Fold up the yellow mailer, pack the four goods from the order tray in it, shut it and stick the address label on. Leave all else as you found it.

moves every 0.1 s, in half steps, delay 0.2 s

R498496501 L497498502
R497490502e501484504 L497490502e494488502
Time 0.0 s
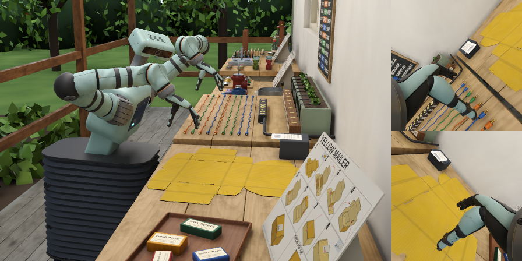C514 R490598673500600500598500482080t513490603i518589604m503590605e395561657 L515582765500600500402500518081t513510603i518411604m503410605e505544843

R495474504499500498500e495454514 L495474504499500498500e476460505
R492456503e492428516 L491456504e464436509
R491444504e495418514 L491444504499500498500e462428506
R494440502500500497500e502422509 L495440504e465432503
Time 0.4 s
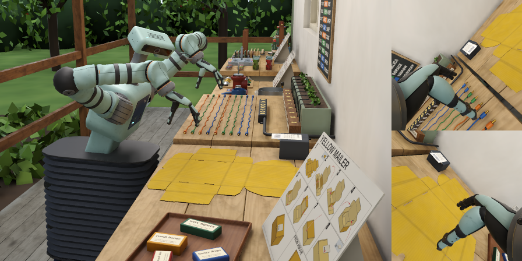C514 R489593673500600500598500482080t513490603i518589604m503590605e393552660 L514577765501600500402501518081t513510603i518411604m503410605e500535844

R498452501e504436499 L500452503e476444501
R503460500500500500500e508442494 L503460500e480450500
R504460502e510446493 L503462500e482452499
R500460503e507450492 L500462503e483454500
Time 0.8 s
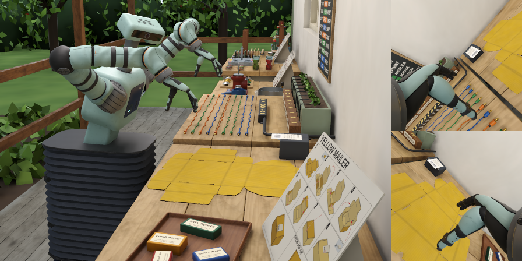C514 R489581673501600500598499482080t513490603i518589604m503590605e393536661 L514565765501600500402501518081t513510603i518411604m503410605e493521845

R498460501e507452492 L500462503e484454499
R500464503500500500500e511454492 L501464502500500500500e486456498
R501476502e513460488 L504476502e490460497
R503492500501500502500e512476493 L504494502e498480497
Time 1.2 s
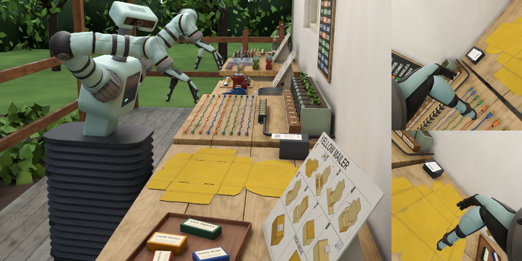C514 R489573673501600500598499482080t513490603i518589604m503590605e393525660 L514557765501600500402501518081t513510603i518411604m503410605e489510845

Le502496499
hold
L500494503498500501500
hold
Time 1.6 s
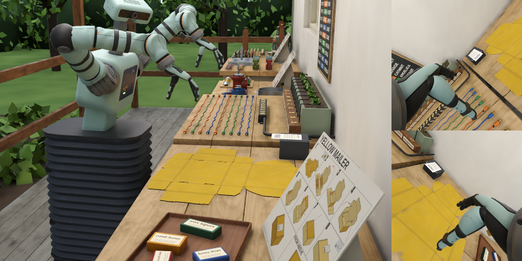C514 R490573672500600501598501482080t513490603i518589604m503590605e395521659 L515557765500600500402500518081t513510603i518411604m503410605e488507844

hold
R498496504497498500500
R506504508498492501500
R517512513501486502500e530544466
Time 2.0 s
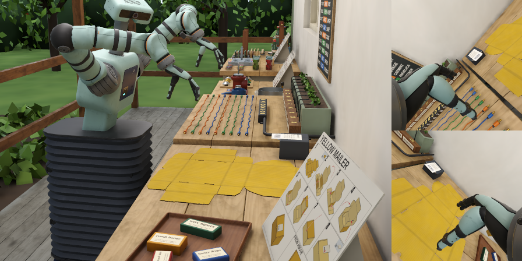C514 R490573673500600500598500482080t513490603i518589604m503590605e395521660 L515557765500600500402500518081t513510603i518411604m503410605e488507845

R527520520501478502500e545568452
R537524527501472502500
R543528535501468502500
R546530543500466500500
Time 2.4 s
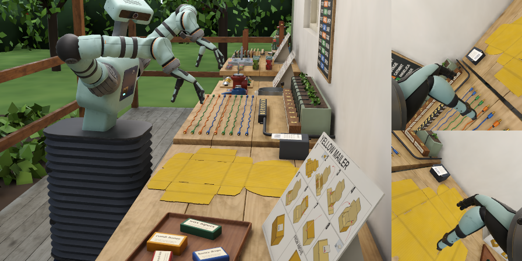C514 R496578677498600501600502498080t513490603i518589604m503590605e404534651 L515557765500600500402500518081t513510603i518411604m503410605e488508845

R547530550500464497500
R546526556500466497500e588602492
R542522554498470497500e585592505
R534518550499476496500e571578512
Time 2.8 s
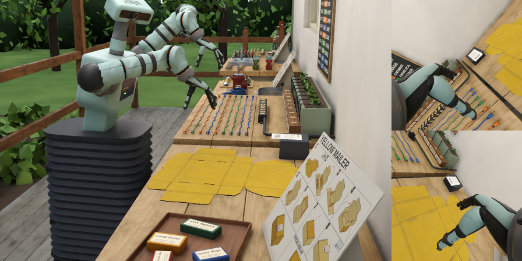C514 R507585686498600501597502524080t513490603i518589604m503590605e422557645 L515557765500600500402500518081t513510603i518411604m503410605e488507845

R524510539500482497500e552558514
R512504523e533536511
R503498510499496498500
hold
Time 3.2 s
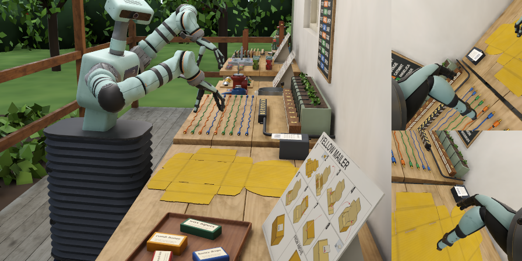C514 R513588694499600500593500537080t513490603i518589604m503590605e434569648 L515557765500600500402500518081t513510603i518411604m503410605e488507845

hold
hold
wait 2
R497494502
R496492505
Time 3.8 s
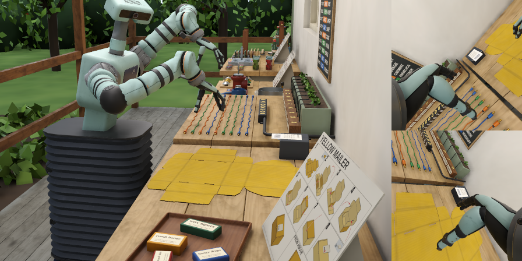C514 R513589695500600500592500538080t513490603i518589604m503590605e434570648 L515557765500600500402500518081t513510603i518411604m503410605e488507845

hold
hold
hold
B500497501
B500490503
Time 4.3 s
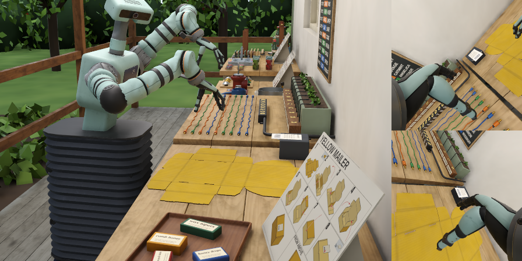C514 R513588695500600500592500538080t513490603i518589604m503590605e434569648 L515557765500600500402500518081t513510603i518411604m503410605e488507845

B501481506
B501472509
B501463511
B501456514
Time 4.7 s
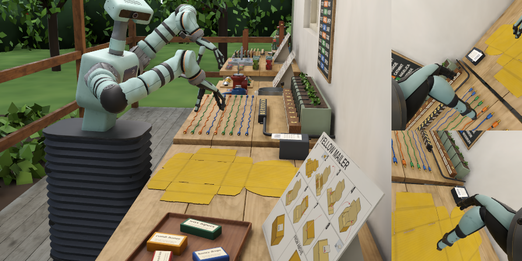C514 R513588692500600499592500539080t513490603i518589604m503590605e435569641 L514557762500600499401500517081t513510603i518411604m503410605e486507839

B502449516
B502444517
B503439519
B503435520
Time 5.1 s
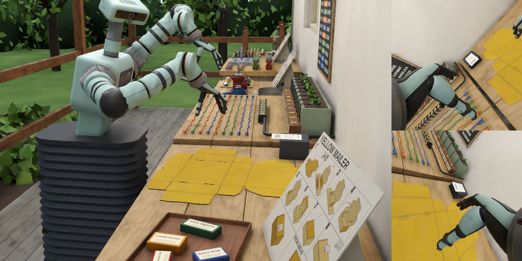C514 R514588676500600499590500543080t513490603i518589604m503590605e439569621 L512557746500600500401500513081t513510603i518411604m503410605e480507821

B503433521
B503432521
B503432521
B502433521
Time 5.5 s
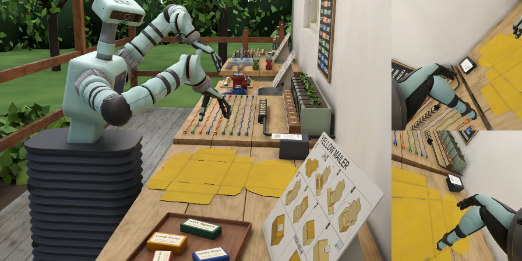C514 R517588654500600500587500549080t513490603i518589604m503590605e445569595 L511557724500600500400500506081t513510603i518411604m503410605e474507797

B502436520
B503440519
B502445517
L499498506500500500500 B502451515
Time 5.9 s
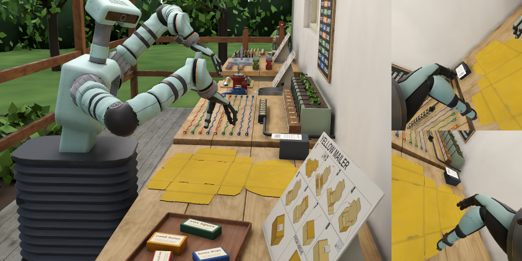C514 R521588633500600500584500554080t513490603i518589604m503590605e453569570 L510557702500600500400500500081t513510603i518411604m503410605e469507773

B502458513
B501466511
B500474509
R496494505500500500500 L496496508 B500482506
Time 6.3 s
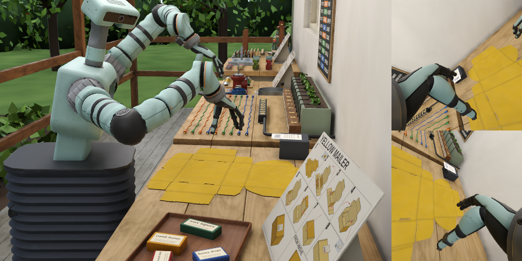C514 R525588618500600500581500558080t513490603i518589604m503590605e460569553 L511557686500600500400500496081t513510603i518411604m503410605e467507758

hold
hold
hold
hold
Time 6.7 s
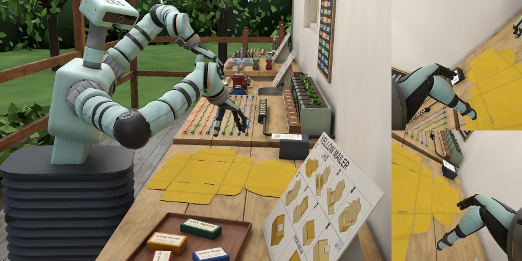C514 R526588613500600500581500559080t513490603i518589604m503590605e461569549 L511557682500600500400500494081t513510603i518411604m503410605e466507754

hold
hold
hold
hold
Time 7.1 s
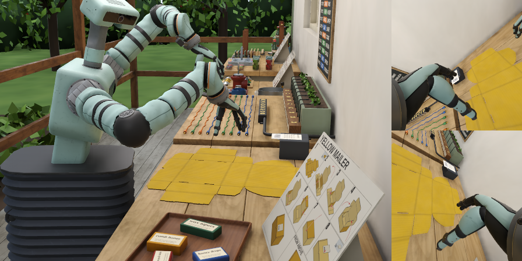C514 R526588614500600500581500559080t513490603i518589604m503590605e461569549 L511557683500600500400500494081t513510603i518411604m503410605e466507753

hold
hold
Ri499500500m500492500
Ri497500500m500471494
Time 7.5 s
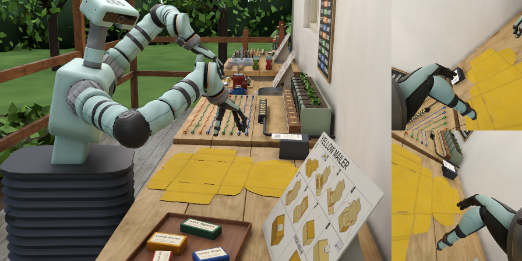C514 R526588614500600500581500559080t513490603i518589604m503590605e461569549 L511557683500600500400500494081t513510603i518411604m503410605e466507754

Ri496500500m501454476
Ri496500500m502459464
Rm503477468
hold
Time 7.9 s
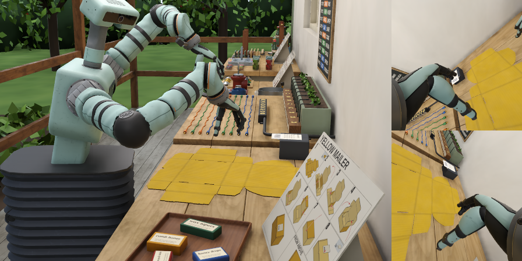C514 R526588614500600500581500559067t513490603i515589604m503550591e461569549 L511557682500600500400500494081t513510603i518411604m503410605e466507754

Rm500498493
Rm500500495
Le511512502
Le533540508
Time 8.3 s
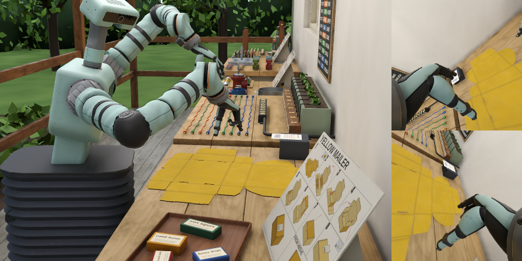C514 R526588614500600500581500559060t513489603i513588604m505536565e461569549 L511557683500600500400500494081t513510603i518411604m503410605e466507754

Le551566509
Le556580506
Le553582498
Le549580489
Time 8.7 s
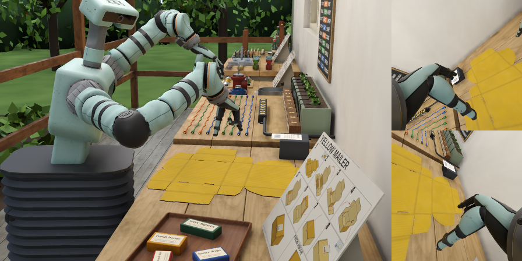C514 R526588614500600500581500559060t513489603i513588604m505537563e461569549 L511557682500600500400500494081t513510603i518411604m503410605e475519755

Le545580484
Le541582478
Le534576475
Le525564474
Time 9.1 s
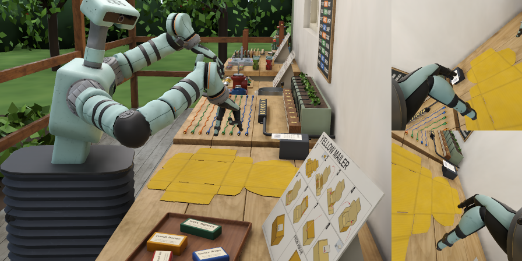C514 R526588614500600500581500559060t513489603i513588604m505537563e461569549 L511557683500600500400500494081t513510603i518411604m503410605e484536753

Le518548477
hold
hold
hold
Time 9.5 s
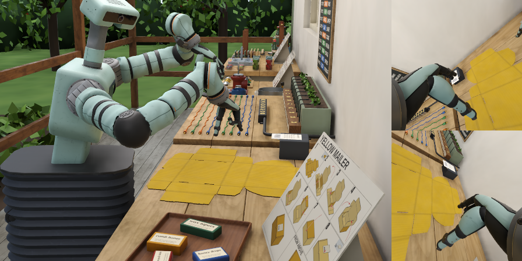C514 R526588614500600500581500559060t513489603i513588604m505537563e461569549 L511557683500600500400500494081t513510603i518411604m503410605e488545749

L504530529500504500500e498536528
L510562557500506500500e494570559
L514574569500506500500e485576571
L514574569500506500500e476572569
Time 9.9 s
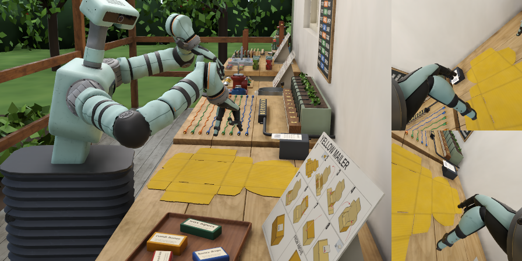C514 R526588614500600500581500559060t513489603i513588604m505537563e461569549 L512562686500600500400500496081t513510603i518411604m503410605e487552755

L514572567500508500500e468572568
L513572565500508500500
L513572565500508500500
L513574565502508499500
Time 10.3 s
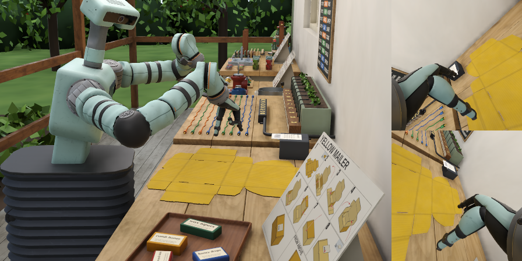C514 R526588614500600500581500559060t513489603i513588604m505537563e460569549 L516579701500600499400500502081t513510603i518411604m503410605e480568771

L514574567502506499500e448608528
L514572567500506500500e443604520
L511574566500506500500e437594516
L511574566502508499500e433580514
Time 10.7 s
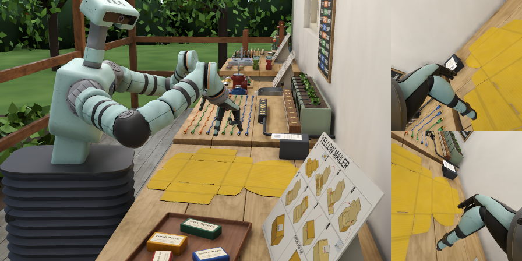C514 R526588614500600500581500559060t513489603i513588604m505537563e461569549 L519596716500600499400500507081t513510603i518411604m503410605e469591778

L513574565502508499500e435568510
L513572565502506499500e439556508
L513574565502506499500e442546508
L513572562502508499500e446538505
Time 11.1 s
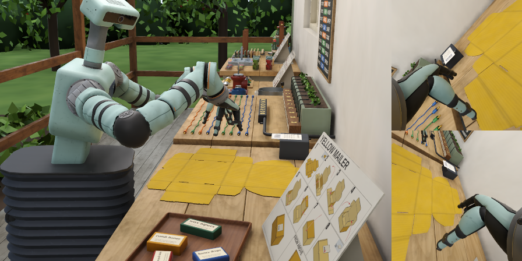C514 R526588614500600500581500559060t513489603i513588604m505537563e461569549 L522612730500600499401500513081t513510603i518411604m503410605e454607781

L511568549
L506566532500504500500
L501560514
L498550501
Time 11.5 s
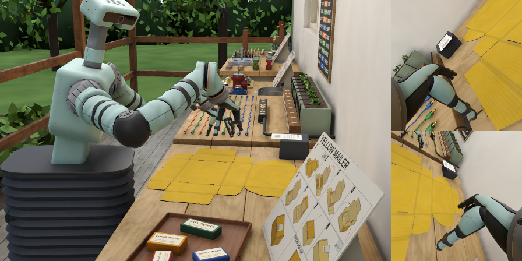C514 R526588614500600500581500559060t513489603i513588604m505537563e461569549 L525629742500600499401500517081t513510603i518411604m503410605e443614782

L499528498502500499500
L497506500
hold
hold
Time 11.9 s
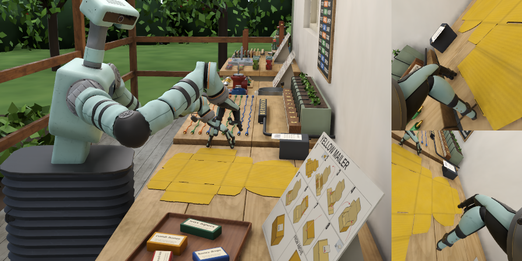C514 R526588614500600500581500559060t513489603i513588604m505537563e461569549 L526637743501600500402501518081t513510603i518411604m504410605e440617781

R497498490 L497500492
R493496480 L494500485
R491496474 L491500477m501501501
R492498476 L490500473
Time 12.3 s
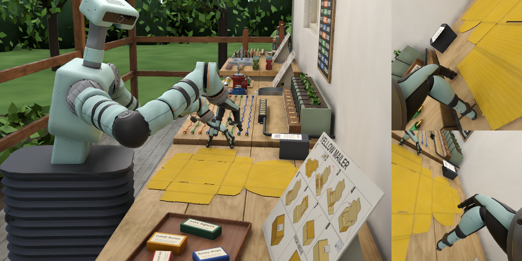C514 R525588613500600500581500559060t513489603i513588604m505537563e459569548 L525637742501600500402501518081t513510603i518411604m502409605e440617780

R495498486 L491500467
L491494467m502503501
L494468485m502504501
L499444506
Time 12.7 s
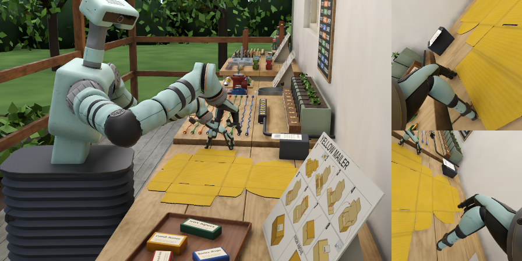C514 R524588609500600500581500559060t513489603i513588604m505537563e456568547 L524637736501600500402501517081t512511603i518411604m502408605e442619778

L500456510m500501500e516484505
L498480504m499499500
L498494501
hold
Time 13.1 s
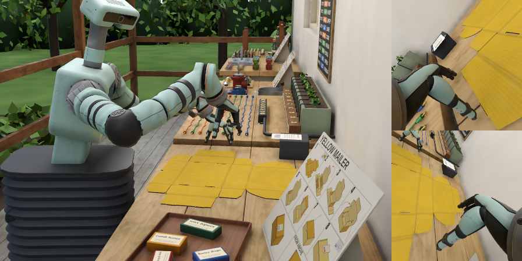C514 R524588609500600500581500559060t513489603i513588604m505537563e456568547 L524630736500600500402500518081t513510603i518411604m504412606e445616779

hold
R497496500
L497496502
L496494501
hold
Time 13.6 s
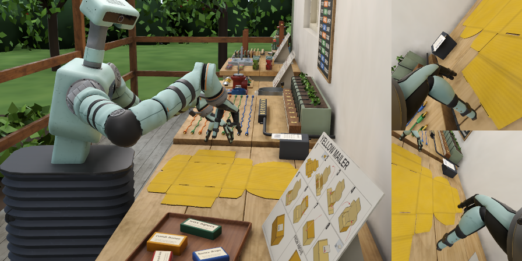C514 R524588609500600500581500559060t513489603i513588604m505537563e456568546 L524630736500600500402500518081t513510603i518411604m503411606e445616779

hold
hold
R526532501502484499500t500505501i500494501 L516496461500506500500
R554568503505468496500t500509500i500489495 L534496418500510500500
R566582502505464496500t500511495i500488491 L541496400500512500500
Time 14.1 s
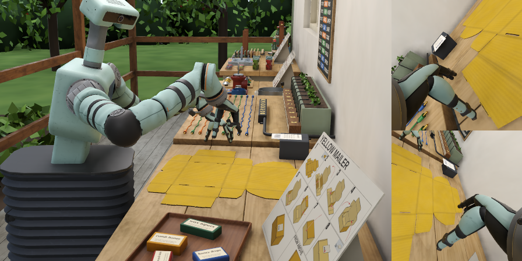C514 R525588609500600500580500560060t513490603i513587604m505537563e457571548 L524629735500600500402500518081t513510603i518411604m503411606e447615777

R564582500504464495500t500513489i500491488 L541494400499512498500
R561578502504462495500t500512487i500492489 L539494404499510498500
R558578505504464495500t500510491i500497494 L535494405499512498500
R558580505504466495500t500504495i500497497 L536494404499512498500
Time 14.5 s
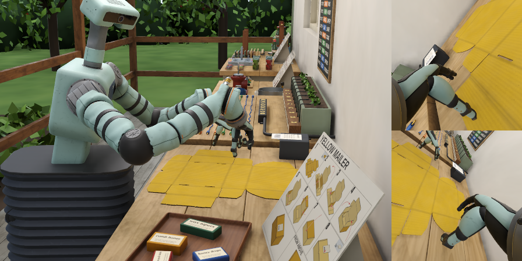C514 R540607609502600504560496580036t513505597i513571596m505537563e466587557 L533629714500600500404500527081t513510603i518411604m503411606e461615763

R554584503504472495500t500503499i500497500 L539494404498512497500
R546588501502482496500t500503500i500498500 L539494404498512497500
R533586498t500506499i500495499m500500498 L537494406499510498500
R516554498498498497500t500501500i500498500m500500499 L536494404499510498500
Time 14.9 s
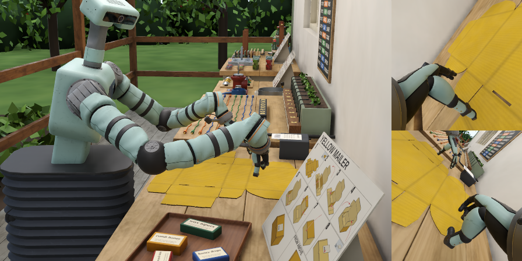C514 R552626610502600509540491591027t513512591i513566592m505537563e475595570 L542629693500600500406500535081t513510603i518411604m503411606e472611748

Rt500499500i500501500m500500501 L536494404499512498500
R496496501499500498500i500502500m500500501 L538494403498512497500e538444427
Ri500501500 L537498408498512497500e533440426
L529524432499508498500e515462432
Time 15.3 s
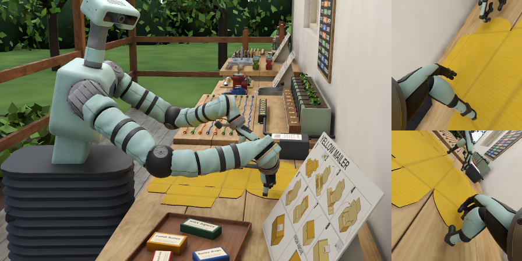C514 R556636609503600508537491592024t513514591i513565591m505537562e476598573 L551628671500600500410500543081t513510603i518411604m503411606e481601731

L519548454499506498500
L509548479
L500536497
L496520505
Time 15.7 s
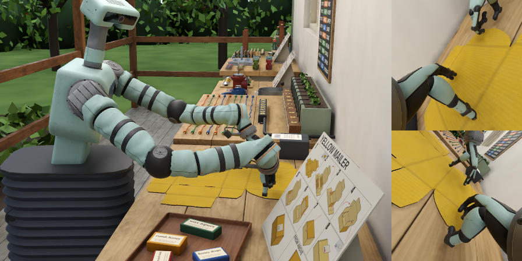C514 R556636609503600508537491592025t513513591i513565591m505537562e476598573 L557635657501600500413501549081t513510603i518411604m503411606e482596719

hold
Lm501501501
R503500500
R501502502
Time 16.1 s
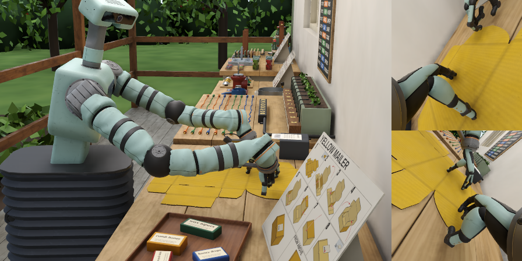C514 R555635609504600508537491592025t513513591i513565591m505537562e476598574 L557637656503600499413503549081t512510603i518411604m503410605e482596719

R502518506
R502532509
R502522513500502500500
R503506518502502499500
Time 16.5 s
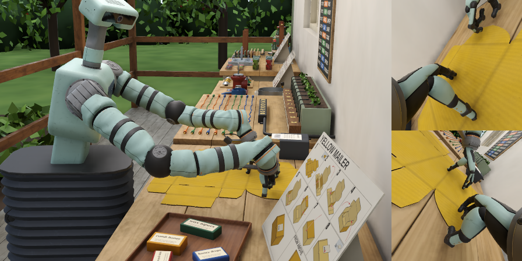C514 R556638610504600508537491592025t513513591i513565591m505537562e476599575 L557637656503600499413503549081t512511603i518411604m503410605e482597719

R503500518502500499500 Lt501499500
R503500515504500499500 L498516504m502500502
R502494513516500495500 L497516502
R502488509529500489500 L497516500
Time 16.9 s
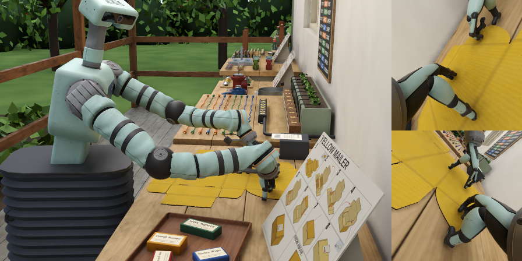C514 R556640612504600509538490592026t513512591i513565591m505537562e477600577 L557637656503600499413503549081t512511603i518411604m503410605e482596719

R502476509534500485500t501503499
R501466512532500486500t502504498 L496516498t502498501m503499501
R504460519521500492500t502506497
R505462526506500498500t502507497 Lt503497501m504498501
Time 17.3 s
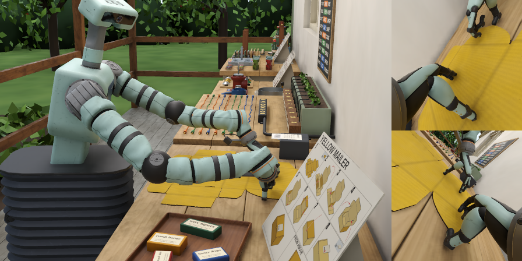C514 R556636613512595528537470588030t512509592i513565591m505537562e473604575 L557637656504600499412504548081t511512602i518411604m502411605e482597719

R506464532491500504500t503507497
R508470538482500509500t502506497 Lt505496501
R509480546477498509500t503506498 Lt506496501m504502501
R508490541477498509500 Lm503503501
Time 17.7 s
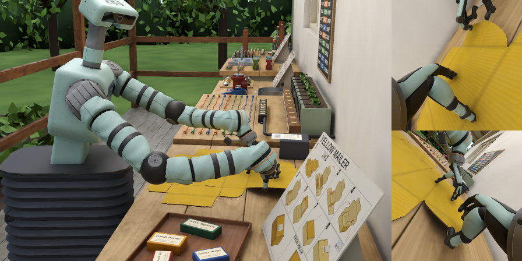C514 R557628617512595528537470588026t513513590i513565591m505537562e476600575 L557637656504600499413504548081t510512602i518411604m503408605e482596719

R505498516484500509500 L498516501t507496501
R498500487494500505500t503500500 Lt507495501m502505501
R492498469498500501500t503498501 Lt507494502m501506502
R492490466498500501500t500497502 Lt507493502m500507502
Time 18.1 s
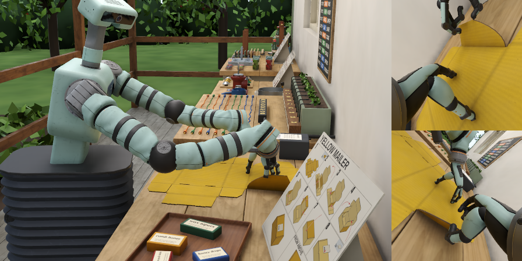C514 R558625621506599514538485591020t514518588i513565591m505537562e479596577 L557637656503600499413503549081t511511602i518411604m505407605e482596718

R493492478t498496502
Lm499507502
Lt507494501m499508502
Rt499499500 Lt507495501
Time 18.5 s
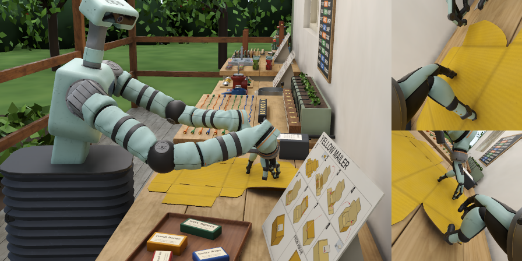C514 R557625615505599513537486592024t515514590i513565591m505537562e478595574 L557637656503600499413503549081t512511603i518411604m505408605e482596718

Lm499509502
R500498500
R502498499 Lm499510502
R503500498 Lt505496500
Lm500511502
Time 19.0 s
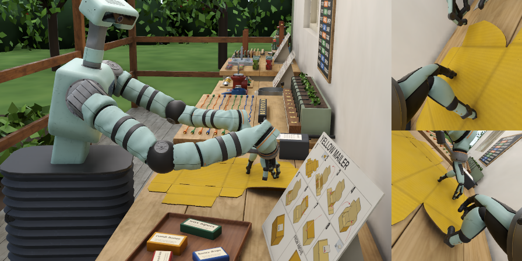C514 R557625615505599513538486592025t513513590i513565591m505537562e478595574 L557637656502600499413503549081t513510603i518411604m504408605e482596718

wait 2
Lm500512503
hold
Lt503497501m500513503
Lm500513502
hold
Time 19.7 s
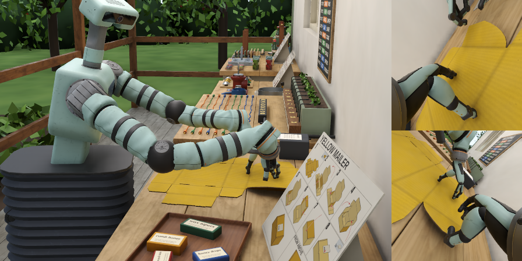C514 R557625615505599513538486592025t513513590i513565591m505537562e478595574 L557637655503600499413503549081t514510602i518411604m503409605e482596718

Lm500513502
Lt502496501
R495496496501506504500t499496501i499505501 L490502507500500503500m500513502
R488494484506520518500t499491507i499510508 L478466511501504502500
R483492473510530527500t500488511i500515513 L463442517501512502500t500499500
R478488469511532529500t500485512i500513511 L446450525502530499500t498503500m500496499e499510560
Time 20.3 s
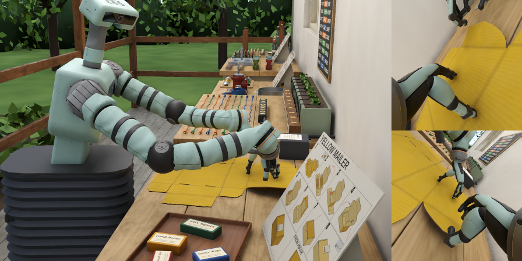C514 R557625614502599514542487590029t513511591i513568592m505537562e477594572 L556636656502600499413503550081t515507603i518411604m503416606e482597721

R475490466511532532500t502485506i501510504 L434476531502544496500t497504500m500490498e493518572
R476492468511534532500t500490501i500507500 L432492535502550496500m500490498e486522569
R479494468511534532500 L433496534502550496500
R478494467511534532500 L435498533502550496500
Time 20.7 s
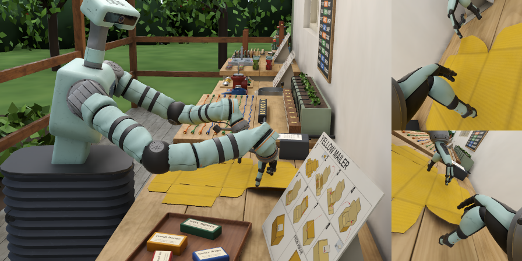C514 R552623607484596524565492576056t514493604i513585604m505537562e473592566 L545628661505600500428504570081t514510603i518411604m503414606e480602735

R480496470512532531500 L435498533503552498500
R481500477517532527500 L433498534503552498500
R482508486521534525500 L433498534502550496500
R488516497524534519500 L433498534502550496500
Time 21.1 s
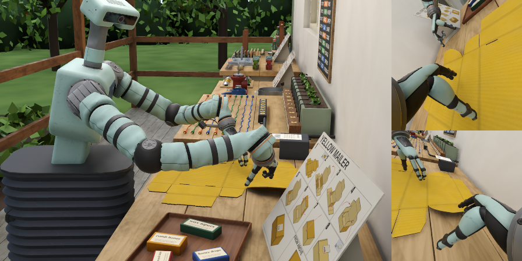C514 R547622600470587539583503556060t513490603i512589604m505537562e469591561 L531628667509600500460504591081t513511603i518411604m503411605e477605747

R492522506528534514500 L433498534502552496500
R493526510531534512500 L433500534503552498500
R492528513531534512500 L441510531503546498500
R491528514530534510500 L458536524502532499500e475526513
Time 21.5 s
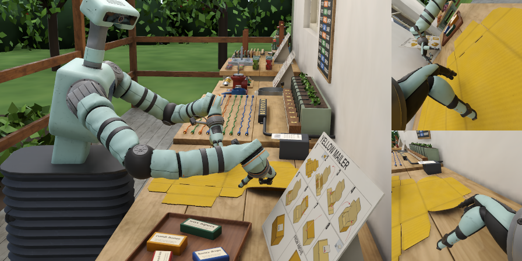C514 R545626600472573563594507534060t513490603i512589604m505537562e462596558 L517628674513599497497503600081t513511603i518411604m503411605e473606757

R491528514531534509500 L475552513500520500500
R491530514531536509500 L488546507
R492524513526530508500 L495530504
R496512508514516505500 L497516502
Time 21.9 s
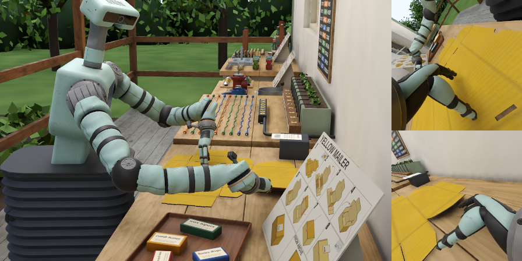C514 R544633604486553583599510510060t513490603i512589604m505537562e453605558 L510636678513599495518502598081t513511603i518411604m503411605e468611758

hold
Lt502498501m502499501
L501514504
Lt502497501m502498501
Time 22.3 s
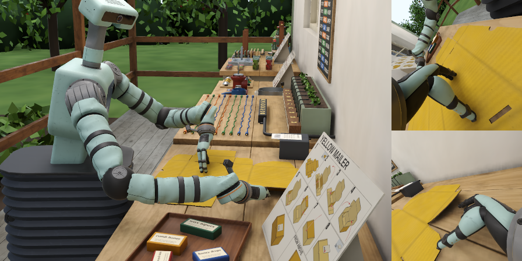C514 R544635605494545589599512501060t513490603i512589604m505537562e451608559 L509637677514599495518503598081t511512602i517411604m502411604e468611758

Lt502497501m503498501
R500494503
Lt503497501m503498501
Lt503496501
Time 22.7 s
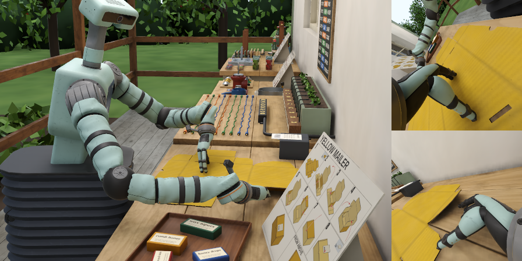C514 R544635605494545589599512501060t513490603i512589604m505537562e451608559 L509637677514599495518503598081t512512603i518411604m503411605e468611758

hold
Lm503498501
hold
Lt503495501
Lm503498501
R500498507
R511502529500498500500
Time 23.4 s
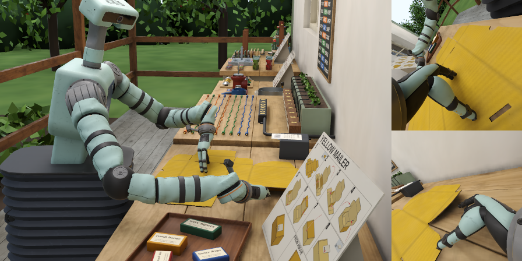C514 R544635605494545589599512501060t513490603i512589604m505537562e451608559 L509637678514599495518502598081t512511603i518411604m503410605e468611758

R518506549 Lt503495501m503499501
R515504551
R507500547 Lt504494502
R500496540 Lt504494501
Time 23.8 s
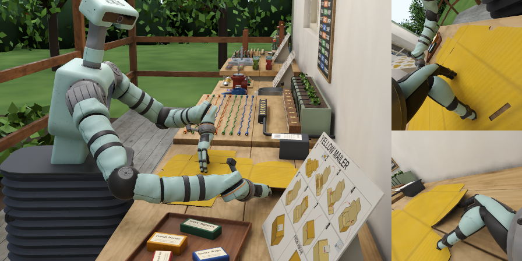C514 R547636614493545589599512502060t513490603i512589604m505537562e454609562 L510637678514599495518502598081t513511603i518411604m504409606e468611758

R496492535i501500500 Lm503500500
R495490534 Lt504495501
R493490535
R493486538
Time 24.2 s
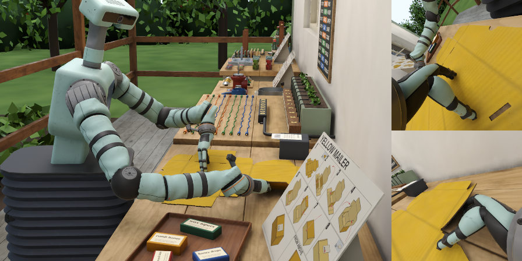C514 R546635622493546589599512502060t513490603i512588604m505537562e455610563 L510637678514599495518502598081t513511603i518411604m504410605e468611758

R492478536500494500500 Lt503495501m502500501
R490462520500476500500
R488450504499460498500i502502500
R486448495496454498500
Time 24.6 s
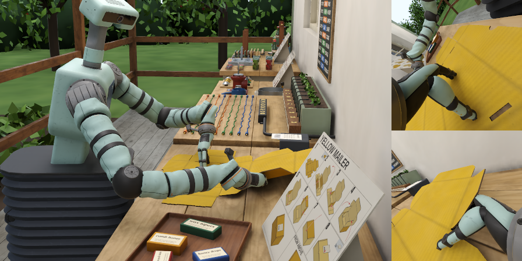C514 R544631627487545588599513508060t513490603i512588604m505537562e457608563 L510637678514599495518502598081t513511602i518411604m504410605e468611758

R487450492494450499500 Lt503495501
R484450492493450498500i503502500
R479450495492450496500
R470452500489452495500 Lm502500501
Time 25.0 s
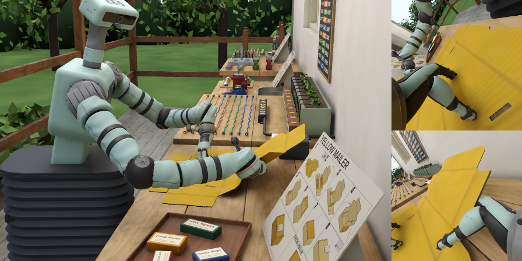C514 R541621625458548577590513541061t513490603i512590603m505537562e467601565 L510637678514599495518502598081t513511602i518411604m503410605e468611758

R458450504489456495500i502499501
R437452512490470497500 Lm503500501
R420460519492484496500i502497501 Lt502495501
R417472519495492496500i502497501
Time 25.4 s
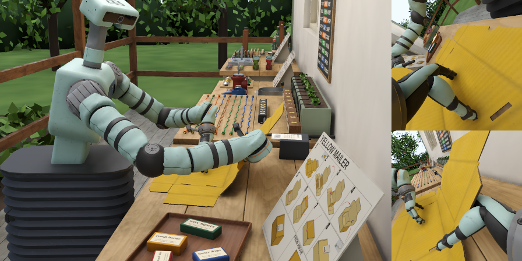C514 R531612625440555558576515564062t513489603i513592603m505537562e470593564 L510637678514599495518502598081t513512602i518411604m503410605e468611758

R427484516i502496502 Lt502495501
R458492511i501495502
Ri501494502
Ri501494502
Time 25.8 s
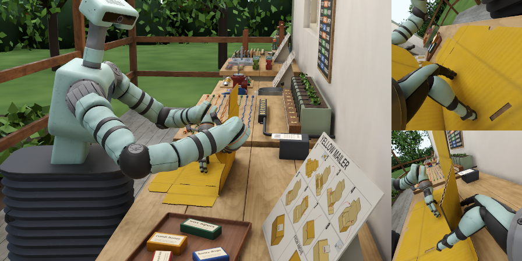C514 R517608628440558556574514565063t512488603i514592603m505537562e461592556 L509637678514599495518502598081t513511602i518411604m503410605e468611758

Ri501493503 Lt502495501m503501500
Rt501503501i500493503
hold
Rt501504501i500493502 L497516502
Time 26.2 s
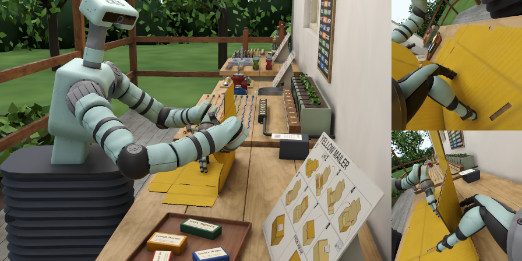C514 R517608628440557556574514566063t512488602i514591603m505537562e461592556 L510637678514599495518502598081t513512602i518411604m504410605e468611758

R498500504t502504501i500493502
hold
Rt502503501i500494502 Lt501495501
Rt502503500 Lm503501502
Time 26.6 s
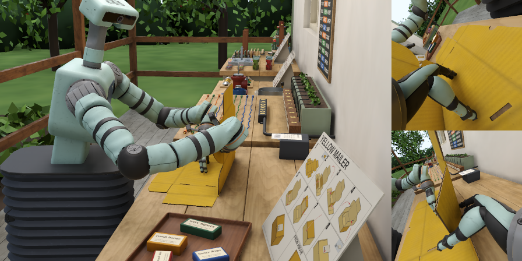C514 R516608628440557556574514566060t512490603i514589604m505537562e461593556 L510637678514599496518502598081t513512602i518411604m504410605e468611758

R500502503501496492500
R499510498504490472500t502504500
R498518497506488458500 Lt501495501
R496520495509488454500t500501501i499498501
R499518496511488455500t499498501i499500500 Lm502502501
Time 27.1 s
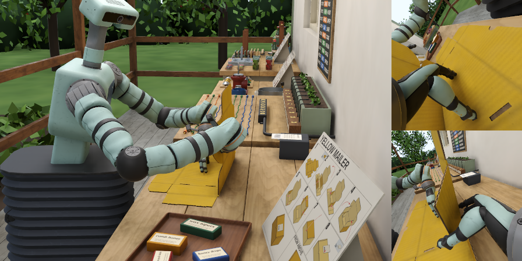C514 R516610628446564555572502569055t514493603i513585605m505537562e458597556 L509637678514599495518502598081t513511602i518411604m504410605e468611758

R502518499511488455500t499497501i500501500e477552522
R503518500510488453500t499497500e480552527
R502518503510488453500i501500500e481548529
R506516505508484457500i501501500e492540530 Lt502495501m502503501
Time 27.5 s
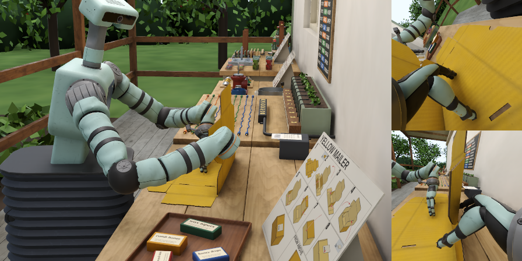C514 R517614627467575557561471573058t513490604i512586605m505537562e452608560 L509637678514599495518502598081t513511602i518411604m504409605e468611758

R510512503507478462500
R513508501504468472500i501502500
R517504500500458483500
R520500500498454487500i501501500 Lm501504501
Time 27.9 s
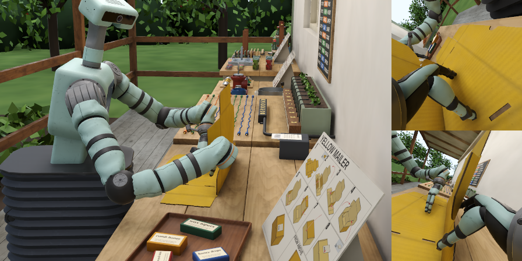C514 R519618627483579559538450578060t513489603i512587604m505537562e454613566 L509637678514599495518502598081t512511602i518411604m504409605e468611758

R523498501498452487500i501502500
R531496509497460490500
R547496523497476492500t498500500 Lm500504501
R552498537496488495500i502503499 Lm500505501
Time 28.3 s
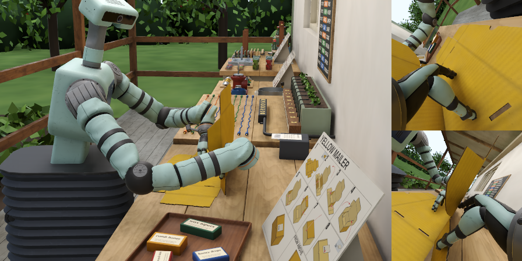C514 R524618627472581551504448585060t514489603i512588604m505537562e470605573 L509637678514599495518502598081t513511602i518411604m504409605e468611758

R549498551
R538496562t494504501i500502499
R521498569t493505501 Lm502504502
R510498555t493506502
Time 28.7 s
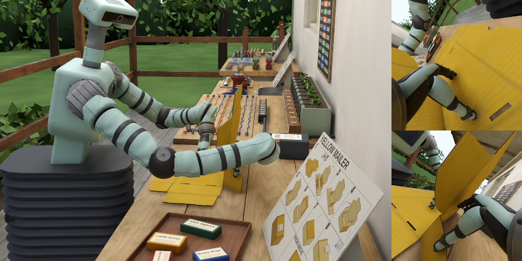C514 R534618635470583547496449586064t517485602i514587604m505537562e481600584 L509637678514599495518502598081t513511602i517411604m502410605e468611758

R503498528t493507502 Lm503504502
R501498484t496507502
R501498437
R495496409497506500500t501502501
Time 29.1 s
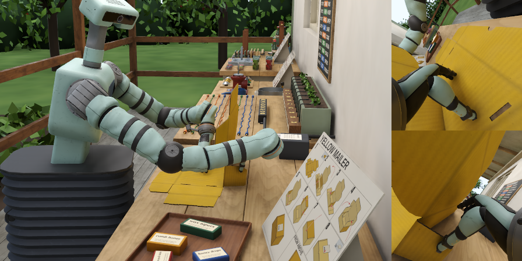C514 R536618643470583547496450586061t511487602i513586605m505537562e483600588 L509637678514599495518502598081t513511602i517411604m502410605e468611758

R483490406492518499500t503498500 Lm504504501
R473486418486528498500
R467484435483536497500
R467484445480540497500t501499500
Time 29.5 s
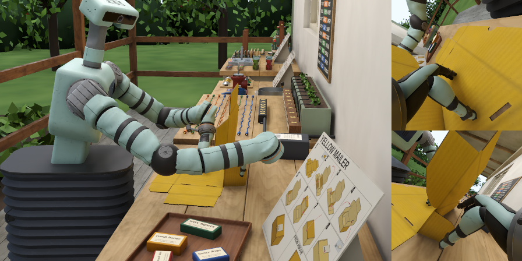C514 R535617625476585546503453588057t511491604i513586605m505537562e474600573 L510637678514599495518502598081t513511602i518411604m502410605e468611758

R468484449479542495500t501499500 Li501501500m504504502
R466484450479542495500e427500444
R466482450480542497500
R468482449480540497500 Lm505504501
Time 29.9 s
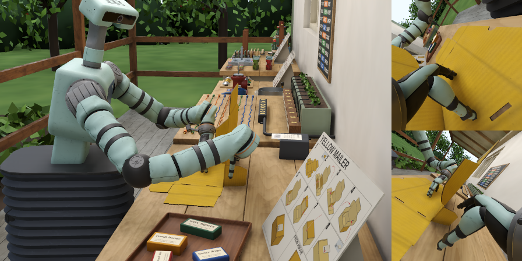C514 R528614612492592537530467589059t512490603i513586605m505537562e457601558 L510637678514599495518502598081t513511602i518411604m503410605e468611758

R468484449480540497500 Li500499500
R476486463485532496500
R488492484 Li499500500
R499498498498502501500
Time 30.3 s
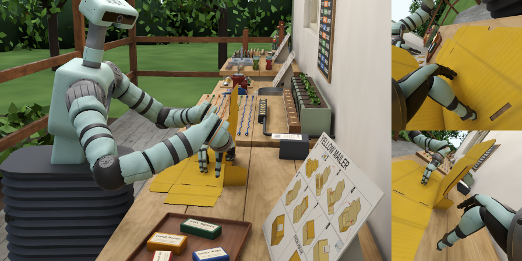C514 R521611600505597524556478580059t513490603i513586605m505537562e442597548 L510637678514599495518502598081t513511602i518411604m503410605e468611758

R501500502
hold
hold
hold
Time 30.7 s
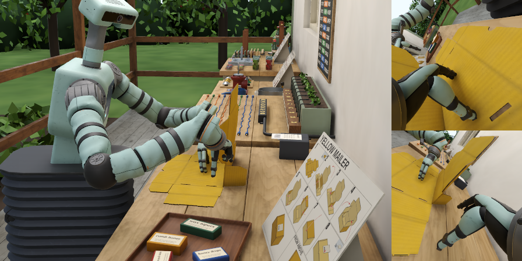C514 R520611599505597522559479578059t513490603i513586605m505537562e442596548 L509637678514599495518502598081t513511602i518411604m505410605e468611758

L500516503m502503502
L501516504 B499501498
L505516506m501503502 B497502496
L509516508501498502500 B495503494
L510518510501496502500 B494503492
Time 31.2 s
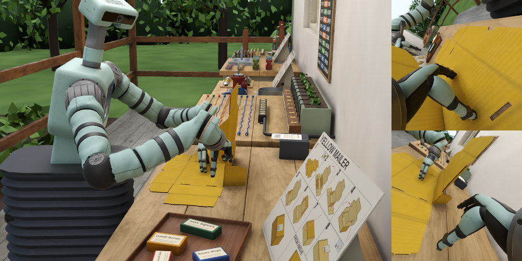C514 R520611598505597522559479578059t513490603i513586605m505537562e440596548 L510637678514599495519503598081t514511602i518411604m505410606e468611758

L513518511501496502500m500504501 B492504490
L517518513503496500500 B491505488
L518516514503494500500 B490506486
L520516517501494502500m500503501 B489506485
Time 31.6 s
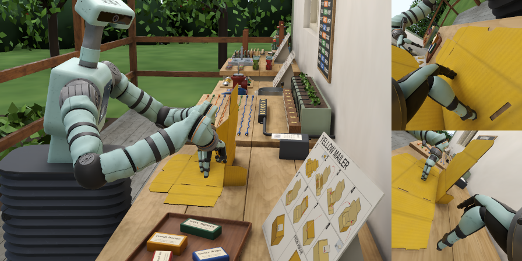C514 R514611596506597522561479576059t513490603i513586605m505537562e433596548 L509637678514599495519502598081t513511602i518411604m504410605e467610758

L522516516500494500500 B489507484
L525516517500492500500 B488507483
L526516518501492502500 B487507483
L527516520501492502500 B486508482
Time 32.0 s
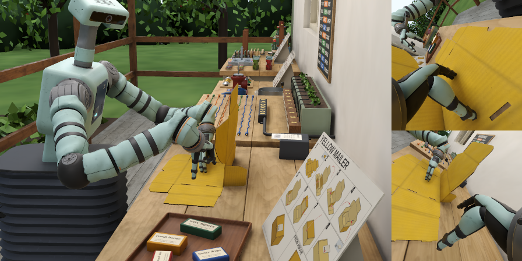C514 R505611593507597521565479573059t513490603i513586605m505537562e422596549 L509637678514599495519502598081t513511602i517411604m504410605e467609758

L527516520500492500500 B486508481
L527516520500492500500m499504501 B486508481
L529516519501492502500 B486508482
L529516519501492502500m499503502 B487508482
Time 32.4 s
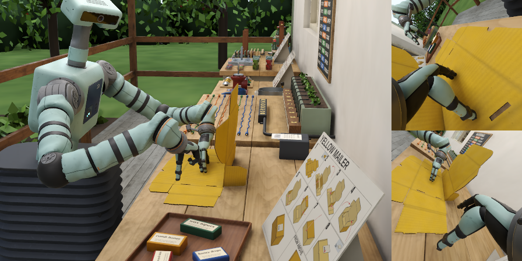C514 R494611590508597521569479569059t513490603i513586605m505537562e409596551 L509637678514599495519502598081t512511602i517411604m504410605e466608758

L527516520500492500500 B487508482
L526516518500492500500 B487508482
L525516517501492502500 B488507484
L522516516501492502500 B489506485
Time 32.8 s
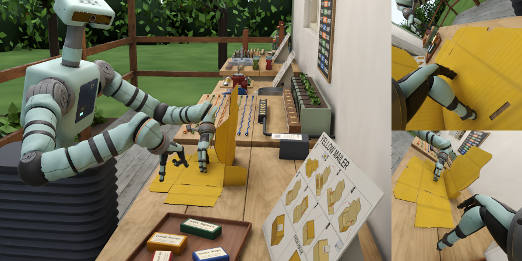C514 R483611588509597520573479565059t513490603i513586605m505537562e396596554 L509637678514599495519502598081t513511602i517411604m503410605e465607757

L521516515501492502500t502496500m500504501 B490505486
L519516513500494500500 B491505488
L517516510 B492505490
L514516509503496500500t503495501 B494504491
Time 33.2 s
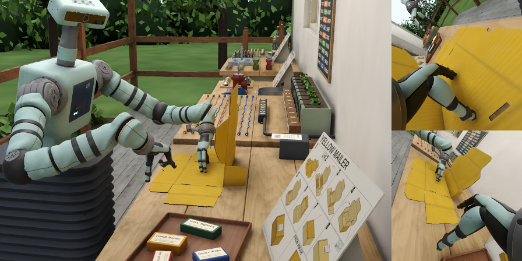C514 R475611587510597520575479562059t513490603i513586605m505537562e386596556 L509637678514599495519503598081t512511602i517411604m503410605e465606757

L512516509501496502500 B495503493
L508516507501496502500 B497502495
L504516505t502495501 B498501498
L502516503
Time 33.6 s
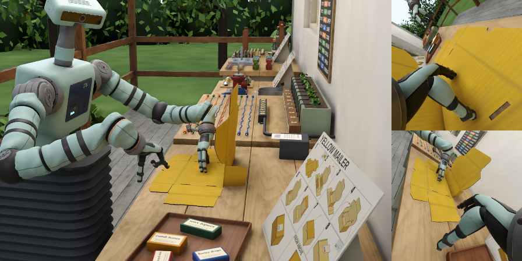C514 R471611586511597520577479561059t513490603i513586605m505537562e381596557 L509637678514599495519502598081t512510602i517411604m503410605e465605757

Lt503495501
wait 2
L501498502500500500500t503495501
R505502516498504501500t500503501i499496500 L501502502m500505501
R518514561497518502500t500508501i499490494 L500514503
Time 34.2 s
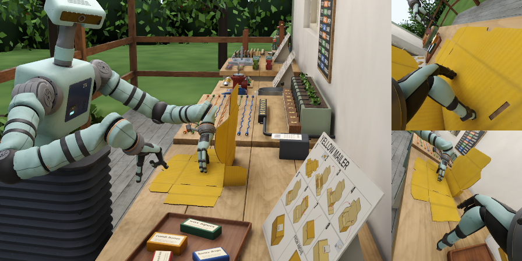C514 R470611586511597520577479561059t513490603i513586605m505537562e381596558 L509637678514599495519502598081t513510602i517411604m503410605e465605757

R530524605495530504500t500511497i500489491e538522514 L498522504501498502500
R536526620492534503500t500512492i500492488e559530523 L498522504
R538530623494534505500t500511487i501492489e575536534
R535532623494534505500t500510489i500497494e584542547 Lt503498500m501502501
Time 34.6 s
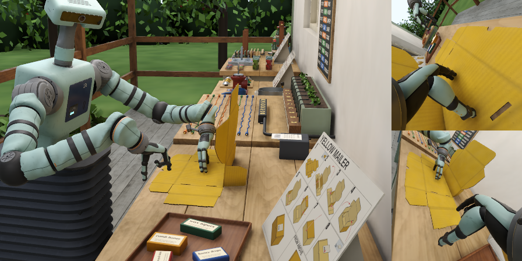C514 R475615601511598515586483548042t513500603i513573599m505537562e388600560 L509637678514599496519502598081t513508602i517411604m502412605e465605757

R525530623492536503500t499504493i500497497e588548562
R512528625494536502500t500503497i500498499e587552578 Lm501502501
R495528625495534504500t500500501i500498500e578554589 L502520503m502501502
R471528620495532504500t500506500i501493499m500500498e559556598 L504520502
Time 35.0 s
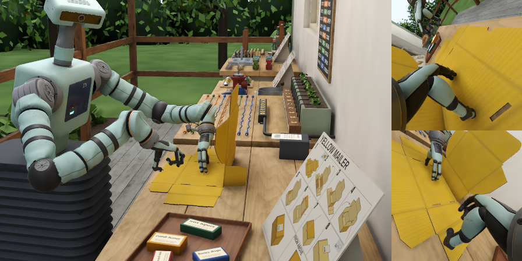C514 R481622627510599507596489525029t513510591i513568591m505537562e407610573 L509637678514599496519502598081t513509602i517411604m503412605e465605757

R452532607494528502500t500503499i500499500m500499500
R444546586497518502500t500501499m500500501 L501522502
R449548562498510501500t501500500m500500501 Lm500500501
R472528530 L500522500
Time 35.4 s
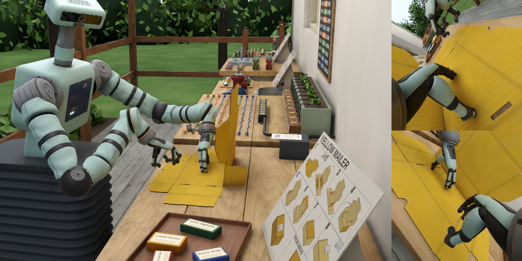C514 R474630652509600500600491503023t513514591i514564591m505536562e414622593 L510637678514599495519502598081t514508602i517411604m504412606e465605756

R493508508 Lt500498501
R502502499
Lt500497501m500499501
hold
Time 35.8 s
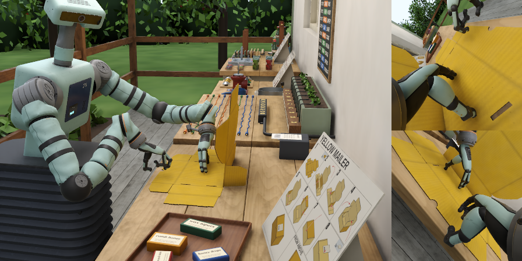C514 R468635658509600500600491500024t514514591i513565591m505537563e412625597 L510637678514599495519502598081t514509602i517411604m504412606e465605756

Lm499498501
hold
Lt500498500m499497500
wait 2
R508520497500498500500
R514538492 Lm499497500
R516526491 Lt500498500m499496500
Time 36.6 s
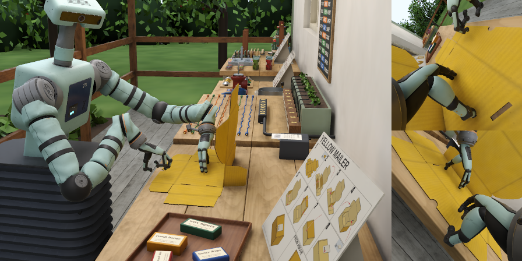C514 R468636658509600500600491501024t514514591i513565591m505537563e412625596 L510637678514599496519502598081t514508602i517411604m504412605e465605756

R516508495502498499500
R519504496t499499500
R519502496501500494500 Lm499496501
R512496496500502483500e497492485 L500522500
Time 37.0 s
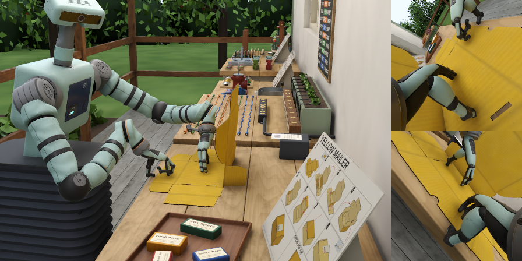C514 R472640657509600500600491502024t514514590i513565591m505537563e412623593 L509637678514599496519502598081t513508602i517411604m503411605e465605756

R506488498500500470500 L497522502t500497501m500495501
R505476496500500463500 L496522501
R506462498501500464500t499503499 L494522502
R513456498502500479500 Lt503498501m502496500
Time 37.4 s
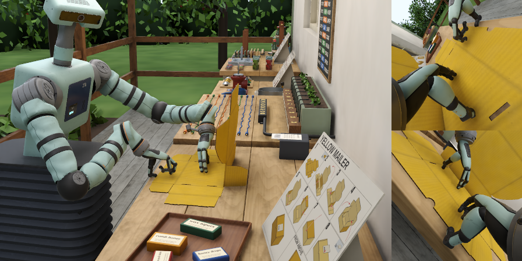C514 R474638656524597500597476502027t513511591i513565591m505537563e410622590 L509637678514599495518502598081t511508602i517411604m501410606e464605757

R520454497501500494500t499504498 Lt505498501
R531458495500500510500t499505498e537486510 L498520501m503499500
R538464494499500518500t500505498e546482516 Lt507499501m504500500
R545472494499500523500t501505498e547480520 Lt508499500i501500500
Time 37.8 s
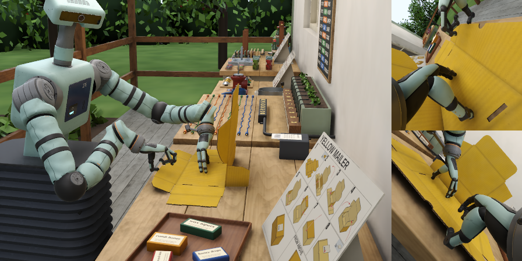C514 R476630656535594501594465502027t513511591i513565591m505537563e413621590 L509637678514599496518502598081t509508602i517411604m500407605e464605757

R550480493499500526500t502505498e548476522 Lt509498500m505502500
R552492494500500527500t502505498e547474520 Lm505503500
R551504495501502524500 Lt509497501m506504501
R533508498501502514500t503503499 Lm506504501
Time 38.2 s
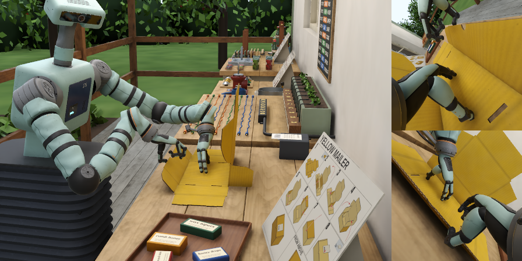C514 R485624654518598500598482502025t512513590i513565591m505537563e423616594 L509637678514599496518502598081t509510601i517411604m501406604e464606757

R516506498499500506500 Lt509496502m505505502
Rt501501500 Lt508495502i501500500
Lm503506502
Rt500500501 Li501500500m503506502
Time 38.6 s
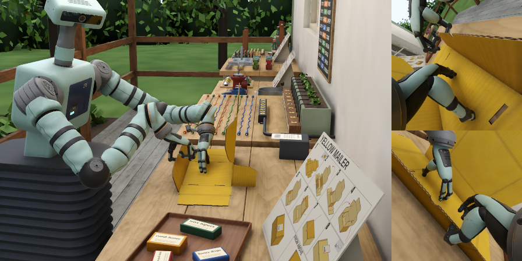C514 R490625653508600500600492502022t515516589i513565591m505537563e426614596 L509637678514599496519502598081t511510602i518411604m504407604e464605757

Rt499500500 Li501501500m502507502
Rt498499500 Lt508495501i500502500
Li500503501m502508502
Rt498500500 Li500505502
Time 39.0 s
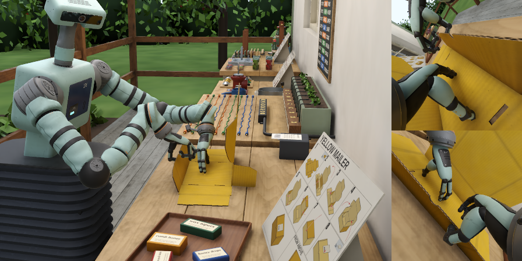C514 R490625653508600500600492502023t515515590i513565591m505537563e426614596 L509637678514599495519502598081t511510602i518411604m505408605e464605757

Rt499500500 L497520502i500507502m501508502
Li500506501m501509502
Rt499500500
Lt508496501i500507502m500508502
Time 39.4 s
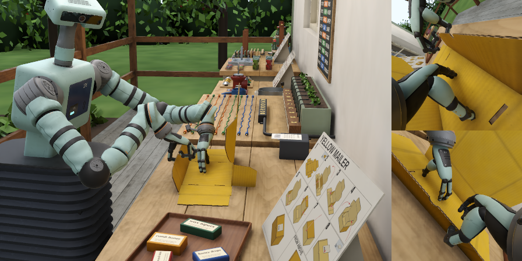C514 R490625653508600500600492502025t514513590i513565591m505537563e426614596 L509637678514599495519502598081t511510602i518413605m505409605e464605757

hold
Lt508496501i500507502m500506502
Li500508502
Rt499501500
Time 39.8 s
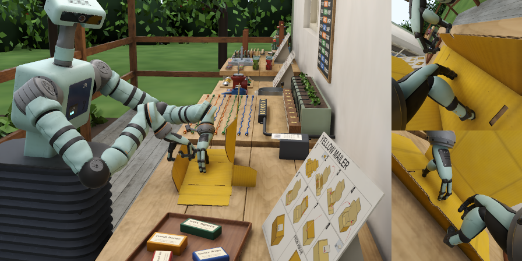C514 R490625653508600500600492502025t514513590i513565591m505537563e426614596 L509637677514599494519503598081t511510602i518416605m504412606e464606757

Lm500505501
Lt508497500m500504501
hold
Li500507501
Rt500502499 Lt508497501m500503501
hold
Lt508496501
Li500508502m499502501
Rt500501499 Li500509502
Rt501501500 Lm499501501
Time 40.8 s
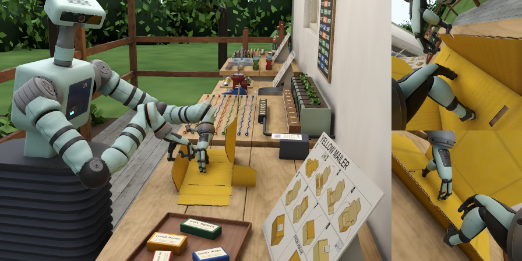C514 R490625653508600500600492502025t515513590i513565591m505537563e426614596 L508637677513599494520503598081t511510602i517416606m504412606e464606757

Rt500501500 Li501509501
hold
Rt500501500 Lm499501500
Li501509502m499500500
Lt507496501
Li501510502
hold
Lm500499500
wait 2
Rt499501499
Lt507497501
Li501510502m501499500
hold
Rt501500500 Li502510502
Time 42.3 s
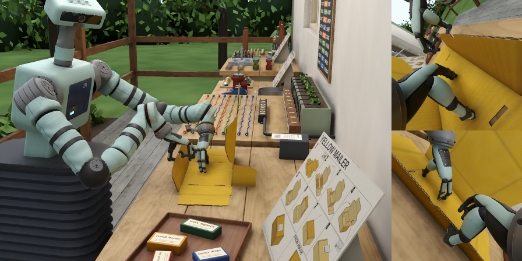C514 R490625653508600500600492502025t514513590i513565591m505537563e426614596 L509637677513599495519503598081t511510602i517416606m504411606e464605757

hold
Lt507497500
hold
hold
Rt501501499
Lt506497501
hold
Rt501501500
R501498502
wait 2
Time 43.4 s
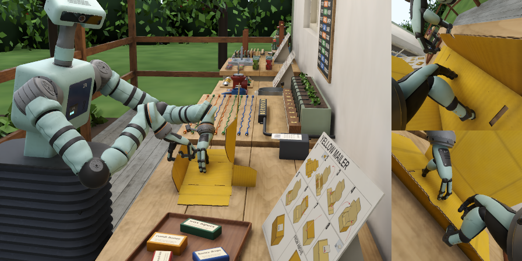C514 R490625653508600500600492502025t516513590i513565591m505537563e426614595 L509637677513599495519503598081t511510602i518416606m504410606e464605757

hold
hold
Rt500501499
Rt499501499
Li501510502
hold
hold
Rt501500500
hold
Li501509501
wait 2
Rt501501500 Lt506497500i501510502
Li501512502
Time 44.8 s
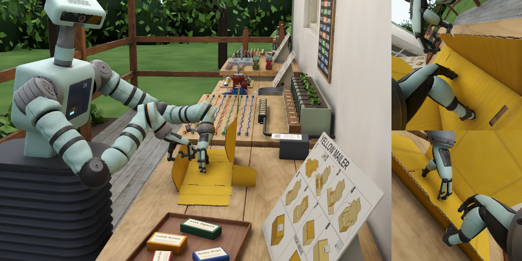C514 R490625653508600500600492502025t516513590i513565591m505537563e426614595 L509637678513599495519503598081t511510602i518416605m504410606e464605757

hold
Li501511502
Rt500501499
Rt499501499
Lt506496501
hold
Rt500501500 Lt506495502
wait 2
Li501510502
hold
Rt499501499
hold
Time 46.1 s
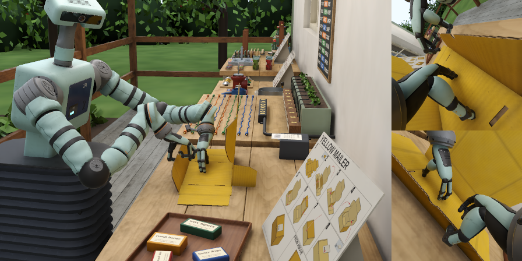C514 R490625653508600500600492502025t516513590i513565591m505537563e426614596 L509637678513599495519503598081t511509602i517416606m504410606e464605757

Lt506496501
Rt499501500
Lt506497500
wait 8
Li502510502
Rt499501499
hold
hold
Rt500501500
hold
Lt505496501
hold
hold
hold
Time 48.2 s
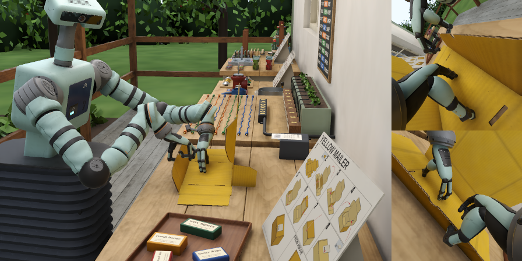C514 R490625653508600500600492502025t515513590i513565591m505537563e426614596 L509637678513599495519503598081t511509602i518416606m504410605e464605757

hold
Rt499501499
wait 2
Rt500501500
Rt501500500
Li501510502
Lt506497501
hold
Lm499500500
hold
Li501509501
Lt506497500
hold
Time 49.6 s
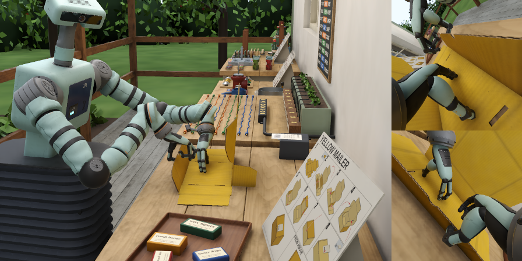C514 R490625653508600500600492502025t516513590i513565591m505537563e426614596 L509637678513599495519503598081t511509602i518416606m503410605e464605757

Li501510502
Li501510502
Rt500501499
Li501511502
hold
R504498499502498499500 Lt506496501
R512496496501488494500t501501499 L500522503
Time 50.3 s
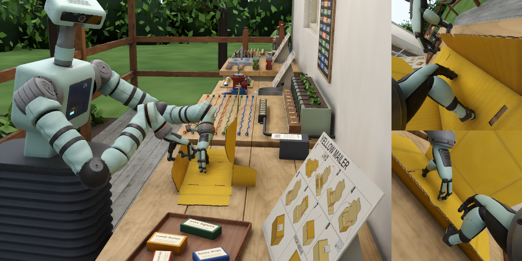C514 R490625653508600500600492502025t516513590i513565591m505537563e426614596 L509637678513599494519503598081t511510602i518416605m503410605e464606757

R520496493500482493500
R525500494500488500500
R526502495500496507500t499501500
hold
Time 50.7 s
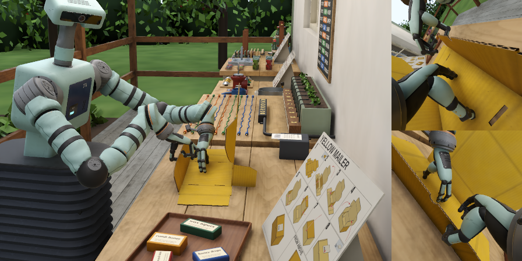C514 R493625652511599501599489511025t518513590i513565591m505537563e426612593 L509637678513599495519503598081t511509602i517416605m503410605e464605757

R506500498500500503500 Lt506496501
hold
Rt498501500
hold
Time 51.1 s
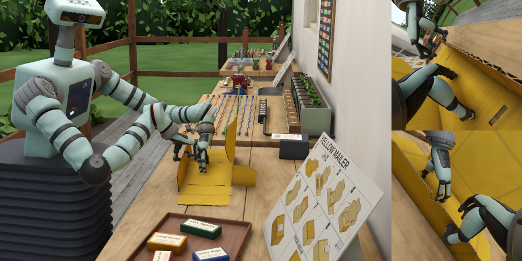C514 R495625652508600501599492511025t516513590i513565591m505537563e428611593 L509637678513599495519503598081t511509602i517416605m503410605e464605757

Rt498501500
Rt497501499
hold
Rt496501500
Rt497500500i500502500
R508502497501500504500t495494502i499507503
R513502498500498510500t495487509i499512510
R517502500498496514500t496481512i500516513
R517502500498496514500t499479507i501516508
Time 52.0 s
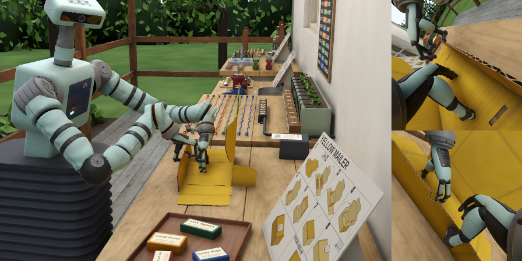C514 R496625652504600501599496512035t513507594i512573596m505537563e429610594 L509637678513599495519503598081t511509602i518416605m503410605e464605757

R517502500498498514500t503488502
R517502500498498514500t504497501
R511506495497496520500t505504502i500501500
R499514488496496525500t504506502 Lt505497501
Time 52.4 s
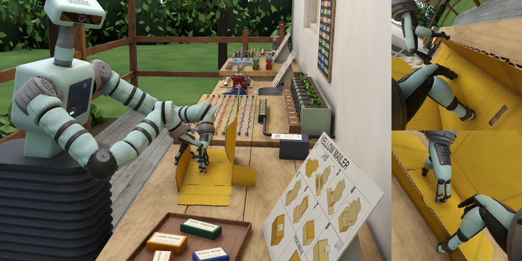C514 R499626652494600499599506514064t514486601i513589604m505537563e433607596 L509637678513599495519503598081t511509602i518416605m503410605e464605757

R490520490497498522500t502508502
R481526494497498517500t500507502 Li502510502
R479530498t498507502
R480530500499500506500t498507502 Lt506497500
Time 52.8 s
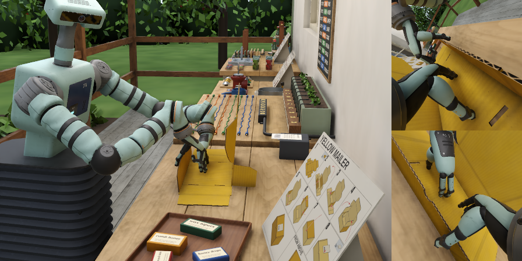C514 R496630650478598496596522516059t518491603i513589604m505537563e435605597 L509637677513599495519503598081t511510602i517416606m503410605e464605757

R487528499t498507502
R494532499t498507502
R500534497t498506501
Rt498504500
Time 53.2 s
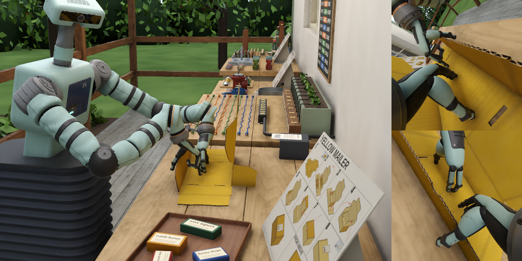C514 R492632651476597496596524516058t516492603i513589604m505537563e433606596 L508637678514599495519503598081t511509602i517416605m503410605e464606757

R503518498t498501499
Rt498499499 Lt506497501
Ri500502499
Lt502500502i500495499m500501500
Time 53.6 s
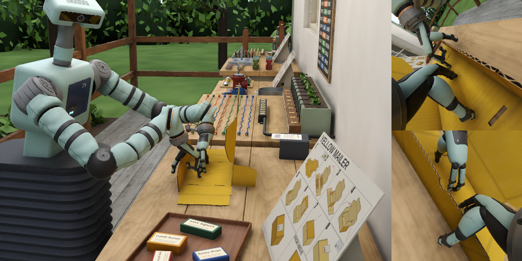C514 R493634651477597496596523516055t514495603i513587604m505537563e432608596 L508637678513599495519503598081t511509602i517416606m503410605e464606757

Ri501503499 Li499495499m500512500
Li498495498m501534491
L504522505t503501500m502549472
Ri500503499 Li498498499m503545461
Ri500503499 Li498498499m502520468
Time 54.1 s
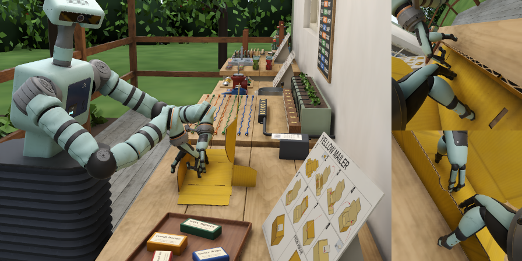C514 R492634651477597496596523516055t514494603i513588604m505537563e433608596 L508637677514599496519502598076t509510603i516413605m503431601e464606756

Ri500503499
Lt505501500i498499499m500502494
Ri500503498 Lt506501500m500501497
Lt507501500
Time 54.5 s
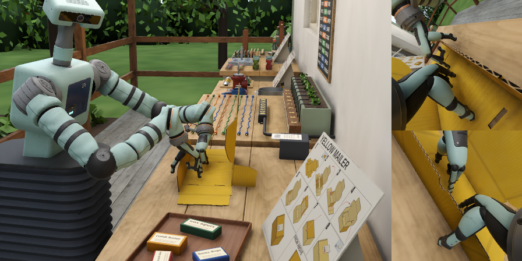C514 R492634651477597496596523516056t514494603i513588604m505537563e432608596 L508637677514599497519501598060t509510603i514412604m505463564e464605756

Ri500503499 Li498498499
Lt508501500
hold
Rt498501500 Lt508501500
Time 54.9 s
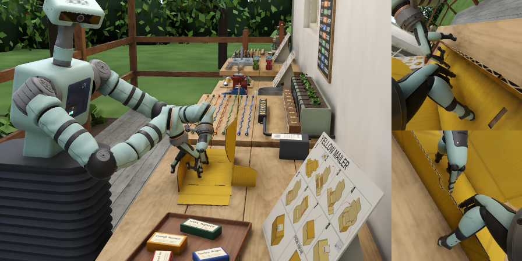C514 R492634651477597496596523516056t514494603i513589604m505537563e433608596 L508637677514599497519500598060t509510603i513411604m505464562e465605756

Lt509501500
Lt509500500
Ri500504498
Lt510499500
Ri500503499 Lt511499500
Lt509497500
Lt510497501
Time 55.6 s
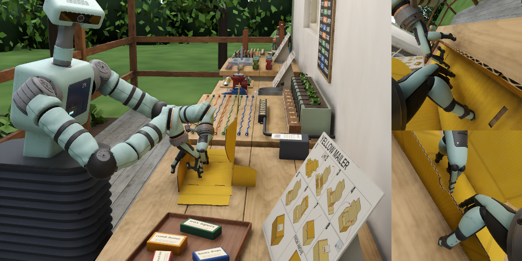C514 R493634651477597496596523516055t514495603i513589604m505537563e433608596 L508638677514599497520500598060t511510602i513410604m505464562e465605756

Lt507497501
hold
Lt502496500
Lt506497500i500501500
Ri501502499 L504514505t505497500
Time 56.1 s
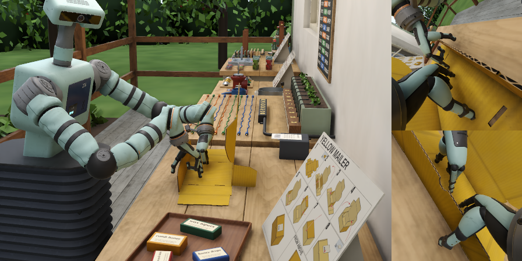C514 R493634651477597496596523516056t513495603i513590603m505537563e433608596 L508638678514599497520501598060t510509602i512410603m505464562e465605756

L506482518498496501500t507497501
L510448535500492503500
L521448556499484506500t499501501
L528472576500476507500t498503501
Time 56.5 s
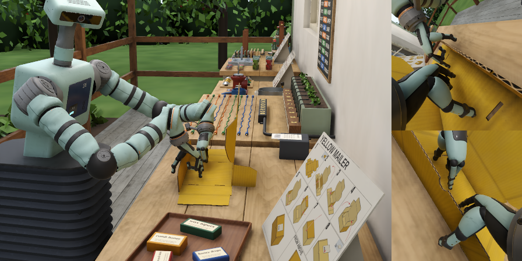C514 R493634651478597496596523516055t513495603i513588604m505537563e433608596 L509633681513599497517501599055t516507602i513414605m505464562e465603760

L533488585500472507500
L535492586503472508500t501502500
L537494584503472508500t499501500
L537494584503470508500
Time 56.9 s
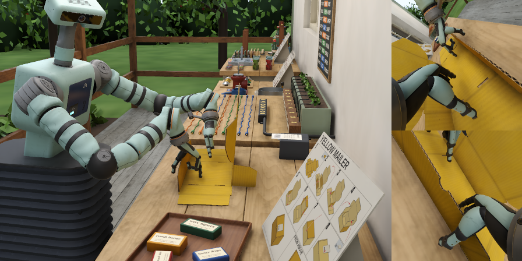C514 R493634651478597496596523516055t513495603i513589603m505537563e432608596 L516628699508600500497501600058t514510603i513414605m505464562e463599772

L534494584503470508500
Rt500500501i501502499 L534494584503472508500
L539494583503472508500
Rt500501500i500500499 L544494577505472506500e500486510
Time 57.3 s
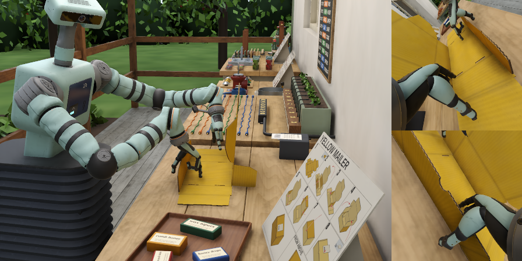C514 R493634651477597496596523516056t513494603i513589603m505537563e432608596 L524627719502600503475498597059t513511603i513414605m505464562e461594781

Ri500499500 L558496549504482505500
Rt500502500i501497501 L568498515502492503500
Ri501494502 L551500475
Ri501492503 L523500446
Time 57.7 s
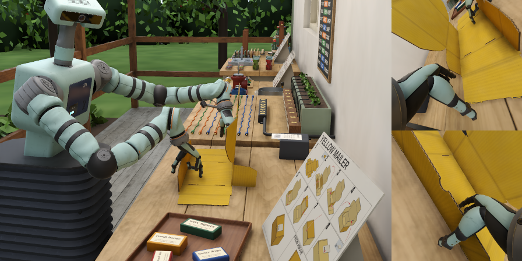C514 R493634651477597496596523516056t513494603i513589603m505537563e432607596 L535626730497600504462495592059t513511603i513414605m505464562e464591778

Ri501491503 L487500445
Ri501489503 L458498459
Ri501488503 L437498474
Ri501487503 L427500482
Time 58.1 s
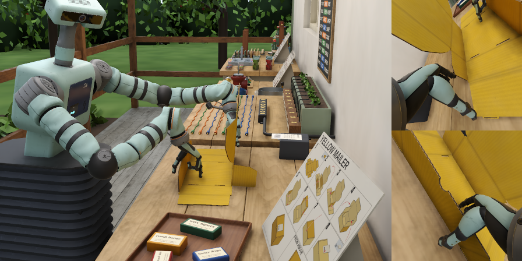C514 R493634651478597496596522516054t514495603i513587604m505537563e432607596 L534626720498600505461495592059t513511603i512414605m505464562e465592775

L429500468502500496500i501496499
L441500449504500492500i501495498
Rt501500500 L459500434505502486500
L476500423509502481500i501496499
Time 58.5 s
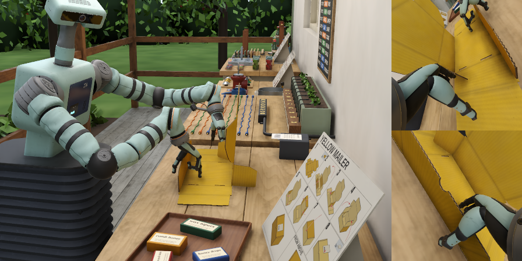C514 R493634651478598497596522516053t513495603i513584605m505537563e432608596 L520626713502600507461495592060t513510603i512412604m505464562e460594781

L499498421509500479500
L519498424509500479500i501495498
L536498437507500482500
L545498452505500486500
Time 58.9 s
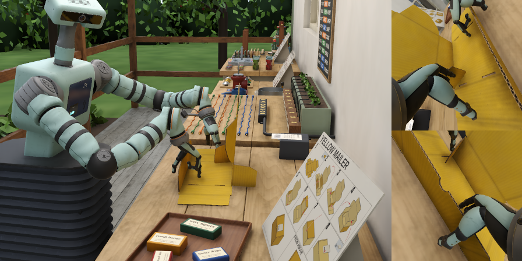C514 R493634651478598497596522517052t514494603i514582606m505537563e432608596 L519626697517598513460495592061t513511603i513411604m505464562e464597772

L532500472
Rt501500500i499493501 L511500492500500497500i500499500
L502498499
Li499500500
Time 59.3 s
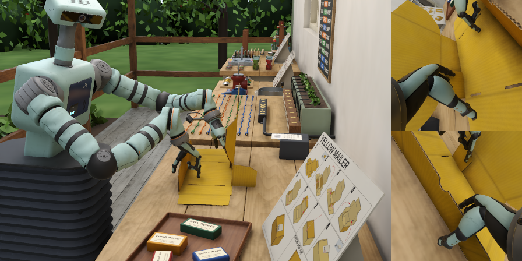C514 R493634651478598497596522517052t515494603i514581606m505537563e432608596 L526626691523596515460495591061t513511603i514409603m505464562e467597764

Rt501500500
Ri499494501 Li498500500
Rt502500501 L502500499
L503502498i498500500
Rt501501500 L503502498500500500500
Li498500500
Ri499494501
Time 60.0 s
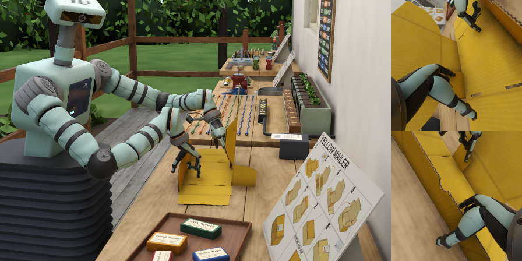C514 R493634651478598497596522517053t517493603i514581606m505537563e432608596 L526626691523596515460495592061t513511603i514411604m505464562e467597764

Rt499499500
Rt499499500 Li497500499
Rt501500500i498495500
hold
Ri498496500
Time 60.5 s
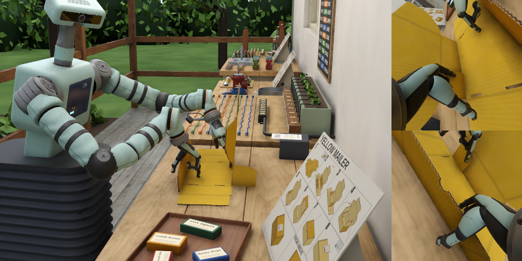C514 R493634651478598497596522517053t517493603i513581606m505537563e432608596 L526627691523596515461495592060t513511603i513412604m505464562e467597764

Rt501500500
Ri499495501
L492498509500498503500
Ri498494501 L461498531497498510500i498500499
L442498553493500518500i499502500
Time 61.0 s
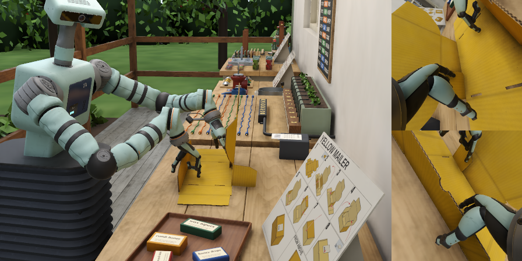C514 R493634651478598497596522517053t518494603i513581606m505537563e432608596 L525626691523596515460495592060t513511603i512411603m505464562e467597765

L449500572491500521500i500503501e465502570
Ri499494501 L461500583493502520500i501500501
Ri499494501 L468500585494510519500i502498501
Rt499500500 L471498586496522518500
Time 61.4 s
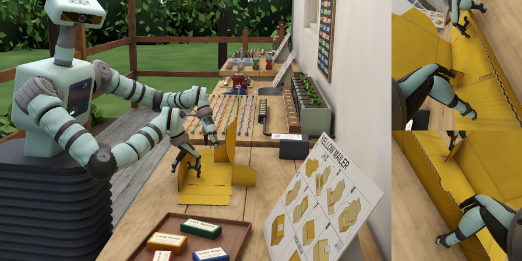C514 R493634651478598497596522517052t518494603i513581606m505537563e432608596 L514627706510599509462496592059t513511603i511413604m505464562e459597781

Rt498500500 L473498584498538514500
Rt499500500 L472500580500548510500
L472498577500550507500
L462498567499544506500
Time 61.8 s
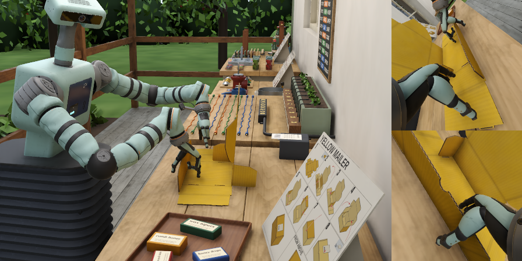C514 R493634651478598497596522517053t517493603i513581606m505537563e432608596 L507627724502600506487495599060t513511603i513411604m505464562e452592792

L443498544501528504500e465494533
L437498512502512503500
L452498475
L479498451500502503500
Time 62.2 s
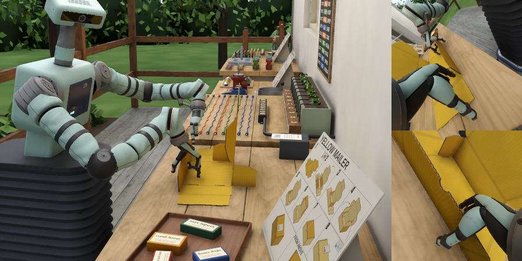C514 R493634651478598497596522517053t517493603i513581606m505537563e432608596 L496627734501600505509495599060t513511603i513411604m505464562e445590800

L514498448
Rt501500500 L542500456
L561500465
L568498465
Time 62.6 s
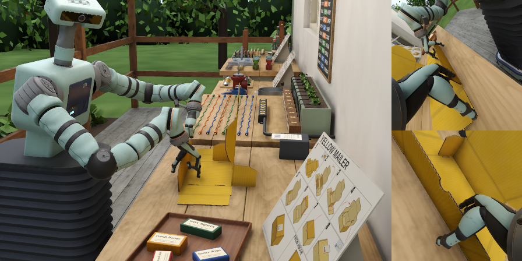C514 R493634651478598497596522517053t517493603i513581606m505537563e432608596 L498627724500600505509495599060t513511603i513411604m505464562e451592794

L558498450
L540498436
Ri498495500 L520496426i498499499
L498496422
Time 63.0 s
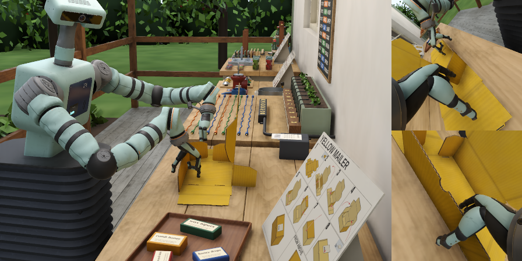C514 R493634651478598497596522517053t518493603i513581606m505537563e432608596 L510627714499600505510495599060t513511603i514412604m505464562e461593781

L474498427i499497499
L457498438
L446498453
Ri499494501 L450498469
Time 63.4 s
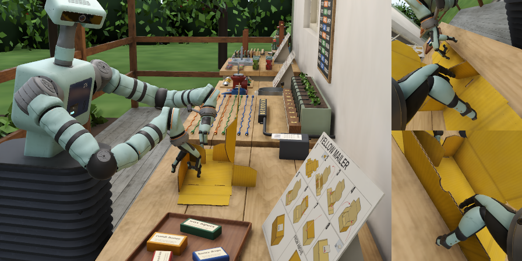C514 R493634651478598497596522517053t518493603i513581605m505537563e432608596 L505627699500600505509495599061t513511603i512411604m505464562e465595774

Ri499493501 L473500487
hold
hold
L500498497i501500500
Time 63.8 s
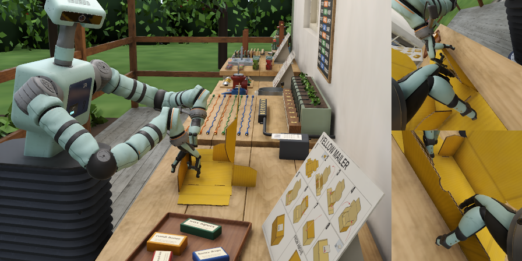C514 R493634651478598497596522517051t518493603i512578606m505537563e432608596 L499627695500600505509495599061t513511603i512410603m505464562e464596774

L500498497
Ri500496501 L508492501
Rt499501500 L529478513
L543466525i501500500e512482496
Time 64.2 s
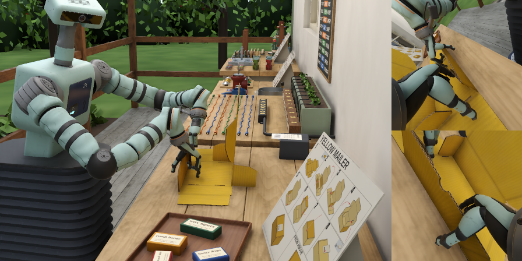C514 R493634651478598497596522517052t518493602i512578606m505537563e432608596 L500626695500600505509495599061t513511603i513411604m505464562e464595774

L544460532
L540458538
Ri500497500 L532458544
L521464539i499500500
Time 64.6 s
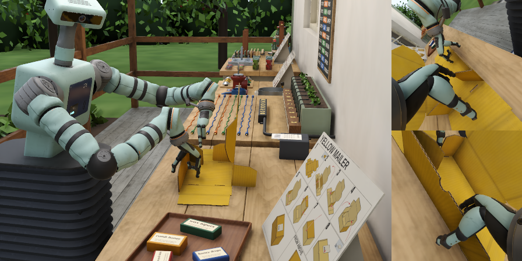C514 R493634651478598497596522517050t518494602i512578606m505537563e432608596 L509618702500600505509495599061t513511603i513411604m505464562e466590775

Rt502500500i501498500 L511480522
Rt500500501
Rt499500500i501498501
Rt500501501
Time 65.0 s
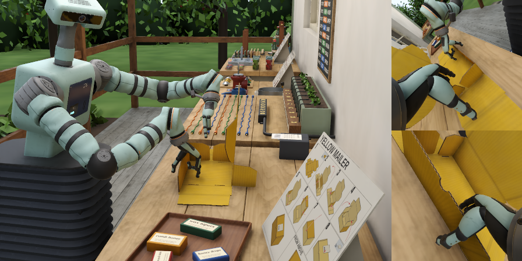C514 R493634651478598497596522517051t519493603i513578606m505537563e432608596 L512613708500600505509495599061t513511603i513411604m505464562e466586777

hold
L503502508t500496501i500509501
Ri501499500 L512508536494500499500t500492501i500515494
Rt500500499 L520514565490500500500t500489497i500516489
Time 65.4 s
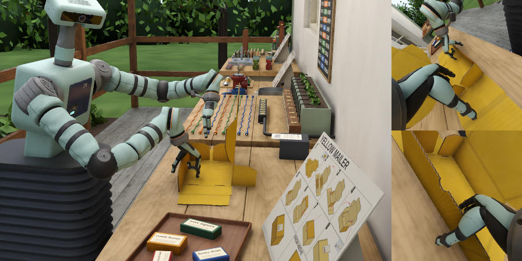C514 R493634651478598497596522517051t518494603i513578606m505537563e432608596 L512614709500600505509495599058t513510604i513413604m505464562e466586777

Rt499499499i501500500 L522516578488500501500t500488491i501511488
Rt498500500 L521518576488500501500t500488487i501508493
Rt499500500i501500500 L522526571490500503500t500490489i500503497
Ri501501500 L521534562491500502500t500496494i500502499
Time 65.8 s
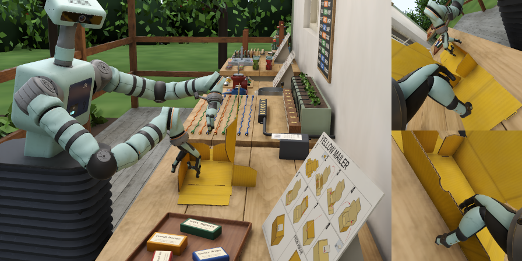C514 R493634651478598496596522516051t518493603i513578606m505537563e432608596 L516617724500600496509504599033t513494597i513432592m505464562e461588785

L512548541t500497498
L506560518i500502499
L504566505500500500500t500497499i501505499m500500499
L500558500i500501500m500499500
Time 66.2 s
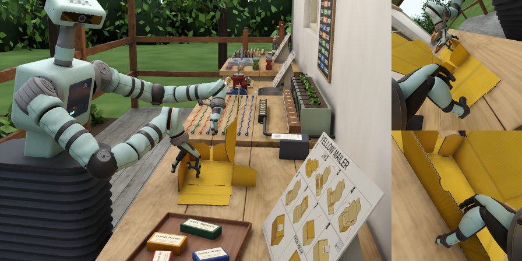C514 R493634651478598496596522516051t518494603i513578606m505537563e432608596 L519628734499600491510509599027t513489591i513434591m505464562e458593786

Rt500501500 L499530498t500499500i500499501
L500508497m500500501
Ri501502500
hold
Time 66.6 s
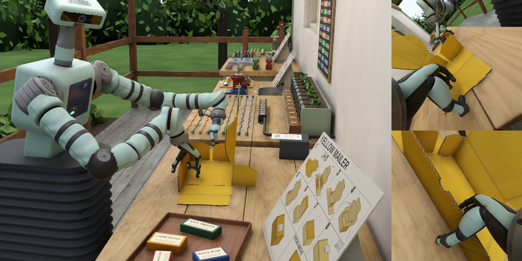C514 R493634651478598496596522516051t519494603i513578606m505537563e432608596 L519636734499600491509509599025t513487591i513435592m505463562e457597784

Rt499500500
hold
Ri501503499
Rt499500500
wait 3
Ri501502500
Rt500501500i501501500
Rt500501501
hold
Rt499500500i501500501
Rt500500499
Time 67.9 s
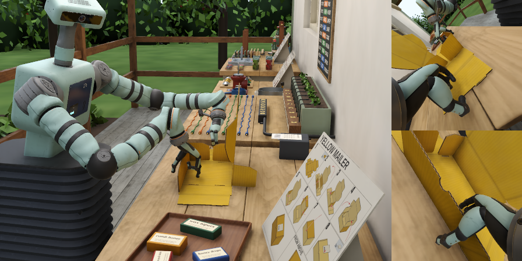C514 R493634651478598496596522516051t518494603i513579605m505537563e432608596 L519636734499600491509509599025t513487591i513435592m505464563e457597784

Rt499500500i501499501
Rt499500500i501500500
hold
Ri501501500
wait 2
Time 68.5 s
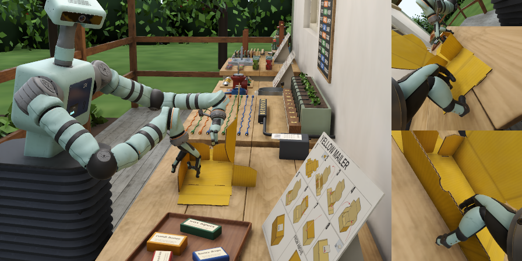C514 R493634651478598496596522516051t518494603i513578606m505537563e432608596 L519636734499600491509509599025t513487591i513435592m505464563e457597784

Ri501502500
hold
L499504498
Ri502503499 L498524494
R498520497 L497534490
Ri502504499 L498520487
L498506484498500501500
Ri501503500 L499504481
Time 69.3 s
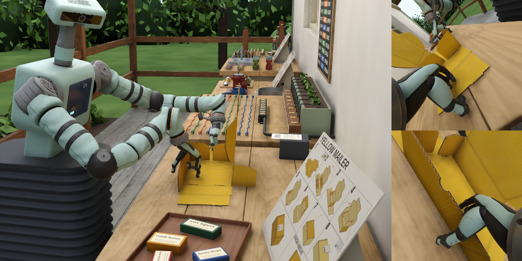C514 R493634651478598496596522516051t518494603i513579606m505537563e432608596 L519640733499600491509509599025t513487590i514435592m505464563e456599783

R499520496 L500502483493500500500
Ri501502500 L500496490478500501500
Ri502502500 L500488493468500504500
Ri502502500 L501474492464500504500
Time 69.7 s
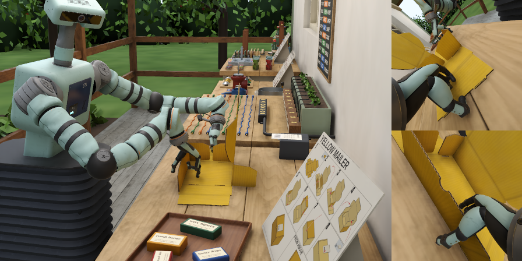C514 R493634651479598496596522516051t518494603i513579606m505537563e432608596 L518640730499599487509513599026t513488591i513435592m505464563e456601782

L501462487467500502500t500497499
L499460481481500501500
L495462474497500502500t500494498
L496464464510500500500t500493497
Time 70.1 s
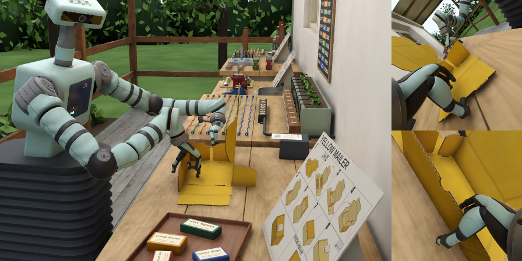C514 R493634651479598496596522516051t518494603i513578606m505537563e432608596 L519634729497593464508536593029t514491592i513435592m505464563e455602782

L495470456519502499500t500492497
R496520498 L495478452523500498500t501493498
L495488449524500499500
Ri503502500 L495496446518502501500
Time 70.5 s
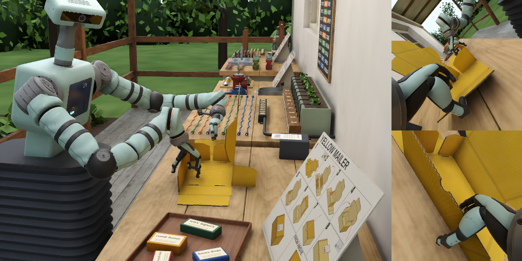C514 R493634651479598496596522516051t517494603i512578606m505537563e432608596 L518626724498597474509526596026t513487590i513435592m505464563e458597783

L496500458510500500500
Ri503501500 L501488492
L502480523500500500500t501500500
L502476533t500501500
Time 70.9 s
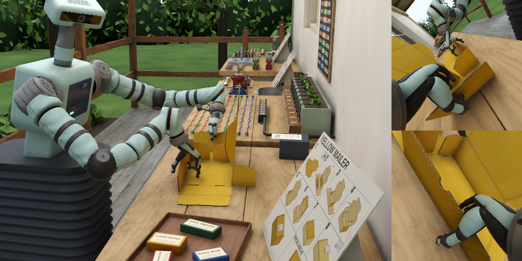C514 R493634650479598497596522516051t518494603i513578606m505537563e432608596 L517624716499599486509514599022t514484589i513435592m505464563e461595780

L502478530
Rt502500500 Lt499502501
Rt499500500i503501501
Rt499500500 L502500499t499502501
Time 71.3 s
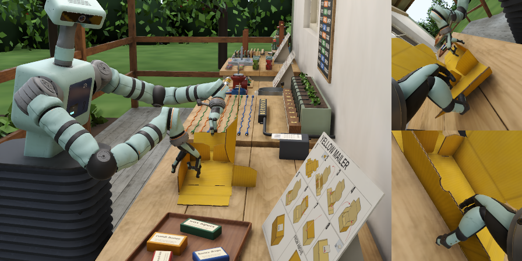C514 R493634650479598496596522516051t518494603i513579606m505537563e432608596 L518620722499599486509514599022t514484589i513435592m505464563e460592783

hold
Ri503501500
Ri503502499
Ri503503499 Lt501499502i503504502m499505502
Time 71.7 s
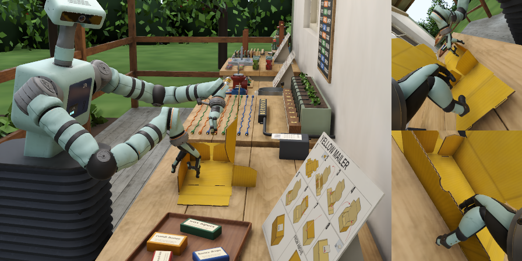C514 R493634650479598496596521516051t518493603i513578606m505537563e432608596 L518620722499599486509514599025t513487590i513435592m505464563e460592783

Lt502485501i505508504m499502506
Rt502500500 Lt502480500i504508504m499495511
Rt500501500 Lt501483500i501509503m500494512
Ri503502500 Li500508502m500493512
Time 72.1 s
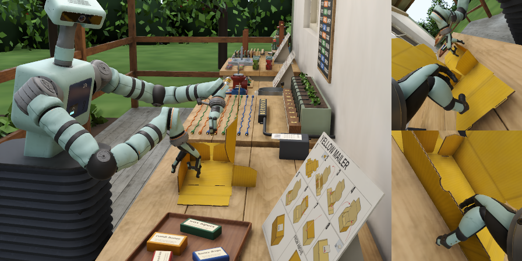C514 R493634650479598496596522516051t518493603i513579606m505537563e432608596 L518620722499599486509514599010t515476592i518441596m504465569e460592783

Rt499500500i503501500 Lt500497502i499504503m500491511
Rt499500500 Lt500500503i500500503m499490511
Rt500501501i503501501 Lt500502504i500497503m500492509
Ri502500501 Lt499503505i500496503m500494507
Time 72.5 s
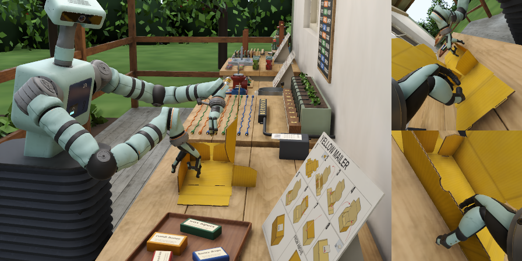C514 R493634650478598496596522516051t518494603i513579605m505537563e432608596 L518620722499599486509514599003t515467594i517447599m504454584e460592783

Lt499504505i500496503m500496506
Rt499501500 Lt499505505i500496503m500497506
Rt501500499i503500500 Lt498507506i500496503m500497505
Li500496502m500497505
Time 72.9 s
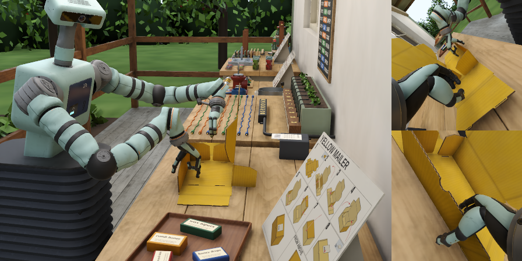C514 R493634650479598497596522516050t518495603i513578606m505537563e432608596 L518620722499599486509514599013t514471600i517442603m504448593e460592783

Lm500496505
Lt500501501m500496505
Rt499500501 L504496522503500500500m500496505
L513494558507500500500m499495504
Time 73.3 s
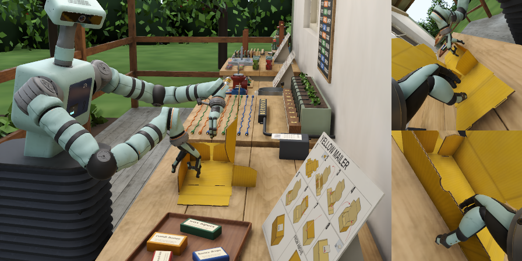C514 R493634651479598496596522516050t519494602i513578606m505537563e432608596 L518620722499599486509514599023t512477605i517438605m504443600e460592783

L515494578509500498500m499496503
L515494585509500498500
L514508574509502498500m500499501
Ri503499501 L510532555507502500500
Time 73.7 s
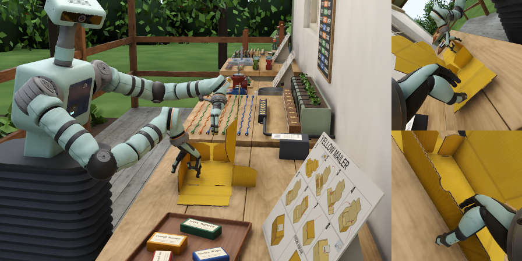C514 R493634650479598496596522516051t519494603i513578606m505537563e432608596 L521619738500600491509509599026t513477605i517438605m503438605e458588788

L508552534506500501500
Ri502499501 L503564515
L499560496
L499544481
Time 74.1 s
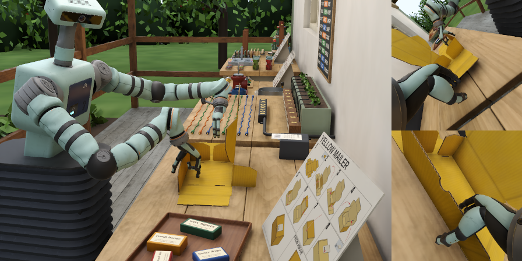C514 R493634650479598497596521516050t519494603i513578606m505537563e432608596 L522630747499600494510506599026t513477605i517438605m503438605e458591787

Rt499500499 L499522478496500501500
Ri502501500 L500504483484500502500
L499496486477500502500m500496501
Rt500500501i503502500 L499494486474500502500m500491502
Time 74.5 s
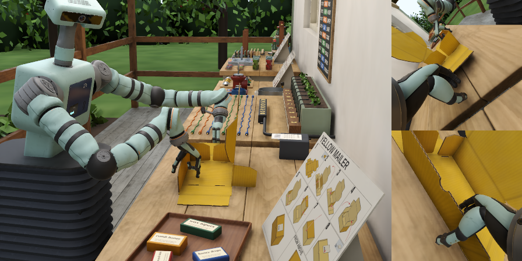C514 R493634651479598496596521516050t518494603i513578606m505537563e432608596 L522635743499599489509511599024t513477605i517438605m503442604e457595785

Rt501500501 L499494486474500502500m500486502
Rt501501501i504503500 L498496484475500503500m500483502
L499492478481500504500m500482501
Ri503503499 L498480474m500490500
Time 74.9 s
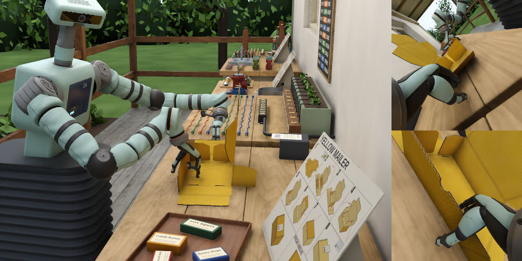C514 R493634651479598497596521516051t518493603i513578606m505537563e432608596 L521634741497595469509531595028t513477605i517438605m503433606e456598784

Rt500500499i503504499 L497484465m500500499
L496500454m500501500
L497502448502500499500
Rt499500500 L497492448506500498500m500499500
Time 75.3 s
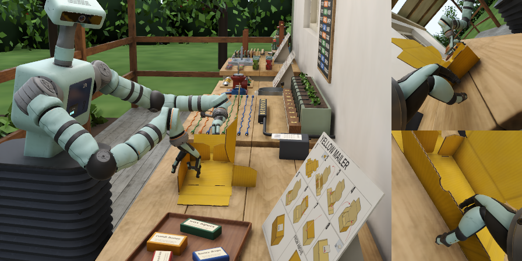C514 R493634650479598496596522516051t519494603i513579606m505537563e432608596 L521632733496594466508534594032t513477605i517438605m503426606e457599782

L496474451509500496500
L496456454512500493500
Ri503503500 L495448452513500488500
Rt499500500 L492448449511500482500
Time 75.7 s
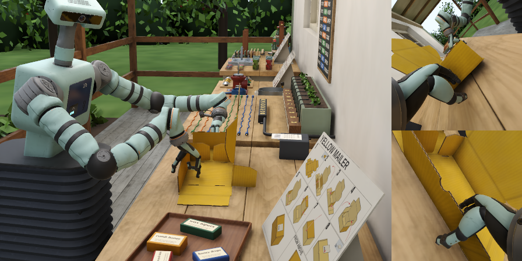C514 R493634651479598496596522516051t518494603i513579606m505537563e432608596 L520627723500596472509528596031t513477605i517438605m503429606e458598782

L491456444507500480500
Ri503502500 L491464437502500479500
L493474433497502480500
L492484432495502479500m501496500
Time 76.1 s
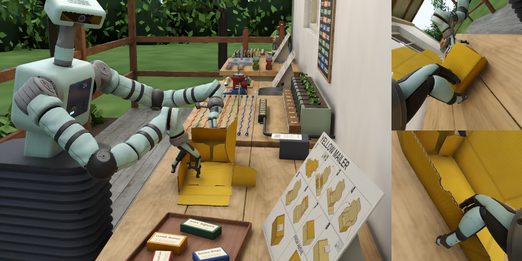C514 R493634650479598496596522516051t518494603i513579606m505537563e432608596 L519617711515596477512521597031t513477605i517438605m503429606e459596781

L492496434493502478500
L493512443494500475500
Rt502500500i503501500 L495532459498500474500
Rt500501500 L496552478503498473500i501491502
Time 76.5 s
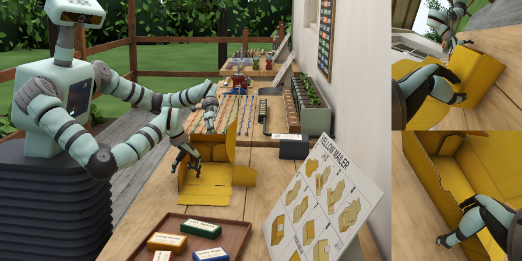C514 R493634650479598496596522516051t518494603i513579606m505537563e432608596 L517616698531591473517522596029t513477605i517444604m504426606e459602777

Rt499500500 L498562491505496474500i502487502e461554491
Rt499500500i503500501 L497562500507496475500i503490501
L497546502505498484500i502496501
Ri503500501 L500520503502498493500t500500499i501504500
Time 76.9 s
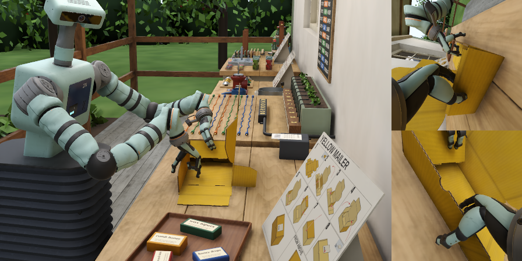C514 R493634650479598496596522516051t518494603i513579606m505537563e432608596 L517627694549584477519516597037t512477605i518429606m504425606e452612775

Rt501500500 Li501505500
Li501504500
Rt499500500 L501502502
hold
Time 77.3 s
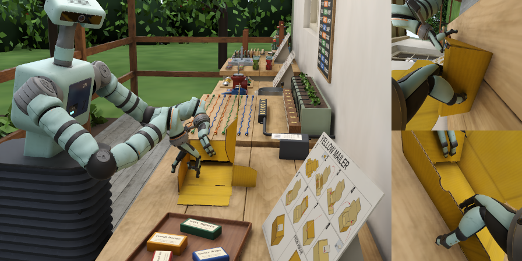C514 R493634650479598496596521516051t519493602i514578606m505537563e432608596 L517629695552583478518515597037t513477604i520429606m504425606e450614775

Ri503501500
Rt499501500i503502499 Li501502500
Rt501501500
Rt499501500i502502500 Li501502500
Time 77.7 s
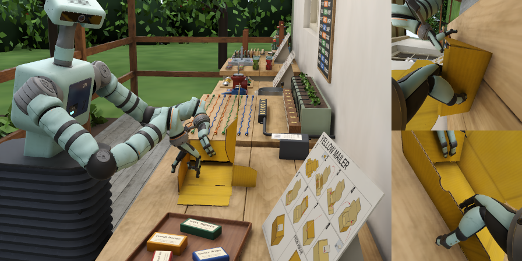C514 R493634650479598496596521516051t518493602i514578606m505537563e432608596 L517629695552583478518515597038t513477604i520429606m504425606e450614775

Rt500501501 Lt500500501i499499500m500495499
Li497512500m499514500
Ri502501500 Lm498511503
Rt499501500 Lm500518497
Rt500501500 Lm501519494
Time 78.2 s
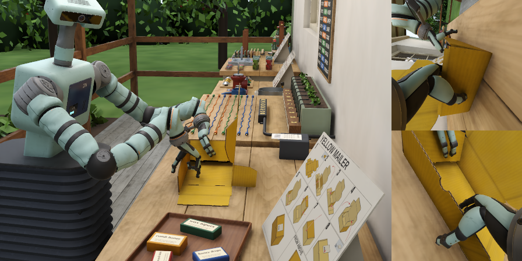C514 R493634650479598497596521516051t518494603i513579606m505537563e432608596 L517629695552583478518515597034t512477605i519431607m503430606e450614775

Rt500499500 Li500505499m501519493
Rt500499500 Li500504499m500517492
Li500503500m500517491
Ri502500501 Lm501517490
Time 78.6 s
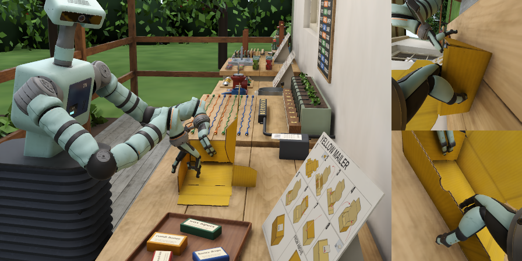C514 R493634650479598497596522516051t519494603i513579606m505537563e432608596 L517629694552583478518515597022t512477605i518440606m503445604e450614774

Li500501500
Lt501499499
Lt501497498
Ri501500500 Lt501496498
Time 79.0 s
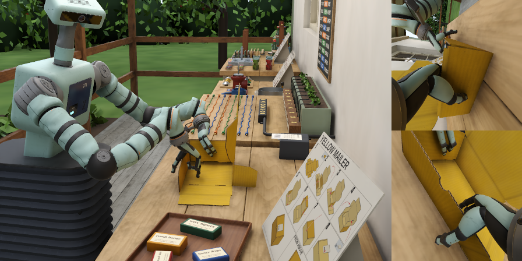C514 R493634651479598497596521516051t519494603i514579606m505537563e432608596 L517629694552583478519514597020t513478605i518442606m502449601e450614774

Ri501501500
L504504505t500495499
Ri500502499 L502516506500500500500
Ri500503499 L503526508
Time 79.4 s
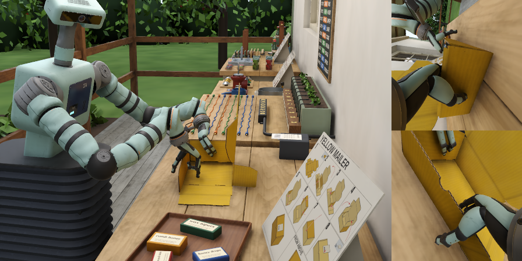C514 R493634651479598497596521516051t519494603i514579606m505537563e432608596 L517630694552583478519515597019t513477604i518442606m502450601e450614774

L503528508500500500500
L502528506
L502534506t501501501
Ri499501500 L503536508t502501502
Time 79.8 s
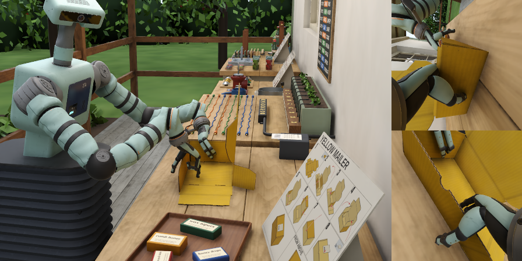C514 R493634651479598497596521517052t519494603i514581606m505537563e432608596 L517632694552583478519515597016t512477604i518442606m502453599e449615774

Ri499500500 Lt503500502m502508495
Lt504497501m502508494
Ri499499500 L507528510t503495500m502509492
Lt502493498m503510492
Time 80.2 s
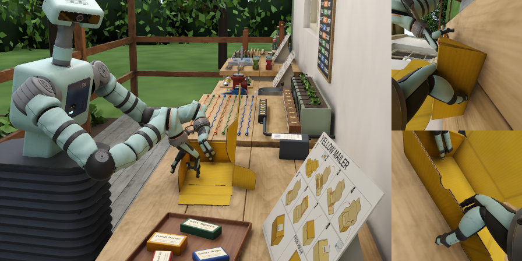C514 R493634651479598497596521517053t519494603i514581606m505537563e432608596 L516633694549584479517514597016t514479606i518442606m502458596e450614774

hold
Ri499498500
Lt498499499
Ri498497501 Lt498503500i500494501m502507495
Rt500501500 Lt498513501i500484501m499493504
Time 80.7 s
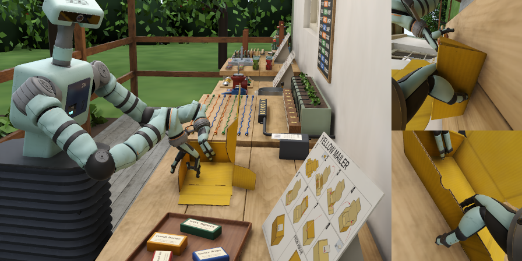C514 R493634651479598497596521517053t518494603i514581605m505537563e432608596 L516633694549585479517514598015t514478605i518442606m503458596e450614773

Ri498496501 Lt499524500i500476500m499472510
Lt500527498i500478498m498462509
Lt501520497i500484497m500467505
Ri499497500 L506526508m503476500
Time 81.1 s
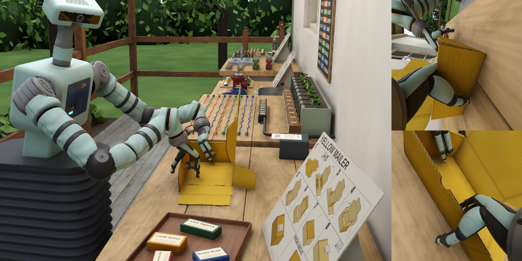C514 R493634651479598497596521517052t518494603i513581606m505537563e432608596 L516633694549585480517514598051t512495606i518422607m501442604e450614774

hold
Lm502493499
hold
L506522508
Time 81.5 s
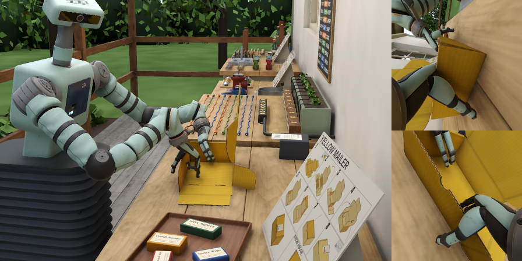C514 R493634651479598497596521517052t518494603i513581606m505537563e432608596 L516633694549585480517513598081t513510603i518411604m503412606e450614774

R502522499 L507498510499502498500
R502524499 L507468510503502508500
Ri499497500 L506432508505500521500
R496524495i499498500 L503414510510496535500
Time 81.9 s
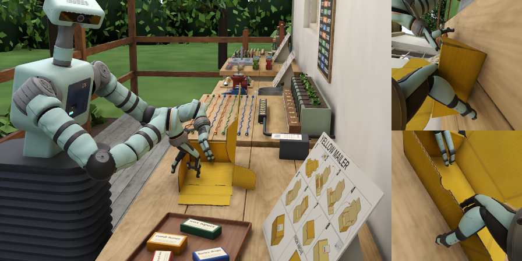C514 R493634651480598497596520517050t518494603i513578606m505537563e432608596 L517631696546587482516512598081t513510603i518411604m504410605e453611775

L511420529511490539500
Ri500499501 L527436550508486538500
L539454570505480534500
Ri500498501 L550470585503478525500
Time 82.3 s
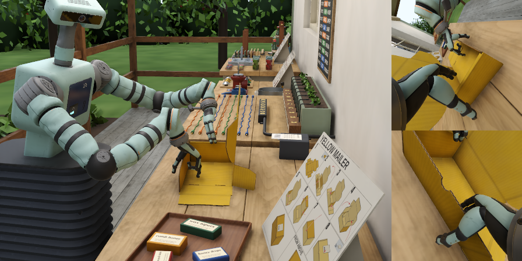C514 R493634651480598497596520517050t518494603i512578606m505537563e432608596 L519615703521597491506507600081t513510603i518411604m504410605e463594777

L555476589504476522500
Ri501499500 L557478582503476520500
L569488554501484514500
L577496520503492508500
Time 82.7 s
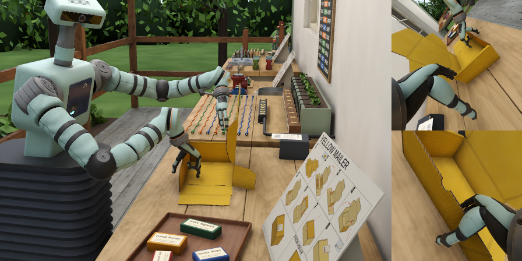C514 R493634651480598497596520517050t518494603i513578606m505537563e432608596 L530609722504600495488505599081t513510603i518411604m504410605e466584779

Ri501499500 L560502481
L530502453502498499500
L489502454496498498500
Ri500499501 L452504465492496496500
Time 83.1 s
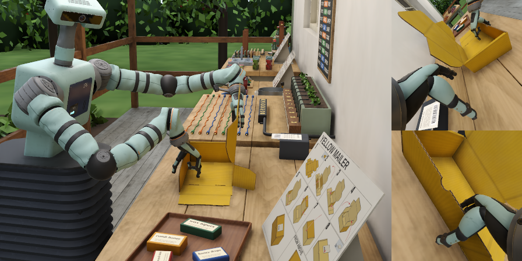C514 R494634651480598497596520517050t519494603i513578606m505537563e432608596 L542608721500600495484505599081t513510603i518411604m504410605e473579767

L437506472488492497500
L435506468485486496500
L441504454486482498500e464542536
L451500439492480499500i501499500e479532513
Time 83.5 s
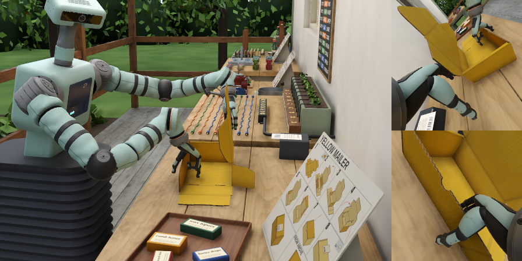C514 R494634651480598497596520517050t518494603i513577606m505537563e432608596 L530609714504599487477513596081t513510603i517412604m504410605e466587778

Ri501500500 L470498428496478501500
L487498428498478501500i503494498
Ri501501500 L496500451500488500500i503494498
Ri502500500 L497500482500500500500i501497499m502494499
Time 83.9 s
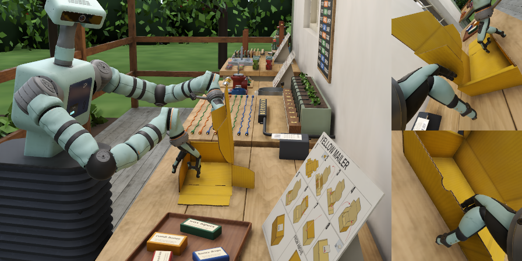C514 R494634651480598497597520516050t518494603i512578606m505537563e432608596 L523609701507598484460517590081t513510603i517412605m502415606e464591778

Ri502500500 L485498521500510500500i500499500m502494499
Ri502500500 L474496549500516500500m501494499
L464496559500516500500
L463498554501514502500m501497499
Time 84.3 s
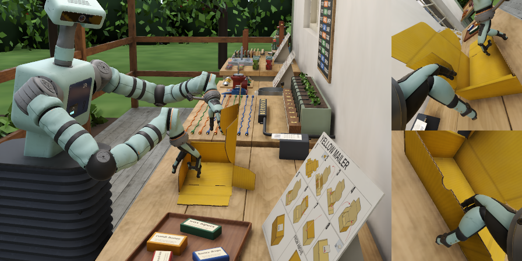C514 R494634651480598497597520516050t518494603i513579606m505537563e432608596 L519609704507598483464518592081t513511603i518411604m504410605e461591782

Ri502500501 L478498534m501499499
Ri503499501 Lm500502500
hold
Lm499502501
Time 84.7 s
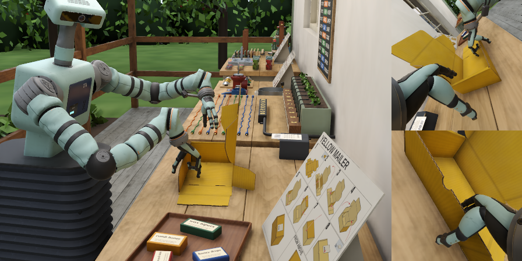C514 R493634651480598497597520516051t519494603i513579606m505537563e432608596 L514608712505598483470518594081t513511603i518411604m504408604e456590789

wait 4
Ri502500500
hold
hold
hold
Ri503500501
hold
L500500497
R494502499 L498506467508490497500
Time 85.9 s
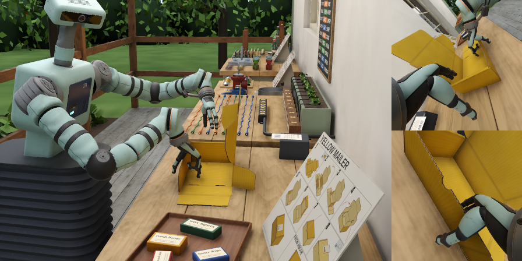C514 R494634651480598497597520516050t519494603i513579606m505537563e432608596 L514608712505598483470517594081t513511603i518411604m504410605e457590789

R493470498 L493512423515474494500
R495440486499494506500t498498501 L487512398520464490500e544502438
R496422471500488500500t496496500i498507498 L481510390522462489500e550504416
R500420456502480496500t495496500i497509498 L480510391519462489500e550504399
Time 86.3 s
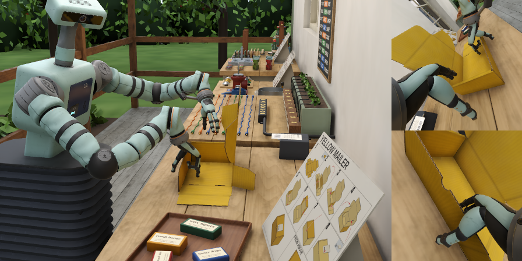C514 R493630650477597496596523517051t518494603i516579607m505537563e434604594 L514611701509599492458511590081t513511603i518411604m504410605e462590782

R504424445504476495500i497508498 L484516393519462489500e545504385
R511432437504470492500i499504499 L489542417516470491500
R523440433505466489500 L493574450508482494500
R534456435508464487500 L495594479503492498500
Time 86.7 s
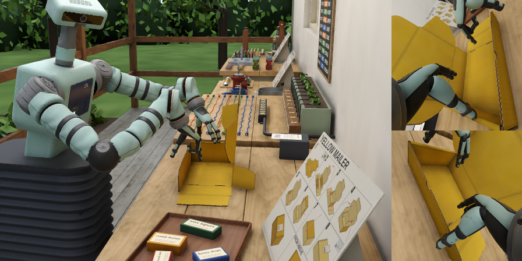C514 R494614640482598494593519532060t513490603i513588604m505537563e433597586 L511615679516598510435503576081t513511603i518411604m503410605e471591760

R542472439510460483500e493512500 L495598496
R548480440511458482500e498514511 L497578502
R549484442513460481500 L498552501
R535492460508472484500 L498526501
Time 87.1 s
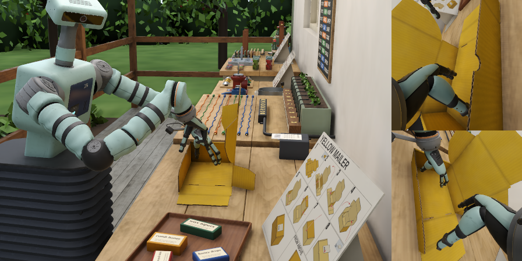C514 R503605625494600498581506559060t513490603i513589604m505537563e432597584 L510635675517598514431501572081t513511603i518411604m503410605e467601757

R515500484
R506500498499498498500
L501520504
Lt504498501m503500500
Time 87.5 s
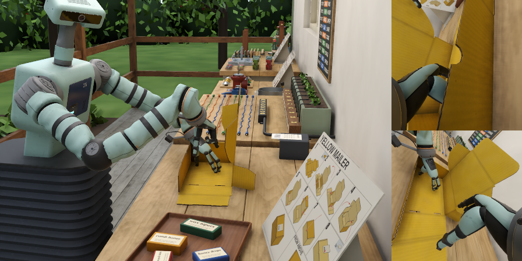C514 R509604618503600503570496571060t513490603i513589604m505537563e433597585 L510637674518597514431503572081t510512603i517411604m502411605e466602756

R500500503 L499520506i502499500 B500499501
R497500502 L496520505501502502500t505497501 B501497503
R493498500498502501500 L495520506501504502500m503500501 B503494506
R488498501498504501500 L495520506m503500501 B504492508
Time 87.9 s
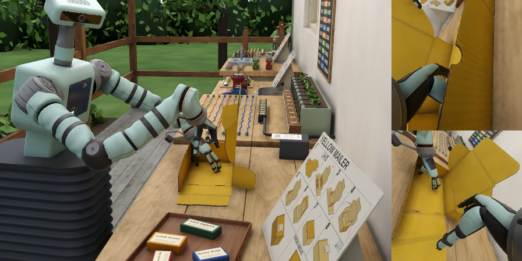C514 R509604619503600503570496571060t513490603i513589604m505537563e433597585 L510637674518597514431502572081t511512603i517411604m502410605e466602756

R487500502500504500500 L494520505500506500500t506497501m503500501 B504490510
R484500502501504502500 L492520506501506502500t506496502m503500501 B504488512
R484498502501506502500 L490520507500506503500 B505487513
R484498502500506500500 L490520507500506503500 B506487513
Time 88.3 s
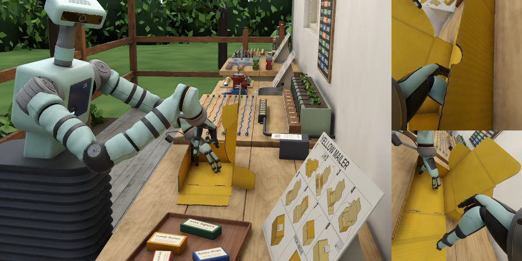C514 R509604619503600502570497571060t513490603i513589604m505537563e435598580 L510637674518597514431502572081t511512602i518411604m503410605e465602755

R485500503500504500500 L492520506501506502500t506496501 B506487513
R485498503500504500500 L492520506501506502500t507496501 B505488512
R487498502500504500500 L492520506500506503500 B504490511
R490498503 Lt507495502 B503492509
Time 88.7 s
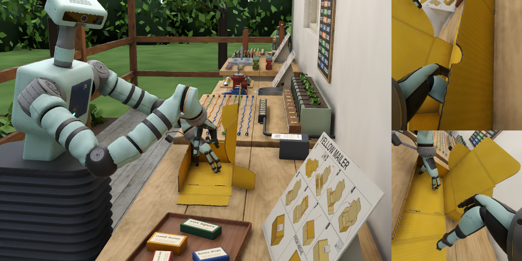C514 R509604619503600502570496572060t513490603i513589604m505537563e438599575 L510637674518597514431502572081t512512603i518411604m504410605e463602755

R494498505501502502500 L495520506t507494502 B502494506
R496498505 L495520506501502502500 B502496503
hold
Lt507494502
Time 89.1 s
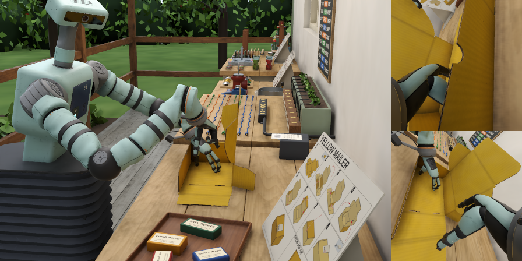C514 R509604619502600503570496572060t513490603i513589604m505537563e440600572 L510637675518597514431502572081t512512603i518411604m504410605e462602755

hold
Lt507493502m502501501
hold
hold
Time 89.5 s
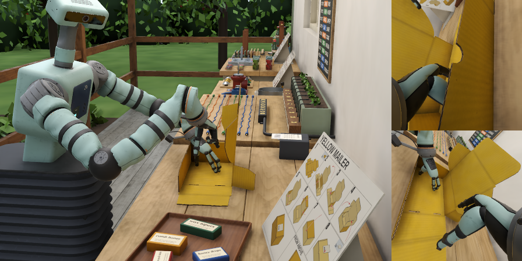C514 R509604619502600503570496572060t513490603i513589604m505537563e440600572 L510637675518597515431502572081t512512603i518411604m504410605e462602755

R531500485500494500500 L500510500
R562502469500488500500 L501518502t508492502
R575504467500480500500 L501520502
R574504473499474498500 Lt507491502
R575504490499472498500 Lt506492502
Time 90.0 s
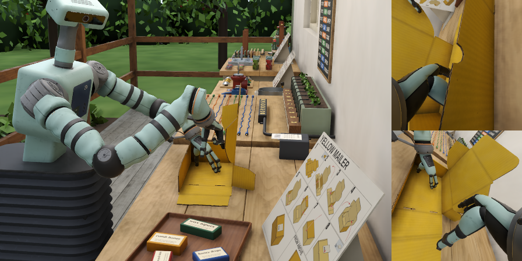C514 R518604615502600503565496576060t513490603i513589604m505536562e445595576 L511637674518597514431502572081t513512603i518411604m504411605e462602754

R570504498499474498500 Lt506493501i499500500m501501501
R540502473499490498500i498502499 L498520501t506494501
R510504446497506500500 L497520502
R508522467490506503500i498503499 Lt507495500i500501500
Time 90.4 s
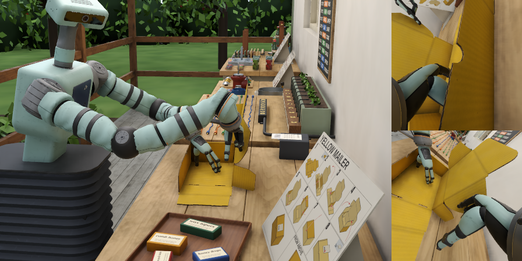C514 R533605612501600504548496587059t513490603i514587605m505537562e455584585 L511637675518597515431502572081t513511603i518410604m504410605e462602754

R520540510485500506500 L497520502
R528538552487500502500i500501500
R526528573492500496500 Lt509496501
R518536561495500494500 Li501502501
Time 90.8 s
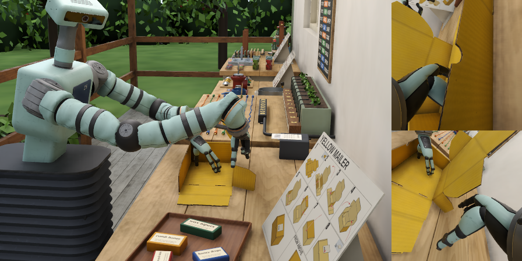C514 R536611608498600497550504586061t513490603i512590603m505537562e457582590 L510637675518597515431502572081t512511602i517410604m503409605e462602755

R507552537496500495500 Lt507496501
R498558507500500500500 Lm502503502
R489552481502502503500 L497520502t507495501
R470530460504504505500
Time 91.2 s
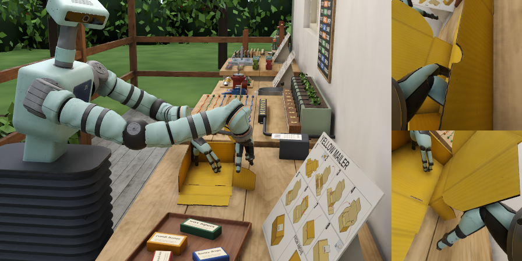C514 R539621619501600493550505586060t513490603i512588604m505537562e458587595 L510637675518597515431502572081t513511602i518410604m503409605e462602754

R455508446504506505500 Lm502504501
R439500451502508503500
R428500469502508503500i501501500 Li500502500
R420500496
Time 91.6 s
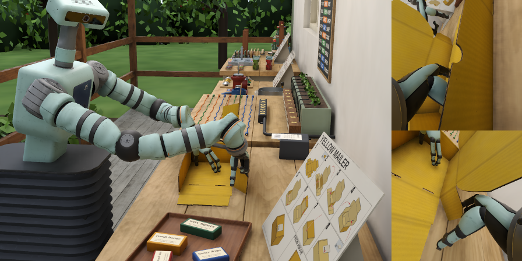C514 R531626610498600495553505584060t513490603i512588604m505537562e449596584 L510637675518597515431502572081t513511602i518411604m503409606e462602755

R423498520498502501500e448546469 Li500503501m502505501
R433500544497500500500 Lt507496501i500504501
R449500562496500495500 Li500505502
R470498574492500489500 Li500506502m503505501
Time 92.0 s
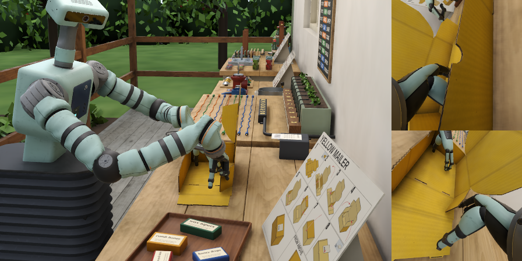C514 R515626611498600495556505582060t513490603i513589604m505537562e437606576 L510637675518597515431502572081t512511602i518411604m503409605e462602755

R490498581488498484500 Li500507502
R515500581487498479500 Lt506495501i501508502m503505501
R535500571487500479500 Li501509502
R549498556488500484500
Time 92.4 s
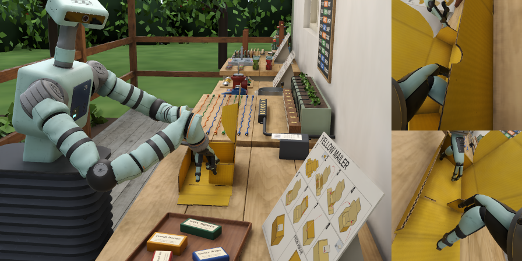C514 R510626627509599487557505582060t513490603i513589604m505537562e437611581 L510637674518597515431502573081t512512602i517412604m504410605e462602755

R553498538492500489500 Li501510503
R534498520i500502499 Li501511503
Li501512503
R502500499i499502499 Lm501504501
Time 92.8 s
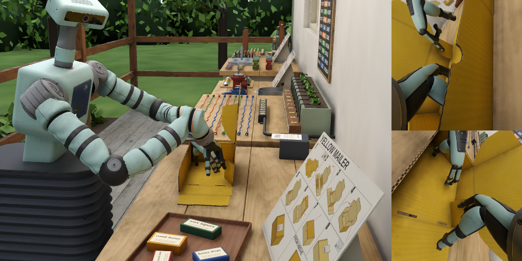C514 R520626637519596480558506582060t513490603i514588604m505537562e444609590 L510637674518597514431502572081t512511602i518412605m504411605e462602755

R502500499 Li500512502
Li501513502
Ri499504499 Lm501503501
Li501513503
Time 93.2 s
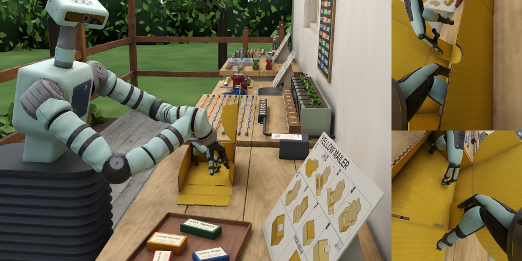C514 R521626637519596480557505582059t513490603i513587604m505537562e444609590 L510637674518597514431502572081t512512602i517413605m504411605e462602755

R502500499 Lt505495501m500503500
Ri500503499 Li501513503
Lm500502500
hold
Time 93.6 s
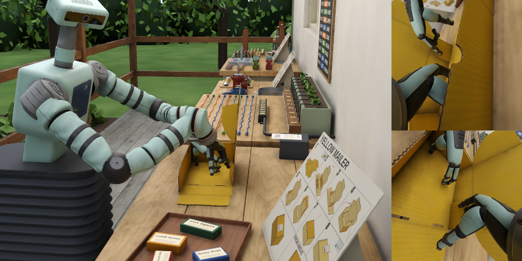C514 R521627637519596480557505582061t513490603i513590603m505537562e444609590 L510637674518597514431503572081t512512602i517413605m504412605e462602755

hold
Ri499501500
Lm500500501
hold
Lm500499500
Ri499500500 Li502513503
R495500496
R465500483505500506500e480516483 Lm500498500
R435498466509500513500
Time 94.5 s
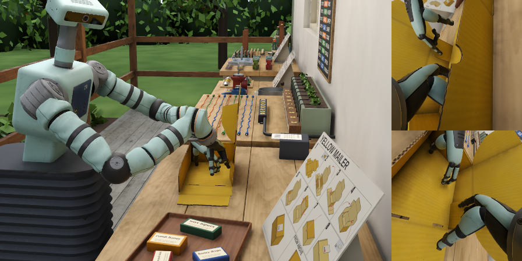C514 R521627637519596480557505582061t513490603i513590603m505537562e443609590 L510637674518597514431503573081t512511602i517413605m504412605e462602755

R431498444512500516500
R442500428513498521500
R452500421511492522500i501499501 Li503513502
R455498419509482518500e464490447
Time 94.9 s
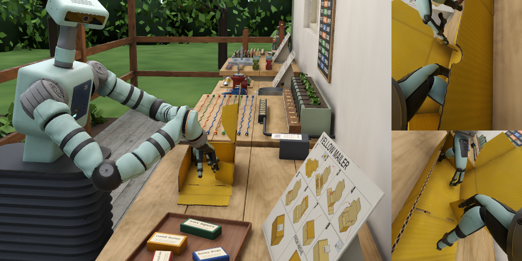C514 R508626628511599487557505582061t513490603i512590603m505537562e434612578 L510637674518597514431503572081t512511602i517413605m504410606e462602755

R456498423507468512500
R458498426504456509500
R457498428500450507500
R453500433502452506500
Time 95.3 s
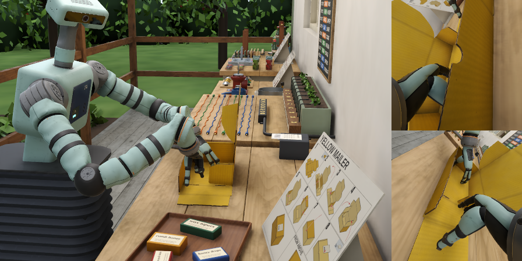C514 R498627611502600494540505591060t513490603i513589604m505537562e427609567 L510637674518597514431503572081t512511602i517413605m504410606e462602755

R439500458502468506500
R432498488500484503500e456502470
R451498524500492503500e474510492
R479498550e503510510
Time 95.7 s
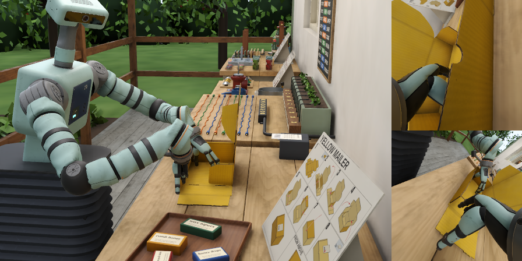C514 R485627600500600495513505599060t513490603i513589604m505537562e419606559 L510637674518597514431503572081t512511602i517414605m504410606e462602755

R515498551
R544500540
R563500526
R573498516
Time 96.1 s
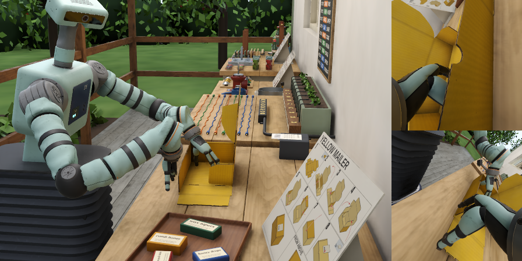C514 R484627609499600495510505599060t513490603i513589604m505537562e424607563 L510637674518597514431503572081t512511602i517414605m504410606e462602755

R568498529
R558498549e553498555
R541498566i499501499
R521498576i498502499
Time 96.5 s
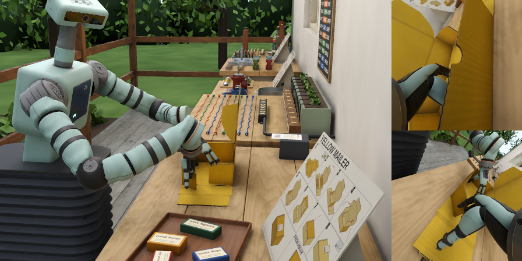C514 R498627615498600495510505599060t513490603i514588604m505537562e437605573 L510637674518597514431503572081t512511602i517414605m504410606e462602755

R496498575
R476498572i499503499
R459498560
R453498544i500502499e484524505 Li503513503
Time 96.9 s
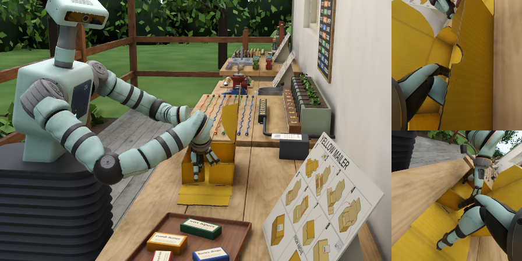C514 R501627631499600495510506599060t513490603i512588604m505537562e441606581 L510637674518597514431503572081t512511602i518414605m504410606e462602755

R471498524
R490500507i501501499
R500500500500500500500
Ri501500500
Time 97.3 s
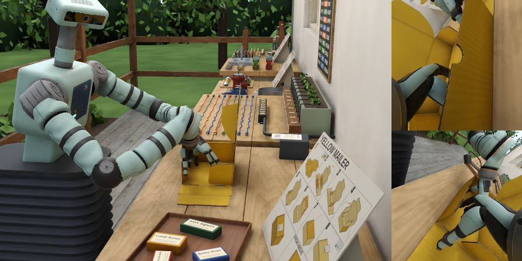C514 R493626639499600495511505599061t513490603i512590603m505537562e439609581 L510637674518597514431503572081t512511602i518414605m504410606e462602755

Ri501498501
R503496498i501496502
R521482485i501494502
R536468468i501494502
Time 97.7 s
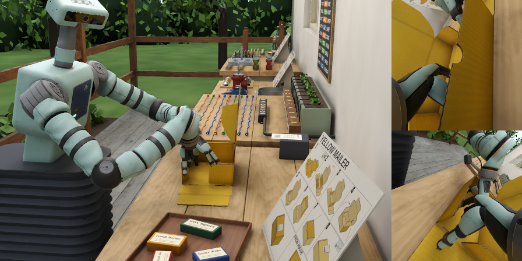C514 R494626639499600495511505599060t513490603i513589603m505537562e439609581 L510637674518597514431503572081t512511602i518414605m504410606e462602755

R538462460i501495501
R532460456
R525458452i500504500
R516460451i499507499
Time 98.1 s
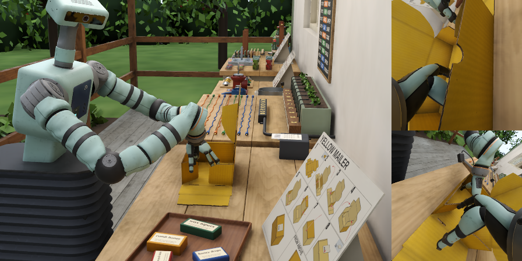C514 R500620631499600495511505599057t513490603i514582605m505537562e443602578 L510637674518597514431503572081t512511602i518414605m504410606e462602755

R509476469
hold
Ri500501500
R501498502
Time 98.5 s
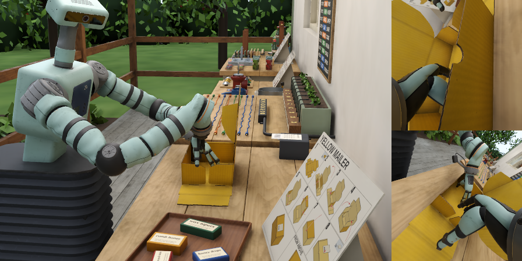C514 R503614623499600495511505599060t513490603i513588604m505537562e444597575 L510637674518597514431503572081t512511602i518414605m504410606e462602755

hold
R500500497t500501501i500498501
R502506469504500499500t500507501i500493501
R506512436510500500500t500510498i500489497e480512483
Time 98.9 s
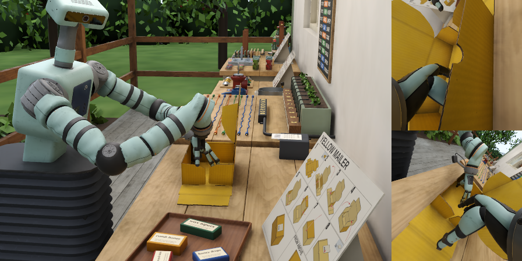C514 R503613623499600495511505599060t513490603i513589604m505537562e444597575 L510637674518597514431503572081t512511602i518414605m504410606e462602755

R508516422512500499500t500512494i500488492
R506518421512500499500i500491488
R506522424510500500500i500491489
R508530430509500498500t496498492i499497494
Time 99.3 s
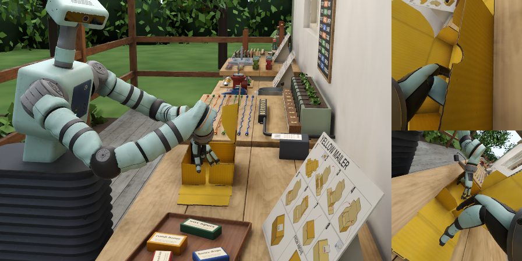C514 R504616610500600502511498599039t514504603i513574600m505537562e439599570 L510637674518597514431503572081t512511602i518414605m504410606e462602755

R505546449506500498500i500497497
R503558473t499499488i501497499
R500564490500500500500t499501493
R500562500t500503495i500498500
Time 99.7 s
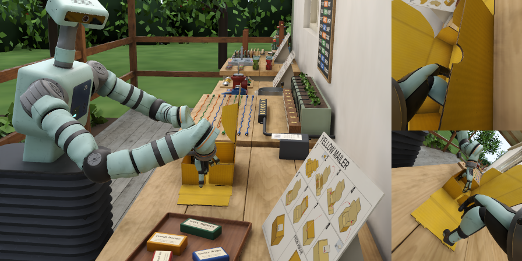C514 R505625597501600509511491599033t513507597i513568592m505537562e436602569 L510637674518597514431503572081t512511602i518414605m504410606e462602755

R501540502t500504498e499520518
Rt501504499
Rt500502500i500497499m500500499
Ri500500499m499500500
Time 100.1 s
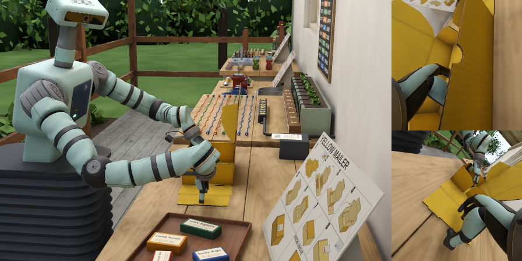C514 R506636596501600509511491599028t513510591i513565592m505537562e435606572 L510637674518597514431503572081t512511602i518414605m504410606e462602755

Rt500501500i500501500m499500500
Rm500500501 Li502513503
Rm501500500
hold
Li502512502
hold
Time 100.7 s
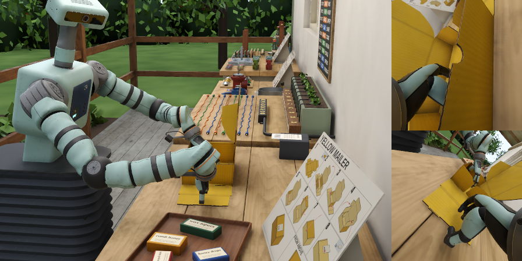C514 R506636596501600509511491599025t513513591i513566591m506537562e435606572 L510637674518597514431503572081t512511602i518414605m504410606e462602755

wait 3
R502520506
R504538509
R505526514
R503508518503500500500
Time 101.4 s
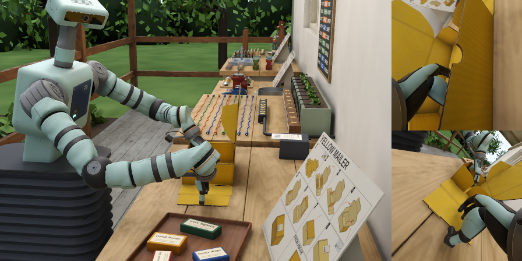C514 R506639597501600509510491599025t513513591i513566591m506537562e435607574 L510637674518597514431503572081t512511602i518414605m504410606e462602755

R501506519
R503504518504500499500
R501498512517500500500
R500492507532500499500t500502500
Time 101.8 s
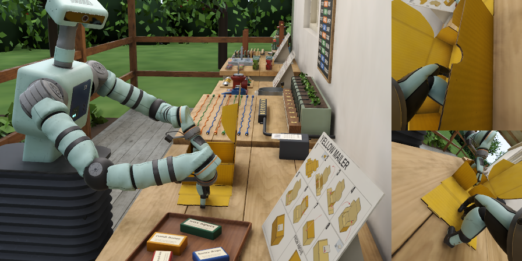C514 R506640600501600510510490599026t513512590i513566591m506537562e435608575 L510637674518597514431503572081t512511602i517414605m504410606e462602755

R502478506538500497500
R503466510536500496500t500504499
R501458519t500505498
R502460526t500507498
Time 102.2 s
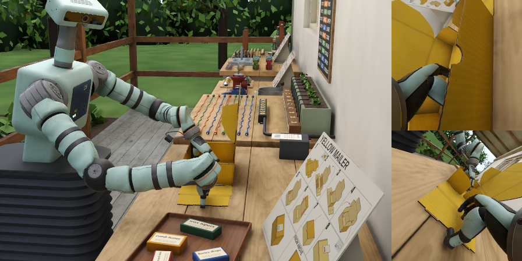C514 R507637601503595531510469594029t514509592i513566591m506537562e435608575 L510637674519597514431503572081t512511602i517414605m504410606e462602755

R504464532493498500500t500507497 Lt505496500i504510502
R504468536482498503500t500506498
R504476542475500503500t499506498 Li505509502
R505484548475500503500
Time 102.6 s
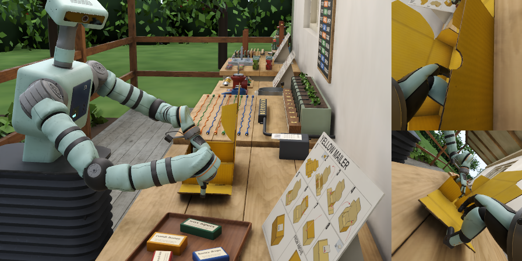C514 R507628605503595531509469594026t514512590i513566591m506537562e436606574 L510637674519597514431503572081t512510602i516417606m504410606e462602755

R506492552482500503500
R507498547490500503500
R505492516496500501500t500501500 Lt505496501
R499478481t501499501e501492494 Li505510502
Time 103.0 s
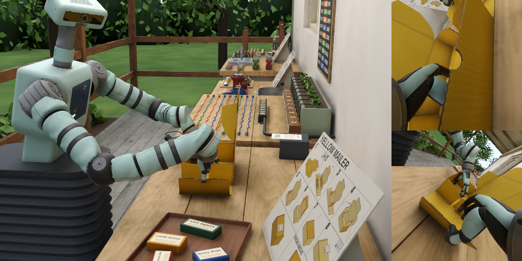C514 R508625613502599515510485598022t513517589i513566591m506537562e439604576 L510637675519597514431503572081t512509601i517417606m504410606e462602755

R495476466500500500500t500499501
R496480468t500498501
R499488481 Lt503496501
R501496494t500498500 Li505509501
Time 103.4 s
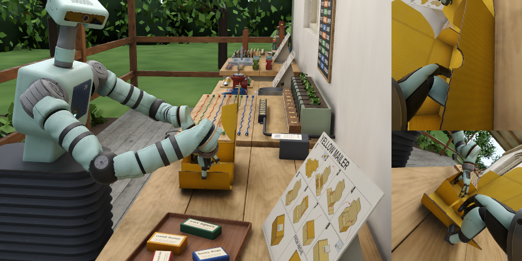C514 R507621610501599514510486599022t514516590i513566591m506537562e439602573 L510637675519597514431503572081t513509602i517417606m504410606e462602755

hold
hold
hold
Rt501504504i504493504m499496503
Rt502518501i505492504m499499507
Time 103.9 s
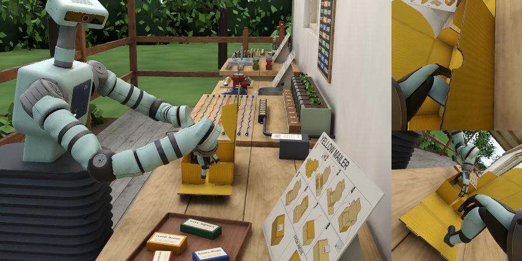C514 R507620608501599514510486599025t514514590i513566591m506537562e439601573 L510637675518597514430503572081t513509602i518417605m504410606e462602755

Rt502519500i504492503m499505511
Rt501514500i501491503m499506512
Ri500492502m500507511
Rt500502502i500495503m500509511
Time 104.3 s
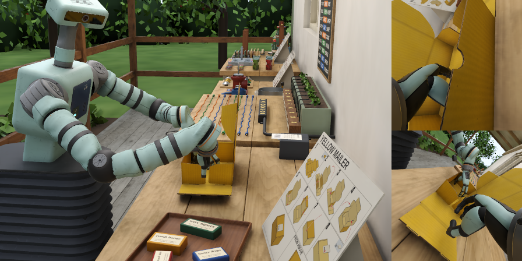C514 R507620608501599514510486599004t515531592i518556596m504539574e439601573 L510637675518597514430503572081t513509602i518417605m504410606e462602755

Rt500500503i500500503m500510510 Lt503497501
Rt499498504i500503503m500508509
Rt499497505i500505503m500505507
Rt499496505i500505503m500503506 Lt504497500i504509502
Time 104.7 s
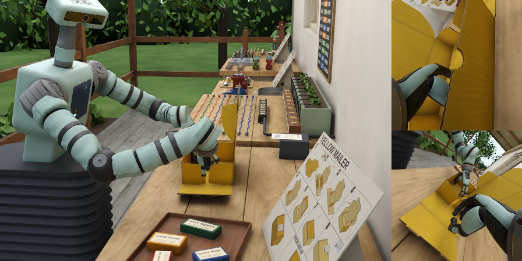C514 R507620608501599514510486599006t515532595i518553600m504549587e439601573 L510637675519597514430503572081t513510602i518417605m504410606e462602755

Rt499495505i500505503m500503506
Rt498493506i500504503m500503505
Ri500504502m500503505
R500498497t499497502m500503505
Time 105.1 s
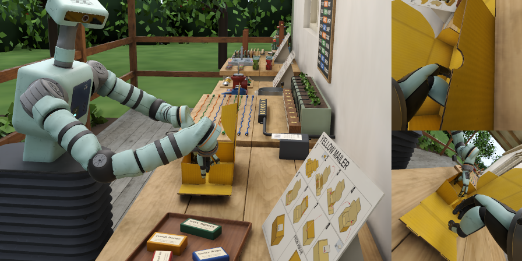C514 R507620608501599514510486599017t514526602i518560604m504553595e439601573 L510637675519597514431503572081t513509602i518417606m504410606e462602755

R499496468496500501500m499504505
R499494431493500500500m499504505
R498494412491500502500m500504504 Lt503497501
R498498410490500503500m500504504 Lt503496501
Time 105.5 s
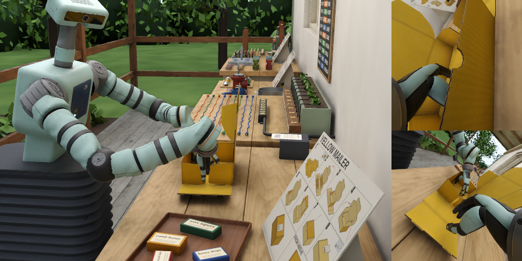C514 R507620600501599511510489599024t513523604i518562605m503558601e438599570 L510637675519597514431503572081t513509602i518417606m504410606e462602755

R497520428491500502500
R497548452
R498566474496500501500
R500572490
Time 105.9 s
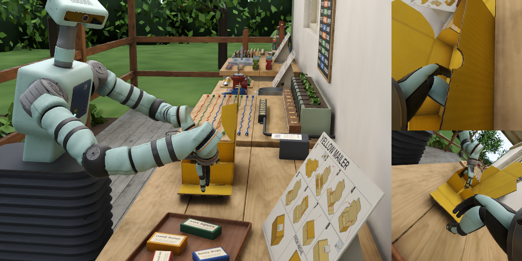C514 R506625584500600506510494599026t513523604i518562605m503562605e437596566 L510637675519597514430503572081t513509602i517417606m504410606e462602755

R502552509
R504524529
R504506529509502498500
R503496518520502497500
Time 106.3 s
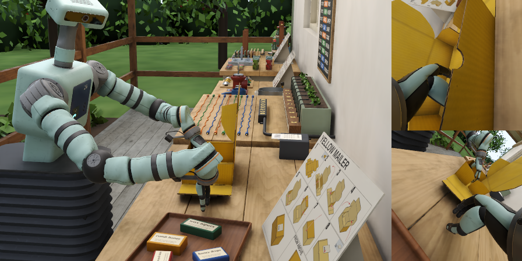C514 R506636586500600505510495599026t513523604i518562605m503562605e436601569 L510637675519597514430503572081t513509602i517417606m504410606e462602755

R502494513525500497500m500506501
R502494513525498497500m500511501
R503494515526500498500m500516501
R503494515526500498500m500516501
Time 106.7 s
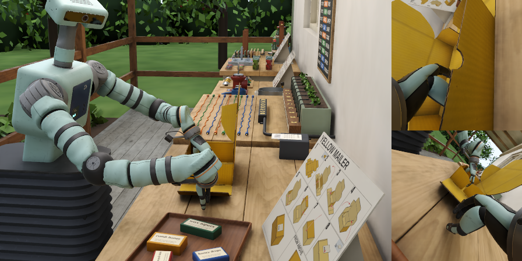C514 R507635589503598522510478597024t513523604i518562605m504559605e436602570 L510637674519597514430503572081t513509602i517417606m504410606e462602755

R504486522516498498500m499515501 Lt504497501
R503476528m499505500e504508509
R503488538500500500500m499499500
R505506548m500499500
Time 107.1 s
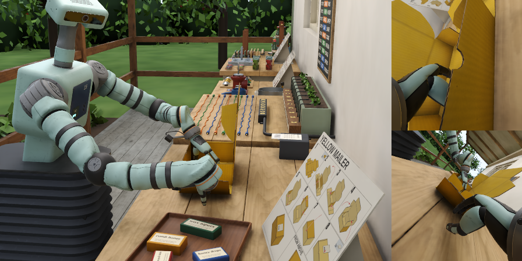C514 R507631593504594534509466593032t513523604i518562605m503575606e437604572 L510637674519597514431503572081t513510602i517417606m504410606e462602755

R506504552498500501500 Lt504497500
R506492552494500502500 Li505509502
R505472548489500498500m500501500
R504456546485500493500
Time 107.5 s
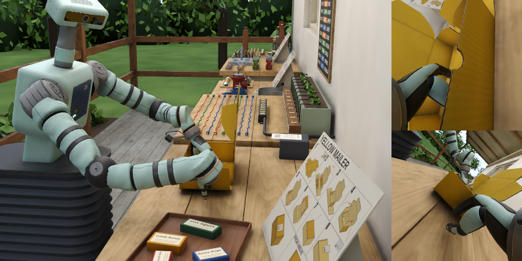C514 R508631604503595532510468594031t513523604i518562605m503571606e437607575 L510637675519597514431503572081t513510602i517417606m504410606e462602755

R504450549485500489500
R503448552487500485500
R505454558491500482500 Li505508501
R504464564495500479500
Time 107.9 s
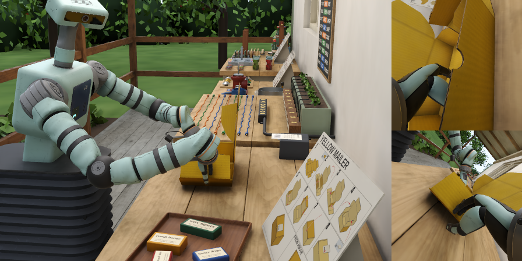C514 R509621613511597522508477597030t513523604i518562605m503569605e437606576 L510637675519597514431503572081t513510602i517417606m504410606e462602755

R505476568497500480500 Lt504496501i505507501
R506486570501498477500e502526540
R506500565502498476500e494536546
R503514555501500474500e486542545 Li505508502
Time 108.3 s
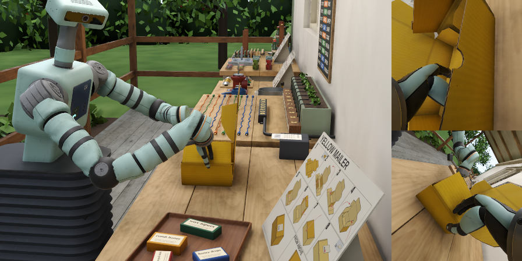C514 R511615628527594519504479598031t513523604i518562605m503572606e438610582 L510637675519597514431503572081t513509602i518417606m504410606e462602755

R501534539495500474500
R500554520491502474500i500513502 Li505509502
R499564506489504475500i501515502
R499560498489504478500i501511501
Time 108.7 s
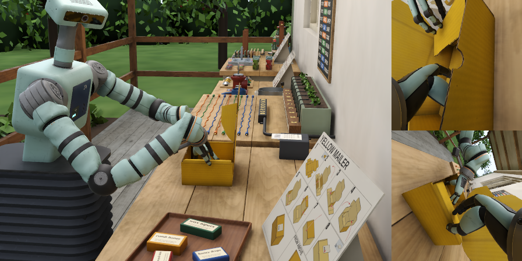C514 R511621637545587517501480598033t513523604i517563605m503574606e433620590 L510637675518597514430503572081t513509602i518417606m504410606e462602755

R499540498492502486500i502502501 Li505508501
Ri501496500 Lt503497500
R502504499i501496500
Rt501502500
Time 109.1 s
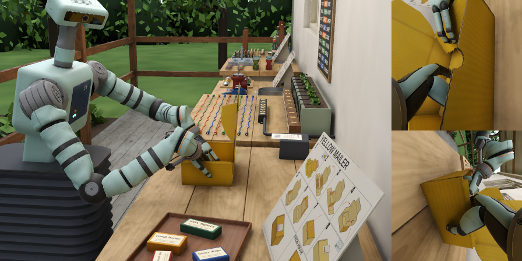C514 R511629637555583512501485599038t512523604i519573606m503574606e426625593 L510637675518597514430503572081t514509602i518417606m504410606e462602755

Rt501503500i501499501 Lt503497501i504509502
Rt501504499
Rt501504499 Li504510502
Rt501504498i501499500
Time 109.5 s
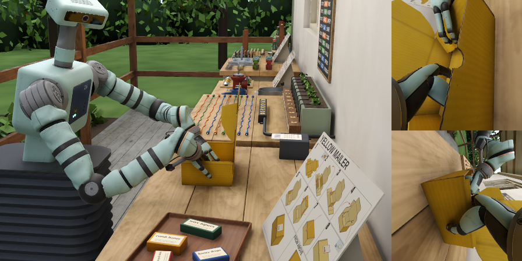C514 R511629636555583512501485599037t513524604i519573607m503574606e426625593 L510637675519597514430503572081t513509602i518417606m504410606e462602755

hold
Rt501503498
Ri499496499m500496500
Ri498484499m500486501
Rm501481496
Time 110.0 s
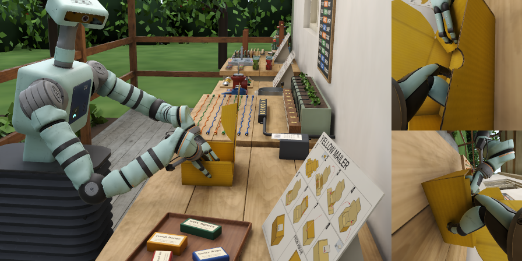C514 R511629636555583512501485599036t513525603i520574607m503574606e426625593 L510637675519597514430503572081t513509602i518417606m504410606e462602755

Rt501503500m501481495 Li503509502
Rm501482493
Rt501503501i500495499m501483491
Rt500502501i500494499m501483491
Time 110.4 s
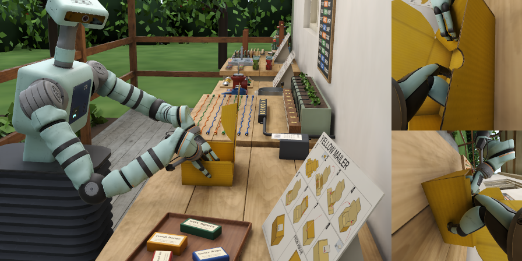C514 R511629637555583512501485599020t513525603i518560606m503556604e426625593 L510637675518597514430503572081t513509602i518417606m504410606e462602755

Rt500502501i500493498m500483490
Rt499501501 Li503508501
hold
Li503508501
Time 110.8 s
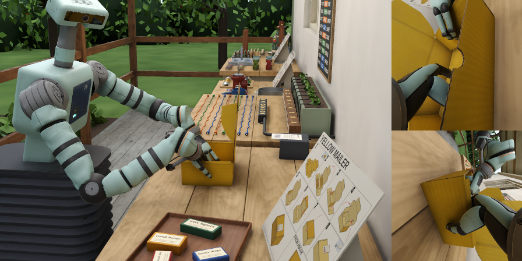C514 R511629637555583512500486599017t513523605i518555605m502550601e426625593 L510637675518597514431503572081t513509602i518417606m504410606e462602755

hold
hold
R501514492
R501526492 Li503509502
R501530492t501501499e488512511 Li503510502
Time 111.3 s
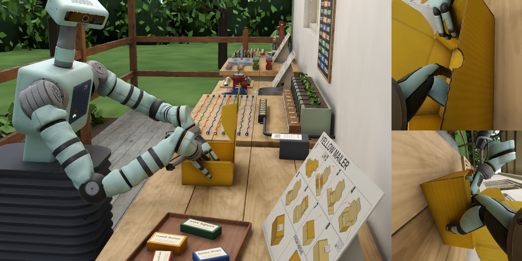C514 R511629637555583512500486599017t512522606i518554604m500549600e426626593 L510637675518597514431503572081t513509602i518416605m504410606e462602755

R501530492t502502498i500496499
R501532492t503503496
R503536490t503505495
Rt503507496m503492494
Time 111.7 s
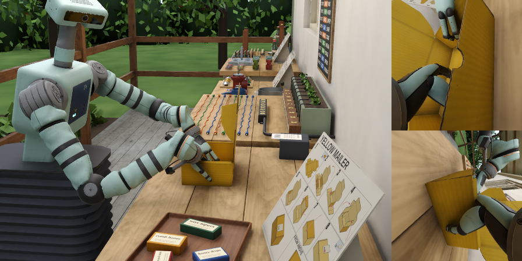C514 R511632637554583512501485599014t512521605i518550603m501545598e426626594 L510637675518597514431503572081t513508602i518416605m504410606e462602754

R503532488t503508499m503492494 Lt504499500
Rt503510501m503491492
hold
Rt502510500
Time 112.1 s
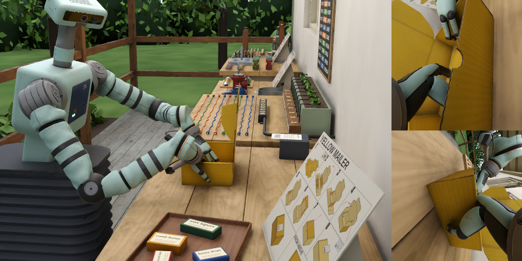C514 R511633638552584510502487599010t513522603i518549603m503541596e426626594 L510637675518597514431503572081t513508602i518416605m504410606e462602754

Rt501510499
Rm503491493
Rt501507499i500504502m502492494
Rt500496501i500516504m500502501
Rt500480501i500530503m497520508
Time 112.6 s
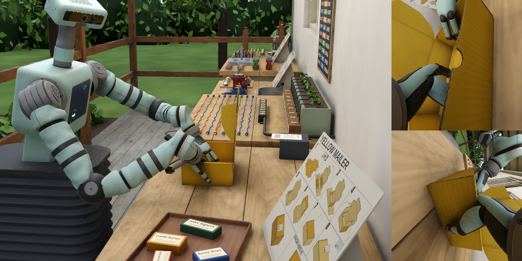C514 R511633637552585510502487599010t513522605i518549604m503541596e426626594 L510637675518597514431503572081t513508602i518416605m504410606e462602754

Rt500473499i500531500m497538510 Li502510502
Rt500473497i500523498m501541507
Ri500513497
Rm503515498
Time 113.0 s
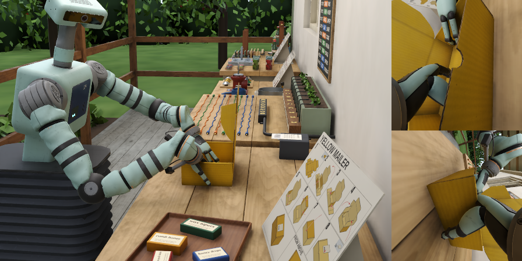C514 R511634637552585510503487599069t513498605i518584606m500575607e426626594 L510637675518597514431503572081t513508602i518416606m504410606e462602754

hold
hold
Rm500501500
R505526489
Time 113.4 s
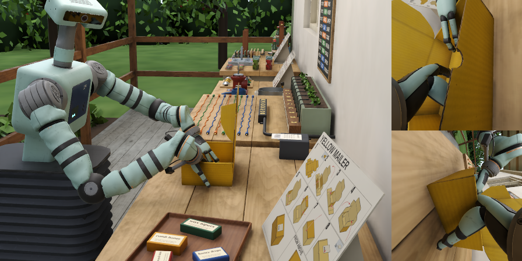C514 R511634637552585510503487599080t513490603i518589604m503590605e426626594 L510637675518597514431503572081t513508602i518416606m504410606e462602754

R506506488502498496500
R505476486501498504500 L501526502
R503442488500500517500
R500416490496502532500e564434468
R504420475495508541500
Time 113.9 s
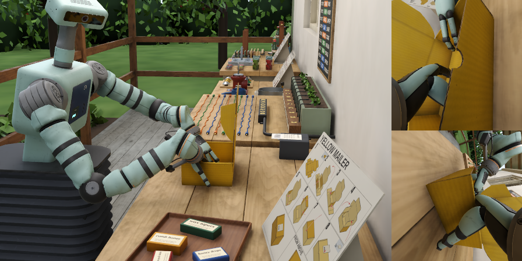C514 R511630636548588509504488599080t513490603i518589604m503590605e431622590 L510637674519597513431503572081t513509602i517418606m504410606e462602755

R516432451498514541500
R524450428500518534500
R530468409502522526500 Lt504497501
R534476401504524522500 Li503507501
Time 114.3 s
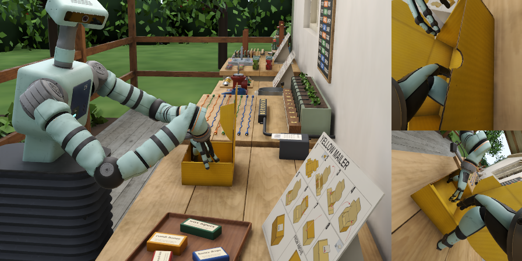C514 R512614628521598504514493599080t513490603i518589604m503590605e443604582 L510637674519597513431504572081t513509602i517418606m504410606e462602755

R537478401503524520500e520448480
R550484423501518514500
R570494454498512504500
R568502495
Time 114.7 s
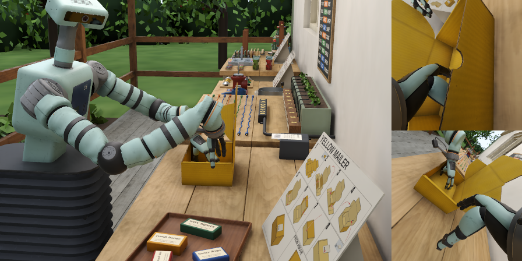C514 R519608607505600504532494595080t513490603i518589604m503590605e448592577 L510637674519597513431503572081t513509602i517418606m504410606e462602755

R549504533498502501500
R511502546501500502500
R472502543507502500500 Li503508501
R447506539512506496500
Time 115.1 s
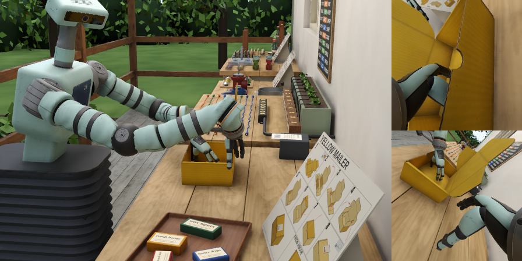C514 R531608607502600504536495593080t513490603i518589604m503590605e454586585 L510637674519597513431503572081t513509602i518418606m504410606e462602755

R441508541515512494500
R446506552514518495500
R460504564509522496500 Lt504497500i502509502
R480502571506522498500e485540521
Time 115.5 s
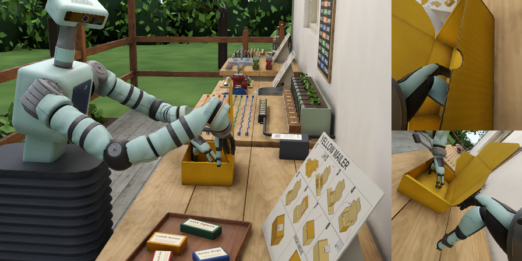C514 R520609616506599512542486590080t513490603i517588605m503590605e444601579 L510637674519597513431503572081t513509602i518418605m504410606e462602755

R500500574503522500500i503506498e503524535
R506500555501516502500i502506498
Ri500502499m502506499
R487500489498492501500i500501500m502507499
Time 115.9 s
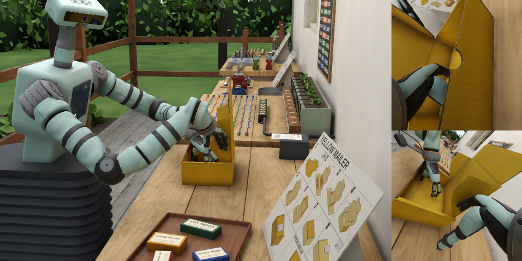C514 R516609630510598515557482580080t513490603i518588604m502585606e442607583 L510637674519597513431504572081t512509602i517418606m504410606e462602755

R462498458498482501500 Li503509502
R455482446497478500500m501505499
R465462449492478499500m501503499
R493434463485478496500m500501499 Lt504496501i503508501
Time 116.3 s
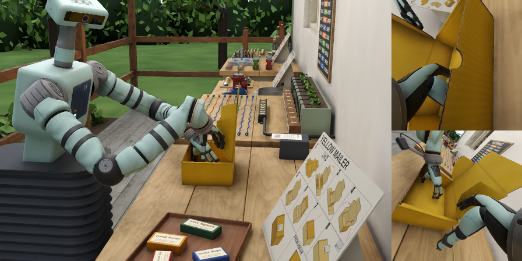C514 R510608626509599514552483584080t513490603i518589604m504591605e438606577 L510637674519597513431504572081t513509602i517418606m504410606e462602755

R520410480479478495500m500498500e548416492
R535398490478478494500e560402508 Li504507501
R540396490477478492500e557398517
R551408492479482491500m499499500 Lt504496501
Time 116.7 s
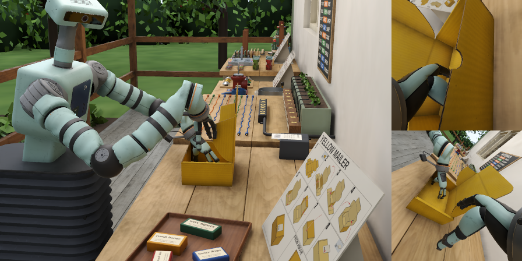C514 R510592619511599504536492593080t513489603i518590604m504591605e446589573 L510637674519597513431503572081t513509602i517418606m504410606e462602755

R565422497485488489500
R577440500489494485500
R585458505494498485500
R577470520495500486500 Lt504497501
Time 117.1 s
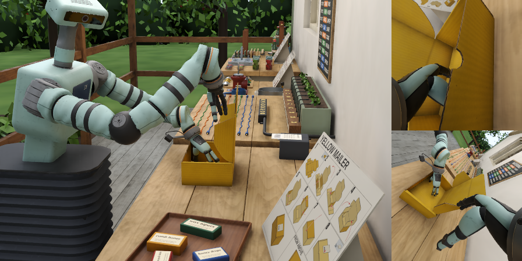C514 R522573617519598493525502597080t513489603i518590604m503590605e457570582 L510637674519597514431503572081t513509602i518417606m504410606e462602755

R561476542496500488500 Li503508502
R539480560497502490500 Lt504497500
R518486571 Li503508501
R507494554
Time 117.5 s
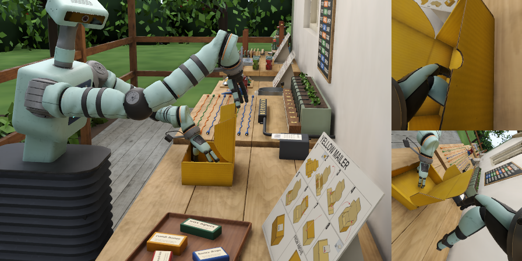C514 R537566623527596490524503597080t513489603i518590604m503590605e462560596 L510637674519597513431503572081t513509602i518418606m504410606e462602755

R504500522 Lt504498500i503507501
R502500503
Li503508502
Lt504497501
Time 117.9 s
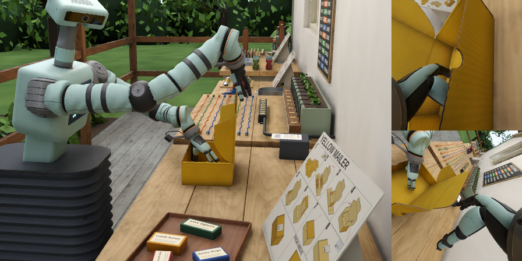C514 R538565632529595489525503597080t513489603i518590604m503590605e463559599 L510637675519597513431503572081t513509602i518417606m504410606e462602755

Li503508502
Li503508501
R503504498
Li503507501
hold
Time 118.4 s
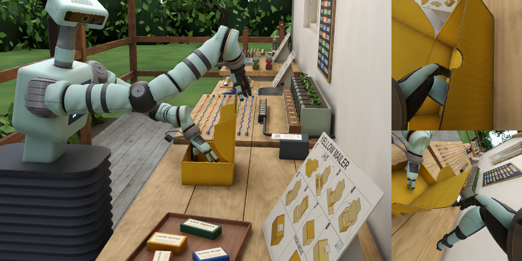C514 R539565632529595489525503597080t513489603i518590604m503590605e463559599 L510637675519597513431503572081t513509602i518417606m504410606e462602755

hold
hold
Li502508502
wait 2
R503500500
hold
R500500500 Li503507501
R486498501502500509500 L500526503i503506501
R465496503504500519500 L500524503
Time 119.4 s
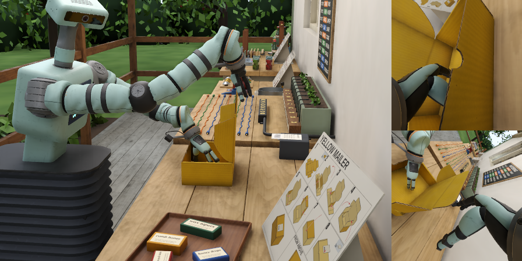C514 R539565632529595489525503597080t513489603i518590604m503590605e463559599 L510637675519597513431503572081t513509602i517418606m504410606e462602755

R446498505506500518500 Li503505501
R436502504
R432506505500500500500
R429508508498498497500i500499500
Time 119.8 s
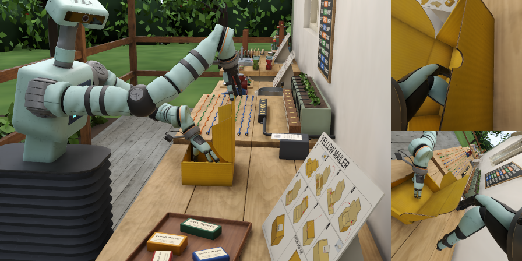C514 R527565633520598492525503597080t513489603i518590604m503590605e462564593 L510637675519597513431503572081t513509602i518417606m504410606e462602755

R426512507497498492500e477548455
R426518507498500487500
R432528508495500479500
R436540507493498473500
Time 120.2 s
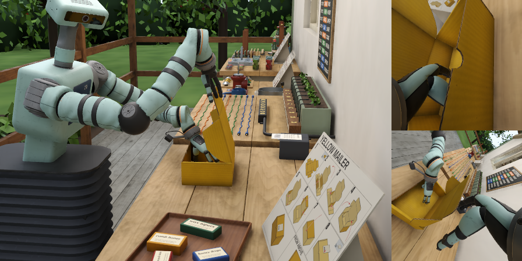C514 R512567634527596489526503597080t513489603i517589604m503590605e457574583 L510637675519597513431503572081t513509602i518417606m504410606e462602755

R446554507492498469500e464582482
R459566505491498467500e460598497
R478574504491498467500 Li503505501
R497580502490498470500
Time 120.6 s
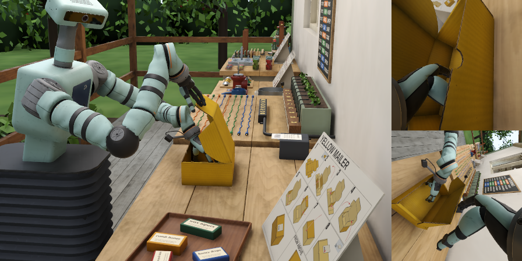C514 R500577636550585485526502596080t513489603i515590603m503590605e449591578 L510637675519597513431503572081t513509602i518417606m504410606e462602755

R513574501492498479500
R528562497495500489500i504497501
R526542495i502498501m502500501e483534520
Ri500500501
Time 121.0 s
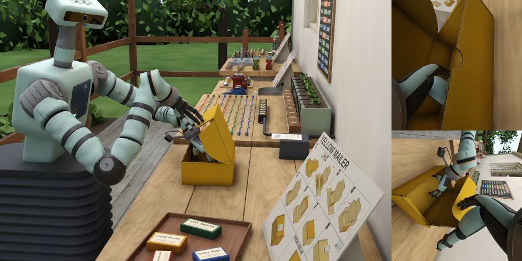C514 R502591636564575482526501597080t513489603i518589604m502590604e439609582 L510637675519597514431503572081t513509602i518417606m504410606e462602755

R497480500498500504500i499501500m502499501
R481440501500500510500m502498501
R494414502504500522500
R522404496505500531500e566380489
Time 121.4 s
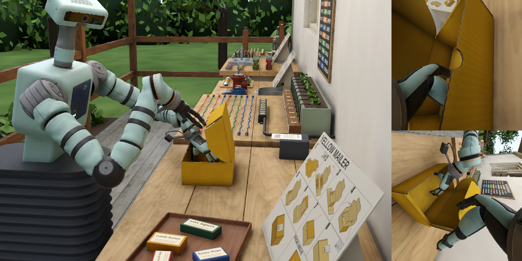C514 R501587636562576482526502597080t513489603i518587605m504590605e442605581 L510637675519597514431503572081t513509602i518417606m504410606e462602755

R550406493505500531500e559384506
R567416493506500525500e549400523
R552444494505500514500m499500499e529438523 Li502505501
R523478498m499501499
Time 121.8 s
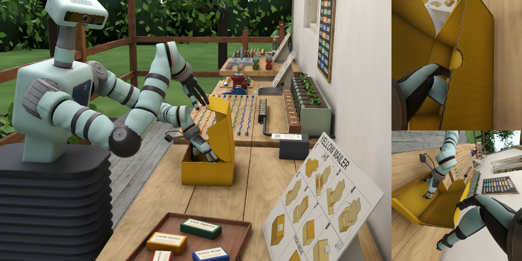C514 R509568635544589485525503597080t513490603i518587605m504589606e455581582 L510637675519597513431503572081t513509602i518417606m504410606e462602755

hold
R502500499 Li502506501
hold
hold
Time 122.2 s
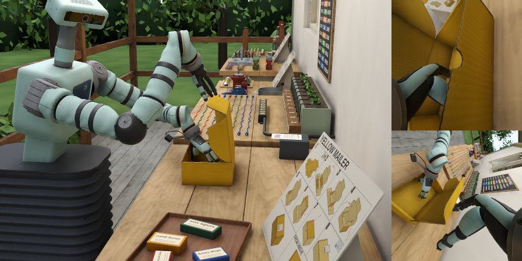C514 R511565635543589486525503597080t513490603i518587605m504590605e456578583 L510637674519597514431503572081t513509602i517417606m504410606e462602755

hold
hold
Li503507501
hold
Li503508502
hold
Li502509502
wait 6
Li503508501
hold
hold
hold
hold
Li502509502
R500500497500502503500 L498522504t503493502i502513503m500505500
R471506477506510515500 L498498507
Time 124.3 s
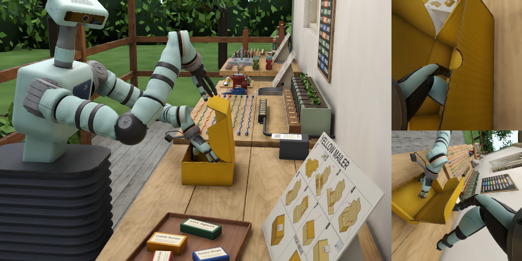C514 R511565635543589486525503597080t513490603i518587605m504590605e456578583 L510637674519597513431503572081t513509602i518417606m504410606e462602755

R433516450516520528500 L497466510501502504500t504493502
R426530423517530527500 L488432524496506508500t501498501i501510502
R437542404515538521500e427534417 L472412543493510510500t498503501i499494499
R457552398513542518500e422548431 L466410555491514514500t497504500i498487497
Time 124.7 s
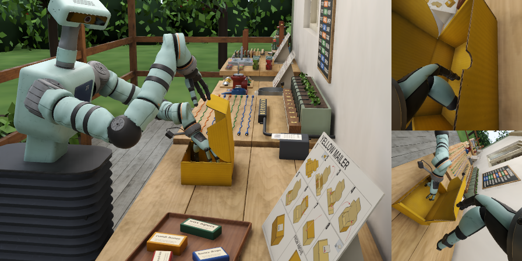C514 R501570624527596489538500592080t513490603i518587605m504590605e448578570 L510630677515598512432501574068t516503604i520429608m504415605e463598758

R473562396509544513500e419552443 L468412558490514517500i498488497
R482566394510544510500e417552454 L472414560490514517500i499492498
R482566391509544508500e418550463 L476418562489514515500
R481566390507546510500e420548472 L500440577490512510500
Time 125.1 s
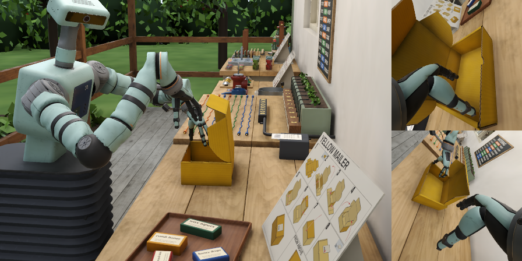C514 R494583602515599492566496575080t513490603i518587605m504590605e430589556 L502611689506600504440501580077t513506604i517419607m504415605e460585773

R480566391507546510500e424544481 L527468597490512503500
R481566393507544510500e430542489 L548490609489510498500
R481566393509544508500e438540496 L556502610490508497500
R482566391509546508500e446538500 L558506609492508496500
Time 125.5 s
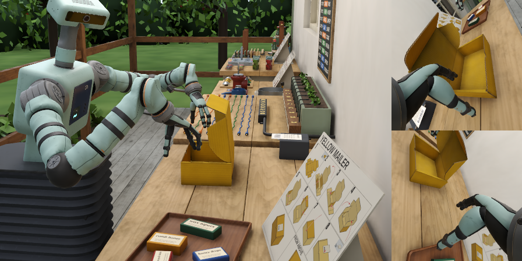C514 R490597578506600496587497549080t513490603i518587605m503590605e413599551 L507603708503600495447506585079t513507604i518416606m504415605e451581786

R482564394506544508500e456532505 L556506607492508493500
R486544426502530506500e474520505 L558506609492508493500
R493516470500514503500 L557506605492508493500
L536506570494504495500
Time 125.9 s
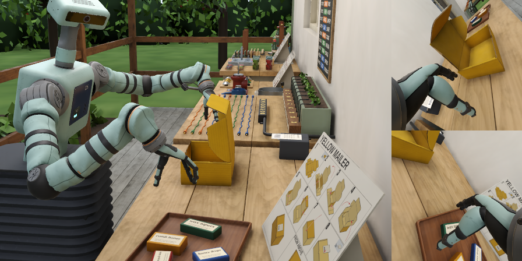C514 R486610558500600500597500522080t513490603i518587605m503590605e403605552 L520604732506599487453514587079t513507604i518416606m504415605e445583790

R497498500 L512502526
L500498503
hold
hold
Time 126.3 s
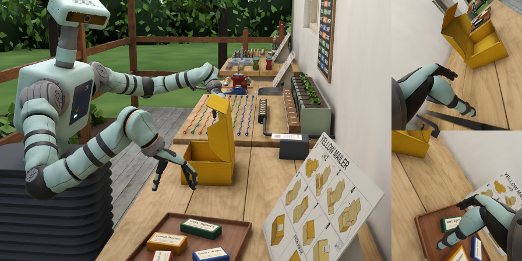C514 R486610557500600500598500520080t513490603i518587605m503590605e402605552 L525605741508598484455518588079t513507604i518416606m504415605e446584789

hold
hold
R497496502 L497498502
hold
R496496501
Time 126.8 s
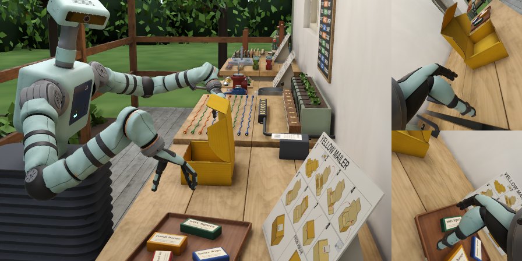C514 R486610557500600500598500520080t513490603i518587605m503590605e402605552 L525605741508598484455518588079t513507604i518416606m504415605e446583789

L497496500
hold
hold
B499498504
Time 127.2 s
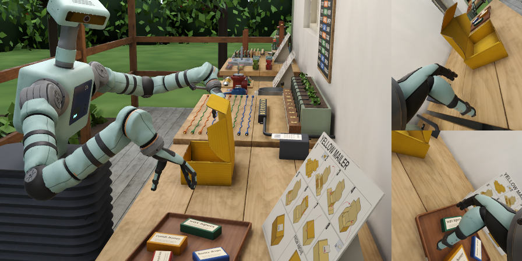C514 R486610557500600500598500520080t513490603i518587605m503590605e402605551 L525605741508598484455517588079t513507604i518416606m504415605e446583789

B494492517
B487483535
B482475549
B480472555
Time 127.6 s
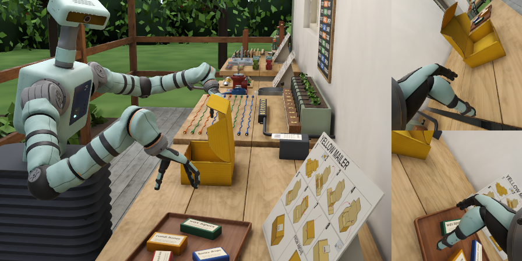C514 R490610561499600499597501526080t513490603i518587605m503590605e405605550 L519606747508598485450517585079t513507604i518416606m504415605e436583790

B482475550
B486481538
B493490521
hold
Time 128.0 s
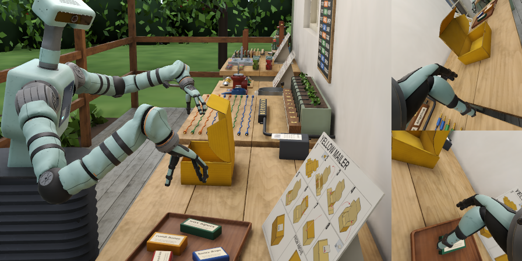C514 R495610568500600500592500539080t513490603i518587605m503590605e415605546 L497604756511598487439517577079t513507604i518416606m504415605e410583788

hold
hold
hold
hold
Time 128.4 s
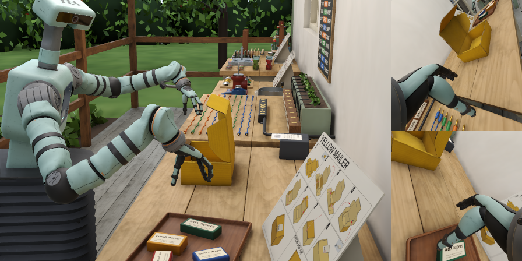C514 R497610570499600500591501541080t513490603i518587605m503590605e416605546 L497606758511598486438517576079t513507604i518416606m504415605e409583788

hold
hold
hold
hold
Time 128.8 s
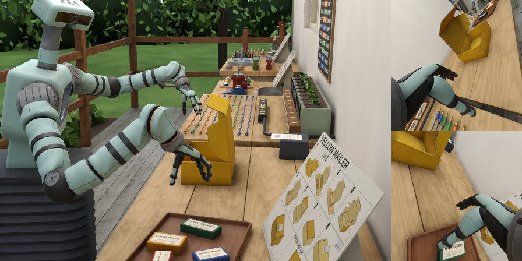C514 R497610569500600500591500540080t513490603i518587605m503590605e416605546 L496605757511598486438517576079t513507604i518416606m504415605e409583788

hold
hold
hold
hold
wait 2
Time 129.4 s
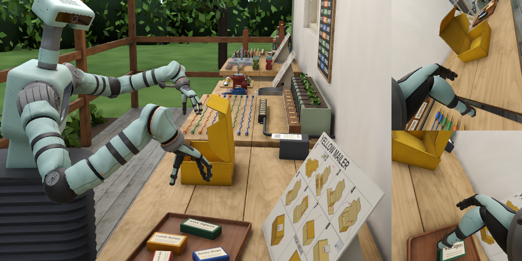C514 R497610569500600500591500540080t513490603i518587605m503590605e416605546 L496605757511598486438517576079t513507604i518416606m504415605e409583788

R507498475500480500500t500505501i500499500m500497500
R515500452500460500500t500510501i500493500m500492500
R517502443502454499500i500490500m500487500
R517502443502456499500t500506500m500494500e538478507
R517502443499456498500t500505500m500494500e544472510
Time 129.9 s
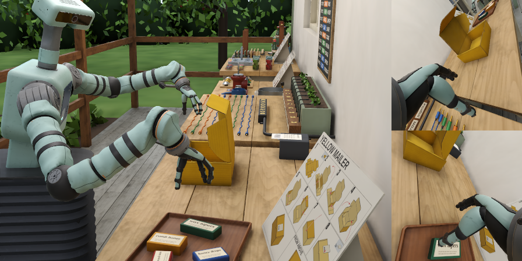C514 R499611561500600500579500561070t513498604i517580606m504582605e419602546 L496605757511598486438517576079t513507604i518416606m504415605e409583788

R517508445497456500500t500506500i500499500m500498500e547466510
R512528456499464498500t500502500m500497500
R508544470499474498500
R504532485
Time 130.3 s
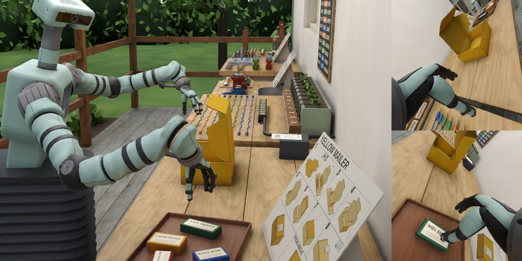C514 R503615550500600501556499583060t513503604i517576605m504577605e428597548 L496605757511598486438517576079t513507604i518416606m504415605e409583788

R499510496
R497498500498500501500
hold
hold
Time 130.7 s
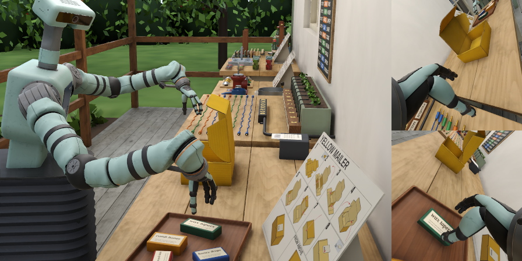C514 R504619547500600500551500586060t513503604i517576605m504576605e430597549 L496605757511598486438517576079t513507604i518416606m504415605e409583788

R496518501
R494538499
R494544499
R496542501
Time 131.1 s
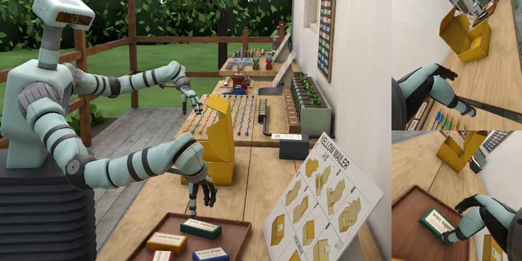C514 R504624547500600500551500586060t513503604i517576605m504576605e429599550 L496605757511598486438517576079t513507604i518416606m504415605e409583788

R497540500
R497536500
R497520500
hold
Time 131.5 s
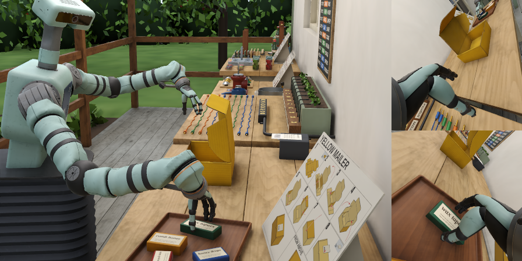C514 R504633547500600500551500586060t513503604i517576605m504576605e428603552 L496605757511598486438517576079t513507604i518416606m504415605e409583788

hold
R497496502
hold
Rt500504500i500497500m500497500
Rt500509500i500491500m500491500
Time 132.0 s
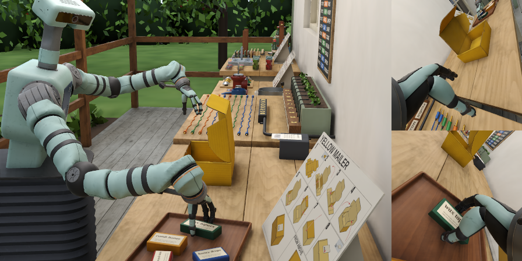C514 R503634547500600500551500586060t513503604i517576605m504576605e428603552 L496605757511598486438517576079t513507604i518416606m504415605e409583788

Rt500513500i500488500m500488500
Rt500512500i500488500m500488500
Rt500503500i500499500m499500500
Rt500506500i500499500m500501500
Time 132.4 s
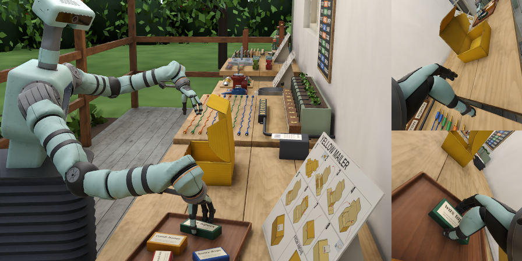C514 R503634547500600500551500586041t513512604i517566605m504566605e428603552 L496605757511598486438517576079t513507604i518416606m504415605e409583788

Rt500511498i500496499m500500499
Rt500509499m500498499
Rt501511498i500492499m500494499
Rt501510499i500491499
hold
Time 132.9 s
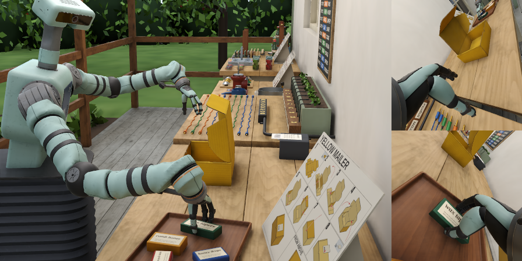C514 R503634547500600500551500586041t513514604i517567605m503568605e428603552 L496605757511598486438517576079t513507604i518416606m504415605e409583788

Ri500492499
hold
hold
R498488501
R498452501500504500500
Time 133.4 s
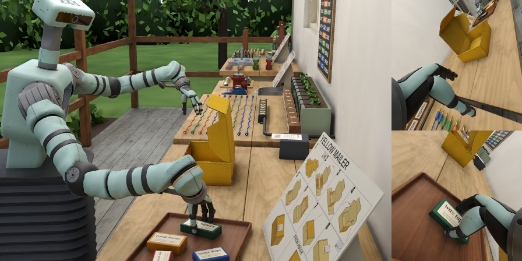C514 R503634547500600500551500586040t513513605i518566605m503566605e428603552 L496605757511598486438517576079t513507604i518416606m504415605e409583788

R497416502500510500500e502478486
R491408519500522500500e488488484
R486422538500532500500
R480444554502540499500
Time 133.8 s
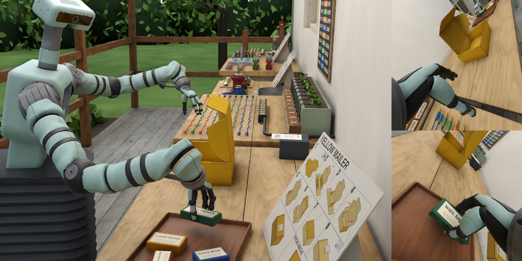C514 R503620549500600500559501581040t513513605i518565605m503566605e427600549 L496605757511598486438517576079t513507604i518416606m504415605e409583788

R477464564502546499500
R479478573502548499500e470524500
R481482583502546499500e482520506
R486484599503546500500e498512507
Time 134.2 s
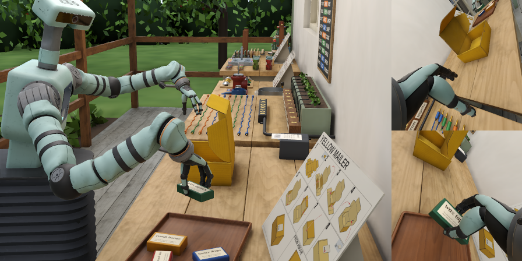C514 R499612562500600499582500557040t513513605i518565605m503566605e418604546 L496605757511598486438517576079t513507604i518416606m504415605e409583788

R490486614503546500500e517502510
R494486624503542500500e539496519
R496488627503536500500e557490530
R497490628502534499500e571486542
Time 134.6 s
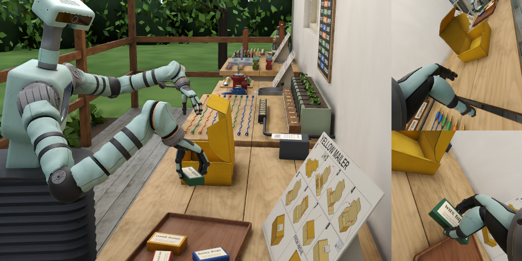C514 R497609586500600500596500526040t513513605i518565605m503566605e421604548 L496605757511598486438517576079t513507604i518416606m504415605e409583788

R499490627502530499500e580486555
R498490626503526500500e582486569
R498492626503522500500e581486580
R497494621502514499500e571488587
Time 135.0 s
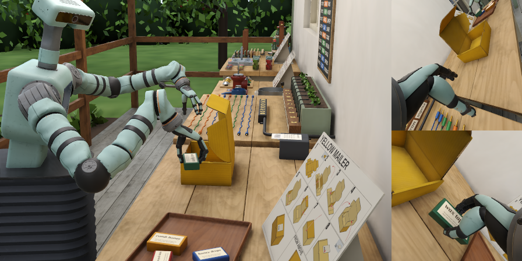C514 R497608615500600500600500504040t513513605i518565605m503566605e438601560 L496605757511598486438517576079t513507604i518416606m504415605e409583788

R496496620502508499500e560490592
R495496618503508500500e554490597
R496498617503506500500e544488601
R510500609503506500500e534490601
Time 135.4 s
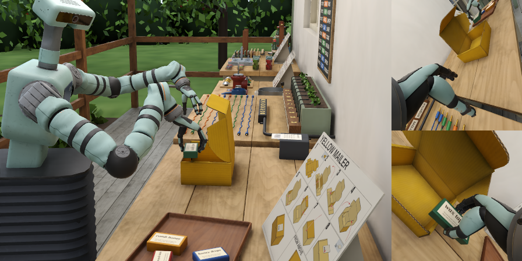C514 R497608642500600500600500495040t513513605i518565605m503566605e452598580 L496605757511598486438517576079t513507604i518416606m504415605e409583788

R527502602502506499500
R542506591502504499500
R550508582503504500500
R553516575503504500500
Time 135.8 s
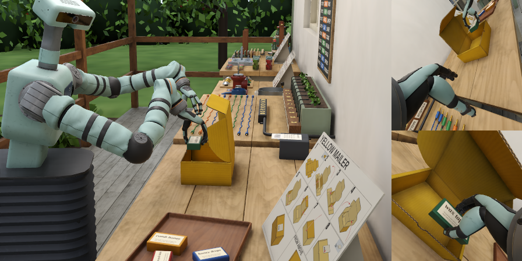C514 R503609665500600499600500490040t513513605i518565605m503566605e458594601 L496605758511598486438517576079t513507604i518416606m504415605e409583788

R547528565502504499500
R528550539
R511572512
R503578498
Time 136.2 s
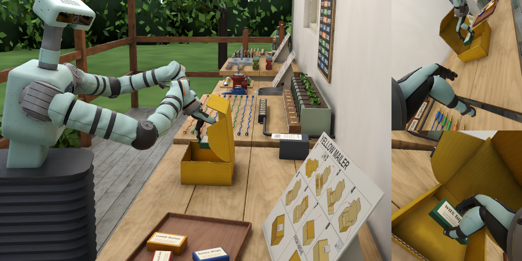C514 R512617679499600499599501487040t513513605i518565605m503566605e459591616 L496605758511598486438518576079t513507604i518416606m504415605e409583788

R501572494
R496556495
R498536497
R498516497
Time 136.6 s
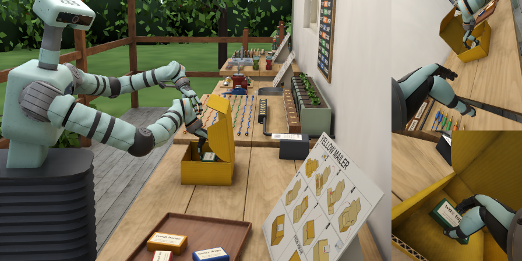C514 R513632679500600500599500488040t513513605i518565605m503566605e456597615 L496605757511598486438517576079t513507604i518416606m504415605e408583788

R498502497
hold
hold
hold
hold
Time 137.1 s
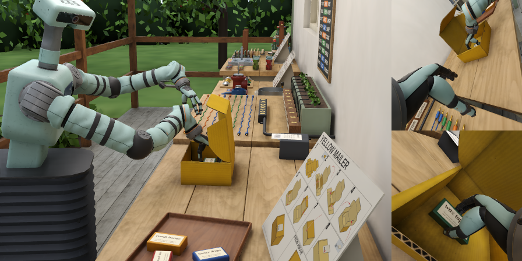C514 R513635679500600500599500488040t513513605i518565605m503566605e456598615 L496605758511598486438518576079t513507604i518416606m504415605e408583788

R496496495
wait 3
Rt500506500i500497500m500498500
Rt499500500i500499500m500499500
Rt500499500i500501500m500501500
Rt500499500i500502500m500502500
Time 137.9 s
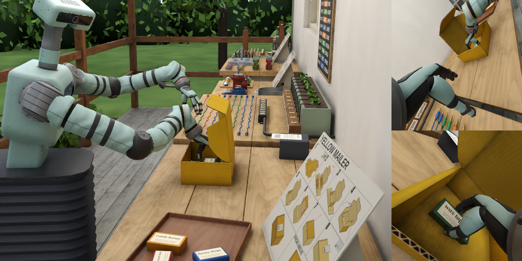C514 R513635679500600500599500488041t513512605i518566605m503566605e456598614 L496605758511598486438518576079t513507604i518416606m504415605e409583788

Rt500498500i500503500m500503500
Rt500497500i500503500m500503500
Rt500492500i500508500m500508500
hold
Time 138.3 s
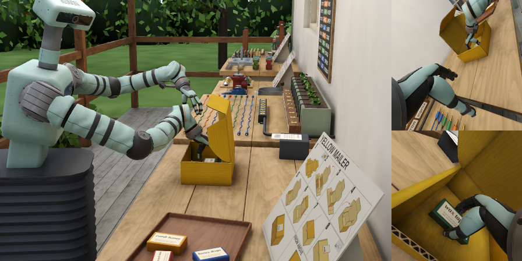C514 R513635679500600500599500488046t513510605i518568605m503569605e456598614 L496605758511598486438518576079t513507604i518416606m504415605e409583788

hold
hold
hold
hold
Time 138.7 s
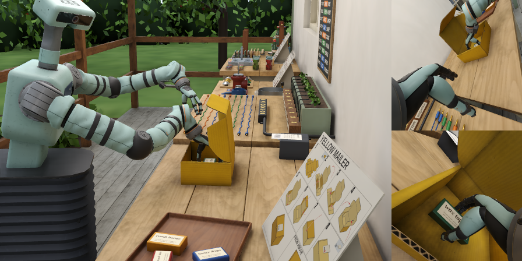C514 R513635679500600500599500488060t513503605i518576605m503576605e456598614 L496605758511598486438518576079t513507604i518416606m504415605e409583788

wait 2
R496470498e507484500
R494426499e514470502
R494398495e517464503
R489392488e516466501
R478412467e509482481
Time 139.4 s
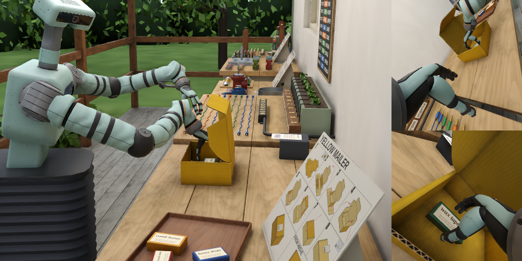C514 R512625679500600500599500488060t513503605i518576605m503576605e458593614 L496605758511598486438518576079t513507604i518416606m504415605e408583788

R462448434
R449474411
R445486404
R450490401e488506402
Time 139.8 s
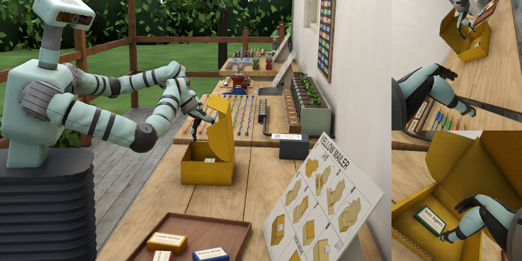C514 R506609669500600500599500488060t513503605i518576605m503576605e458595604 L496605758511598486438518576079t513507604i518416606m504415605e408583788

R458492395498500501500e487486388
R470496385
R489498377
R500500371e446512403
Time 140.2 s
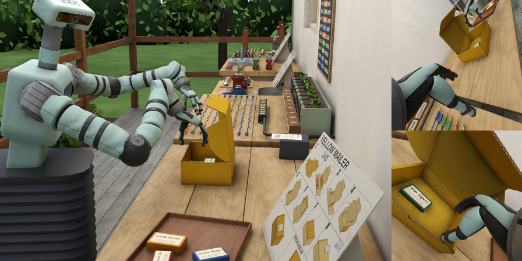C514 R497608647501600501599499488060t513503605i518576605m503576605e454595581 L496605758511598486438518576079t513507604i518416606m504415605e409583788

R501500370e439514411
R501500370e433510415
R499500367e426508420
R497502364e420506427
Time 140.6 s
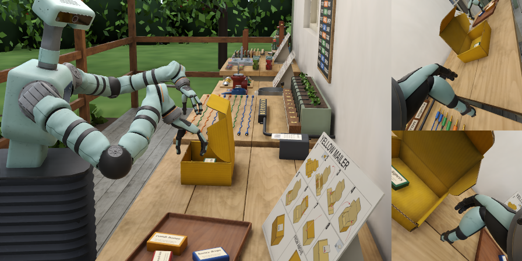C514 R497608619500600501599500488060t513503605i518576605m503576605e440597560 L496605757511598486438518576079t513507604i518416606m504415605e409583788

R497504364500498500500e418506439
R495502365e421504449
R491504365e426504460
R486504366497500500500e430506469
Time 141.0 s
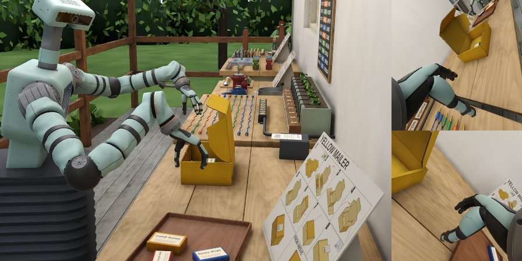C514 R496609589500600501599500489060t513503605i518576605m503576605e422598545 L496605757511598486438518576079t513507604i518416606m504415605e409583788

R484502366e438508476
R478502365498498501500e445508483
R473504368e452508488
R469504369e460506492
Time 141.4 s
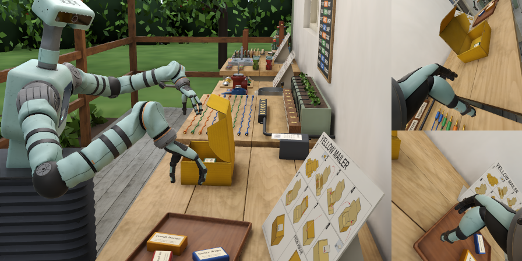C514 R494610560500600501600500490060t513503605i518576605m503576605e407600539 L496605757511598486438518576079t513507604i518416606m504415605e409584788

R467504370e469504495
R467504370497500500500e482498496
R469504369e492494496
R472520387498498501500e502498499
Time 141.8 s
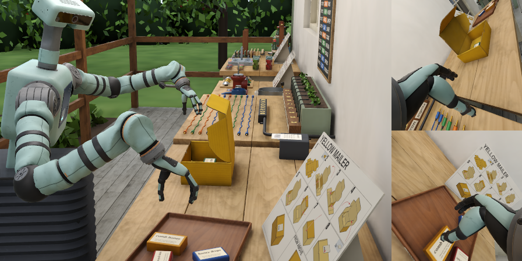C514 R487610531500600501600500491060t513503605i518576605m503576605e398600537 L496605757511598486438518576079t513507604i518416606m504415605e409583788

R478546412e505512506
R485548446
R493526480
hold
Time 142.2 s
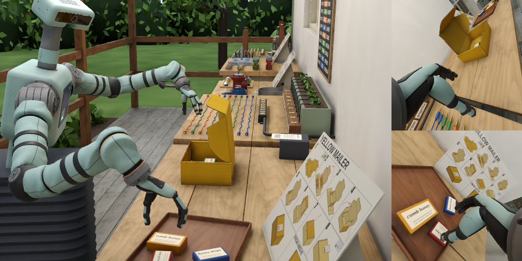C514 R482617508501600501600499492060t513503605i518576605m503576605e398601538 L496605757511598486438517576079t513507604i518416606m504415605e409584788

hold
hold
hold
hold
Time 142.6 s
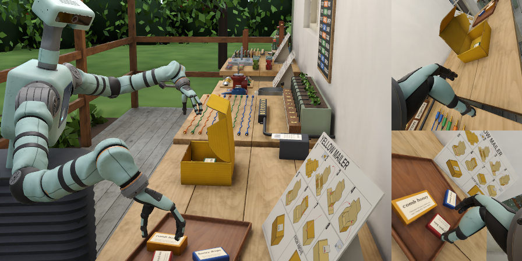C514 R481619506500600500600500492060t513503605i518576605m503576605e398602538 L496605757511598486438517576079t513507604i518416606m504415605e409583788

R500498503
R501498504
hold
hold
hold
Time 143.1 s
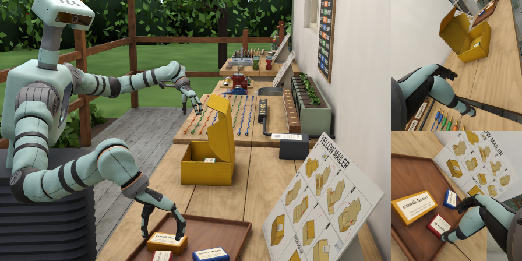C514 R482619507500600500600500492060t513503605i518576605m503576605e398602538 L496605757511598486438517576079t513507604i518416606m504415605e409583788

R497518500
R496538498
R495544496
R496542498
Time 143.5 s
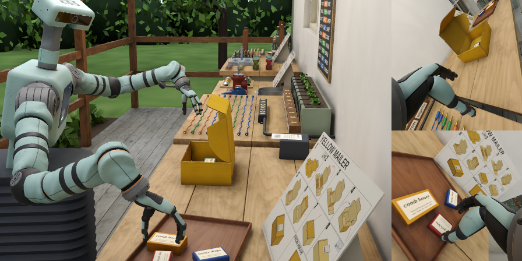C514 R481624507500600500600500492060t513503605i518576605m503576605e398604539 L496605757511598486438517576079t513507604i518416606m504415605e409583788

R497540500
R498536501
R498520501
R498504501
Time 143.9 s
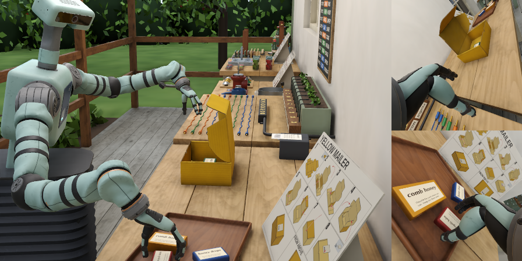C514 R481633506500600500600500492060t513503605i518576605m503576605e397608542 L496605757511598486438517576079t513507604i518416606m504415605e409583788

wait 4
R497496500
R497494500
hold
hold
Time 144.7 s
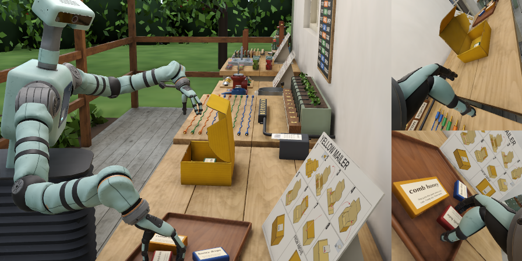C514 R481634506500600500600500492060t513503605i518576605m503576605e397608542 L496605757511598486438517576079t513507604i518416606m504415605e409583788

hold
Rt500504500i500494500m500494500
Rt500509500i500489500m500489500
Rt500510500i500488500m500488500
Rt500510500i500490500m500490500
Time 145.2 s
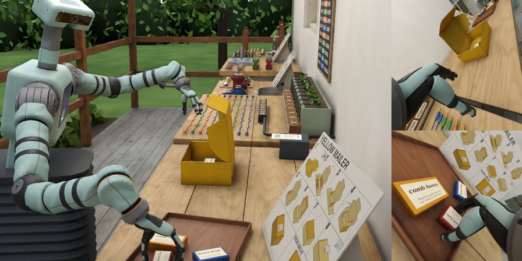C514 R481634506500600500600500492052t513506605i518570605m503571605e397608542 L496605757511598486438517576079t513507604i518416606m504415605e409583788

Rt500505500i500495500m500495500
Rt500502500i500499500m500500499
Rt500507499i500497499m500499499
Rt500511499i500494499m500498499
hold
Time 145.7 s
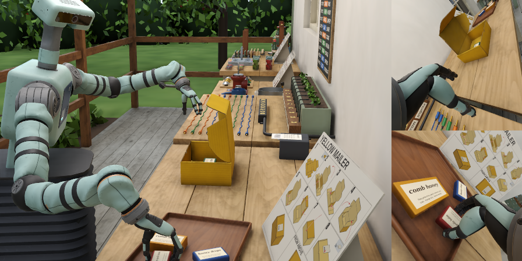C514 R481634506500600500600500492042t513510605i518564606m503565605e397608542 L496605757511598486438517576079t513507604i518416606m504415605e409583788

Rt501512498i500491499m500494499
hold
hold
hold
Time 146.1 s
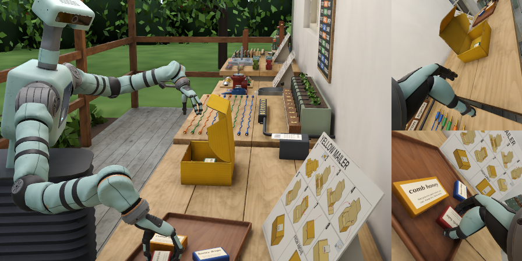C514 R481634506500600500600500492040t513511605i518564605m503564605e397608542 L496605757511598486438517576079t513507604i518416606m504415605e409583788

hold
R498474501
R497432502e508476487
R501408519
R509410550
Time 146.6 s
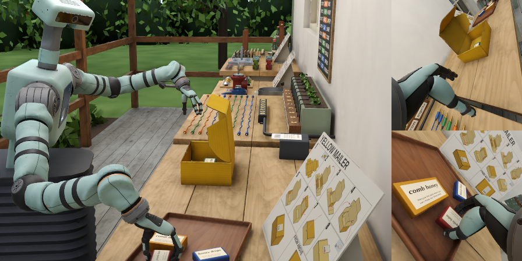C514 R481630506500600500600500492040t513510604i518563605m503564605e398606540 L497605757511598486438517576079t513507604i518416606m504415605e409583788

R517434581500502500500
R524462607
R528480623e515506507
R529484628e526506508
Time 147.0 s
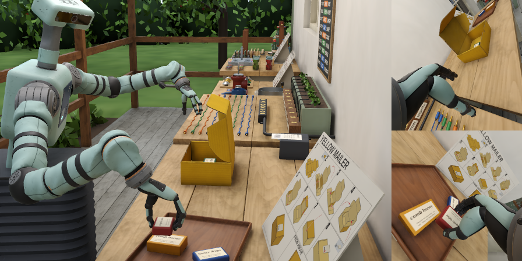C514 R484614519500600499600500491040t513510604i518563606m503564605e398601538 L496605757511598486438517576079t513507604i518416606m504415605e409583788

R528486626e533500508
R526486627503502500500e542494506
R525484625e551490509
R522486628e558490515
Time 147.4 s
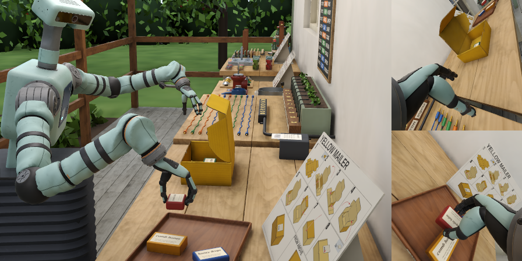C514 R491612546500600499600500490040t513510604i518563606m503564605e404601539 L497605757511598486438517576079t513507604i518416606m504415605e409583788

R519486630e564490520
R513488629502500499500e569492526
R509488630e575494534
R504488631502500499500e579494544
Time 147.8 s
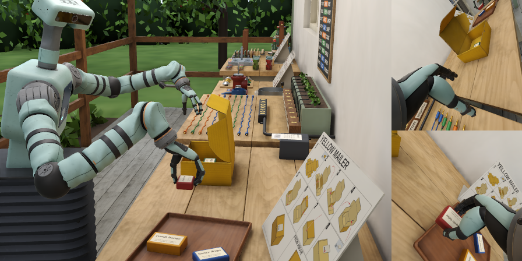C514 R495610574499600499599501489040t513510604i518563606m503564605e418599543 L496605757511598486438517576079t513507604i518416606m504415605e409583788

R501490630e581494553
R501490630e582496564
R500492629503502500500e580496575
R496492627e575494582
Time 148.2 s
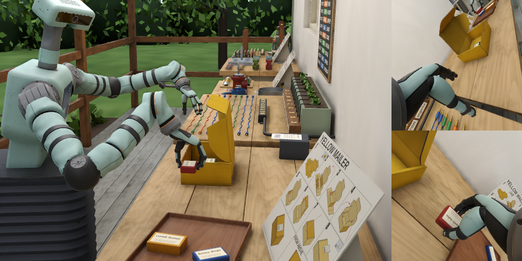C514 R497608602500600499599500489040t513510604i518563606m503564605e435597554 L496605757511598486438517576079t513507604i518416606m504415605e409583788

R493494622502500499500e567494585
R490496621e559494588
R501500613e550496592
R523502602e537502594
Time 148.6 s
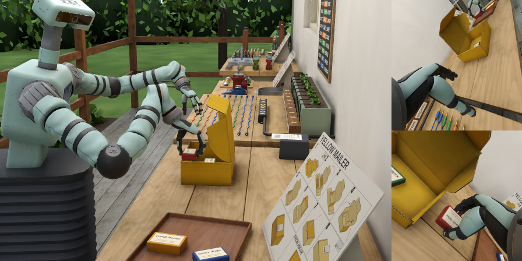C514 R496608630500600499599500488040t513510604i518563606m503564605e450595572 L496606757511598486438517576079t513507604i518416606m504415605e409583788

R545512581e523510585
R563526556e513510565
R556546529
R530566510
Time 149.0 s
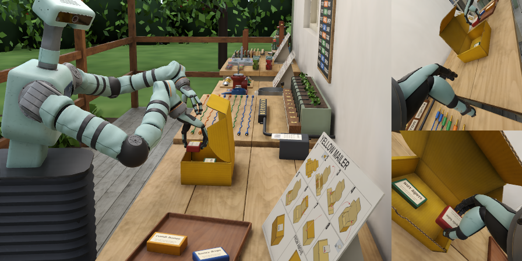C514 R503610651499600499599501488040t513510604i518563606m503564605e457595591 L496605758511598486438518576079t513507604i518416606m504415605e409583788

R509576498
R501576494
R496566495
R498548497
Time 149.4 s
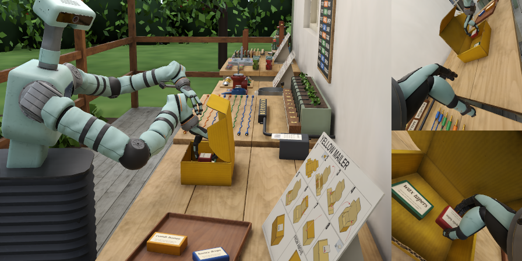C514 R510625654500600500599500488040t513510604i518563606m503564605e453601592 L496605757511598486438517576079t513507604i518416606m504415605e408583788

R499526496
R498508497
hold
hold
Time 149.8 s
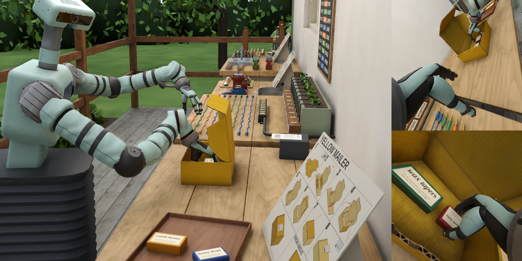C514 R510635654500600500599500488040t513510604i518563606m503564605e451604591 L496605758511598486438518576079t513507604i518416606m504415605e408583788

hold
hold
hold
R499496496
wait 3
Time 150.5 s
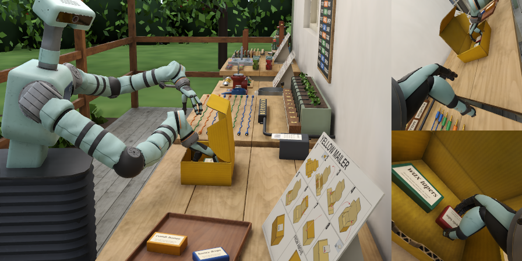C514 R510635654500600500599500488040t513510604i518563606m503564605e451604591 L496605758511598486438518576079t513507604i518416606m504415605e409583788

Rt501506500i499496500m500498500
Rt501500500i500499500m500499500
Rt500499500i500501500m500501500
Rt500499500i500502500m500502500
Rt499498500i500502500m500503500
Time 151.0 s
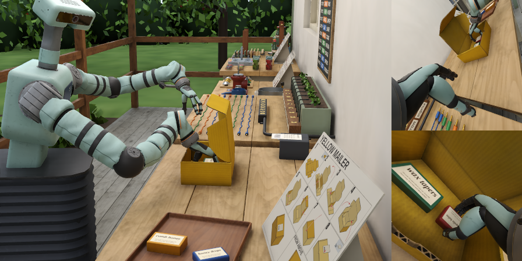C514 R510635654500600500599500488042t513509605i518564606m503564605e451604591 L496605758511598486438518576079t513507604i518416606m504415605e409583788

Rt500498500i500503500m500503500
Rt500493500i500510500m500509500
Rt500494500i500510500m500509500
Rt500497500
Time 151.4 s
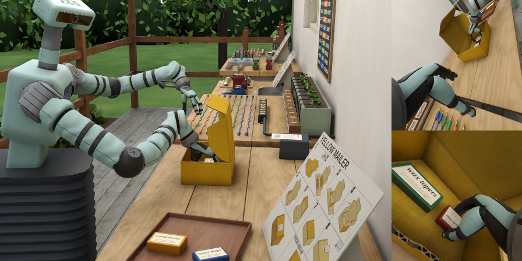C514 R510635654500600500599500488048t513507605i518567606m503567605e451604591 L496605758511598486438518576079t513507604i518416606m504415605e409583788

hold
hold
hold
hold
hold
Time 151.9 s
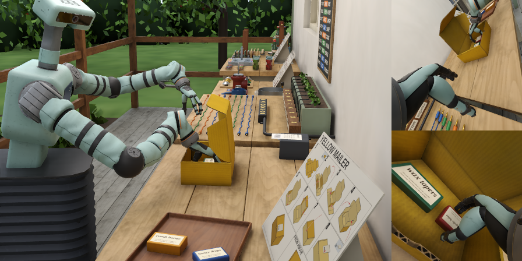C514 R510635654500600500599500488060t513503605i518576606m503576605e451604591 L496605758511598486438518576079t513507604i518416606m504415605e409583788

R498474497
R496430498
R492400499e522462506
R486392498
R466410488500496500500
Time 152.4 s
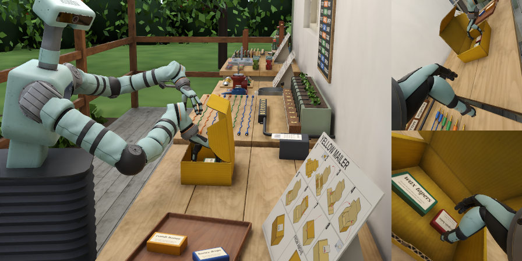C514 R509622654500600500599500488060t513503605i518576606m503576605e454600591 L496605758511598486438518576079t513507604i518416606m504415605e408583788

R435440476500492500500
R433466445500490500500
R457482408498490501500
R482494384500490503500
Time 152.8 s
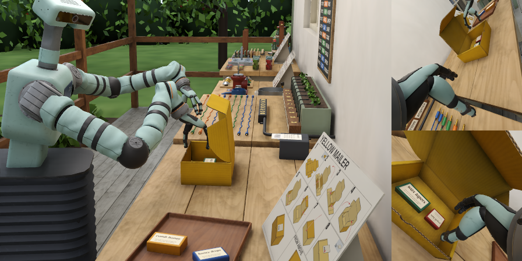C514 R499608648501600500600499493060t513503605i518576606m503576605e454597584 L496606758511598486438518576079t513507604i518416606m504415605e408583788

R496500376500488503500e442514404
R501500373498486501500e432518411
R500500371500480500500e424516417
R499500370500472500500e416514423
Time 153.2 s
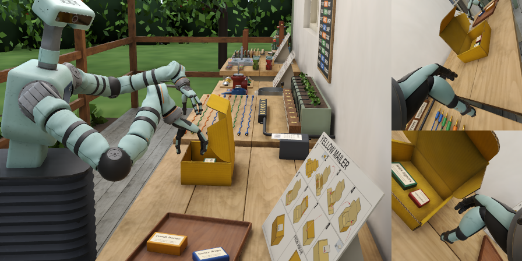C514 R497608622500600500600500503060t513503605i518576606m503576605e441599563 L496605757511598486438518576079t513507604i518416606m504415605e409583788

R497502368498466501500e417512437
R496502366497462500500e423510452
R494504366497458500500e433508462
R490504368497456500500e448504473
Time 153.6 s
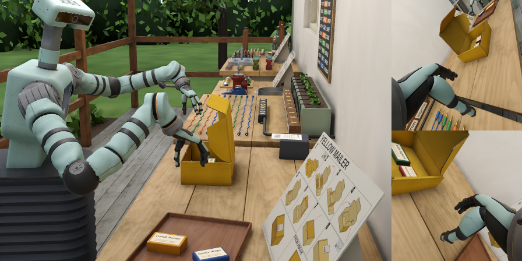C514 R496609593500600501596500527060t513503605i518576606m503576605e423602548 L496605757511598486438518576079t513507604i518416606m504415605e408583788

R487502373499454498500e465498479
R481502380499452498500e478490484
R477502388497450500500e491480484
R475502395497450500500e501472484
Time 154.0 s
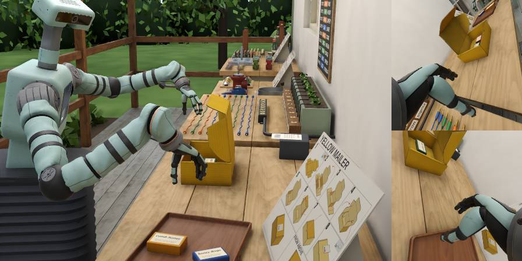C514 R494610565500600501581499558060t513503605i518576606m503576605e413602542 L496605757511598486438518576079t513507604i518416606m504415605e409583788

R472502401498450501500e509466486
R472502404497450502500e518458487
R470502405496450501500e525450489
R473518416496456501500e529460496
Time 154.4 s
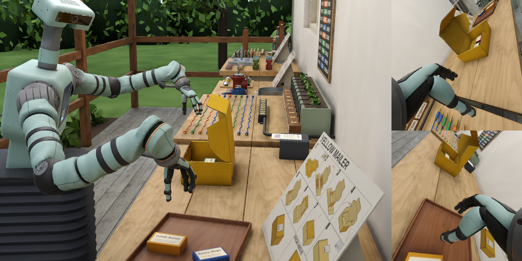C514 R488611542500600502554498584060t513503605i518576606m503576605e413594539 L496605757511598486438517576079t513507604i518416606m504415605e409583788

R477542435497464500500e532482506
R486546461498476501500
R494522485
hold
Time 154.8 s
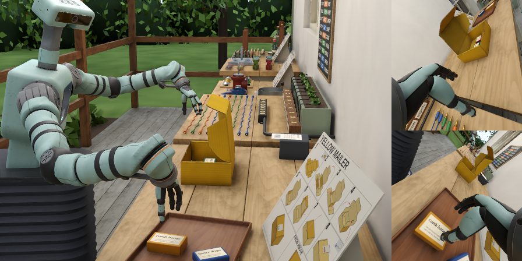C514 R484618527501600502530498595060t513503605i518576606m503576605e418589539 L496605757511598486438517576079t513507604i518416606m504415605e409583788

hold
hold
R497498502
R498508501t500494500i500506500m500506500
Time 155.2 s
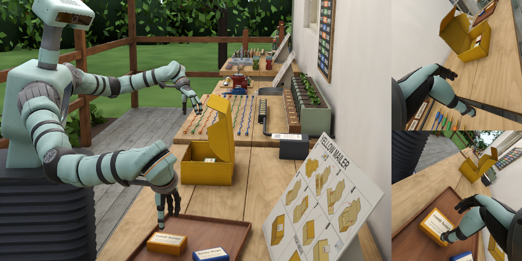C514 R484619527500600501529499596060t513503605i518576606m503576605e419589539 L496605757511598486438517576079t513507604i518416606m504415605e409583788

R497524500498504501500t500493500i500507500m500507500
R496536498
R493540498499504498500
R494540499
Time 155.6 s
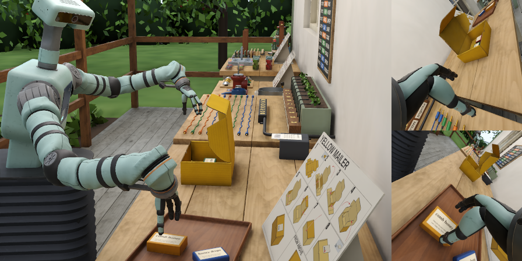C514 R483624526500600500531500595073t513496605i518583606m503582606e419592540 L496605757511598486438517576079t513507604i518416606m504415605e409583788

R496544501500502500500
R498534501
R498514501
hold
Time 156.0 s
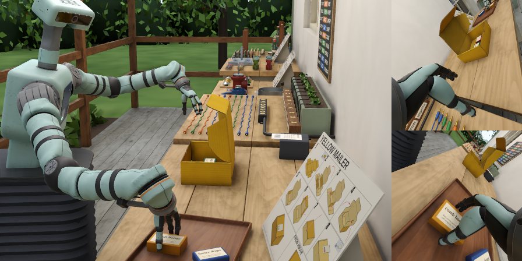C514 R483634526500600501533500595074t513496605i518583606m503582605e418597542 L496605757511598486438517576079t513507604i518416606m504415605e409583788

hold
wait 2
R498496504
hold
hold
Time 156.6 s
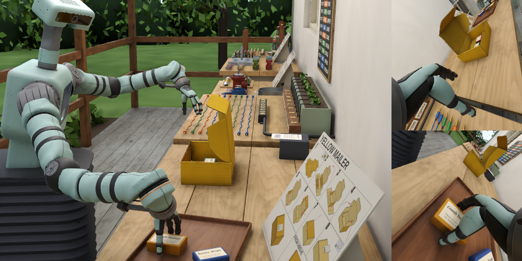C514 R483634526500600500533500595074t513496605i518583606m503582605e418597543 L496605757511598486438517576079t513507604i518416606m504415605e409583788

hold
Rt500506500i500496500m500495500
Rt500511500i500490500m500489500
Rt500511500i500490500m500488500
Rt499511500i500491500m500489500
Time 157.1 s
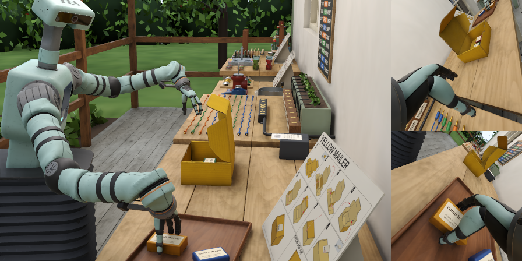C514 R483634526500600500533500595064t513501605i518578606m503577605e418597543 L496605757511598486438517576079t513507604i518416606m504415605e409583788

Rt499500500i500501500m501500500
Rt500504500i500501500m501500500
Rt500509500i500499500m500498499
Rt501511500i500495500m500496499
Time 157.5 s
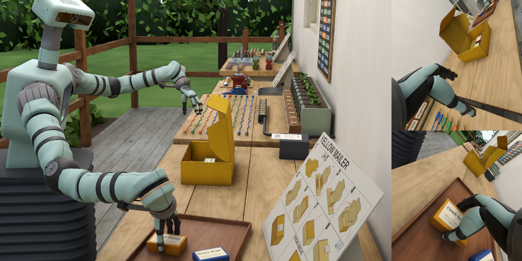C514 R483634526500600500533500595056t513505605i518574606m504573606e418597543 L496605757511598486438517576079t513507604i518416606m504415605e409583788

hold
Rt500510499i500494499m500494499
hold
hold
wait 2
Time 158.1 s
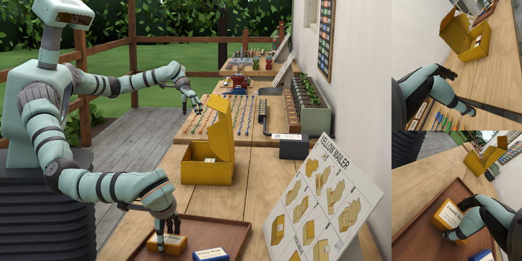C514 R483634526500600500533500595053t513507604i518572605m503573605e418597543 L496605757511598486438517576079t513507604i518416606m504415605e409583788

R497470502500502500500
R498428504500506500500
R503406518500516500500e487476482
R510410545500528500500
R519434573500538500500
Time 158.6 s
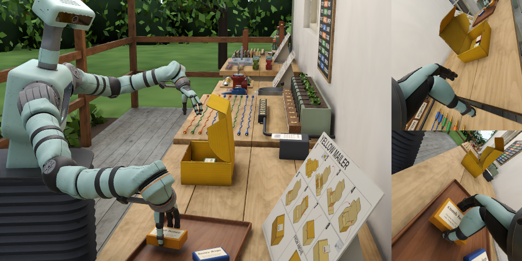C514 R483625527500600500536500593053t513506604i518572605m503573605e416594539 L497605757511598486438517576079t513507604i518416606m504415605e409583788

R527460594502544499500
R531476606502546499500e492538516
R529482610502548499500e503536520
R527484614502548499500e509528518
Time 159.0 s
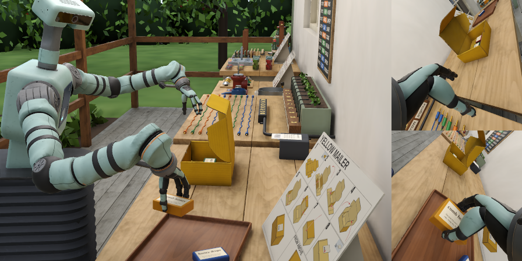C514 R488613544500600499562501579053t513506604i518572605m503573605e411598540 L496605757511598486438517576079t513507604i518416606m504415605e409583788

R526484620502548499500e517518517
R519486625502548499500e529510519
R515484628503546498500e540502520
R510486629503542498500e553494525
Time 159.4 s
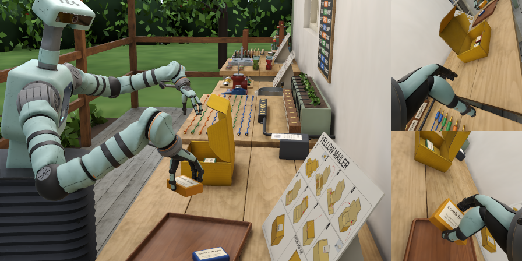C514 R494610569499600499586501551053t513506604i518572605m503573605e415601543 L496605757511598486438517576079t513507604i518416606m504415605e409583788

R507488631502540499500e566490533
R503490632500538497500e579488546
R500490632500536497500e588486559
R500490629502532499500e590486573
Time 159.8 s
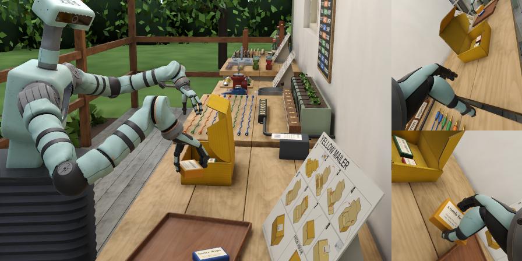C514 R497608598499600500598501521053t513506604i518572605m503573605e428599550 L496605757511598486438517576079t513507604i518416606m504415605e409583788

R499492627503524500500e585488586
R497494624503516500500e575490592
R494494621502510499500e564492597
R496496620502508499500e554492601
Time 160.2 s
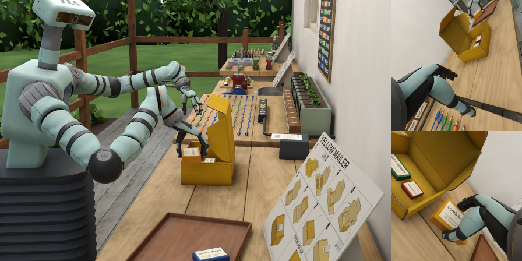C514 R497608626500600499600500500053t513506604i518572605m503573605e447596567 L497605757511598486438517576079t513507604i518416606m504415605e409583788

R500498619502508499500t501511500i499495501e545490606
R513500612502508499500e535492606
R530502599503506500500
R545504589503506500500
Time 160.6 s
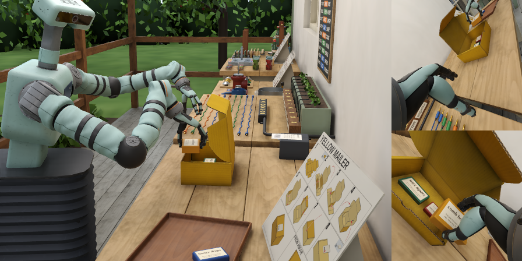C514 R497608653500600499600500494053t513507605i518573606m503573605e457593590 L496605758511598486438517576079t513507604i518416606m504415605e408583788

R553506583502506499500
R549518571502504499500
R540538555503504498500
R526558533
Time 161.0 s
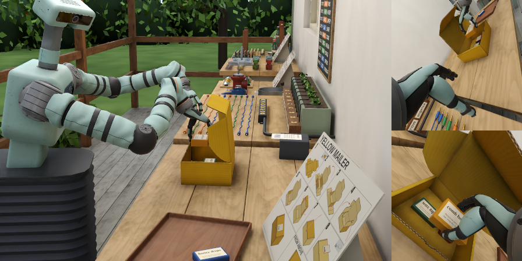C514 R508610673499600499599501489053t514507605i517573606m503573605e460589610 L497605758511598486438517576079t513507604i518416606m504415605e408583788

R511568512
R502564499
R498548494
R498528494
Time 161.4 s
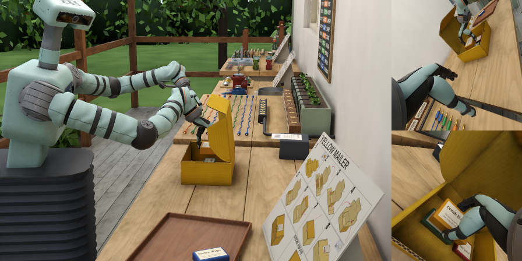C514 R513624680500600499599500487053t514507605i517573606m503573605e458593615 L496605758511598486438518576079t513507604i518416606m504415605e408583788

Rt499510500i501495500
hold
hold
hold
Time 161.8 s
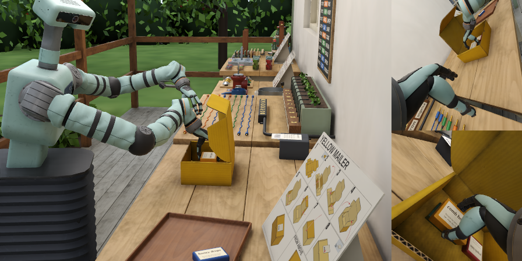C514 R513629679500600500599500487053t514507605i518573606m503573605e457595614 L496605758511598486438518576079t513507604i518416606m504415605e408583788

hold
R499496496
hold
R498496497
hold
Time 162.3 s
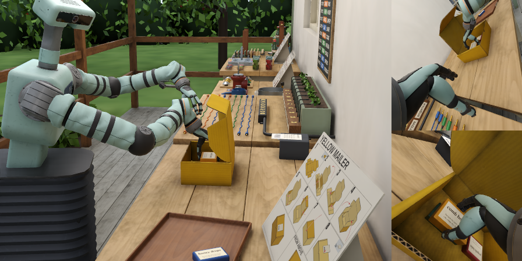C514 R513629679500600500599500487053t513506605i518572606m503573605e457595614 L496605758511598486438518576079t513507604i518416606m504415605e408583788

hold
Rt500505500i500498500m500497500
Rt501500500i500499500m500499500
Rt500499500i500501500m500501500
Rt500499500i500502500m500502500
Rt500498500i500503500m500503500
Rt500497500i500503500m500503500
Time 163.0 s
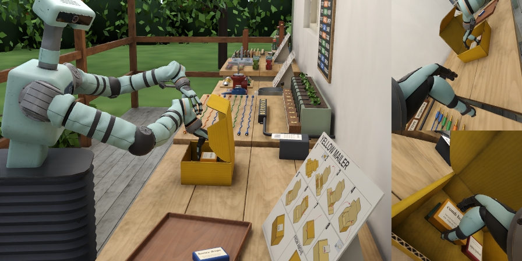C514 R513629679500600500599500487057t514504605i518574606m503575605e457595614 L496605758511598486438518576079t513507604i518416606m504415605e408583788

Rt499493500i500507500m500508500
hold
Rt500495500
Ri499502500
Rt500499500
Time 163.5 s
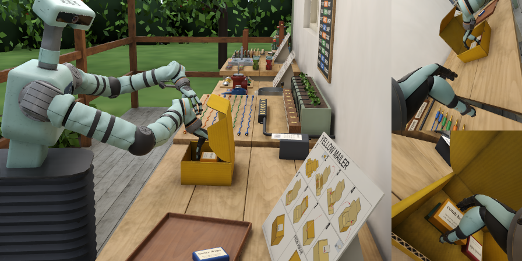C514 R513629679500600500599500487071t513498605i518581606m503582605e457595614 L496605758511598486438518576079t513507604i518416606m504415605e409583788

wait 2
Ri500500499
R496474498
R495432496e512472503
R488408487e515466494
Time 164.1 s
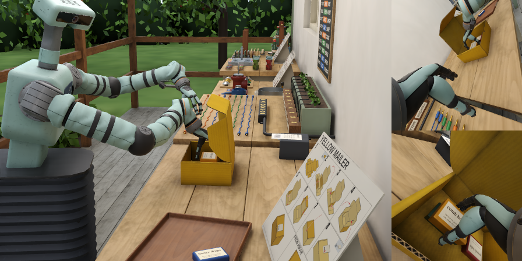C514 R513627679500600500599500487074t513496605i518582605m503583605e458594614 L496605758511598486438518576079t513507604i518416606m504415605e409583788

R478412469
R467436445500502500500
R453466423501504502500
R448484409500506503500
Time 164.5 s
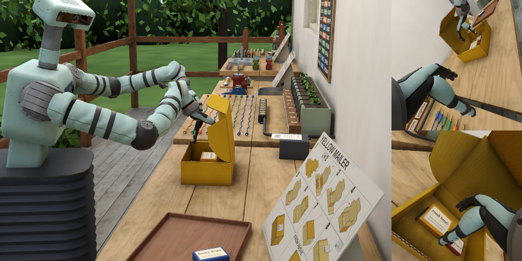C514 R508610673501600500599499487074t513496605i518583605m503583605e460590608 L496605758511598486438518576079t513507604i518416606m504415605e408583788

R449490406e492500412
R455492404498504501500e493478399
R466494393498506501500
R482498384498508501500
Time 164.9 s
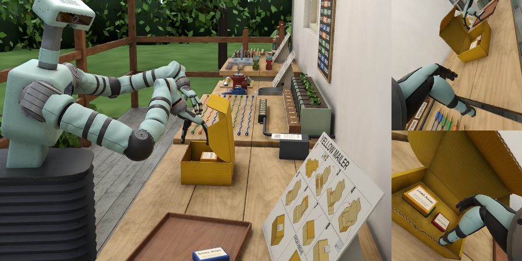C514 R498608653501600501599499484074t513496605i518583605m503583605e458591588 L496605758511598486438518576079t513507604i518416606m504415605e408583788

R494498380500508503500e459506406
R502498377500508503500e451510412
R502500374498512501500e444504417
R499502374498518501500e439498421
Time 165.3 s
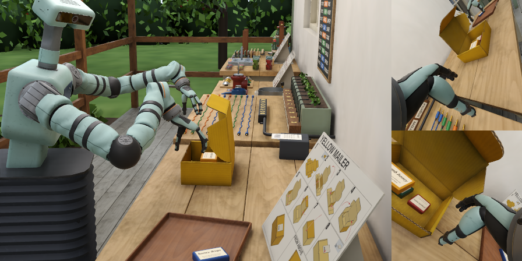C514 R497608628500600501598500479074t513496605i518583605m503583605e449592567 L496605757511598486438518576079t513507604i518416606m504415605e409584788

R498502372498522501500e438492426
R499502370498528501500e438490432
R499502370500530500500e436486440
R499502370499532498500e439488451
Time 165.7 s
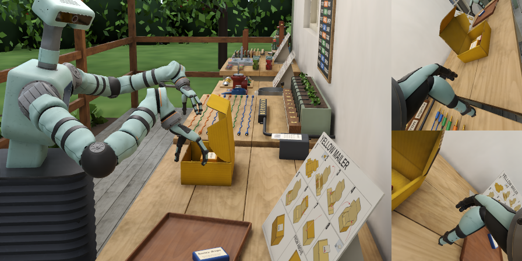C514 R497608600500600501593500463074t513496605i518583605m503583605e435590550 L496605757511598486438518576079t513507604i518416606m504415605e409583788

R501502370497534500500
R505502372498534501500
R511502373498534501500e465492479
R515504372498534501500e476510491
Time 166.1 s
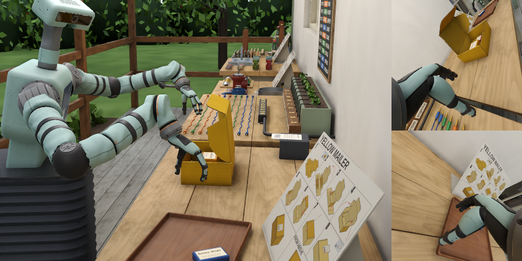C514 R497609571500600501581500442074t513496605i518583605m503583605e422586539 L496605757511598486438518576079t513507604i518416606m504415605e409583788

R520504371499536498500e492510499
R523504372499538498500e503502500
R525502375497538500500
R525502375497536500500
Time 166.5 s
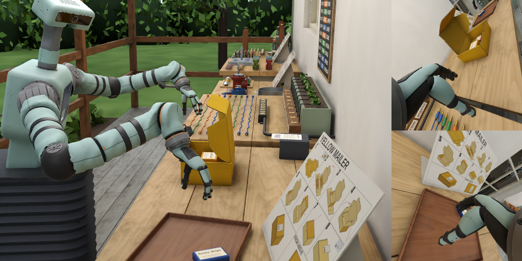C514 R502610543500600501563501422074t513496605i518583605m503583605e418586538 L496605757511598486438517576079t513507604i518416606m504415605e409583788

R525502375497536500500
R521518390497534500500
R517544418497526500500
R511548450497516500500
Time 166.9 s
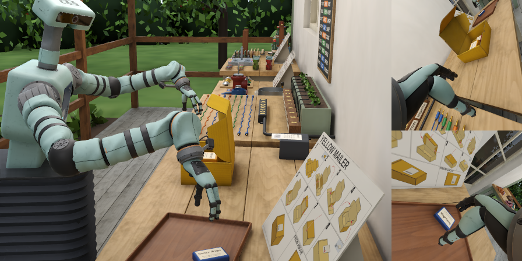C514 R508612516500600501540501408074t513496605i518583605m503583605e424584540 L496605757511598486438517576079t513507604i518416606m504415605e409583788

R503524480
hold
hold
hold
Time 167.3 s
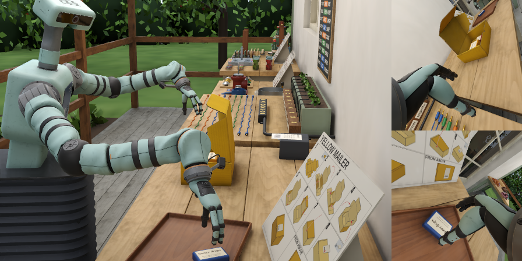C514 R509619509500600500533500406074t513496605i518583605m503583605e427585542 L497605757511598486438517576079t513507604i518416606m504415605e409583788

hold
R500500503
R499500506
R499498506
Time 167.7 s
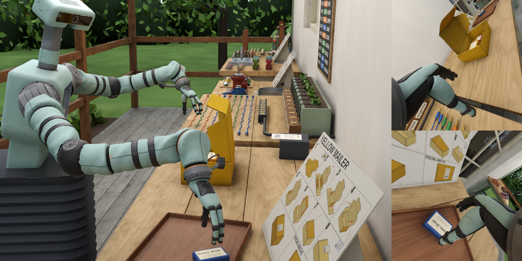C514 R509619510500600500534500406074t513496605i518583605m503583605e427585542 L496605757511598486438517576079t513507604i518416606m504415605e409583788

R498496504
hold
hold
R496516498t500502499i500496500m500496500
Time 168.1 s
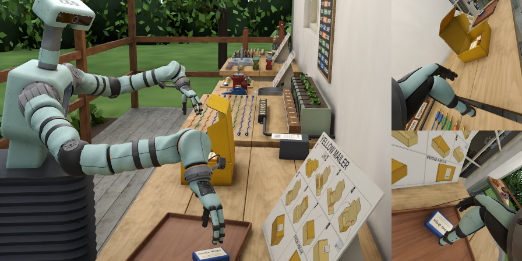C514 R509619510500600500534500406074t513496605i518583605m503583605e427586542 L496605757511598486438517576079t513507604i518416606m504415605e409583788

R495538496t500503499
R495544496t500502500i500498500m500499500
R496542498t500507501i500494501m500497500
R497540500t500501500i500499500m500499500
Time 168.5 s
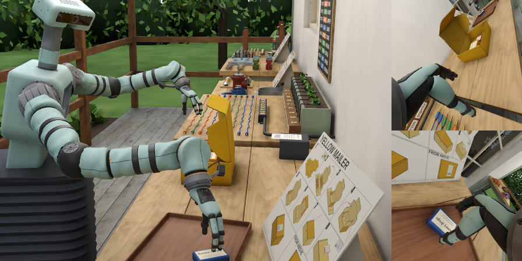C514 R509626510499600500534500406068t513499604i517579605m503580605e427588543 L496605757511598486438517576079t513507604i518416606m504415605e409584788

R497536500
R497520500
hold
hold
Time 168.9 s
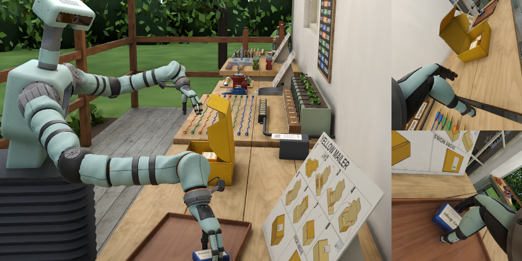C514 R509634509500600500534500406065t513500604i518578605m503579605e426591544 L496605757511598486438517576079t513507604i518416606m504415605e409584788

hold
hold
hold
R497496500
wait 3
Rt500506500i500493500m500494500
Rt500512500i500487500m500489500
Rt500512500i500487500m500488500
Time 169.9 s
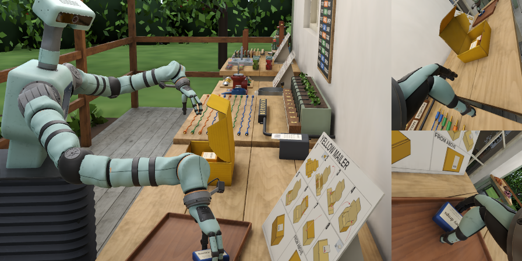C514 R509634509500600500534500406063t513501604i518577605m503577605e426591544 L496605757511598486438517576079t513507604i518416606m504415605e409583788

Rt500511500i500495500m500489500
Rt500499500i500501500m500495500
Rt500503500i500498500m500500499
R497496500t500508499i500494499m500500499
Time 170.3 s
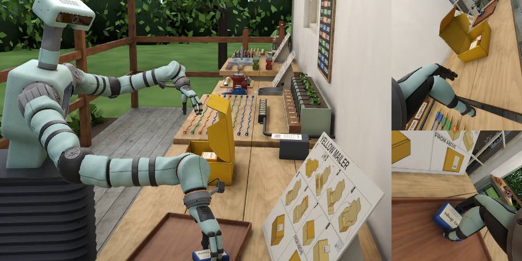C514 R509634509500600500534500406047t513508605i518568605m503567606e426591544 L496605757511598486438517576079t513507604i518416606m504415605e409583788

Rt500513499i500492499m500498499
hold
Rt501512499i500492500m500495500
hold
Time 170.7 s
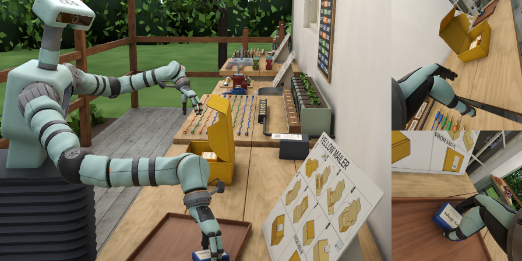C514 R509634509500600500534500406046t513509604i518567605m503568605e426591544 L496605757511598486438517576079t513507604i518416606m504415605e409583788

hold
hold
hold
R497472502500498500500
R497430502502494499500
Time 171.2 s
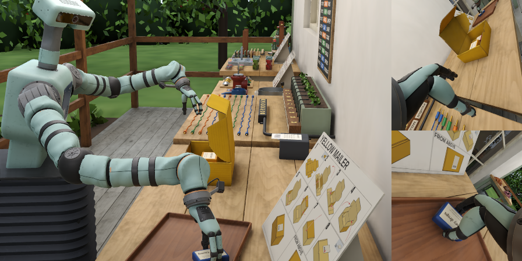C514 R509634509500600500534500406045t513509604i518567606m503567606e426591544 L496605757511598486438517576079t513507604i518416606m504415605e409583788

R493408520502488499500
R486410552500482500500
R480432584500474500500e474484482
R474460611500470500500
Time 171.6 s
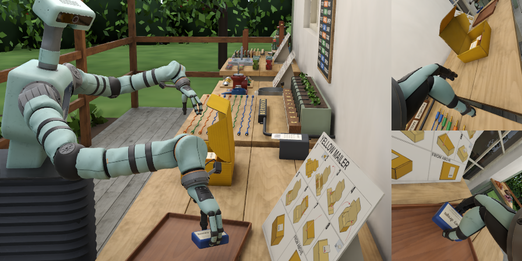C514 R508618514500600500542500409045t513509604i518567606m503567606e423586540 L496605757511598486438517576079t513507604i518416606m504415605e409583788

R472478624500468500500
R472486627501466502500
R473486629501466502500
R473486629501468502500
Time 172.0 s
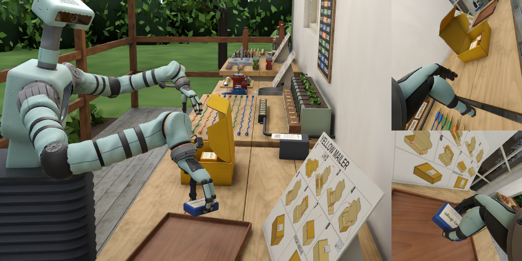C514 R502612540501600499562499422045t513509604i518567606m503567606e417586537 L496605757511598486438517576079t513507604i518416606m504415605e409583788

R476486629503466500500
R481486630504466502500
R485488632504468502500e548514529
R490490631503468500500e556518539
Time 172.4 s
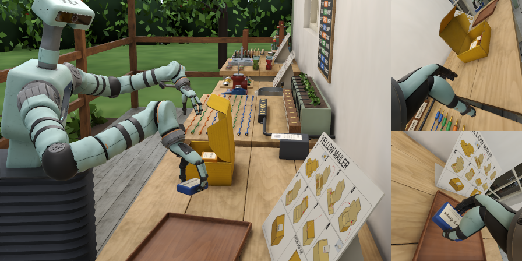C514 R498610568500600499580499440045t513509604i518567606m503567606e421587539 L496605757511598486438517576079t513507604i518416606m504415605e409583788

R495490632501468502500e564514547
R498488633501468502500e567516558
R498490633502468499500e568518566
R498490633502470499500e569516574
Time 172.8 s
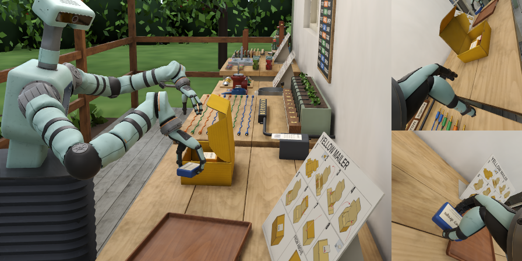C514 R497608596500600499592500460045t513509604i518567606m503567606e434590549 L497605757511598486438517576079t513507604i518416606m504415605e409583788

R497494631503476500500e566512580
R495494628503482500500e561504584
R492496625503486500500e555502589
R493498622502490499500e550500595
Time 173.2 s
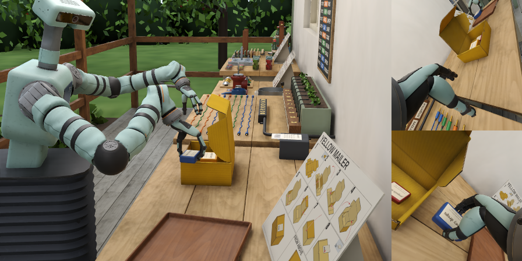C514 R497608625500600499597500477045t513509604i518567606m503567606e448591565 L497605757511598486438517576079t513507604i518416606m504415605e409583788

R512502608502490499500e538508596
R545508586502490499500
R559524561503492500500
R554544537502494499500
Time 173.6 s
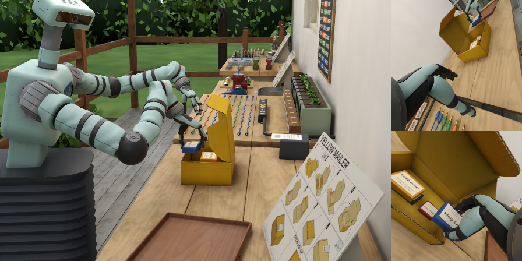C514 R501609648500600499599500485045t513509604i518567606m503567606e456592585 L496605758511598486438517576079t513507604i518416606m504415605e409583788

R537560517
R515570504
R502564499
R498548497
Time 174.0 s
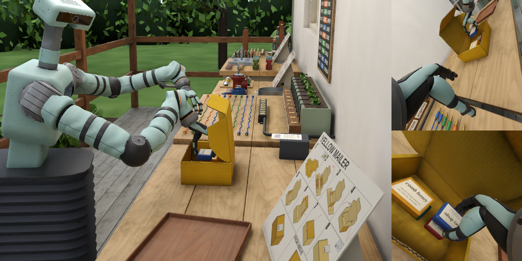C514 R510622654500600500599500487045t513509604i518567606m503567606e455598591 L496605758511598486438517576079t513507604i518416606m504415605e408583788

R498528497
R499510498
hold
hold
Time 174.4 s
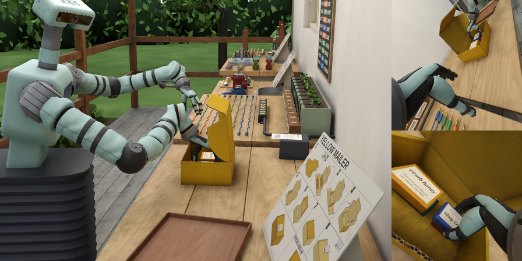C514 R510629654500600500599500487045t513509604i518567606m503567606e453601591 L496605758511598486438518576079t513507604i518416606m504415605e408583788

hold
hold
R498496497
R496496495
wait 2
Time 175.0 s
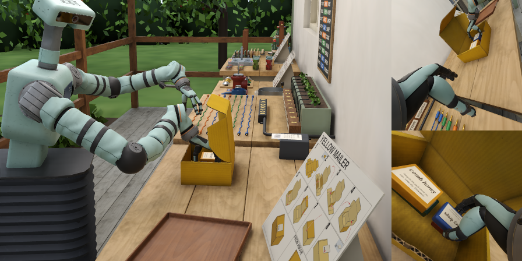C514 R510629654500600500599500488045t513509604i518567606m503567606e453601590 L496605758511598486438518576079t513507604i518416606m504415605e408583788

hold
R499498498t500506500i500496500m500498500 L507482510487492502500t500504499i500495499m500495500
Rt500499500i500499500m500499500 L517468523471486504500
Ri500501500m500501500 L520464527466484505500
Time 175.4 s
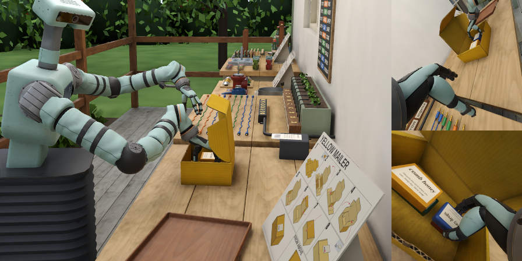C514 R510629654500600500599500487046t513509604i518567606m503568606e453601590 L497604758511598482436520574081t513508604i518415605m504414606e409583788

R496492498500498500500t500499500i500502500m500502500 L521464525466482505500
R484462499503494498500t500499500i500503500m500503500 L521464525466482505500
R472432498506492495500t500498500i500503500m500503500 L518466524468484504500
R464420492508488494500t500492500i500509500m500509500 L509478513481490501500
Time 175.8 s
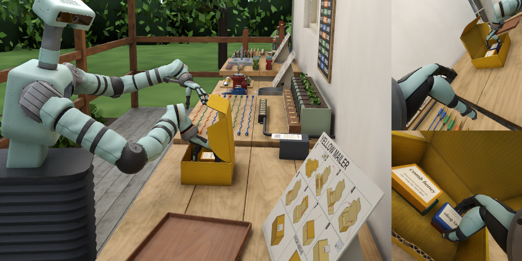C514 R508626654501600501599499490050t513507605i518569606m503570606e453601589 L502597764510590459426535558081t513510603i518411604m504410606e412583786

R465422479510484493500t500488500i500513500m500513500
R463442443515476489500t500485498i500516498m500516499
R463464406521468487500i500511498m500512499 L498496497500500500500
R462474387524462485500t500494499
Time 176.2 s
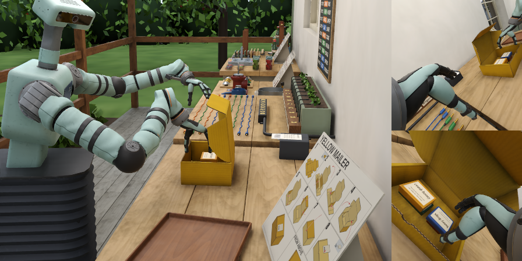C514 R501611648507599510600493502075t513495604i518583606m503583606e451598578 L504594766511587451423539551081t513510603i518411604m504410606e413583786

R464478383524462482500
R474476383523462483500
R492472384520464483500e388488411
R522462392518470484500e425488448
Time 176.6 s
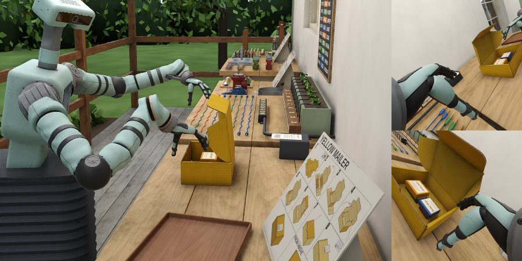C514 R494606624513595530594479528080t513489603i518589604m503589605e427598548 L504594765511586451423539551081t513510603i518411604m504410606e413583786

R551456401516476488500e473486477
R566452404515480489500e508486497
R563456414512482489500e524492509
R537470448507490492500
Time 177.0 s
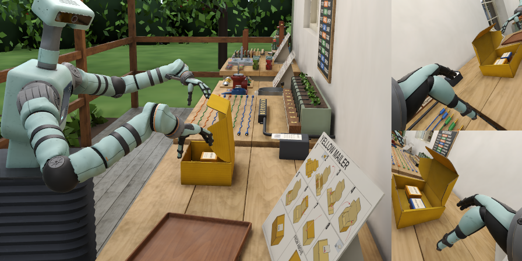C514 R504597603514589544584465542080t513489603i518589604m503589605e418595541 L504594766511587451423539551081t513510603i518411604m504410606e413583786

hold
R497496500
hold
R498498501500500500500
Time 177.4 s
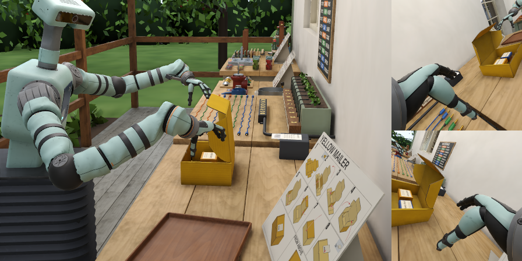C514 R509594596515587548581461545080t513489603i518589604m503590605e420594542 L504594765511587451423539551081t513510603i518411604m504410606e413583786

hold
B502500495
B505500483
B509499471
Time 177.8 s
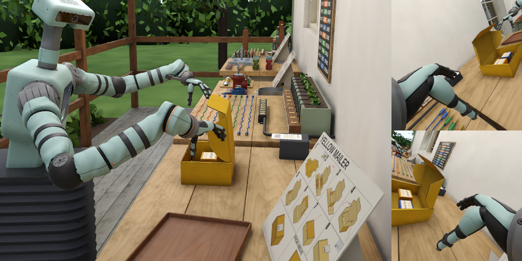C514 R508594596515587548581461544080t513489603i518589604m503590605e420594542 L505594765511587451424539551081t513510603i518411604m504410606e414583785

B510499468
B507500479
hold
hold
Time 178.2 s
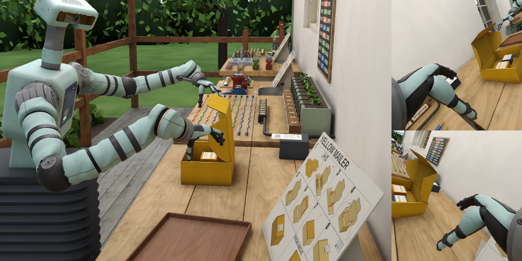C514 R507595584519587547584462538080t513489603i518589604m503590605e414594538 L517595752507587451428538557081t513510603i518411604m504410606e428583781

hold
hold
hold
hold
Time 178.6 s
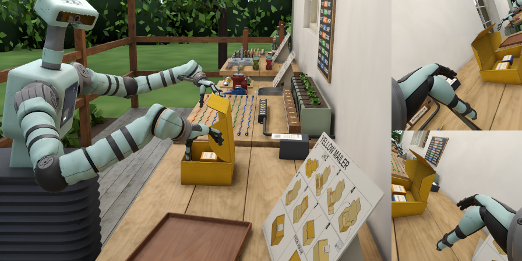C514 R506593584519587546584461538080t513489603i518589604m503590605e414594538 L516594753507587450428539557081t513510603i518411604m504410606e427583781

hold
hold
hold
R498496507500498500500 L497496492500502500500
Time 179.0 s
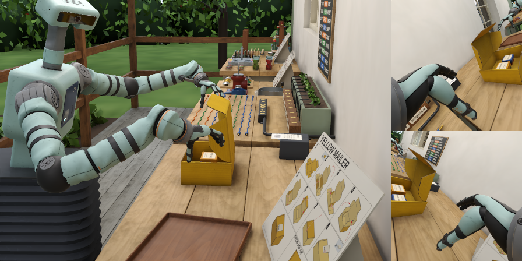C514 R507594584519587546584461538080t513489603i518589604m503590605e414594538 L516594753507587450428539557081t513510603i518411604m504410606e428583781

R501498542500490500500 L504498455500510500500
R502498578500482500500 L511498417500518500500
R504498594500478500500 L512498402500520500500
R505496595500478500500 L513496399500520500500
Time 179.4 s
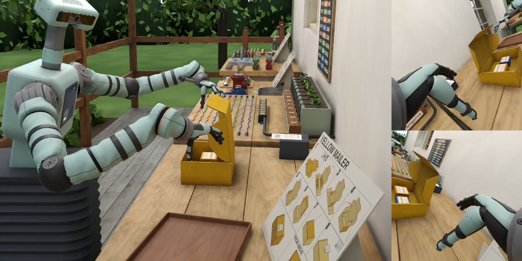C514 R507594593515587547581462544080t513489603i518589604m503590605e418595540 L517594744503587450432539562081t513510603i518411604m504410606e431584778

R509494593500478500500 L513492399500520500500
R517490587500480500500 L519488404500520500500
R538480569502488499500 L536482417500514500500
R557472550502494499500e569488561 L549474432
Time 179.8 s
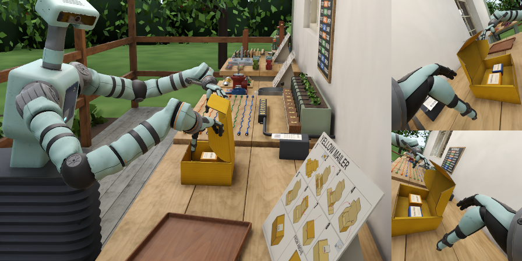C514 R509593613507587549573462557080t513489603i518589604m503590605e431595548 L521594722495587451442538572081t513510603i518411604m504410606e442584768

R559472546 L551472438
R551474552 L542474435500500497500
R529484560 L515482429
R510490565 L494490430
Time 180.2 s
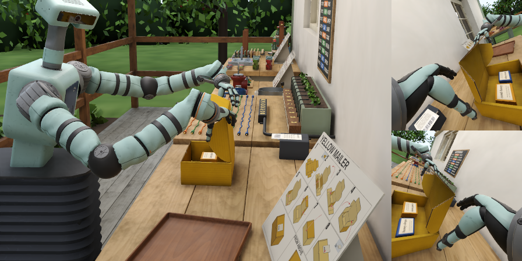C514 R522589625505587549571462559080t513489603i518589604m503590605e444591560 L532589707493587451445538574081t513510603i518411604m504410606e453577753

R499494543 L489494458
R497496517 L495496486
hold
L497496500
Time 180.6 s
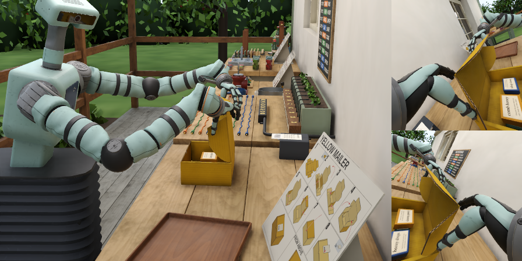C514 R523588634506587549571462559080t513489603i518589604m503590605e448591565 L531588697494587451445538574081t513511603i518411604m504410606e454578750

hold
R498496501500498500500 L494496499500502500500
R496496515500484500500 L489498485500516500500
R494498532498470501500 L486498471501530502500
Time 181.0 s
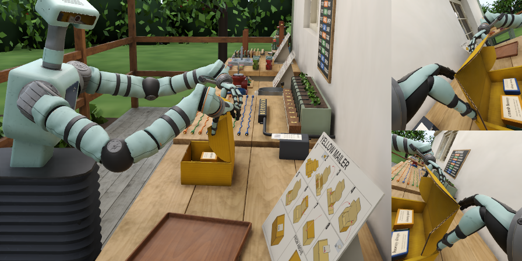C514 R524588634506587550571462559080t513489603i518589604m503590605e448591566 L531588697494587451445538574081t513511603i518411604m504410606e454578750

R497498540498474501500 L486498461501526502500
R497498540499482498500 L486498458500516500500
R489500535499488496500 L480500465499512496500
R481502531501490492500 L472502476498510491500
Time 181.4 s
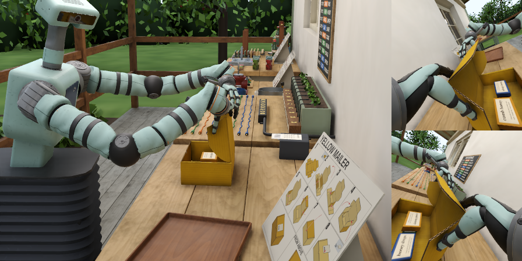C514 R523588642496587549559463571080t513488603i518589604m503590605e453589573 L529588689485587453459538583081t513512603i518411604m504410606e458575742

R468510521501490484500t500502501 L463510487497510485500t500498501
R457518512502490479500 L457518499493510480500
R455524506502490476500t500503501 L454524504491510477500t500497501e470552537
R458528506501490474500t500503501 L456528505492510476500t500496501e469550532
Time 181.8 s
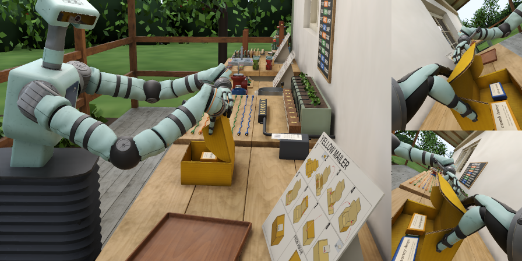C514 R517591647502587549549456575080t513488603i518589604m503590605e450594572 L522591686491587452470543585081t513513603i517411604m504410606e454583747

R460532507501490477500t500503501 L459532505493512478500
R462534506502488479500 L462534503493512480500t500497501
R466536505501484482500 L467536502493514483500
R472536503501484484500i500498500 L470536502494516485500
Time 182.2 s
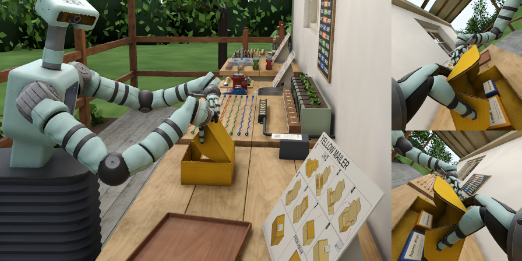C514 R509598648514585551535448578080t513489603i518590604m503590605e443605570 L514598687502585448485552584081t513511603i517410604m504410606e447594753

R484524502501490492500 L481522501i501502501
R493506500 L493506500499504498500
Ri500498501
Rt500503501i500496501
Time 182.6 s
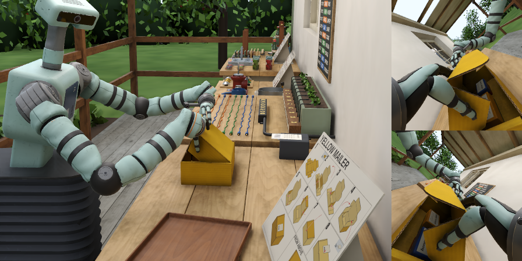C514 R505603649516583553525445580080t513489603i518589603m503590605e439609570 L510603687504583445495555583081t513510603i518410604m504410606e444599754

Ri500494502
Ri500493502
R498498501i501493502
Rt500502501i501492502
R498498501i500492502
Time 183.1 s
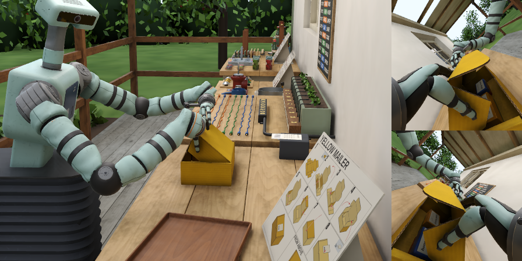C514 R505603649516583553525445580080t513490603i517586605m503590605e439609571 L510603687503583445495555583081t513510603i518411604m504410606e444599754

Ri500491502
hold
Ri500492501
R501490492496498498500i500492501 L499490498512502499500i499500500
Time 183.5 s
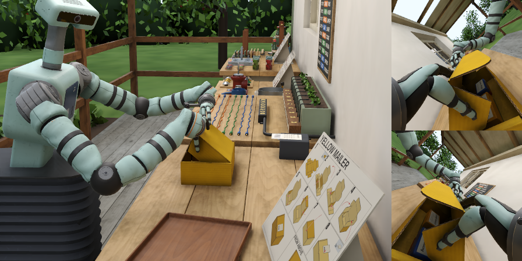C514 R505603649516583553525445580080t513489603i517583606m503590605e439609571 L510603687503583445495555583081t513510603i518411604m504410606e444599753

R507472475492498499500 L500480500533506501500
R518466474483498497500i501493501 L500474500546508501500i500499500
R530476490474496495500t500501500i500504500 L500474500550508501500t500499500
R538488504468496494500t500499499i500511498 L500474500551506502500t500501500
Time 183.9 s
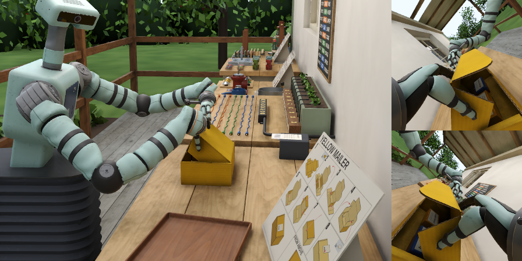C514 R507600646516586549524448582079t513491604i517576606m503590605e442604569 L510601688502591459497541591081t513510604i517411604m504410606e448590754

R540494510466496495500t500498499i500512497 L500474500551502502500
R541494512465496496500i500508498 L496476498547490503500
R541496512466496495500 L488482494538476504500t500501500
R547504517468496494500i500502500 L485484489534466505500
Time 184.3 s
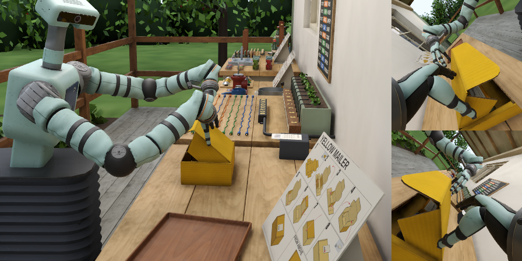C514 R516599646518594528519469593080t513490603i518586605m503590605e452591574 L511597689499600496499504600081t513510603i517411604m504410606e455575750

R559518523471498494500 L483486487534462505500
R566536526476498495500 L485488486529460506500
R564552527 L487492485521458505500
R548568525 L485496483511454502500
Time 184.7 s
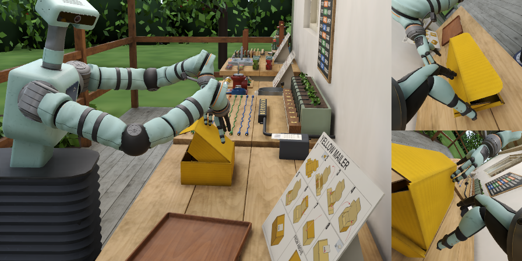C514 R529602649521598506516490598080t513490603i518590604m503590605e460582589 L508594687493597521474478594081t513511603i517412605m504410606e457565748

R522584516 L484500482502452499500i501498499
R496578508 L484502482495450496500
R482552503 L483502480495450496500
R481526501 L483504480495450496500i501496499
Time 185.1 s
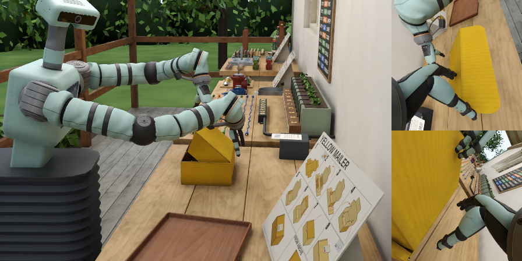C514 R537619653521598504515493599080t513490603i518589604m503590605e461585598 L505594684484596523443472577081t513511603i518413605m504410606e457561750

L485506479494450495500
L487508479495450494500
L489510475495450494500
L493508480496462495500
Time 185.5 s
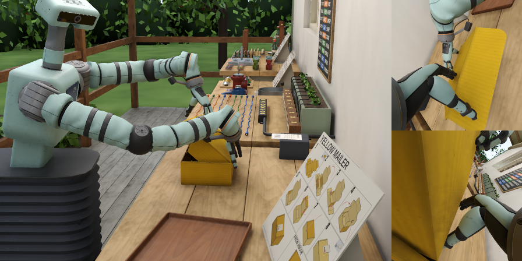C514 R535624654522598504515493599080t513490603i518589604m503590605e459589597 L502596679481597512417477551081t513511603i518409604m504410606e456559750

L496502491499482498500
Lm500501500
Li500501501
Li500502501
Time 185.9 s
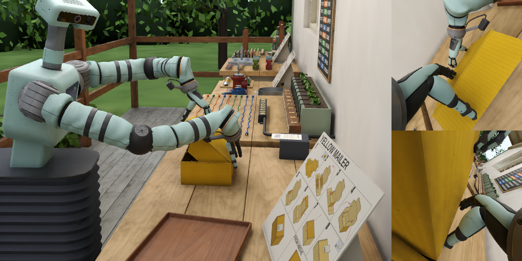C514 R535624654522598504515493599080t513490603i518589604m503590605e459589597 L501597676482598506407481531081t513511603i518409603m504410605e457557749

hold
Li500502501
R496496498
hold
R494496499 Li500503501
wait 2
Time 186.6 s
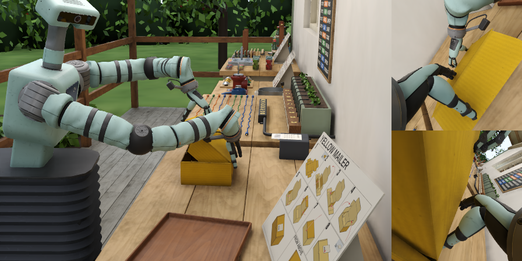C514 R535624654522598504515493599080t513490603i518589604m503590605e459589597 L501597676482598506407481531081t513511603i518410604m504410605e457557749

hold
Li500503501
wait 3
Li499504501
Rt500500499 L496500501499500498500t500497501i499509502m500504500
L498506501496500488500t500491501i500513501m500509500
R497496500t500499500 L501510502493500478500t500489501i500514501m500512500
Rt500500501 L503512500491500474500t500488500i500500501m500511500
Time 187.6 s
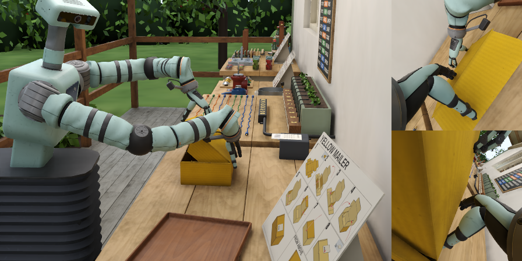C514 R535624654522598504515493599080t513490603i518589604m503590605e459589596 L502598676484599505407483531081t513509604i517414605m504413605e456559750

Rt500500501 L503512500491500474500t500493502i500503501m500499500
L506514501492500476500t500494502i500506501m499500500
L508514501493500478500t500492501i500509500
L508514501493500478500m500502500
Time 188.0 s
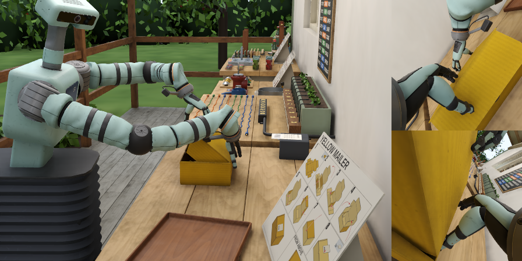C514 R535624654522598504515493599080t513489603i518589604m503590605e459589597 L503600676503600499405503532068t513501605i518420606m504421605e454564755

L505516504493500478500i500502499
L498522504492500479500
L491528502493500480500i500501500
L487530502493500480500t500495500i500503500m500502500
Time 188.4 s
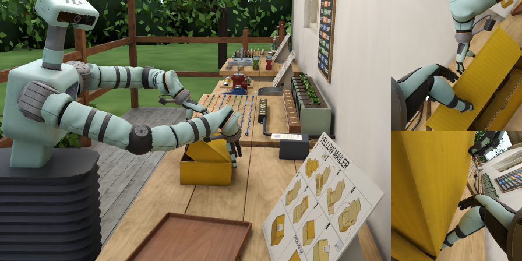C514 R535624654522598504515493599080t513489603i518589604m503590605e459589597 L505604676519598494407520531060t513497605i518427606m503422605e451571758

L485530503493500480500
L484530502495500479500
L484526502493500480500t500495500
L488516501496500488500i500504500
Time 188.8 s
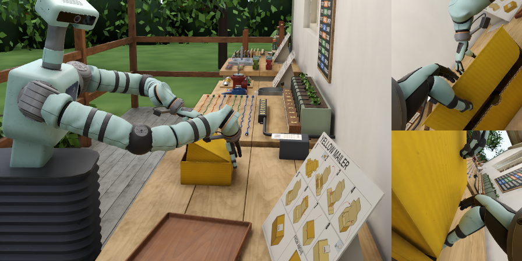C514 R535624654522598504515493599080t512489603i518589604m503590605e459589597 L503610677533594489411535530059t513496605i518426605m503424605e447580761

hold
Li500506500m500501500
hold
L497498500501500504500t500497500i500504500
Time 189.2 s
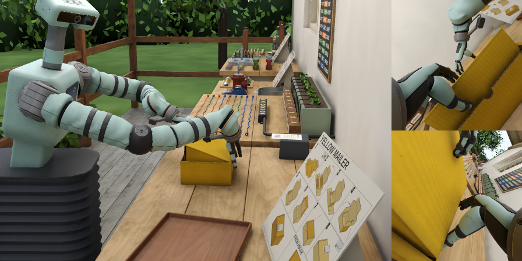C514 R535624654522598504515493599080t513489603i518589604m503590605e459589597 L501613677540591487414542529059t513496605i518425605m503424605e446584762

L490498500505500514500t500499500i500501500m500501500
L482496499509500526500t500501500i500499500m500499500
L479494498511500532500t500501500i500499500m500499500
L476494498511500532500t500503500i500499500m500498500
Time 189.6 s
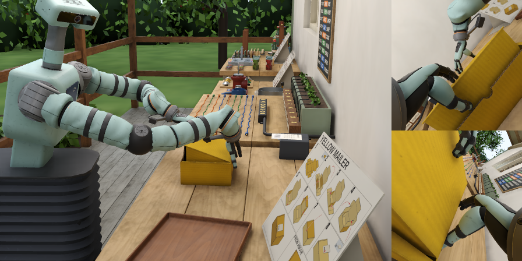C514 R535624654522598504515493599080t513489603i518589604m503590605e459589597 L500613677533594489411535530060t513496605i518423605m503423605e447581762

L479498498511500532500t500503500i500499500m500499500
L482500499511500532500t500507500i500493500m500495500
L486504498511500532500t500511499i500488499m500489500
L489508498510500530500m501490500
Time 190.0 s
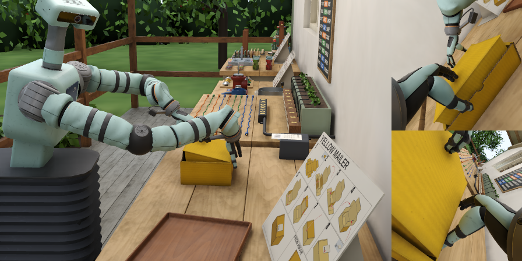C514 R535624654522598504515493599080t513489603i518589604m503590605e459589597 L495613677510599497406511531067t513499605i518421605m503418605e451574758

L492512499510500530500t500506498i500496499m501491499
L496514498509500526500i500501500
L499510498505500514500m501498500
L497502500m501500500
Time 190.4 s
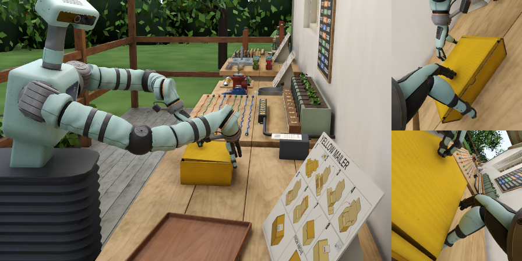C514 R535624654522598504515493599080t513489603i518589604m503590605e459589597 L492615677487599504406487531081t513509603i518410604m503407605e454571754

Lm501501501
Lm501502501
Lm501503501
Lm501504501
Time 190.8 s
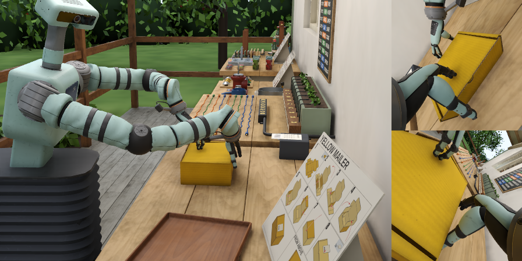C514 R535624654522598504515493599080t513489603i518589604m503590605e459589597 L492616677485599505406484531081t513511603i518411604m503406604e454570753

Lm501505501
hold
Lm501506502
Lm501507502
hold
Lm501508502
hold
Lm501508502
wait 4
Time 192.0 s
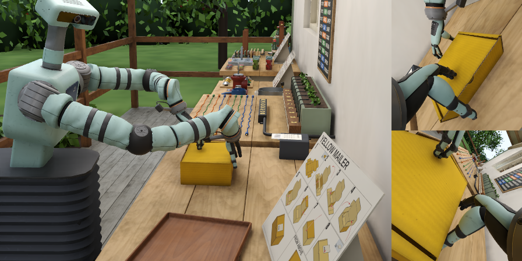C514 R535624654522598504515493599080t513489603i518589604m503590605e459589597 L492616677485599505406484531081t513511603i518411604m504411605e454570753

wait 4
Lm500506501
hold
hold
hold
Lm500505501
R499490498 L497494502t499491501i500508501m500506500
R507470490 L500466507t499485501i500514501m500509500
R511444482 L508438511498500494500t500483501i500515501m500511500
R500424470 L525440507495498479500t500485501i500513501m500512500
R484416457498504501500 L541456502491496467500t500487500i500513500m500512500
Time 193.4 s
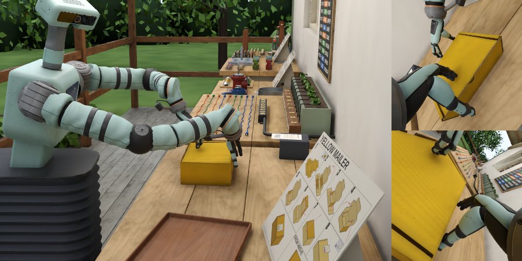C514 R537620652522598504515493599080t513489603i518589604m503590605e460585596 L493611678485599505406484531067t513500604i518422605m504419605e454566755

R467424448498514507500 L550474498490494460500t500489500i500511500m499512500
R453442440497522512500 L554486495488494457500t500497500i500504500m499510500
R443462433495532516500 L552490494488496457500t500498500i500503500m500505500
R435476431493538520500 L551492495490496455500t500501500m500501500
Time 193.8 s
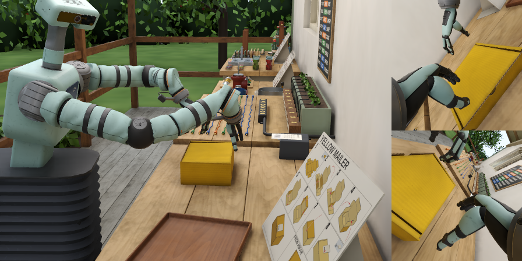C514 R532604642519598501522495597080t513489603i518589604m503590605e459582583 L503603678510600498405510528037t513485604i518437605m503434606e453569757

R431482429494540522500 L551492495490494455500t501492499i500508499m500502499
R431482429494540522500 L554492495488494457500t500498500i500501500m500502500
R432484428492542523500 L555492494487496455500t500495499i500503499m500503499
R439486438494538522500 L554492495489496454500t500501500i500497500m500501500
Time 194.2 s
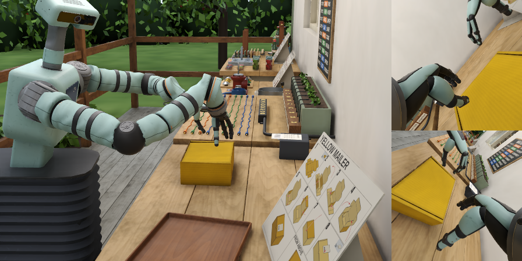C514 R518599627505600493549504587080t513489603i518589604m503590605e452579564 L516602677541591492412541522030t513482604i518441605m503438605e451578756

R463490463497522512500 L554494495489494454500e496544478
L546496496490494460500
R497498500500500503500 L528496497494498475500
L507498500
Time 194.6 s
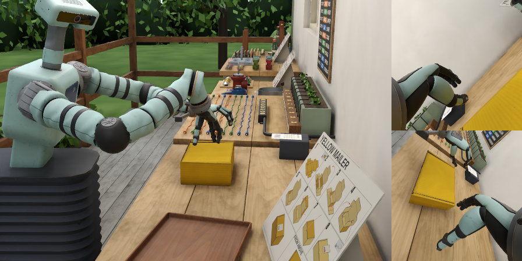C514 R508596616492599490566513574080t513489603i518589604m503590605e447574556 L530600676568572487429569515029t513481604i518439605m503439605e450587752

hold
L496496501
hold
hold
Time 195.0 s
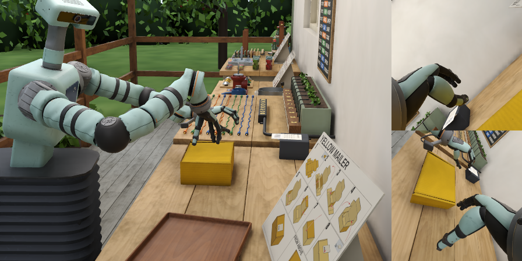C514 R508597616491599490565514574080t513489603i518589604m503590605e447574556 L532600675573567486434574513030t513482604i518439605m503439605e450589751

R500498503
L497496502
hold
hold
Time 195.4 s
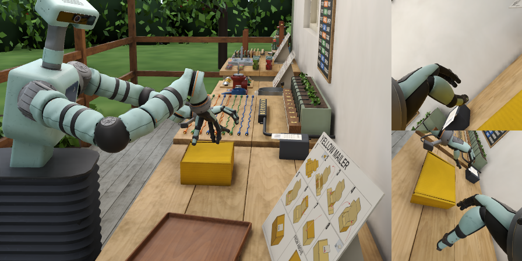C514 R508597616491599490565514574080t513489603i518589604m503590605e447574556 L532600675573567486434574513030t513482604i518439605m503439605e450589752

R498498501
B502504500
B506513500
B512526501
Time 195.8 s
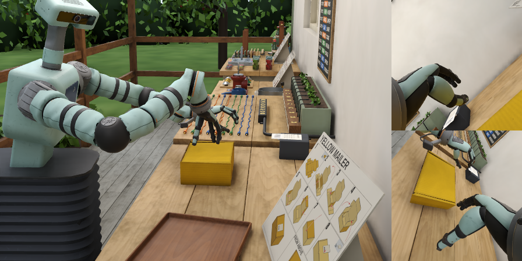C514 R508597616491599490565514575080t513489603i518589604m503590605e447574557 L532599676573567486435574513030t513482604i518439605m503439605e450588752

B517537501
R502496513 B521546501
B524552502
B525554502
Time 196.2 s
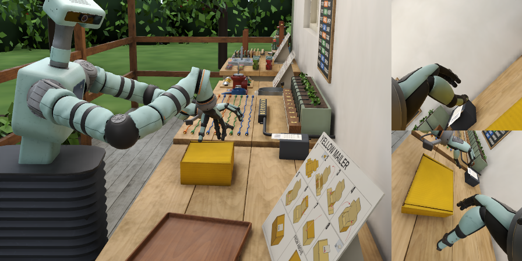C514 R515597632491599490565514575080t513489603i518589604m503590605e455574573 L539600692573567486434574513030t513482604i518439605m503439605e457588768

B524552502
B522548501
B519540501
B514529501
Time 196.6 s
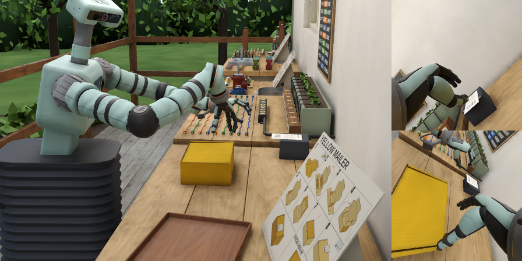C514 R526597656491599489565514575080t513489603i518589604m503590605e465574595 L549600716573567486434574513030t513482604i518439605m503439605e466588791

B508517501
hold
hold
hold
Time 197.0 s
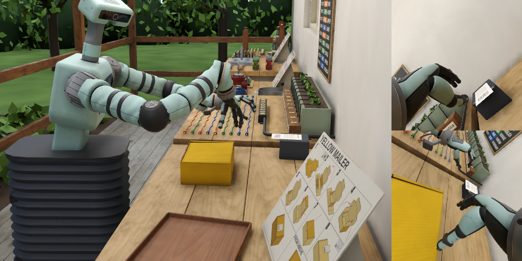C514 R530597666491599489565514575080t513489603i518589604m503590605e469574604 L553600725573567486434574512030t513482604i518439605m503439605e470588800

hold
hold
hold
hold
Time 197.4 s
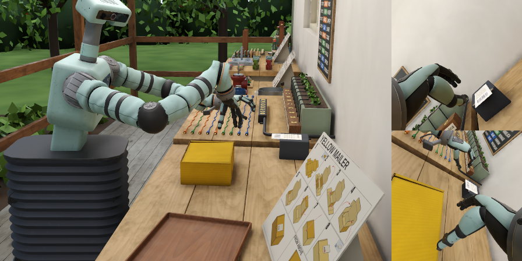C514 R529597665491599490565514575080t513489603i518589604m503590605e469574604 L553599724573567486434574513030t513482604i518439605m503439605e470588800

hold
hold
hold
L519528499498500494500t500497500i500504500m500503500
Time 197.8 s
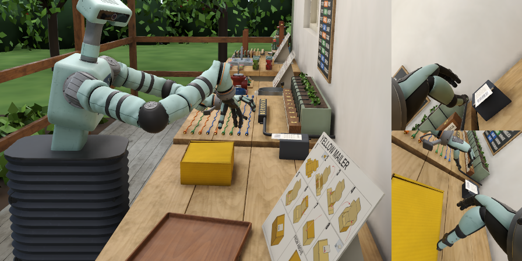C514 R529597665491599490565514575080t513489603i518589604m503590605e469574604 L553599724573567486434574513030t513482604i518439605m503439605e470588800

L536558496497500485500t500492499i500505499
L542568494497498482500t500499500i500501500m500501500e498544457
L541566492497498482500t500494499i500504499m500502499e501538450
L541558492497500485500t501484495i500511497m500506498
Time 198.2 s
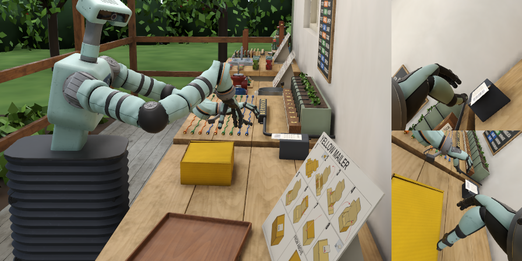C514 R529597665491599490565514575080t513489603i518589604m503590605e469574604 L560610723578560486441580511022t513477604i518443605m503442605e470595794

L541548492497500490500t500499500i500501500m500501500
L537528493500500493500t499506502i500496502m500499501
L535510494t499510503
L535500494i500497501
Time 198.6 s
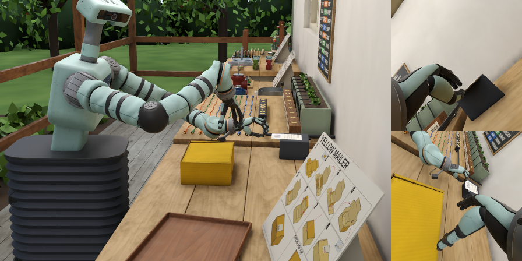C514 R529597665491599490565514575080t513489603i518589604m503590605e469574604 L569620721583553485448585510016t513473603i518445605m503444605e470600783

L531496495
L516496498
L503496500
hold
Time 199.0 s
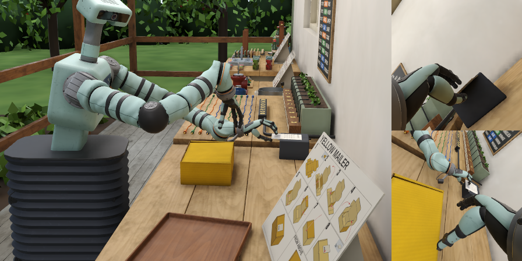C514 R529597665491599490565514575080t513489603i518589604m503590605e469574604 L576621720583553485448585510023t512478605i518442606m503443605e473598776

hold
hold
hold
L497494502
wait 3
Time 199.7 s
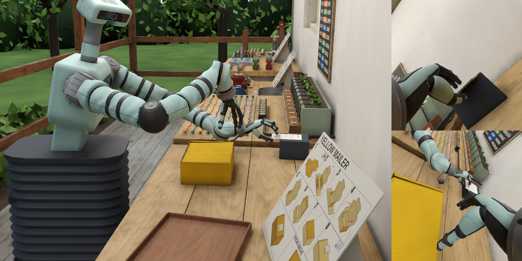C514 R529597665491599490565514575080t513489603i518589604m503590605e469574604 L576621720583553485448585510023t512478605i518442606m503443605e473598776

Lt500494500i500506500m500505500
hold
Lt500494500i500506500m500505500
Lt500495500i500506500m500505500
Lt500495500i500506500m500505500
Lt500495500i500507500m500505500
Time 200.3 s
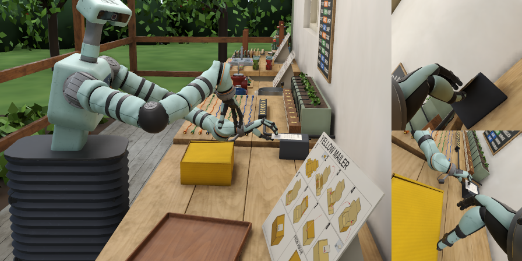C514 R529597665491599490565514575080t513489603i518589604m503590605e469574604 L576621720583553485448585510011t513473605i518449606m503448605e473598776

Lt500495500i500507499m500505500
Lt500495500i500504499m500505500
Lt500496499m500501500
Lt501490496i499508497m500502498
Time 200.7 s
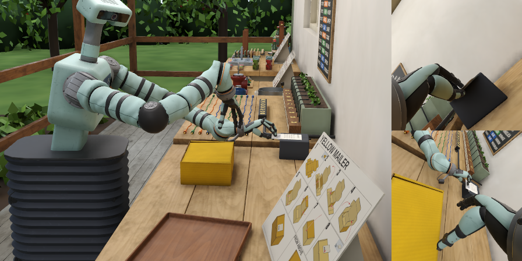C514 R529597665491599490565514575080t513489603i518589604m503590605e469574604 L576620720583553485448585510002t512469605i518454606m503454606e473598776

Lt502483493i499512495m501504497
Lt503479490i498516493m501507496
Lt502481492
Lt502483492
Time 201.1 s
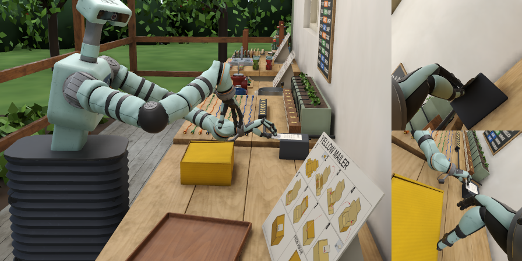C514 R529597665491599490565514575080t513489603i518589604m503590605e469574604 L576620720584553485448585510000t513466604i519455606m504454605e473598776

hold
hold
hold
hold
hold
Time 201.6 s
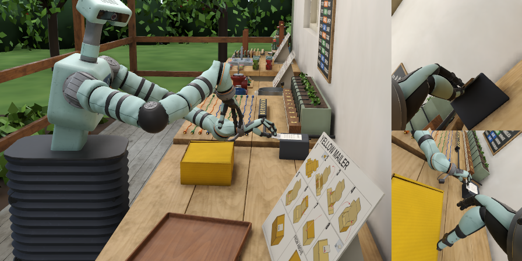C514 R529597665491599490565514575080t513489603i518589604m503590605e469574604 L576620720584553485448585509000t514465604i521456606m504454605e473598776

hold
L497492500501500504500
L499478498500500507500
L499464498502502509500
L496450498502502506500e512468516
L491438502502500503500e513464521
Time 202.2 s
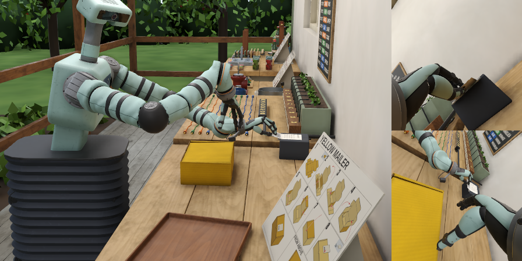C514 R529597665491599490565514575080t513489603i518589604m503590605e469574604 L577616720581556485445583510000t514465603i521458605m504455604e474596778

L488428504e509466523
L479424505e505470531
L466426508e501474539
L452432503e497480537
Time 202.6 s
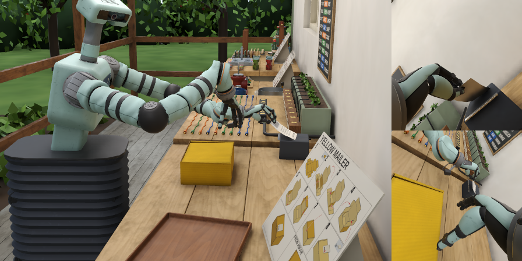C514 R529597665491599490565514575080t513489603i518589604m503590605e469574604 L574602720581557486444582510000t513464603i521458605m504455605e476589785

L444434494e497484527
L436442477500498500500e499492508
L431454456500496500500e503504488
L427462442499496498500e505514469
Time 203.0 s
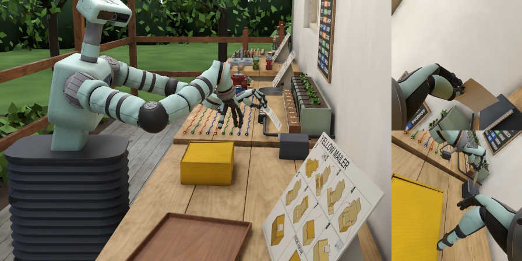C514 R529597665491599490565514575080t513489603i518589604m503590605e469574604 L562589719580558486443582510000t513464603i521458605m504455605e475585791

L427466437499496498500t503484493i496514493m500507496e506518458
R499498486 L428468436500496500500e507518448
R504504458 L428470436500496500500e503520440
R506506436500502500500 L428466436500496500500i499513494m500506497e502520434
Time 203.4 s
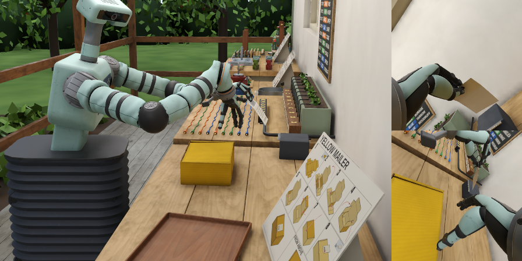C514 R529597663491599490565514575080t513489603i518589604m503590605e468575603 L547582705581558488443582508000t512464603i517457605m504455604e476589783

R506508431 L428468436500496500500e500518428
R504506448 L443474453e500514443
R501500477 L473486480i497514493e500504473
R499498498 Le500500493
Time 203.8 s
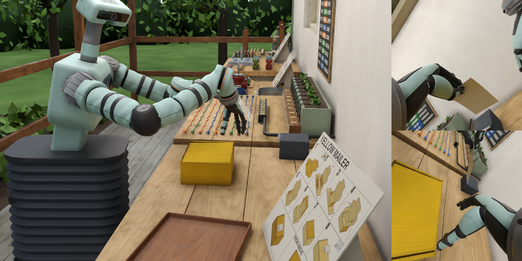C514 R531599650491599490565513575080t513489603i518589604m503590605e464575598 L533575692581558491443582507000t513464603i520458605m504455604e476593769

L499498506
hold
hold
hold
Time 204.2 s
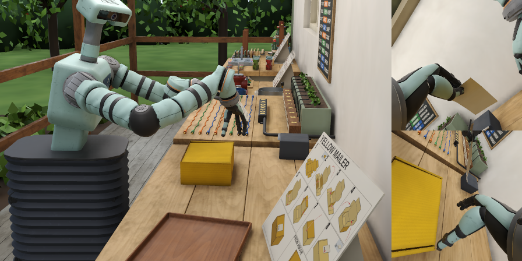C514 R531599650491599490565514575080t513489603i518589604m503590605e463575598 L532575692581558490443582507000t512464603i517457605m504455604e476593768

L498498501
L498498501
hold
hold
hold
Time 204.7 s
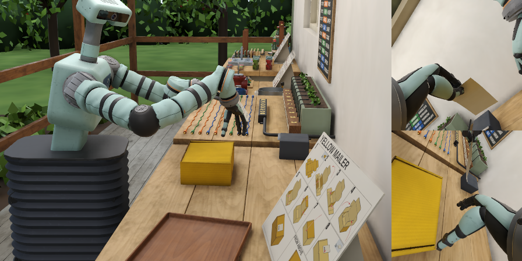C514 R531599649491599490565514575080t513489603i518589604m503590605e463575598 L532575691581558490443582507000t512464603i517457605m504455604e476593768

B498497500
B491488500
B481477500
B472467501
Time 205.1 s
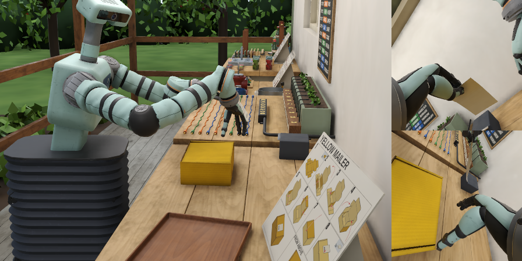C514 R530599648490599489565514574080t513489603i518589604m503590605e462575596 L531576691581558490442582506000t512464603i517457605m504455604e474593766

L488492487502498499500 B467460501
L492494493t505485494m500507497 B465458500
B468461500
B474468500
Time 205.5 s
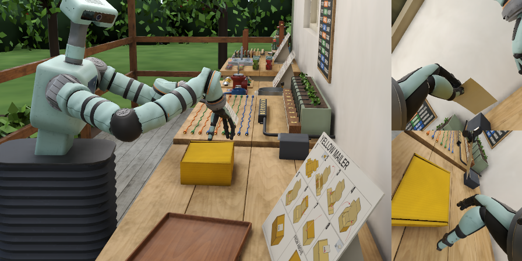C514 R516599630491599490565513575080t513489603i518589604m503590605e448575579 L516575672581557491443582507000t512464603i517457605m504455604e461593749

B481477500
B491489500
hold
hold
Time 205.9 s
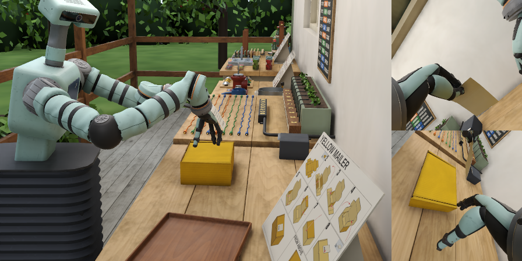C514 R508599619491599490565513575080t513489603i518589604m503590605e441575569 L509575661581558492443582507000t513465604i517458605m504456604e453593739

hold
hold
hold
hold
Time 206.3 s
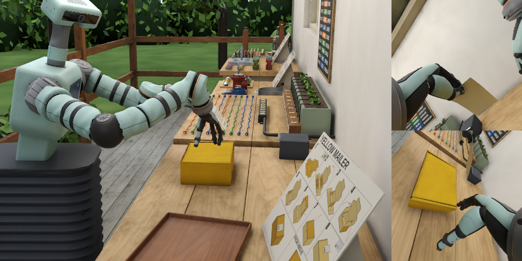C514 R509599621491599490565514575080t513489603i518589604m503590605e441575569 L510576663581558491443582506000t513465604i517458605m504456604e453593739

hold
hold
L499534506
L496570505500502500500
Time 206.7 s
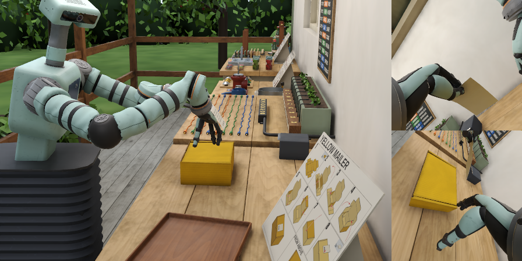C514 R509599620491599490565514575080t513489603i518589604m503590605e441575569 L509575662581558491443582506000t513465604i517458605m504456604e453593739

L496582508e485530523
R499498508 L497580510499502498500e487524522
R507506540 L499564506e488520514
R514516574 L498546504e489516505
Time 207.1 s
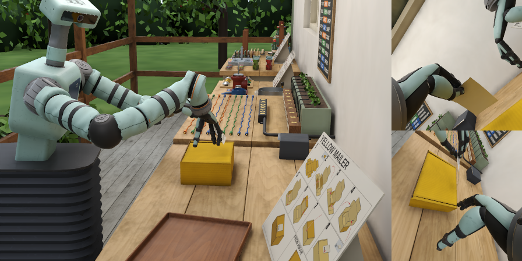C514 R509599621491599490565514575080t513489603i518589604m503590605e441576569 L509593663581557490443582507000t513465604i517458605m504456604e449600743

R517520591500502500500 L489538505e488516504
R517520594 L479536505e486518505
R516520593499502498500 L475534503
R514522587 L472536503
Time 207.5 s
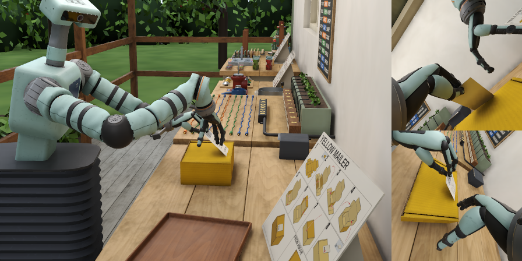C514 R513604639490599490566514574080t513489603i518589604m503590605e449578580 L507603664582557490443582507000t513465604i517458605m504456604e446604744

R510530565 L474538505
R504538539 L478536504
R499540518 L487522502
R492536506
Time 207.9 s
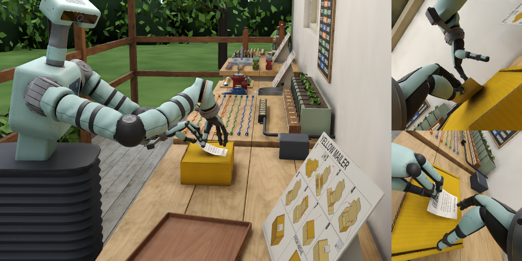C514 R515611653490599489566515574080t513489603i518589604m503590605e454582591 L502611665581557490443582507000t513465604i517458605m504456604e442610745

R477522502 L497498500
R461510504 Lt503485494i499513494m500507496
R455506506m502498501
R456506505m503496502
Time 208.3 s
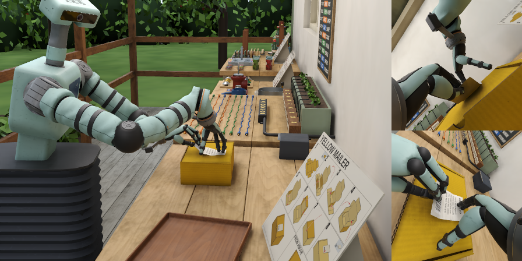C514 R511616654492599490567513574080t513489603i518589604m501593604e451586589 L502612665581557490443582507000t513465604i518458605m504456604e442610745

R471504501498500504500 Li496512494m499506496
R486504501m503494502
Rm503493502
Rm504492503 Lt502484493m501504497
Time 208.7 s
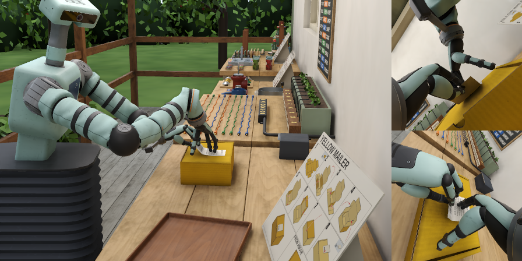C514 R506616655492599490567512573080t513490603i517590604m502594604e450586586 L502613665581557490443582507000t514465604i520458605m503457604e442610745

R494506499500498503500i501498501m504491503 Lt502488495i497509496m501503498
R494514499503498498500m504490503 Lt501496499i499503499m500501500
R493522498508498494500m504490502 Lt500501500i501500500m499500500
R490528497510498493500m504490502 Lt500502500i501499500m499499500
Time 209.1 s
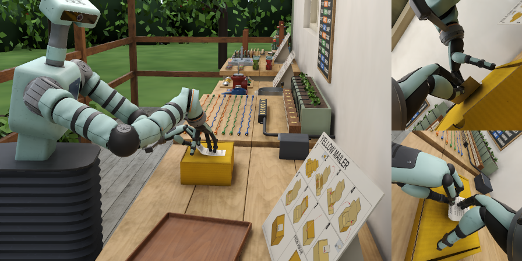C514 R506616655495600493567509573080t513490603i518590604m502593605e449588585 L502612665581557490443582507000t514465604i519457605m503456604e442610745

R490532497510498493500m504489502 L498498501500500503500t500502500i501498500m500498500
R494528499504498499500m504488502 L501498502501500512500t500502500i500497500m500497500e507492500
Rm504487503 L504498502503500520500t500505500i501493500m500494500
R496522501 L506500501503500525500t500509500i499491500m500493501
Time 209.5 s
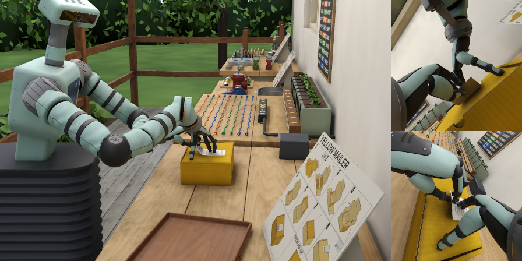C514 R506619654504600503568495574080t513489603i518590604m503593604e444593581 L502613665579560490440580507001t513469604i520455605m503454604e442610745

Rm504486503 L506500501503500525500t499510500m501494501
L506500501503500525500t499509500i498495500m501496501
Rm505485503 L506502501503500525500t499506500
Rm505484503 L501500502501500519500i499499500e506494495
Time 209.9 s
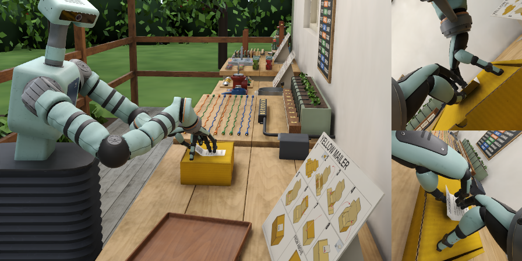C514 R506619655504600503568495573080t512489603i518589604m503593604e444593581 L502614665566574492426567509019t513478604i519446605m503447605e443609743

Rt501502500 L497498502501500512500
Rm504483503 L494496502502500509500t499500500
Rt500502501i499499500 L491496502500500510500
Rt500503501m504482503 L490496503500500510500t499500500
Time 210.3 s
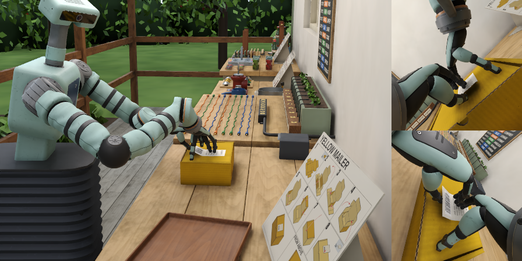C514 R506619654504600503568495573080t513488602i518589604m503592604e444594581 L502615665558581493419558510021t513479604i518445605m503446605e444608742

Ri499500500 L488496504502500509500t500498500
Rt500503501m504481504 L482494503501500502500t500497500
Rt501503501m503482504 L475492503499500496500
Rt501503501 L472492506498500494500t500498500
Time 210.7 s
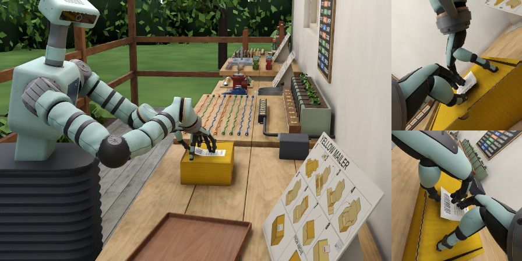C514 R506618655504600503567495574080t512489603i517589604m505590604e444594581 L499614665553584493416554510019t513478604i518445605m503446605e443610742

Rt501503501 L472494506500500493500
Rt501503501i500501500m501484503 L484496505
Rt501504501
Rm500484503
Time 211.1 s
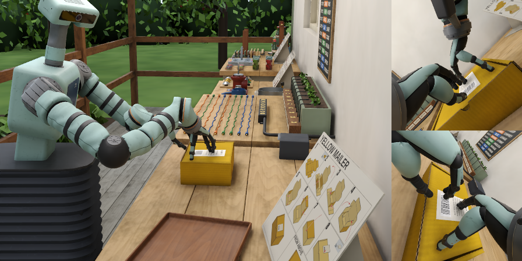C514 R506618655505600503567495574080t513489603i517589604m506589605e444594581 L493613666557582493419558510018t513476604i518445605m503446605e440613742

Rt501504501
Rt501504501m500484503
Rt501505501m500484503
L503498500
Rm500485503
Rt502504501 L503500500
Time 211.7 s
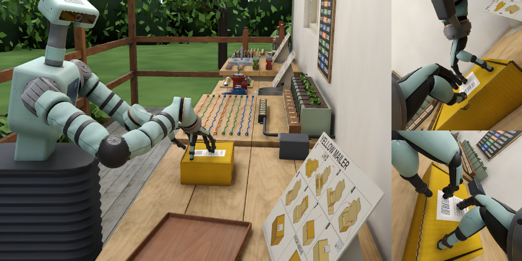C514 R506618655504600503567495574080t513491603i517588605m505589605e444594581 L493613666557582493419558510017t513476604i518445605m503446605e440613742

Rt502503500m500485503
hold
Rm499485503
hold
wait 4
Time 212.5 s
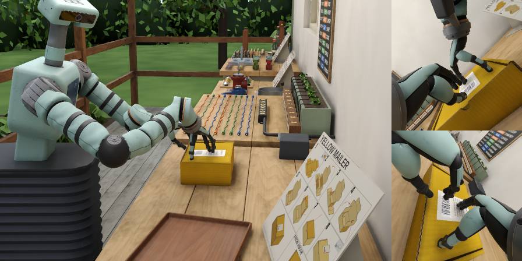C514 R505618655504600503567495574080t513492603i517588605m503589605e444594581 L494613666557582493419558510017t513476604i518445605m503446605e440613742

Rm500486503
hold
hold
hold
hold
hold
hold
Rm499487503
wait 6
Rm500487502
hold
Rm500488502
hold
hold
hold
R499516498488500514500 L492480536498500487500e500496540
R500508500481500519500 L486464572495498474500e495494578
R501500502480500520500t500499501m499488503 L496466590497500475500e492484598
R500498500481500519500t499497500 L510472595498504484500e489470607
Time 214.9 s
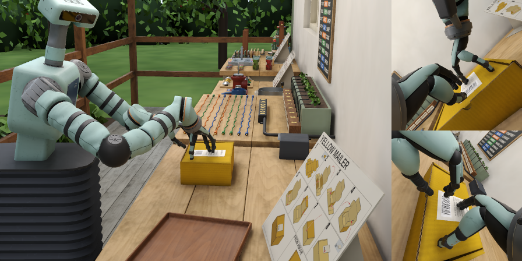C514 R506618655501600500566500575080t514494603i517588605m504590605e446591583 L492610671563578492423563509017t513476604i518445605m503446605e440612751

R499500496485500513500t499496500 L518478596500508493500e487454611
R494506495492500509500 L523482592500510497500e483442612
R476508495m500491502 L526482593500510500500e474432606
R459510498 L526482593500508500500e466426599
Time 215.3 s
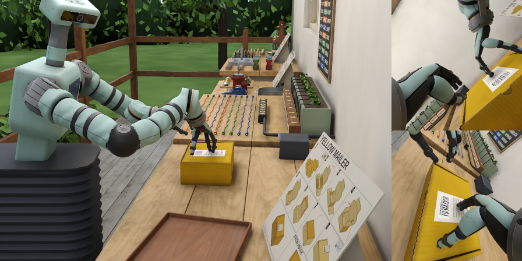C514 R506616655493599491566512575080t513490603i517588605m503587606e450587586 L495605692570571488430571511017t513476604i518445605m503446605e437603775

R451510501m502493502 L526482593500508500500
R450510502m502495501 L524484587500508500500
R451510501m502497501 L516490555500506500500
R455510503m503497501 L506496518
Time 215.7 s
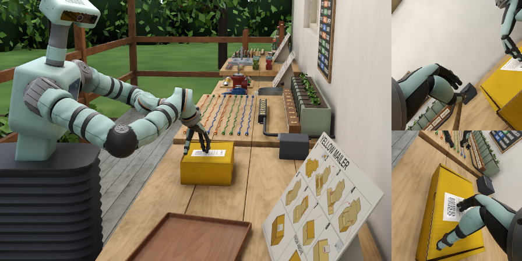C514 R498616656493599491566512574080t513489603i517588605m502585607e447587582 L501601712569570483431571516017t513476604i518445605m503446605e428587795

R470510500m503498501
Rm504499500
Rm503499500
Rm503500500
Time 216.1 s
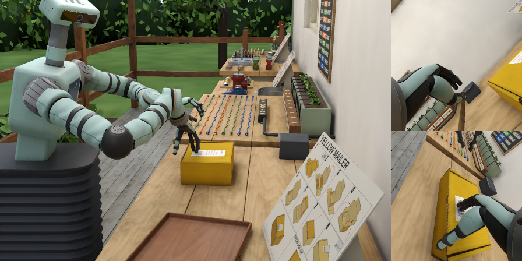C514 R491616656493599490566512574080t513489603i517588605m502586606e446587580 L503600716569571482432571518017t513476604i518445605m503446605e426586797

hold
Rm502501501
Rm502502501
L496500498
Rm501502501
Rm501502501
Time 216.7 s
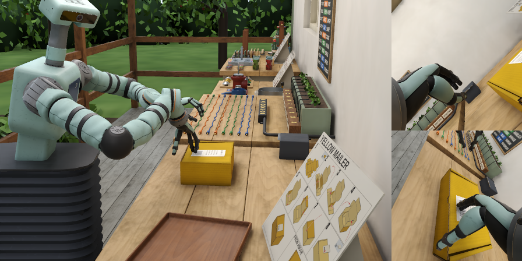C514 R491616656492599490566512574080t513489603i517588605m505587605e446587580 L503600716569570482432571518017t513476604i518445605m503446605e426586797

Rm500502500 L500498500
R497508500m500503500
R497490490e500498500 L504494505502504506500t500506500i500494500m500493500
R495456474500500503500m500503500 L508488511505512514500t500512500i500488500m500488500
R495436449502500499500m499501500 L510482517509516518500t500516500i500484500m500484500
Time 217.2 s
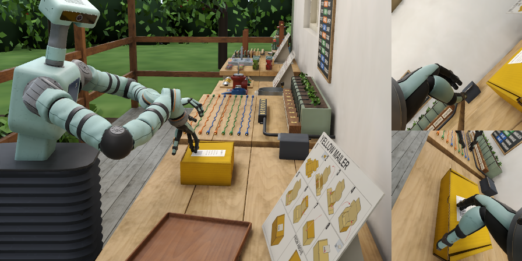C514 R491616655492599490566513574080t513489603i517588605m505590606e446587579 L503600716567572482431570519020t513477604i518444605m503444605e426584797

R492442422505500496500m499499500 L509478518508518521500t500517500i500484500m500484500
R491454403508500494500 L507478517508518521500m500489500
R493458399508500494500 L509480516508518521500
R496460399508500494500e435484441 L509484513506514518500
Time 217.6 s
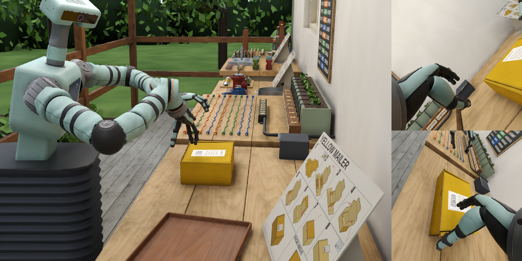C514 R490604640495600494566508575080t513489603i517588605m504590605e438579567 L505597720553582478424557532057t513495604i518426606m503426605e426569801

R496460399507500492500e435484448 L506490508
R496468424504500495500 L500496503
R497484465
R498496494500500500500
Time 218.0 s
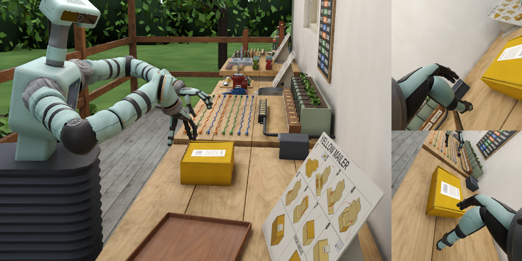C514 R489596620500600499566500575080t513489603i517588605m504590606e424575555 L506595722545587478422550539061t513498604i518424605m503424605e426562801

R498498501
hold
hold
hold
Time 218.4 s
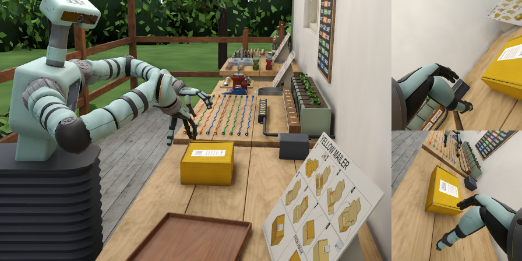C514 R490596619500600500566500575080t513489603i517588605m504590606e423574555 L506596722545587478422550538061t513498604i518424605m503424605e426562801

hold
hold
hold
hold
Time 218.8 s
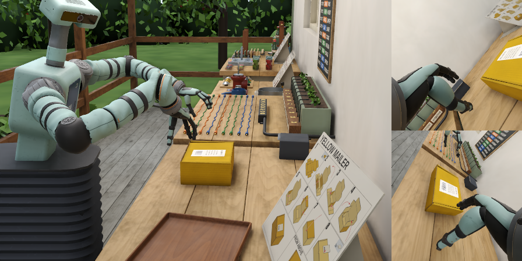C514 R489596619500600500566500575080t513489603i517588605m504590606e423574555 L506596722545587478422550538061t513498604i518424605m503424605e426562801

hold
hold
hold
hold
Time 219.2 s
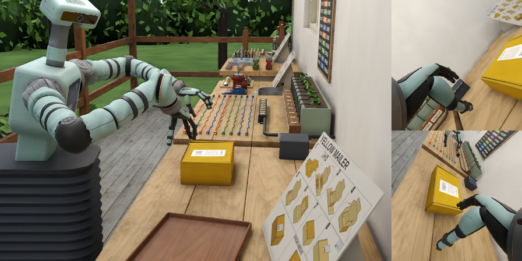C514 R489596619500600499566500575080t513489603i517588605m504590606e423574555 L506596722545587478422550538061t513498604i518424605m503424605e426562801

done
